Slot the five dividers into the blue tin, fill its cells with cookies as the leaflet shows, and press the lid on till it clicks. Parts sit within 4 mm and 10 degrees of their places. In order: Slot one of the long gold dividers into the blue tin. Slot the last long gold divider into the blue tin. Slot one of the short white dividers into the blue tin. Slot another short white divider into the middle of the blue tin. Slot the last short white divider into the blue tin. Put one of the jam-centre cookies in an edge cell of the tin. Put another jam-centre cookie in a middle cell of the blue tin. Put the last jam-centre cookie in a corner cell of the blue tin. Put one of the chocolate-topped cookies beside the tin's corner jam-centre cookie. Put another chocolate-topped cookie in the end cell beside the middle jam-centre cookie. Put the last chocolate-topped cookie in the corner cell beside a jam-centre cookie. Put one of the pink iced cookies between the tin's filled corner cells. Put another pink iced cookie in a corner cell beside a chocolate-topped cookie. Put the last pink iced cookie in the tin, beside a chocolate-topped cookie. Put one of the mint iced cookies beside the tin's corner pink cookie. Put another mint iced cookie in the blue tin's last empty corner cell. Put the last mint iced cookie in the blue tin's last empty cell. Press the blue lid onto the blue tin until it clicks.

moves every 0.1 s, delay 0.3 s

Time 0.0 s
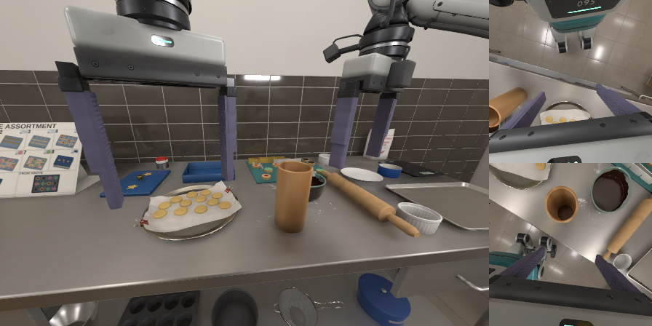C519 R556526329500600500587500550128e602494281 L477527300500600500413500450128e451481233 E469519

hold
R500498500 L500498500
R500494500e500494500 L500494500e500494500
R500488500e501488500 L500489500e500487500
R500483500e501482500 L500483500e500481500
R500479500e500479500 L500478500e500480500
R500474500e498477500 L500474500e501480502
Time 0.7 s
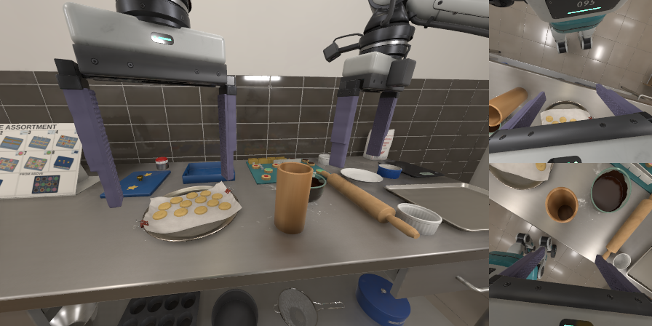C519 R556526329500600500587500550128e602494281 L477526300500600500413500450128e452481233 E469519

R500474500e498477500 L500475500e501480502
R500478500e499478500 L500478500e500479500
R500480500e500479500 L500480500e500479500
R500480500e500479500 L500480500e500479500
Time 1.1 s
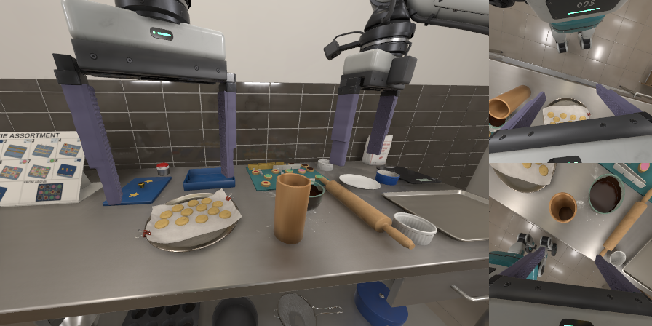C519 R556525329500600500587500550128e601494281 L477525300500600500413500450128e452482233 E469519

R500479500e500479500 L500479500e500479500
R500479500e500479500 L500479500e500479500
R500479500e500479500 L500479500e500479500
R500480500e500479500 L500480500e500479500
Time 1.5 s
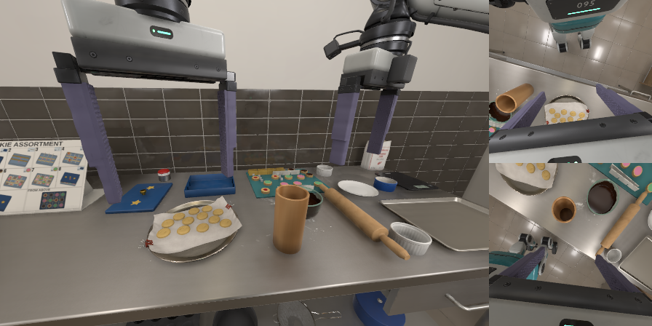C519 R556525329500600500587500550128e601494281 L477525300500600500413500450128e452482234 E469519

R500480500e500480500 L500480500e500479500
R500479500e500479500 L500479500e500480500
R500480500e500480500 L500480500e500479500
R500480500e500480500 L500480500e500479500
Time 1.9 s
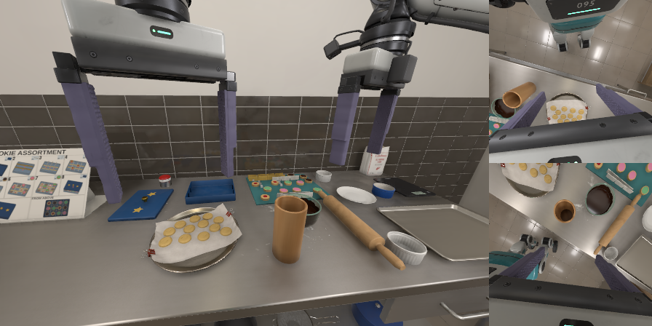C519 R556525329500600500587500550128e601494281 L477525300500600500413500450128e452482234 E469519

R500480500e500480500 L500479500e500479500
R500480500e500480500 L500480500e499479500
R500483500e502481500 L500484500e499479499
R500489500e503486500 L500489500e499481498
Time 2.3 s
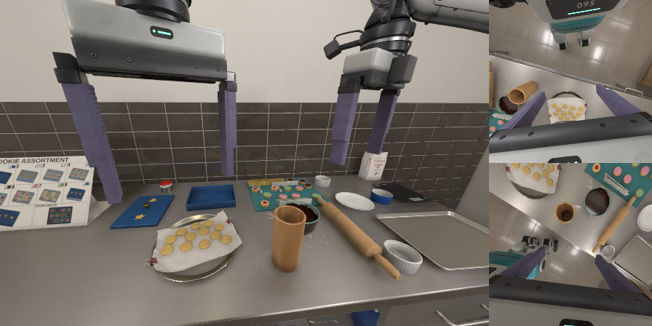C519 R556525329500600500587500550128e601494281 L477525300500600500413500450128e452482234 E469519

R500495500
hold
hold
hold
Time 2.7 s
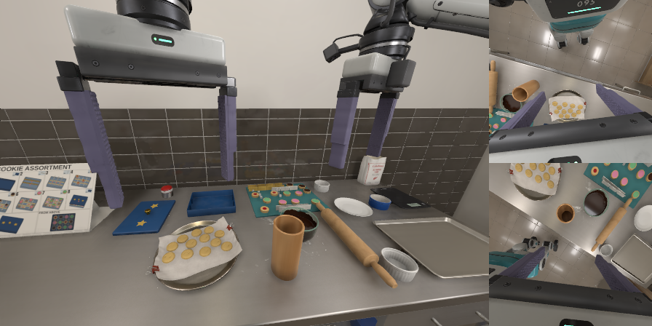C519 R556526329500600500587500550128e602494281 L477527300500600500413500450128e452481233 E469519

L500499500
hold
E510501
E532505
E562509
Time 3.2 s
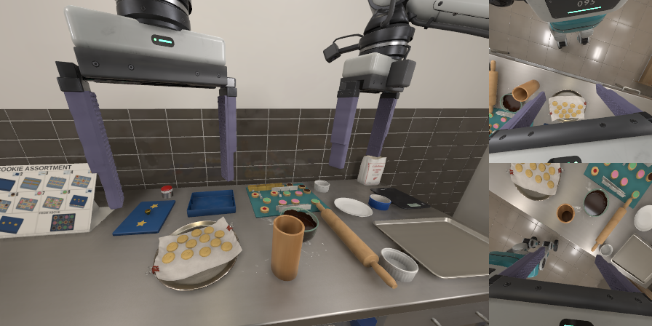C519 R556526329500600500587500550128e602494281 L477526300500600500413500450128e452481233 E469519

R500500500 E593513
E620517
E641520
E655522
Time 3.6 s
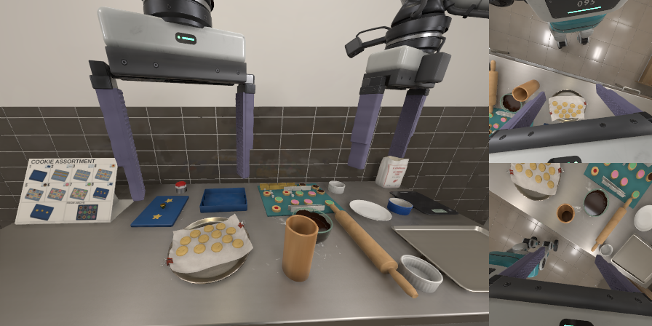C520 R567526322500600500592500540128e607493269 L486526302500600500408500460128e452480238 E476520

E660523
E655522
E642520
E621517
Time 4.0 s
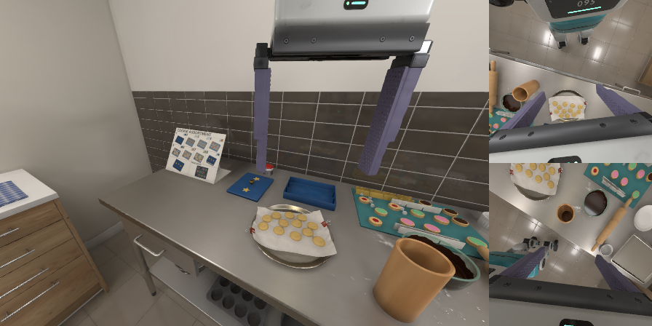C525 R607524269500600500599500484128e612491203 L528524297500600500401500516128e466478261 E509525

E593513
E560508
hold
hold
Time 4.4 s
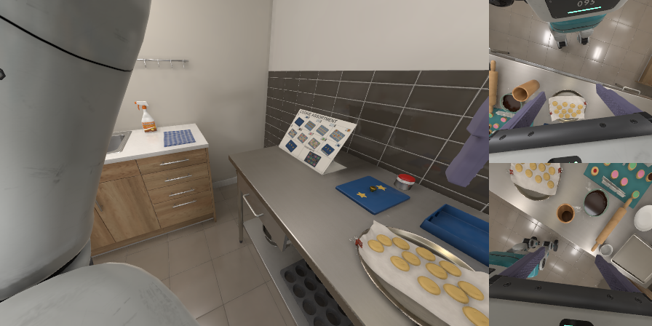C530 R611522196500600500569500428128e575489140 L564522266500600500431500572128e492476274 E545530

hold
hold
hold
hold
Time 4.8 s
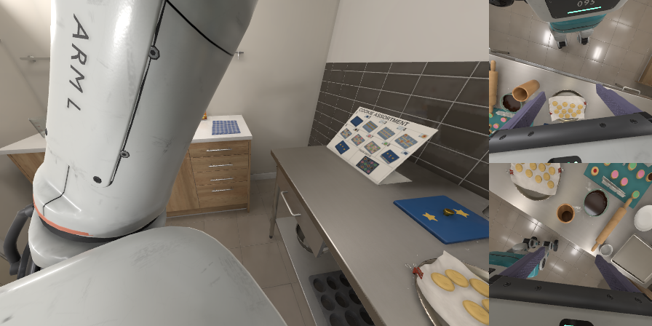C532 R602521174500600500553500415128e556489126 L570522252500600500447500585128e502476275 E557531

hold
hold
Le503501508
Le505503513
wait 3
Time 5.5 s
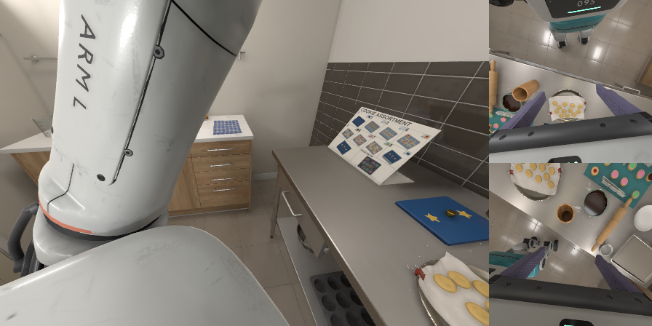C532 R602521173500600500553500415128e555489126 L570522251500600500447500585128e503476276 E557531

hold
B500500493
B500500478
R500500499 B500500460
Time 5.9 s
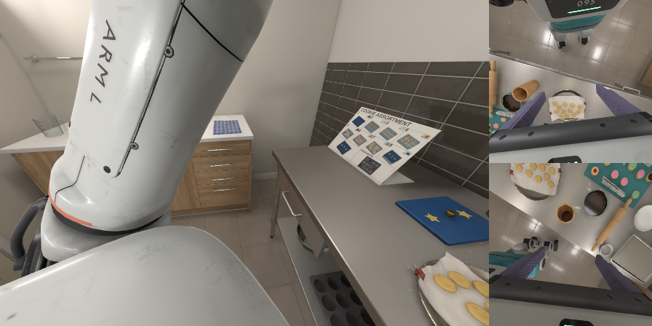C532 R602521173500600500553500415128e555489126 L570522251500600500447500585128e504477278 E557531

L500500498 B500500446
R500500498 B500500438
L500500499 B500500436
B500500441
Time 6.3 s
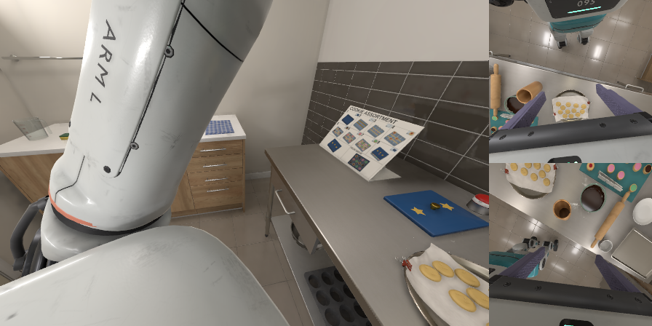C532 R602521173500600499553499415128e555489126 L570522251500600500447500585128e503477278 E557531

R499500500 B500500451
B500500466
R500500501 B500500484
R501500502 L500500502 B501500494
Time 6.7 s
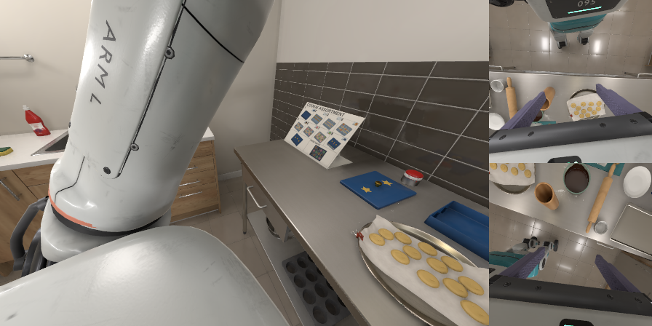C532 R602521173500600500553500415128e555489126 L570522251500600500447500585128e504477278 E557531

B503500493
L500500501 B505500484
B507500475
R500500499 B510500467
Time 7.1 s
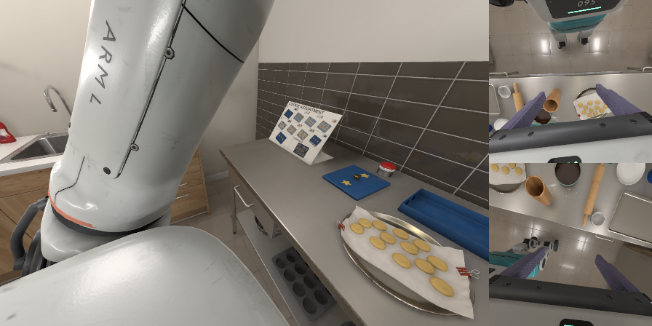C532 R602521173500600500553500415128e555489126 L570522251500600500447500585128e504477278 E557531

B512500460
R500500500 L501500500 B513499453
B515499447
B517499441
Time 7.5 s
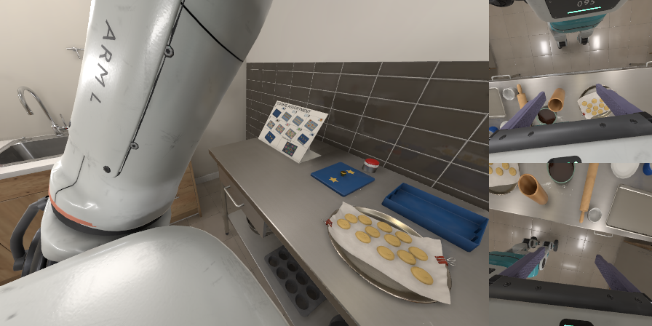C532 R602521173500600500553500415128e555489126 L570522251500600500447500585128e504477278 E557531

B519499436
R500500500 B520499431
B521499427
L500500499 B522498424
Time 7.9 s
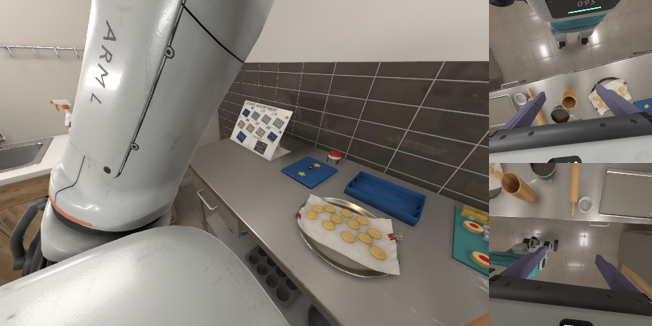C532 R602521173500600500553500415128e555489126 L570522251500600500447500585128e504477278 E557531

B523498422
B523498420
B523498418
L500500499 B523498417
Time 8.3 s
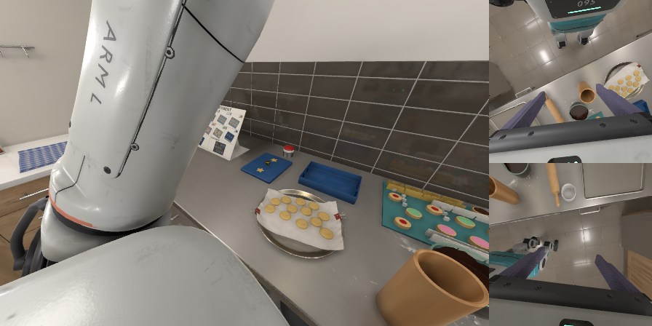C532 R601521173500600500553500415128e555489126 L570522251500600500447500585128e504477278 E557531

R500500499 B524498418
B524499419
B523499421
B522498423
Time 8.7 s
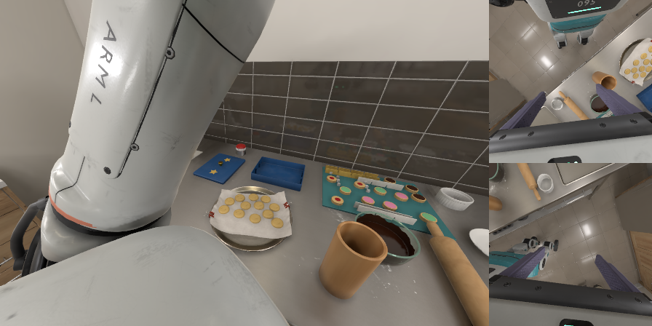C532 R601521173500600500553500415128e555489126 L571522251500600500447500585128e504477277 E557531

B521498427
B520499431
B518499435
B517499440
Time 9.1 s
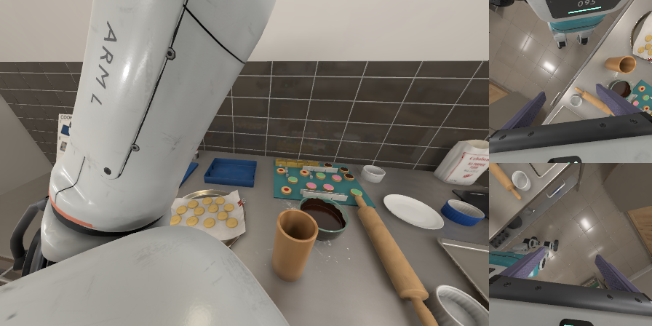C532 R602521173500600500553500415128e555489125 L571522251500600500447500585128e504477277 E557531

B515499446
R500500500 L500500500 B514499452
R500500501 B512500459
B510500466
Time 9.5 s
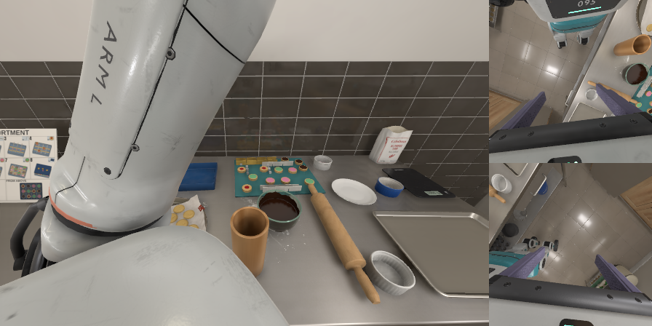C532 R602521173500600500553500415128e555489125 L571522251500600500447500585128e504477277 E557531

L499500501 B507500474
B505500481
R500500500 B503500489
R500500501
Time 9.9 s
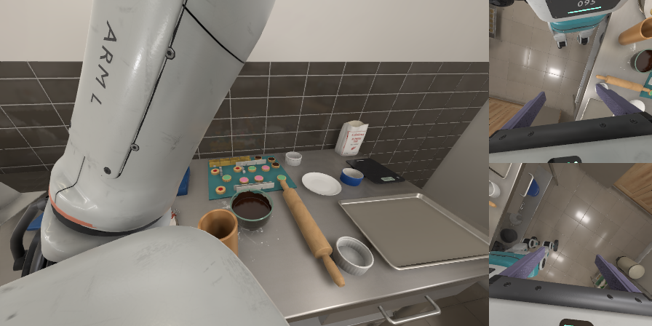C532 R602521173500600500553500415128e555489126 L570522251500600500447500585128e504477277 E557531

L500500501
hold
hold
hold
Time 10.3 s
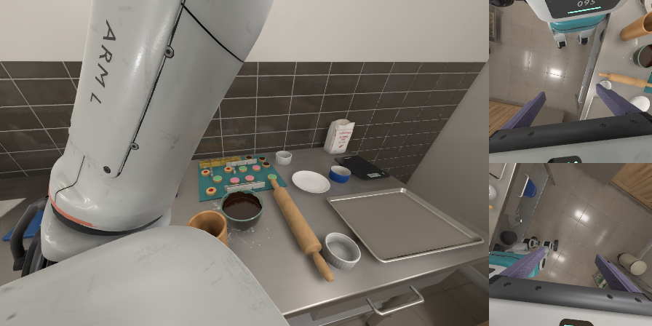C532 R602521173500600500553500415128e555489126 L570522251500600500447500585128e503477278 E557531

L495506510500497500460e494497515
L489512521500494500460e486494528
L482517533500491500460e477492536
L478521541500488500500e474495543
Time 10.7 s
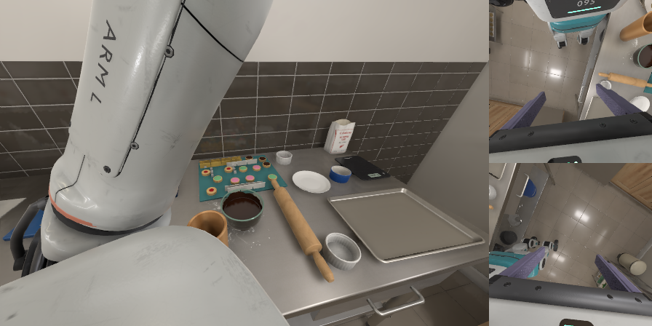C532 R602521173500600500553500415128e555489126 L570522252500600500447500585128e503477278 E557531

L477524543500487500460e473499544
L477525543500488500460e476504545
L477524543500488501460e477510546
L477524544500487501469e477513543
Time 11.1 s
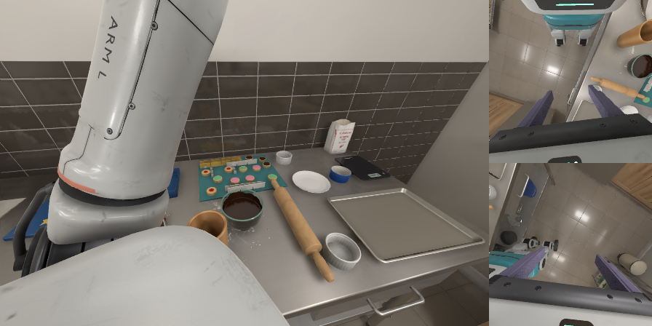C532 R602521173500600500553500415128e555489126 L562530267501600500434501575084e495474293 E557531

L477524543500487501500e476515540
L476524543501488500500e475517537
L476524543501488500500e474518533
L477524543500487501500e475523533
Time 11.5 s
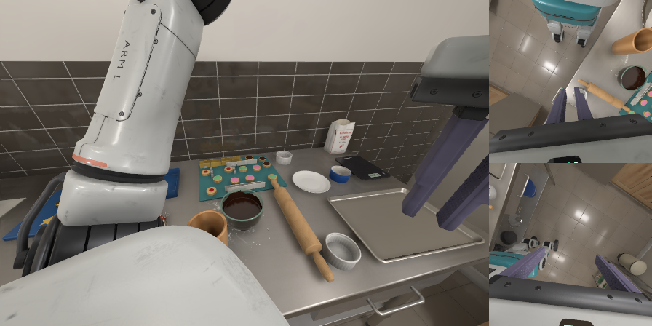C532 R602521173500600500553500415128e555489126 L553541286501600499421501561021e484477313 E557531

L477524544500487501500e475525531
L477524544501488501500e475529530
L477524543501488501500
L477524543500487500500
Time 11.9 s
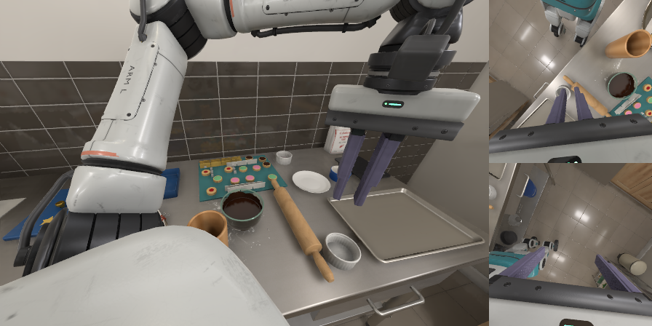C532 R602521173500600500553500415128e555489126 L543552305501600499411501545021e473486329 E557531

L477524543500487500500e472531520
L477524543501488501500e474532517
L477525544501488501500e475528512
L477524543501487500500e475530510
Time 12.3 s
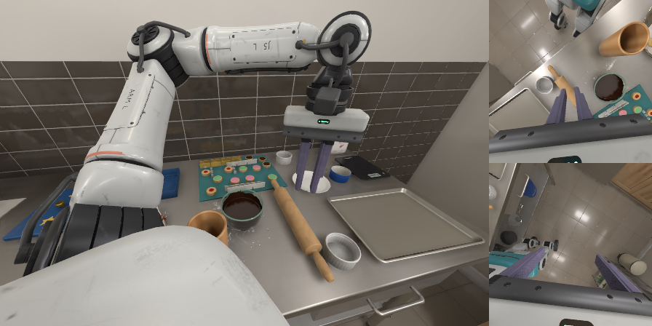C532 R602521173500600500553500415128e555489126 L533563325501600499404501527021e461499341 E557531

L477524543501487500500e477531508
L477524543501488500500
L477524543501488501500
L477524543501487501500e482526502
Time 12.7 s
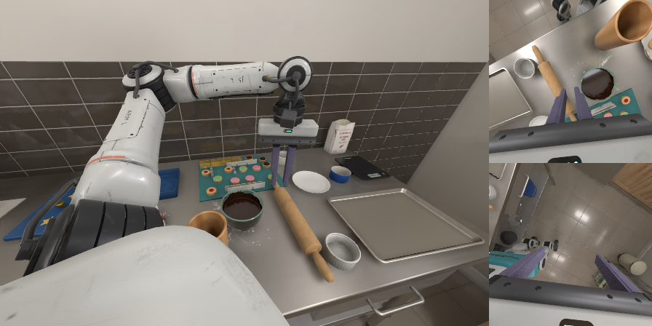C532 R602522173500600500553500415128e555489126 L523574344501600500400501508021e449513347 E557531

L477524544501487500500
L477524544500487500500
L477524544500488500500
L477523543501488500500
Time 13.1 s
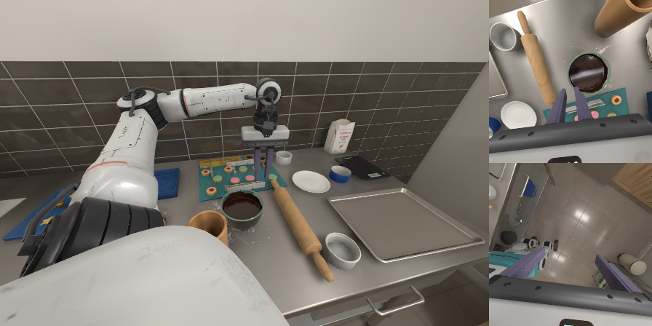C532 R602521173500600500553500415128e555489126 L513584363500600500401500489021e440525349 E557531

L474520542501487500500
L470515542501487500500
L464508539501487501500
L460502536501487501500
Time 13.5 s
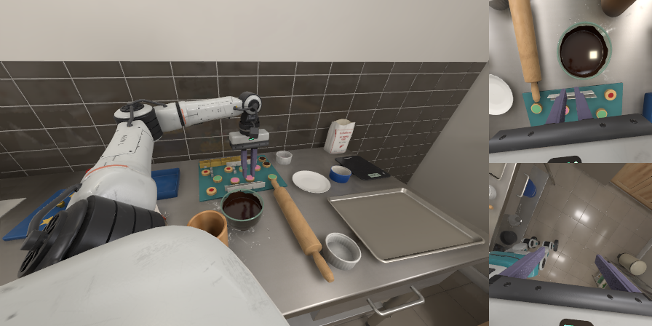C532 R602521173500600500553500415128e555489126 L503595382500600499404500470021e436532349 E557531

L458497533501487500500
L456493532501487500500
L455491531501487500500
L456492529501488501500
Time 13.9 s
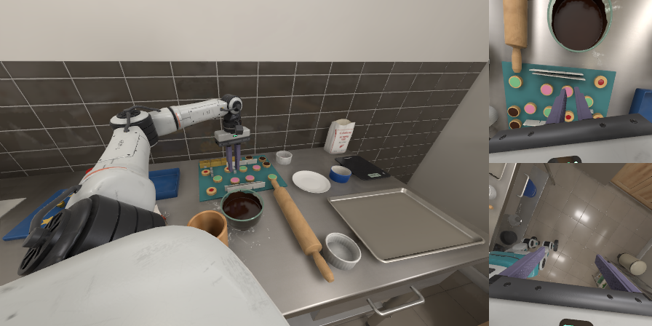C532 R602521173500600500553500415128e555489126 L486598399500600499412500452021e432536348 E557531

L462494525501490501500
L471496521501492501500
L483501513501495501500
L493505506
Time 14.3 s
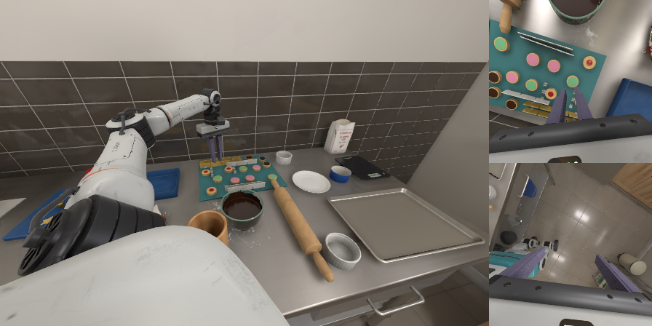C532 R602521173500600500553500415128e555489126 L467595412500600500423500436021e430537347 E557531

L498505502500499500500
L500503500
L501501500
hold
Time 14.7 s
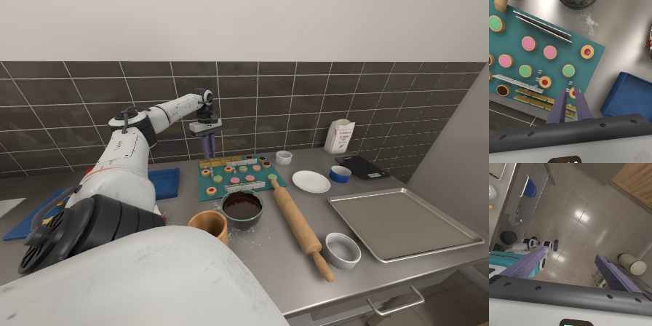C532 R602521173500600500553500415128e555489126 L460596417500600500427500431021e431536348 E557531

hold
L501511500501500500503
L501523501501499500500
L500530501
L500531501500499500500
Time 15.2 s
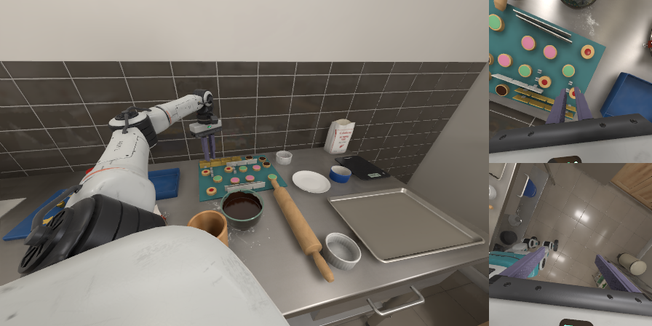C532 R602521173500600500553500415128e555489126 L460596417500600500428500431021e432537348 E557531

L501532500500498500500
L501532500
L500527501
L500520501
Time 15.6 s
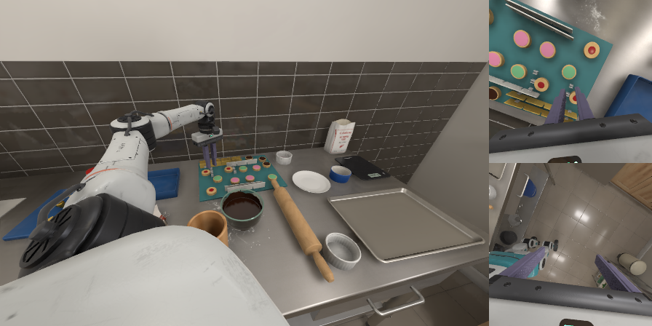C532 R602521173500600500553500415128e555489126 L461608417500600500428500430024e431539348 E557531

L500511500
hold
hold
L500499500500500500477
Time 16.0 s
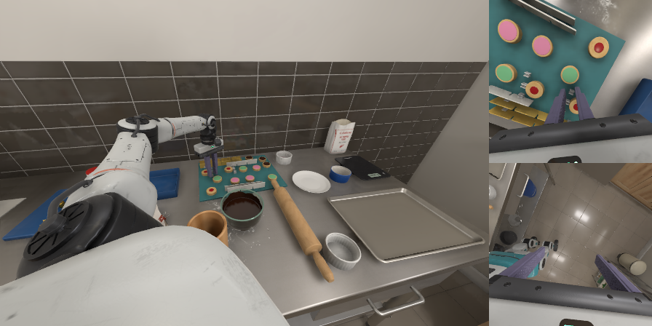C532 R602521173500600500553500415128e555489126 L461620417500600500429500429024e433540348 E557531

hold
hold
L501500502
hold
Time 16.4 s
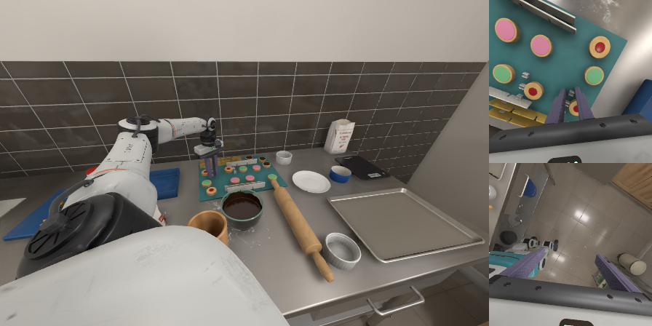C532 R602521173500600500553500415128e555489126 L461621417500600500429500429024e432540348 E557531

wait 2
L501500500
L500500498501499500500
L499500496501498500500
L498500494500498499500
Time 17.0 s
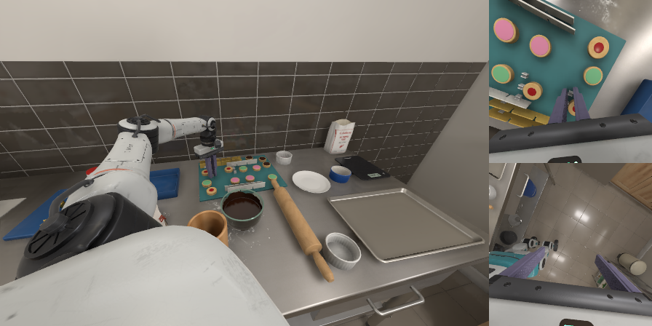C532 R602521173500600500553500415128e555489126 L461621417499600500429500429015e433540349 E557531

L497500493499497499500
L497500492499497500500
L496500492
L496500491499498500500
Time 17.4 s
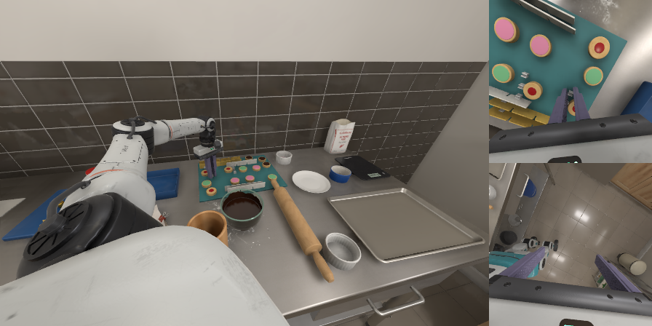C532 R602521173500600500553500415128e555489126 L460620416500600501431501428015e430541347 E557531

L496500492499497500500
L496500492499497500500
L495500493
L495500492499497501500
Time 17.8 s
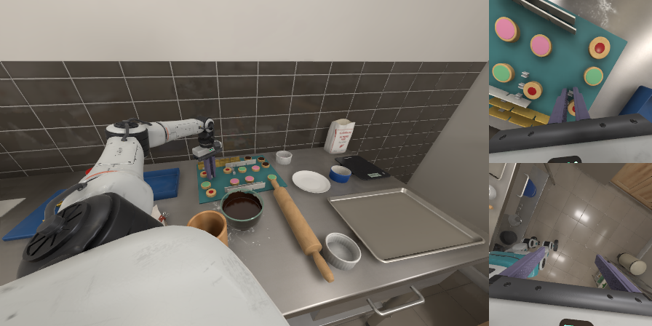C532 R602521173500600500553500415128e555489126 L460620413500600501433501426015e427542346 E557531

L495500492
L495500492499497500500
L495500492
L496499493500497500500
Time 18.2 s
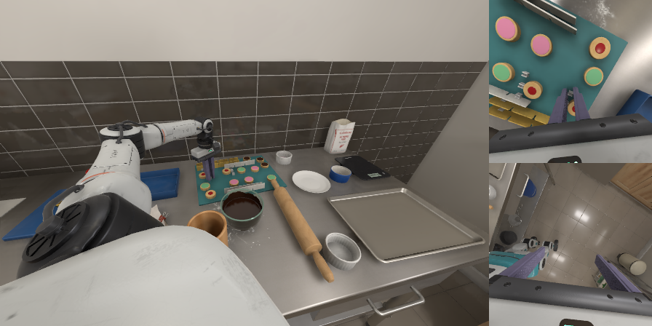C532 R602521173500600500553500415128e555489126 L459620411500600501435501424015e424543344 E557531

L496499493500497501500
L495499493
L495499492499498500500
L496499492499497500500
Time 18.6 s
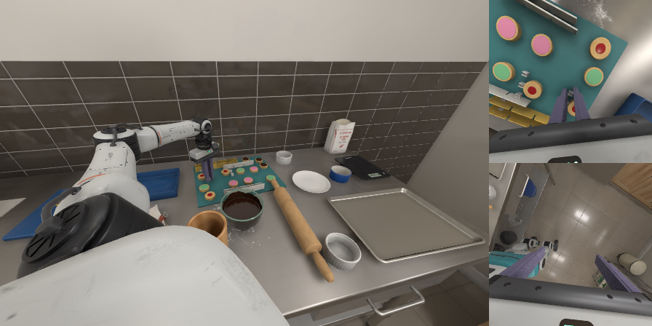C532 R602521173500600500553500415128e555489126 L458620408500600501438501422015e421544343 E557531

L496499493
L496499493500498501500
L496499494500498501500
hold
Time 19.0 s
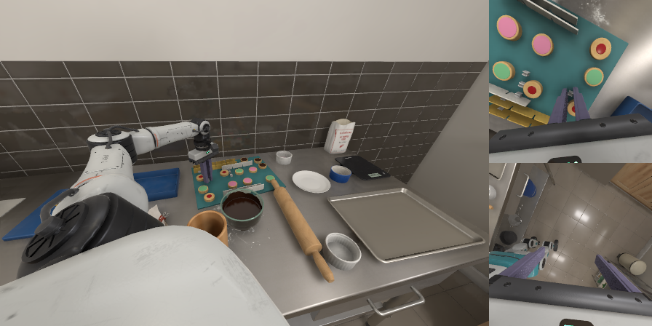C532 R602521173500600500553500415128e555489126 L457620406500600501440501420015e419545341 E557531

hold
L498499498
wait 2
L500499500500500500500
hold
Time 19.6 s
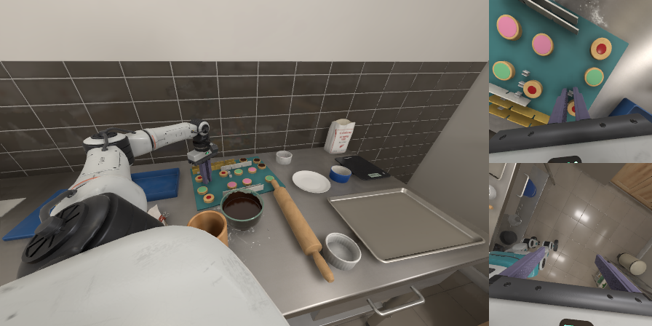C532 R602521173500600500553500415128e555489126 L456620405500600501442501419015e417546340 E557531

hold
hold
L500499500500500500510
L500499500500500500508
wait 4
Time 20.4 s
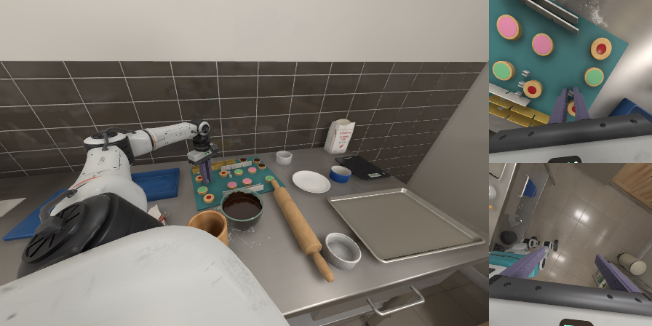C532 R602521173500600500553500415128e555489126 L456620405500600501441501419016e418546340 E557531

L499496499
L498485499
L498475500500498500493
L500472503500496500500
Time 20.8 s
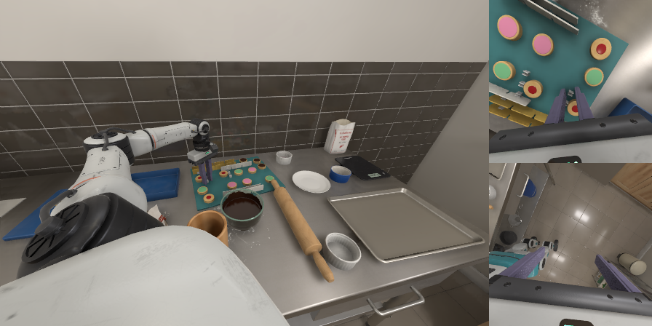C532 R602521173500600500553500415128e555489126 L456620405500600501441501419023e418546340 E557531

L503475508501493499500
L505480515502489498500
L506484519503485498500
L506485521504483498500
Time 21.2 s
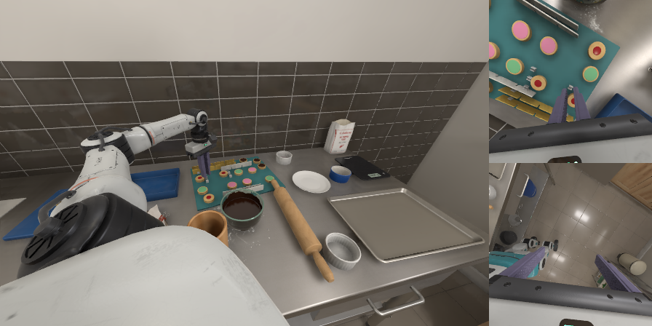C532 R602521173500600500553500415128e555489126 L456610406500600501445501416016e417546340 E557531

L506485522504482497500
L506485523504482497500
L506485523504482497500
L506484523505482497500
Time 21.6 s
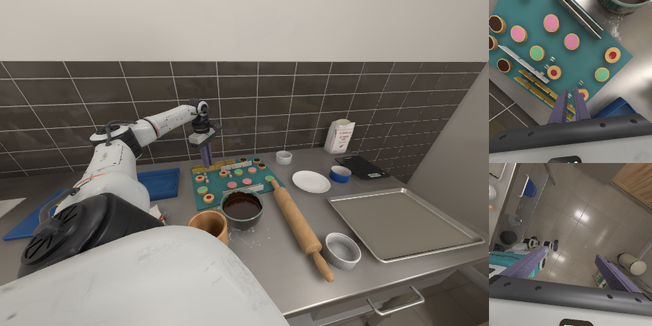C532 R602521173500600500553500415128e555489126 L459602414503600506466507406016e422543343 E557531

L506484522505482497500
L506484522504482498500
L506485523504482498500
L506485523505483497500
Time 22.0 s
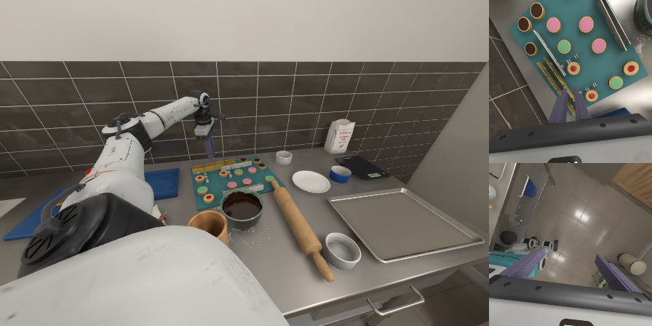C532 R602521173500600500553500415128e555489126 L461595424506599513493514401016e428540346 E557531

L505485521505484497500
L504488517503486498500
L503494513502490499500
L502501508502495500500
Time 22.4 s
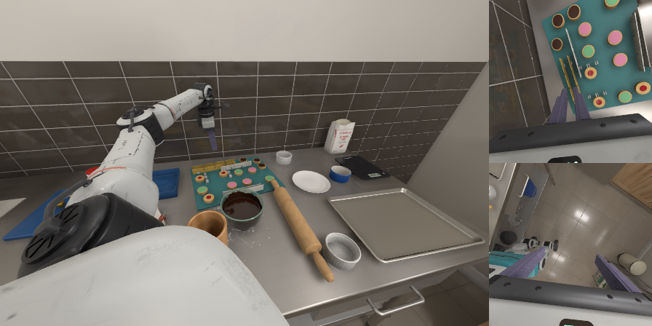C532 R602521173500600500553500415128e555489126 L464589434505598521520519404016e435536349 E557531

L500506503501498500500
L500506500
L500503500
hold
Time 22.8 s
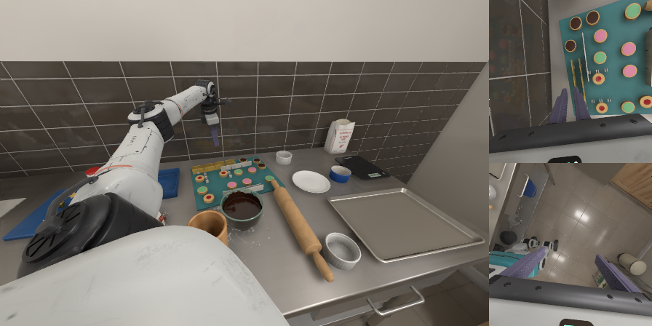C532 R602521173500600500553500415128e555489126 L465587438504597524533521408016e442534351 E557531

hold
L501511501
L501524503501500500500e496504498
L501535504
L502539505
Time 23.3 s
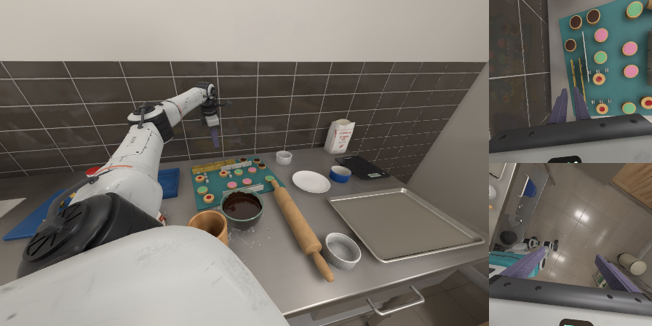C532 R602521173500600500553500415128e555489126 L465588438504597524533521408016e441534351 E557531

L502539504500500499500
L501536504
L501528503
L501519503
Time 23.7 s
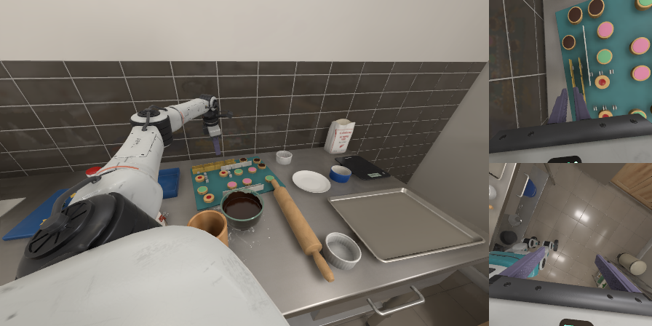C532 R602521173500600500553500415128e555489126 L466602440504597524533522408016e442537351 E557531

L500510502
hold
hold
L500499500501500500484
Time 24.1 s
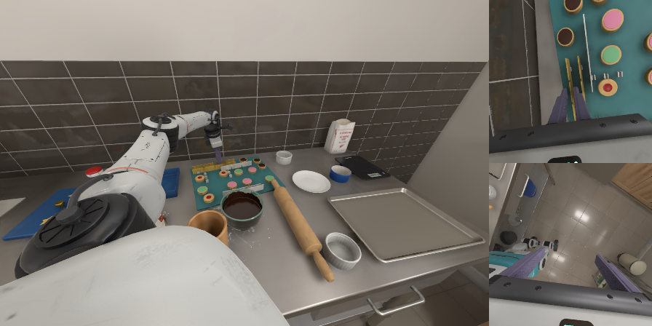C532 R602521173500600500553500415128e555489126 L466614441505597525533522408016e445541352 E557531

hold
L500500500500500500500
hold
hold
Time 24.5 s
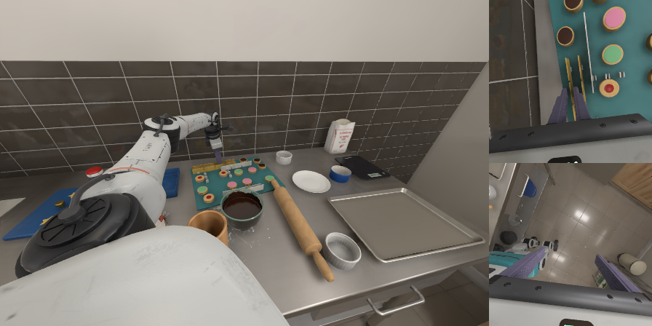C532 R602521173500600500553500415128e555489126 L467615441505597525533522408016e445541352 E557531

hold
hold
L499498501
L499496500
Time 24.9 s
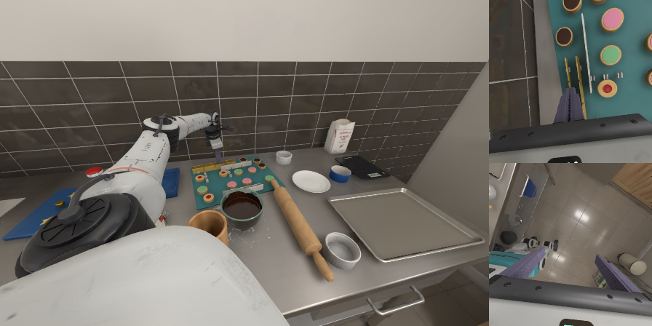C532 R602521173500600500553500415128e555489126 L467615441505597525533522408002e445541352 E557531

L500494499
L500492498
L500491498
L500489498
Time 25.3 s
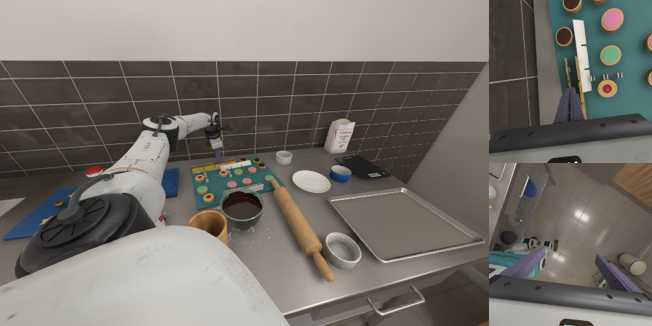C532 R602521173500600500553500415128e555489126 L467615441505597524533521408002e444541352 E557531

L501482498
L500474498
L495470497
L489471495499500500500
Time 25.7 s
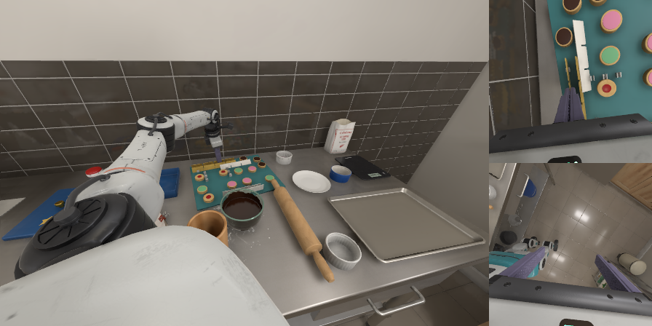C532 R602521173500600499553500415128e555489126 L467612440505597525533522408002e442540351 E557531

L477481488497501500500
L464493481496502499500
L457501477496502499500
L455504476496502499500
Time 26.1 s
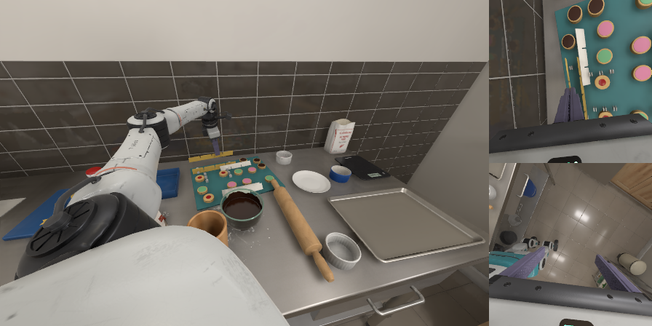C532 R602521173500600500553500415128e555489126 L465600439505597525533522408002e438537350 E557531

L454505476496502499500
L454505476495502499500
L454504475495502499500
L454504475495502499500e483515486
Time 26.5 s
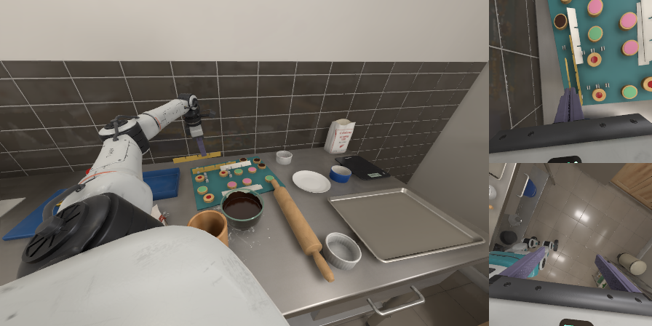C532 R602521173500600500553500415128e555489126 L447598430507598519531516406002e424542344 E557531

L454504475495502499500
L454505476495502499500
L453504476496502499500
L456504477496502499500
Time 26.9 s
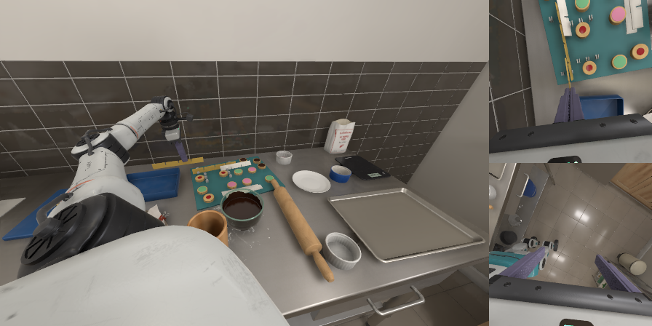C532 R602521173500600500553500415128e555489126 L427600419510599513528510404002e414548337 E557531

L465505481496502500500
L475506487497501500500e498502497
L486507493
L495508497
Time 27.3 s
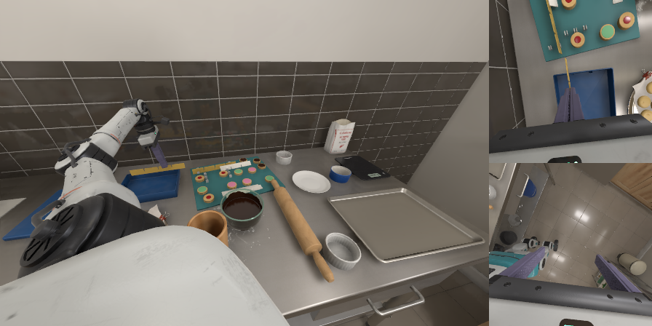C532 R602521173500600500553500415128e555489126 L407602409512599506525503403002e408551332 E557531

L499506500
L500503500
hold
L500501500
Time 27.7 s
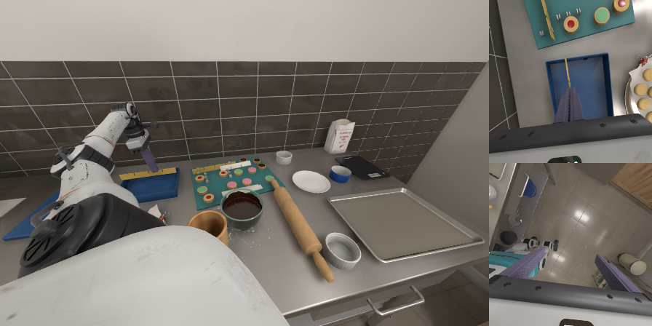C532 R602521173500600500553500415128e555489126 L399605405513599504524500403002e407552331 E557531

hold
hold
hold
L501500501
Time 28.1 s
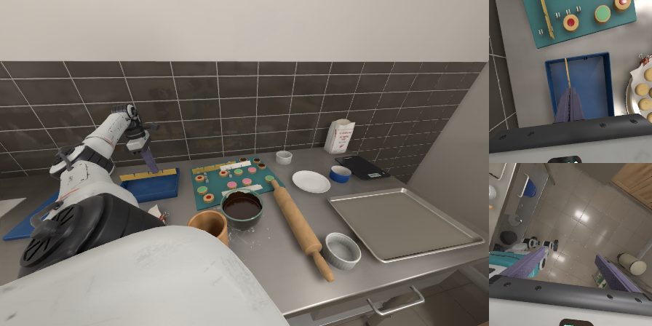C532 R602521173500600500553500415128e555489126 L399606405512599504524500403002e407552331 E557531

L501500501500501500500
L501502501
L501504500
L501505500
L500506500
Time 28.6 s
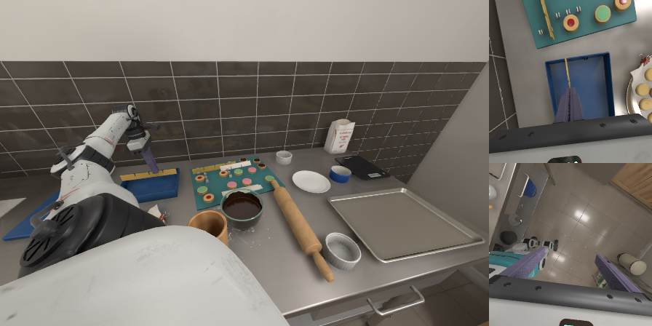C532 R602521173500600500553500415128e555489126 L400606406512599503523500403002e407552331 E557531

L499506500
L499506500
L500506500
L500505500
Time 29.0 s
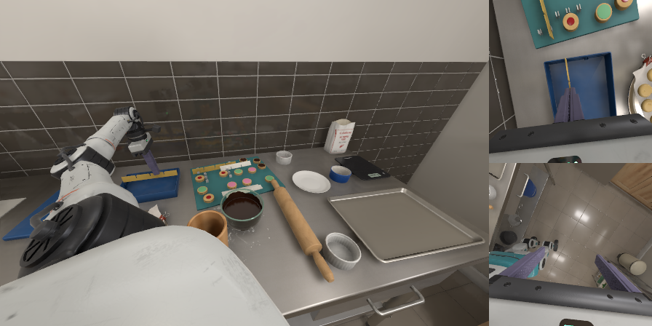C532 R602521173500600500553500415128e555489126 L400609406512599503523500403002e407552331 E557531

L500505500
L500506500
L500506500
L500505500
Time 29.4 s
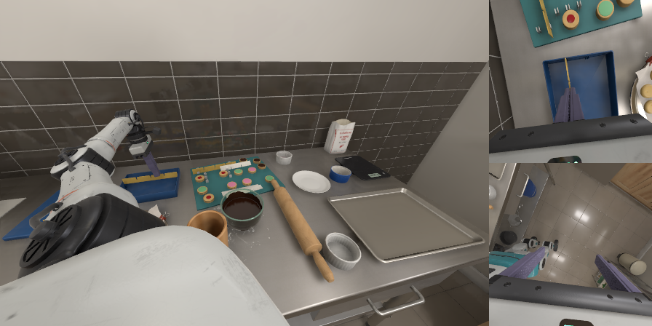C532 R602521173500600500553500415128e555489126 L400611406512599503523500403002e407553330 E557531

L500505500
L501506500
L500506500
L500505500
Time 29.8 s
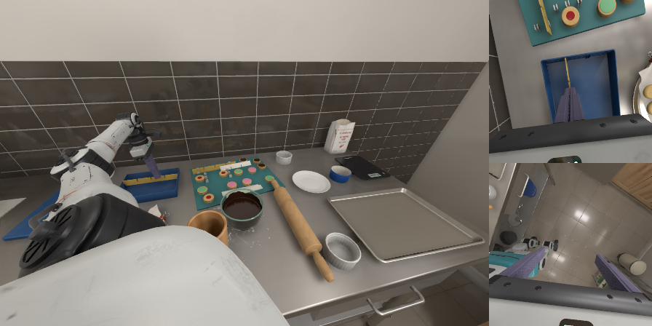C532 R602521173500600500553500415128e555489126 L400614406512599503523500403002e407553330 E557531

L500505500
hold
hold
hold
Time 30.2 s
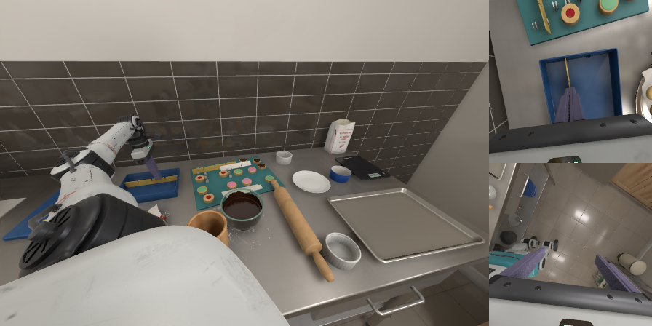C532 R602521173500600500553500415128e555489126 L400616406513599503523500403002e407554330 E557531

L500502500499500500515
hold
hold
hold
hold
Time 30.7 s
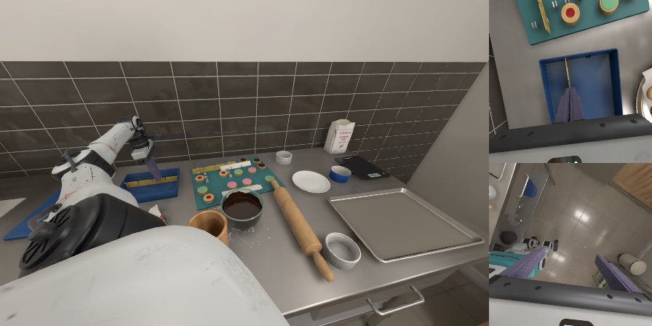C532 R602521173500600500553500415128e555489126 L400616406513599503523500403002e407554330 E557531

hold
L500499500
hold
hold
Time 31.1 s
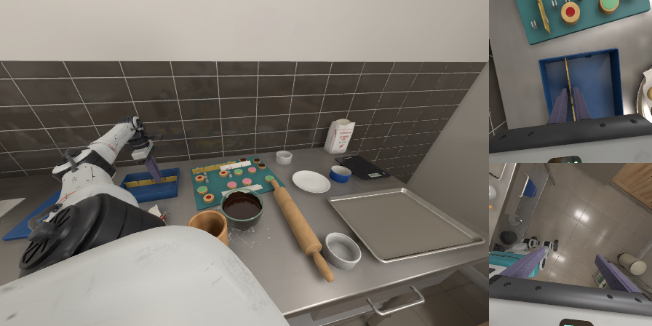C532 R602521173500600500553500415128e555489126 L400617406512599503523500403017e407554330 E557531

hold
L500488500
L500476500
L502472500500497501500e501497501
L504475499499494501500
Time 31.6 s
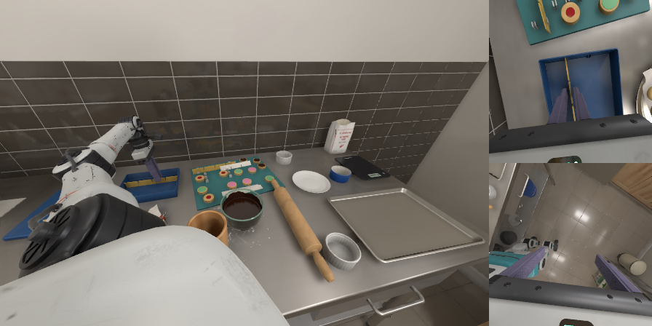C532 R602521173500600500553500415128e555489126 L400617406512599503523500403017e407554330 E557531

L508484499499489501500
L510494498498484501500
L511499497498482501500
L513500498498482501500
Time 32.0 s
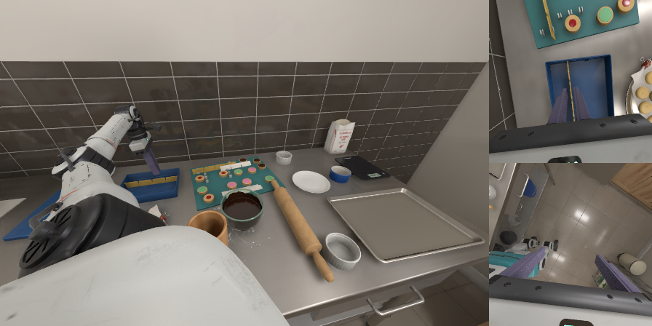C532 R602521173500600500553500415128e555489126 L401606406512599503528500404017e407552331 E557531

L513500498498482502500
L513500498498482501500
L512500497498481501500
L512500497498481501500e501505500
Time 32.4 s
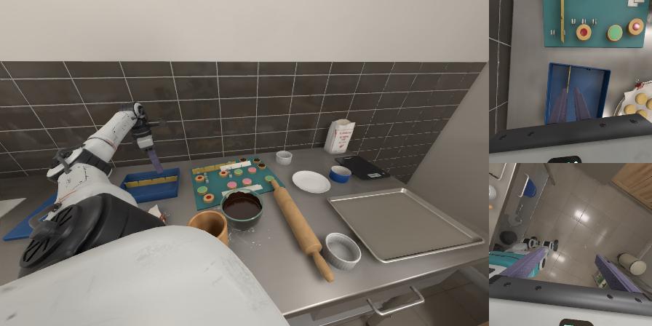C532 R602521173500600500553500415128e555489126 L406604405509600503551498414017e406553329 E557531

L513500497498482501500
L513499498498482501500
L513499498498482501500e500494502
L513500498498481501500
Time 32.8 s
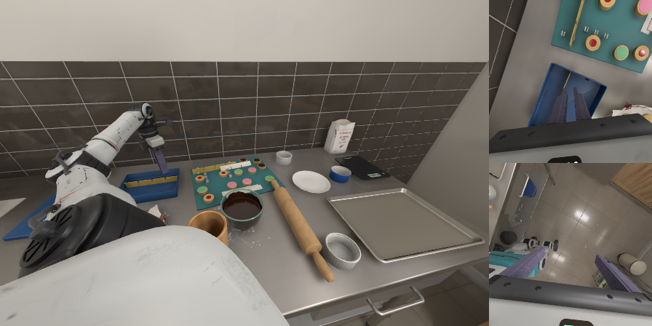C532 R602521173500600500553500415128e555489126 L411604403505600503573498432017e406554329 E557531

L513500498498481501500
L512500497498482501500
L513499497498482501500
L513499498498481501500
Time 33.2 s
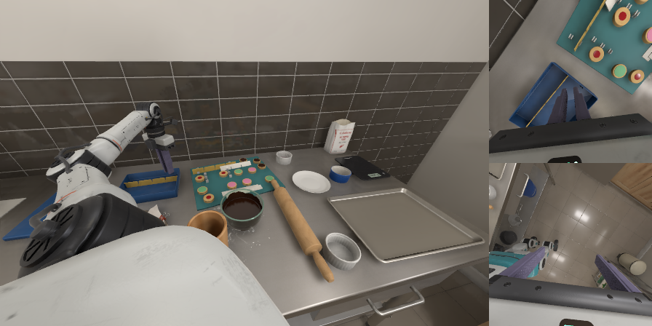C532 R602521173500600500553500415128e555489126 L417604402503600501589498455017e406553329 E557531

L513500498498482501500
L512500499498482501500
L512500500498481501500e506500506
L513500501498481500500e507499508
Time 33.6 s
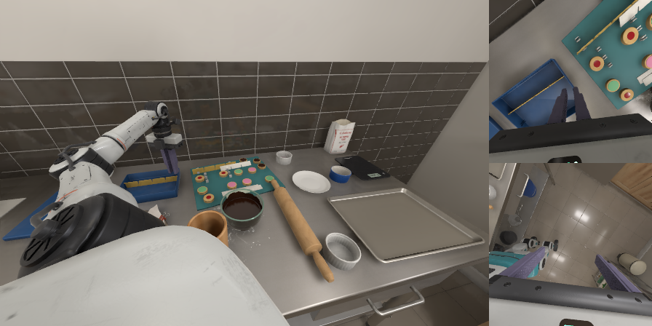C532 R602521173500600500553500415128e555489126 L422604401501600499598499482017e407553330 E557531

L513499503498482499500e507498507
L512499504498482499500
L513499505498482499500
L512500505499483500500
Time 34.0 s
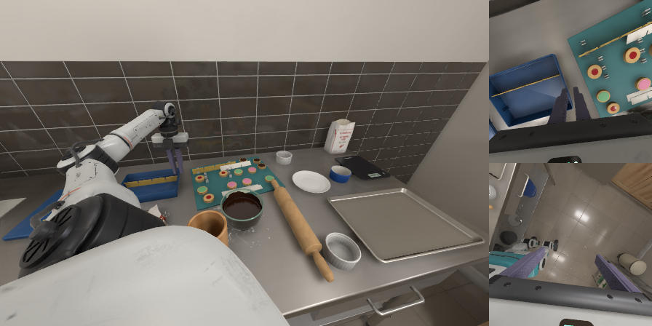C532 R602521173500600500553500415128e555489126 L428604401501600496599500510017e409552333 E557531

L507500503499489500500
hold
L500500500
hold
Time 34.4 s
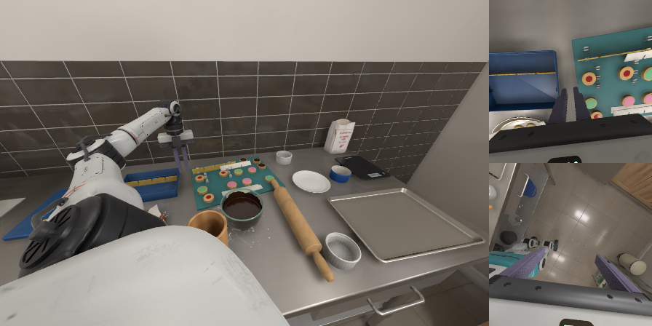C532 R602521173500600500553500415128e555489126 L433603403503600493593500537017e412550336 E557531

L501500501500499500500
L505500503500493500500
L509499505499485499500
L511499507498482498500
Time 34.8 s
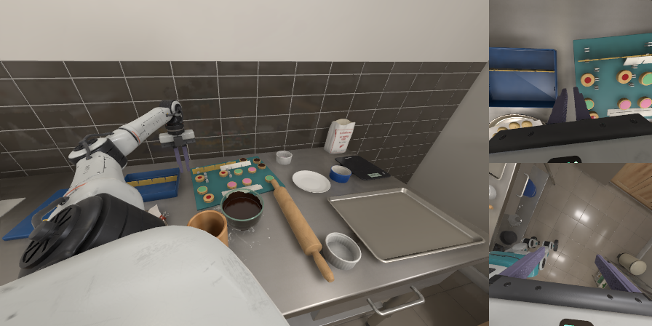C532 R602521173500600500553500415128e555489126 L434603403503600493592500540017e413549336 E557531

L511500509499482498500
L510500510499481499500
L508500511499481498500
L508500511500482498500
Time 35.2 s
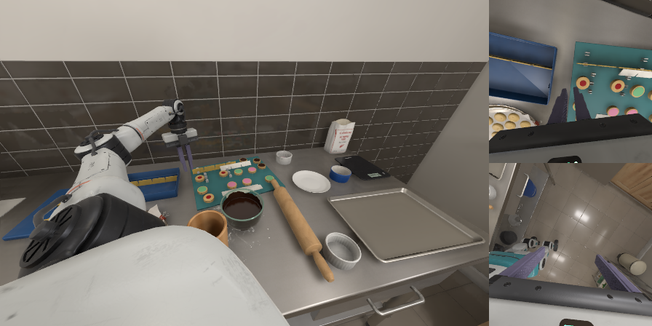C532 R602521173500600500553500415128e555489126 L438603406507599492581499559017e415547338 E557531

L508499511500482498500
L508499512499482498500
L509500512499482498500
L509500512500481498500
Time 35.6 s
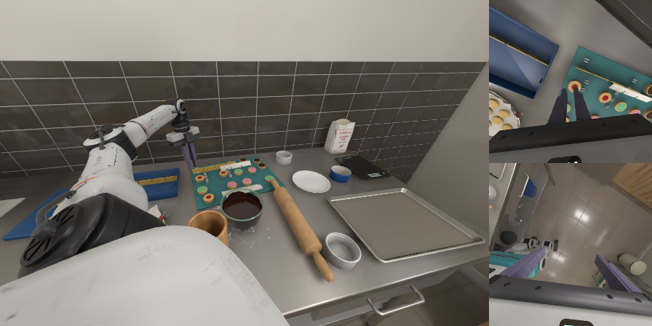C532 R602521173500600500553500415128e555489126 L442603410511599494561498579017e419545341 E557531

L508499511500481498500
L508499512500482498500
L508500512500482497500
L508500512500482497500
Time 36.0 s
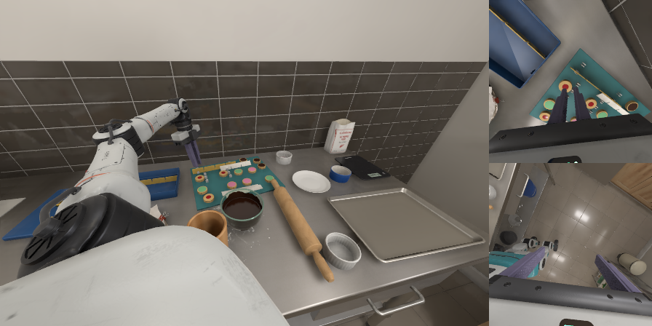C532 R602521173500600500553500415128e555489126 L445603415516599496536498593017e423543344 E557531

L508499512499482498500
L507499512499482498500
L508500512500481498500
L507500512500481498500
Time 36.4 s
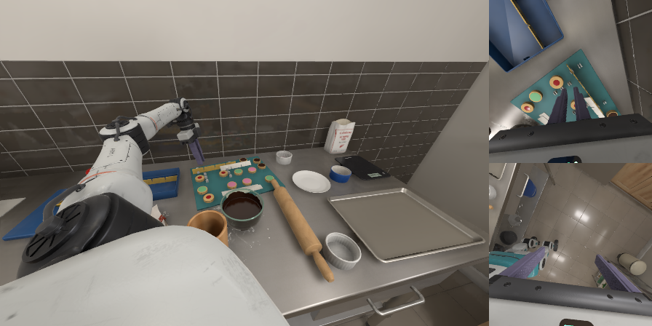C532 R602521173500600500553500415128e555489126 L449603421520598501509498600017e426541345 E557531

L508499512500482498500
L507500510499485498500
L504502508499489499500
L502505505500493499500
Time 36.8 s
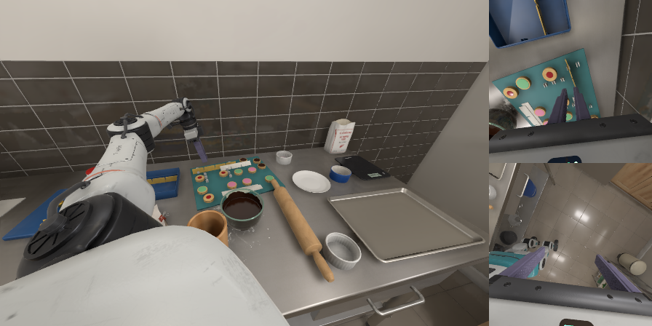C532 R602521173500600500553500415128e555489126 L452602426522597506481499598017e429540347 E557531

L501507502
L500506500
L501504500
L500502500
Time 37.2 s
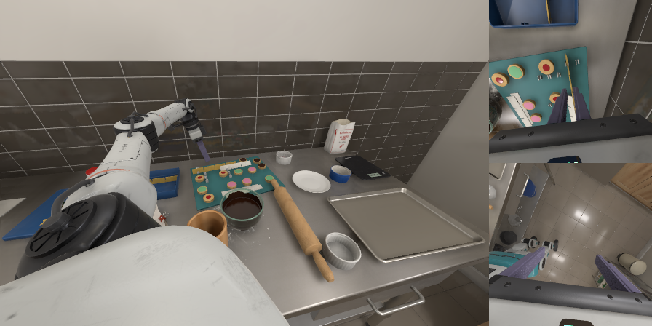C532 R602521173500600500553500415128e555489126 L454604429523597508466500594017e432540348 E557531

hold
hold
hold
L500507501
L501515502
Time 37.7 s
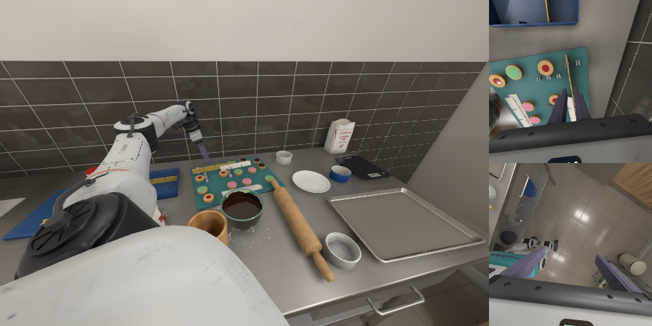C532 R602521173500600500553500415128e555489126 L454605429523597508466500594017e432540348 E557531

L502520502
L502521502
L501517501
L501512501
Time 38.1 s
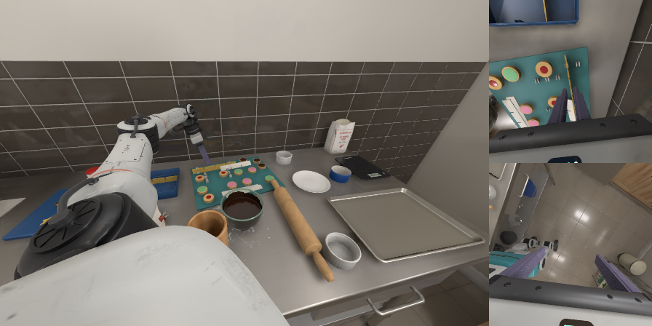C532 R602521173500600500553500415128e555489126 L455610429523597508466500594017e433541349 E557531

L501506500
hold
hold
L500500500500499500484
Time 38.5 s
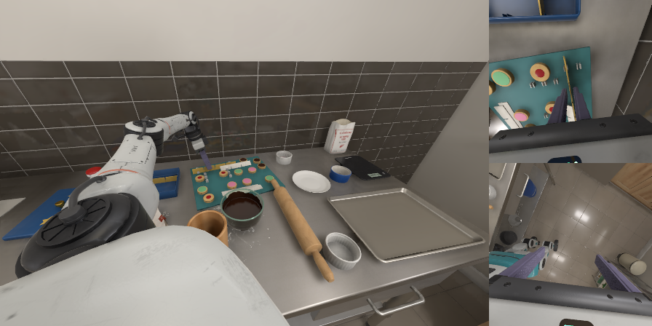C532 R602521173500600500553500415128e555489126 L455616429523597508466500594017e435542349 E557531

hold
hold
hold
L499498501
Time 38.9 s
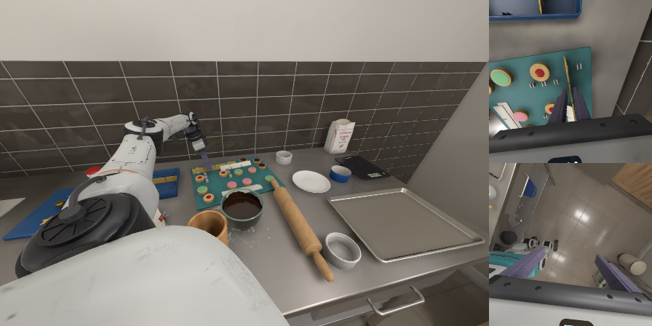C532 R602521173500600500553500415128e555489126 L455617429523597508466500594014e435542349 E557531

L499488501
L499477500
L495469497
L490469493500501500500
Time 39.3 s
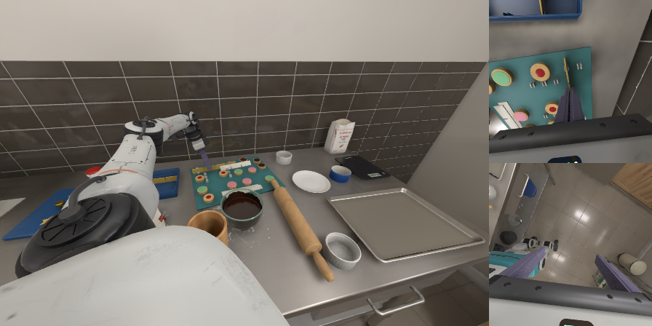C532 R602521173500600500553500415128e555489126 L455616429523597508466500594002e435542349 E557531

L477479485
L465491477500502500500
L458499473500502500500
L456501471500502500500e465519474
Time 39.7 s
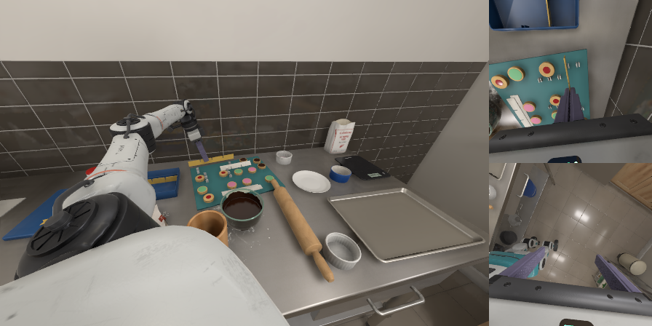C532 R602521173500600500553500415128e555489126 L452603427523597509467500594002e430540347 E557531

L456501471499502500500e471517474
L456502471499503500500e476516476
L456502471499503500500
L456502471499502500500
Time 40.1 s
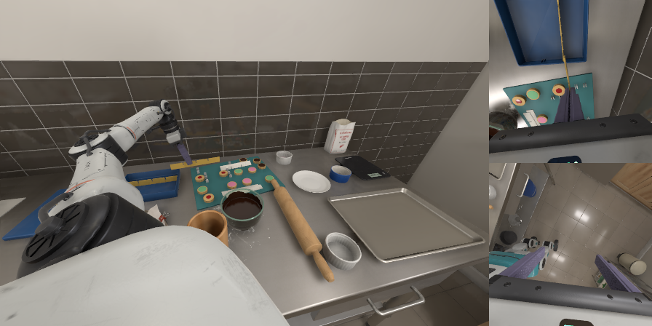C532 R602521173500600500553500415128e555489126 L433602416523597509469499595002e414547337 E557531

L455501471499502500500
L455501471500502500500e484507478
L456501471500502500500
L458502472500502500500
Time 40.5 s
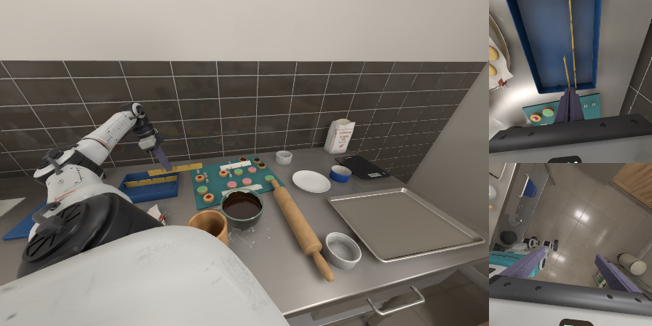C532 R602521173500600500553500415128e555489126 L413603403524597507472500596002e403552326 E557531

L464503477499502500500
L474504483
L486506491500501501500
L494508497
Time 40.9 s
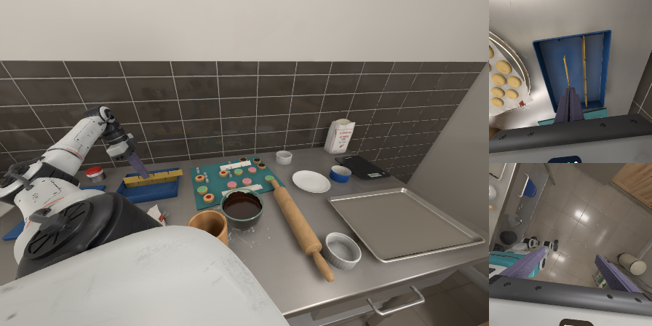C532 R602521173500600500553500415128e555489126 L394603391524597507475499597002e396554316 E557531

L499506500
L500504500
hold
hold
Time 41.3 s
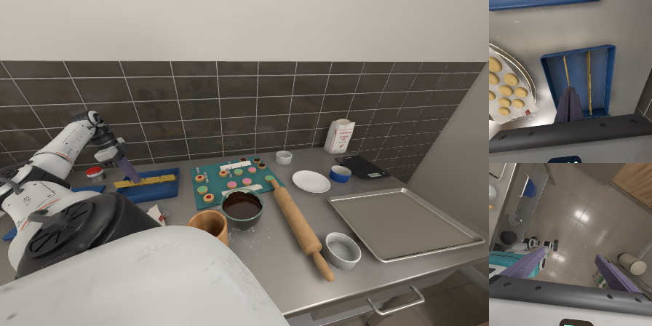C532 R602521173500600500553500415128e555489126 L389606388524597506477499597002e394554313 E557531

hold
L501501500
L501502501
L501504501499500499500
L501505500
L500506500500500500500
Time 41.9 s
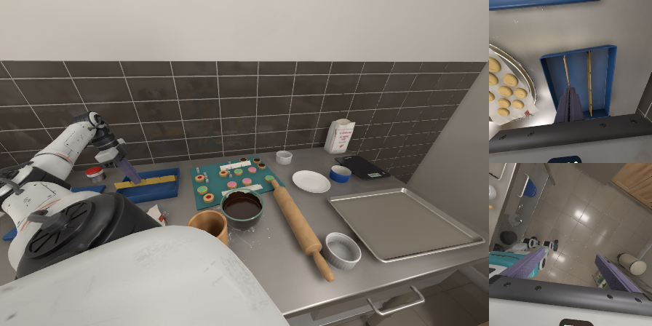C532 R602521173500600500553500415128e555489126 L389607388524597506477499597002e394555313 E557531

L500506500
L500505500
L500505500e501505501
L500506500
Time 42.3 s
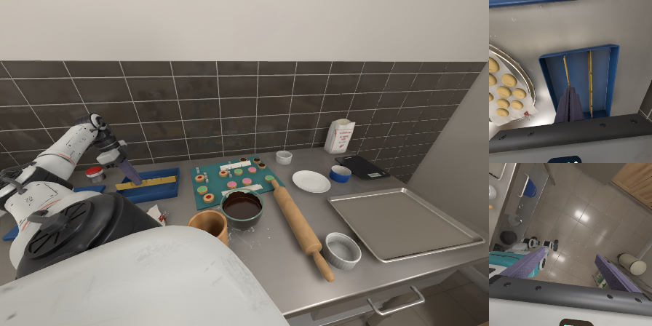C532 R602521173500600500553500415128e555489126 L389609388524597506477500597002e395555313 E557531

L500506500
L499506500
L499506500
L500506500
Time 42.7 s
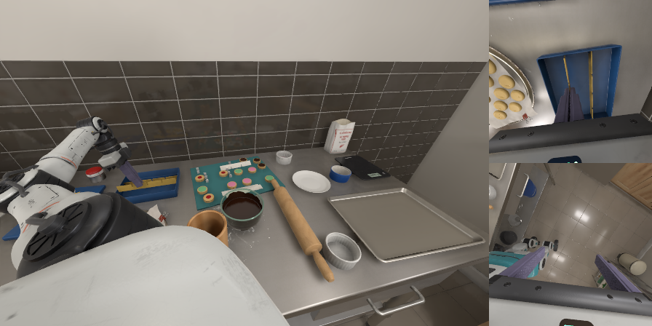C532 R602521173500600500553500415128e555489126 L389611388524597506476500597002e395557313 E557531

L500505500
L500505500
L500506500
L500506500
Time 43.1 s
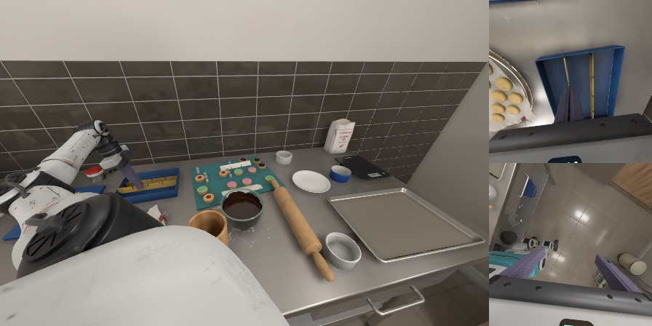C532 R602521173500600500553500415128e555489126 L389614388524597506477500597002e395558313 E557531

L500505500
L500505500
hold
L500500500
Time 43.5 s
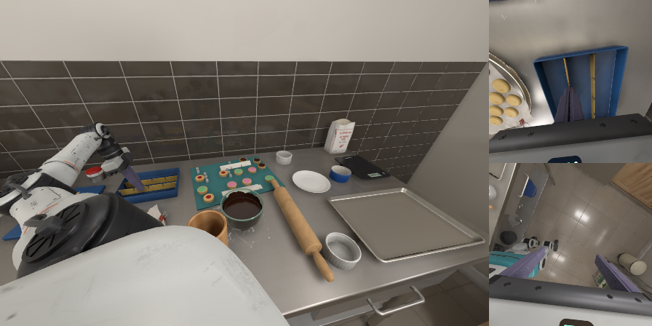C532 R602521173500600500553500415128e555489126 L389617388524597506477500597002e395559313 E557531

hold
hold
hold
hold
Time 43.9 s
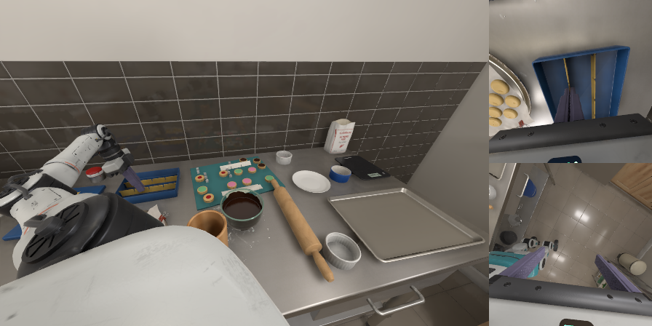C532 R602521173500600500553500415128e555489126 L389617388524597506477500597002e395559313 E557531

hold
L500500500500500500515
hold
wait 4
L500488500
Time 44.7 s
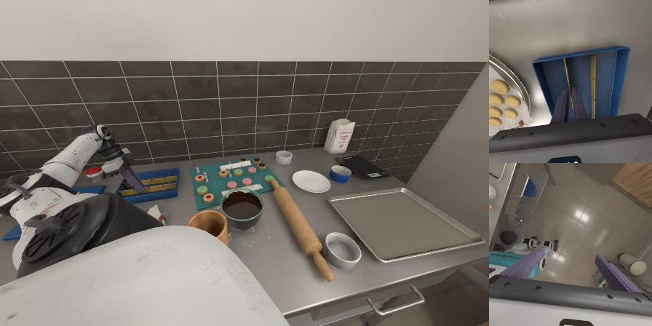C532 R602521173500600500553500415128e555489126 L389617388524597506477500597017e395559313 E557531

L501476500500501500518
L504472501500503500500
L507474503500506501500
L511484506501511503500
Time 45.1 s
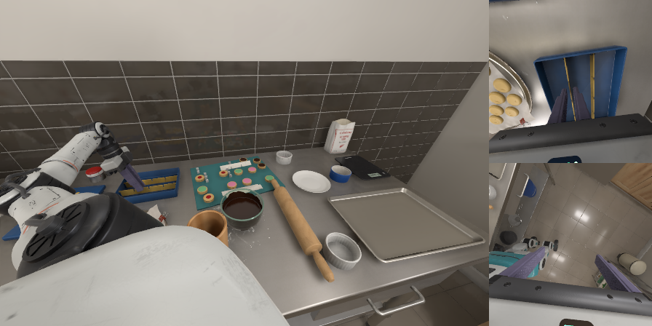C532 R602521173500600500553500415128e555489126 L389614388524597506477500597027e395558313 E557531

L516494508501515503500
L518499509501517503500
L519500510502518504500e506500511
L519500510502518504500
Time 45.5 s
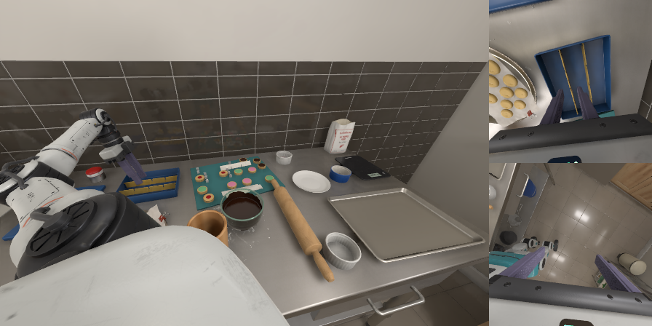C532 R602521173500600500553500415128e555489126 L393605390522597504489498599035e395553315 E557531

L519500509502518504500
L519500509501518504500
L519500510501518503500
L519500510502518503500
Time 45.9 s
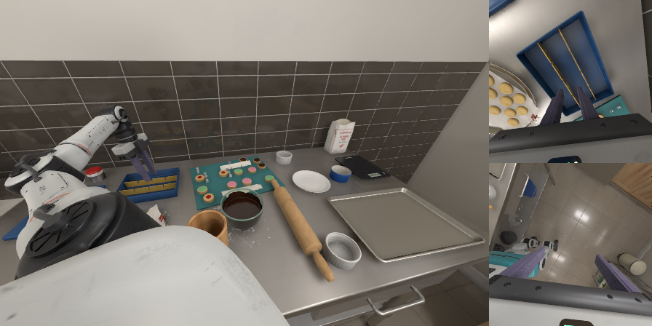C532 R602521173500600500553500415128e555489126 L401605394517599501516496599035e398552319 E557531

L518500509502518504500
L518499510502518504500
L519500510502518503500e509500512
L519500510501518503500
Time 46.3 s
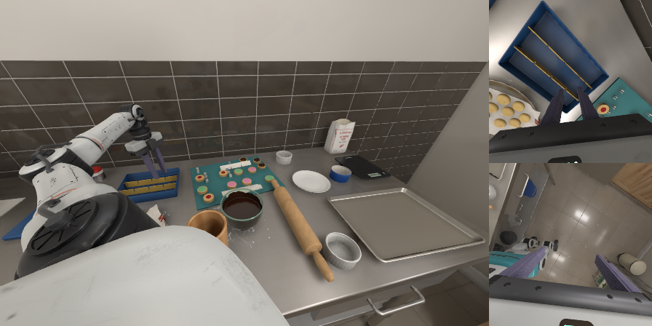C532 R602521173500600500553500415128e555489126 L410605398511599499543496590035e401550324 E557531

L519499511502518504500
L518500510502517504500
L519500510502517504500
L519500511502518504500
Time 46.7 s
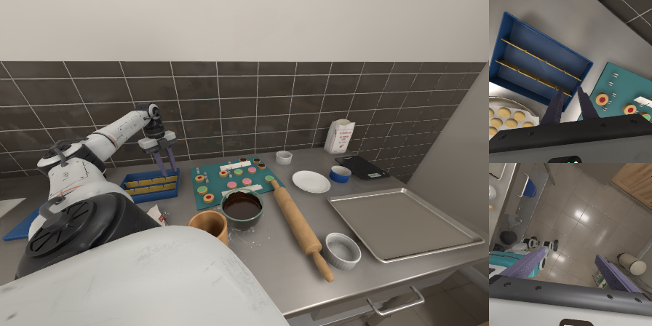C532 R602521173500600500553500415128e555489126 L418605402506600499566497575035e405549329 E557531

L519499511501518503500
L519499510501518503500
L519500510502518503500
L519500511503518503500
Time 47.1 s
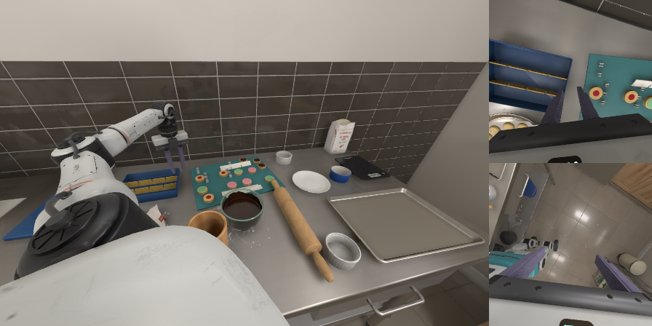C532 R602521173500600500553500415128e555489126 L426605407499600501584500554035e408547333 E557531

L518499511503517502500
L511499507502510501500
L504500502
hold
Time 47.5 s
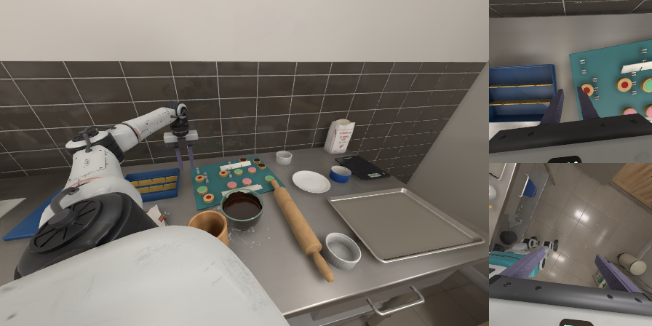C532 R602521173500600500553500415128e555489126 L435605411496600505596503529035e413545337 E557531

hold
L509500505501508499500
L518499510503516499500
L521499511504518499500
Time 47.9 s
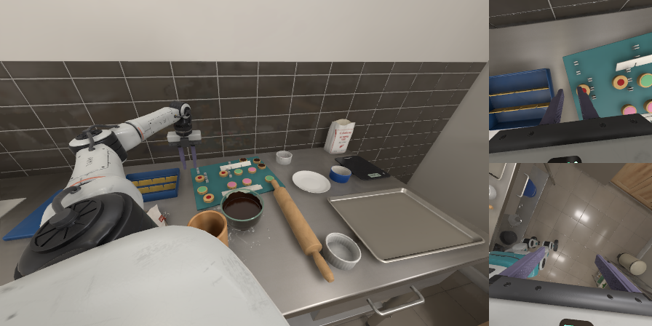C532 R602521173500600500553500415128e555489126 L437605412495600506597503524035e414544338 E557531

L521499511504518499500
L521500512504518499500
L521500512504518498500
L521500511504518498500
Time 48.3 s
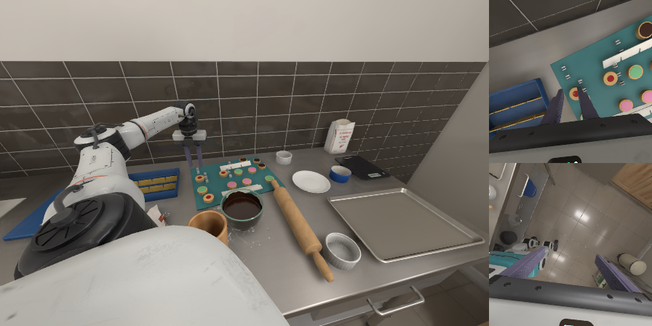C532 R602521173500600500553500415128e555489126 L444604416499599511600501502035e416544339 E557531

L521499511504518499500
L522499511504518499500
L521499511504517498500
L521500510504518498500
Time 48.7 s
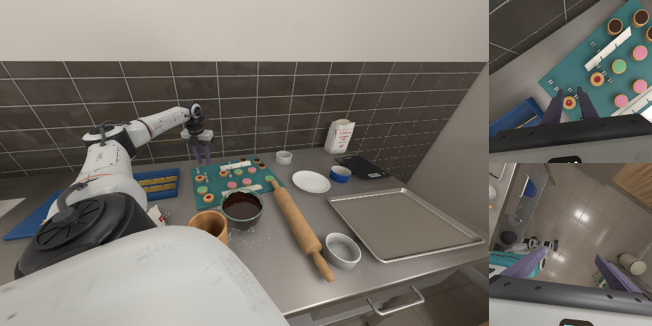C532 R602521173500600500553500415128e555489126 L453604421505599516597500474035e419543341 E557531

L521500510505518498500
L522499511505518498500
L522499511504518498500
L522499510504518499500
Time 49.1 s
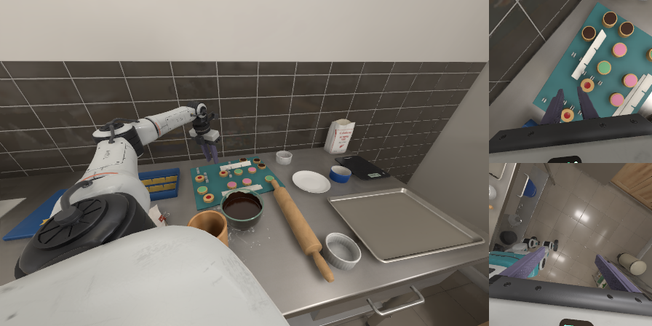C532 R602521173500600500553500415128e555489126 L463604426512597520586500449035e423542344 E557531

L521499510504517499500
L521499510504517498500
L522499510504518498500
L522499510504518499500
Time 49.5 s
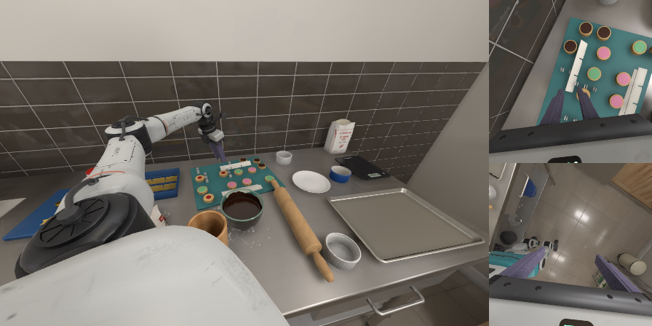C532 R602521173500600500553500415128e555489126 L472604430520596522569502428035e428541346 E557531

L521500510504517499500
L518500508504515498500
Re500500501 L513502506503512499500e515497505
L507505504502507499500
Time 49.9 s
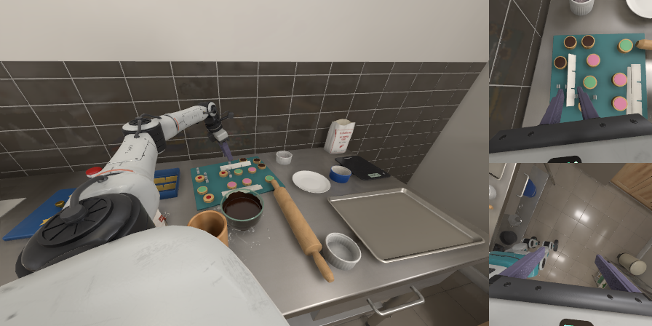C532 R602521173500600500553500415128e555489126 L482604434528594520547505412035e436541350 E557531

L504506502
L501506501
L500503500
hold
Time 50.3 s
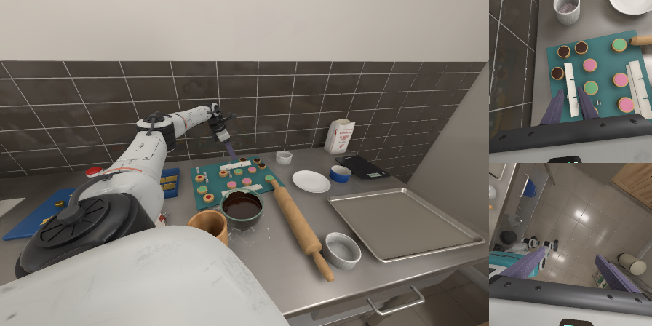C532 R602521173500600500553500415128e555489126 L487605436532593519534508406035e443540352 E557531

L499501500
hold
hold
L503510502
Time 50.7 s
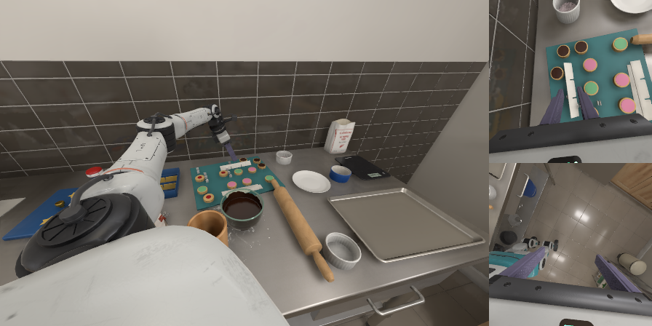C532 R602521173500600500553500415128e555489126 L487606437533593519534508406035e443541352 E557531

L506520503500501501500
L507523504
L505521503
L503515502
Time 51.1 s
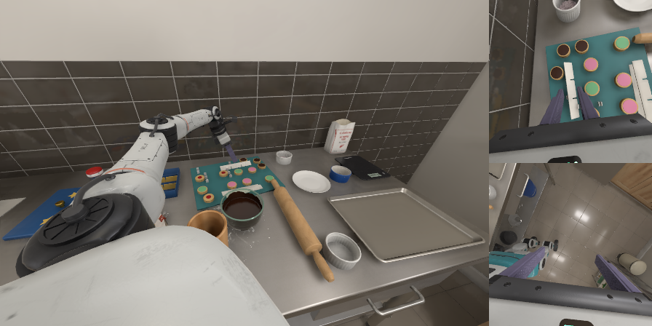C532 R602521173500600500553500415128e555489126 L488609437532593519534508406035e444541352 E557531

L502510501
L501506501
L500503501500500500495
L501501499
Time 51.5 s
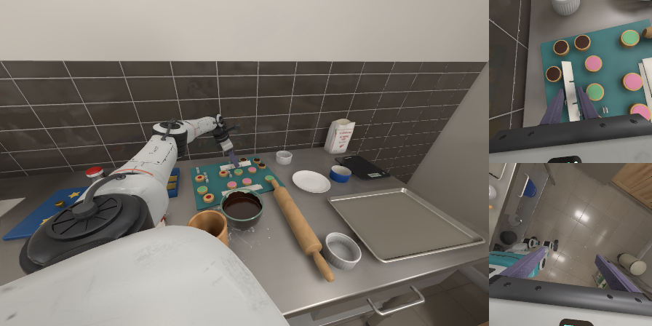C532 R602521173500600500553500415128e555489126 L490617438532593519533508406035e449545353 E557531

L501500498500500500491
L500498499
L500496499500500500488
L500496498
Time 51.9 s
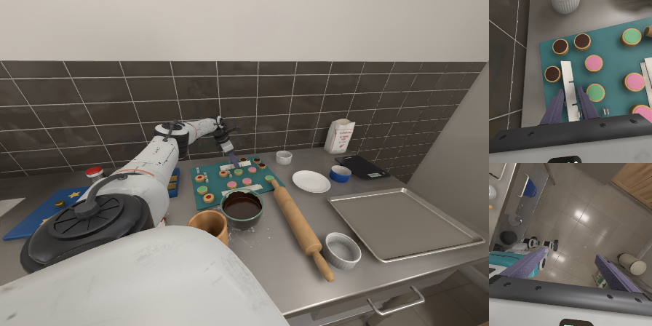C532 R602521173500600500553500415128e555489126 L490618438532593519533508406035e450545353 E557531

L501496498500500500484
L501496497
L501497497499500500495
L501497498
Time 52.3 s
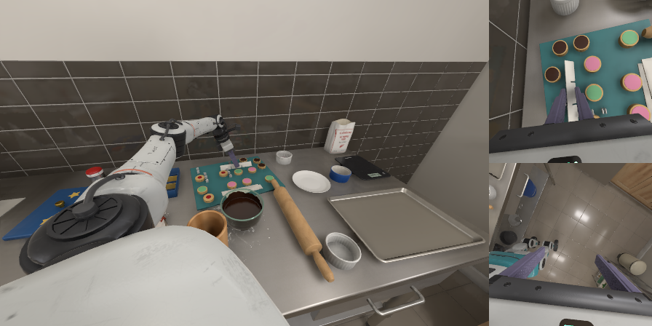C532 R602521173500600500553500415128e555489126 L490617437532593519533508406019e448545353 E557531

L502498498499500499497
L501498497
L500499497
L499501499
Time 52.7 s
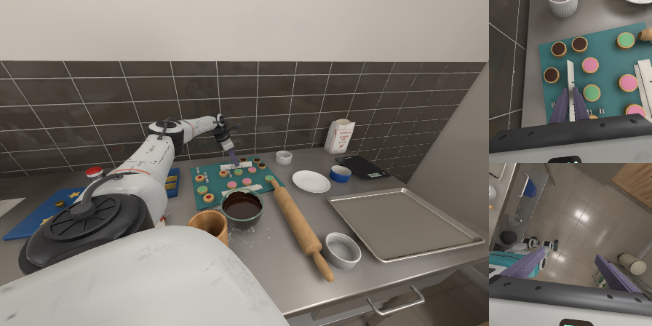C532 R602521173500600500553500415128e555489126 L491616436532593518533507406011e447544353 E557531

L499502500
L499502500
L499502501
L499501501500500500490
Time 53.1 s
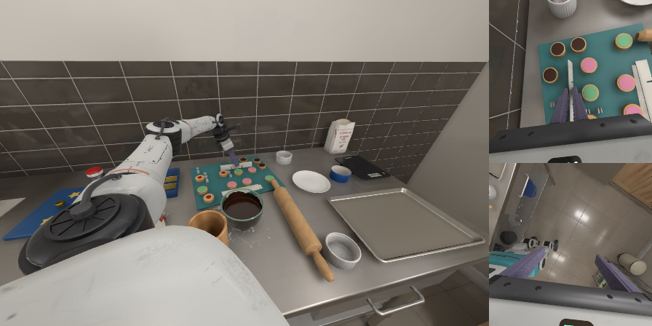C532 R602521173500600500553500415128e555489126 L491616436533593518533506406011e446544353 E557531

hold
hold
hold
hold
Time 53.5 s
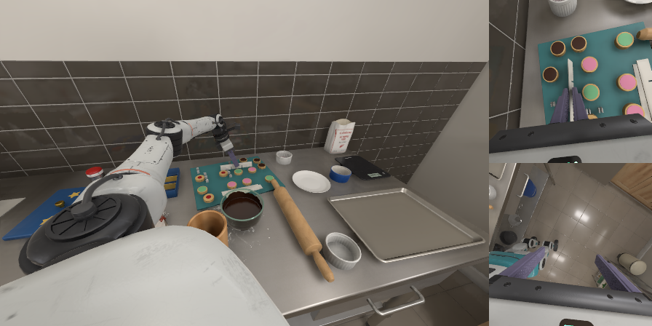C532 R602521173500600500553500415128e555489126 L490616436533593518533506406011e446544353 E557531

hold
hold
hold
L500488500
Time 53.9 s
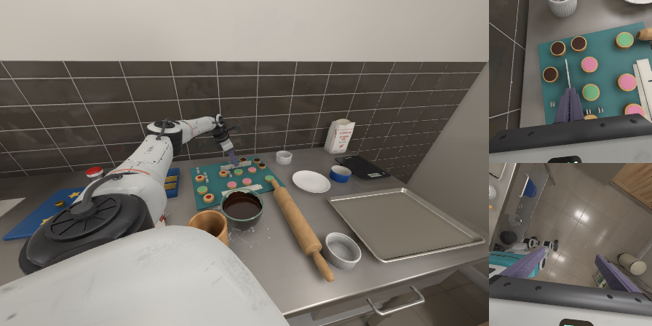C532 R602521173500600500553500415128e555489126 L490616436533593518533506406002e446544353 E557531

L499475499499499500500
L495468498499497500500
L489469495500494500500
L479480491500489500500
L470493487500485500500
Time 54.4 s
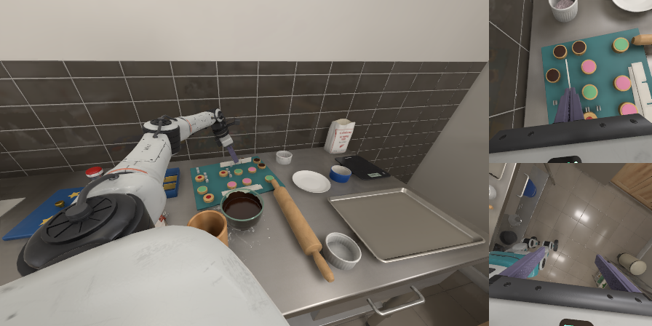C532 R602521173500600500553500415128e555489126 L490609436533593517534506406002e445542352 E557531

L465499485499482499500
L464500484499481499500
L464500484499481499500
L463501484499481499500e469510477
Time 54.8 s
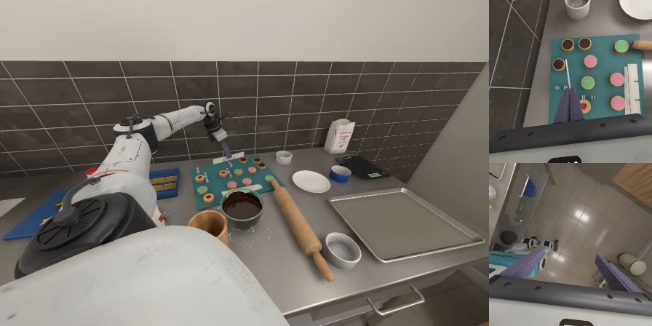C532 R602521173500600500553500415128e555489126 L480602431529593524551506414002e432541348 E557531

L463501483499481499500e471510477
L463501483499481499500e474509477
L463501484499481499500e477508477
L463501483499481499500
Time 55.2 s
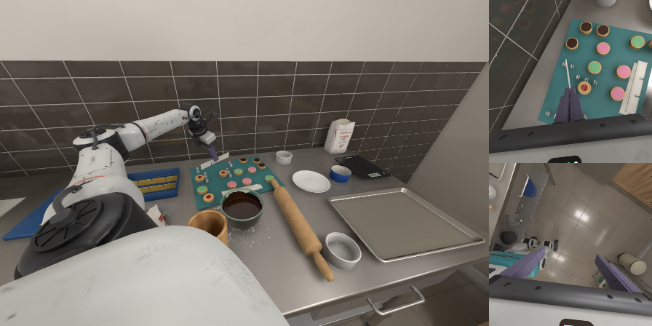C532 R602521173500600500553500415128e555489126 L463602425522593531574505433002e415544339 E557531

L463501483499481500500
L462501483499481500500
L463501483499481499500e484504478
L463501483499481499500e486507478
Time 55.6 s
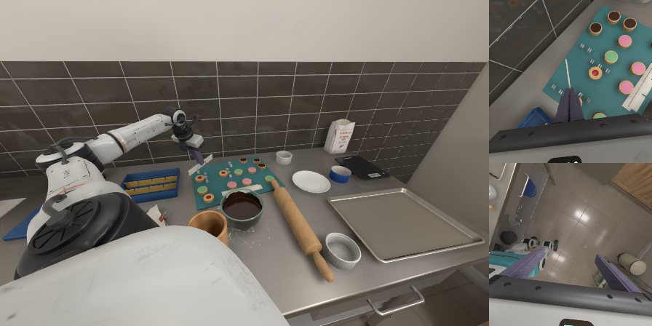C532 R602521173500600500553500415128e555489126 L447602417514593535590503457002e404548328 E557531

L463501483499481499500
L463501483499481500500
L462501482499481500500
L464501483499481499500e491503481
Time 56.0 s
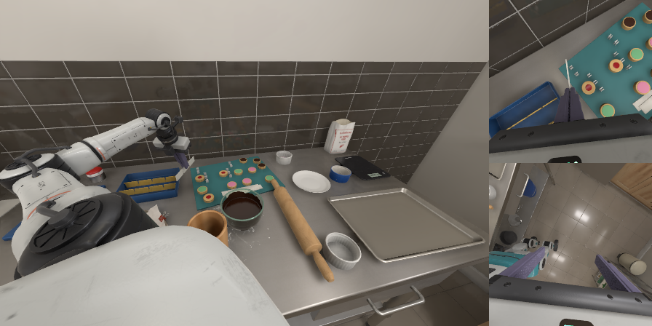C532 R602521173500600500553500415128e555489126 L430603410505593537599501485002e397550318 E557531

L468502485499484500500e493504484
L475503488500487500500e495503488
L484506492500492500500
L492508496
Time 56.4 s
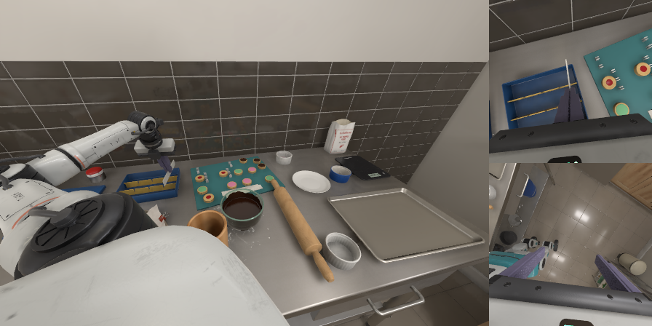C532 R602521173500600500553500415128e555489126 L414603403495593536599500514002e392551310 E557531

L498507499499499500500
L500504500
L501502501
L500501500
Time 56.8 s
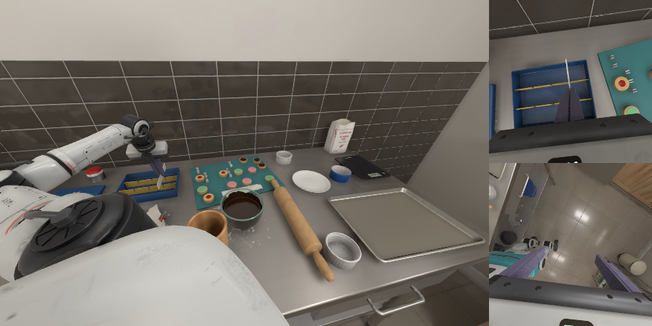C532 R602521173500600500553500415128e555489126 L408605400491593535597500523002e390552305 E557531

hold
L500500500
hold
hold
L500501501501500500500
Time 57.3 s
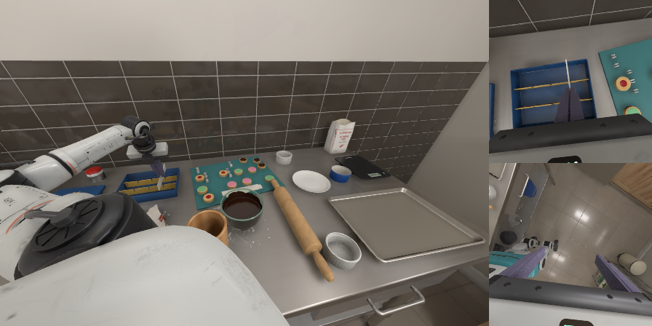C532 R602521173500600500553500415128e555489126 L408606400491593535597500524002e390552306 E557531

L500502502
L499504501501500500500
L500505501
L500505500
L500505500
L500506500
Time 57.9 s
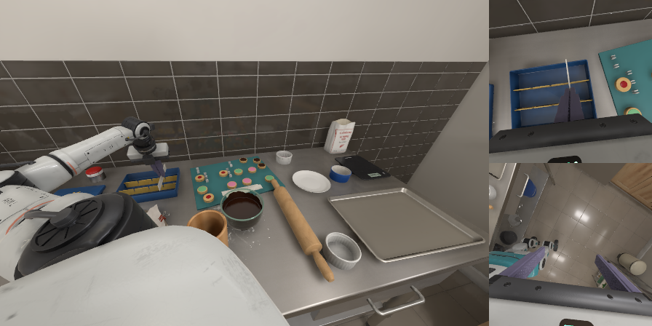C532 R602521173500600500553500415128e555489126 L408607401491593536597500523002e390552305 E557531

L500506500
L500506500
L499506500
L499505500
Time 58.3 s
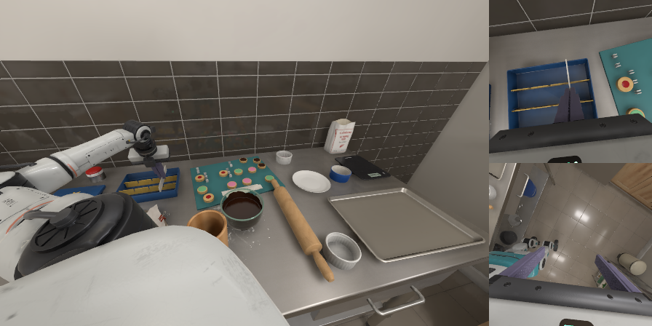C532 R602521173500600500553500415128e555489126 L408610401491593536597500523002e390552305 E557531

L500505500
L501506500
L500506500
L500505500
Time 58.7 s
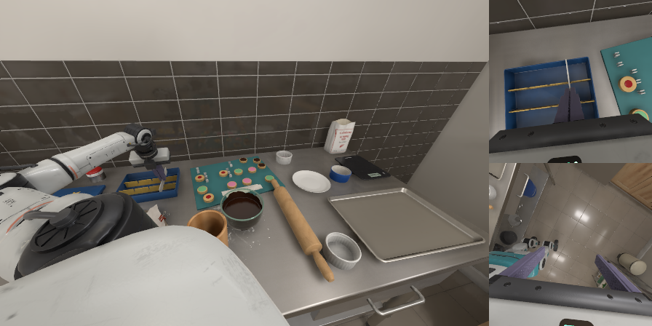C532 R602521173500600500553500415128e555489126 L408612401491593536597500523002e390553305 E557531

L500505500e501506500
L500506500e501506500
L500506500e500502499
L500505500
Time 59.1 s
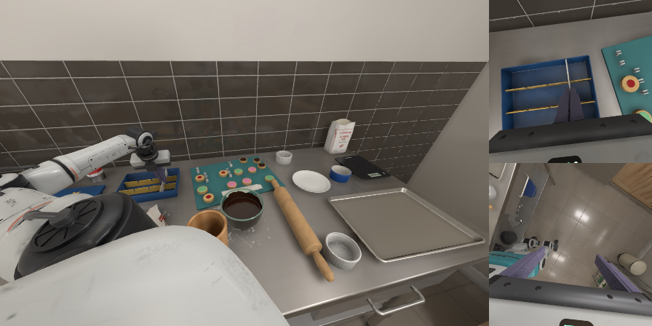C532 R602521173500600500553500415128e555489126 L408615401491593536597500523002e390553305 E557531

L500503500
hold
L500502500
hold
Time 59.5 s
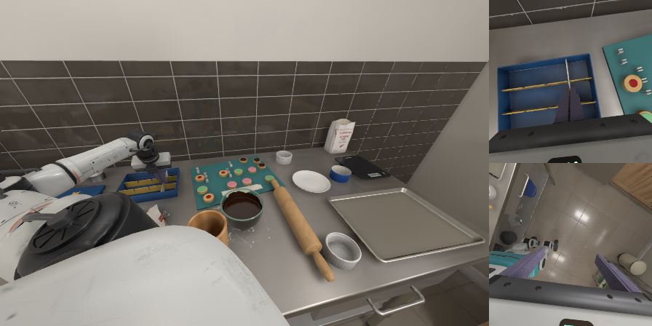C532 R602521173500600500553500415128e555489126 L408617401491593536597500523002e391554305 E557531

L500500500
hold
hold
hold
L500500500500500500515
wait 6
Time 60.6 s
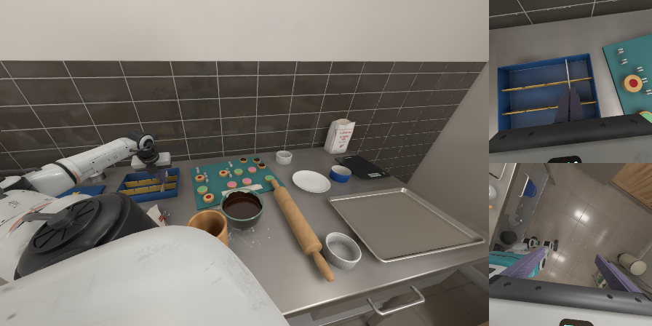C532 R602521173500600500553500415128e555489126 L408617401491593536597500524002e391554305 E557531

L500492500
L500481500500500500522
L506474499499503500500
L514473498499507501500
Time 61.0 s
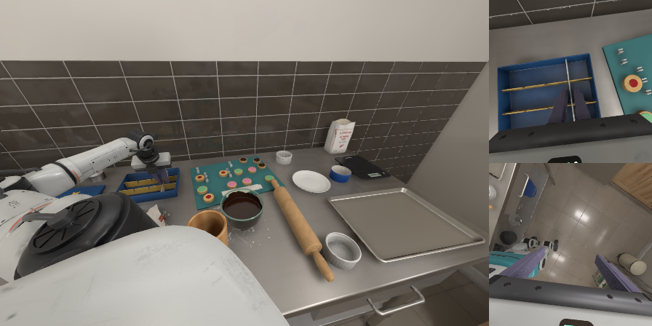C532 R602521173500600500553500415128e555489126 L408617401491593536597500524017e391554305 E557531

L525482497498511502500e503495509
L535494495496515503500e505499512
L540500495496517503500
L541501495496518504500
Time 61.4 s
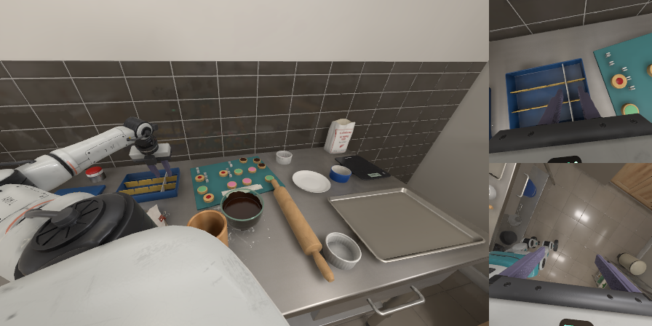C532 R602521173500600500553500415128e555489126 L412606400493593536599501517039e390551306 E557531

L542501494495519503500
L543501494495519503500
L542502494495518503500e511498520
L541501494496518503500
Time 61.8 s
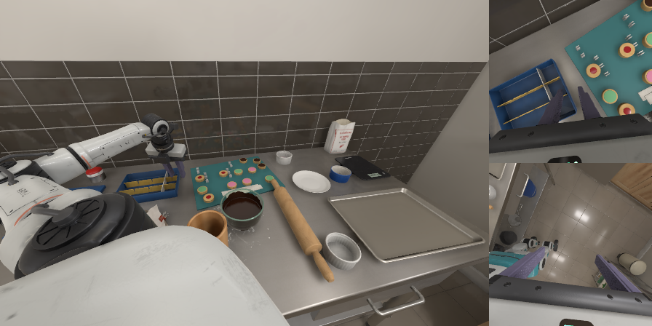C532 R602521173500600500553500415128e555489126 L430606398496595531599507490039e393550311 E557531

L542501495496518503500
L541501494495518503500
L541501494495518503500
L541501494496518503500
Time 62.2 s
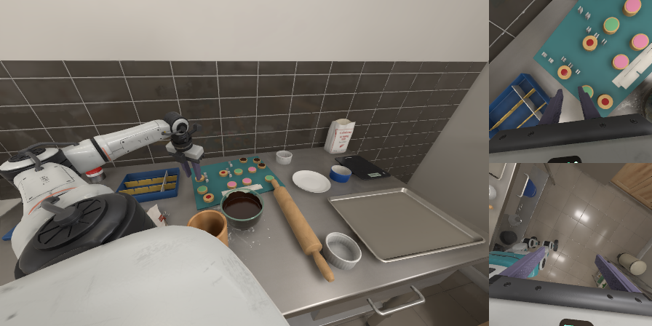C532 R602521173500600500553500415128e555489126 L448606395500597526592510462039e398547320 E557531

L541501494496519503500
L541501494496519503500
L541501494496518503500
L541501494495518503500
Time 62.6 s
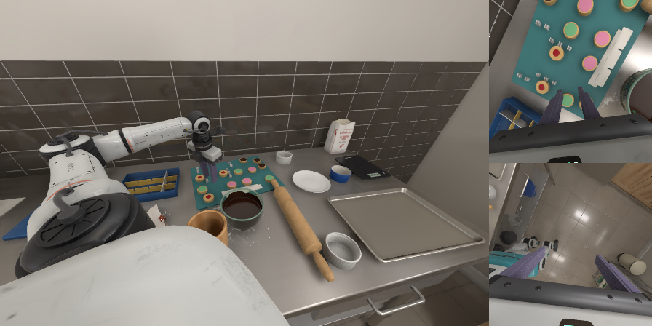C532 R602521173500600500553500415128e555489126 L466606392500598519578512438039e406545330 E557531

L541501495495518503500
L540501495496518503500
L536501495497516503500
L530502495497514502500
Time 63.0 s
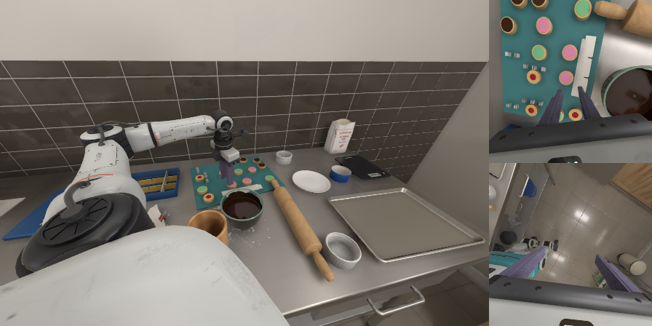C532 R602521173500600500553500415128e555489126 L484607389500599512557510418039e418543341 E557531

L520504497498509501500
L509507499499504500500
L503507500
L501505500
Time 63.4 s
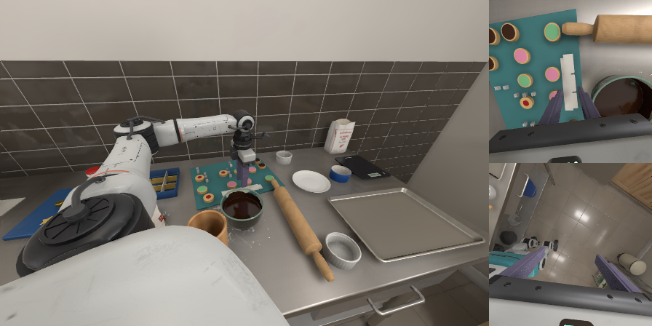C532 R602521173500600500553500415128e555489126 L498608387498600507536508407039e432542348 E557531

L500502500
hold
hold
L499510502499500500497
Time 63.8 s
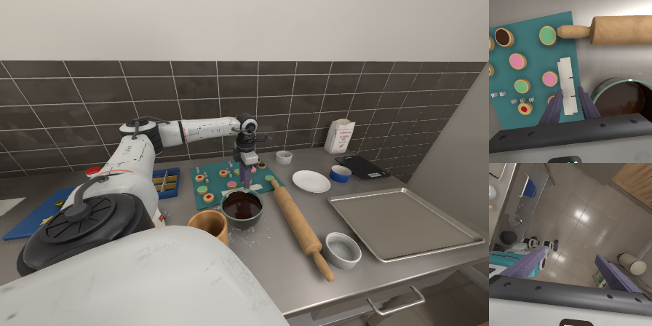C532 R602521173500600500553500415128e555489126 L500610386498600507534507406039e434542349 E557531

L498519504498501499500
L499521504498501499500
L499517502
L500509500
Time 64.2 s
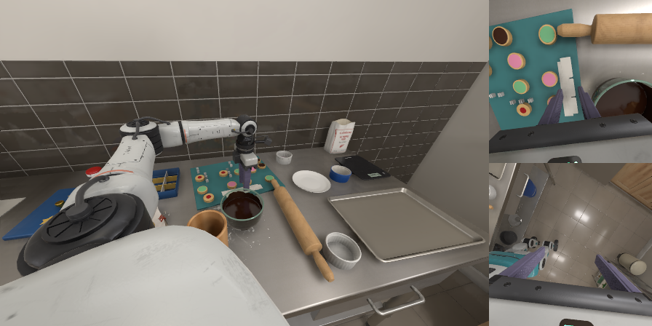C532 R602521173500600500553500415128e555489126 L500613387498600505534506406039e434542349 E557531

L500503500500500500500
hold
hold
hold
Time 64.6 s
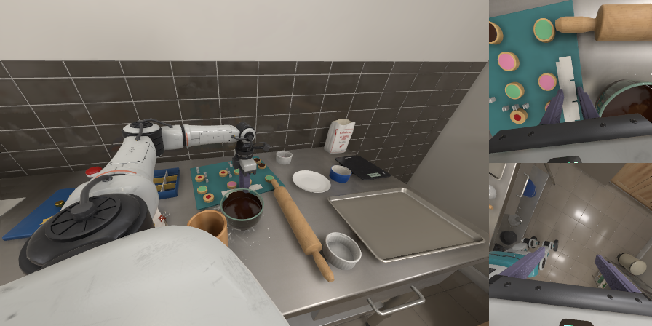C532 R602521173500600500553500415128e555489126 L499619388499600504533504406036e435543349 E557531

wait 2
L500502500
L500503500
L499504500
L500504500
L500504500
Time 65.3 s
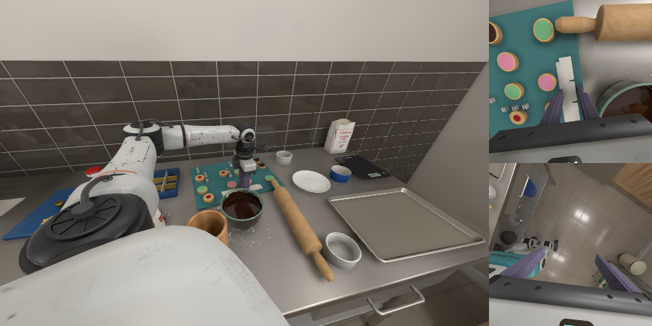C532 R602521173500600500553500415128e555489126 L499620388499600504533504406036e435543349 E557531

L500500500
hold
hold
hold
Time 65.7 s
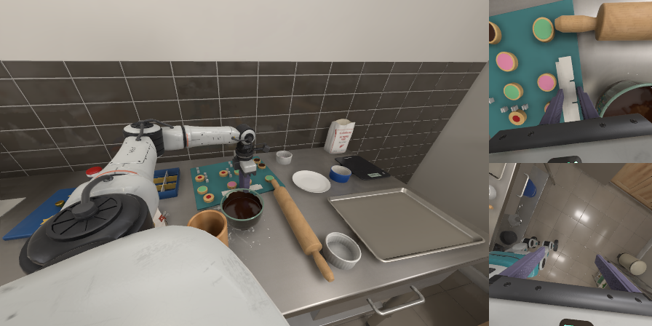C532 R602521173500600500553500415128e555489126 L499620388499600504533505406036e435543350 E557531

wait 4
L499500500500499500484
hold
hold
hold
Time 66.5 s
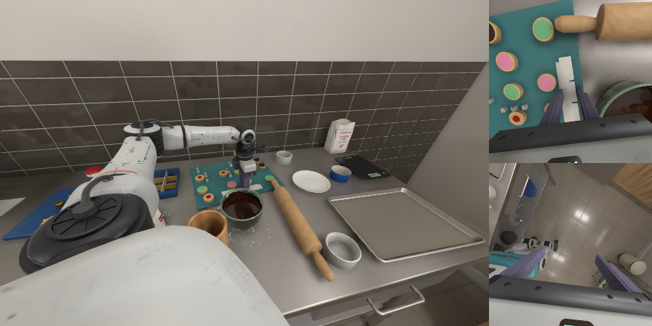C532 R602521173500600500553500415128e555489126 L499620388499600504534504406036e435543349 E557531

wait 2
L500499500
L500490500499500500490
L500480501
L496475504501500500500
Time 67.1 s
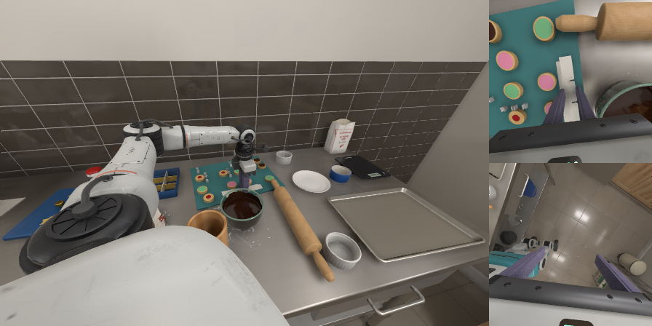C532 R602521173500600500553500415128e555489126 L499620388499600504534504406027e435543349 E557531

L491476510503500501500
L481486522505500502500
L471495533506500503500
L465501538508500503500
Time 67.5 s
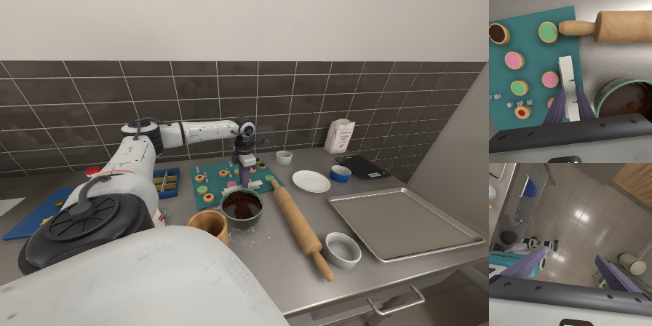C532 R602521173500600500553500415128e555489126 L498613388499600504534504406027e434542349 E557531

L464501540509500503500
L463500541509500503500
L463501541509500504500
L463501541510500504500
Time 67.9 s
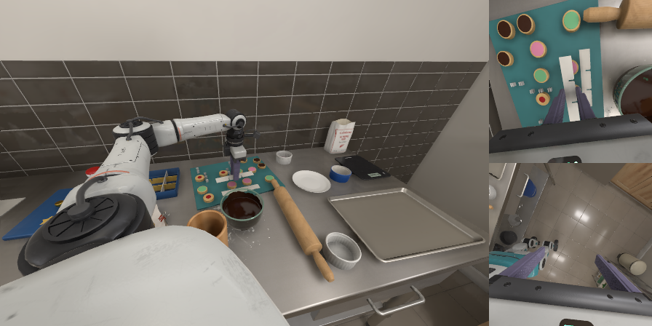C532 R602521173500600500553500415128e555489126 L487609401495599513534514407027e430542347 E557531

L464501539510500503500
L471504532508500502500
L480507523505500502500
L490509512503500502500
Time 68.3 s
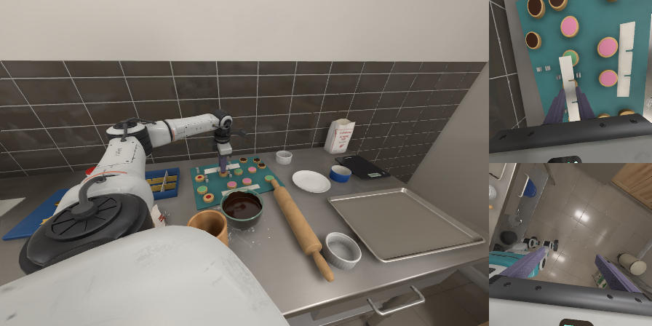C532 R602521173500600500553500415128e555489126 L471610419490596526533527410027e428542346 E557531

L497508505
L500505501
L500503500
L500502499
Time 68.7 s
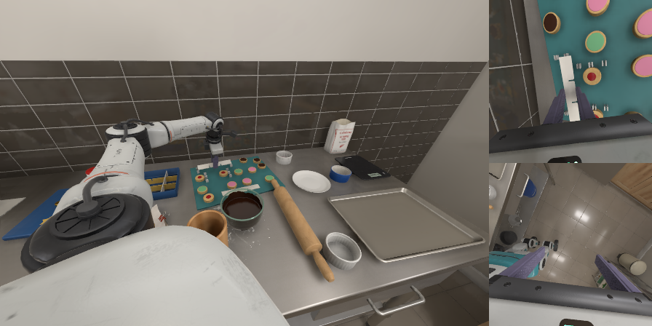C532 R602521173500600500553500415128e555489126 L462612430488594533532535412027e427543346 E557531

L500502500
L500501500
hold
hold
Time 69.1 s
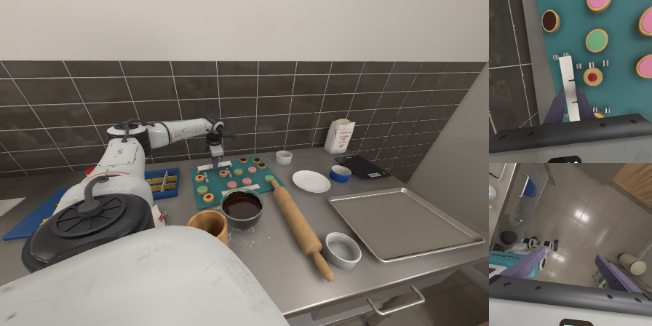C532 R602521173500600500553500415128e555489126 L462614430487593534532536412027e427543346 E557531

L501504500
L502509500
L502509500501501499500
L501505499
L501502498500500500500
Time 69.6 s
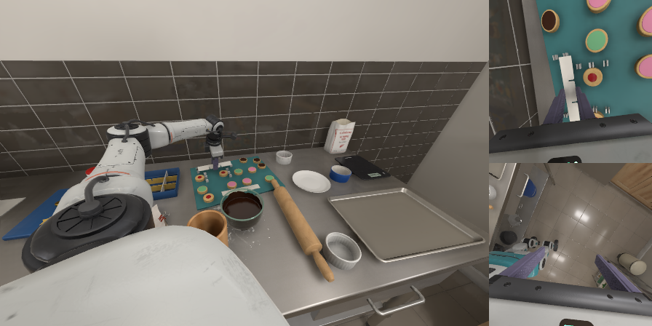C532 R602521173500600500553500415128e555489126 L462615430487593534532536412027e428543346 E557531

L501501498500500500510
L501501499500500500508
hold
L500500500
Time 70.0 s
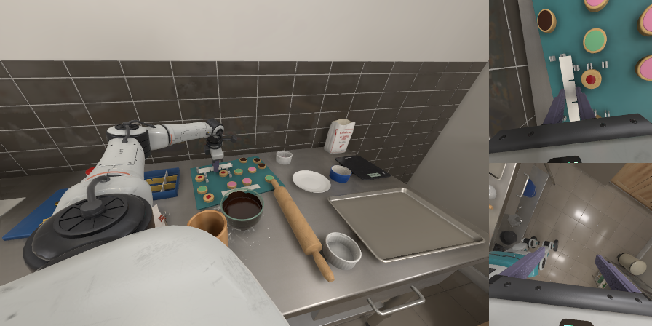C532 R602521173500600500553500415128e555489126 L463618430488593534532536412027e427543346 E557531

hold
hold
L500500500499500500503
L500500500496500499500
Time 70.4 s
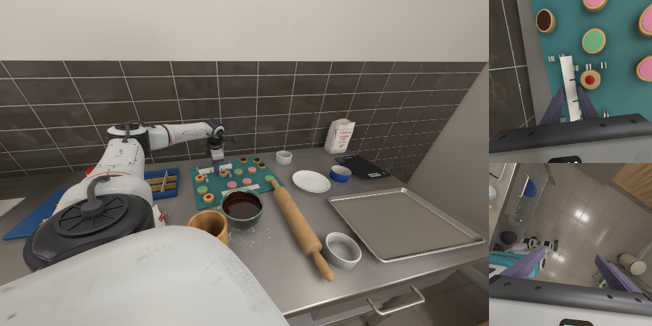C532 R602521173500600500553500415128e555489126 L463618429488593534532536412035e427543346 E557531

L500501500492500497500
L500502499491500496500
L501502499491500497500
L500501499491500497500
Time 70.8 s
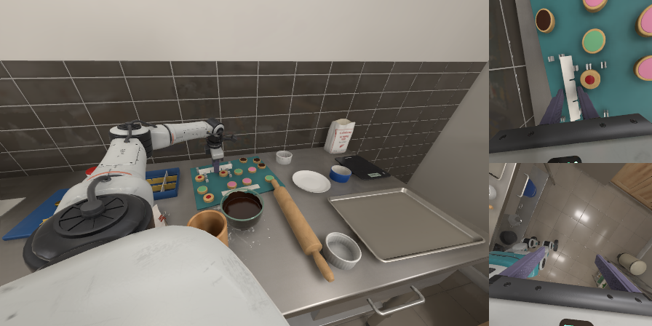C532 R602521173500600500553500415128e555489126 L463618430489595530532532411038e428543347 E557531

L501501500491500497500
L500500500495500498500
hold
L499500500500500500500
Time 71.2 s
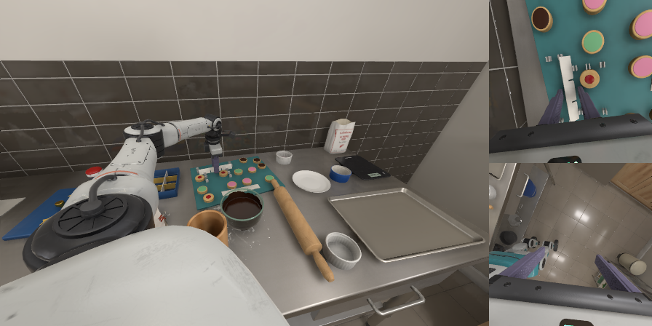C532 R602521173500600500553500415128e555489126 L463619429494598516533517407038e435544349 E557531

L500500500
hold
L500500500500500500491
L501500500e501497501
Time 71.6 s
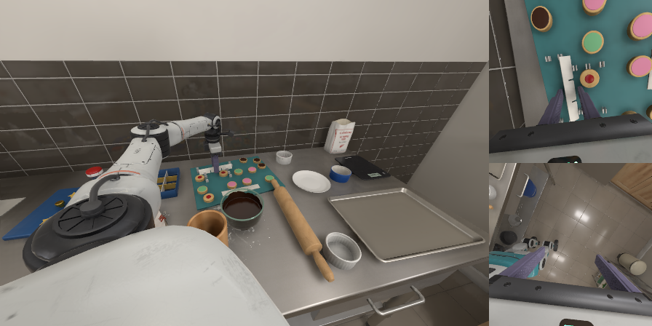C532 R602521173500600500553500415128e555489126 L463619429496599513534514407038e438545351 E557531

L502499499499500500488e503497502
L502497499e502498501
L501496499499500500496
L500496498499500500500
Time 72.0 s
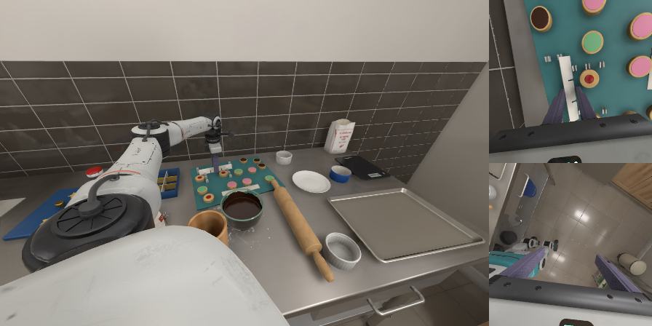C532 R602521173500600500553500415128e555489126 L463619429496599513534514407026e438545351 E557531

L500497498498500500496
L500497498498500499500
L502497498498500499496
L501497497498500499500
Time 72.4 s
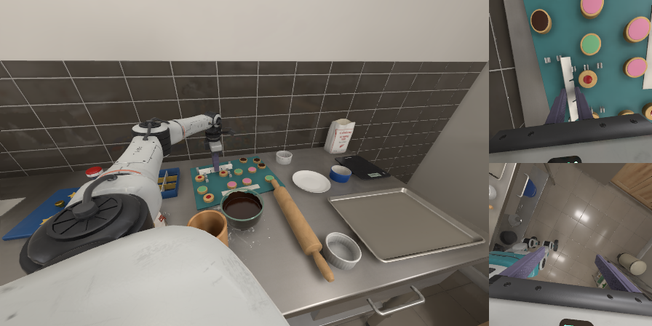C532 R602521173500600500553500415128e555489126 L463617428496599511533512407018e439544351 E557531

L501497497498500499496
L501498497
L501500498499500500500
L500501499498500500500
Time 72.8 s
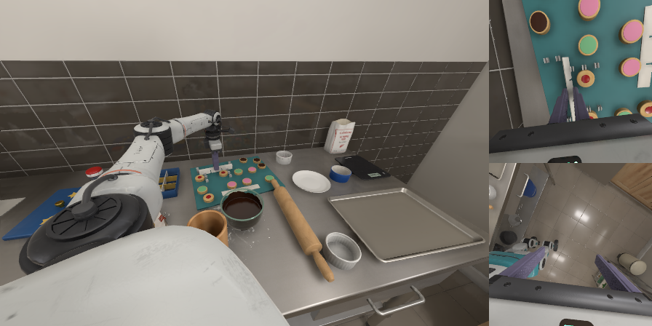C532 R602521173500600500553500415128e555489126 L464616427497600508534509406010e440543351 E557531

L500503500
L500504501
L499504502
hold
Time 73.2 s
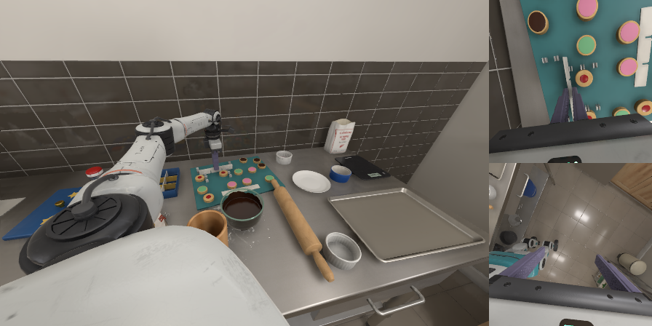C532 R602521173500600500553500415128e555489126 L464616426498600506534506406010e441543351 E557531

hold
hold
L500500500500500500490
hold
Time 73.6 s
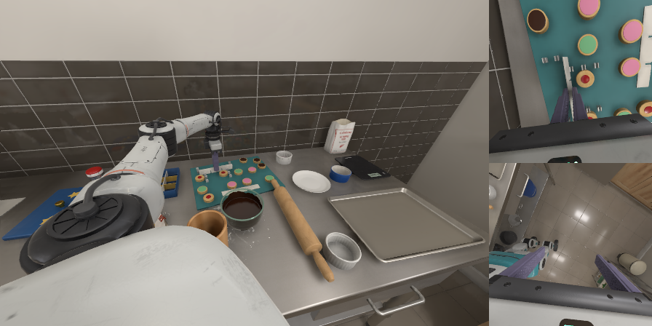C532 R602521173500600500553500415128e555489126 L464617427498600506534506406010e443544352 E557531

hold
hold
hold
L500500500
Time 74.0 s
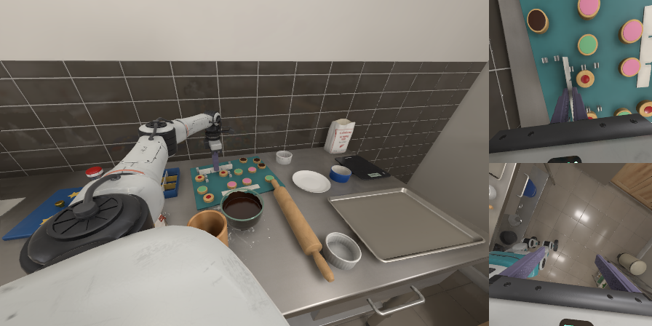C532 R602521173500600500553500415128e555489126 L464617427498600506534506406006e443544352 E557531

hold
hold
L500487500
L499475500
L496468498500497500500
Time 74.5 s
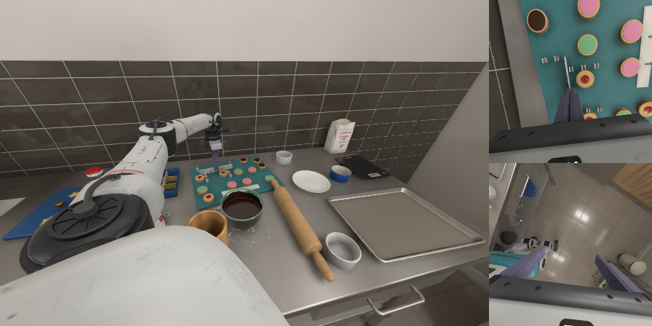C532 R602521173500600500553500415128e555489126 L464617427497600506534506406002e443544352 E557531

L490469496500494500500
L482480492500489499500
L474493488499485499500
L469500486499482499500
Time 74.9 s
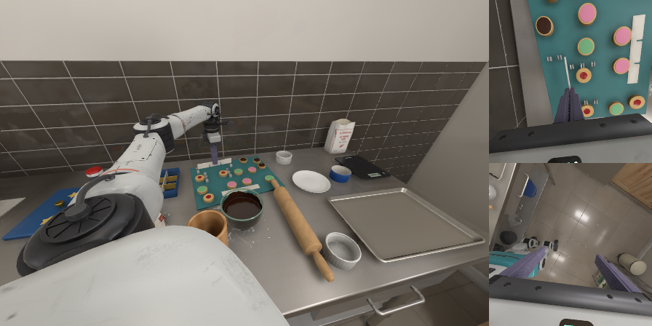C532 R602521173500600500553500415128e555489126 L463606426498600506537506407002e441541351 E557531

L469501486499481499500
L469501486499481499500
L468501486499481499500
L468501485499481500500
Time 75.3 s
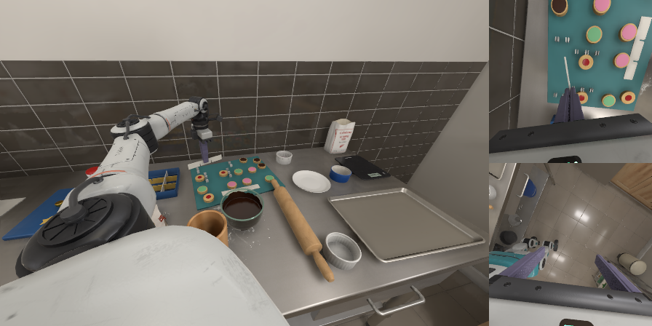C532 R602521173500600500553500415128e555489126 L451603421498600505557505418002e431541348 E557531

L468501485499481500500
L468501485499481499500e479504485
Re500501500 L468501485499481499500e481506485
L469500486499481499500e483506484
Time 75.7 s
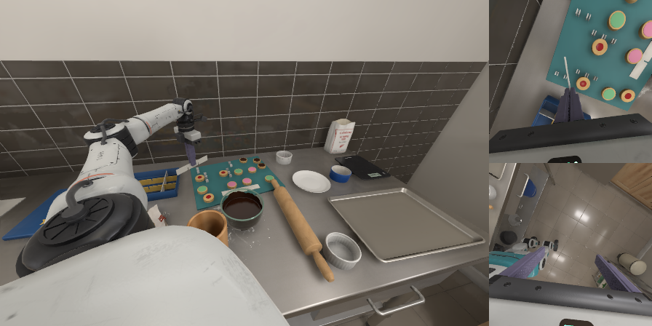C532 R602521173500600500553500415128e555489126 L437603415497600503578504438002e420542342 E557531

L469501486499481499500
L468501486499481500500
L468500486500481500500
L468501486500481499500
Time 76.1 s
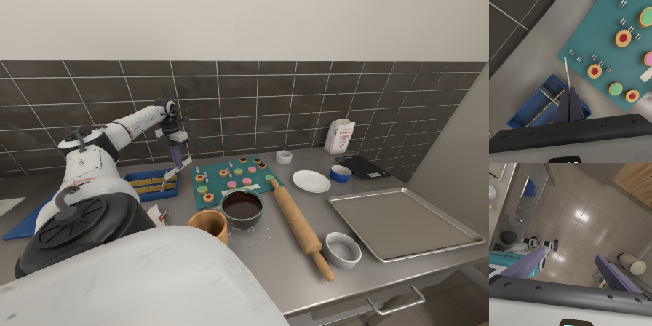C532 R602521173500600500553500415128e555489126 L423603409499600502593502463002e411544335 E557531

L468501485499481499500
L469501486499481499500e490504487
L469501486500482500500e490507488
L473502488500484500500e492505490
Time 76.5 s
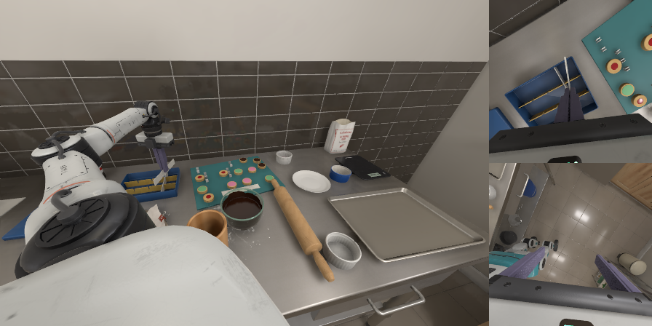C532 R602521173500600500553500415128e555489126 L409604403499600501600501492002e404544329 E557531

L478503490499487500500e495502492
L487506494499492500500e497500495
L495508498500496500500
L498506500
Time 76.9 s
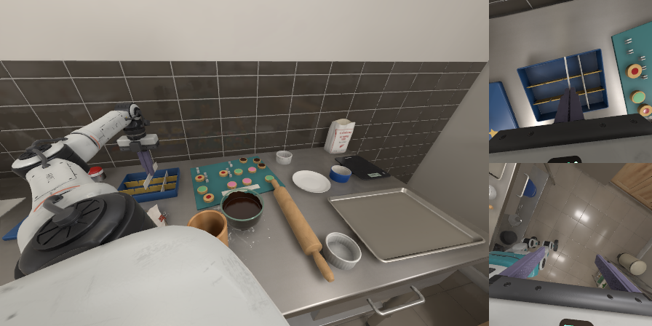C532 R602521173500600500553500415128e555489126 L397604398500600500598500518002e400547323 E557531

L499504500
hold
L501501500
hold
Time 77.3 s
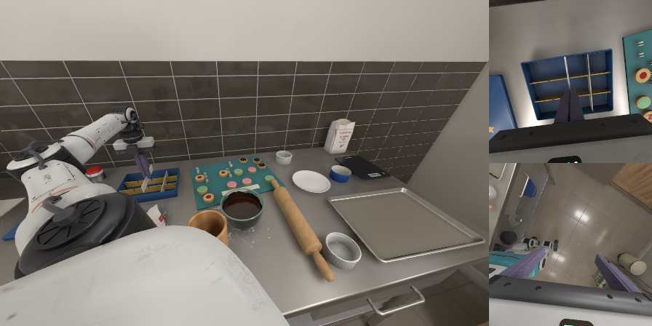C532 R602521173500600500553500415128e555489126 L394607397500600500597500524002e399547322 E557531

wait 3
L500501500
L500502500
L500504500
L500506500
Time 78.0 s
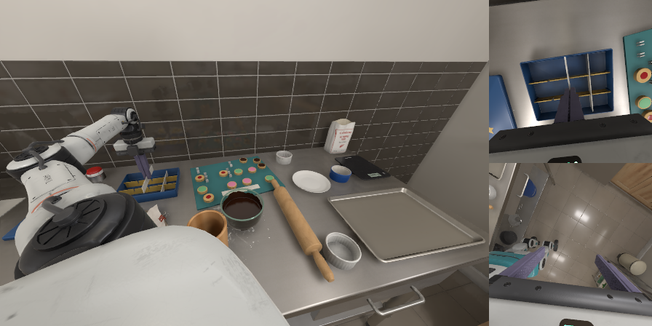C532 R602521173500600500553500415128e555489126 L394608397500600500597500523002e399547322 E557531

L500506500
L500505500
L500505500
L500506500
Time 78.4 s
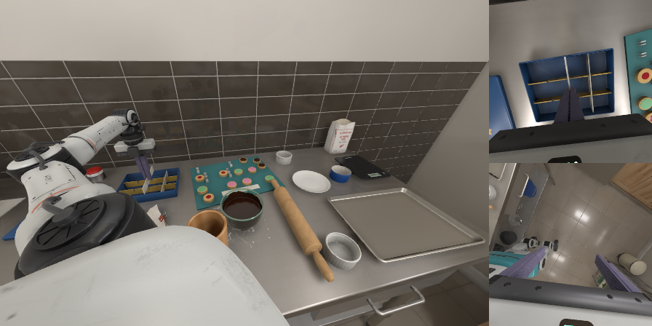C532 R602521173500600500553500415128e555489126 L394609397500600500597500523002e399547322 E557531

L500506500
L500506500
L500506500
L500505500
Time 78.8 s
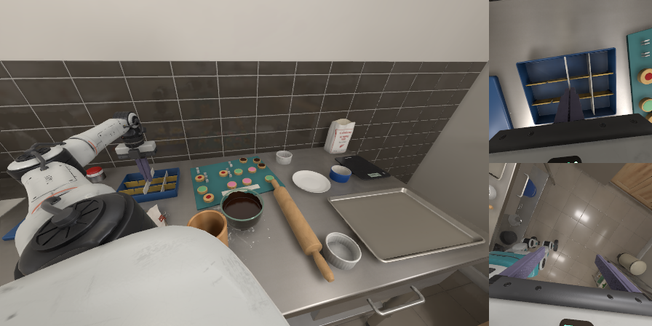C532 R602521173500600500553500415128e555489126 L394612397500600500597500523002e399548322 E557531

L500505500
L500506500
L500506500
L500505500
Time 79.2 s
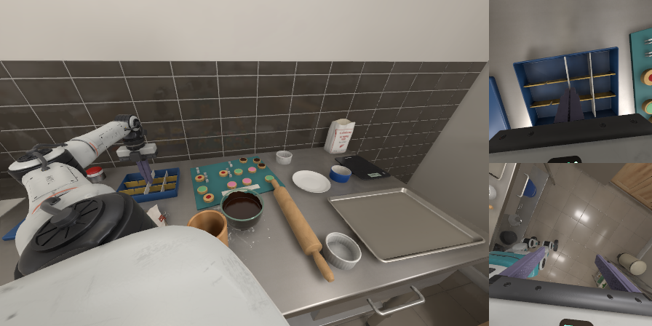C532 R602521173500600500553500415128e555489126 L394614397500600500597500523002e399548322 E557531

L500505500
L500505500
L500503500
hold
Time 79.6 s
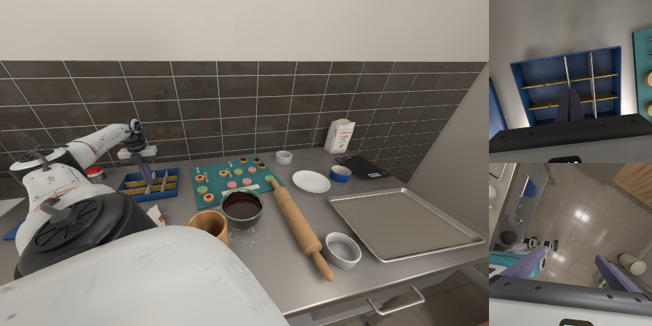C532 R602521173500600500553500415128e555489126 L394617397500600500597500523002e399549322 E557531

hold
L500501500501500500515
hold
hold
hold
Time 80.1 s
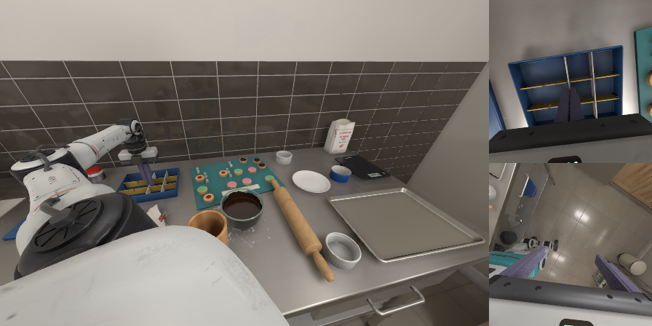C532 R602521173500600500553500415128e555489126 L394618397500600500597500523002e399549322 E557531

hold
hold
L500494501
L500482501e500498500
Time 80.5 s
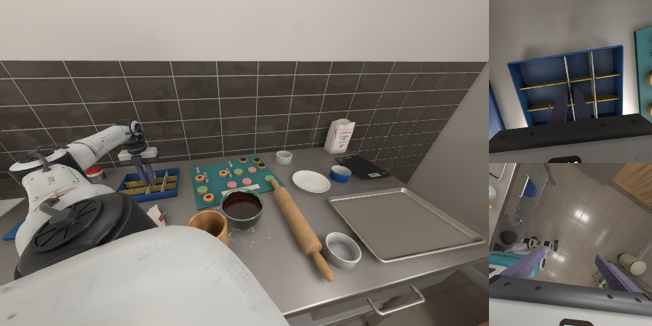C532 R602521173500600500553500415128e555489126 L394618396500600500597500523017e399549321 E557531

L504474500500502500518e500496501
L513472499500506500500e500496502
L524478498499510500500e500494500
L535490498499514500500e501499501
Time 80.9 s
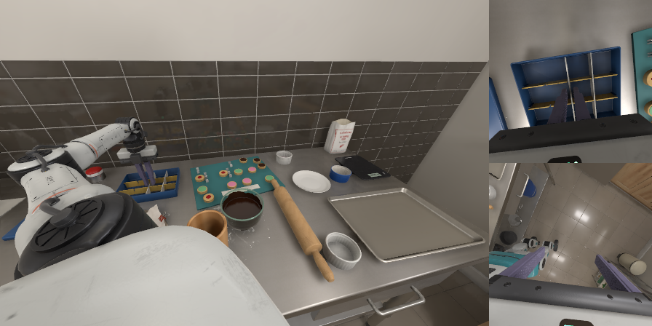C532 R602521173500600500553500415128e555489126 L394615397500600501597500523017e399549321 E557531

L543498498500518500500
L546501498500519500500
L546501497500519500500
L546500497499519499500
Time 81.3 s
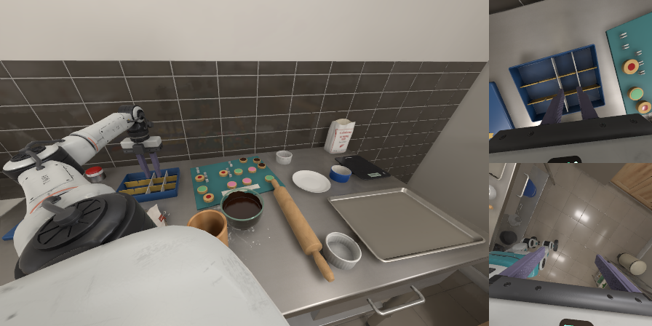C532 R602521173500600500553500415128e555489126 L404606396500600500600500509035e399547321 E557531

L546500498499519499500
L546500498500519500500e510500513
L546500498500520500500e511501513
L546500498500520499500e513500515
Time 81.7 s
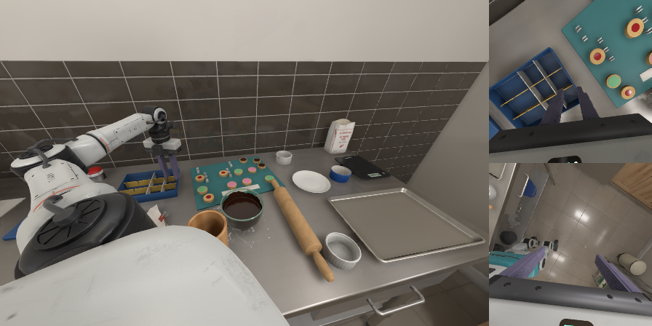C532 R602521173500600500553500415128e555489126 L424606395500600500598500480035e400547324 E557531

L546500498500519499500
L546501498500519499500
L546500497500519500500
L546500497500519500500
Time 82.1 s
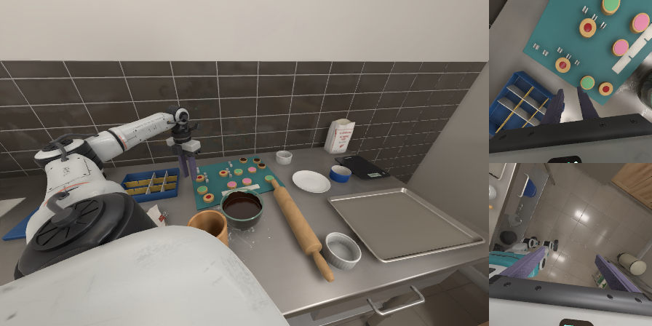C532 R602521173500600500553500415128e555489126 L444606394500600500588500452035e405546330 E557531

L546500498500519499500
L546501498500519499500
L546500498500519500500
L546500498500519500500
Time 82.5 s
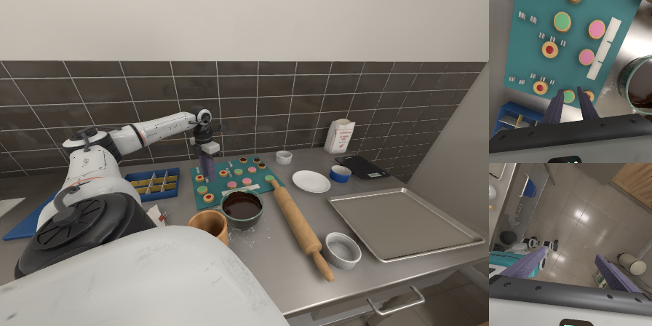C532 R602521173500600500553500415128e555489126 L464606392500600501570501429035e413544337 E557531

L543500498500518499500
L537501498500515499500
L527503499500511500500
L514506499500506500500
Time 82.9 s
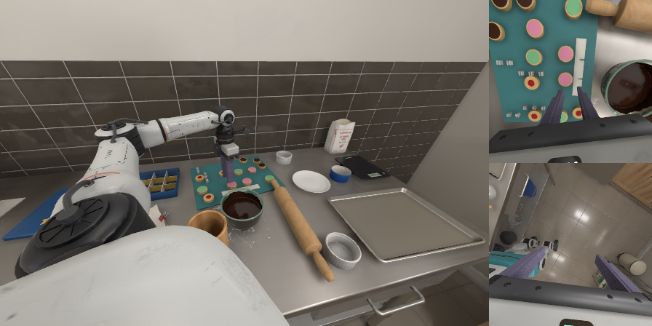C532 R602521173500600500553500415128e555489126 L485606391500600500546500411035e425542345 E557531

L505507500
L501505500
L500503500
hold
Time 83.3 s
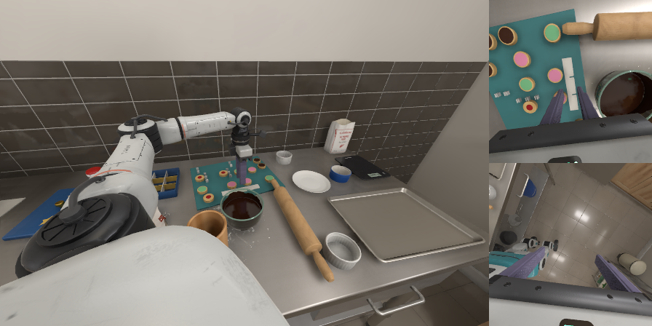C532 R602521173500600500553500415128e555489126 L496608390500600500530500405035e434541349 E557531

hold
hold
L500507500
L499514500
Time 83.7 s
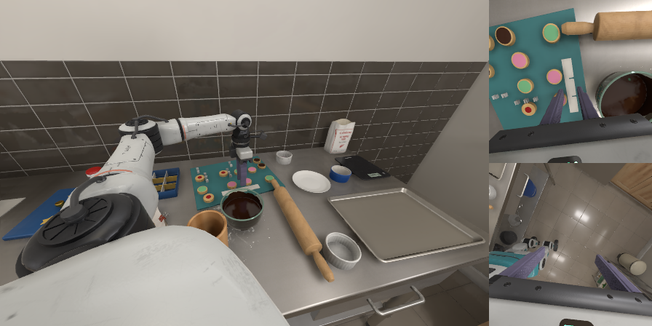C532 R602521173500600500553500415128e555489126 L497609390500600500530500405035e434541349 E557531

L499518500
L499519500
L500516500500501500500
L500511500
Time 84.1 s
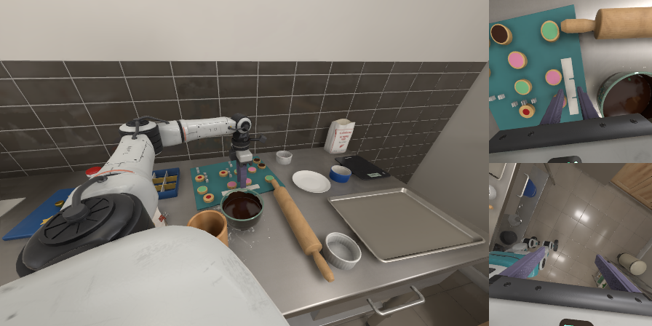C532 R602521173500600500553500415128e555489126 L497613390500600500530500405035e434542349 E557531

L500506500
hold
hold
hold
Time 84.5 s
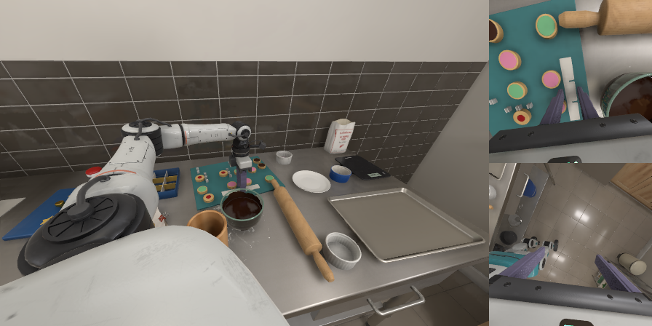C532 R602521173500600500553500415128e555489126 L497619390500600500530500404035e434543349 E557531

L500500500
L500502500
L500503500
L500504500
L500504500
L500504500
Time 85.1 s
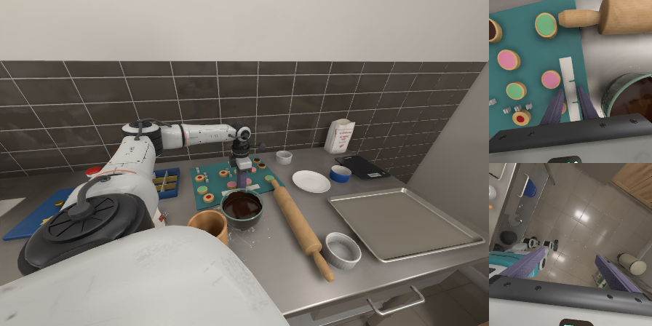C532 R602521173500600500553500415128e555489126 L497620390500600500530500404035e434543349 E557531

L500500500
hold
hold
hold
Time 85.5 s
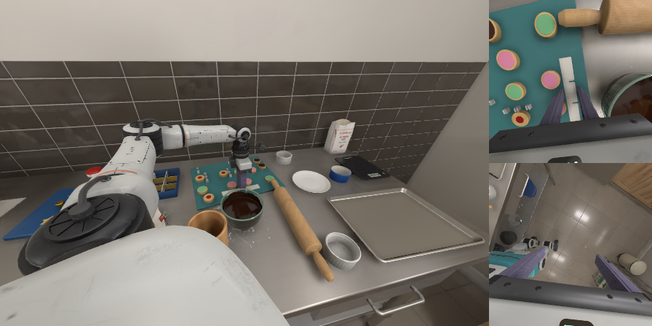C532 R602521173500600500553500415128e555489126 L497621390500600500530500404034e434543349 E557531

hold
hold
hold
L500500500500499500485
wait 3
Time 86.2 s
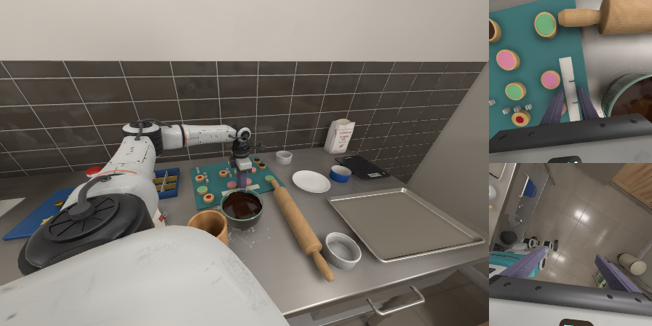C532 R602521173500600500553500415128e555489126 L497621390500600500530500405035e434543349 E557531

L500498500
L500490500
L500480500
L498475503500500500490
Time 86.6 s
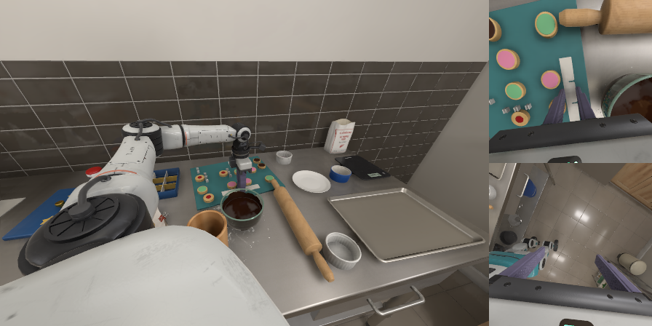C532 R602521173500600500553500415128e555489126 L497621390500600500530500405027e434543349 E557531

L493475507501500501500
L484483518505500502500
L474494529508499503500
L468499537509498503500
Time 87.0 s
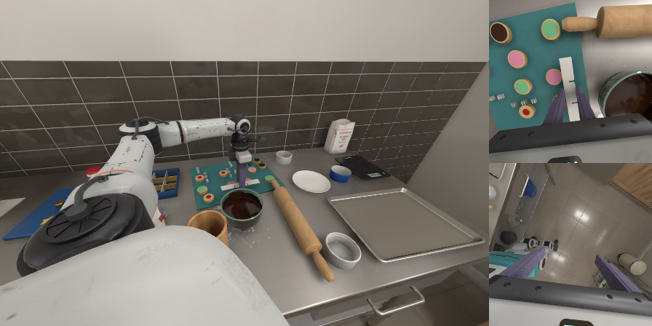C532 R602521173500600500553500415128e555489126 L496612391500600501530500405027e434542349 E557531

L465501540510499504500
L464501541511499504500
L464501541511499504500
L464501541511499504500
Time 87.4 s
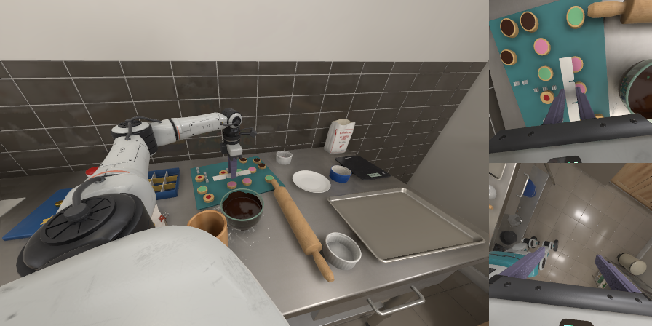C532 R602521173500600500553500415128e555489126 L485609404496599512532512406027e431542348 E557531

L466501539511499504500
L474504530509499503500
L482508520506499502500
L491509511
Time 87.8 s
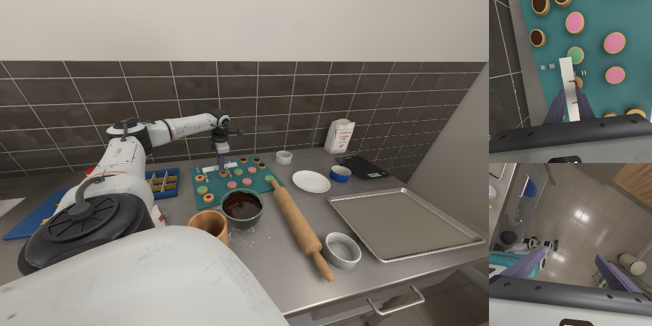C532 R602521173500600500553500415128e555489126 L469610422490596527532529410027e428542346 E557531

L497508504
L500505501
L500503500
hold
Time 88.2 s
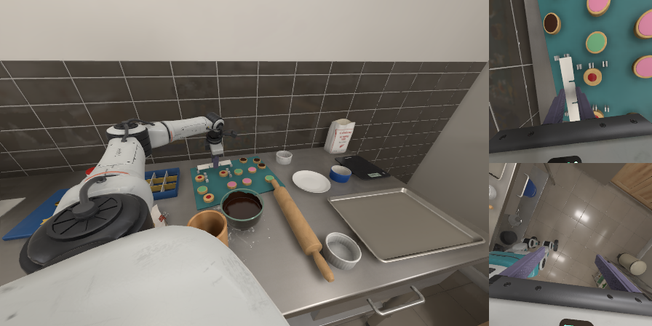C532 R602521173500600500553500415128e555489126 L462613430488593533532536412027e428543346 E557531

L500501500
hold
hold
L501505500501500500500
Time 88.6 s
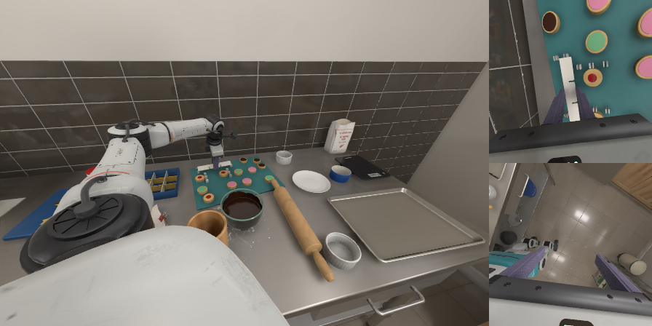C532 R602521173500600500553500415128e555489126 L462614430488593533532536412027e428543346 E557531

L501510500
L501509499
L501506498
L501503498
L500501499500500500510
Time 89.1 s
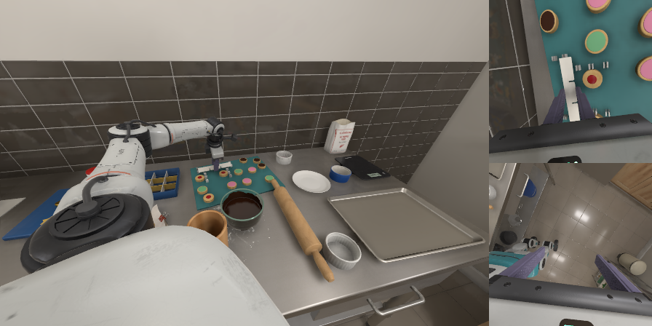C532 R602521173500600500553500415128e555489126 L462617430488593534532536413027e428543346 E557531

L500500499500500500508
hold
L500500500
hold
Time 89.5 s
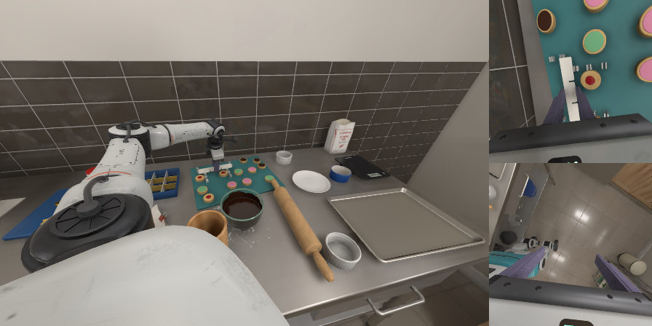C532 R602521173500600500553500415128e555489126 L463618430488593534532537413027e428543346 E557531

hold
L500500500499500500503
L500501500496500498500
L501501500493500497500
L500501499491500497500
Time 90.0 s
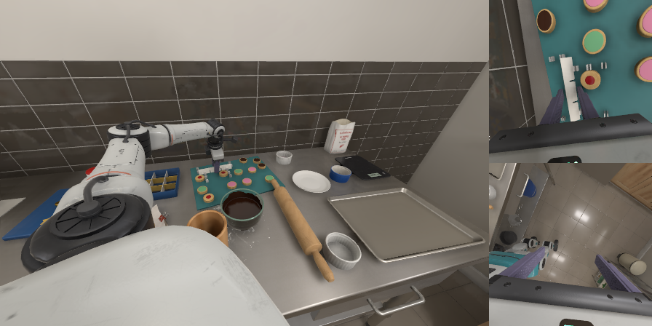C532 R602521173500600500553500415128e555489126 L463618430488593534532537413035e428543346 E557531

L501501499490501497500
L500501499491500496500
L501501499492500496500
L500501500495500498500
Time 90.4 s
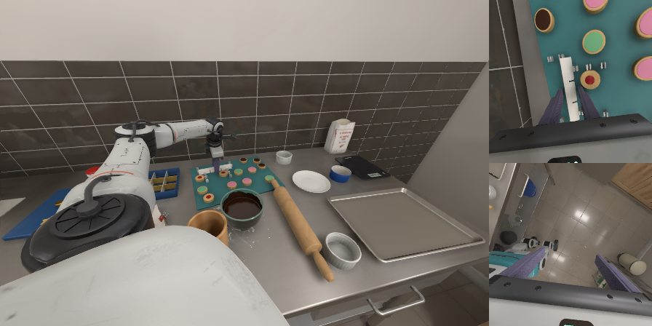C532 R602521173500600500553500415128e555489126 L463618429491596525533527409038e431543348 E557531

L500501500498500500500
L500500500e501497501
Le501497501
hold
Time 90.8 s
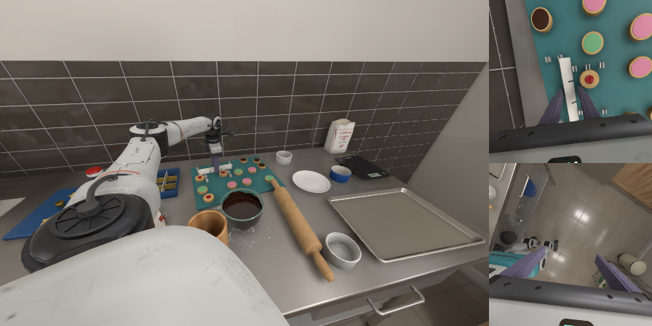C532 R602521173500600500553500415128e555489126 L463619429496599514534514407038e438544350 E557531

hold
L499500500500500500491
L499499499499500500488
L500498499
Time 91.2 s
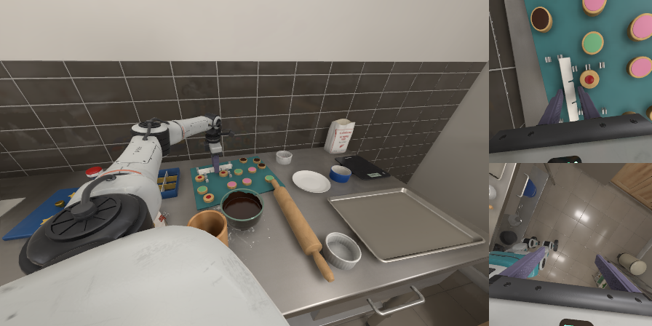C532 R602521173500600500553500415128e555489126 L463619429495599513534514407038e439543351 E557531

L501496499499500499484
L500496499498500499500
L500496498498500499496
L501496498498500499500
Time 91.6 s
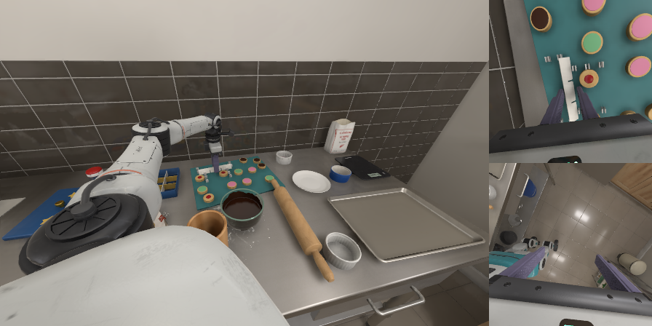C532 R602521173500600500553500415128e555489126 L463618429495599512534513407024e439543351 E557531

L501497497498500500496
L501498497498500500500
L501498497498500499496
L501498498
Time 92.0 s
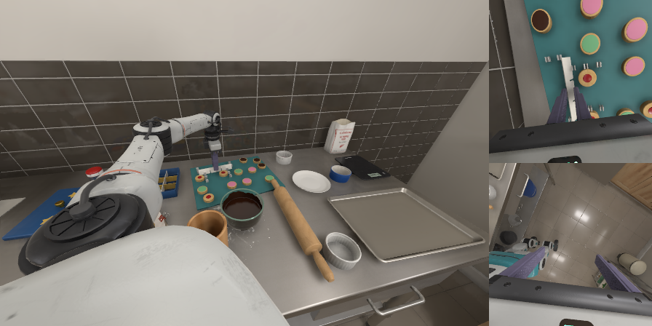C532 R602521173500600500553500415128e555489126 L463616428497600509534510406014e440543351 E557531

L501499498499500500500
L500501499499500500500
L500503500
L500504501499500500500
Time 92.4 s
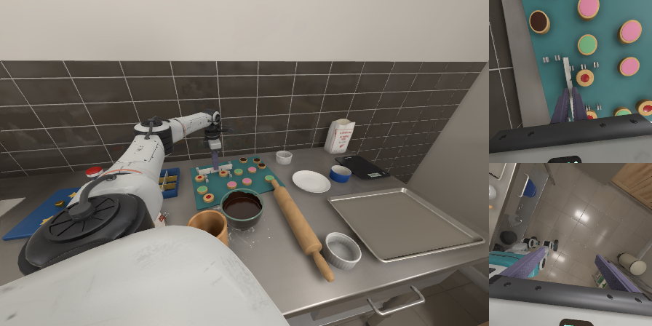C532 R602521173500600500553500415128e555489126 L464615427498600507534508406010e440543351 E557531

L500504501
hold
hold
L500500500500500500490
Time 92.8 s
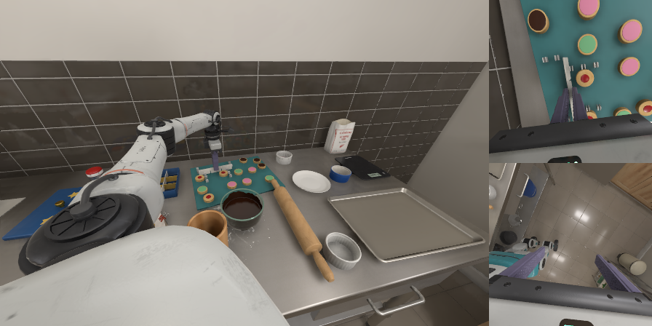C532 R602521173500600500553500415128e555489126 L464617427498600506534506406010e442543352 E557531

hold
hold
hold
L499500501
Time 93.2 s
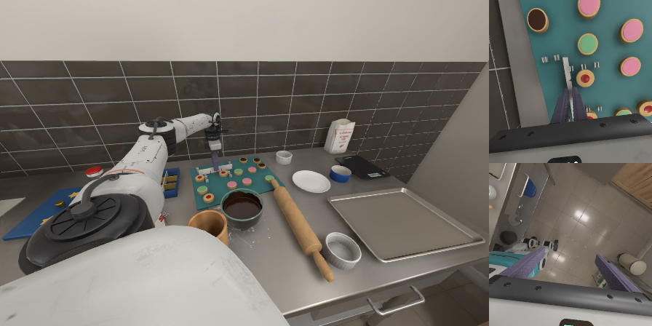C532 R602521173500600500553500415128e555489126 L464617427498600506534506406010e442543352 E557531

hold
hold
hold
L500487500
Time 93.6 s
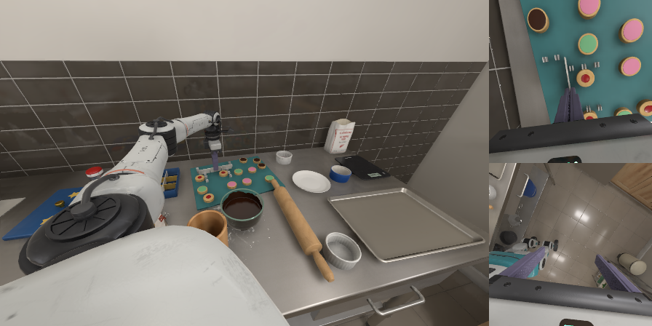C532 R602521173500600500553500415128e555489126 L463617427498600506534506406002e443543352 E557531

L499475499
L495468497500497499500
L489469495500494499500
L478480491500489500500
L469493487499485500500
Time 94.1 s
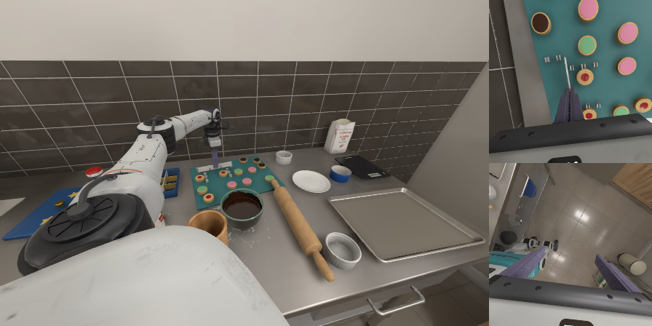C532 R602521173500600500553500415128e555489126 L463611427498600506534506406002e442542352 E557531

L464500485499482499500
L463501484499481499500
L462501484499481499500
L462501484499481499500
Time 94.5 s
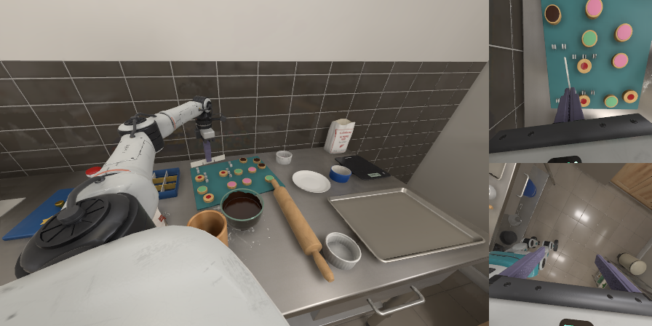C532 R602521173500600500553500415128e555489126 L454602423498600505548506412002e433541349 E557531

L462501484499481499500
Re501500500 L462501484499481500500e477507483
L462501484499481500500
L463501484499481499500
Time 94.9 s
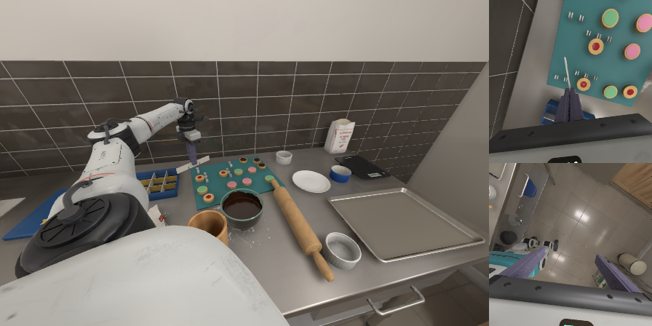C532 R602521173500600500553500415128e555489126 L438603417498600504571504430002e420542342 E557531

L462501483499481499500
L462501484499481499500
L462501484499481500500e486506483
L463501484500481500500
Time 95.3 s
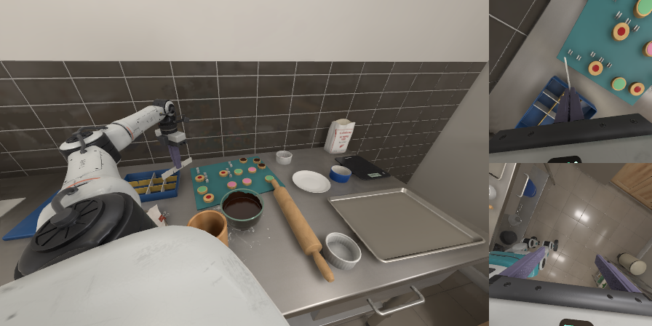C532 R602521173500600500553500415128e555489126 L421603410498600502589503454002e410545335 E557531

L463501484500481500500
L462501484499481499500
L462501485499481499500
L464501485499482500500e494503491
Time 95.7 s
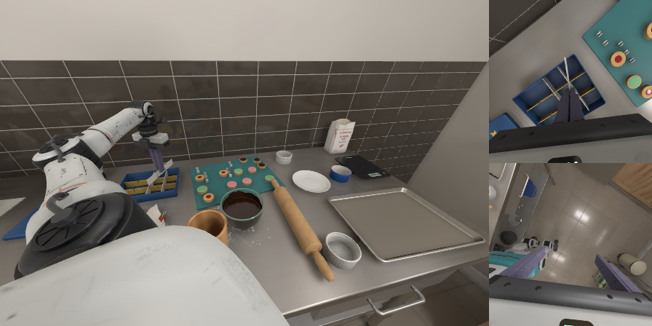C532 R602521173500600500553500415128e555489126 L404603403499600501598501481002e403546327 E557531

L468502487500484500500
L474503489500487500500
L484506493500492500500
L494508497500497500500
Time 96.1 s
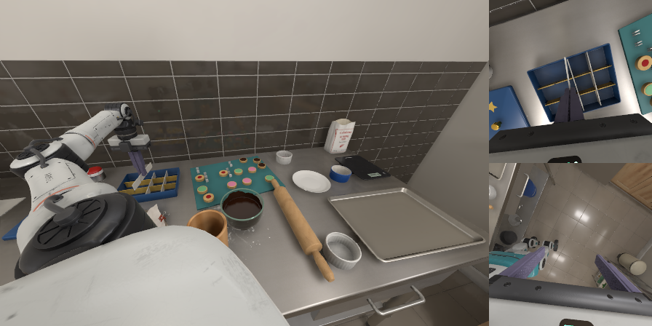C532 R602521173500600500553500415128e555489126 L388604396500600500600500510002e400547323 E557531

L498507500500499501500
L499504501
L500502500
hold
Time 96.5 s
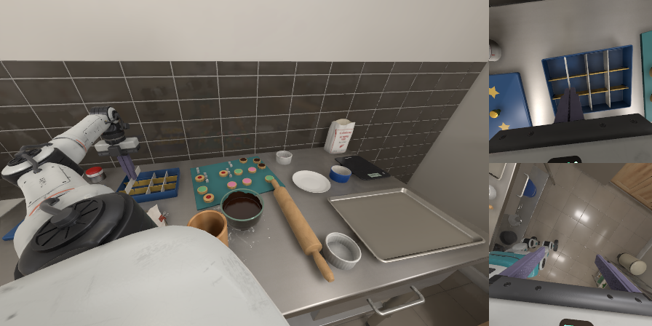C532 R602521173500600500553500415128e555489126 L380607393501600500597499523002e398548321 E557531

hold
hold
hold
L499501501
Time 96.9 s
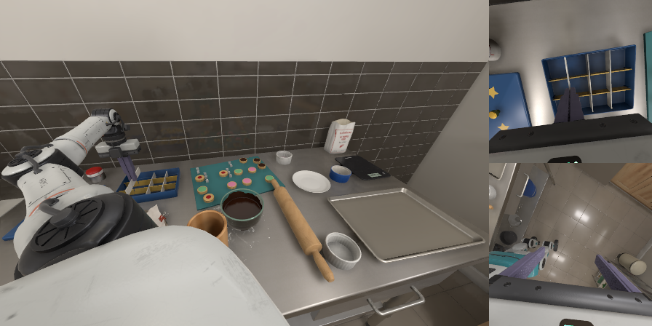C532 R602521173500600500553500415128e555489126 L380608393500600500597500523002e398548320 E557531

L499502501
L500504500
L500505500
L500506500500500499500
L500506500
L500506500
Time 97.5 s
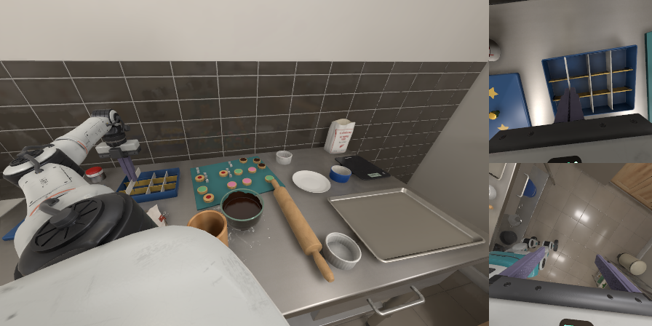C532 R602521173500600500553500415128e555489126 L380609393500600500597500523002e398548321 E557531

L500505500
L500505500
L500506500
L500506500
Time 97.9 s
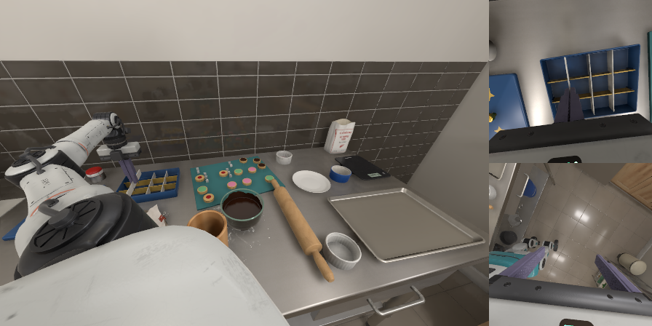C532 R602521173500600500553500415128e555489126 L380611393501600500597499523002e398549321 E557531

L500505500
L500505500
L500506500
L500506500
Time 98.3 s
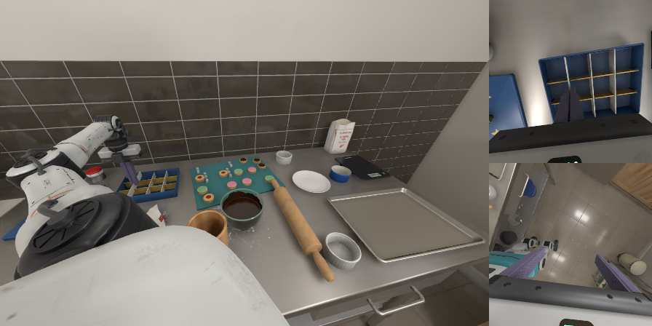C532 R602521173500600500553500415128e555489126 L380614393501600500597499523002e398550321 E557531

L500506500
L500505500
L500505500
hold
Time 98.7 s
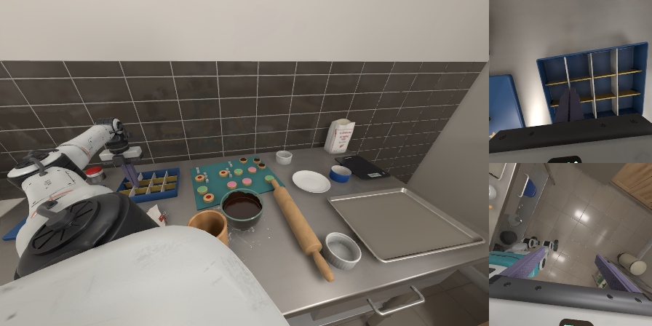C532 R602521173500600500553500415128e555489126 L380616393501600500597499523002e398551321 E557531

L500500500
hold
hold
hold
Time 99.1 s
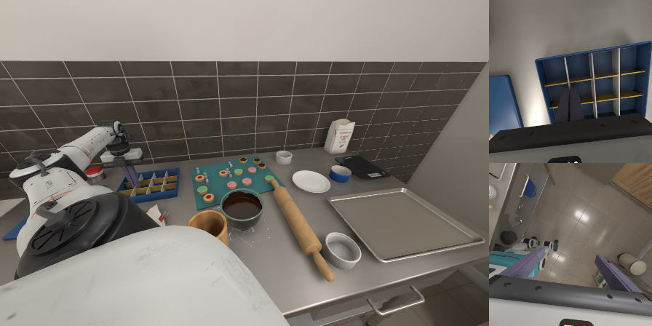C532 R602521173500600500553500415128e555489126 L380618393501600500597499523002e399551321 E557531

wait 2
L500500500500500500515
hold
L499498501
L499488501
L502477500500500500540
L510472498
L520475496498500500500
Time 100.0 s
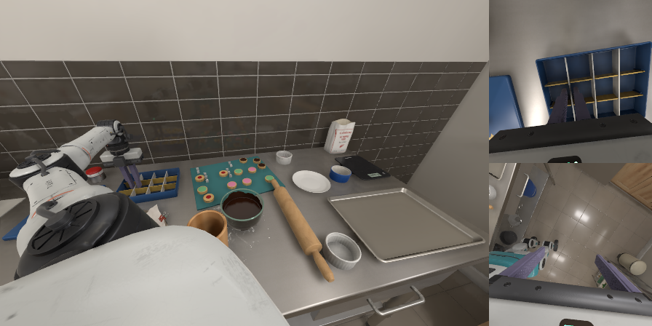C532 R602521173500600500553500415128e555489126 L380617394501600500597499523017e399551321 E557531

L534485493497500500500
L547495491497500499500e496505493
L552499490496500499500e498502495
L554500490496500499500e500496500
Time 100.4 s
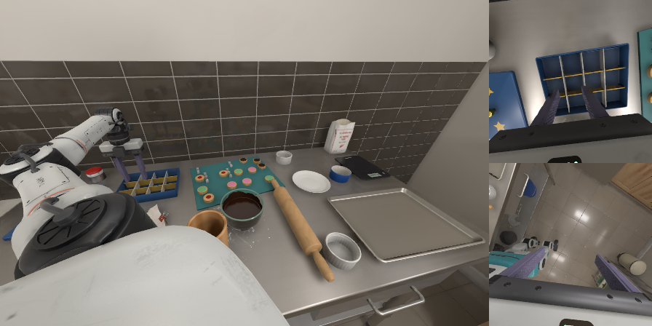C532 R602521173500600500553500415128e555489126 L386606393501600499597500523057e398547320 E557531

L555501489496500498500
L554501489496500498500e504494508
L554501490495500498500e507491512
L555501490495500498500
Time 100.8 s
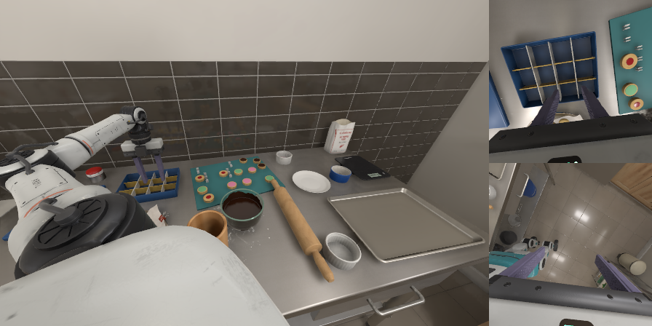C532 R602521173500600500553500415128e555489126 L409606388501600494597500523057e396547318 E557531

L555501490496500498500
L554501490496500499500
L553500490496500499500
L552500490496500499500
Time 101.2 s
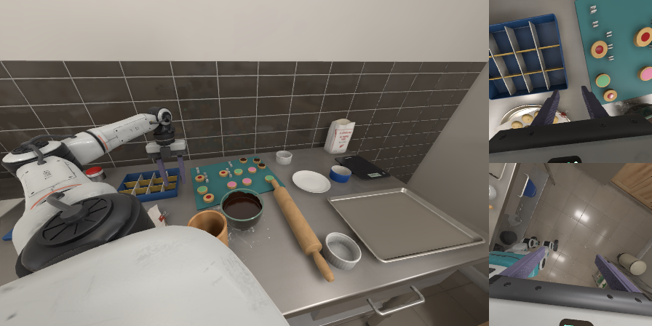C532 R602521173500600500553500415128e555489126 L432606383503599488597500523057e399544322 E557531

L545501492497500499500
L535503494498500499500
L521506496
L508507498499500499500
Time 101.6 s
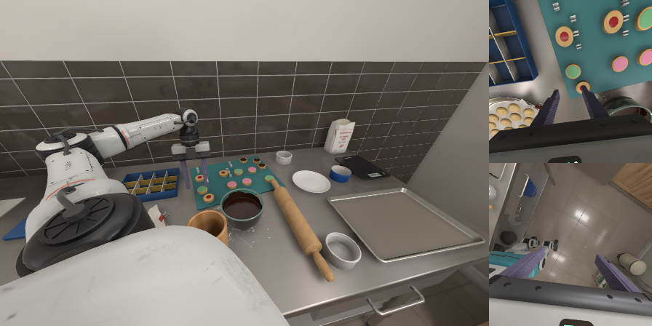C532 R602521173500600500553500415128e555489126 L455606378503598483597501523057e406543330 E557531

L502505500
L500503500
L500502500
hold
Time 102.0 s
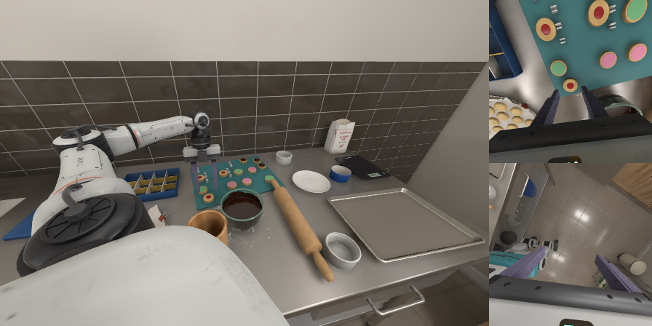C532 R602521173500600500553500415128e555489126 L463608377504598481597501523057e410543334 E557531

hold
L500511498e498504497
L500521497501499499500
L500522497
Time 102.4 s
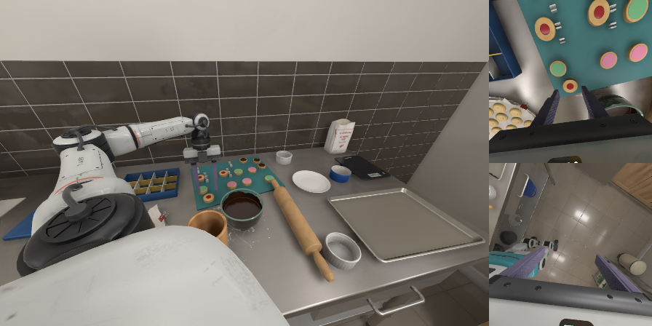C532 R602521173500600500553500415128e555489126 L463609377504598481597500523057e410543334 E557531

L500518497
L500511499
hold
hold
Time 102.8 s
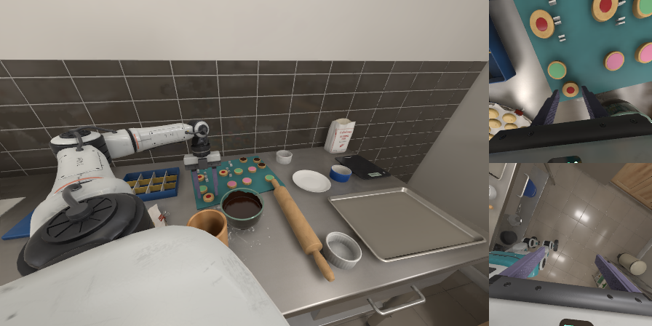C532 R602520173500600500553500415128e555489126 L463616376505598481597500524057e409543333 E557531

L500500500500500500482
hold
hold
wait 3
L500498500
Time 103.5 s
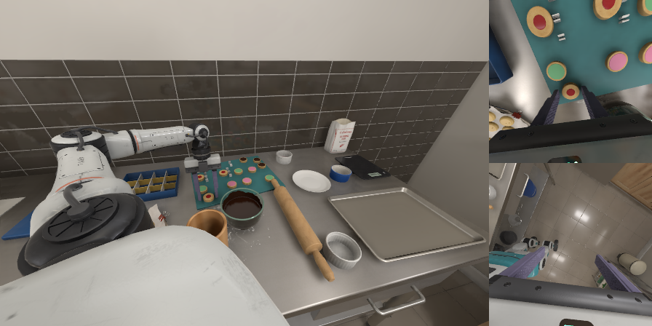C532 R602520173500600500553500415128e555489126 L463618376505598481597499524057e409543333 E557531

L500487500
L499476500500500500495
L491470500
L480471500e493503491
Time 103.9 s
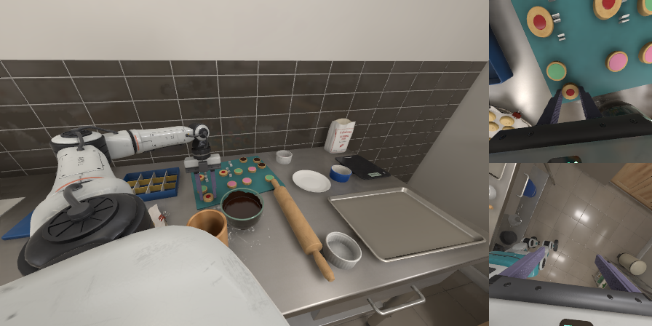C532 R602520173500600500553500415128e555489126 L463618375505598481597500524042e409543333 E557531

L465482501e487504486
L452493502e484502482
L446499503
L445500503e486494481
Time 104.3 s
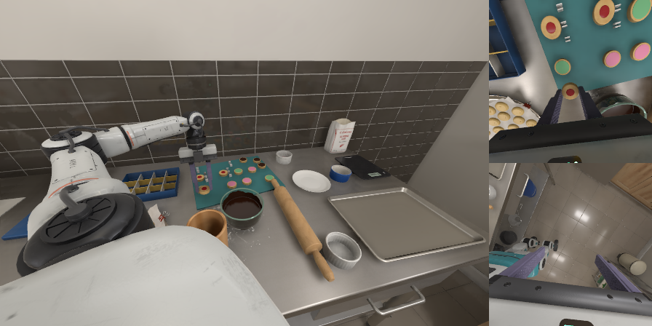C532 R602521173500600500553500415128e555489126 L459606376505598482597499524042e406543331 E557531

L445500503e487492483
L446500503e491489486
L446500502e492488487
L445500502
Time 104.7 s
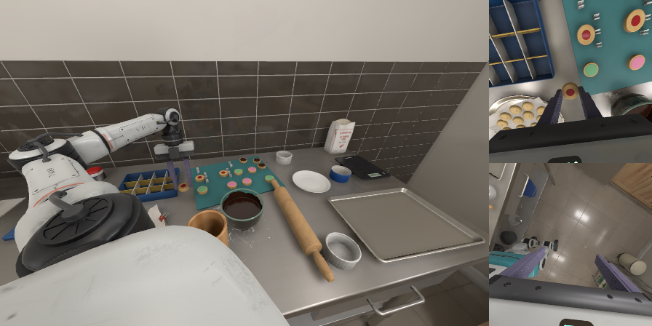C532 R602521173500600500553500415128e555489126 L436605377506598481597499524042e399543323 E557531

L445500503
L447501503
L455502503
L465503502
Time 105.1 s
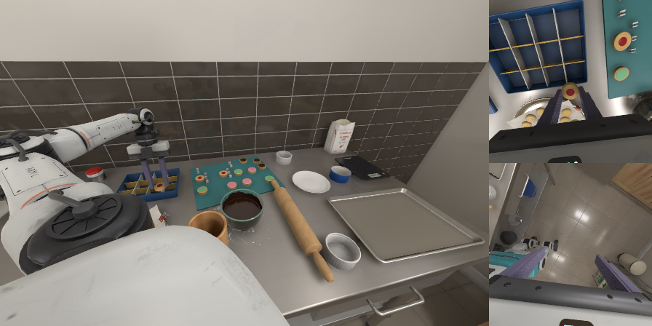C532 R602522173500600500553500415128e555489126 L412605378506598481597499524042e396540317 E557531

L479506501
L491508501
L498506501
L500504501
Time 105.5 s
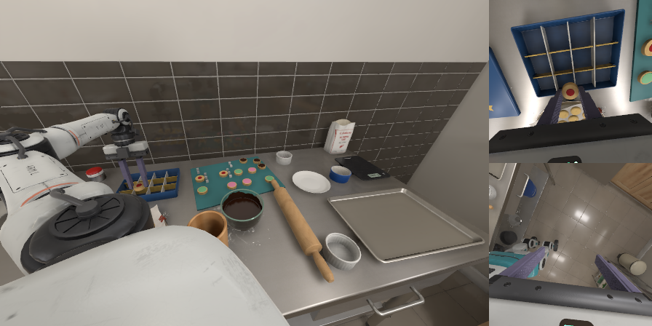C532 R602522173500600500553500415128e555489126 L393606380506598481597499524042e396539318 E557531

L501502500
L501501500
Le500503501
hold
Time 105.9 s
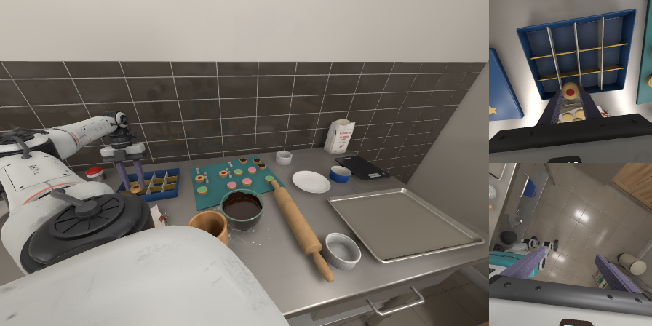C532 R602522173500600500553500415128e555489126 L390609380505598481597500524042e396539318 E557531

hold
hold
L500506500
L500512501
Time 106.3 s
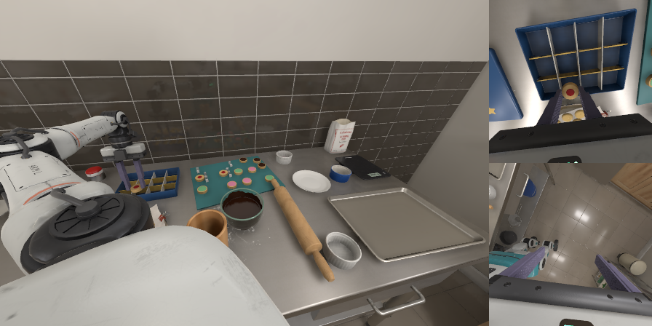C532 R602521173500600500553500415128e555489126 L390608380505598481597499524042e396539318 E557531

L500513501499501500500
L501510500499501500510
L501506501500500500509
hold
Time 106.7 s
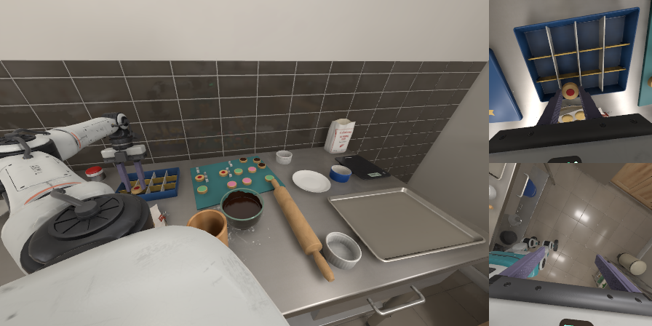C532 R602521173500600500553500415128e555489126 L390611380505598481597500524042e396540318 E557531

hold
hold
hold
L500498500
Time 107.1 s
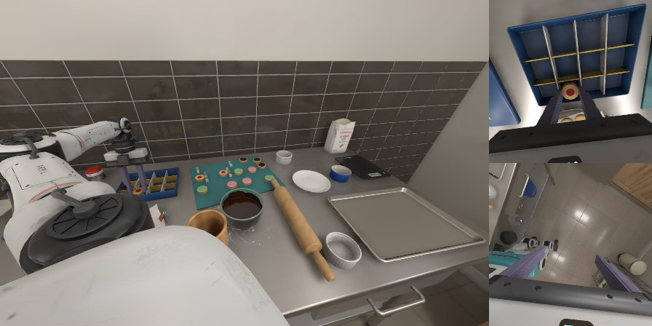C532 R602521173500600500553500415128e555489126 L391614380505598480597500523046e397540319 E557531

L501489500
L502481501500502500506
L508482504501506500500
L516488508502511499500
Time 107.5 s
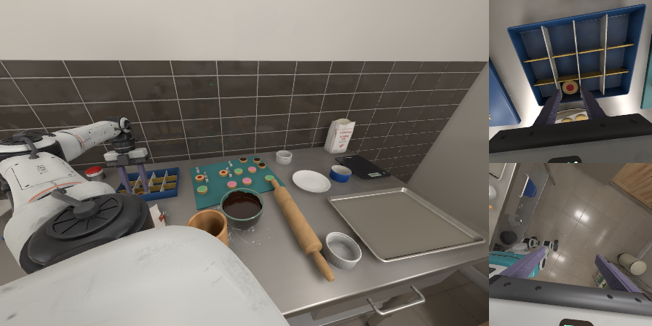C532 R602521173500600500553500415128e555489126 L391613380505598480597500523051e397540319 E557531

L521495512502515499500e504502507
L525499514502517499500e506504509
L527500515503518499500e506501510
L527500514503518499500e506500509
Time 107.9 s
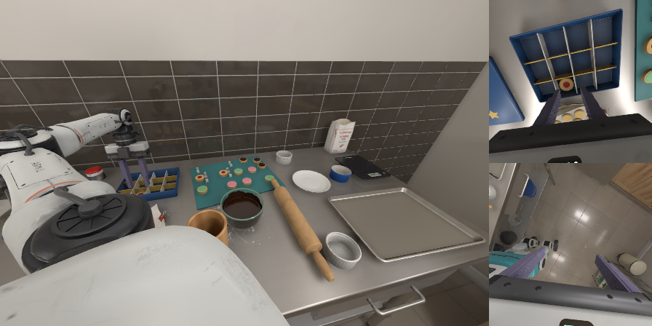C532 R602521173500600500553500415128e555489126 L394606382504598482599499514051e397538320 E557531

L526500514503518499500e507501511
L527500515503518498500e508504512
L527499515503518498500
L527500514503518499500
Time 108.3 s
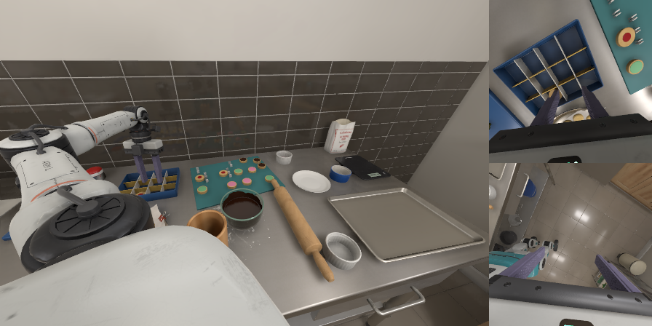C532 R602521173500600500553500415128e555489126 L405606388500599485599498488057e400539323 E557531

L527500514503518499500
L527500515503518498500
L527500515503518498500
L527500515503518499500
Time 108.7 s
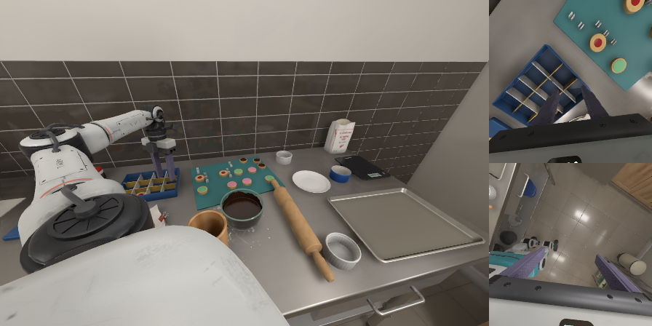C532 R602521173500600500553500415128e555489126 L417606394499599489592497461057e404540328 E557531

L527500515503518499500
L527499515503518499500
L527499515503518499500
L526500514502517499500
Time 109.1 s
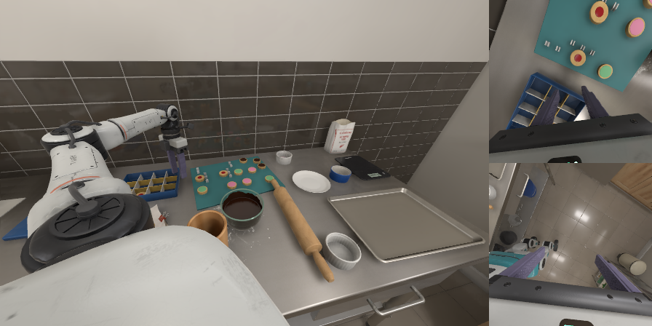C532 R602521173500600500553500415128e555489126 L429606401498600494577497437057e409540333 E557531

L522501512502515499500
L517502510502511499500
L510505506501506499500
L504507502501503499500
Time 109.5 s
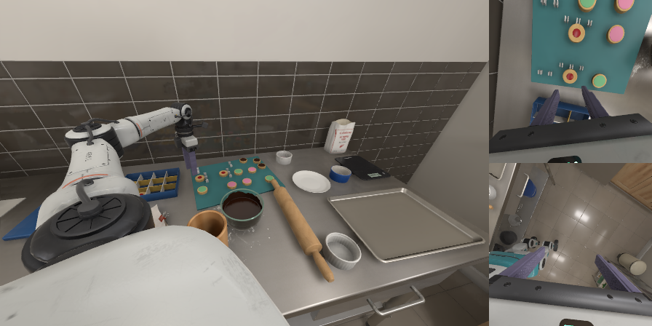C532 R602521173500600500553500415128e555489126 L441606407499600498557499418057e415541338 E557531

L501506500
L500503500
hold
L500501500
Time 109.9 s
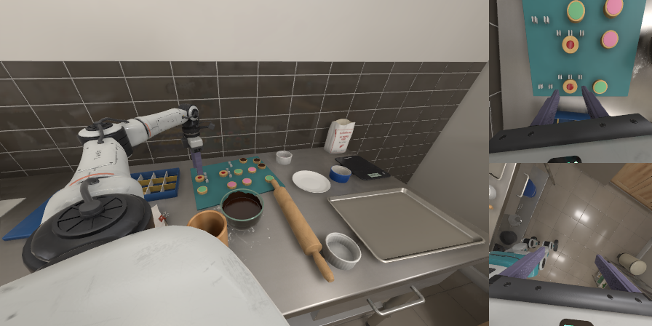C532 R602521173500600500553500415128e555489126 L446608410500600500547500412057e418541340 E557531

hold
hold
L499511500
L499522501
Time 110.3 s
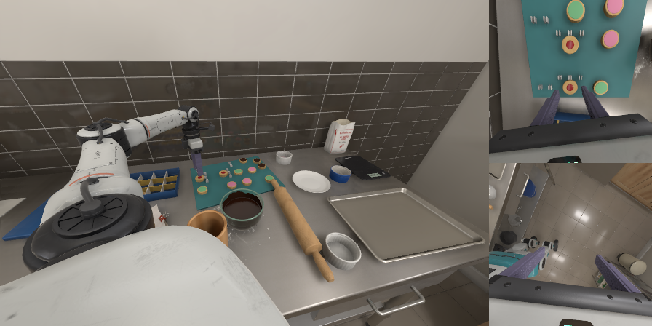C532 R602521173500600500553500415128e555489126 L446609410500600500547500412057e417541340 E557531

L500523501
L500518501500499500500
L500510500
L500503500500500500500
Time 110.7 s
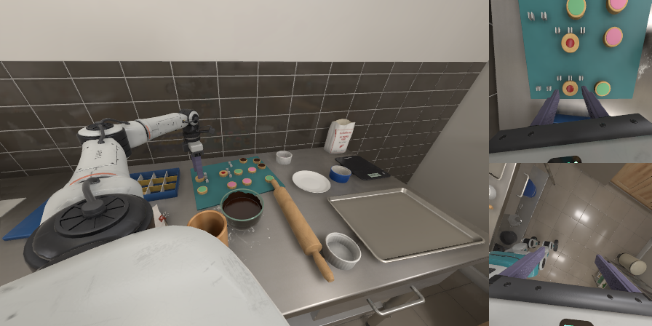C532 R602521173500600500553500415128e555489126 L446614410500600500547500412057e418541341 E557531

hold
L500500500500500500482
hold
hold
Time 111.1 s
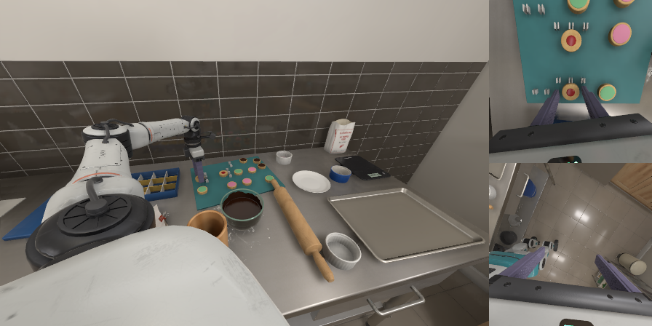C532 R602521173500600500553500415128e555489126 L446619410500600500548500412057e418541341 E557531

hold
L500498500
L500488500
L499477500500500500495
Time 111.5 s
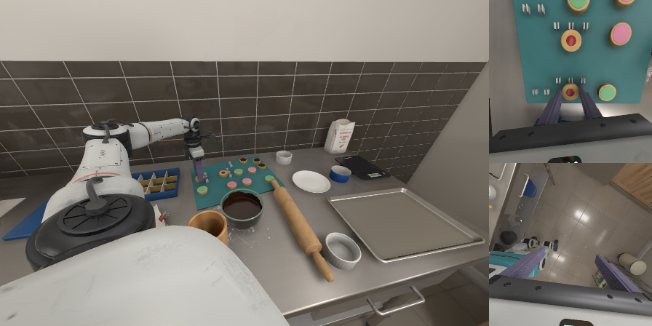C532 R602521173500600500553500415128e555489126 L446619410500600500548500412042e418541341 E557531

L492471498
L482471495e488500492
L467481491e482501486
L455492487e478500482
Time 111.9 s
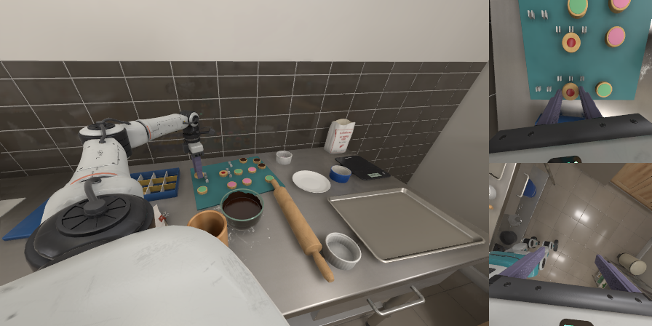C532 R602521173500600500553500415128e555489126 L446612410500600500548500412042e418541341 E557531

L449498485e477500480
L449499486
L449500486
L450501486
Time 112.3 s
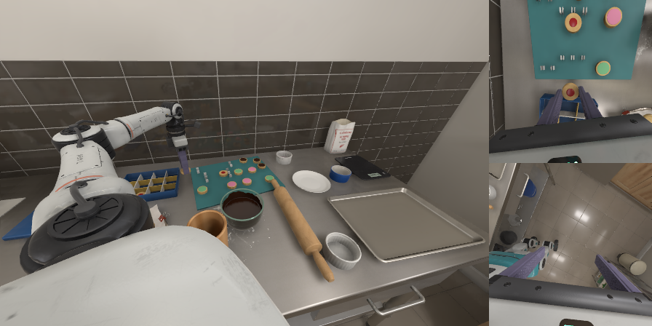C532 R602521173500600500553500415128e555489126 L430605406500600500548500412042e410541335 E557531

L457502488
L468503491
L482505496
L493507499
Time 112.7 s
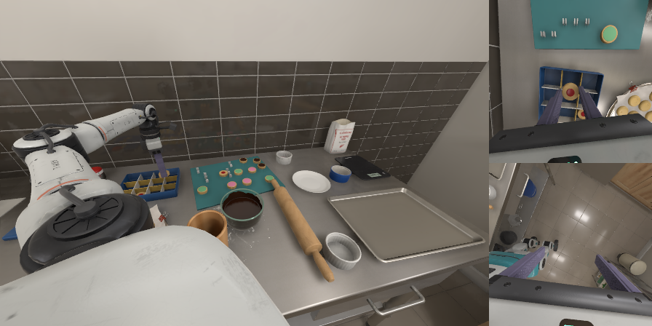C532 R602521173500600500553500415128e555489126 L408605400500600500548500412042e402540326 E557531

L499506500
L500504500
hold
L500501500
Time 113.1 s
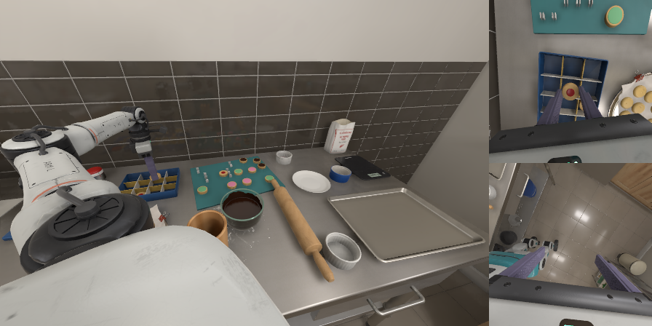C532 R602521173500600500553500415128e555489126 L401608398500600500548500412042e400540323 E557531

hold
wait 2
L500507500
L500513500e500505501
L500514501500501500500e500507500
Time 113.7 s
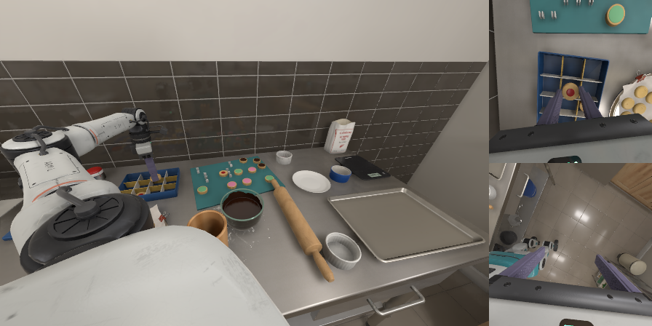C532 R602521173500600500553500415128e555489126 L401608398500600500548500412042e400540323 E557531

L500511501500501500510
L500506500500500500509
hold
hold
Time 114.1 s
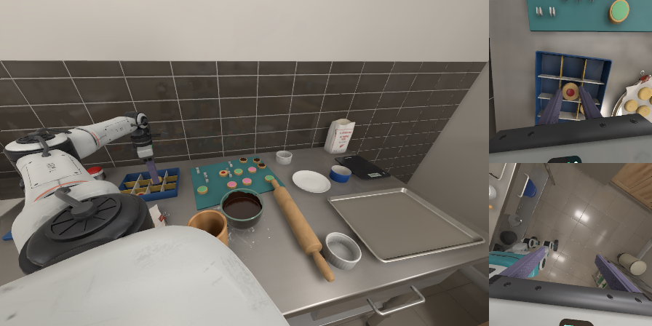C532 R602521173500600500553500415128e555489126 L401613398500600500548500412042e400541323 E557531

L500500500
hold
hold
hold
hold
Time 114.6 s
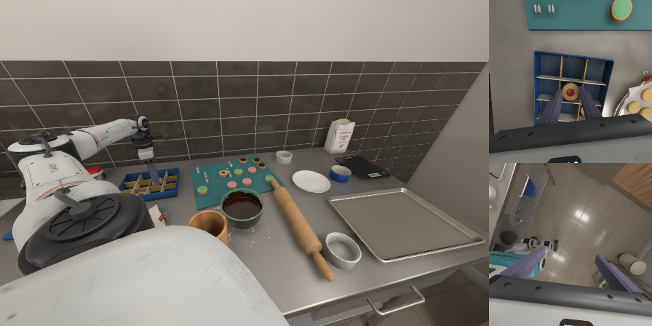C532 R602521173500600500553500415128e555489126 L401614398500600500548500412042e400542324 E557531

hold
L500499500
L501490500
L505481501500501499506
L517482505501502498500
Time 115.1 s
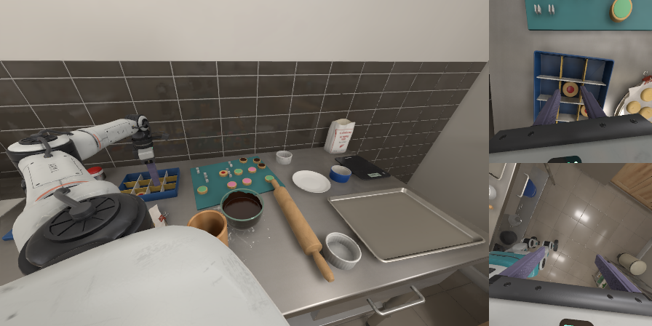C532 R602521173500600500553500415128e555489126 L401614398500600500548500412051e400542324 E557531

L531488510502503497500
L543494514502504495500
L549497516502505494500e511503514
L552499516502505494500e513505516
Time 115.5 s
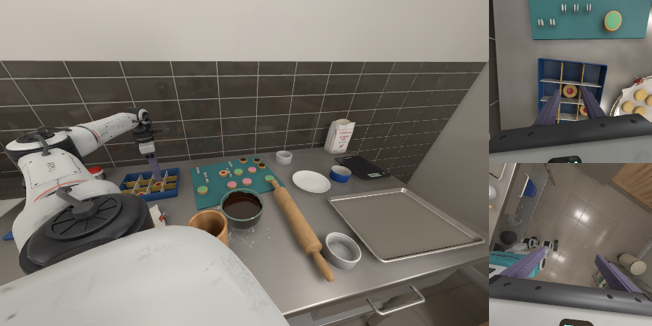C532 R602521173500600500553500415128e555489126 L406608400502600501546500411051e400540324 E557531

L552500516502506494500e515504516
L552499516502506494500e516502517
L551499516503505494500e517501517
L551499517503505494500e519501517
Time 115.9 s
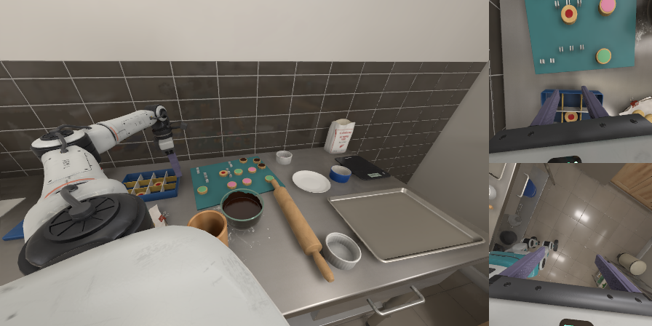C532 R602521173500600500553500415128e555489126 L428607406510599503539499408057e405541330 E557531

L551499516502505494500
L552499516502505494500
L550499515503505494500
L542500513503505495500
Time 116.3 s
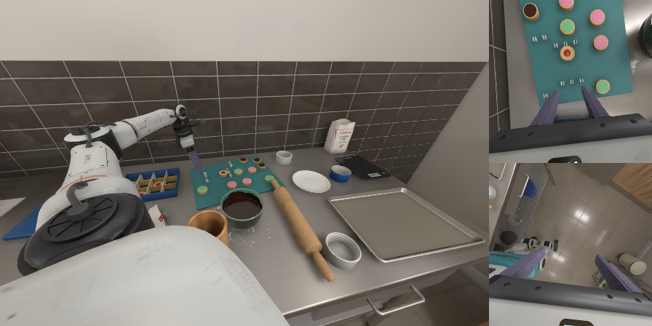C532 R602521173500600500553500415128e555489126 L450606413519598505531499405057e413542337 E557531

L531502510502503496500
L517505506501502498500
L506507502
L501505500
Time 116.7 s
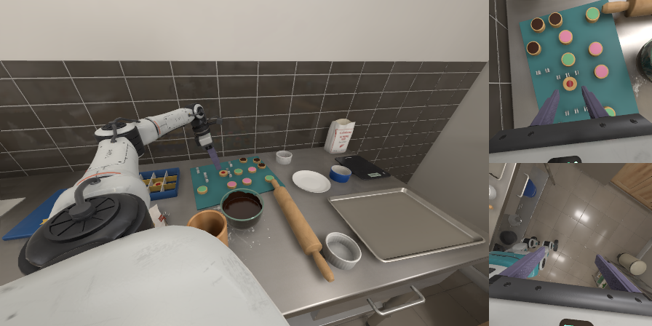C532 R602521173500600500553500415128e555489126 L470606419527596506524500403057e423542344 E557531

L500503500
hold
hold
hold
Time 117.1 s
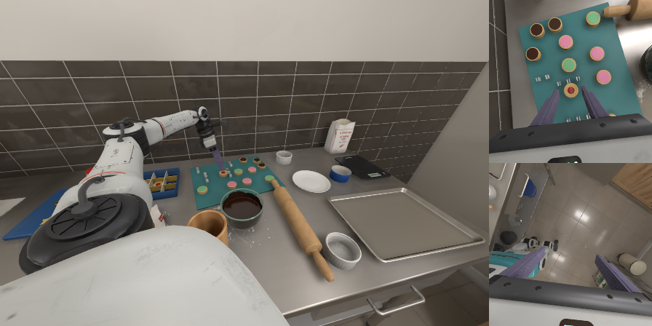C532 R602521173500600500553500415128e555489126 L473608420528596507523500403057e426542346 E557531

L502511500
L503522501500499499500
L503523501
L503519501
L502510500
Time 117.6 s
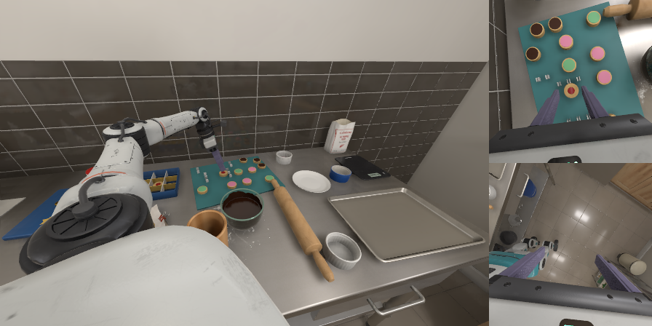C532 R602521173500600500553500415128e555489126 L474610420528596507523500403057e427542346 E557531

L500503500
hold
L500500500500500500482
L500500500
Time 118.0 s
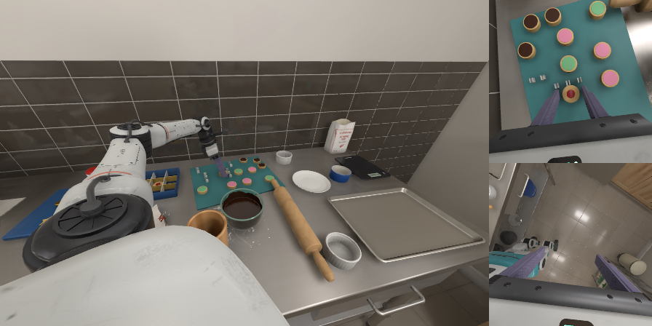C532 R602521173500600500553500415128e555489126 L475618420529595507524500403057e428543346 E557531

hold
hold
hold
hold
L500498500
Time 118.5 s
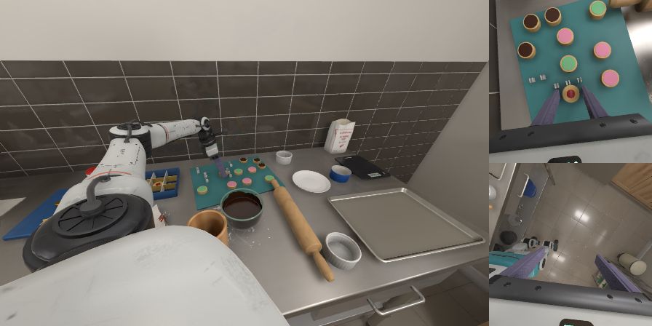C532 R602521173500600500553500415128e555489126 L475618420529595507524500403046e428543346 E557531

L500488500500500500495
L499477500
L491470499500498500500
L482471497500495500500
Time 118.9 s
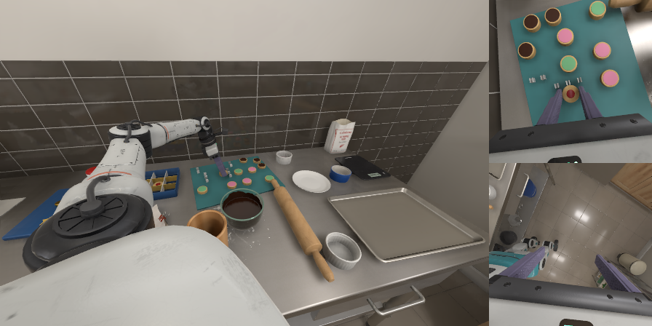C532 R602521173500600500553500415128e555489126 L475618420529595507524500403042e428543346 E557531

L467481495500490500500
L455492493500487500500
Re500499500 L449498492500486500500e470502478
L447500493500485500500
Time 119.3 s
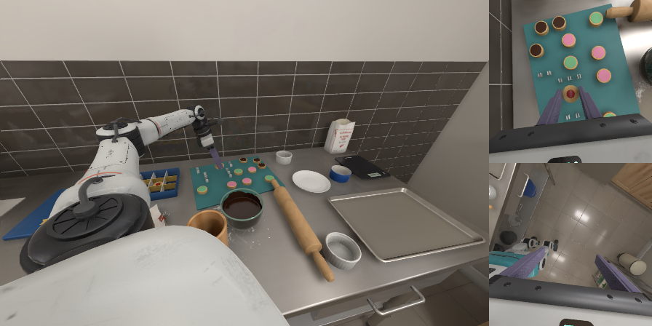C532 R602521173500600500553500415128e555489126 L469606420529595509529500404042e424542344 E557531

L447501493499485500500
L446501492499485500500
L447500492500484500500
L447500493500484500500e482501480
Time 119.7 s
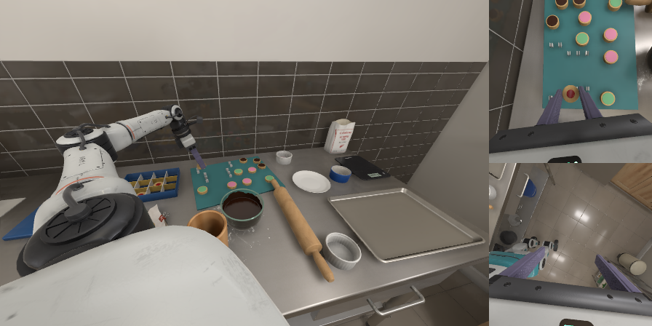C532 R602521173500600500553500415128e555489126 L447605417526595515550500413042e411542335 E557531

L447500493500485501500e485502483
L447500493500485501500e489503484
L446500492500485500500
L446501492500485500500
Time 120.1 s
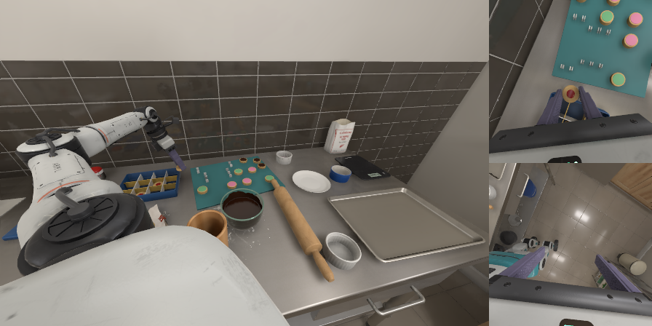C532 R602521173500600500553500415128e555489126 L423605414522595521569500427042e402542326 E557531

L446500492500484501500
L447500492500484501500
L446500492500485500500
L448501492500485500500
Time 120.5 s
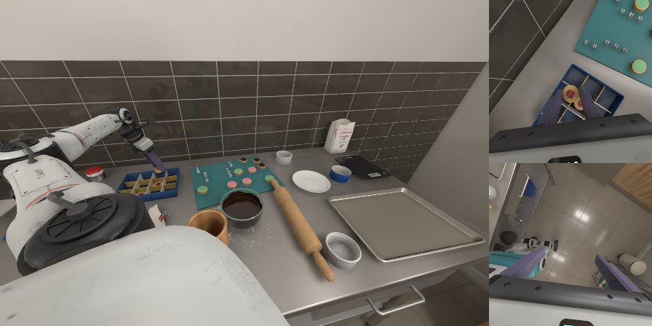C532 R602521173500600500553500415128e555489126 L400605411517595525583500445042e397542320 E557531

L457502494500488501500
L468504496500491501500
L482506498500495501500
L493507500500498501500
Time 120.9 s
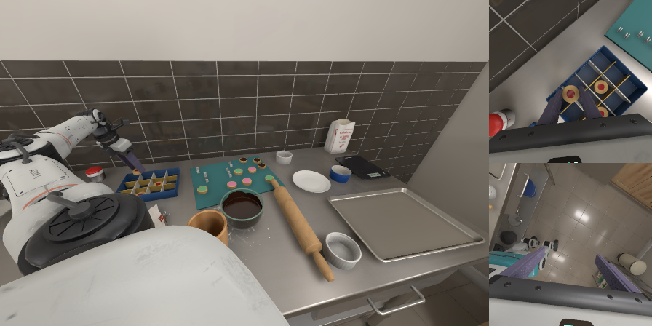C532 R602521173500600500553500415128e555489126 L377605407511595528594499465042e396541318 E557531

L498506500
L500503500
L500502500
hold
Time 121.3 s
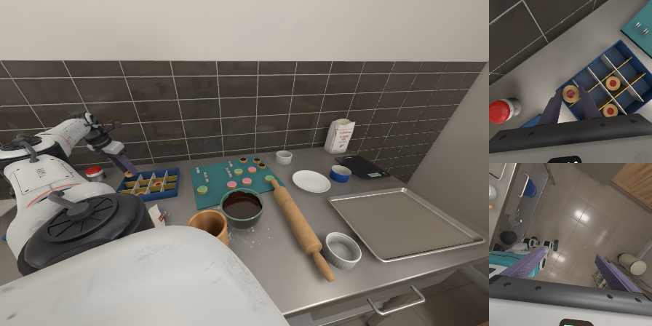C532 R602521173500600500553500415128e555489126 L370607407509595529596500471042e397542320 E557531

hold
hold
L500506500
L499511500499499500510
L499508500499499500508
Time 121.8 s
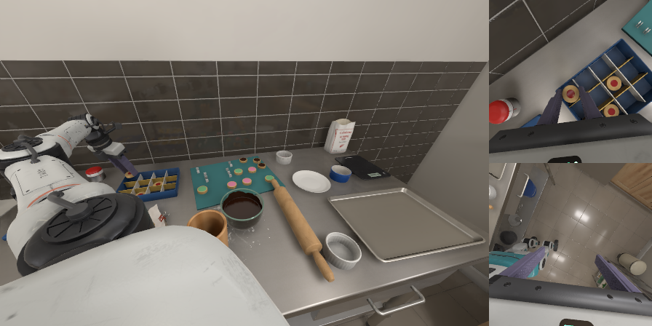C532 R602521173500600500553500415128e555489126 L370608407509595529596500471042e397543320 E557531

L500502500500500500500
hold
hold
hold
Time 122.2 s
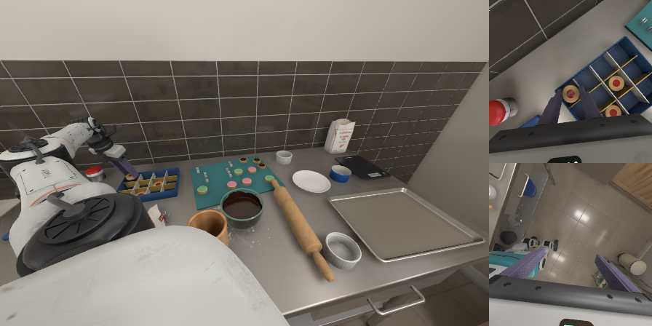C532 R602521173500600500553500415128e555489126 L370611407508596528596500472042e398544321 E557531

L501498501
L502489501e500499501
L505481502500500500506
L517483506501500499500
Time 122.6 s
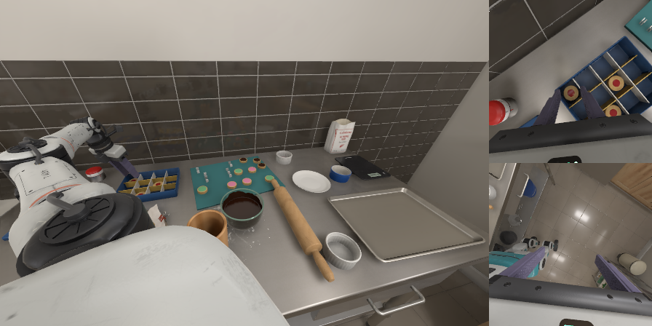C532 R602521173500600500553500415128e555489126 L370611407508596528596500472050e398544320 E557531

L531490511
L542495515502500500500
L548499518502500500500
L551500518502500499500
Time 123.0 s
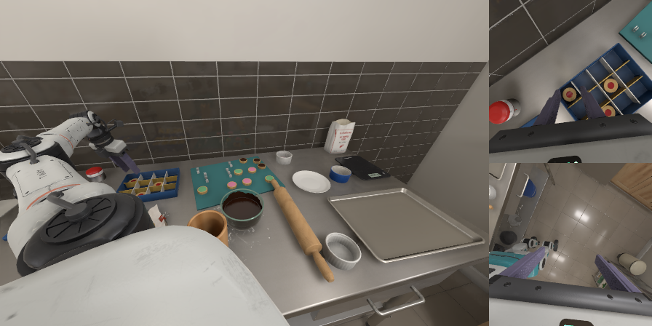C532 R602521173500600500553500415128e555489126 L373606408509595529596500472050e397543320 E557531

L552500519502500498500e505502508
L551500519502500498500e507504510
L551501519503500499500
L552501519
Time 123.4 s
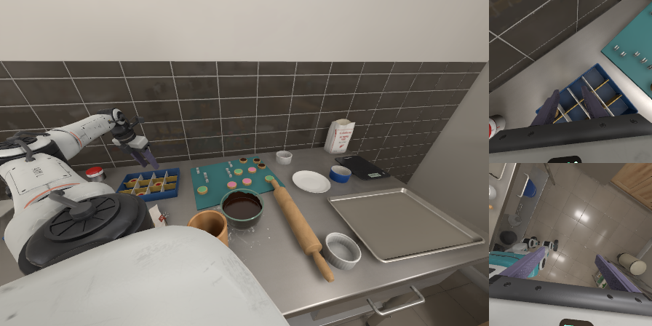C532 R602521173500600500553500415128e555489126 L393604415509595531596500472056e397541319 E557531

L552500518502501499500
L551500519503501499500
L550500519503500499500
L551500518502500499500e519504521
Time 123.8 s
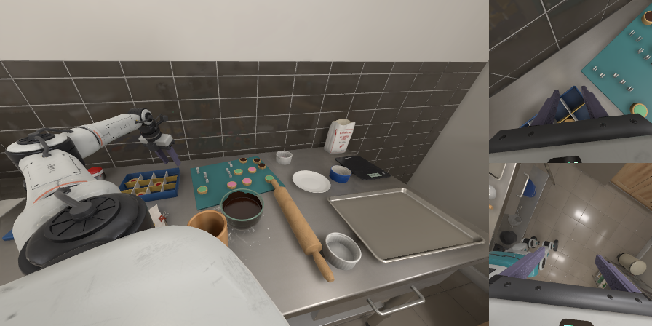C532 R602521173500600500553500415128e555489126 L416605423510593534596500472056e401541325 E557531

L552500519502500499500
L551500519503500499500
L551500519
L550500518502500500500
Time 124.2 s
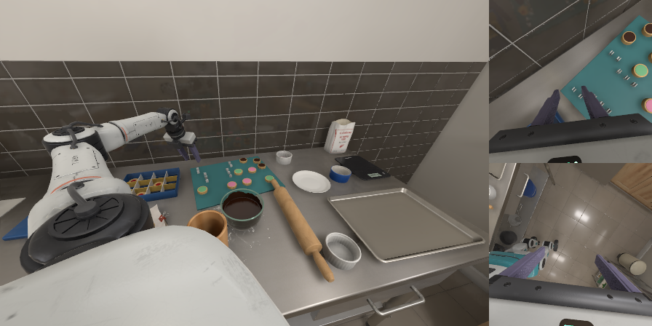C532 R602521173500600500553500415128e555489126 L438605431511592538596500472056e409541334 E557531

L551500518503500499500
L551500519503500499500
L551500519503500499500
L551500519
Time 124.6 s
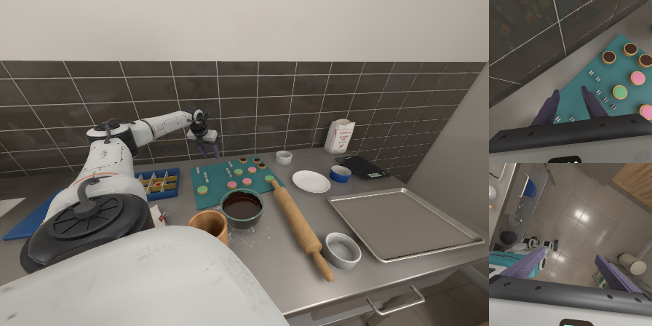C532 R602521173500600500553500415128e555489126 L461605439512591540596500472056e422542343 E557531

L550500518503500500500
L543501516503500500500
L533502513e536499505
L519504508502500499500
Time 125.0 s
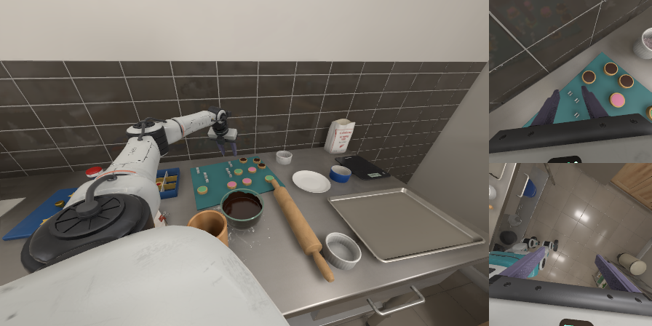C532 R602521173500600500553500415128e555489126 L484605447513589543596499472056e440544351 E557531

L508506504
L501506501
L500503500
hold
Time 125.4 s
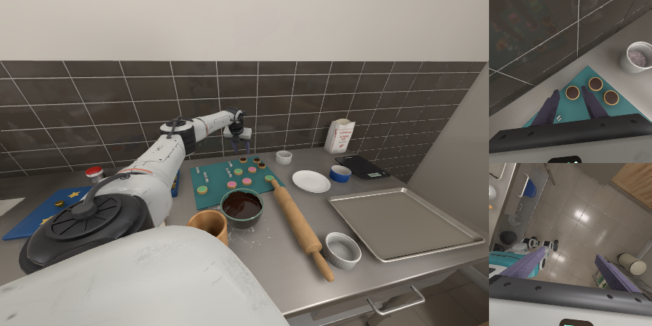C532 R602521173500600500553500415128e555489126 L498606452514588546596499472056e455544354 E557531

hold
hold
L501512501500501501500
L502524503
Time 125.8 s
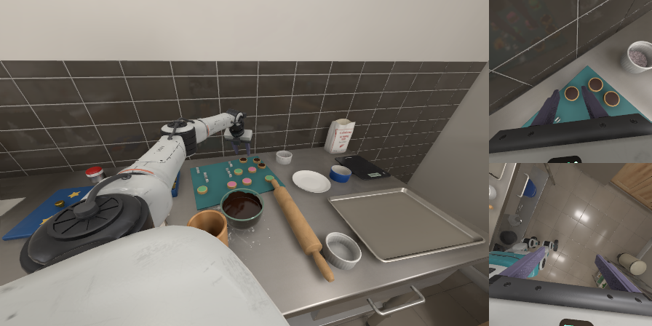C532 R602521173500600500553500415128e555489126 L499607452514588546596499472056e456545354 E557531

L502526504
L501520504
L500510502
hold
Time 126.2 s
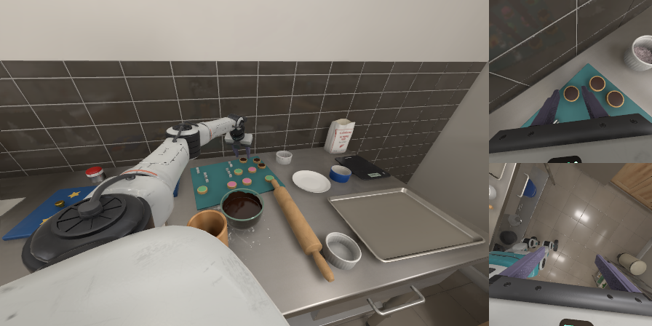C532 R602521173500600500553500415128e555489126 L499614453514588546596500471056e458547354 E557531

L500500500
L500500500500500500483
hold
L500500500
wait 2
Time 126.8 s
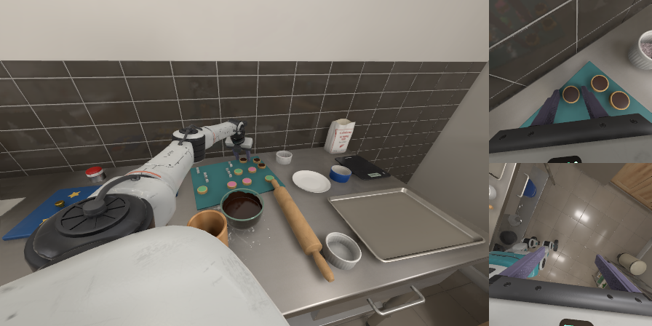C532 R602521173500600500553500415128e555489126 L499618454514588546596500471056e461549354 E557531

hold
L500498500500500500495
L500488500
L498476500
L491469497500498500500
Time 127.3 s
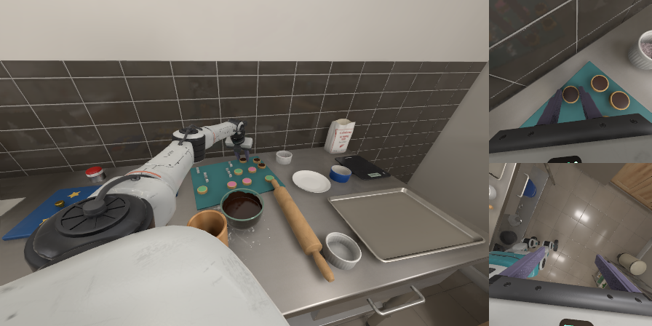C532 R602521173500600500553500415128e555489126 L499618454514588546596500471042e461549354 E557531

L481470493500496500500
L466481487500493500500
L453493483499491500500
L448499481499491500500
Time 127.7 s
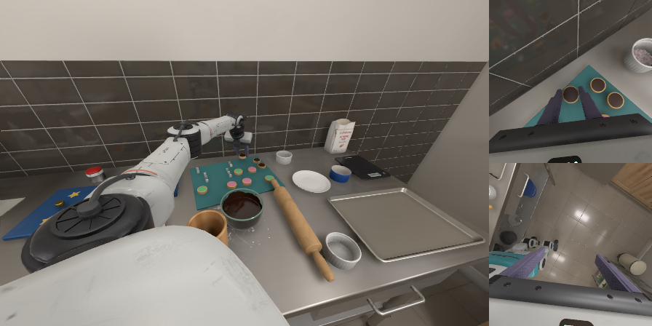C532 R602521173500600500553500415128e555489126 L498609453513588546596500472042e457545354 E557531

L448500480499490500500
L447500479499490500500
L447500480500490500500
L447500480500490500500
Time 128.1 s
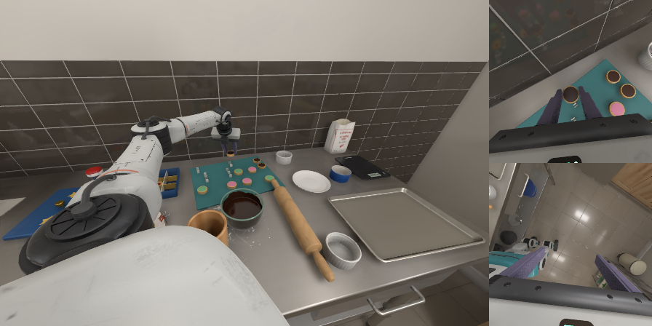C532 R602521173500600500553500415128e555489126 L480604447507588548599500484042e437543350 E557531

L448500480499490500500
L447500480499490500500
L447500480499489500500e472500476
L448500480500489500500e474502475
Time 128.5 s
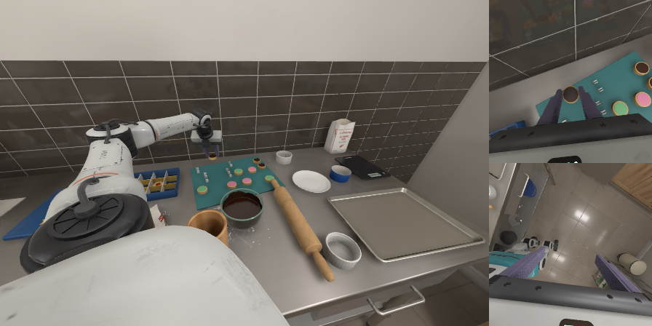C532 R602521173500600500553500415128e555489126 L456604438500587549600500500042e418542341 E557531

L448501480500490500500e477502476
L447501480499490500500
L447500480499490500500
L448499480500490500500
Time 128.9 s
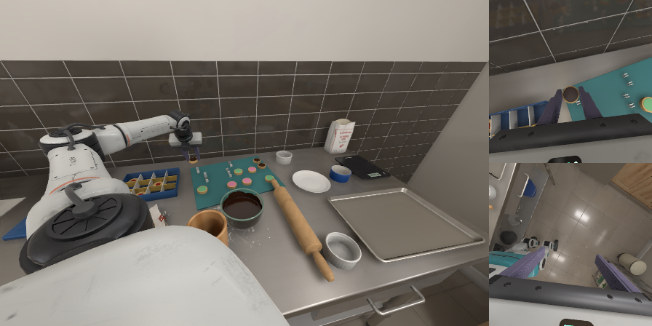C532 R602521173500600500553500415128e555489126 L433604430492588548599500516042e405541330 E557531

L448499480500490500500e485501477
L447500480500490501500
L448501480500490501500
L456501482499491500500
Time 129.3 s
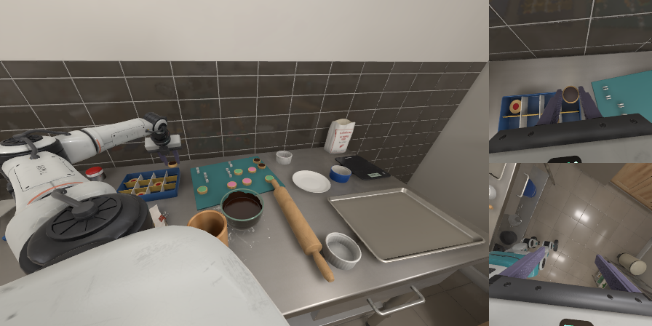C532 R602521173500600500553500415128e555489126 L410604421486588546595500530042e397540319 E557531

L466502486499493500500e495501489
L479505493500496501500e497504494
L491508497500498501500
L498507499
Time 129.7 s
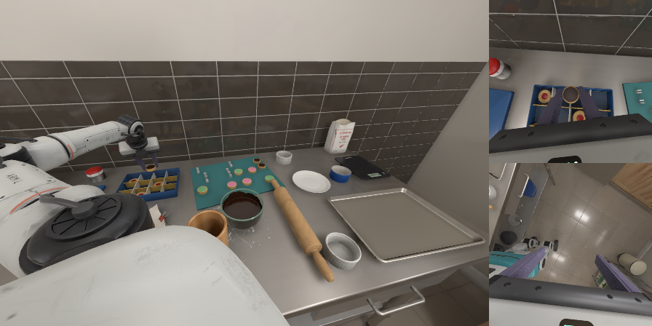C532 R602521173500600500553500415128e555489126 L388604413479588543590500544042e392540310 E557531

L500504500
hold
L501501500
hold
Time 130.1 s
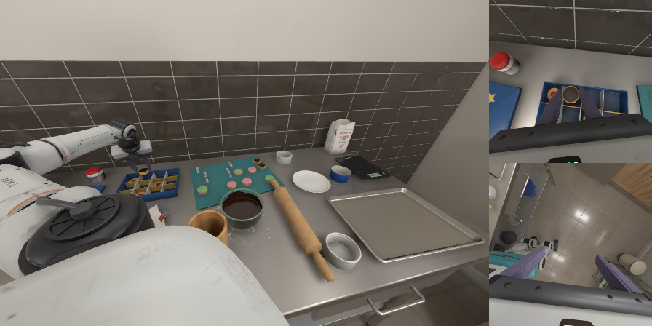C532 R602521173500600500553500415128e555489126 L382607411476588542588501548042e391541308 E557531

hold
hold
L500506500501500499500
L501512500
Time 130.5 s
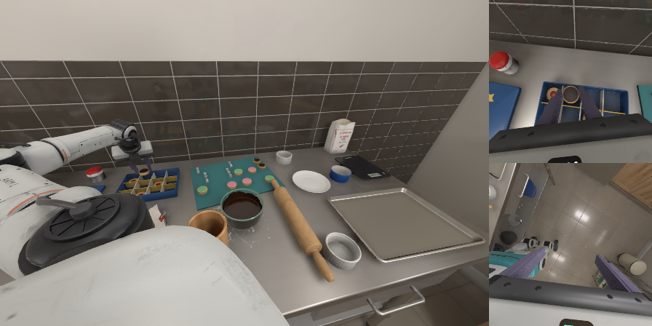C532 R602521173500600500553500415128e555489126 L382607411477588542588501548042e391541308 E557531

L501514500
L502511500500500499510
L501506500500500499509
hold
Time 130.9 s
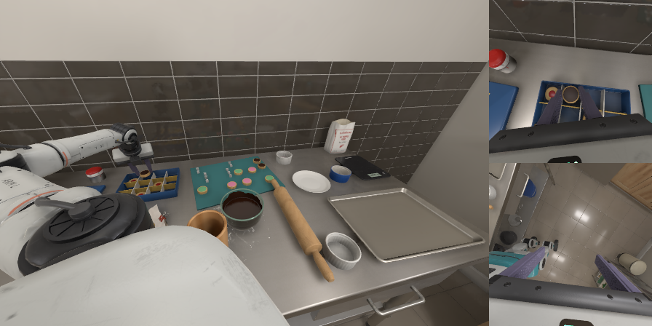C532 R602521173500600500553500415128e555489126 L383611411477588543588500548042e391542308 E557531

hold
L500498500
L502489500
L506480501500501500506
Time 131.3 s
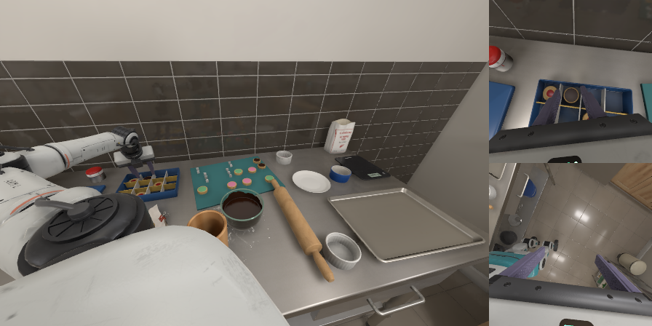C532 R602521173500600500553500415128e555489126 L383613411478588543588499547052e391543308 E557531

L520482503500503500500e501497503
L535489506499506500500e504498509
L547495510499508500500e506498513
L552498511499508500500e509499519
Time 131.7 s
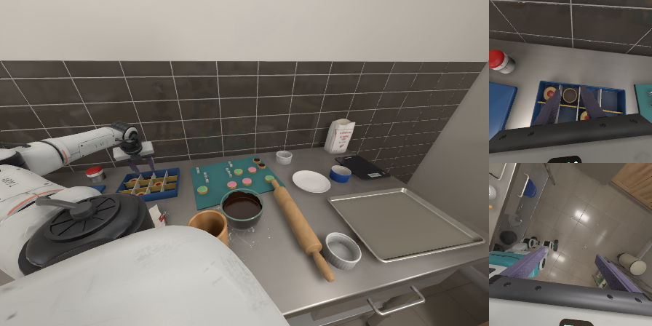C532 R602521173500600500553500415128e555489126 L385607411479588543588499547051e391541308 E557531

L555500512499508500500e511500521
L556500512499509500500e513500523
L556500511499509500500e514501523
L555499511499509500500
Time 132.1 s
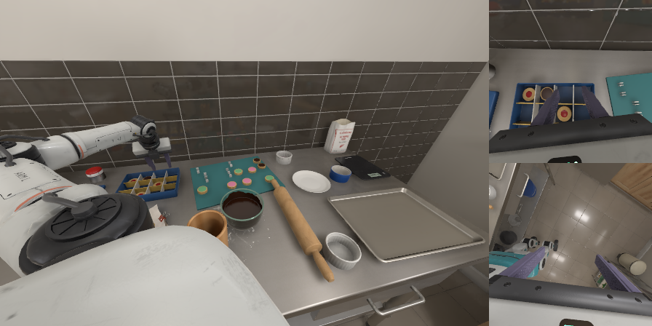C532 R602521173500600500553500415128e555489126 L406605415483588544593500536057e393540313 E557531

L555500511499509500500
L555500510499509499500
L556500510499509499500
L556499511499509500500
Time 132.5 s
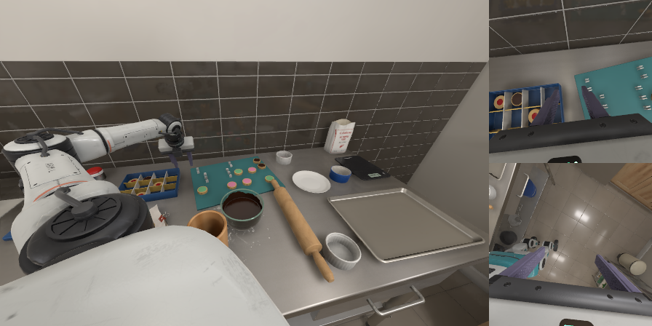C532 R602521173500600500553500415128e555489126 L430605420489589544597501523057e400541323 E557531

L556499511499509500500
L555500511499509500500
L555499511499509499500
L555499511499509499500
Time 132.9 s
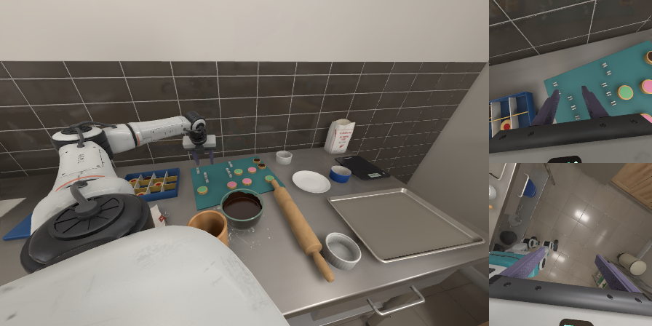C532 R602521173500600500553500415128e555489126 L455605424495590544600501510057e410541334 E557531

L555499511499509500500
L555500511499509500500
L555500510500509500500
Re500501500 L555499510500509500500e543499514
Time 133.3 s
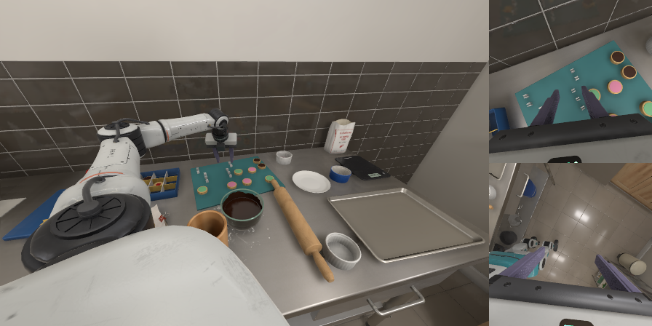C532 R602521173500600500553500415128e555489126 L479605428501591542600500496057e424542345 E557531

L555499511500509499500
L554498511500509499500
L547501509499508500500
L538502507500506500500
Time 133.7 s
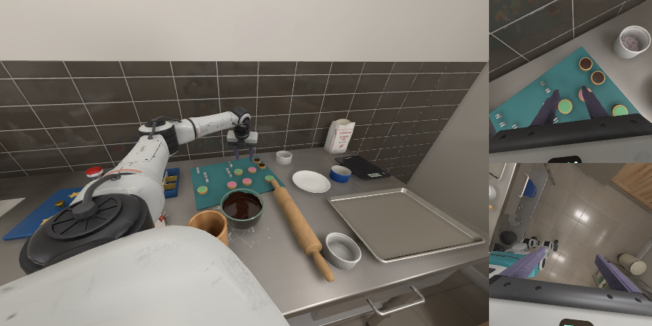C532 R602521173500600500553500415128e555489126 L504605433507591540598500483057e443543352 E557531

L523505504
L509507502501501500500
L502506502500501500500
hold
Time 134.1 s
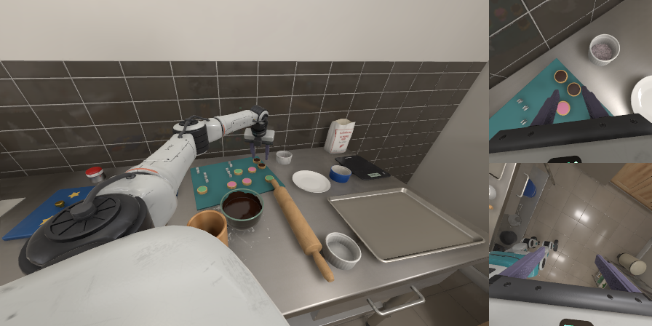C532 R602521173500600500553500415128e555489126 L523605436511592538596500472057e464543354 E557531

L500501500
hold
hold
hold
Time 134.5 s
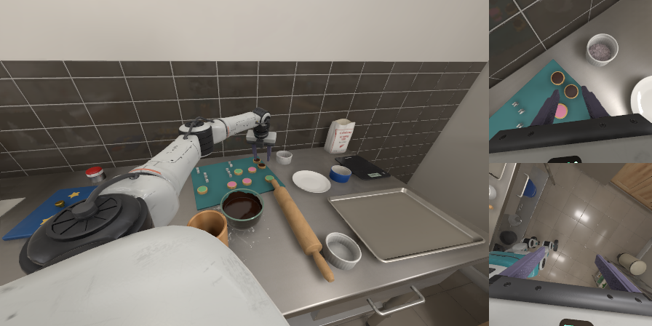C532 R602521173500600500553500415128e555489126 L524607436511592537596500471057e467544354 E557531

L500507501
L501514503
L501520504
L502522504
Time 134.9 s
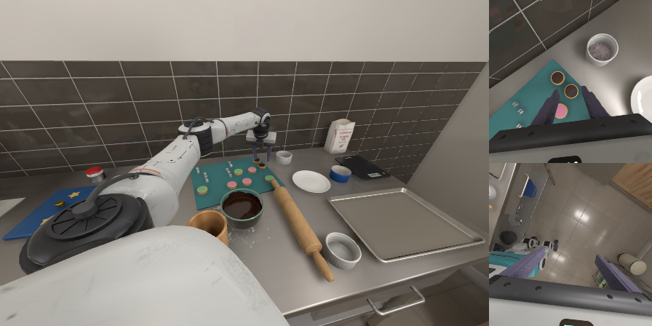C532 R602521173500600500553500415128e555489126 L524608436512592538596500471057e467544354 E557531

L501518503
L501512502
hold
hold
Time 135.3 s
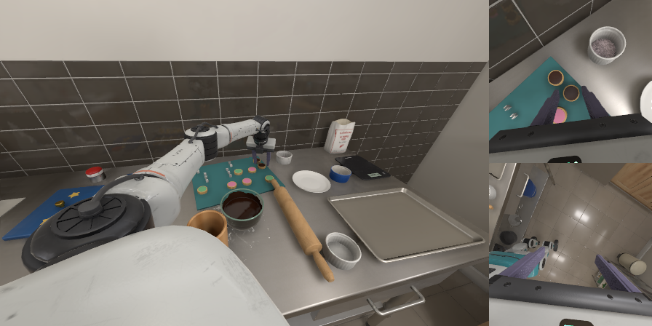C532 R602521173500600500553500415128e555489126 L524616438511592537596500471057e470547354 E557531

L500500500
L500500500500500500482
hold
hold
hold
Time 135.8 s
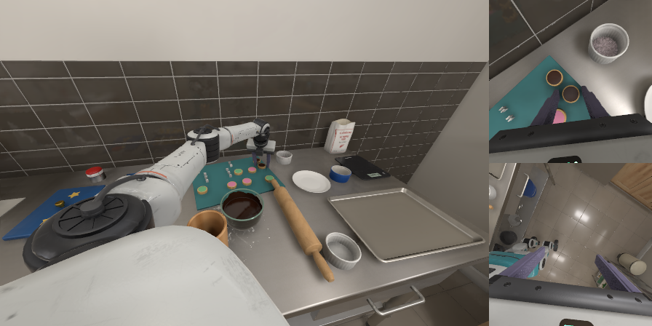C532 R602521173500600500553500415128e555489126 L524618438511592538596500471057e471549353 E557531

L500498500
L500488500
L498477500500500500495
L492471498500502500500
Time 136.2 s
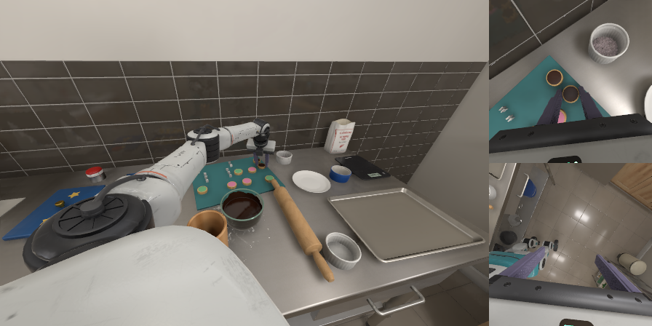C532 R602521173500600500553500415128e555489126 L524618438511592537596500471042e471549353 E557531

L483471494500504500500
L470480489500508500500
L458492486500512500500
L452499484499514500500
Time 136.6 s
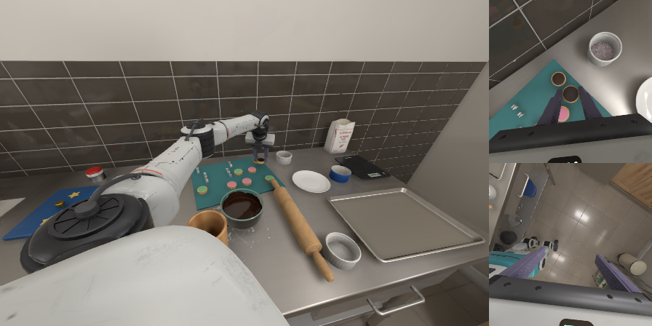C532 R602521173500600500553500415128e555489126 L522608438512592538595500469042e468545354 E557531

L451501482499514500500
L451501482499514500500
L451501482499514500500
L451500483499514500500
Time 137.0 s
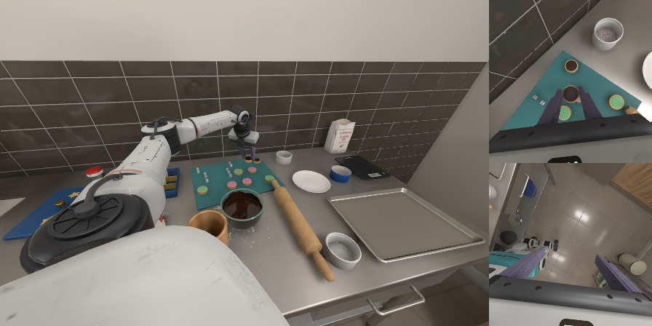C532 R602521173500600500553500415128e555489126 L504604432518592536588501453042e445544352 E557531

L450501483499514500500
L451501482499514500500
L451501482499514500500e469499477
L451500483499514500500e473502477
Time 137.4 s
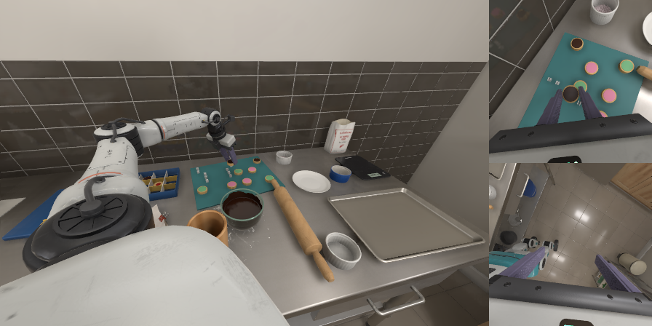C532 R602521173500600500553500415128e555489126 L482605424525592531577501436042e423542344 E557531

L450500483499514500500e477502478
L450501482500514500500e479501479
L451501482500514500500e482502479
L451500483500514501500e486502483
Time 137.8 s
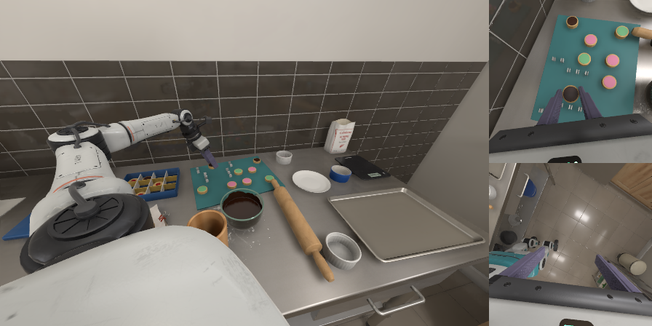C532 R602521173500600500553500415128e555489126 L460605417531592524561500421042e409541333 E557531

L450500482499514501500e490502486
L450500482499514501500e492502489
L452501483500514500500e494502491
L461502486500511500500e497502495
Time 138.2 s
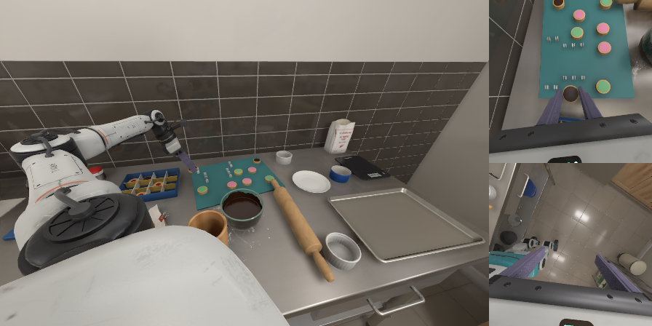C532 R602521173500600500553500415128e555489126 L438605409536592518543500410042e401542325 E557531

L471504490500508501500
L484506495500505501500
L494508498
L499506500
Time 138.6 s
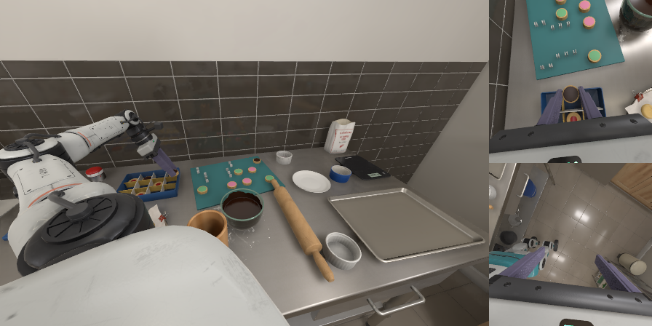C532 R602521173500600500553500415128e555489126 L420605403539592511527500404042e398543321 E557531

L500503501
L500502500
hold
hold
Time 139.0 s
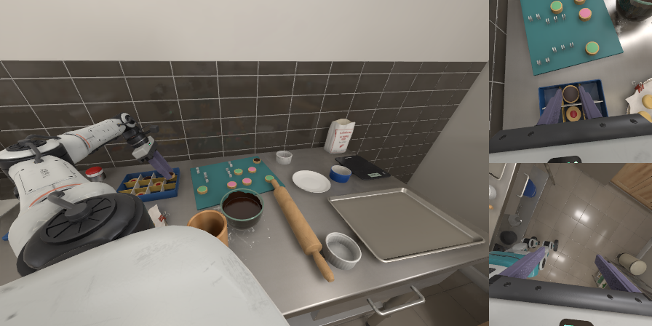C532 R602521173500600500553500415128e555489126 L417608402538592510524500403042e398543321 E557531

hold
L500506501
L500511501
L500511501
L499509500500501501510
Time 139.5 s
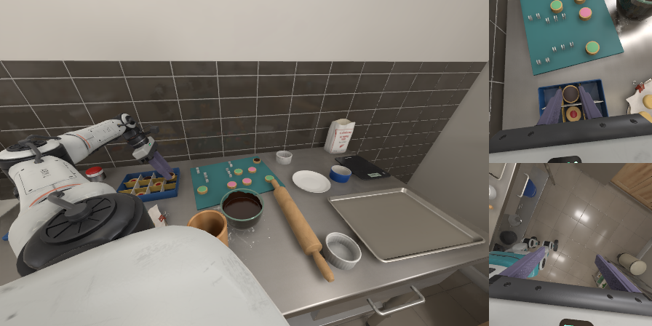C532 R602521173500600500553500415128e555489126 L417608402538592510524500403042e398543321 E557531

L499505500500501501509
hold
hold
L500498500
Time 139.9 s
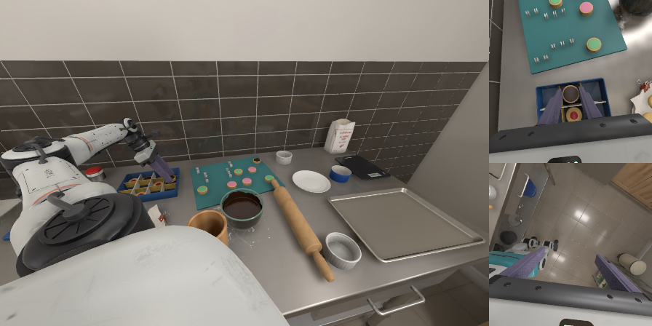C532 R602521173500600500553500415128e555489126 L416613402538592509523500403042e398544321 E557531

L502489501500499500500
L505481502500498500506
L517482508500495499500
L531488515501491498500e503500504
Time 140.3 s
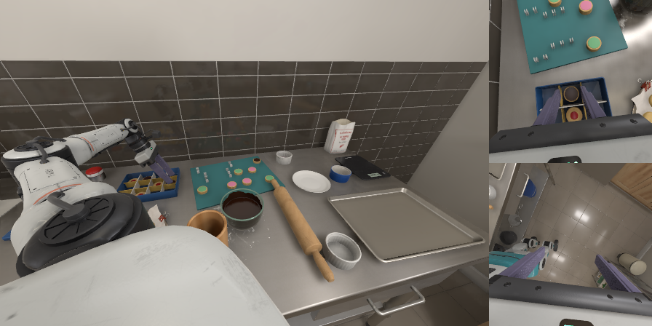C532 R602521173500600500553500415128e555489126 L416613402538592509523500403051e399544322 E557531

L542495520502488498500e503501505
L547499523502486498500e506500508
L549500523502486498500e509499513
L549500524502486498500e511498514
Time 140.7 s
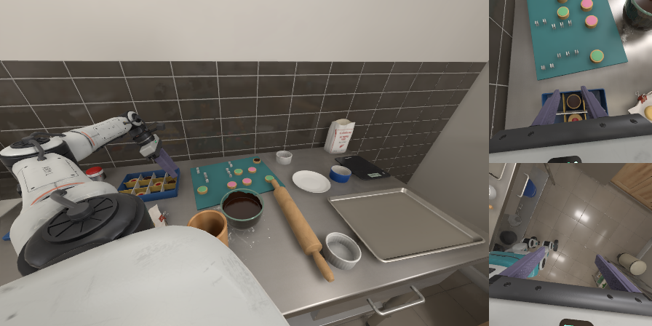C532 R602521173500600500553500415128e555489126 L424606406538592513530500405057e399543322 E557531

L549500524503485498500e513498515
L549499524503485498500
L549499523502486497500
L549499523502486497500
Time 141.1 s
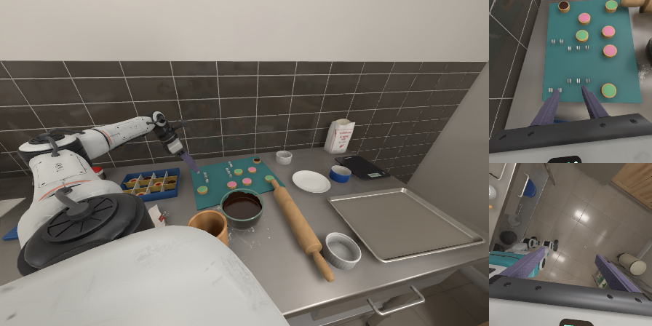C532 R602521173500600500553500415128e555489126 L445606416537590523550502413057e403542327 E557531

L549499524503485498500
L549500524503485498500
L548500523503485497500
L547499523502485498500
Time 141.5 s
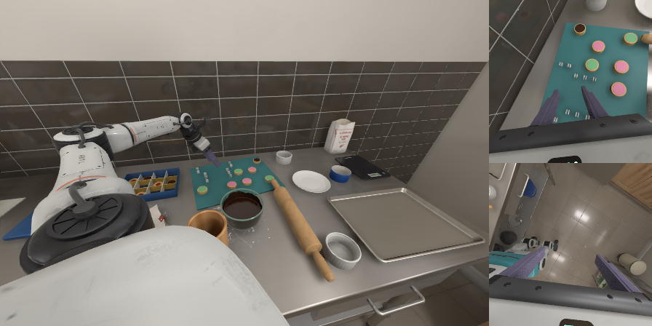C532 R602521173500600500553500415128e555489126 L467606426533588533568502426057e411541336 E557531

L548499523502486498500
L548500524503486498500
L548499524503485498500e549500518
L546499523503485498500
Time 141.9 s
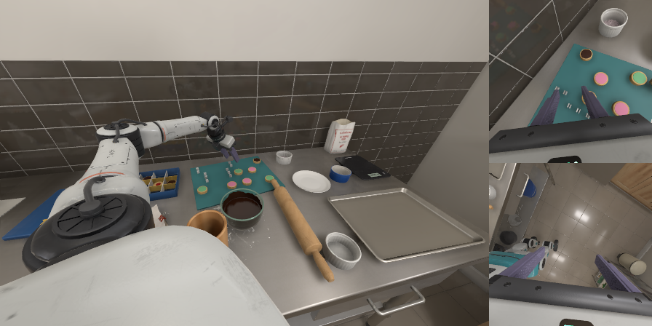C532 R602521173500600500553500415128e555489126 L488605436527586543582502443057e426543346 E557531

L540499520503487498500
L530503515502490499500
L517505509
L506507504501498500500
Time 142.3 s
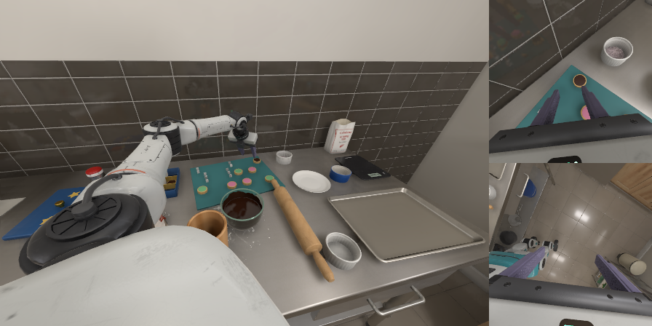C532 R602521173500600500553500415128e555489126 L510605445520584551593501462057e449544353 E557531

L500506502
hold
L500501500
hold
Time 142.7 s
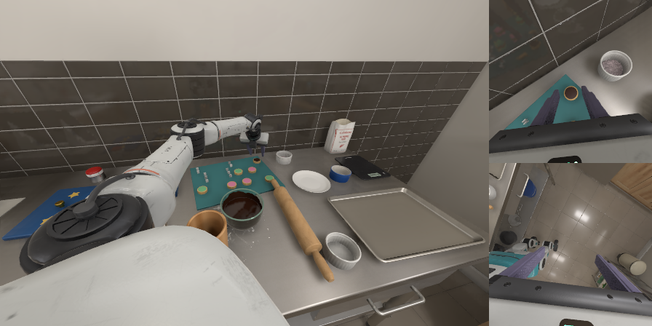C532 R602521173500600500553500415128e555489126 L518607449516583554596500471057e462545354 E557531

hold
hold
L500511503
L501521506500499499500
L502523507
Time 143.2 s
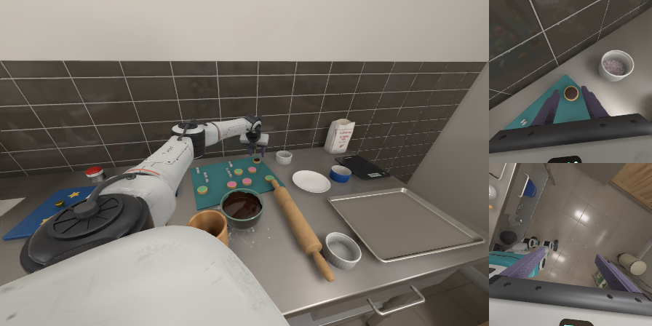C532 R602521173500600500553500415128e555489126 L518608450516583554596500471057e462545354 E557531

L501518506
L501509503
hold
L500500500
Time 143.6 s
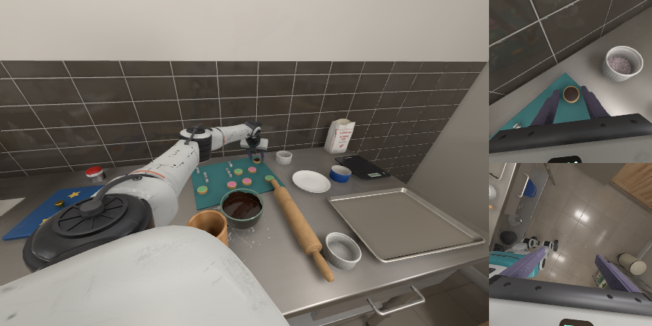C532 R602521173500600500553500415128e555489126 L519616452516583554596500472057e466549354 E557531

L500500500500500500482
hold
hold
hold
hold
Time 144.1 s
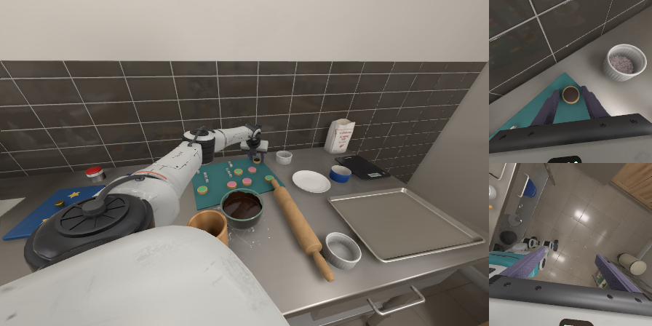C532 R602521173500600500553500415128e555489126 L519618453516582554596499472057e468550354 E557531

hold
L500498500500500500495
L500488500
L498477500
L492471497500497500500
L485471492500494500500
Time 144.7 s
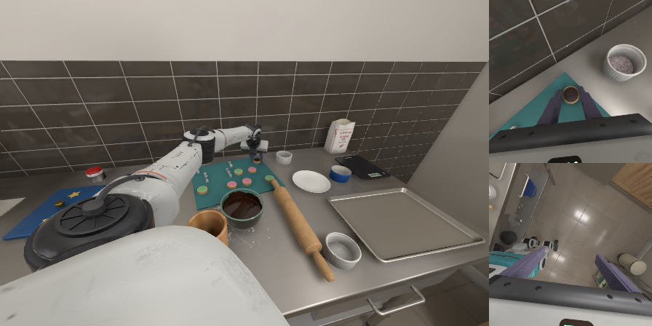C532 R602521173500600500553500415128e555489126 L519617452516582554596499472042e468550354 E557531

L472480487500489500500
L462492482499484500500
L456499479499482500500
L455500478499482500500
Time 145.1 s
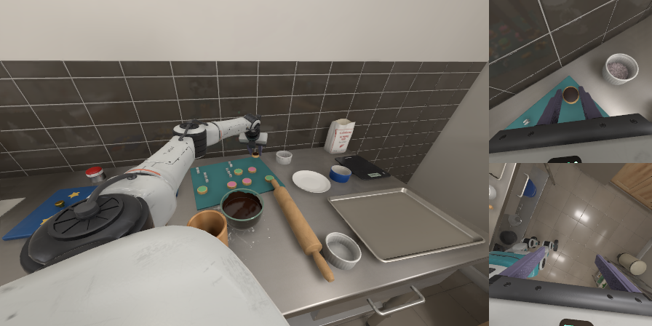C532 R602521173500600500553500415128e555489126 L516606451514582555597500476042e461545354 E557531

L455501478499482500500
L455501478499481500500
L454501477499481501500
L454501477499481501500
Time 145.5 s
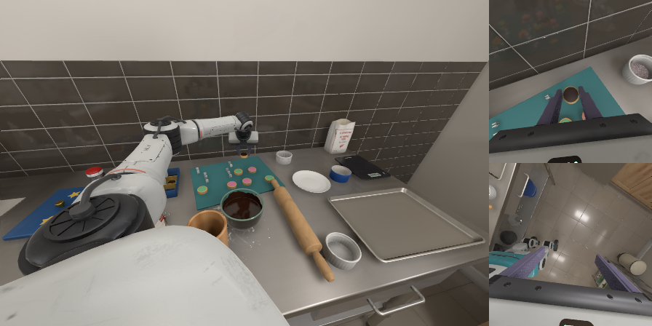C532 R602521173500600500553500415128e555489126 L498604443500582557600499501042e444543352 E557531

L454501477499481500500
L455501477499481500500
L455501477499481501500
L455501476499481501500
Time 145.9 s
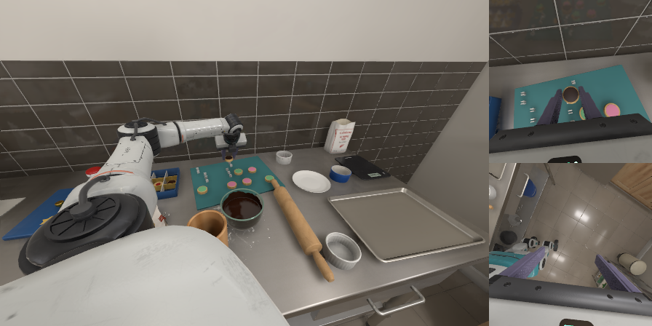C532 R602521173500600500553500415128e555489126 L478604433484582554596499529042e431543348 E557531

L455501476499482500500
L456500476500482500500
Re501500500 L456500476500481500500e482502486
L456501476499481500500e483504486
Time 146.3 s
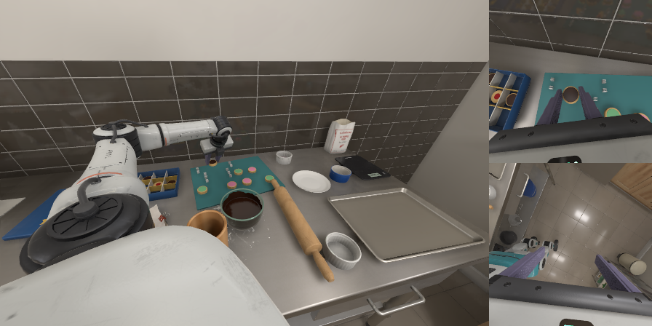C532 R602521173500600500553500415128e555489126 L458604423469582547584500555042e421542343 E557531

L457501476499482500500
L456500476499482501500
L456499476499481501500
L457500475500481500500
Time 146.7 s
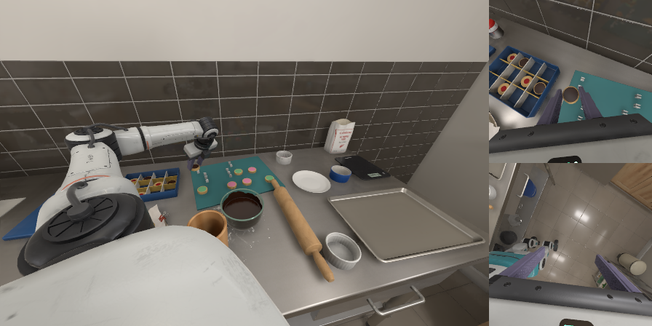C532 R602521173500600500553500415128e555489126 L438604413458583537565499576042e412543336 E557531

L457500475500481500500e484502483
L457500475499482500500e486503483
L457500475499482500500e487502484
L458500476500481501500e488500484
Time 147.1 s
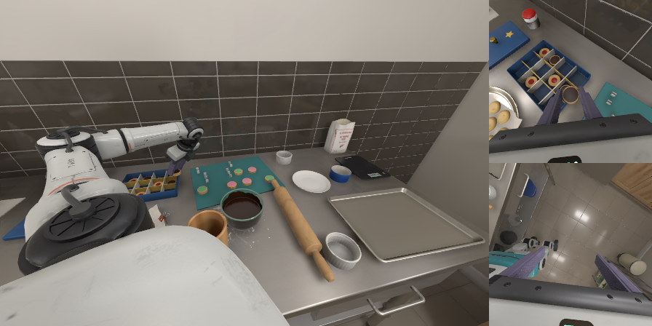C532 R602521173500600500553500415128e555489126 L419604402449583524542499591042e405542329 E557531

L458500476500481501500e490501483
L458500475500482500500e489497485
L458500475500482500500e491491484
L460500476500482501500
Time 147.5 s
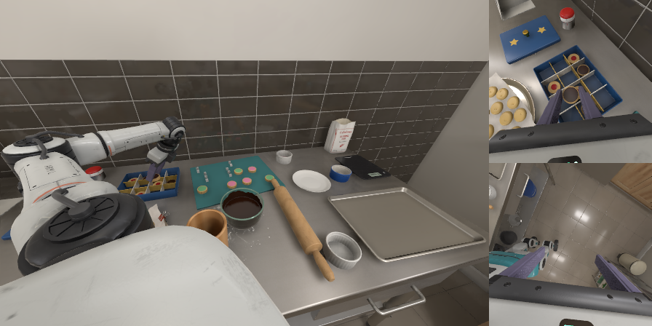C532 R602520173500600500553500415128e555489126 L400603392445583509515500599042e399542322 E557531

L467502480499485500500
L475504485499490500500
L486506492500494501500
L495506497
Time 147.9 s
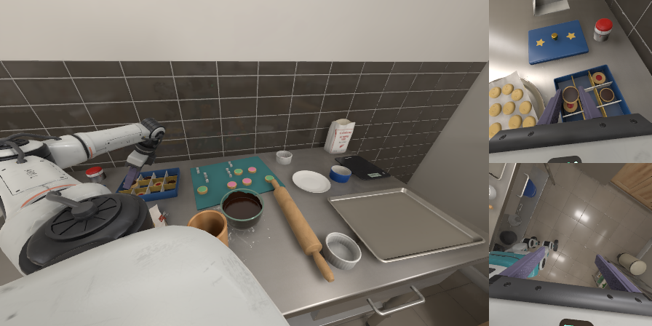C532 R602521173500600500553500415128e556489126 L382604381444583493487500599042e395541315 E557531

L500505500
L500504500
hold
L500501500500500499500
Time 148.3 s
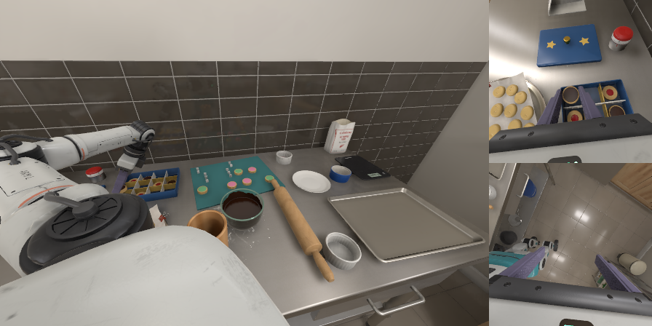C532 R602521173500600500553500415128e556489126 L374606377445582486476500597042e394540314 E557531

hold
hold
L501506501
L501511501501500501510
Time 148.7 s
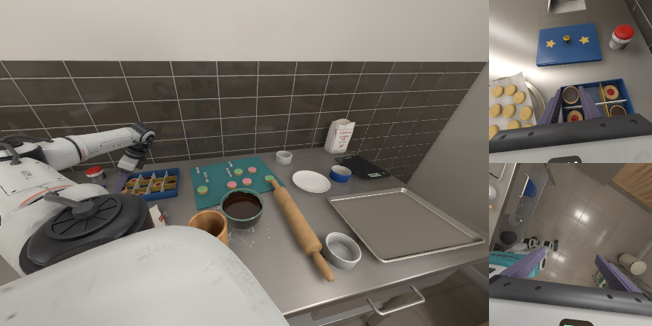C532 R602521173500600500553500415128e555489126 L374607377445583487476500597042e394541314 E557531

L501508501501500501509
hold
hold
hold
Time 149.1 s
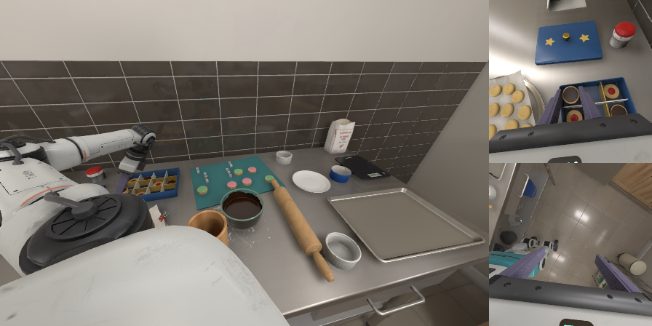C532 R602521173500600500553500415128e555489126 L375610377445583487476500597042e394541314 E557531

hold
L500499500
L501490500
L505481500500501499506
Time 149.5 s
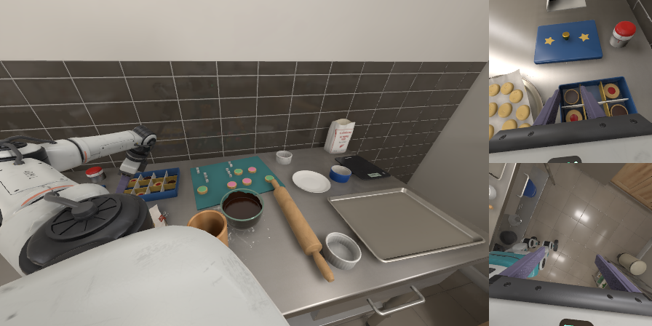C532 R602521173500600500553500415128e555489126 L375610377445583487476499597051e394541314 E557531

L518483503500503497500
L531489506499504495500e505487508
L543496509499506494500e507487511
L551501510500507493500e508495513
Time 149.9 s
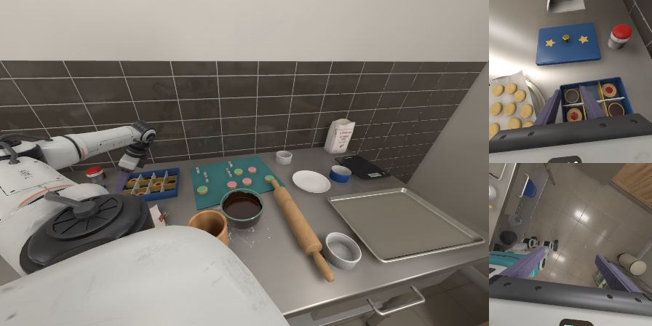C532 R602521173500600500553500415128e555489126 L377605377446583488478499597051e394540314 E557531

L553502510500507491500e508504514
L553502511499507491500
L554502511500507491500
L554502510500507491500
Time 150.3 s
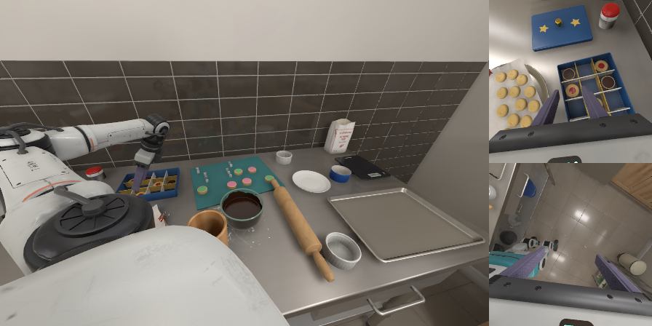C532 R602521173500600500553500415128e555489126 L396604381453588492487502599057e396536318 E557531

L554501510500507491500
L554502511500507491500e516508520
L554502511500507491500
L553501510500507491500
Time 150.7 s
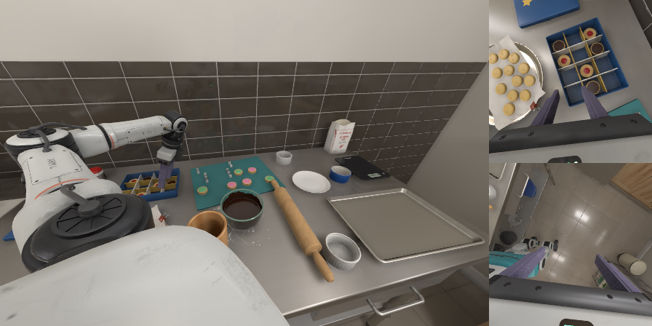C532 R602522173500600500553500415128e555489126 L420605385465594496498503600057e401538325 E557531

L554501510500507491500
L554501510500507491500
L554502510500507491500
L553501510500507491500
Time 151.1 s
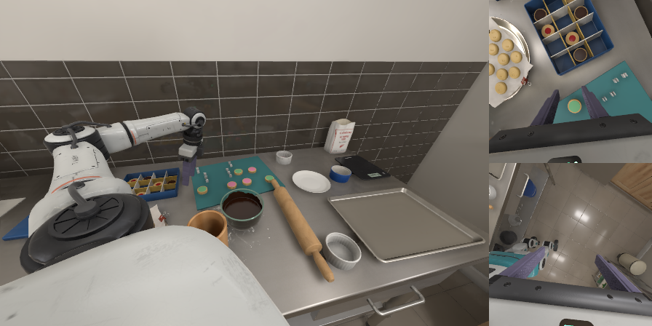C532 R602521173500600500553500415128e555489126 L444605390477597499509503600057e408540333 E557531

L554501510500507491500
L552501509500507492500
L544502508500506493500
L533503506500504494500
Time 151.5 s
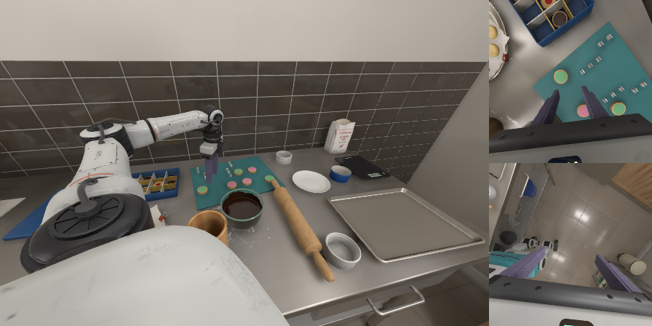C532 R602521173500600500553500415128e555489126 L467606394490599500520502598057e418541341 E557531

L518505503
L506507501501501499500
L501506501
L500503500
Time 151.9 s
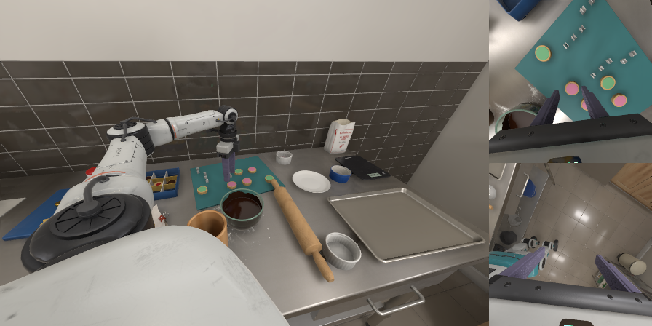C532 R602521173500600500553500415128e555489126 L485607396499600500528501596057e428542347 E557531

L500501500
hold
hold
L501512500500500499500
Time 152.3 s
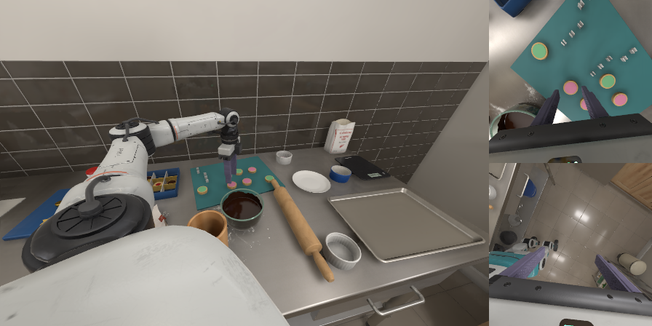C532 R602521173500600500553500415128e555489126 L486609397499600501528500596057e429543347 E557531

L501522500499501499500
L500524500
L501519500
L500511500
hold
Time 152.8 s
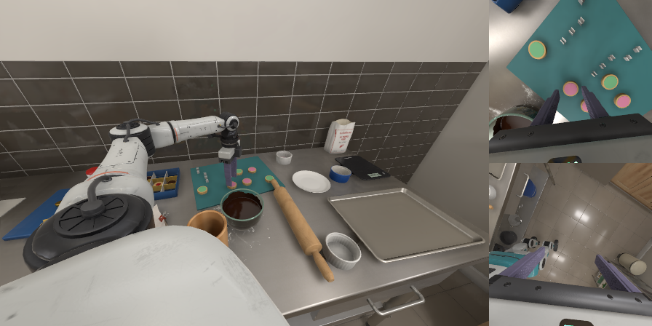C532 R602521173500600500553500415128e555489126 L486614397500600500529500596057e429543347 E557531

hold
L500499500500500500482
hold
hold
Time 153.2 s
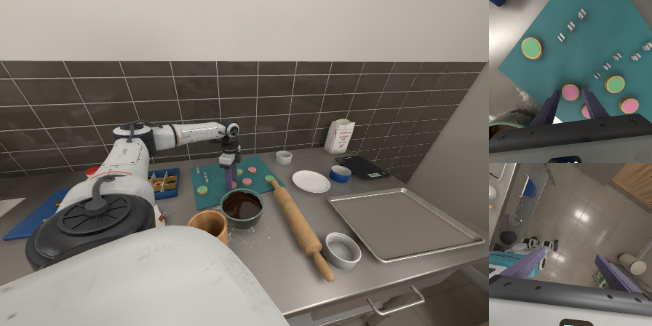C532 R602521173500600500553500415128e555489126 L486619397500600500529500596057e430544347 E557531

hold
hold
hold
L500499500500500500495
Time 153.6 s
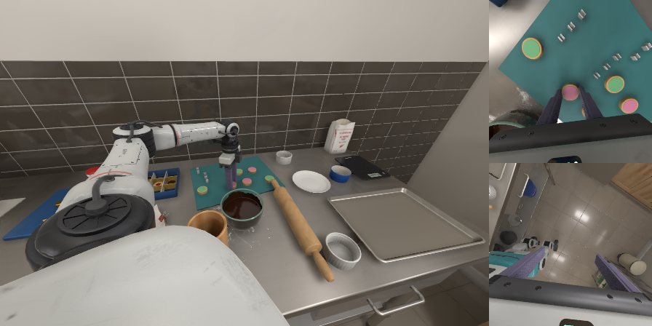C532 R602521173500600500553500415128e555489126 L486619397500600500529500596043e430544347 E557531

L500489500
L499477500
L492470500500499500500
L483471499500498500500
L468481498500498500500
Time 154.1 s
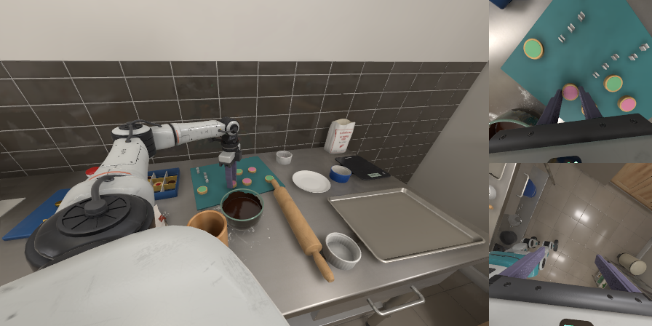C532 R602521173500600500553500415128e555489126 L486616397500600500529500596042e430543347 E557531

L456492497500497500500
L449498497500497500500e469499480
L448500497499497500500e471501479
L448500497499496500500e473500479
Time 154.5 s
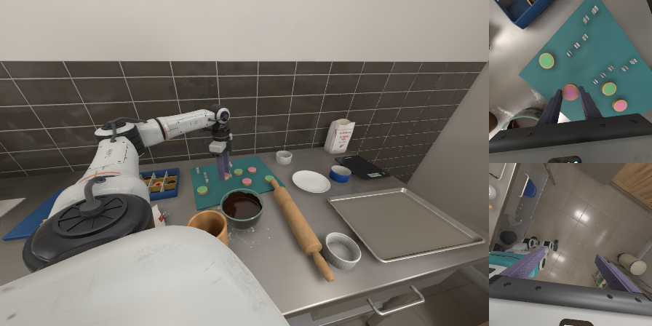C532 R602521173500600500553500415128e555489126 L475606396500600500526500596042e424542344 E557531

L448500497500496500500e476499479
L448501497500497501500e478499478
L447501497500497501500e481499479
L447500498500496501500e483500480
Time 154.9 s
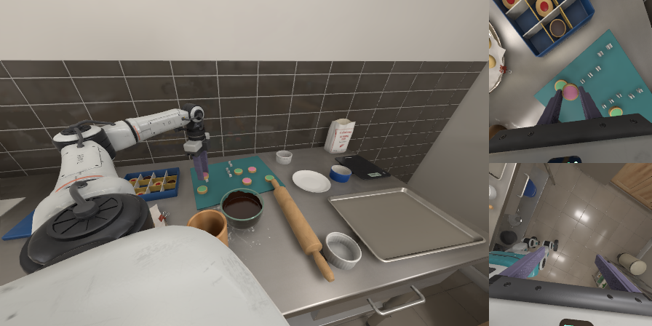C532 R602521173500600500553500415128e555489126 L453605395501600500521500598042e411541335 E557531

L448500498500496501500
L448500497500497500500
L448500497500497500500
L448500497500496501500e492500488
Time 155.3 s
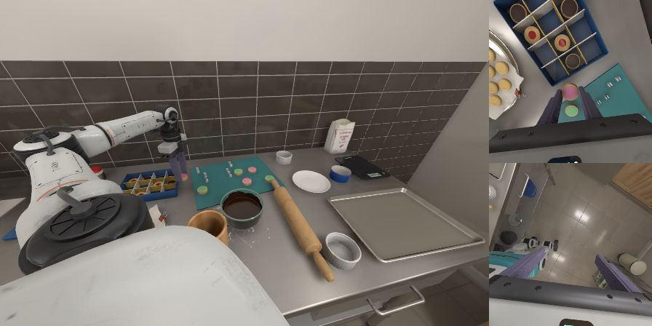C532 R602521173500600500553500415128e555489126 L430605394501600500516500599042e402541326 E557531

L448500497500496501500e494502491
L447500497500496501500
L448500498500497501500
L448500498500497501500
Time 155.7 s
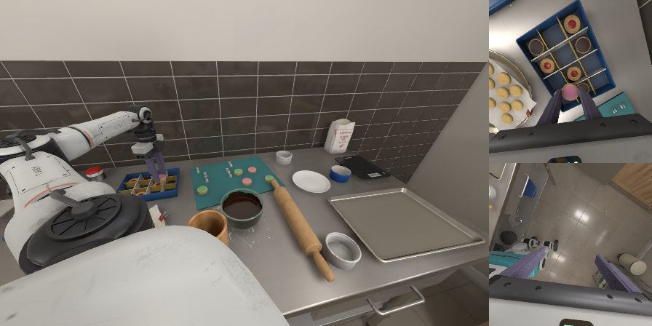C532 R602521173500600500553500415128e555489126 L407605393501600500511500599042e397540319 E557531

L450501497501497501500
L459502498501497501500
L471504499500498501500
L485506500500499501500
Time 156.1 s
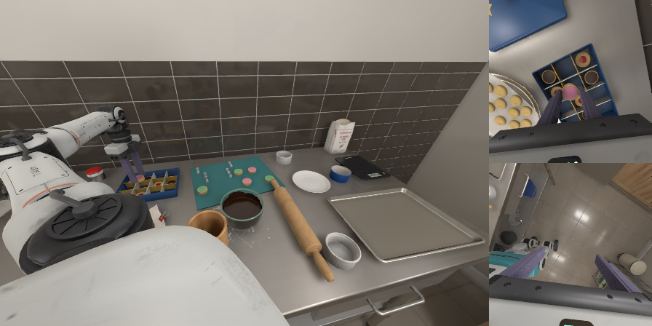C532 R602521173500600500553500415128e555489126 L384606392501600499506501600042e396540319 E557531

L495507501
L499505501
L500503500
L500502500
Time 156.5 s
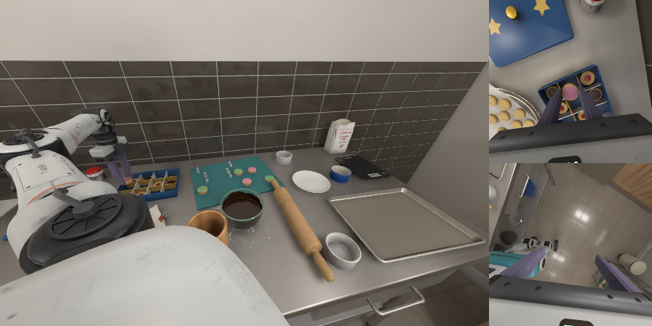C532 R602521173500600500553500415128e555489126 L373608392500600500503500600042e398540321 E557531

hold
hold
L500506500e499506501
L500512500
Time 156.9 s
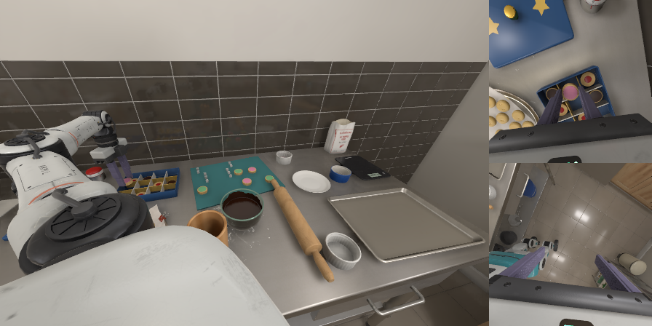C532 R602521173500600500553500415128e555489126 L373609392500600500503500600042e398541321 E557531

L500513499
L500511499500499500510
L500506499500499500509
hold
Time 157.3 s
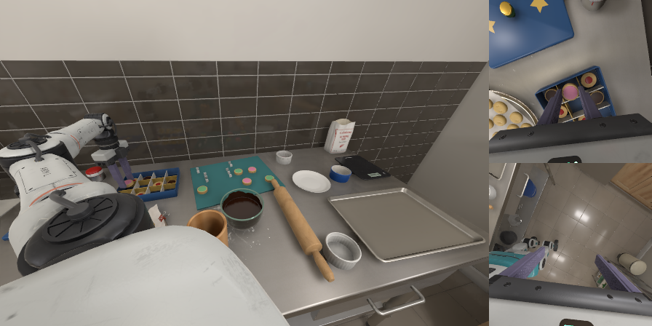C532 R602521173500600500553500415128e555489126 L373612392500600500503500600042e398542321 E557531

hold
L500499501
L501490501
L505481501500501500506
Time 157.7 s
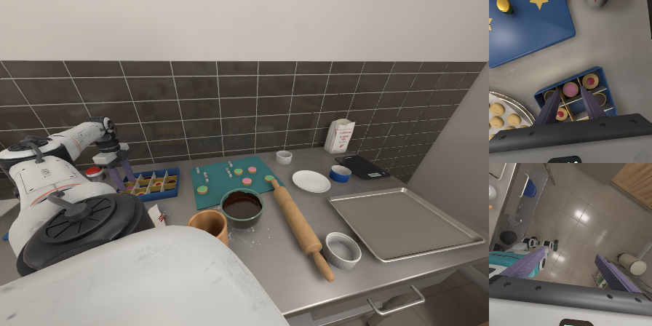C532 R602521173500600500553500415128e555489126 L373614391500600500502500600051e398543321 E557531

L517481501
L531487502500502500500
L542494504500503500500e496499494
L549498505500503499500e498504497
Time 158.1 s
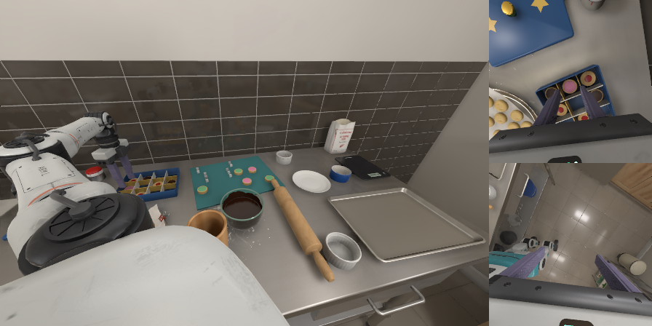C532 R602521173500600500553500415128e555489126 L375609392500600500503500600051e398542321 E557531

L552500506500503499500
L552500505500503499500
L552500505500503500500
L553499505500503499500
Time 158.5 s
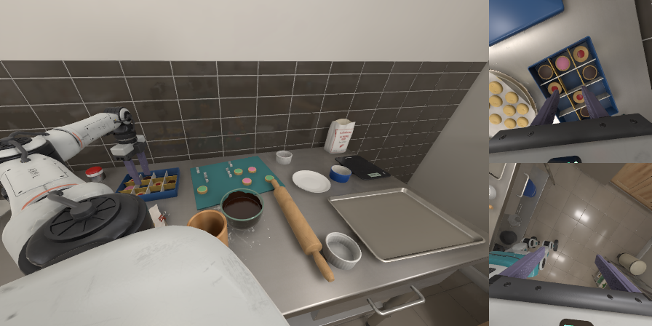C532 R602521173500600500553500415128e555489126 L394607394500600501507499600057e396541318 E557531

L553499505499503499500e510504515
L552499505499503499500
L552500506500503499500
L552500505500503500500
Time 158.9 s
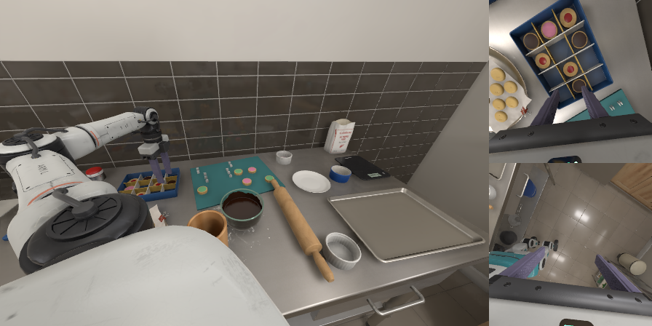C532 R602521173500600500553500415128e555489126 L417607395500600501511499599057e398540321 E557531

L552499505500503500500
L552499505500503500500
L552500505500503499500
L552500506500503499500
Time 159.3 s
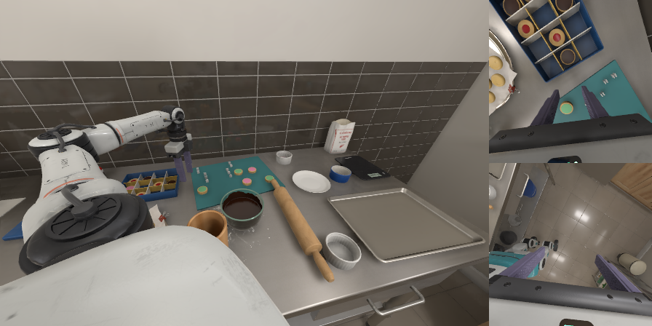C532 R602521173500600500553500415128e556489126 L440606397500600500516500599057e405541329 E557531

L552499506500503500500
L552499505500503500500
L552499505500503500500
L552499506500503499500
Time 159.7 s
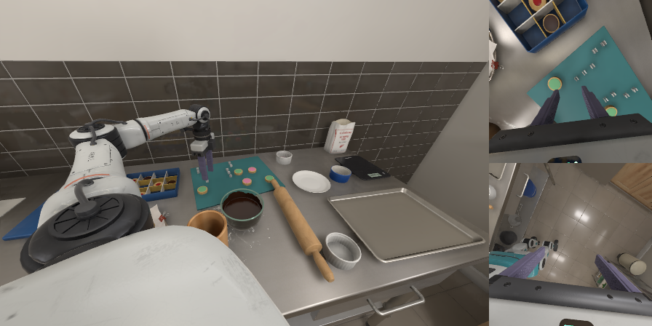C532 R602521173500600500553500415128e556489126 L463606400500600500520500598057e415541339 E557531

L552499506501503499500
Re500500500 L550500505501503500500e538499514
L543501504500503500500
L532502503
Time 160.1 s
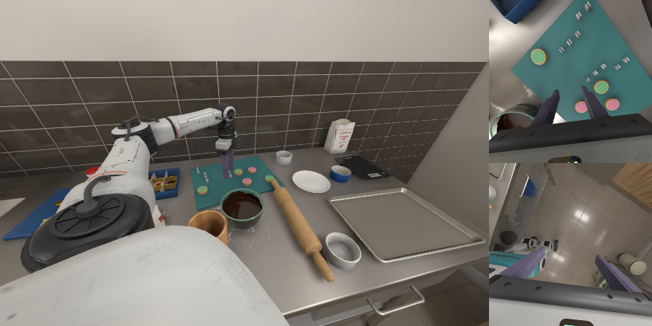C532 R602521173500600500553500415128e555489126 L486606402500600500525500597057e430542348 E557531

L517506502
L506507501
L501505501
L501503500
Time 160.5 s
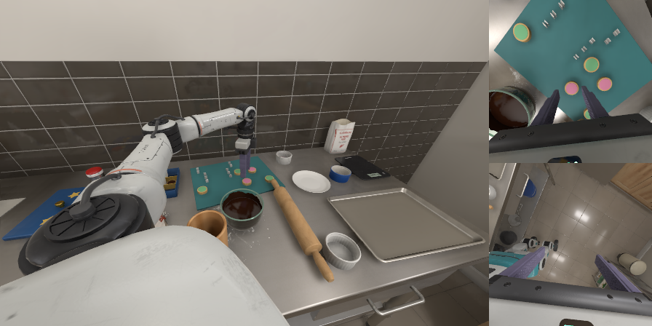C532 R602521173500600500553500415128e555489126 L502607403500600499528501596057e446542353 E557531

hold
hold
hold
L500511500501501500500
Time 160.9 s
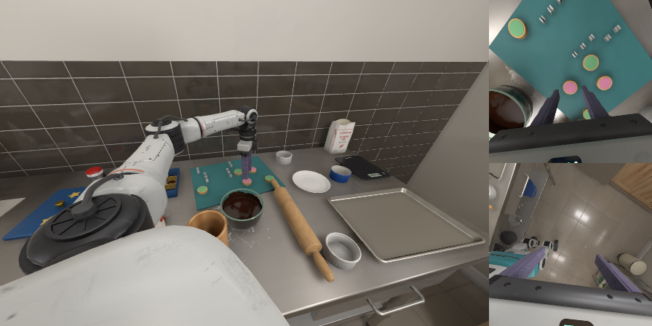C532 R602521173500600500553500415128e555489126 L503609403500600500528500596057e447543353 E557531

L500523499
L500525499
L500520500
L500511500
hold
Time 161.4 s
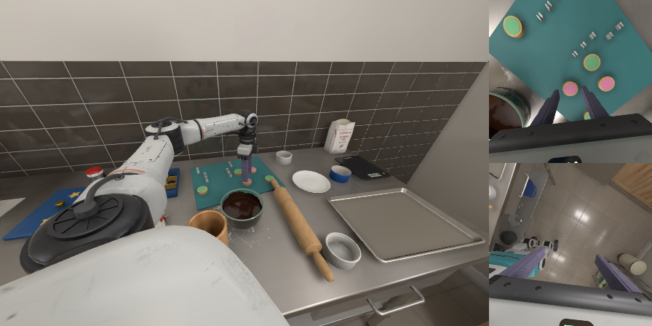C532 R602521173500600500553500415128e555489126 L503614403500600501529499596057e447544353 E557531

hold
L500500500500500500482
hold
hold
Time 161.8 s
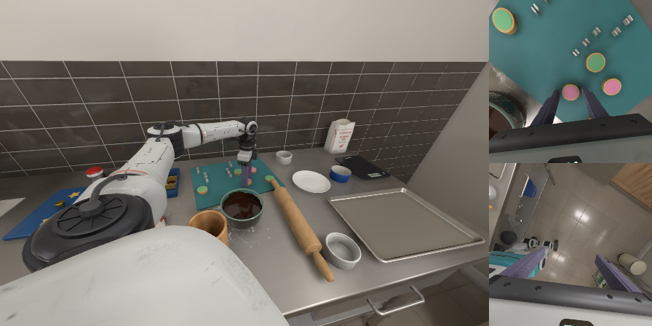C532 R602521173500600500553500415128e555489126 L503619403500600501528499596057e447545353 E557531

hold
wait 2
L500498500
L500487500500500500495
L499475500
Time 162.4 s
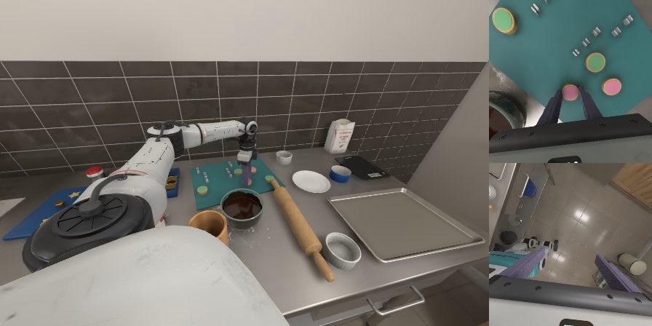C532 R602521173500600500553500415128e555489126 L503619403500600501528499596042e447545353 E557531

L490470498
L479471496
L464482493
L452493491
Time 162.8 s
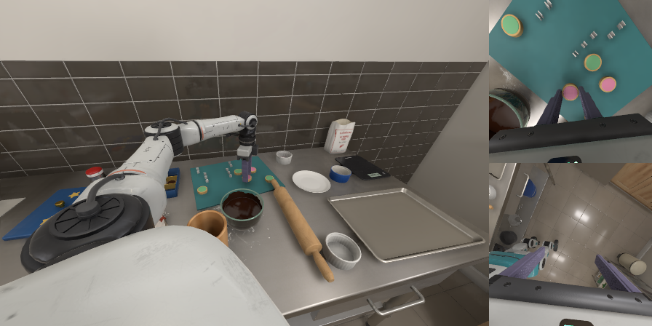C532 R602521173500600500553500415128e555489126 L503612402500600501529499596042e446544353 E557531

L447499490
L446500489
L446500490
L446500490
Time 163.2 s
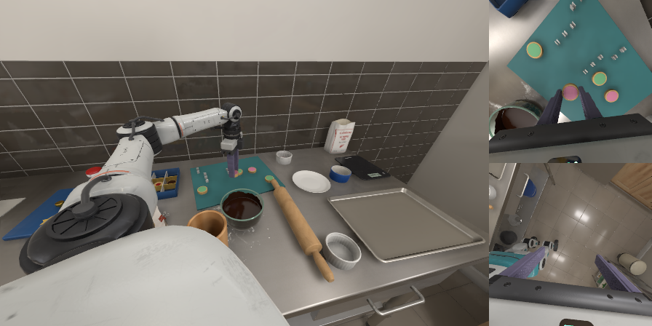C532 R602521173500600500553500415128e555489126 L485605400500600501528499596042e433542349 E557531

L446500490e466500475
L445500490e469502473
L445500490e472502473
L446500490
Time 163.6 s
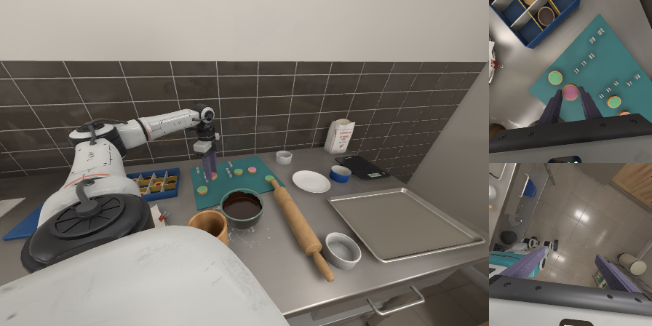C532 R602521173500600500553500415128e555489126 L462605395500600501529499596042e415541339 E557531

L446501490
L447501490
L454501491e485501478
L463502493e490504485
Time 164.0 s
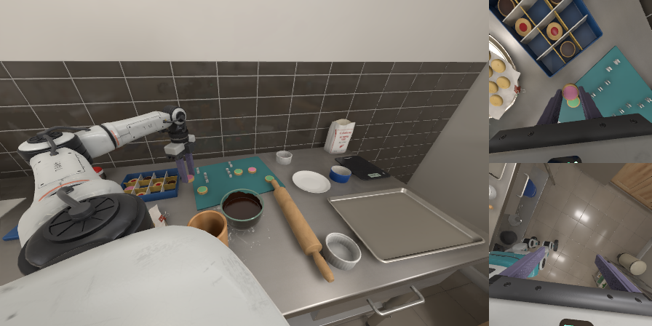C532 R602521173500600500553500415128e556489126 L438605391501600501529499596042e402541327 E557531

L478505496e495501492
L491508499e498500497
L498507500
L500504500
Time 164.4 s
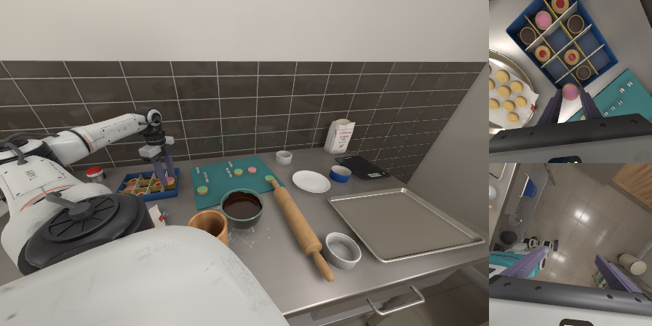C532 R602521173500600500553500415128e556489126 L419606388500600501528499596042e396541317 E557531

hold
L500501500
hold
hold
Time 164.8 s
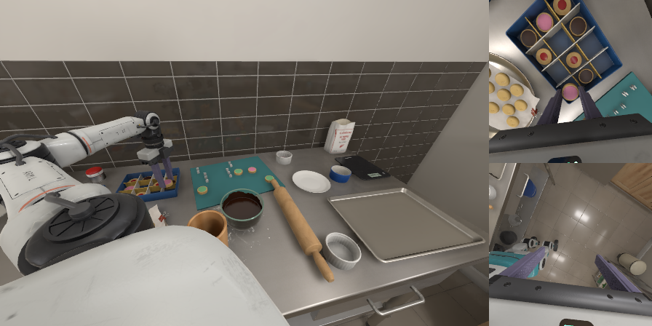C532 R602521173500600500553500415128e555489126 L418609388500600501529499596042e395541316 E557531

hold
L501504500
L501508499
L501509499
L501507500500500500510
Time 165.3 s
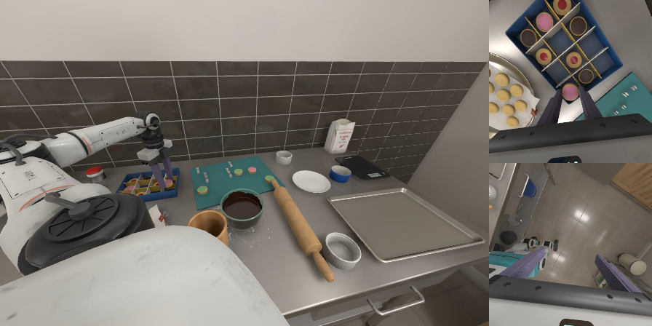C532 R602521173500600500553500415128e555489126 L418609388500600501528499596042e395542316 E557531

L501504500500500500509
hold
hold
L500498500
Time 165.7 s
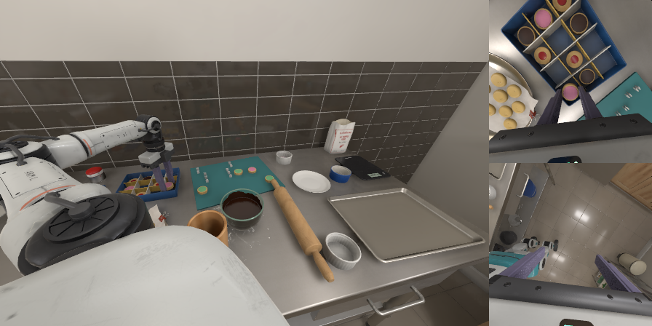C532 R602521173500600500553500415128e555489126 L418612388500600500528500596042e395542316 E557531

L501489500500501500500
L505481502500502500506
L517482507501506501500
L530489513501510502500e512502520
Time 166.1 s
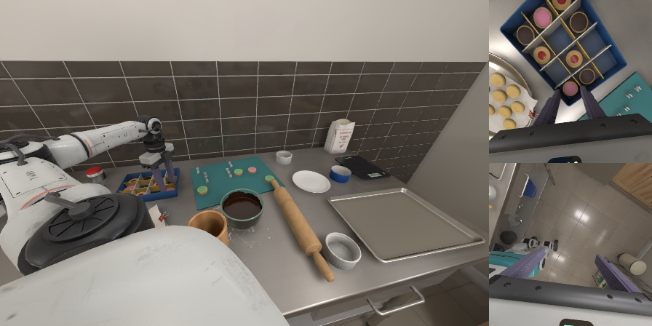C532 R602521173500600500553500415128e555489126 L418612388500600501528499596051e395542316 E557531

L541495518501513502500
L547499521502515502500
L549500522503516502500
L550500522503516502500
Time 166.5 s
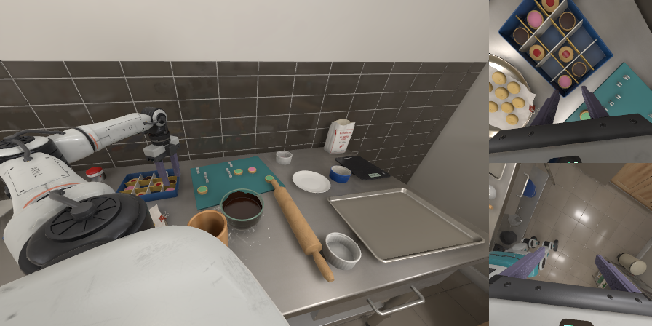C532 R602521173500600500553500415128e556489126 L426605391499600502537499593057e398541320 E557531

L550501522503516502500
L549501521503516502500
L549500521503516502500
L549500522503516502500
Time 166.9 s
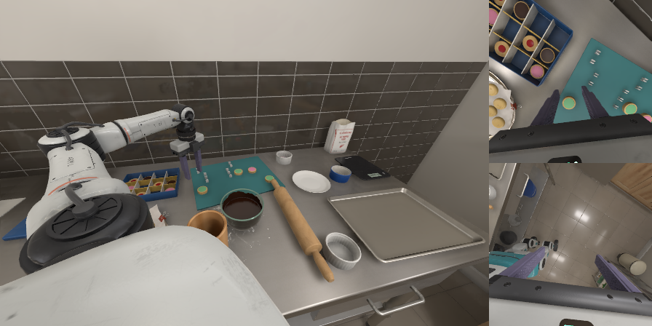C532 R602521173500600500553500415128e555489126 L447605400496600505558498582057e409541333 E557531

L550500522503516502500
L550500522503516502500
L550500522503516502500e544501518
L550500522503516502500e547499515
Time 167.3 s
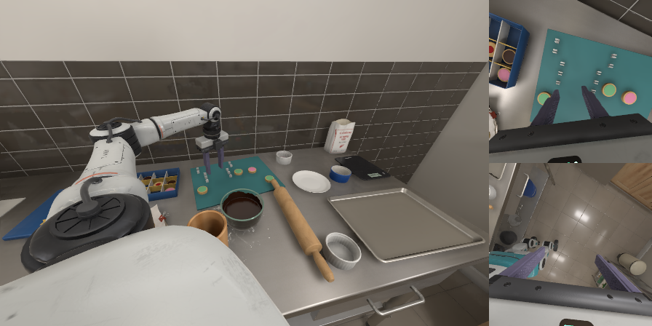C532 R602521173500600500553500415128e555489126 L469605409495599510576497565057e424542344 E557531

L550500522503516502500e550499512
L548501521503516502500
L541501519503514502500
L532502515503511502500
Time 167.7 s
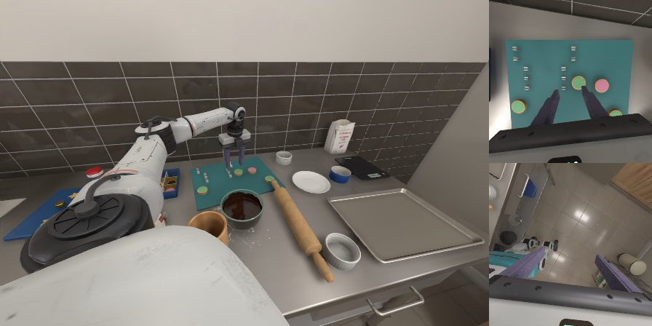C532 R602522173500600500553500415128e556489126 L491606418495599514590498545057e445543352 E557531

L519504509
L508506504502502500500
L501506502
hold
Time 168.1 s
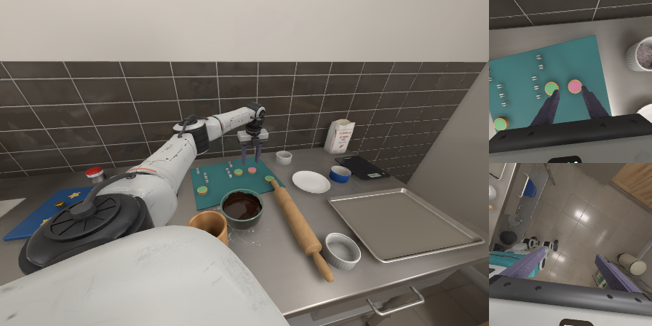C532 R602522173500600500553500415128e555489126 L509607425495598518597500525057e466543354 E557531

L499501501
L500501500
hold
hold
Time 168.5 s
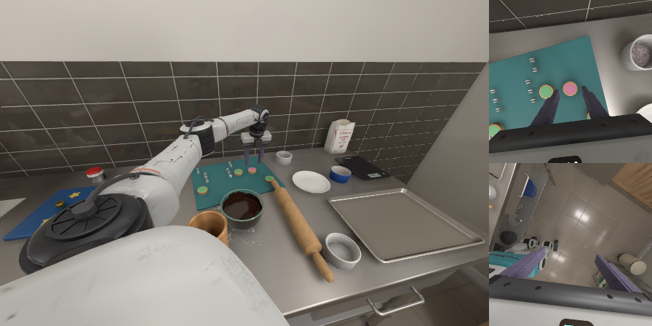C532 R602522173500600500553500415128e556489126 L511609426495598520597500523057e468544354 E557531

L498511502499500500500
L497522503
L498525503
L500520502
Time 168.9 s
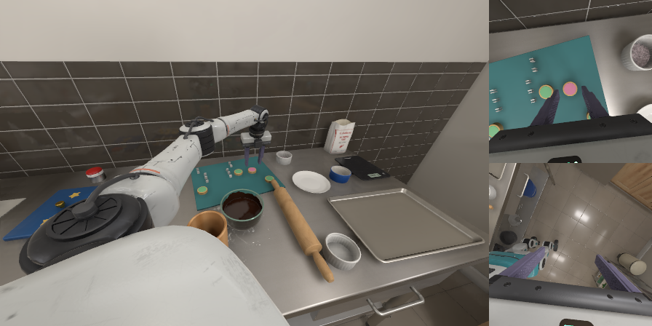C532 R602522173500600500553500415128e556489126 L511609427495598520597500523057e468544354 E557531

L500511501
hold
hold
L500499500500500500482
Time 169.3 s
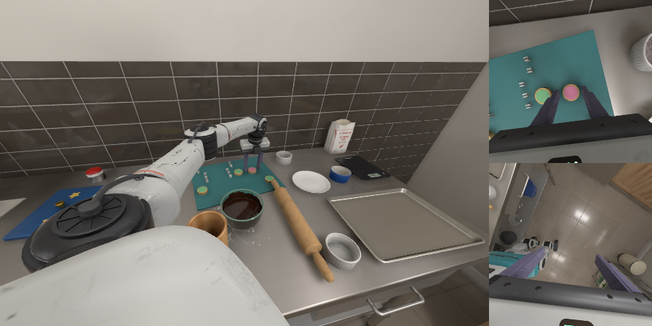C532 R602522173500600500553500415128e556489126 L510618428495598519597500523057e470548353 E557531

hold
hold
hold
hold
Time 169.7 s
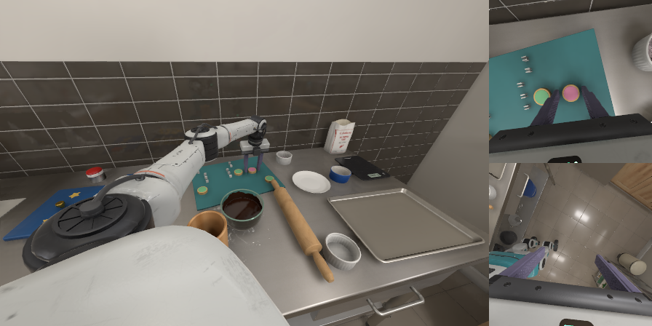C532 R602522173500600500553500415128e556489126 L510619428495598519597500523057e470548353 E557531

hold
L500498500500500500495
L500489500
L499478500
L492471499
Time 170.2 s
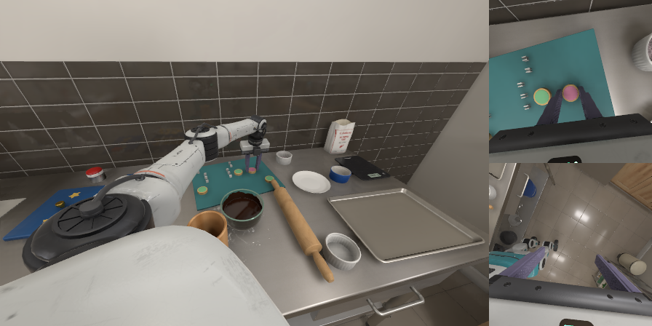C532 R602522173500600500553500415128e556489126 L510619428495598519597500523042e470548353 E557531

L483470498
L468480496
L455492493
L448499492
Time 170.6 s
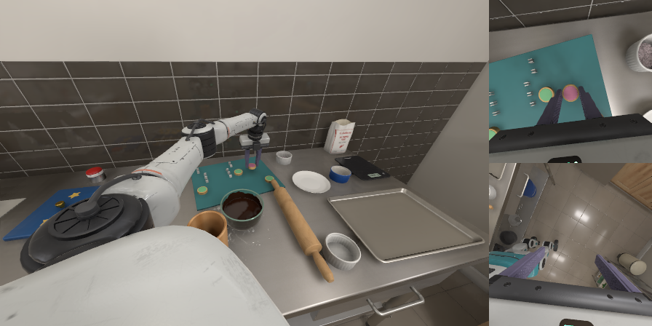C532 R602522173500600500553500415128e555489126 L509611428495598519597500523042e468545354 E557531

L448500492
L448500492
L448500493
L448500493
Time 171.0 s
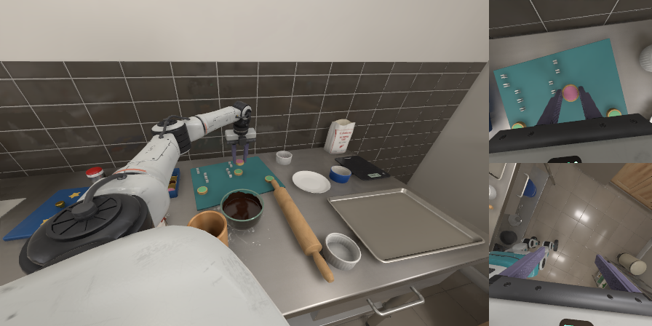C532 R602522173500600500553500415128e556489126 L491605425495598520597500523042e448543353 E557531

L448501493
L448500492
L448500492e468499481
L448500493e471501481
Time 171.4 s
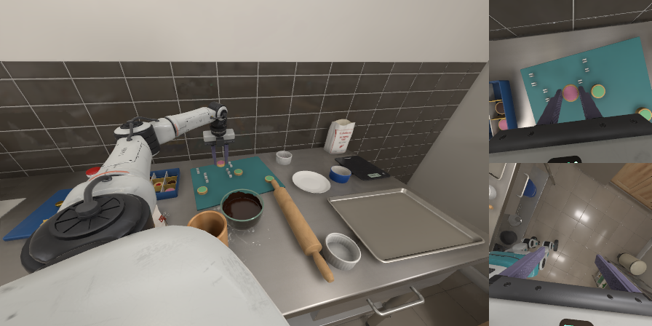C532 R602522173500600500553500415128e556489126 L468605423495598519597500523042e430542347 E557531

L448500493e475501481
L448500493e477500481
L448500492
L448500492
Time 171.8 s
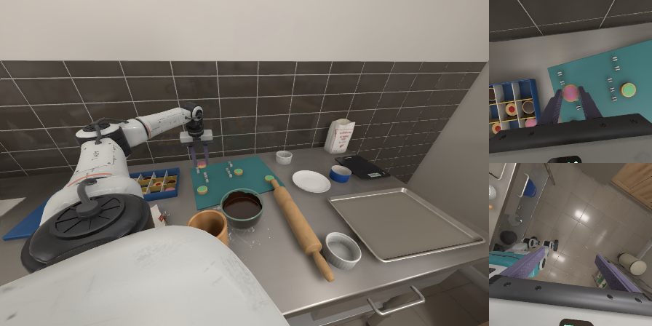C532 R602521173500600500553500415128e555489126 L445605420496598519597500523042e416541339 E557531

L448500493
L448500494
L450501493e489502487
L459502494e493503491
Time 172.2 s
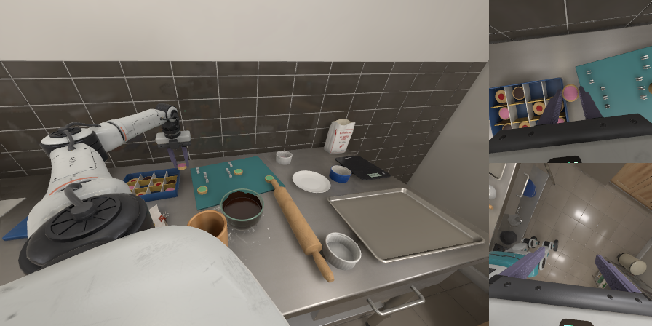C532 R602521173500600500553500415128e555489126 L423605416496598519597500523042e406541331 E557531

L470504496e496503495
L484506498
L494507499
L499505500
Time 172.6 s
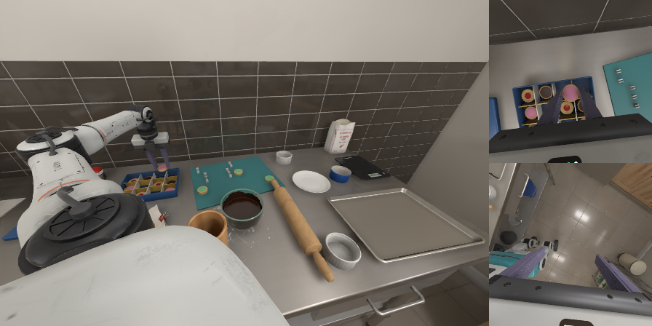C532 R602521173500600500553500415128e556489126 L402606414496598519597500523042e402541326 E557531

L500503500
hold
L500501500
hold
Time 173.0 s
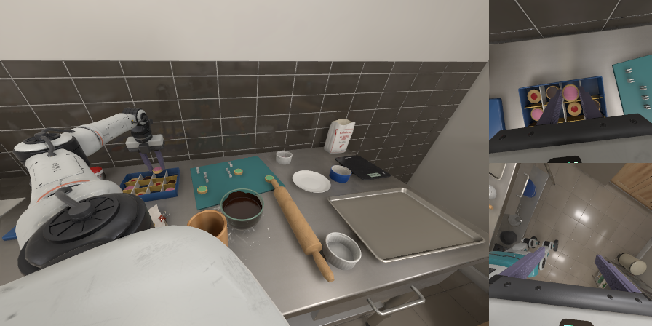C532 R602521173500600500553500415128e555489126 L397608413495598519597500523042e401542325 E557531

hold
hold
L500506500
L501512499
L501513500501499499500
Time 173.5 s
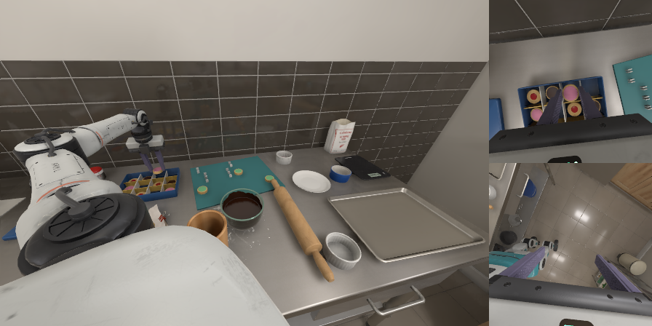C532 R602521173500600500553500415128e555489126 L397608413495598519597500523042e401542325 E557531

L500510499501499499510
L500505499500500500509
hold
hold
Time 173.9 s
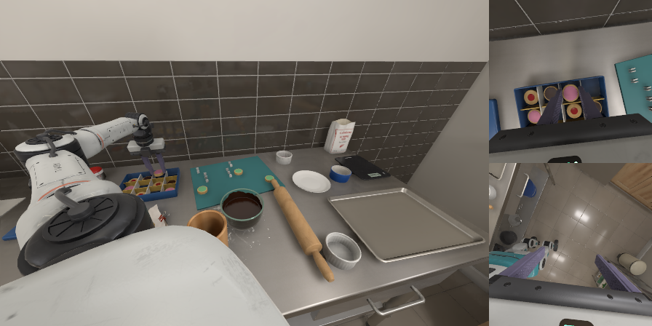C532 R602521173500600500553500415128e555489126 L397612413496598519597500524042e401542325 E557531

hold
hold
L500498500
L501490500
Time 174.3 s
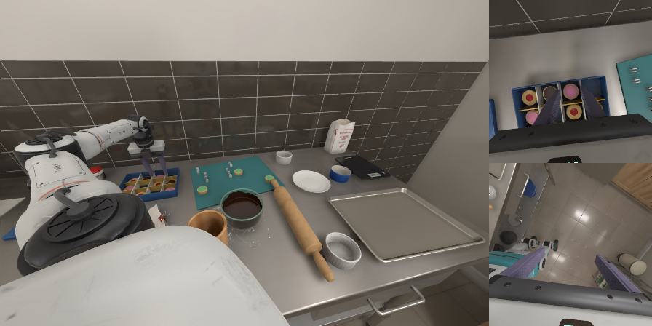C532 R602521173500600500553500415128e555489126 L397614413496598519597500524051e401543325 E557531

L505482498499500500506
L516482493497500499500
L528488488495500498500
L539494484492500498500e504499506
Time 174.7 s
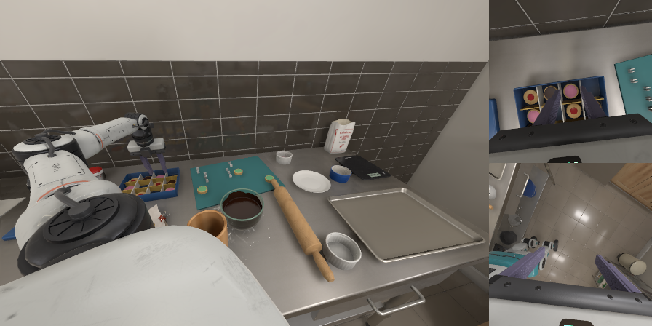C532 R602521173500600500553500415128e555489126 L398611413495598519597500524051e401542325 E557531

L546498482490500498500e507500508
L549500481490500497500e508501510
L549500479490500497500e508501509
L549500479490500497500e511501513
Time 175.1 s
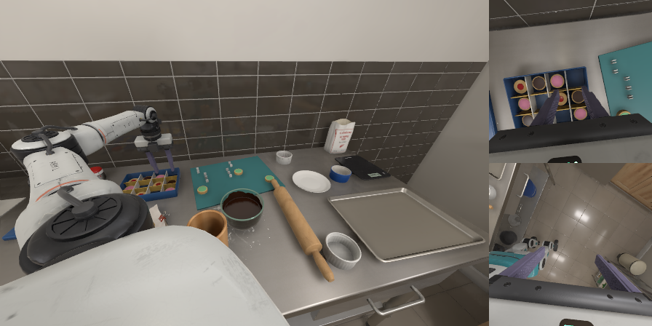C532 R602521173500600500553500415128e556489126 L411606407498599510597500524057e401540325 E557531

L550499480490500497500e513501514
L549499480490500497500
L547499480490500497500
L539501484492500498500
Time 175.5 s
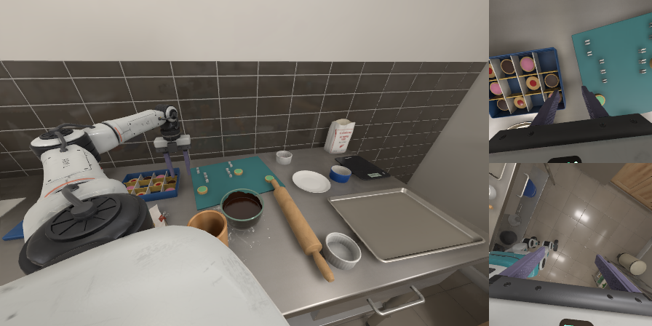C532 R602521173500600500553500415128e556489126 L433606398501600496597500524057e405541330 E557531

L529503488494500498500
L516505493496500498500
L505506498
L501505500
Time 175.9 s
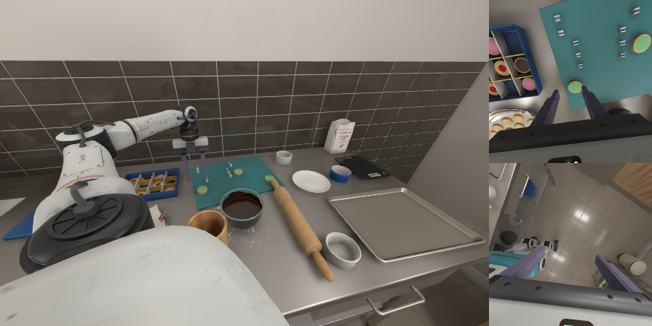C532 R602521173500600500553500415128e555489126 L451606390504599483597500524057e411541335 E557531

L500503500
L500502500
hold
hold
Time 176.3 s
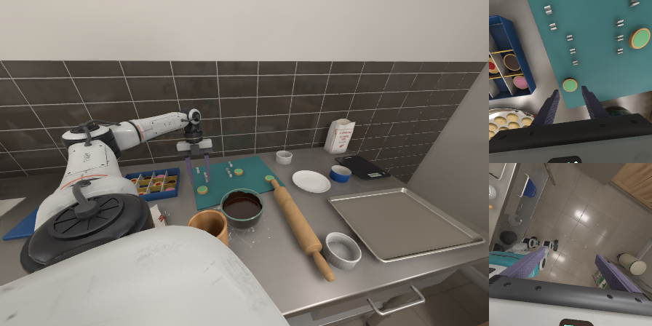C532 R602521173500600500553500415128e555489126 L454608389505598481597499524057e413541337 E557531

hold
L500511499
L500522497500501501500
L500524497
L501519498
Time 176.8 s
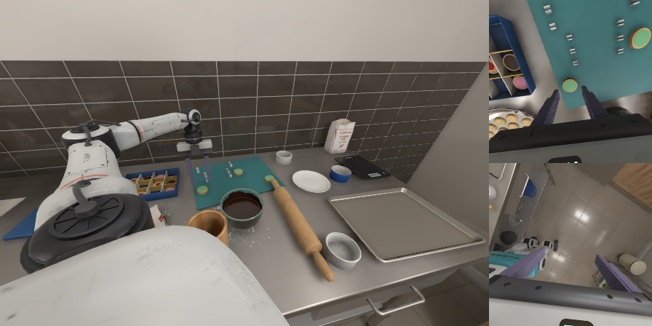C532 R602521173500600500553500415128e555489126 L454609389505598481597499524057e413541337 E557531

L500510499
L500503500
hold
L500500500500500500482
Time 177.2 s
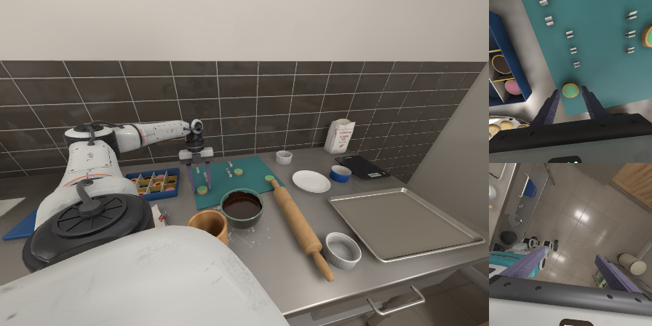C532 R602521173500600500553500415128e555489126 L454618388504598481597500523057e413541337 E557531

hold
hold
hold
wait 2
L500498500
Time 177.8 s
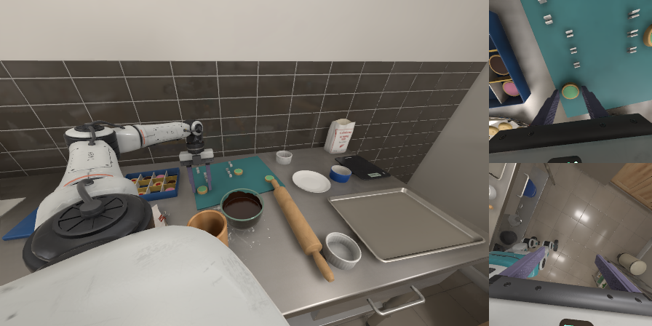C532 R602521173500600500553500415128e555489126 L454619388504598481597500523057e413541337 E557531

L500487500500500500495
L498476500
L490470499
L480471498e490502493
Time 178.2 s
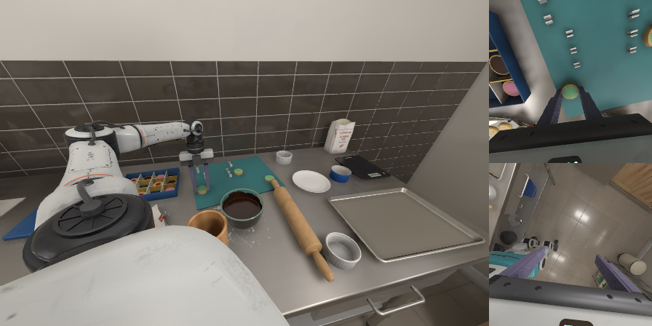C532 R602521173500600500553500415128e555489126 L454618388504598481597500523042e413541337 E557531

L465481496e485503486
L452493495
L445499494
L445500494
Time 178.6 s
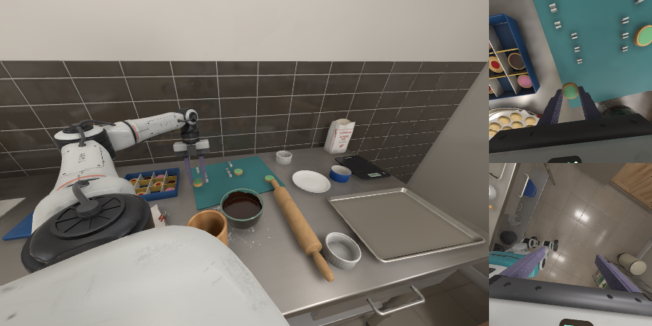C532 R602521173500600500553500415128e555489126 L449607388505598481597500523041e410541334 E557531

L445500495e487500485
L446500495
L453501495
L463502497
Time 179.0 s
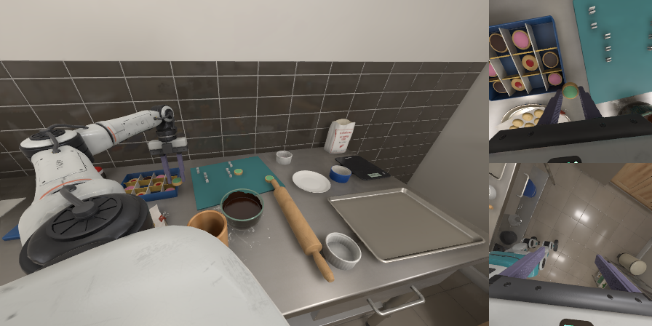C532 R602521173500600500553500415128e556489126 L427605385505598481597499523041e402540326 E557531

L479505498
L491508499
L497507500
L500504500
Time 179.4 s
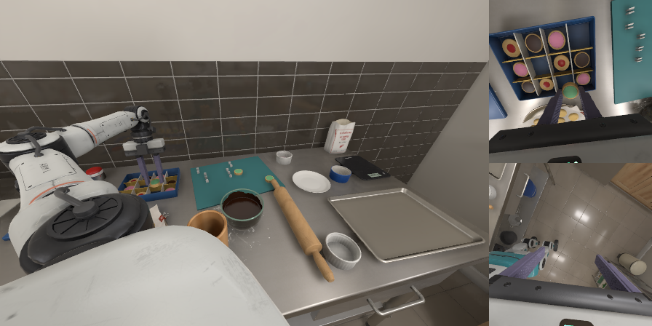C532 R602521173500600500553500415128e556489126 L407605384505598481597499523041e399540322 E557531

L501502501
hold
L500500500
hold
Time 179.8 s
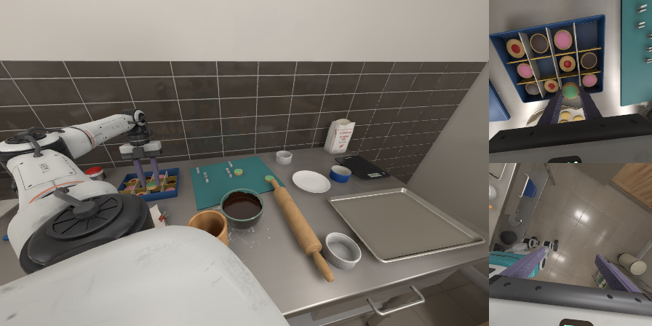C532 R602521173500600500553500415128e556489126 L404608384504598481597500523041e399540321 E557531

hold
L500507500
L500513500500499500500
L500514500
L500511500500500500510e499506500
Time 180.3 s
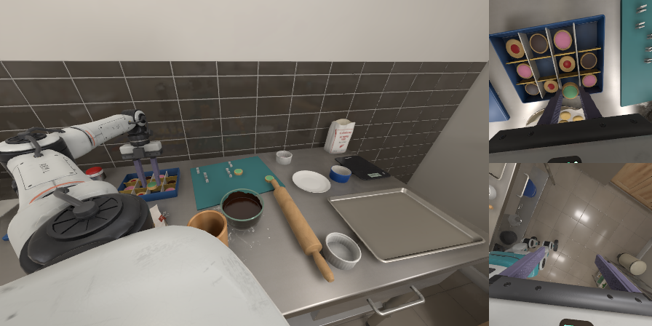C532 R602521173500600500553500415128e555489126 L404609384504598481597500523041e399540322 E557531

L501506500500500500509
hold
hold
hold
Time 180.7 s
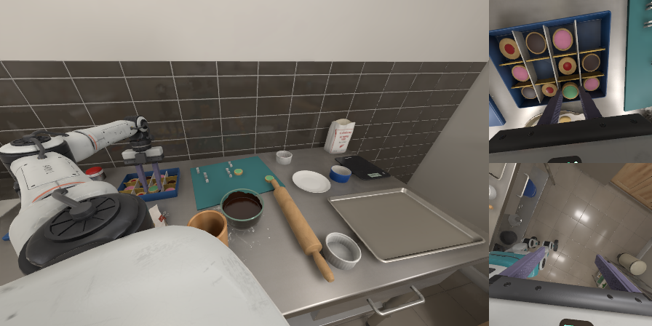C532 R602521173500600500553500415128e555489126 L404614384505598481597500524041e399542322 E557531

hold
L500498500
L501489500
L504481502501500500506
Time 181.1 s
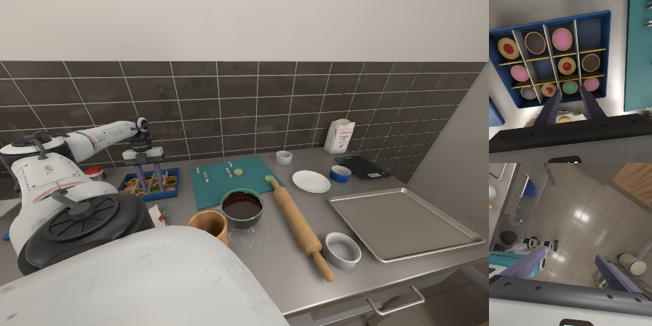C532 R602521173500600500553500415128e555489126 L405614384505598481597500524050e399542322 E557531

L515482507502500500500
L528488513502500501500
L540495518503500501500
L546499521504500501500e513503517
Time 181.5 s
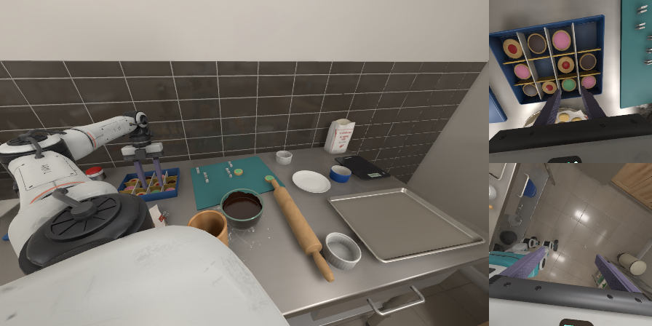C532 R602521173500600500553500415128e555489126 L406609384505598482597500524050e399541322 E557531

L548500523505500501500e516505520
L548500523505500501500
L548500522505500501500
L548500522505500501500
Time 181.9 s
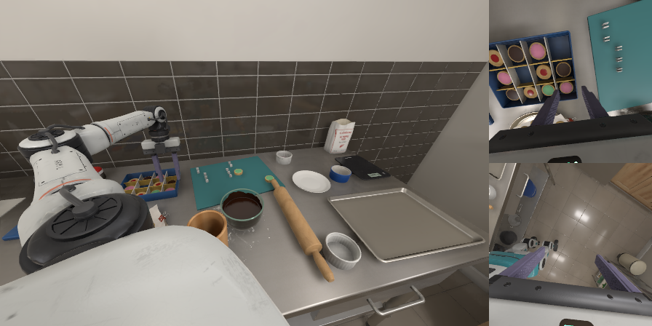C532 R602521173500600500553500415128e555489126 L424606392503599487597500524056e403540327 E557531

L548500522504501501500
L548500523505500501500
L548499523505500501500
L547499522505500501500
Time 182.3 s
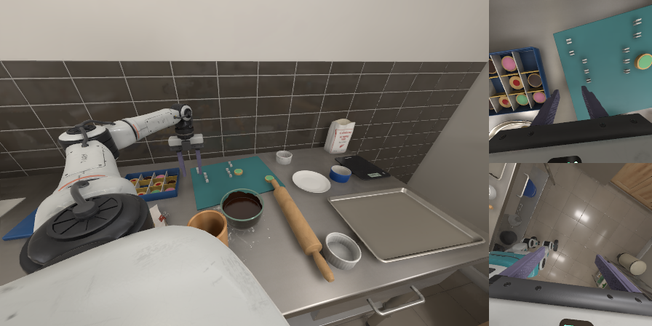C532 R602521173500600500553500415128e555489126 L445606402501600494597500524056e412541336 E557531

L548500522505500501500
L548500523505500501500
L548500523505500501500
L546499522505500501500e541498513
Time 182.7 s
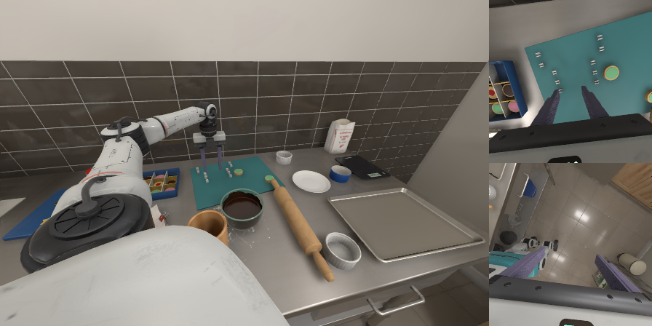C532 R602521173500600500553500415128e555489126 L466606411499600501597501524056e426542345 E557531

L539500518505500501500e537497510
L529502514e529499505
L516505508502500500500
L506507504
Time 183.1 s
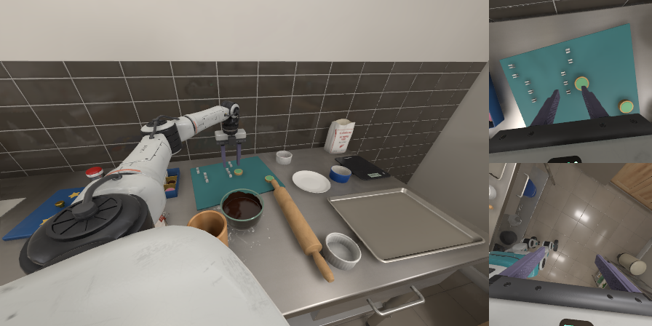C532 R602521173500600500553500415128e555489126 L487606420498600507597500524056e445543352 E557531

L501506501
L500503500
L500501500
hold
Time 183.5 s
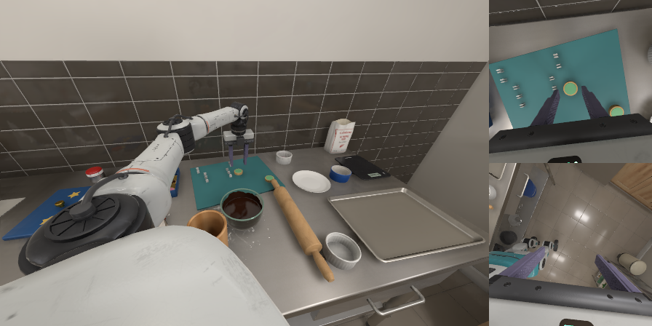C532 R602521173500600500553500415128e555489126 L493608423497600509597500524056e454543354 E557531

hold
L499511500501501500500
L499522500
L499524500
L500519501
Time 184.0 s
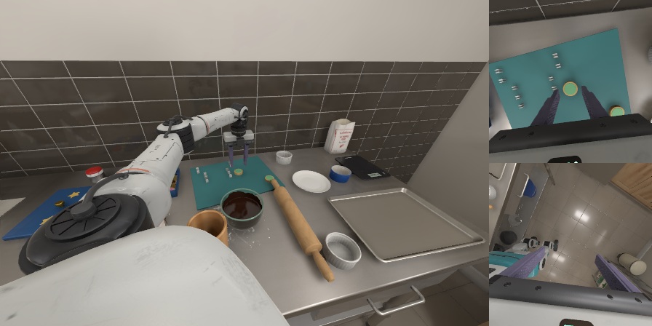C532 R602521173500600500553500415128e555489126 L493609423498600509597500524056e454543354 E557531

L500511501
hold
hold
L500499500500500500483
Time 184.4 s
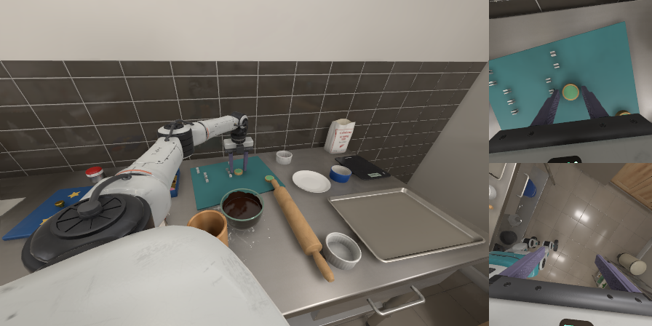C532 R602521173500600500553500415128e555489126 L493618424498599510597500523056e454546354 E557531

hold
hold
hold
L500500500500500500494
hold
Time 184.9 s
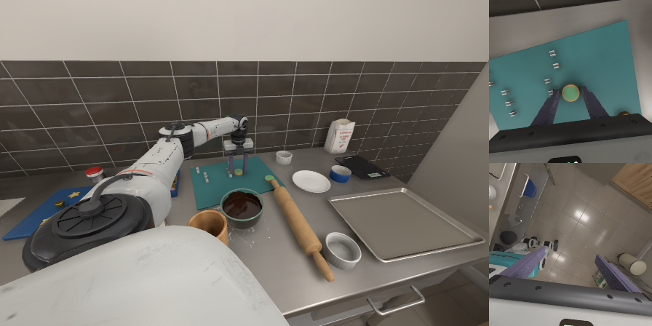C532 R602521173500600500553500415128e555489126 L493619424498599510597500523056e454546354 E557531

L500498500
L500488500
L498477500
L491471498
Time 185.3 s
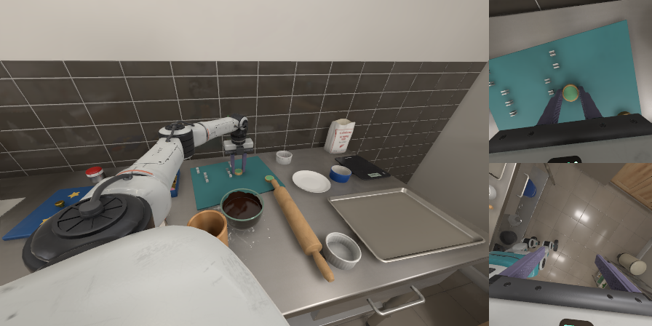C532 R602521173500600500553500415128e555489126 L493619424498599510597500523041e454546354 E557531

L482471497
L467481497
L454492496
L448498495
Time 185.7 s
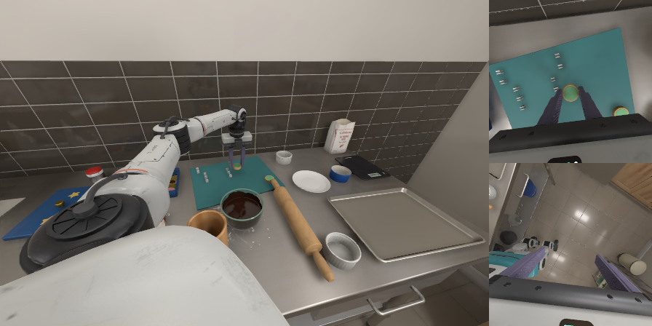C532 R602521173500600500553500415128e555489126 L490609423498599511597500523041e451544353 E557531

L447500494
L447500494
L447500494
L447500495
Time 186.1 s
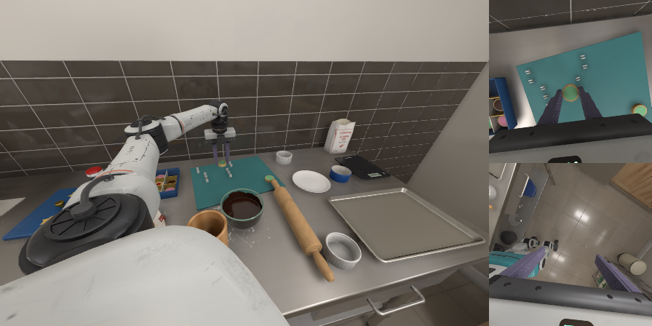C532 R602521173500600500553500415128e556489126 L470605422498599511597500523041e437542350 E557531

L447500495
L447500494
L447500494
L447500495e482501487
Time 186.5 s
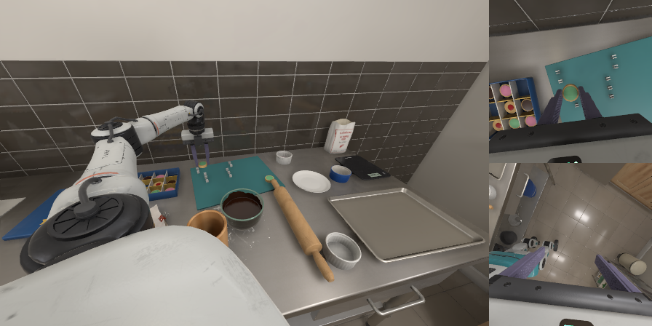C532 R602521173500600500553500415128e556489126 L447605420498599510597500523041e422542343 E557531

L449500495e485503489
L457502496
L468504497
L482506498
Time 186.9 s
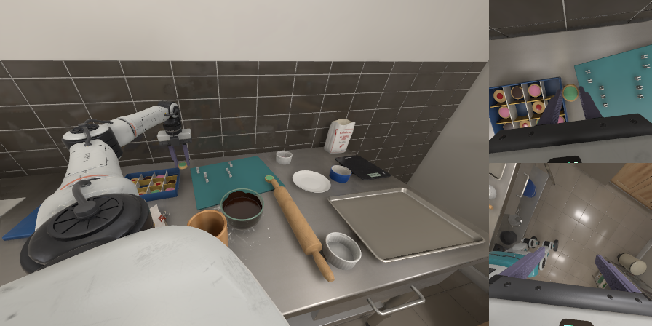C532 R602521173500600500553500415128e555489126 L423605417498599510597500523041e413541337 E557531

L493507499
L498506500
L500504501
hold
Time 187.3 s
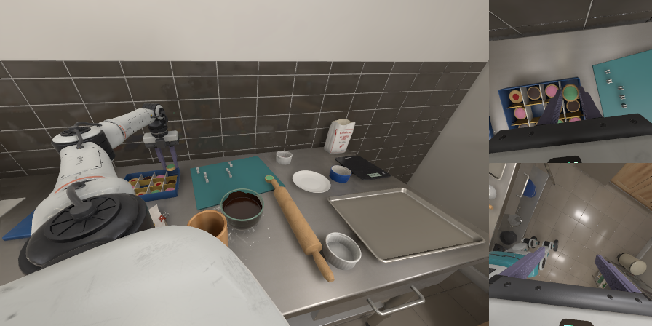C532 R602521173500600500553500415128e555489126 L412607416498599510597500523041e410541334 E557531

L500501500
hold
hold
hold
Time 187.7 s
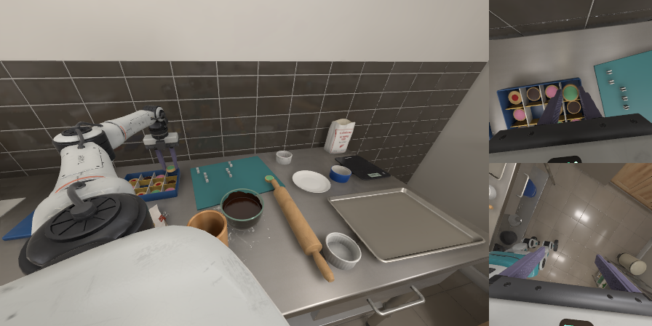C532 R602521173500600500553500415128e555489126 L411609417498599510597500523041e410541335 E557531

L500504499
L500508499
L500508499
L500506499500500499510
L500503499500500499509
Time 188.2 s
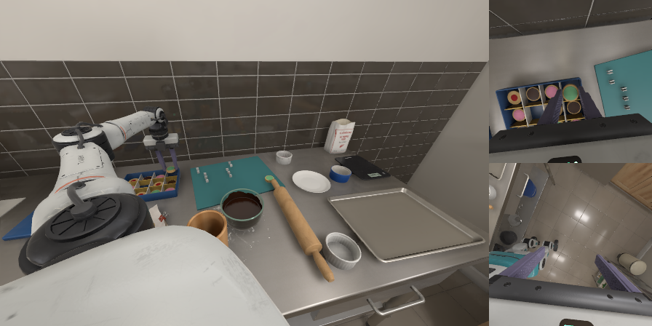C532 R602521173500600500553500415128e555489126 L411610416497599510597500523041e410541334 E557531

L500501500
hold
hold
hold
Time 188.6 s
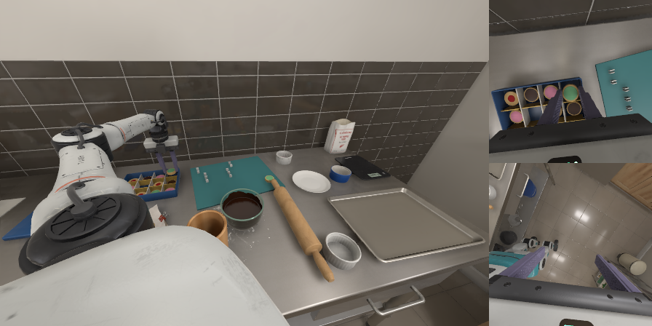C532 R602521173500600500553500415128e555489126 L411612416498599510597499523041e410542334 E557531

L500498500
L501490500
L505481500500499500506
L517482498499498500500
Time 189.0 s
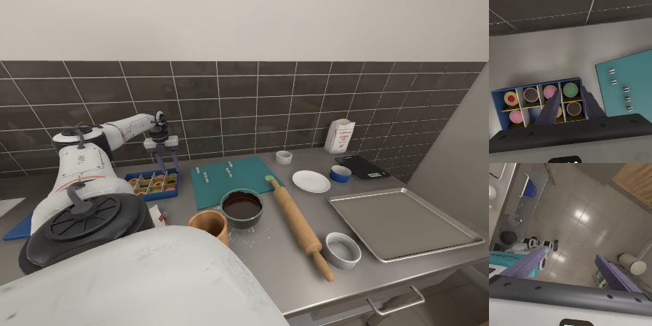C532 R602521173500600500553500415128e555489126 L411612416498599510597499523050e410542334 E557531

L531489498
L543495498499498500500
L549499497498497500500
L553500497498497499500
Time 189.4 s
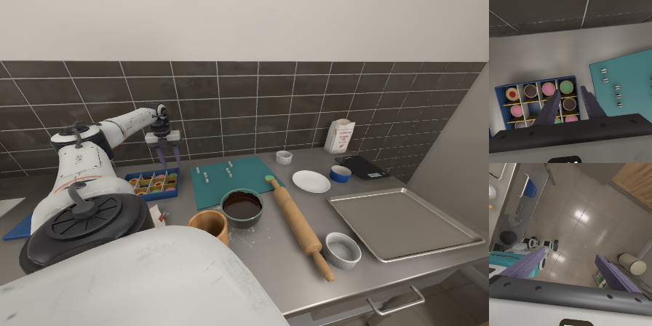C532 R602521173500600500553500415128e556489126 L417605416498600510597499525056e410541334 E557531

L553501497499496499500
L552501496499496499500
L553500496499497499500
L553500497498497499500
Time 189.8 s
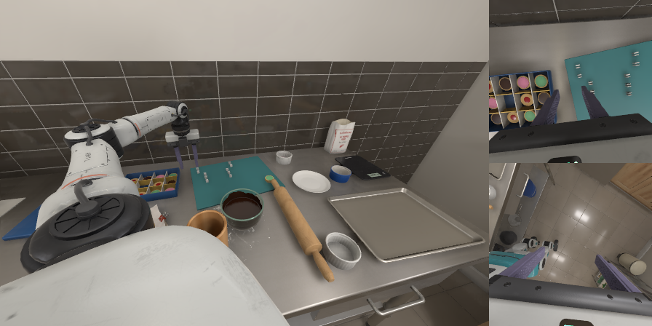C532 R602521173500600500553500415128e555489126 L438605414498600508596500529056e414541338 E557531

L552501497498497499500
L552501497499497499500
L552500497499497499500
L553500497499497500500e532500515
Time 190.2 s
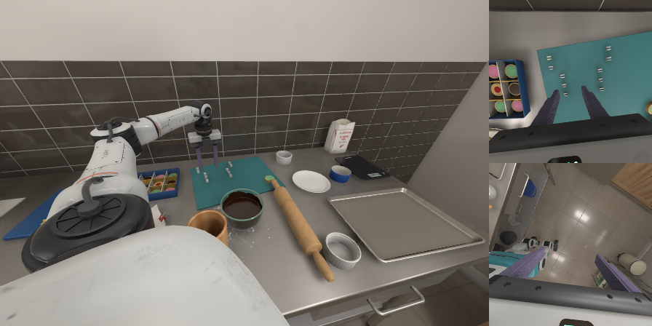C532 R602521173500600500553500415128e555489126 L461605412499600506594499534056e422541343 E557531

Re500499499 L553500497499497500500e535498513
L553500497499497499500e537499512
L552500497499497499500e539501511
L552500497499497499500e542501508
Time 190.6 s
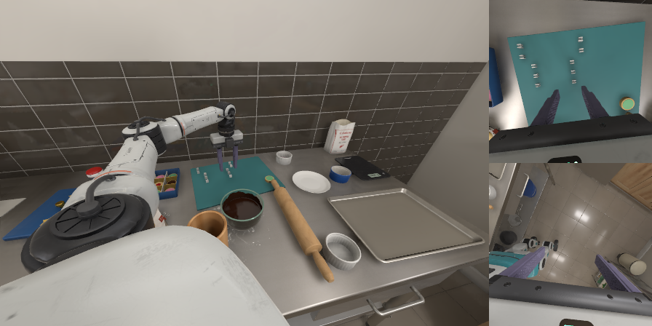C532 R602522173500600500553500415128e556489126 L484606411499600504592500539056e435543349 E557531

L553500497499497499500e543500505
L553500497499497499500e547499503
L551501497499497499500e549499500
L542502498500497500500
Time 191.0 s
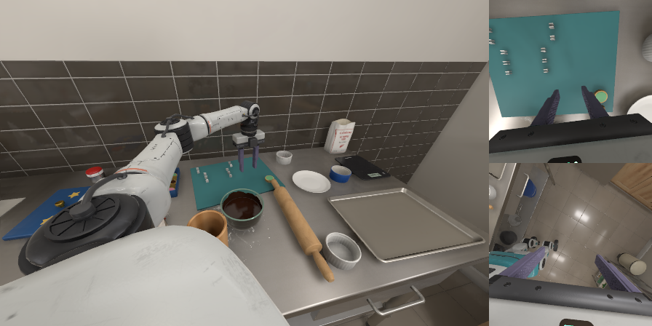C532 R602521173500600500553500415128e555489126 L507605409500600502590500543056e453542354 E557531

L532503499500498500500
L518505499
L507507500
L501506501
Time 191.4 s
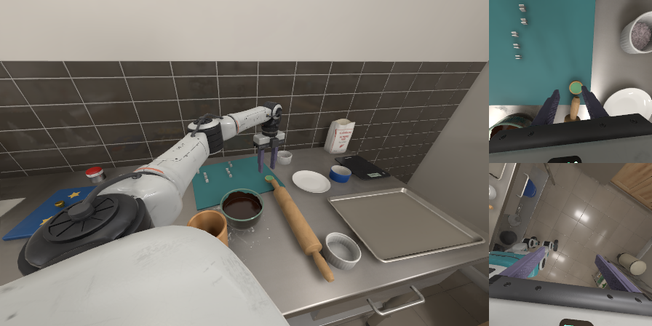C532 R602521173500600500553500415128e555489126 L527606407500600500588500547056e474542353 E557531

hold
L500501500
hold
hold
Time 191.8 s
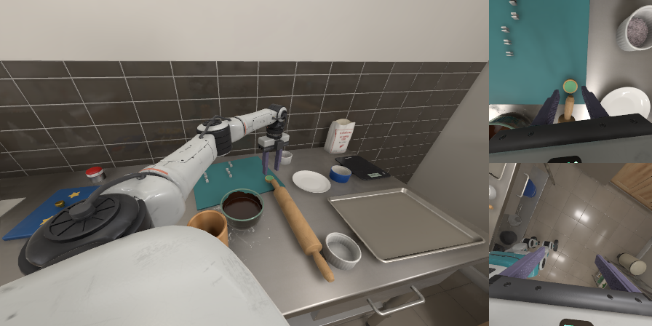C532 R602521173500600500553500415128e555489126 L531608407500600500588500547056e480543352 E557531

L500500500500499500500
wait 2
L499512501
L498524501
L499526501
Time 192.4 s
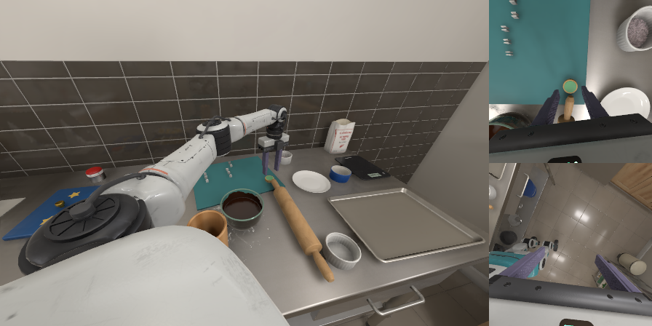C532 R602521173500600500553500415128e555489126 L531608407500600500588500548056e480543352 E557531

L500520501
L501511500
hold
L500500500
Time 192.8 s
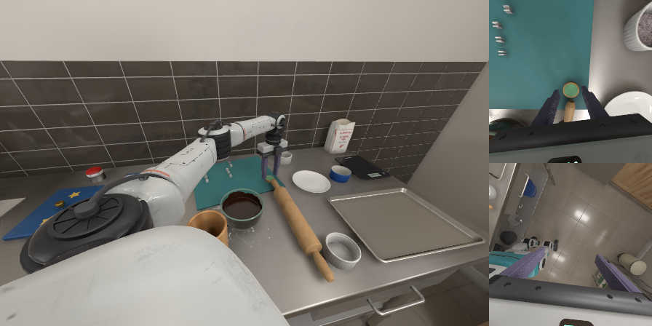C532 R602521173500600500553500415128e555489126 L530616408500600500588500548056e480546352 E557531

L499500500500500500483
hold
L500500500
hold
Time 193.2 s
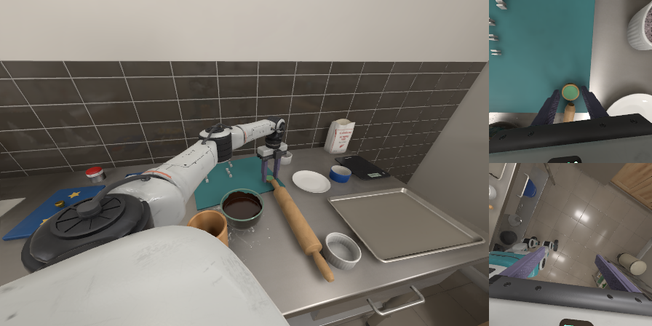C532 R602521173500600500553500415128e555489126 L530619408500600500588500548056e480548352 E557531

L500500500500500500495
hold
L500498500
L500488500
L499476500
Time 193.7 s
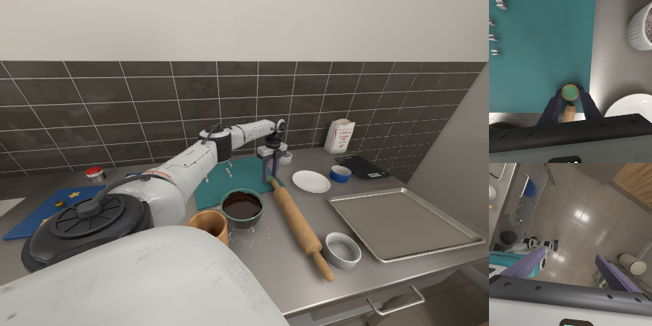C532 R602521173500600500553500415128e555489126 L530619408500600500588500548042e480548352 E557531

L491469499
L480471498
L464482497
L452493495
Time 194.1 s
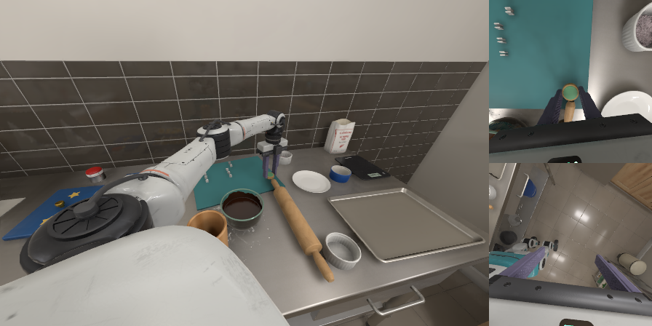C532 R602521173500600500553500415128e555489126 L530612408500600500588500548041e479545352 E557531

L447498494
L446500494
L446501494
L445500494
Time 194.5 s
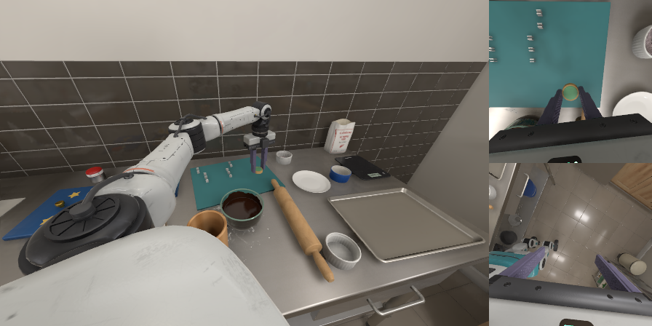C532 R602521173500600500553500415128e555489126 L513605406500600501588499548041e462543354 E557531

L445500494
L446500494
L446500494
L446500495
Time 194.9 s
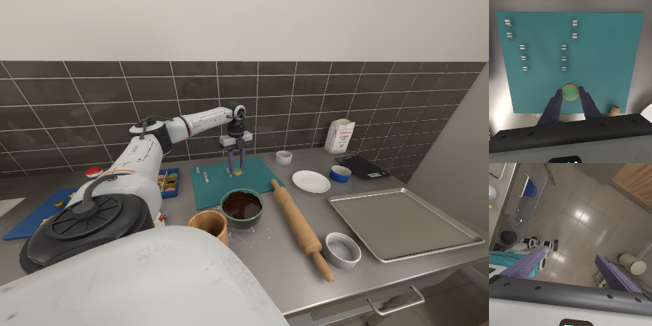C532 R602521173500600500553500415128e555489126 L489605404500600501588499548041e439543351 E557531

L446500495
L446500495e469499479
L446501494e472501479
L446500494e475501478
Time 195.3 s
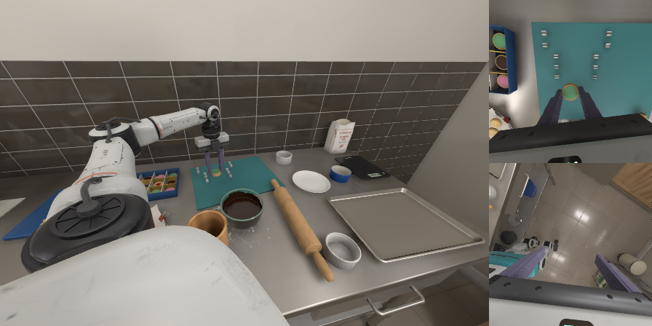C532 R602521173500600500553500415128e555489126 L465605402500600500588499548041e422541343 E557531

L445500494
L445500495
L446500495
L446500495e486501484
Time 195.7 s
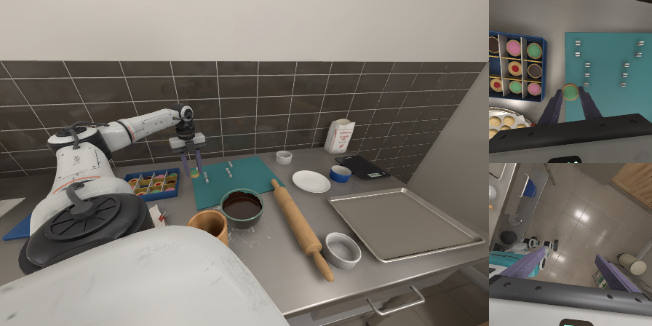C532 R602521173500600500553500415128e555489126 L441605400500600500588499548041e409541333 E557531

L446500495
L446500494
L446500494
L447500495
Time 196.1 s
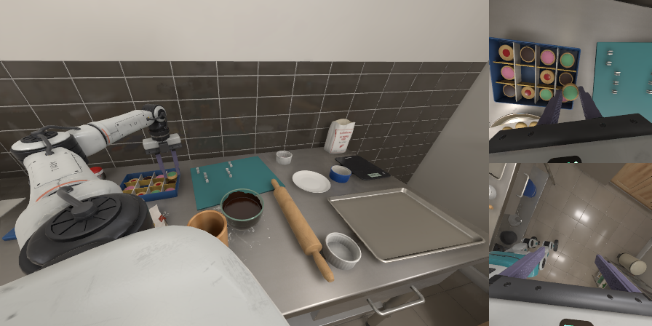C532 R602521173500600500553500415128e555489126 L417606398501600500588499548041e401541325 E557531

L454502496e498502497
L465503497e499505498
L480506498e500502501
L492508499e500500501
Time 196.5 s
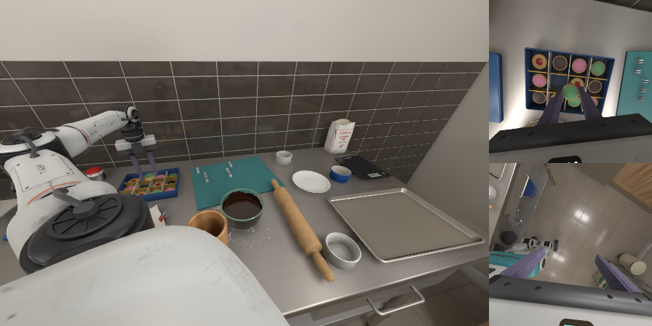C532 R602521173500600500553500415128e555489126 L394606396501600500588499548041e398540321 E557531

L498506501e500503499
L500503501e500503499
L500502500
hold
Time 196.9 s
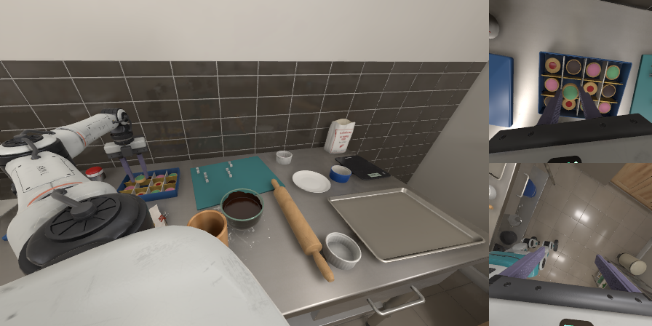C532 R602521173500600500553500415128e555489126 L386608395500600500588500548041e398541321 E557531

hold
L501500500
hold
hold
L501506500
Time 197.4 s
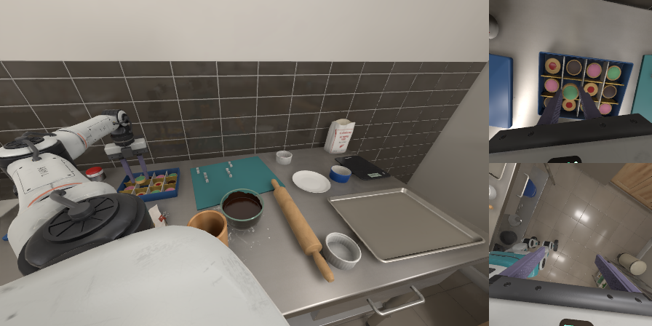C532 R602521173500600500553500415128e555489126 L386609395500600500588500548041e398542321 E557531

L501512500
L501513500500501500500
L501511500501501500510
L501506500501500500509
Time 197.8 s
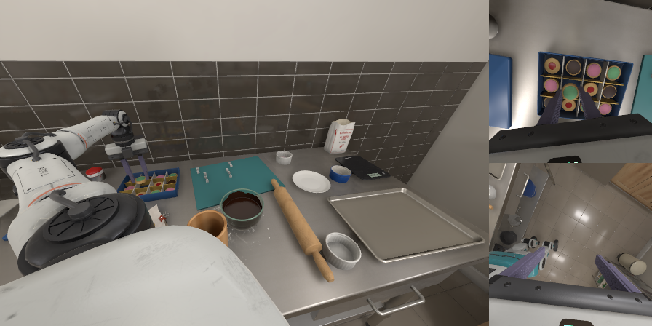C532 R602521173500600500553500415128e555489126 L387610395500600500588500548041e398542321 E557531

L500502500500500500500
hold
L500498500
L499489500
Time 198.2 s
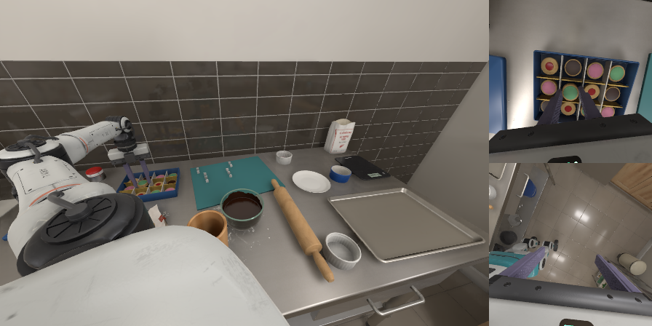C532 R602521173500600500553500415128e555489126 L387615395500600501588500547041e398543320 E557531

L495479498501499500494
L483476491502498501500
L471478484503498502500
L462481480504497503500e486496475
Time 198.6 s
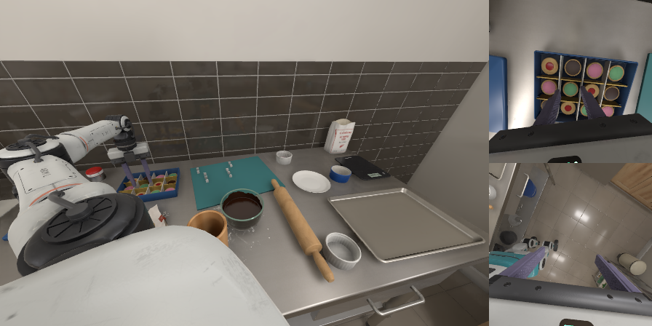C532 R602521173500600500553500415128e555489126 L387613395500600500588500547050e398543320 E557531

L458483478505496503500
L456484477505496503500
L455484477505496504500
L455483477505496504500
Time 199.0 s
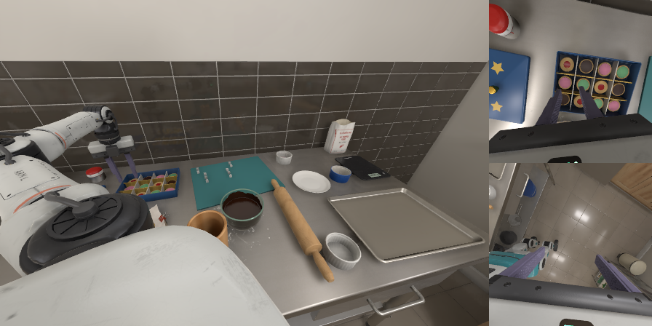C532 R602522173500600500553500415128e555489126 L376603389497600505586500550044e393540313 E557531

L456483477504496504500e495497479
L456483477505496504500
L455484477505496504500
L455483477505496504500
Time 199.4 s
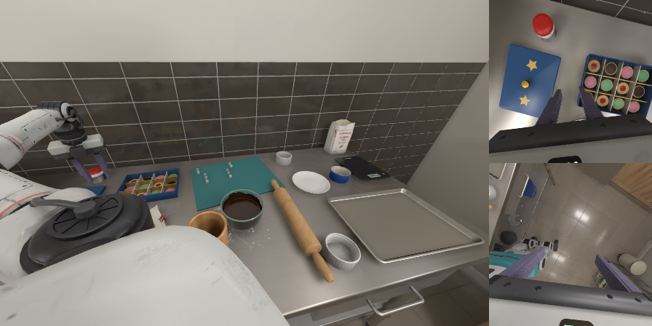C532 R602522173500600500553500415128e555489126 L356596379492599513583500555044e388537301 E557531

L457484478505496503500
L464488481504497503500
L473493486503498503500
L484499492
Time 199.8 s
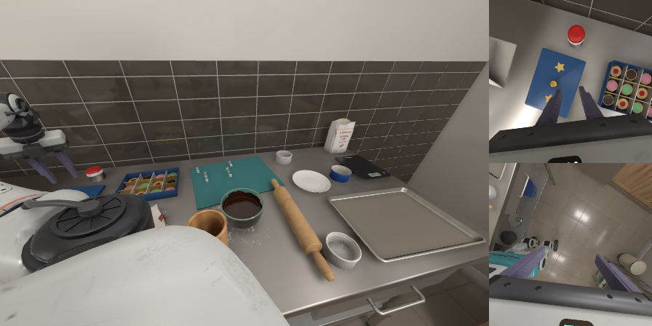C532 R602520173500600500553500415128e555489126 L336588370486597519580500560044e387534294 E557531

L493504497500499501500
L499506500
L500504501
hold
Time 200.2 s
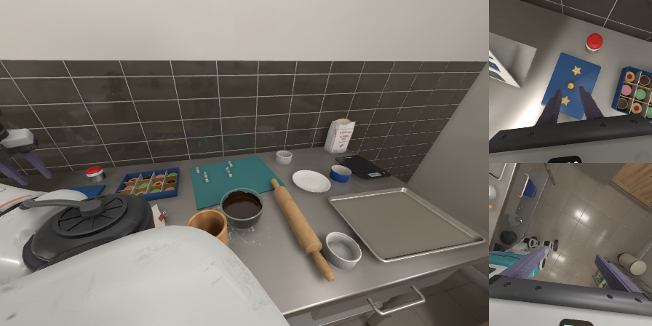C532 R602521173500600500553500415128e555489126 L324584363482596523578499563044e386533293 E557531

hold
L500510501
L499521502
L497531504500499500500
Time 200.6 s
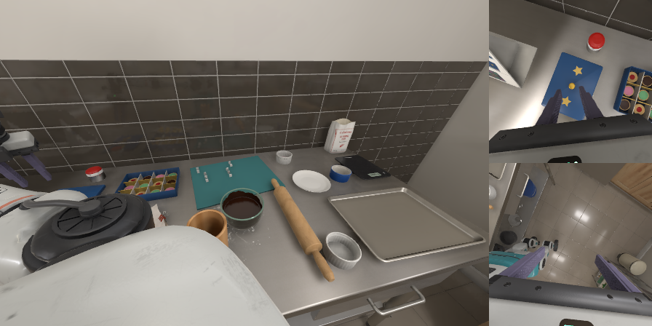C532 R602521173500600500553500415128e555489126 L324586363482596523577500563044e386534293 E557531

L497536505
L498538505
L498538505
L497534504
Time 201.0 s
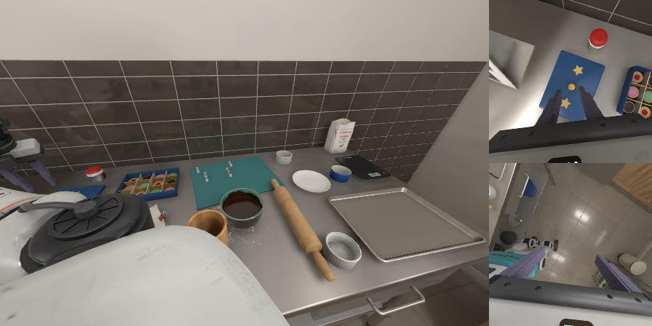C532 R602521173500600500553500415128e555489126 L323594364481596523577500564044e386538294 E557531

L497529504
L498522503
L498516502
L499509501
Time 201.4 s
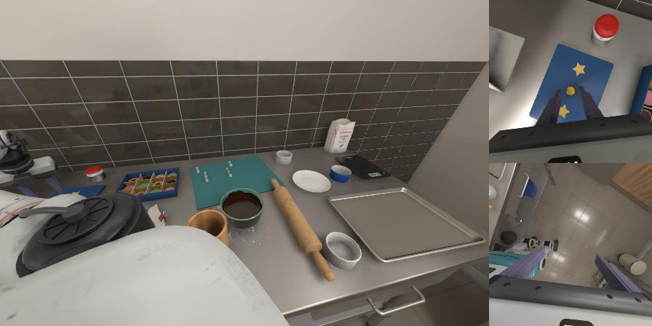C532 R602521173500600500553500415128e555489126 L322610366482596523577500564044e387546297 E557531

hold
L500500499
L500500499500499500460
L500500499500499500460
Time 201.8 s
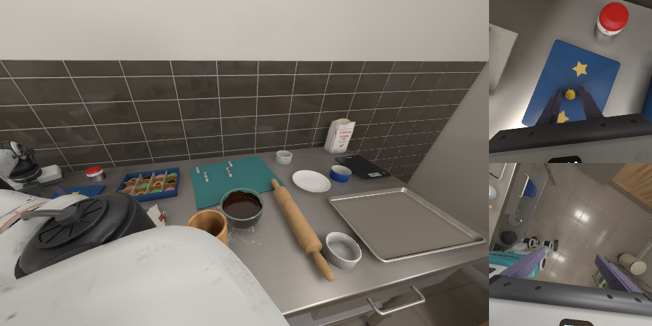C532 R602521173500600500553500415128e555489126 L321618367482596523577500564044e388549300 E557531

L500500500500500500460
L500500500500500500467
hold
hold
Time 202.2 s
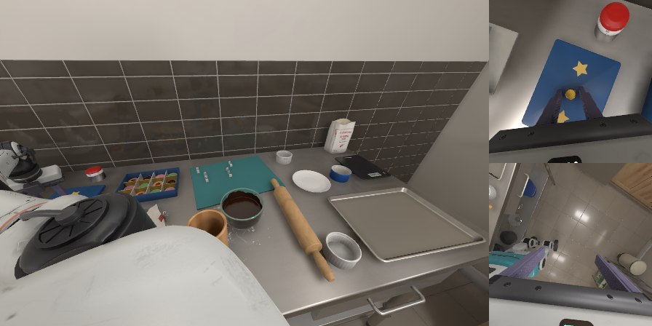C532 R602521173500600500553500415128e555489126 L321618367481596523576500564034e388550299 E557531

L500498500
L500488500
L501475501e499491497
L506467502501497500500
L512466504500493500500
L520477506500488500500
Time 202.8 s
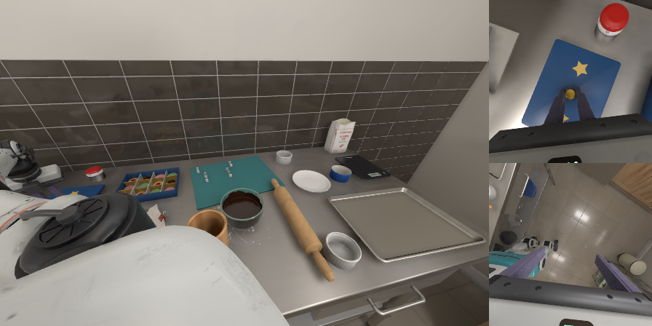C532 R602520173500600500553500415128e555489126 L321616367481596523576500565025e388548299 E557531

L528490509500484500500
L531497509500482500500
L533498510500481499500e499498499
L532499509500481499500
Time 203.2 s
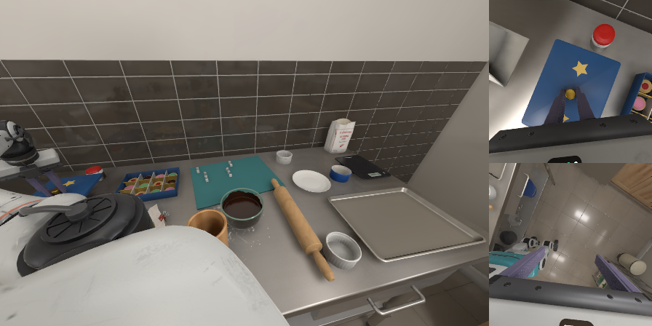C532 R602520173500600500553500415128e555489126 L326603369478595521569500572025e386542295 E557531

L533500511500481499500
L533500510500481499500
L533499510500481500500
L532498509500481500500
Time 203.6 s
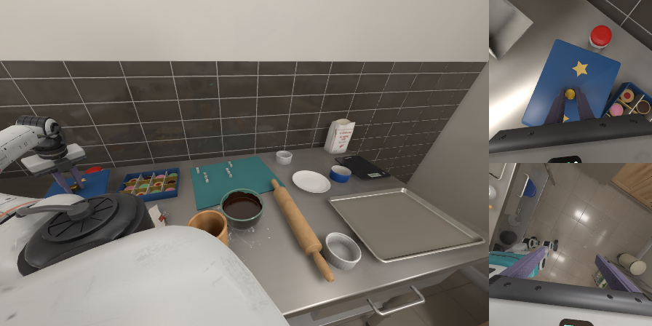C532 R602521173500600500553500415128e555489126 L340603373473595514546500589025e386542293 E557531

L533499510500481499500e505501517
L533499510500481499500
L534499510500481500500
L534499509500481500500
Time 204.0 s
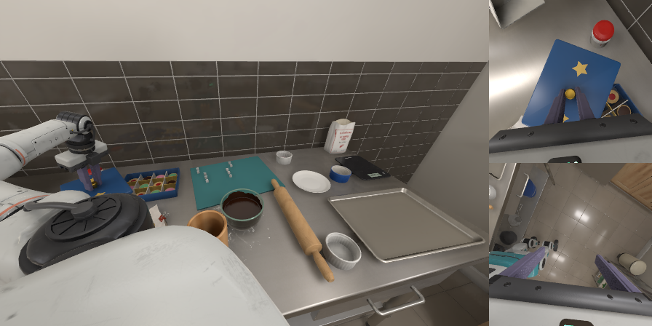C532 R602521173500600500553500415128e555489126 L355603377470595506519500598025e387539299 E557531

L533499510500481500500
L533499510500481500500
L534499510500481499500e512504523
L534498510500481499500e513505522
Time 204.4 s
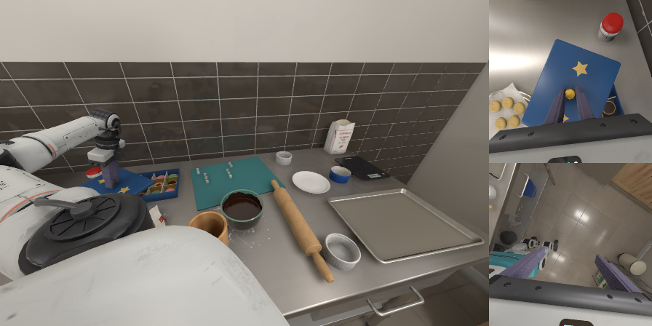C532 R602522173500600500553500415128e556489125 L370603381470595497490500599025e391540308 E557531

L534498510500481500500e514500521
L534499510500482500500e515493521
L533499510500482500500
L529499508500484500500
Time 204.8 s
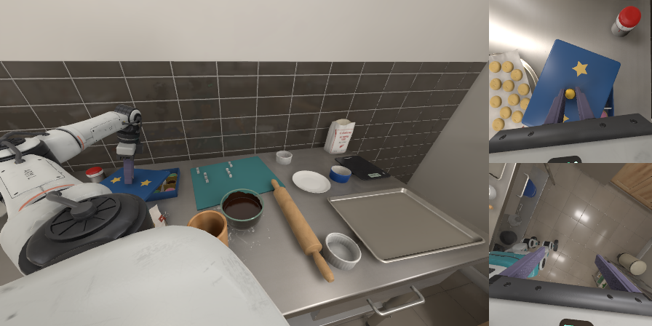C532 R602521173500600500553500415128e555489126 L384602385473596489461500592025e396540318 E557531

L523499507500487500500
L515501504500492500500
L509502502500496500500
L503503501501498500500
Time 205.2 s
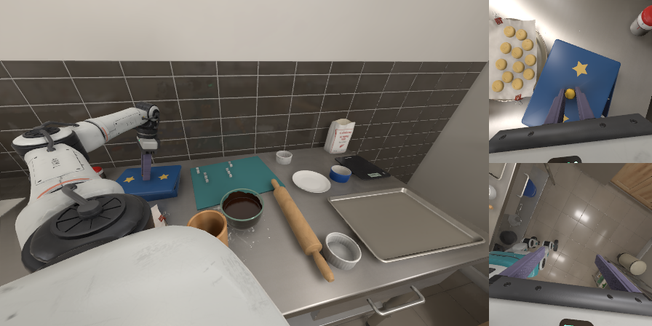C532 R602521173500600500553500415128e555489126 L398602389477596482438500578025e403539327 E557531

hold
L500501500
hold
L500500500
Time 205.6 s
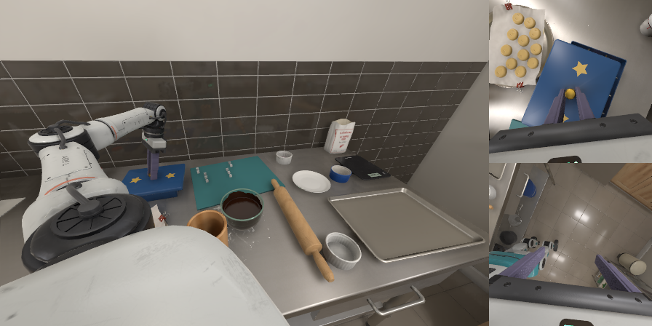C532 R602521173500600500553500415128e555489126 L403603390478596480431499573025e405539329 E557531

hold
hold
L490500505499499500500
L481501511
L478504513
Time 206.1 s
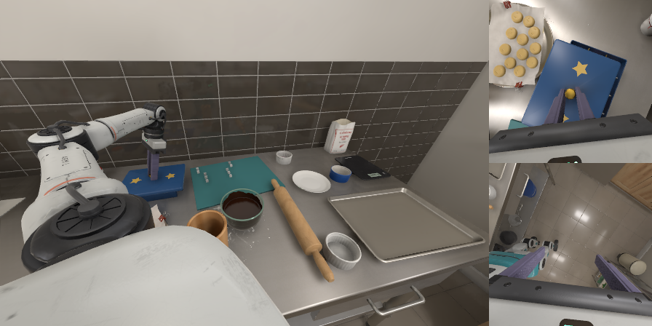C532 R602521173500600500553500415128e555489126 L403603390478596481431499573025e405539329 E557531

L480506512
L487507507
L495507503
L499505501
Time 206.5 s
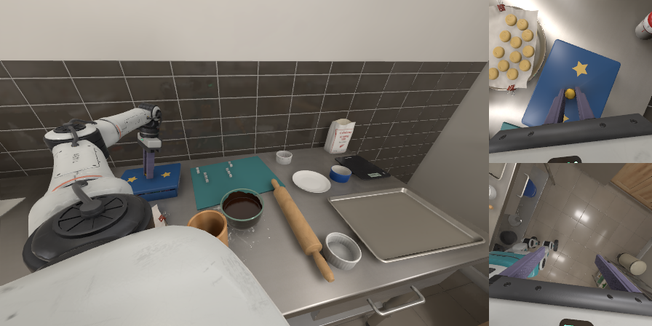C532 R602521173500600500553500415128e555489126 L396604395479596479431501572025e409539333 E557531

L500503500
hold
hold
hold
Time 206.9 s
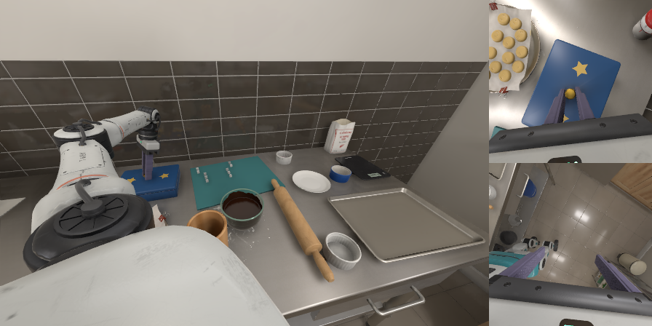C532 R602521173500600500553500415128e555489126 L393607396479596480431500572025e411540335 E557531

L500500500
L500503500
L500505500
L500505500
L500505500
L500505500
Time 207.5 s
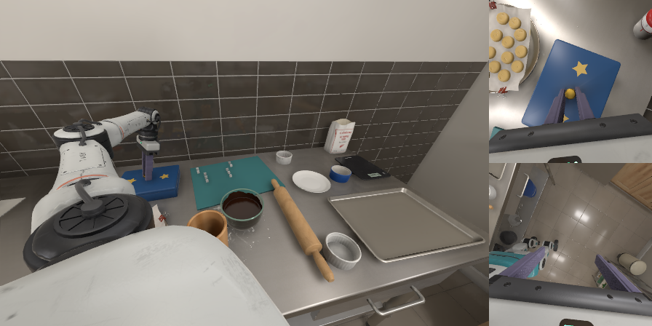C532 R602521173500600500553500415128e555489126 L393608396479596480431500572025e411540335 E557531

L500504500
L500505499
L500507500499500500500
L500510500
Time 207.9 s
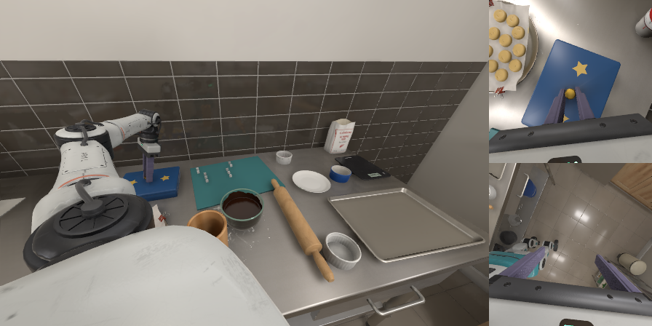C532 R602521173500600500553500415128e555489126 L393610396478596480431500572025e411540335 E557531

L500512500
L500513499
L499516499
L499518499
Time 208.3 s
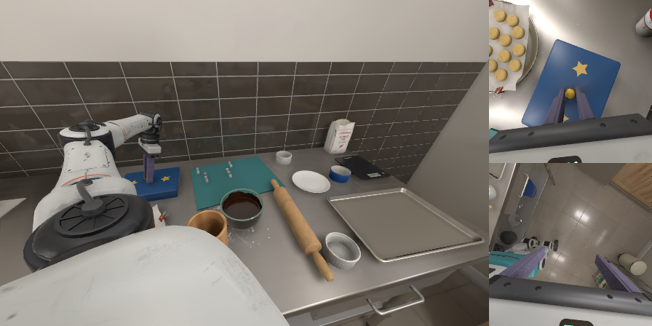C532 R602521173500600500553500415128e555489127 L393611397478595479431500572025e411540336 E557531

L499503501
hold
hold
L499503500500500500500
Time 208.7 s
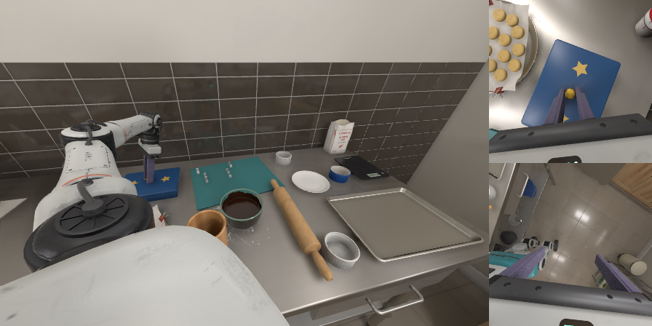C531 R602522173500600500553500415128e555489127 L393611397478595480431499572025e411540337 E557531

hold
hold
L500502498
L500501498
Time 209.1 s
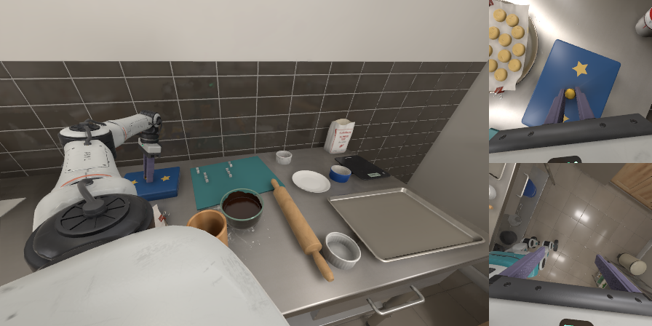C532 R602521173500600500553500415128e555489126 L393611397478595479431500572025e411540336 E557531

L500499498
L500497498
hold
hold
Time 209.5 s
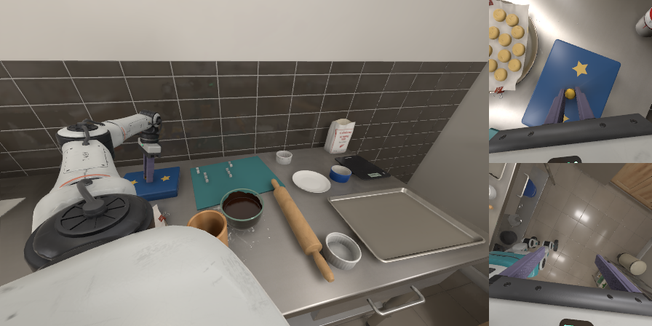C532 R602521173500600500553500415128e555489126 L393611396478595480431500572025e411540335 E557531

hold
hold
hold
L501496500500501499500
hold
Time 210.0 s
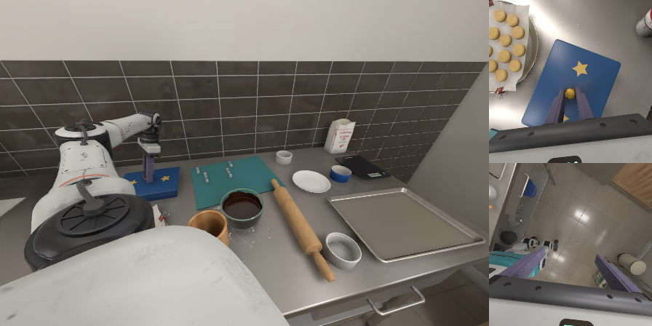C532 R602521173500600500553500415128e556489126 L393611396478595479431500572025e411540335 E557531

L501497500
L501499500500500500519
hold
hold
hold
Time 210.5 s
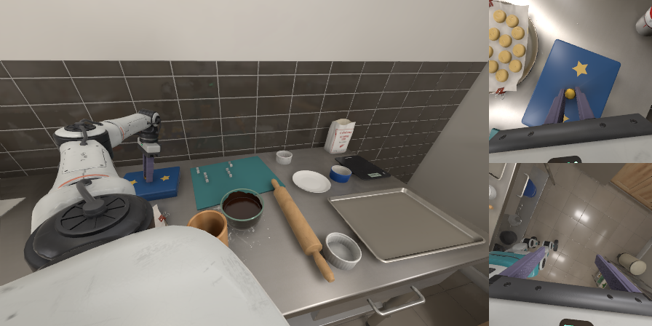C532 R602521173500600500553500415128e556489126 L393610396479596480431501573025e411540335 E557531

hold
L500500500
L500499500
L500489500
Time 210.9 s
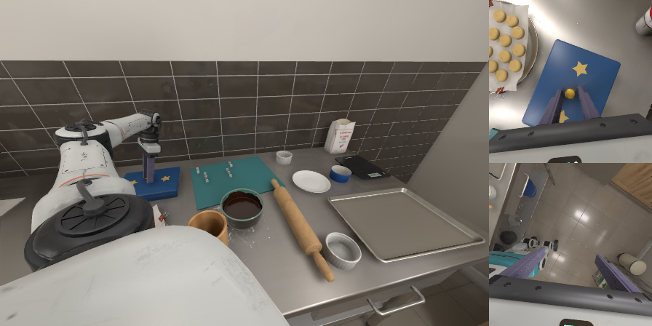C532 R602521173500600500553500415128e555489126 L394610396479596480431500573044e411540335 E557531

L499477500500500500516
L500466500
L501461498
L504463491
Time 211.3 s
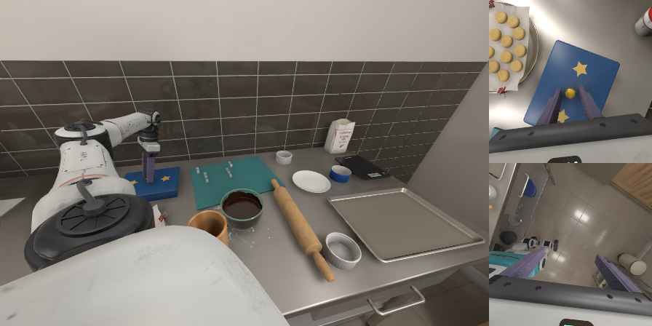C532 R602521173500600500553500415128e555489126 L394608396479596480431501573044e411539335 E557531

L508467483
L512468476e483483481
L515469473e484474479
L512475478e489478482
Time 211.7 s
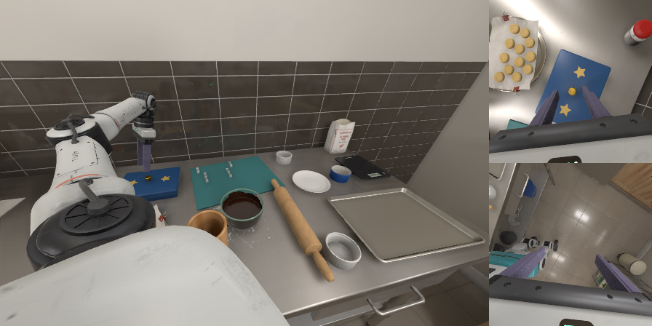C532 R602521173500600500553500415128e555489126 L394592395480596480432501573060e409537334 E557531

L508484486e495484490
L504493494e499491496
L502498498
hold
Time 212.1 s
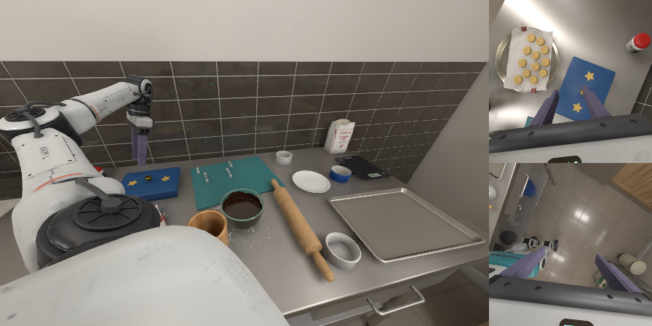C532 R602521173500600500553500415128e555489126 L399580385479596480432500573060e403529325 E557531

hold
hold
hold
hold
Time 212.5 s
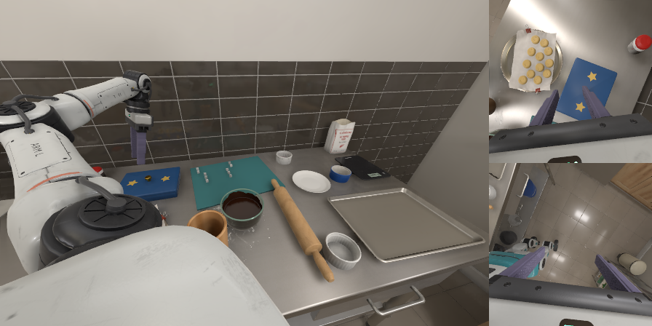C532 R602521173500600500553500415128e555489126 L401578383479596480432500573060e402526324 E557531

hold
hold
hold
hold
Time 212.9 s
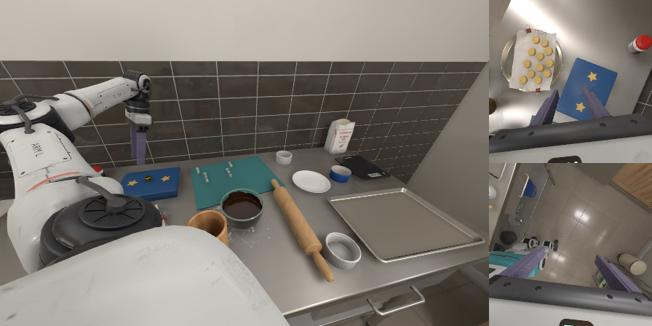C532 R602521173500600500553500415128e555489126 L401578383479596480431501573060e402526324 E557531

hold
hold
hold
hold
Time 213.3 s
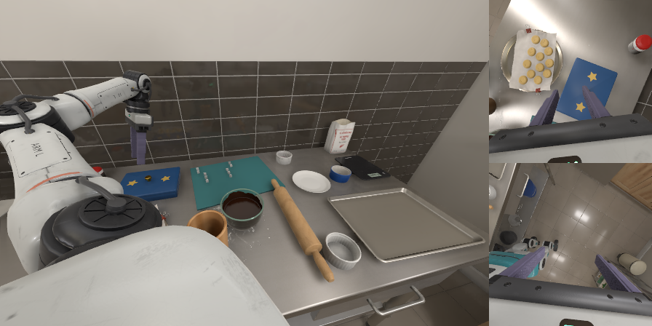C532 R602521173500600500553500415128e555489126 L401578383479596480431501573060e402526324 E557531

done
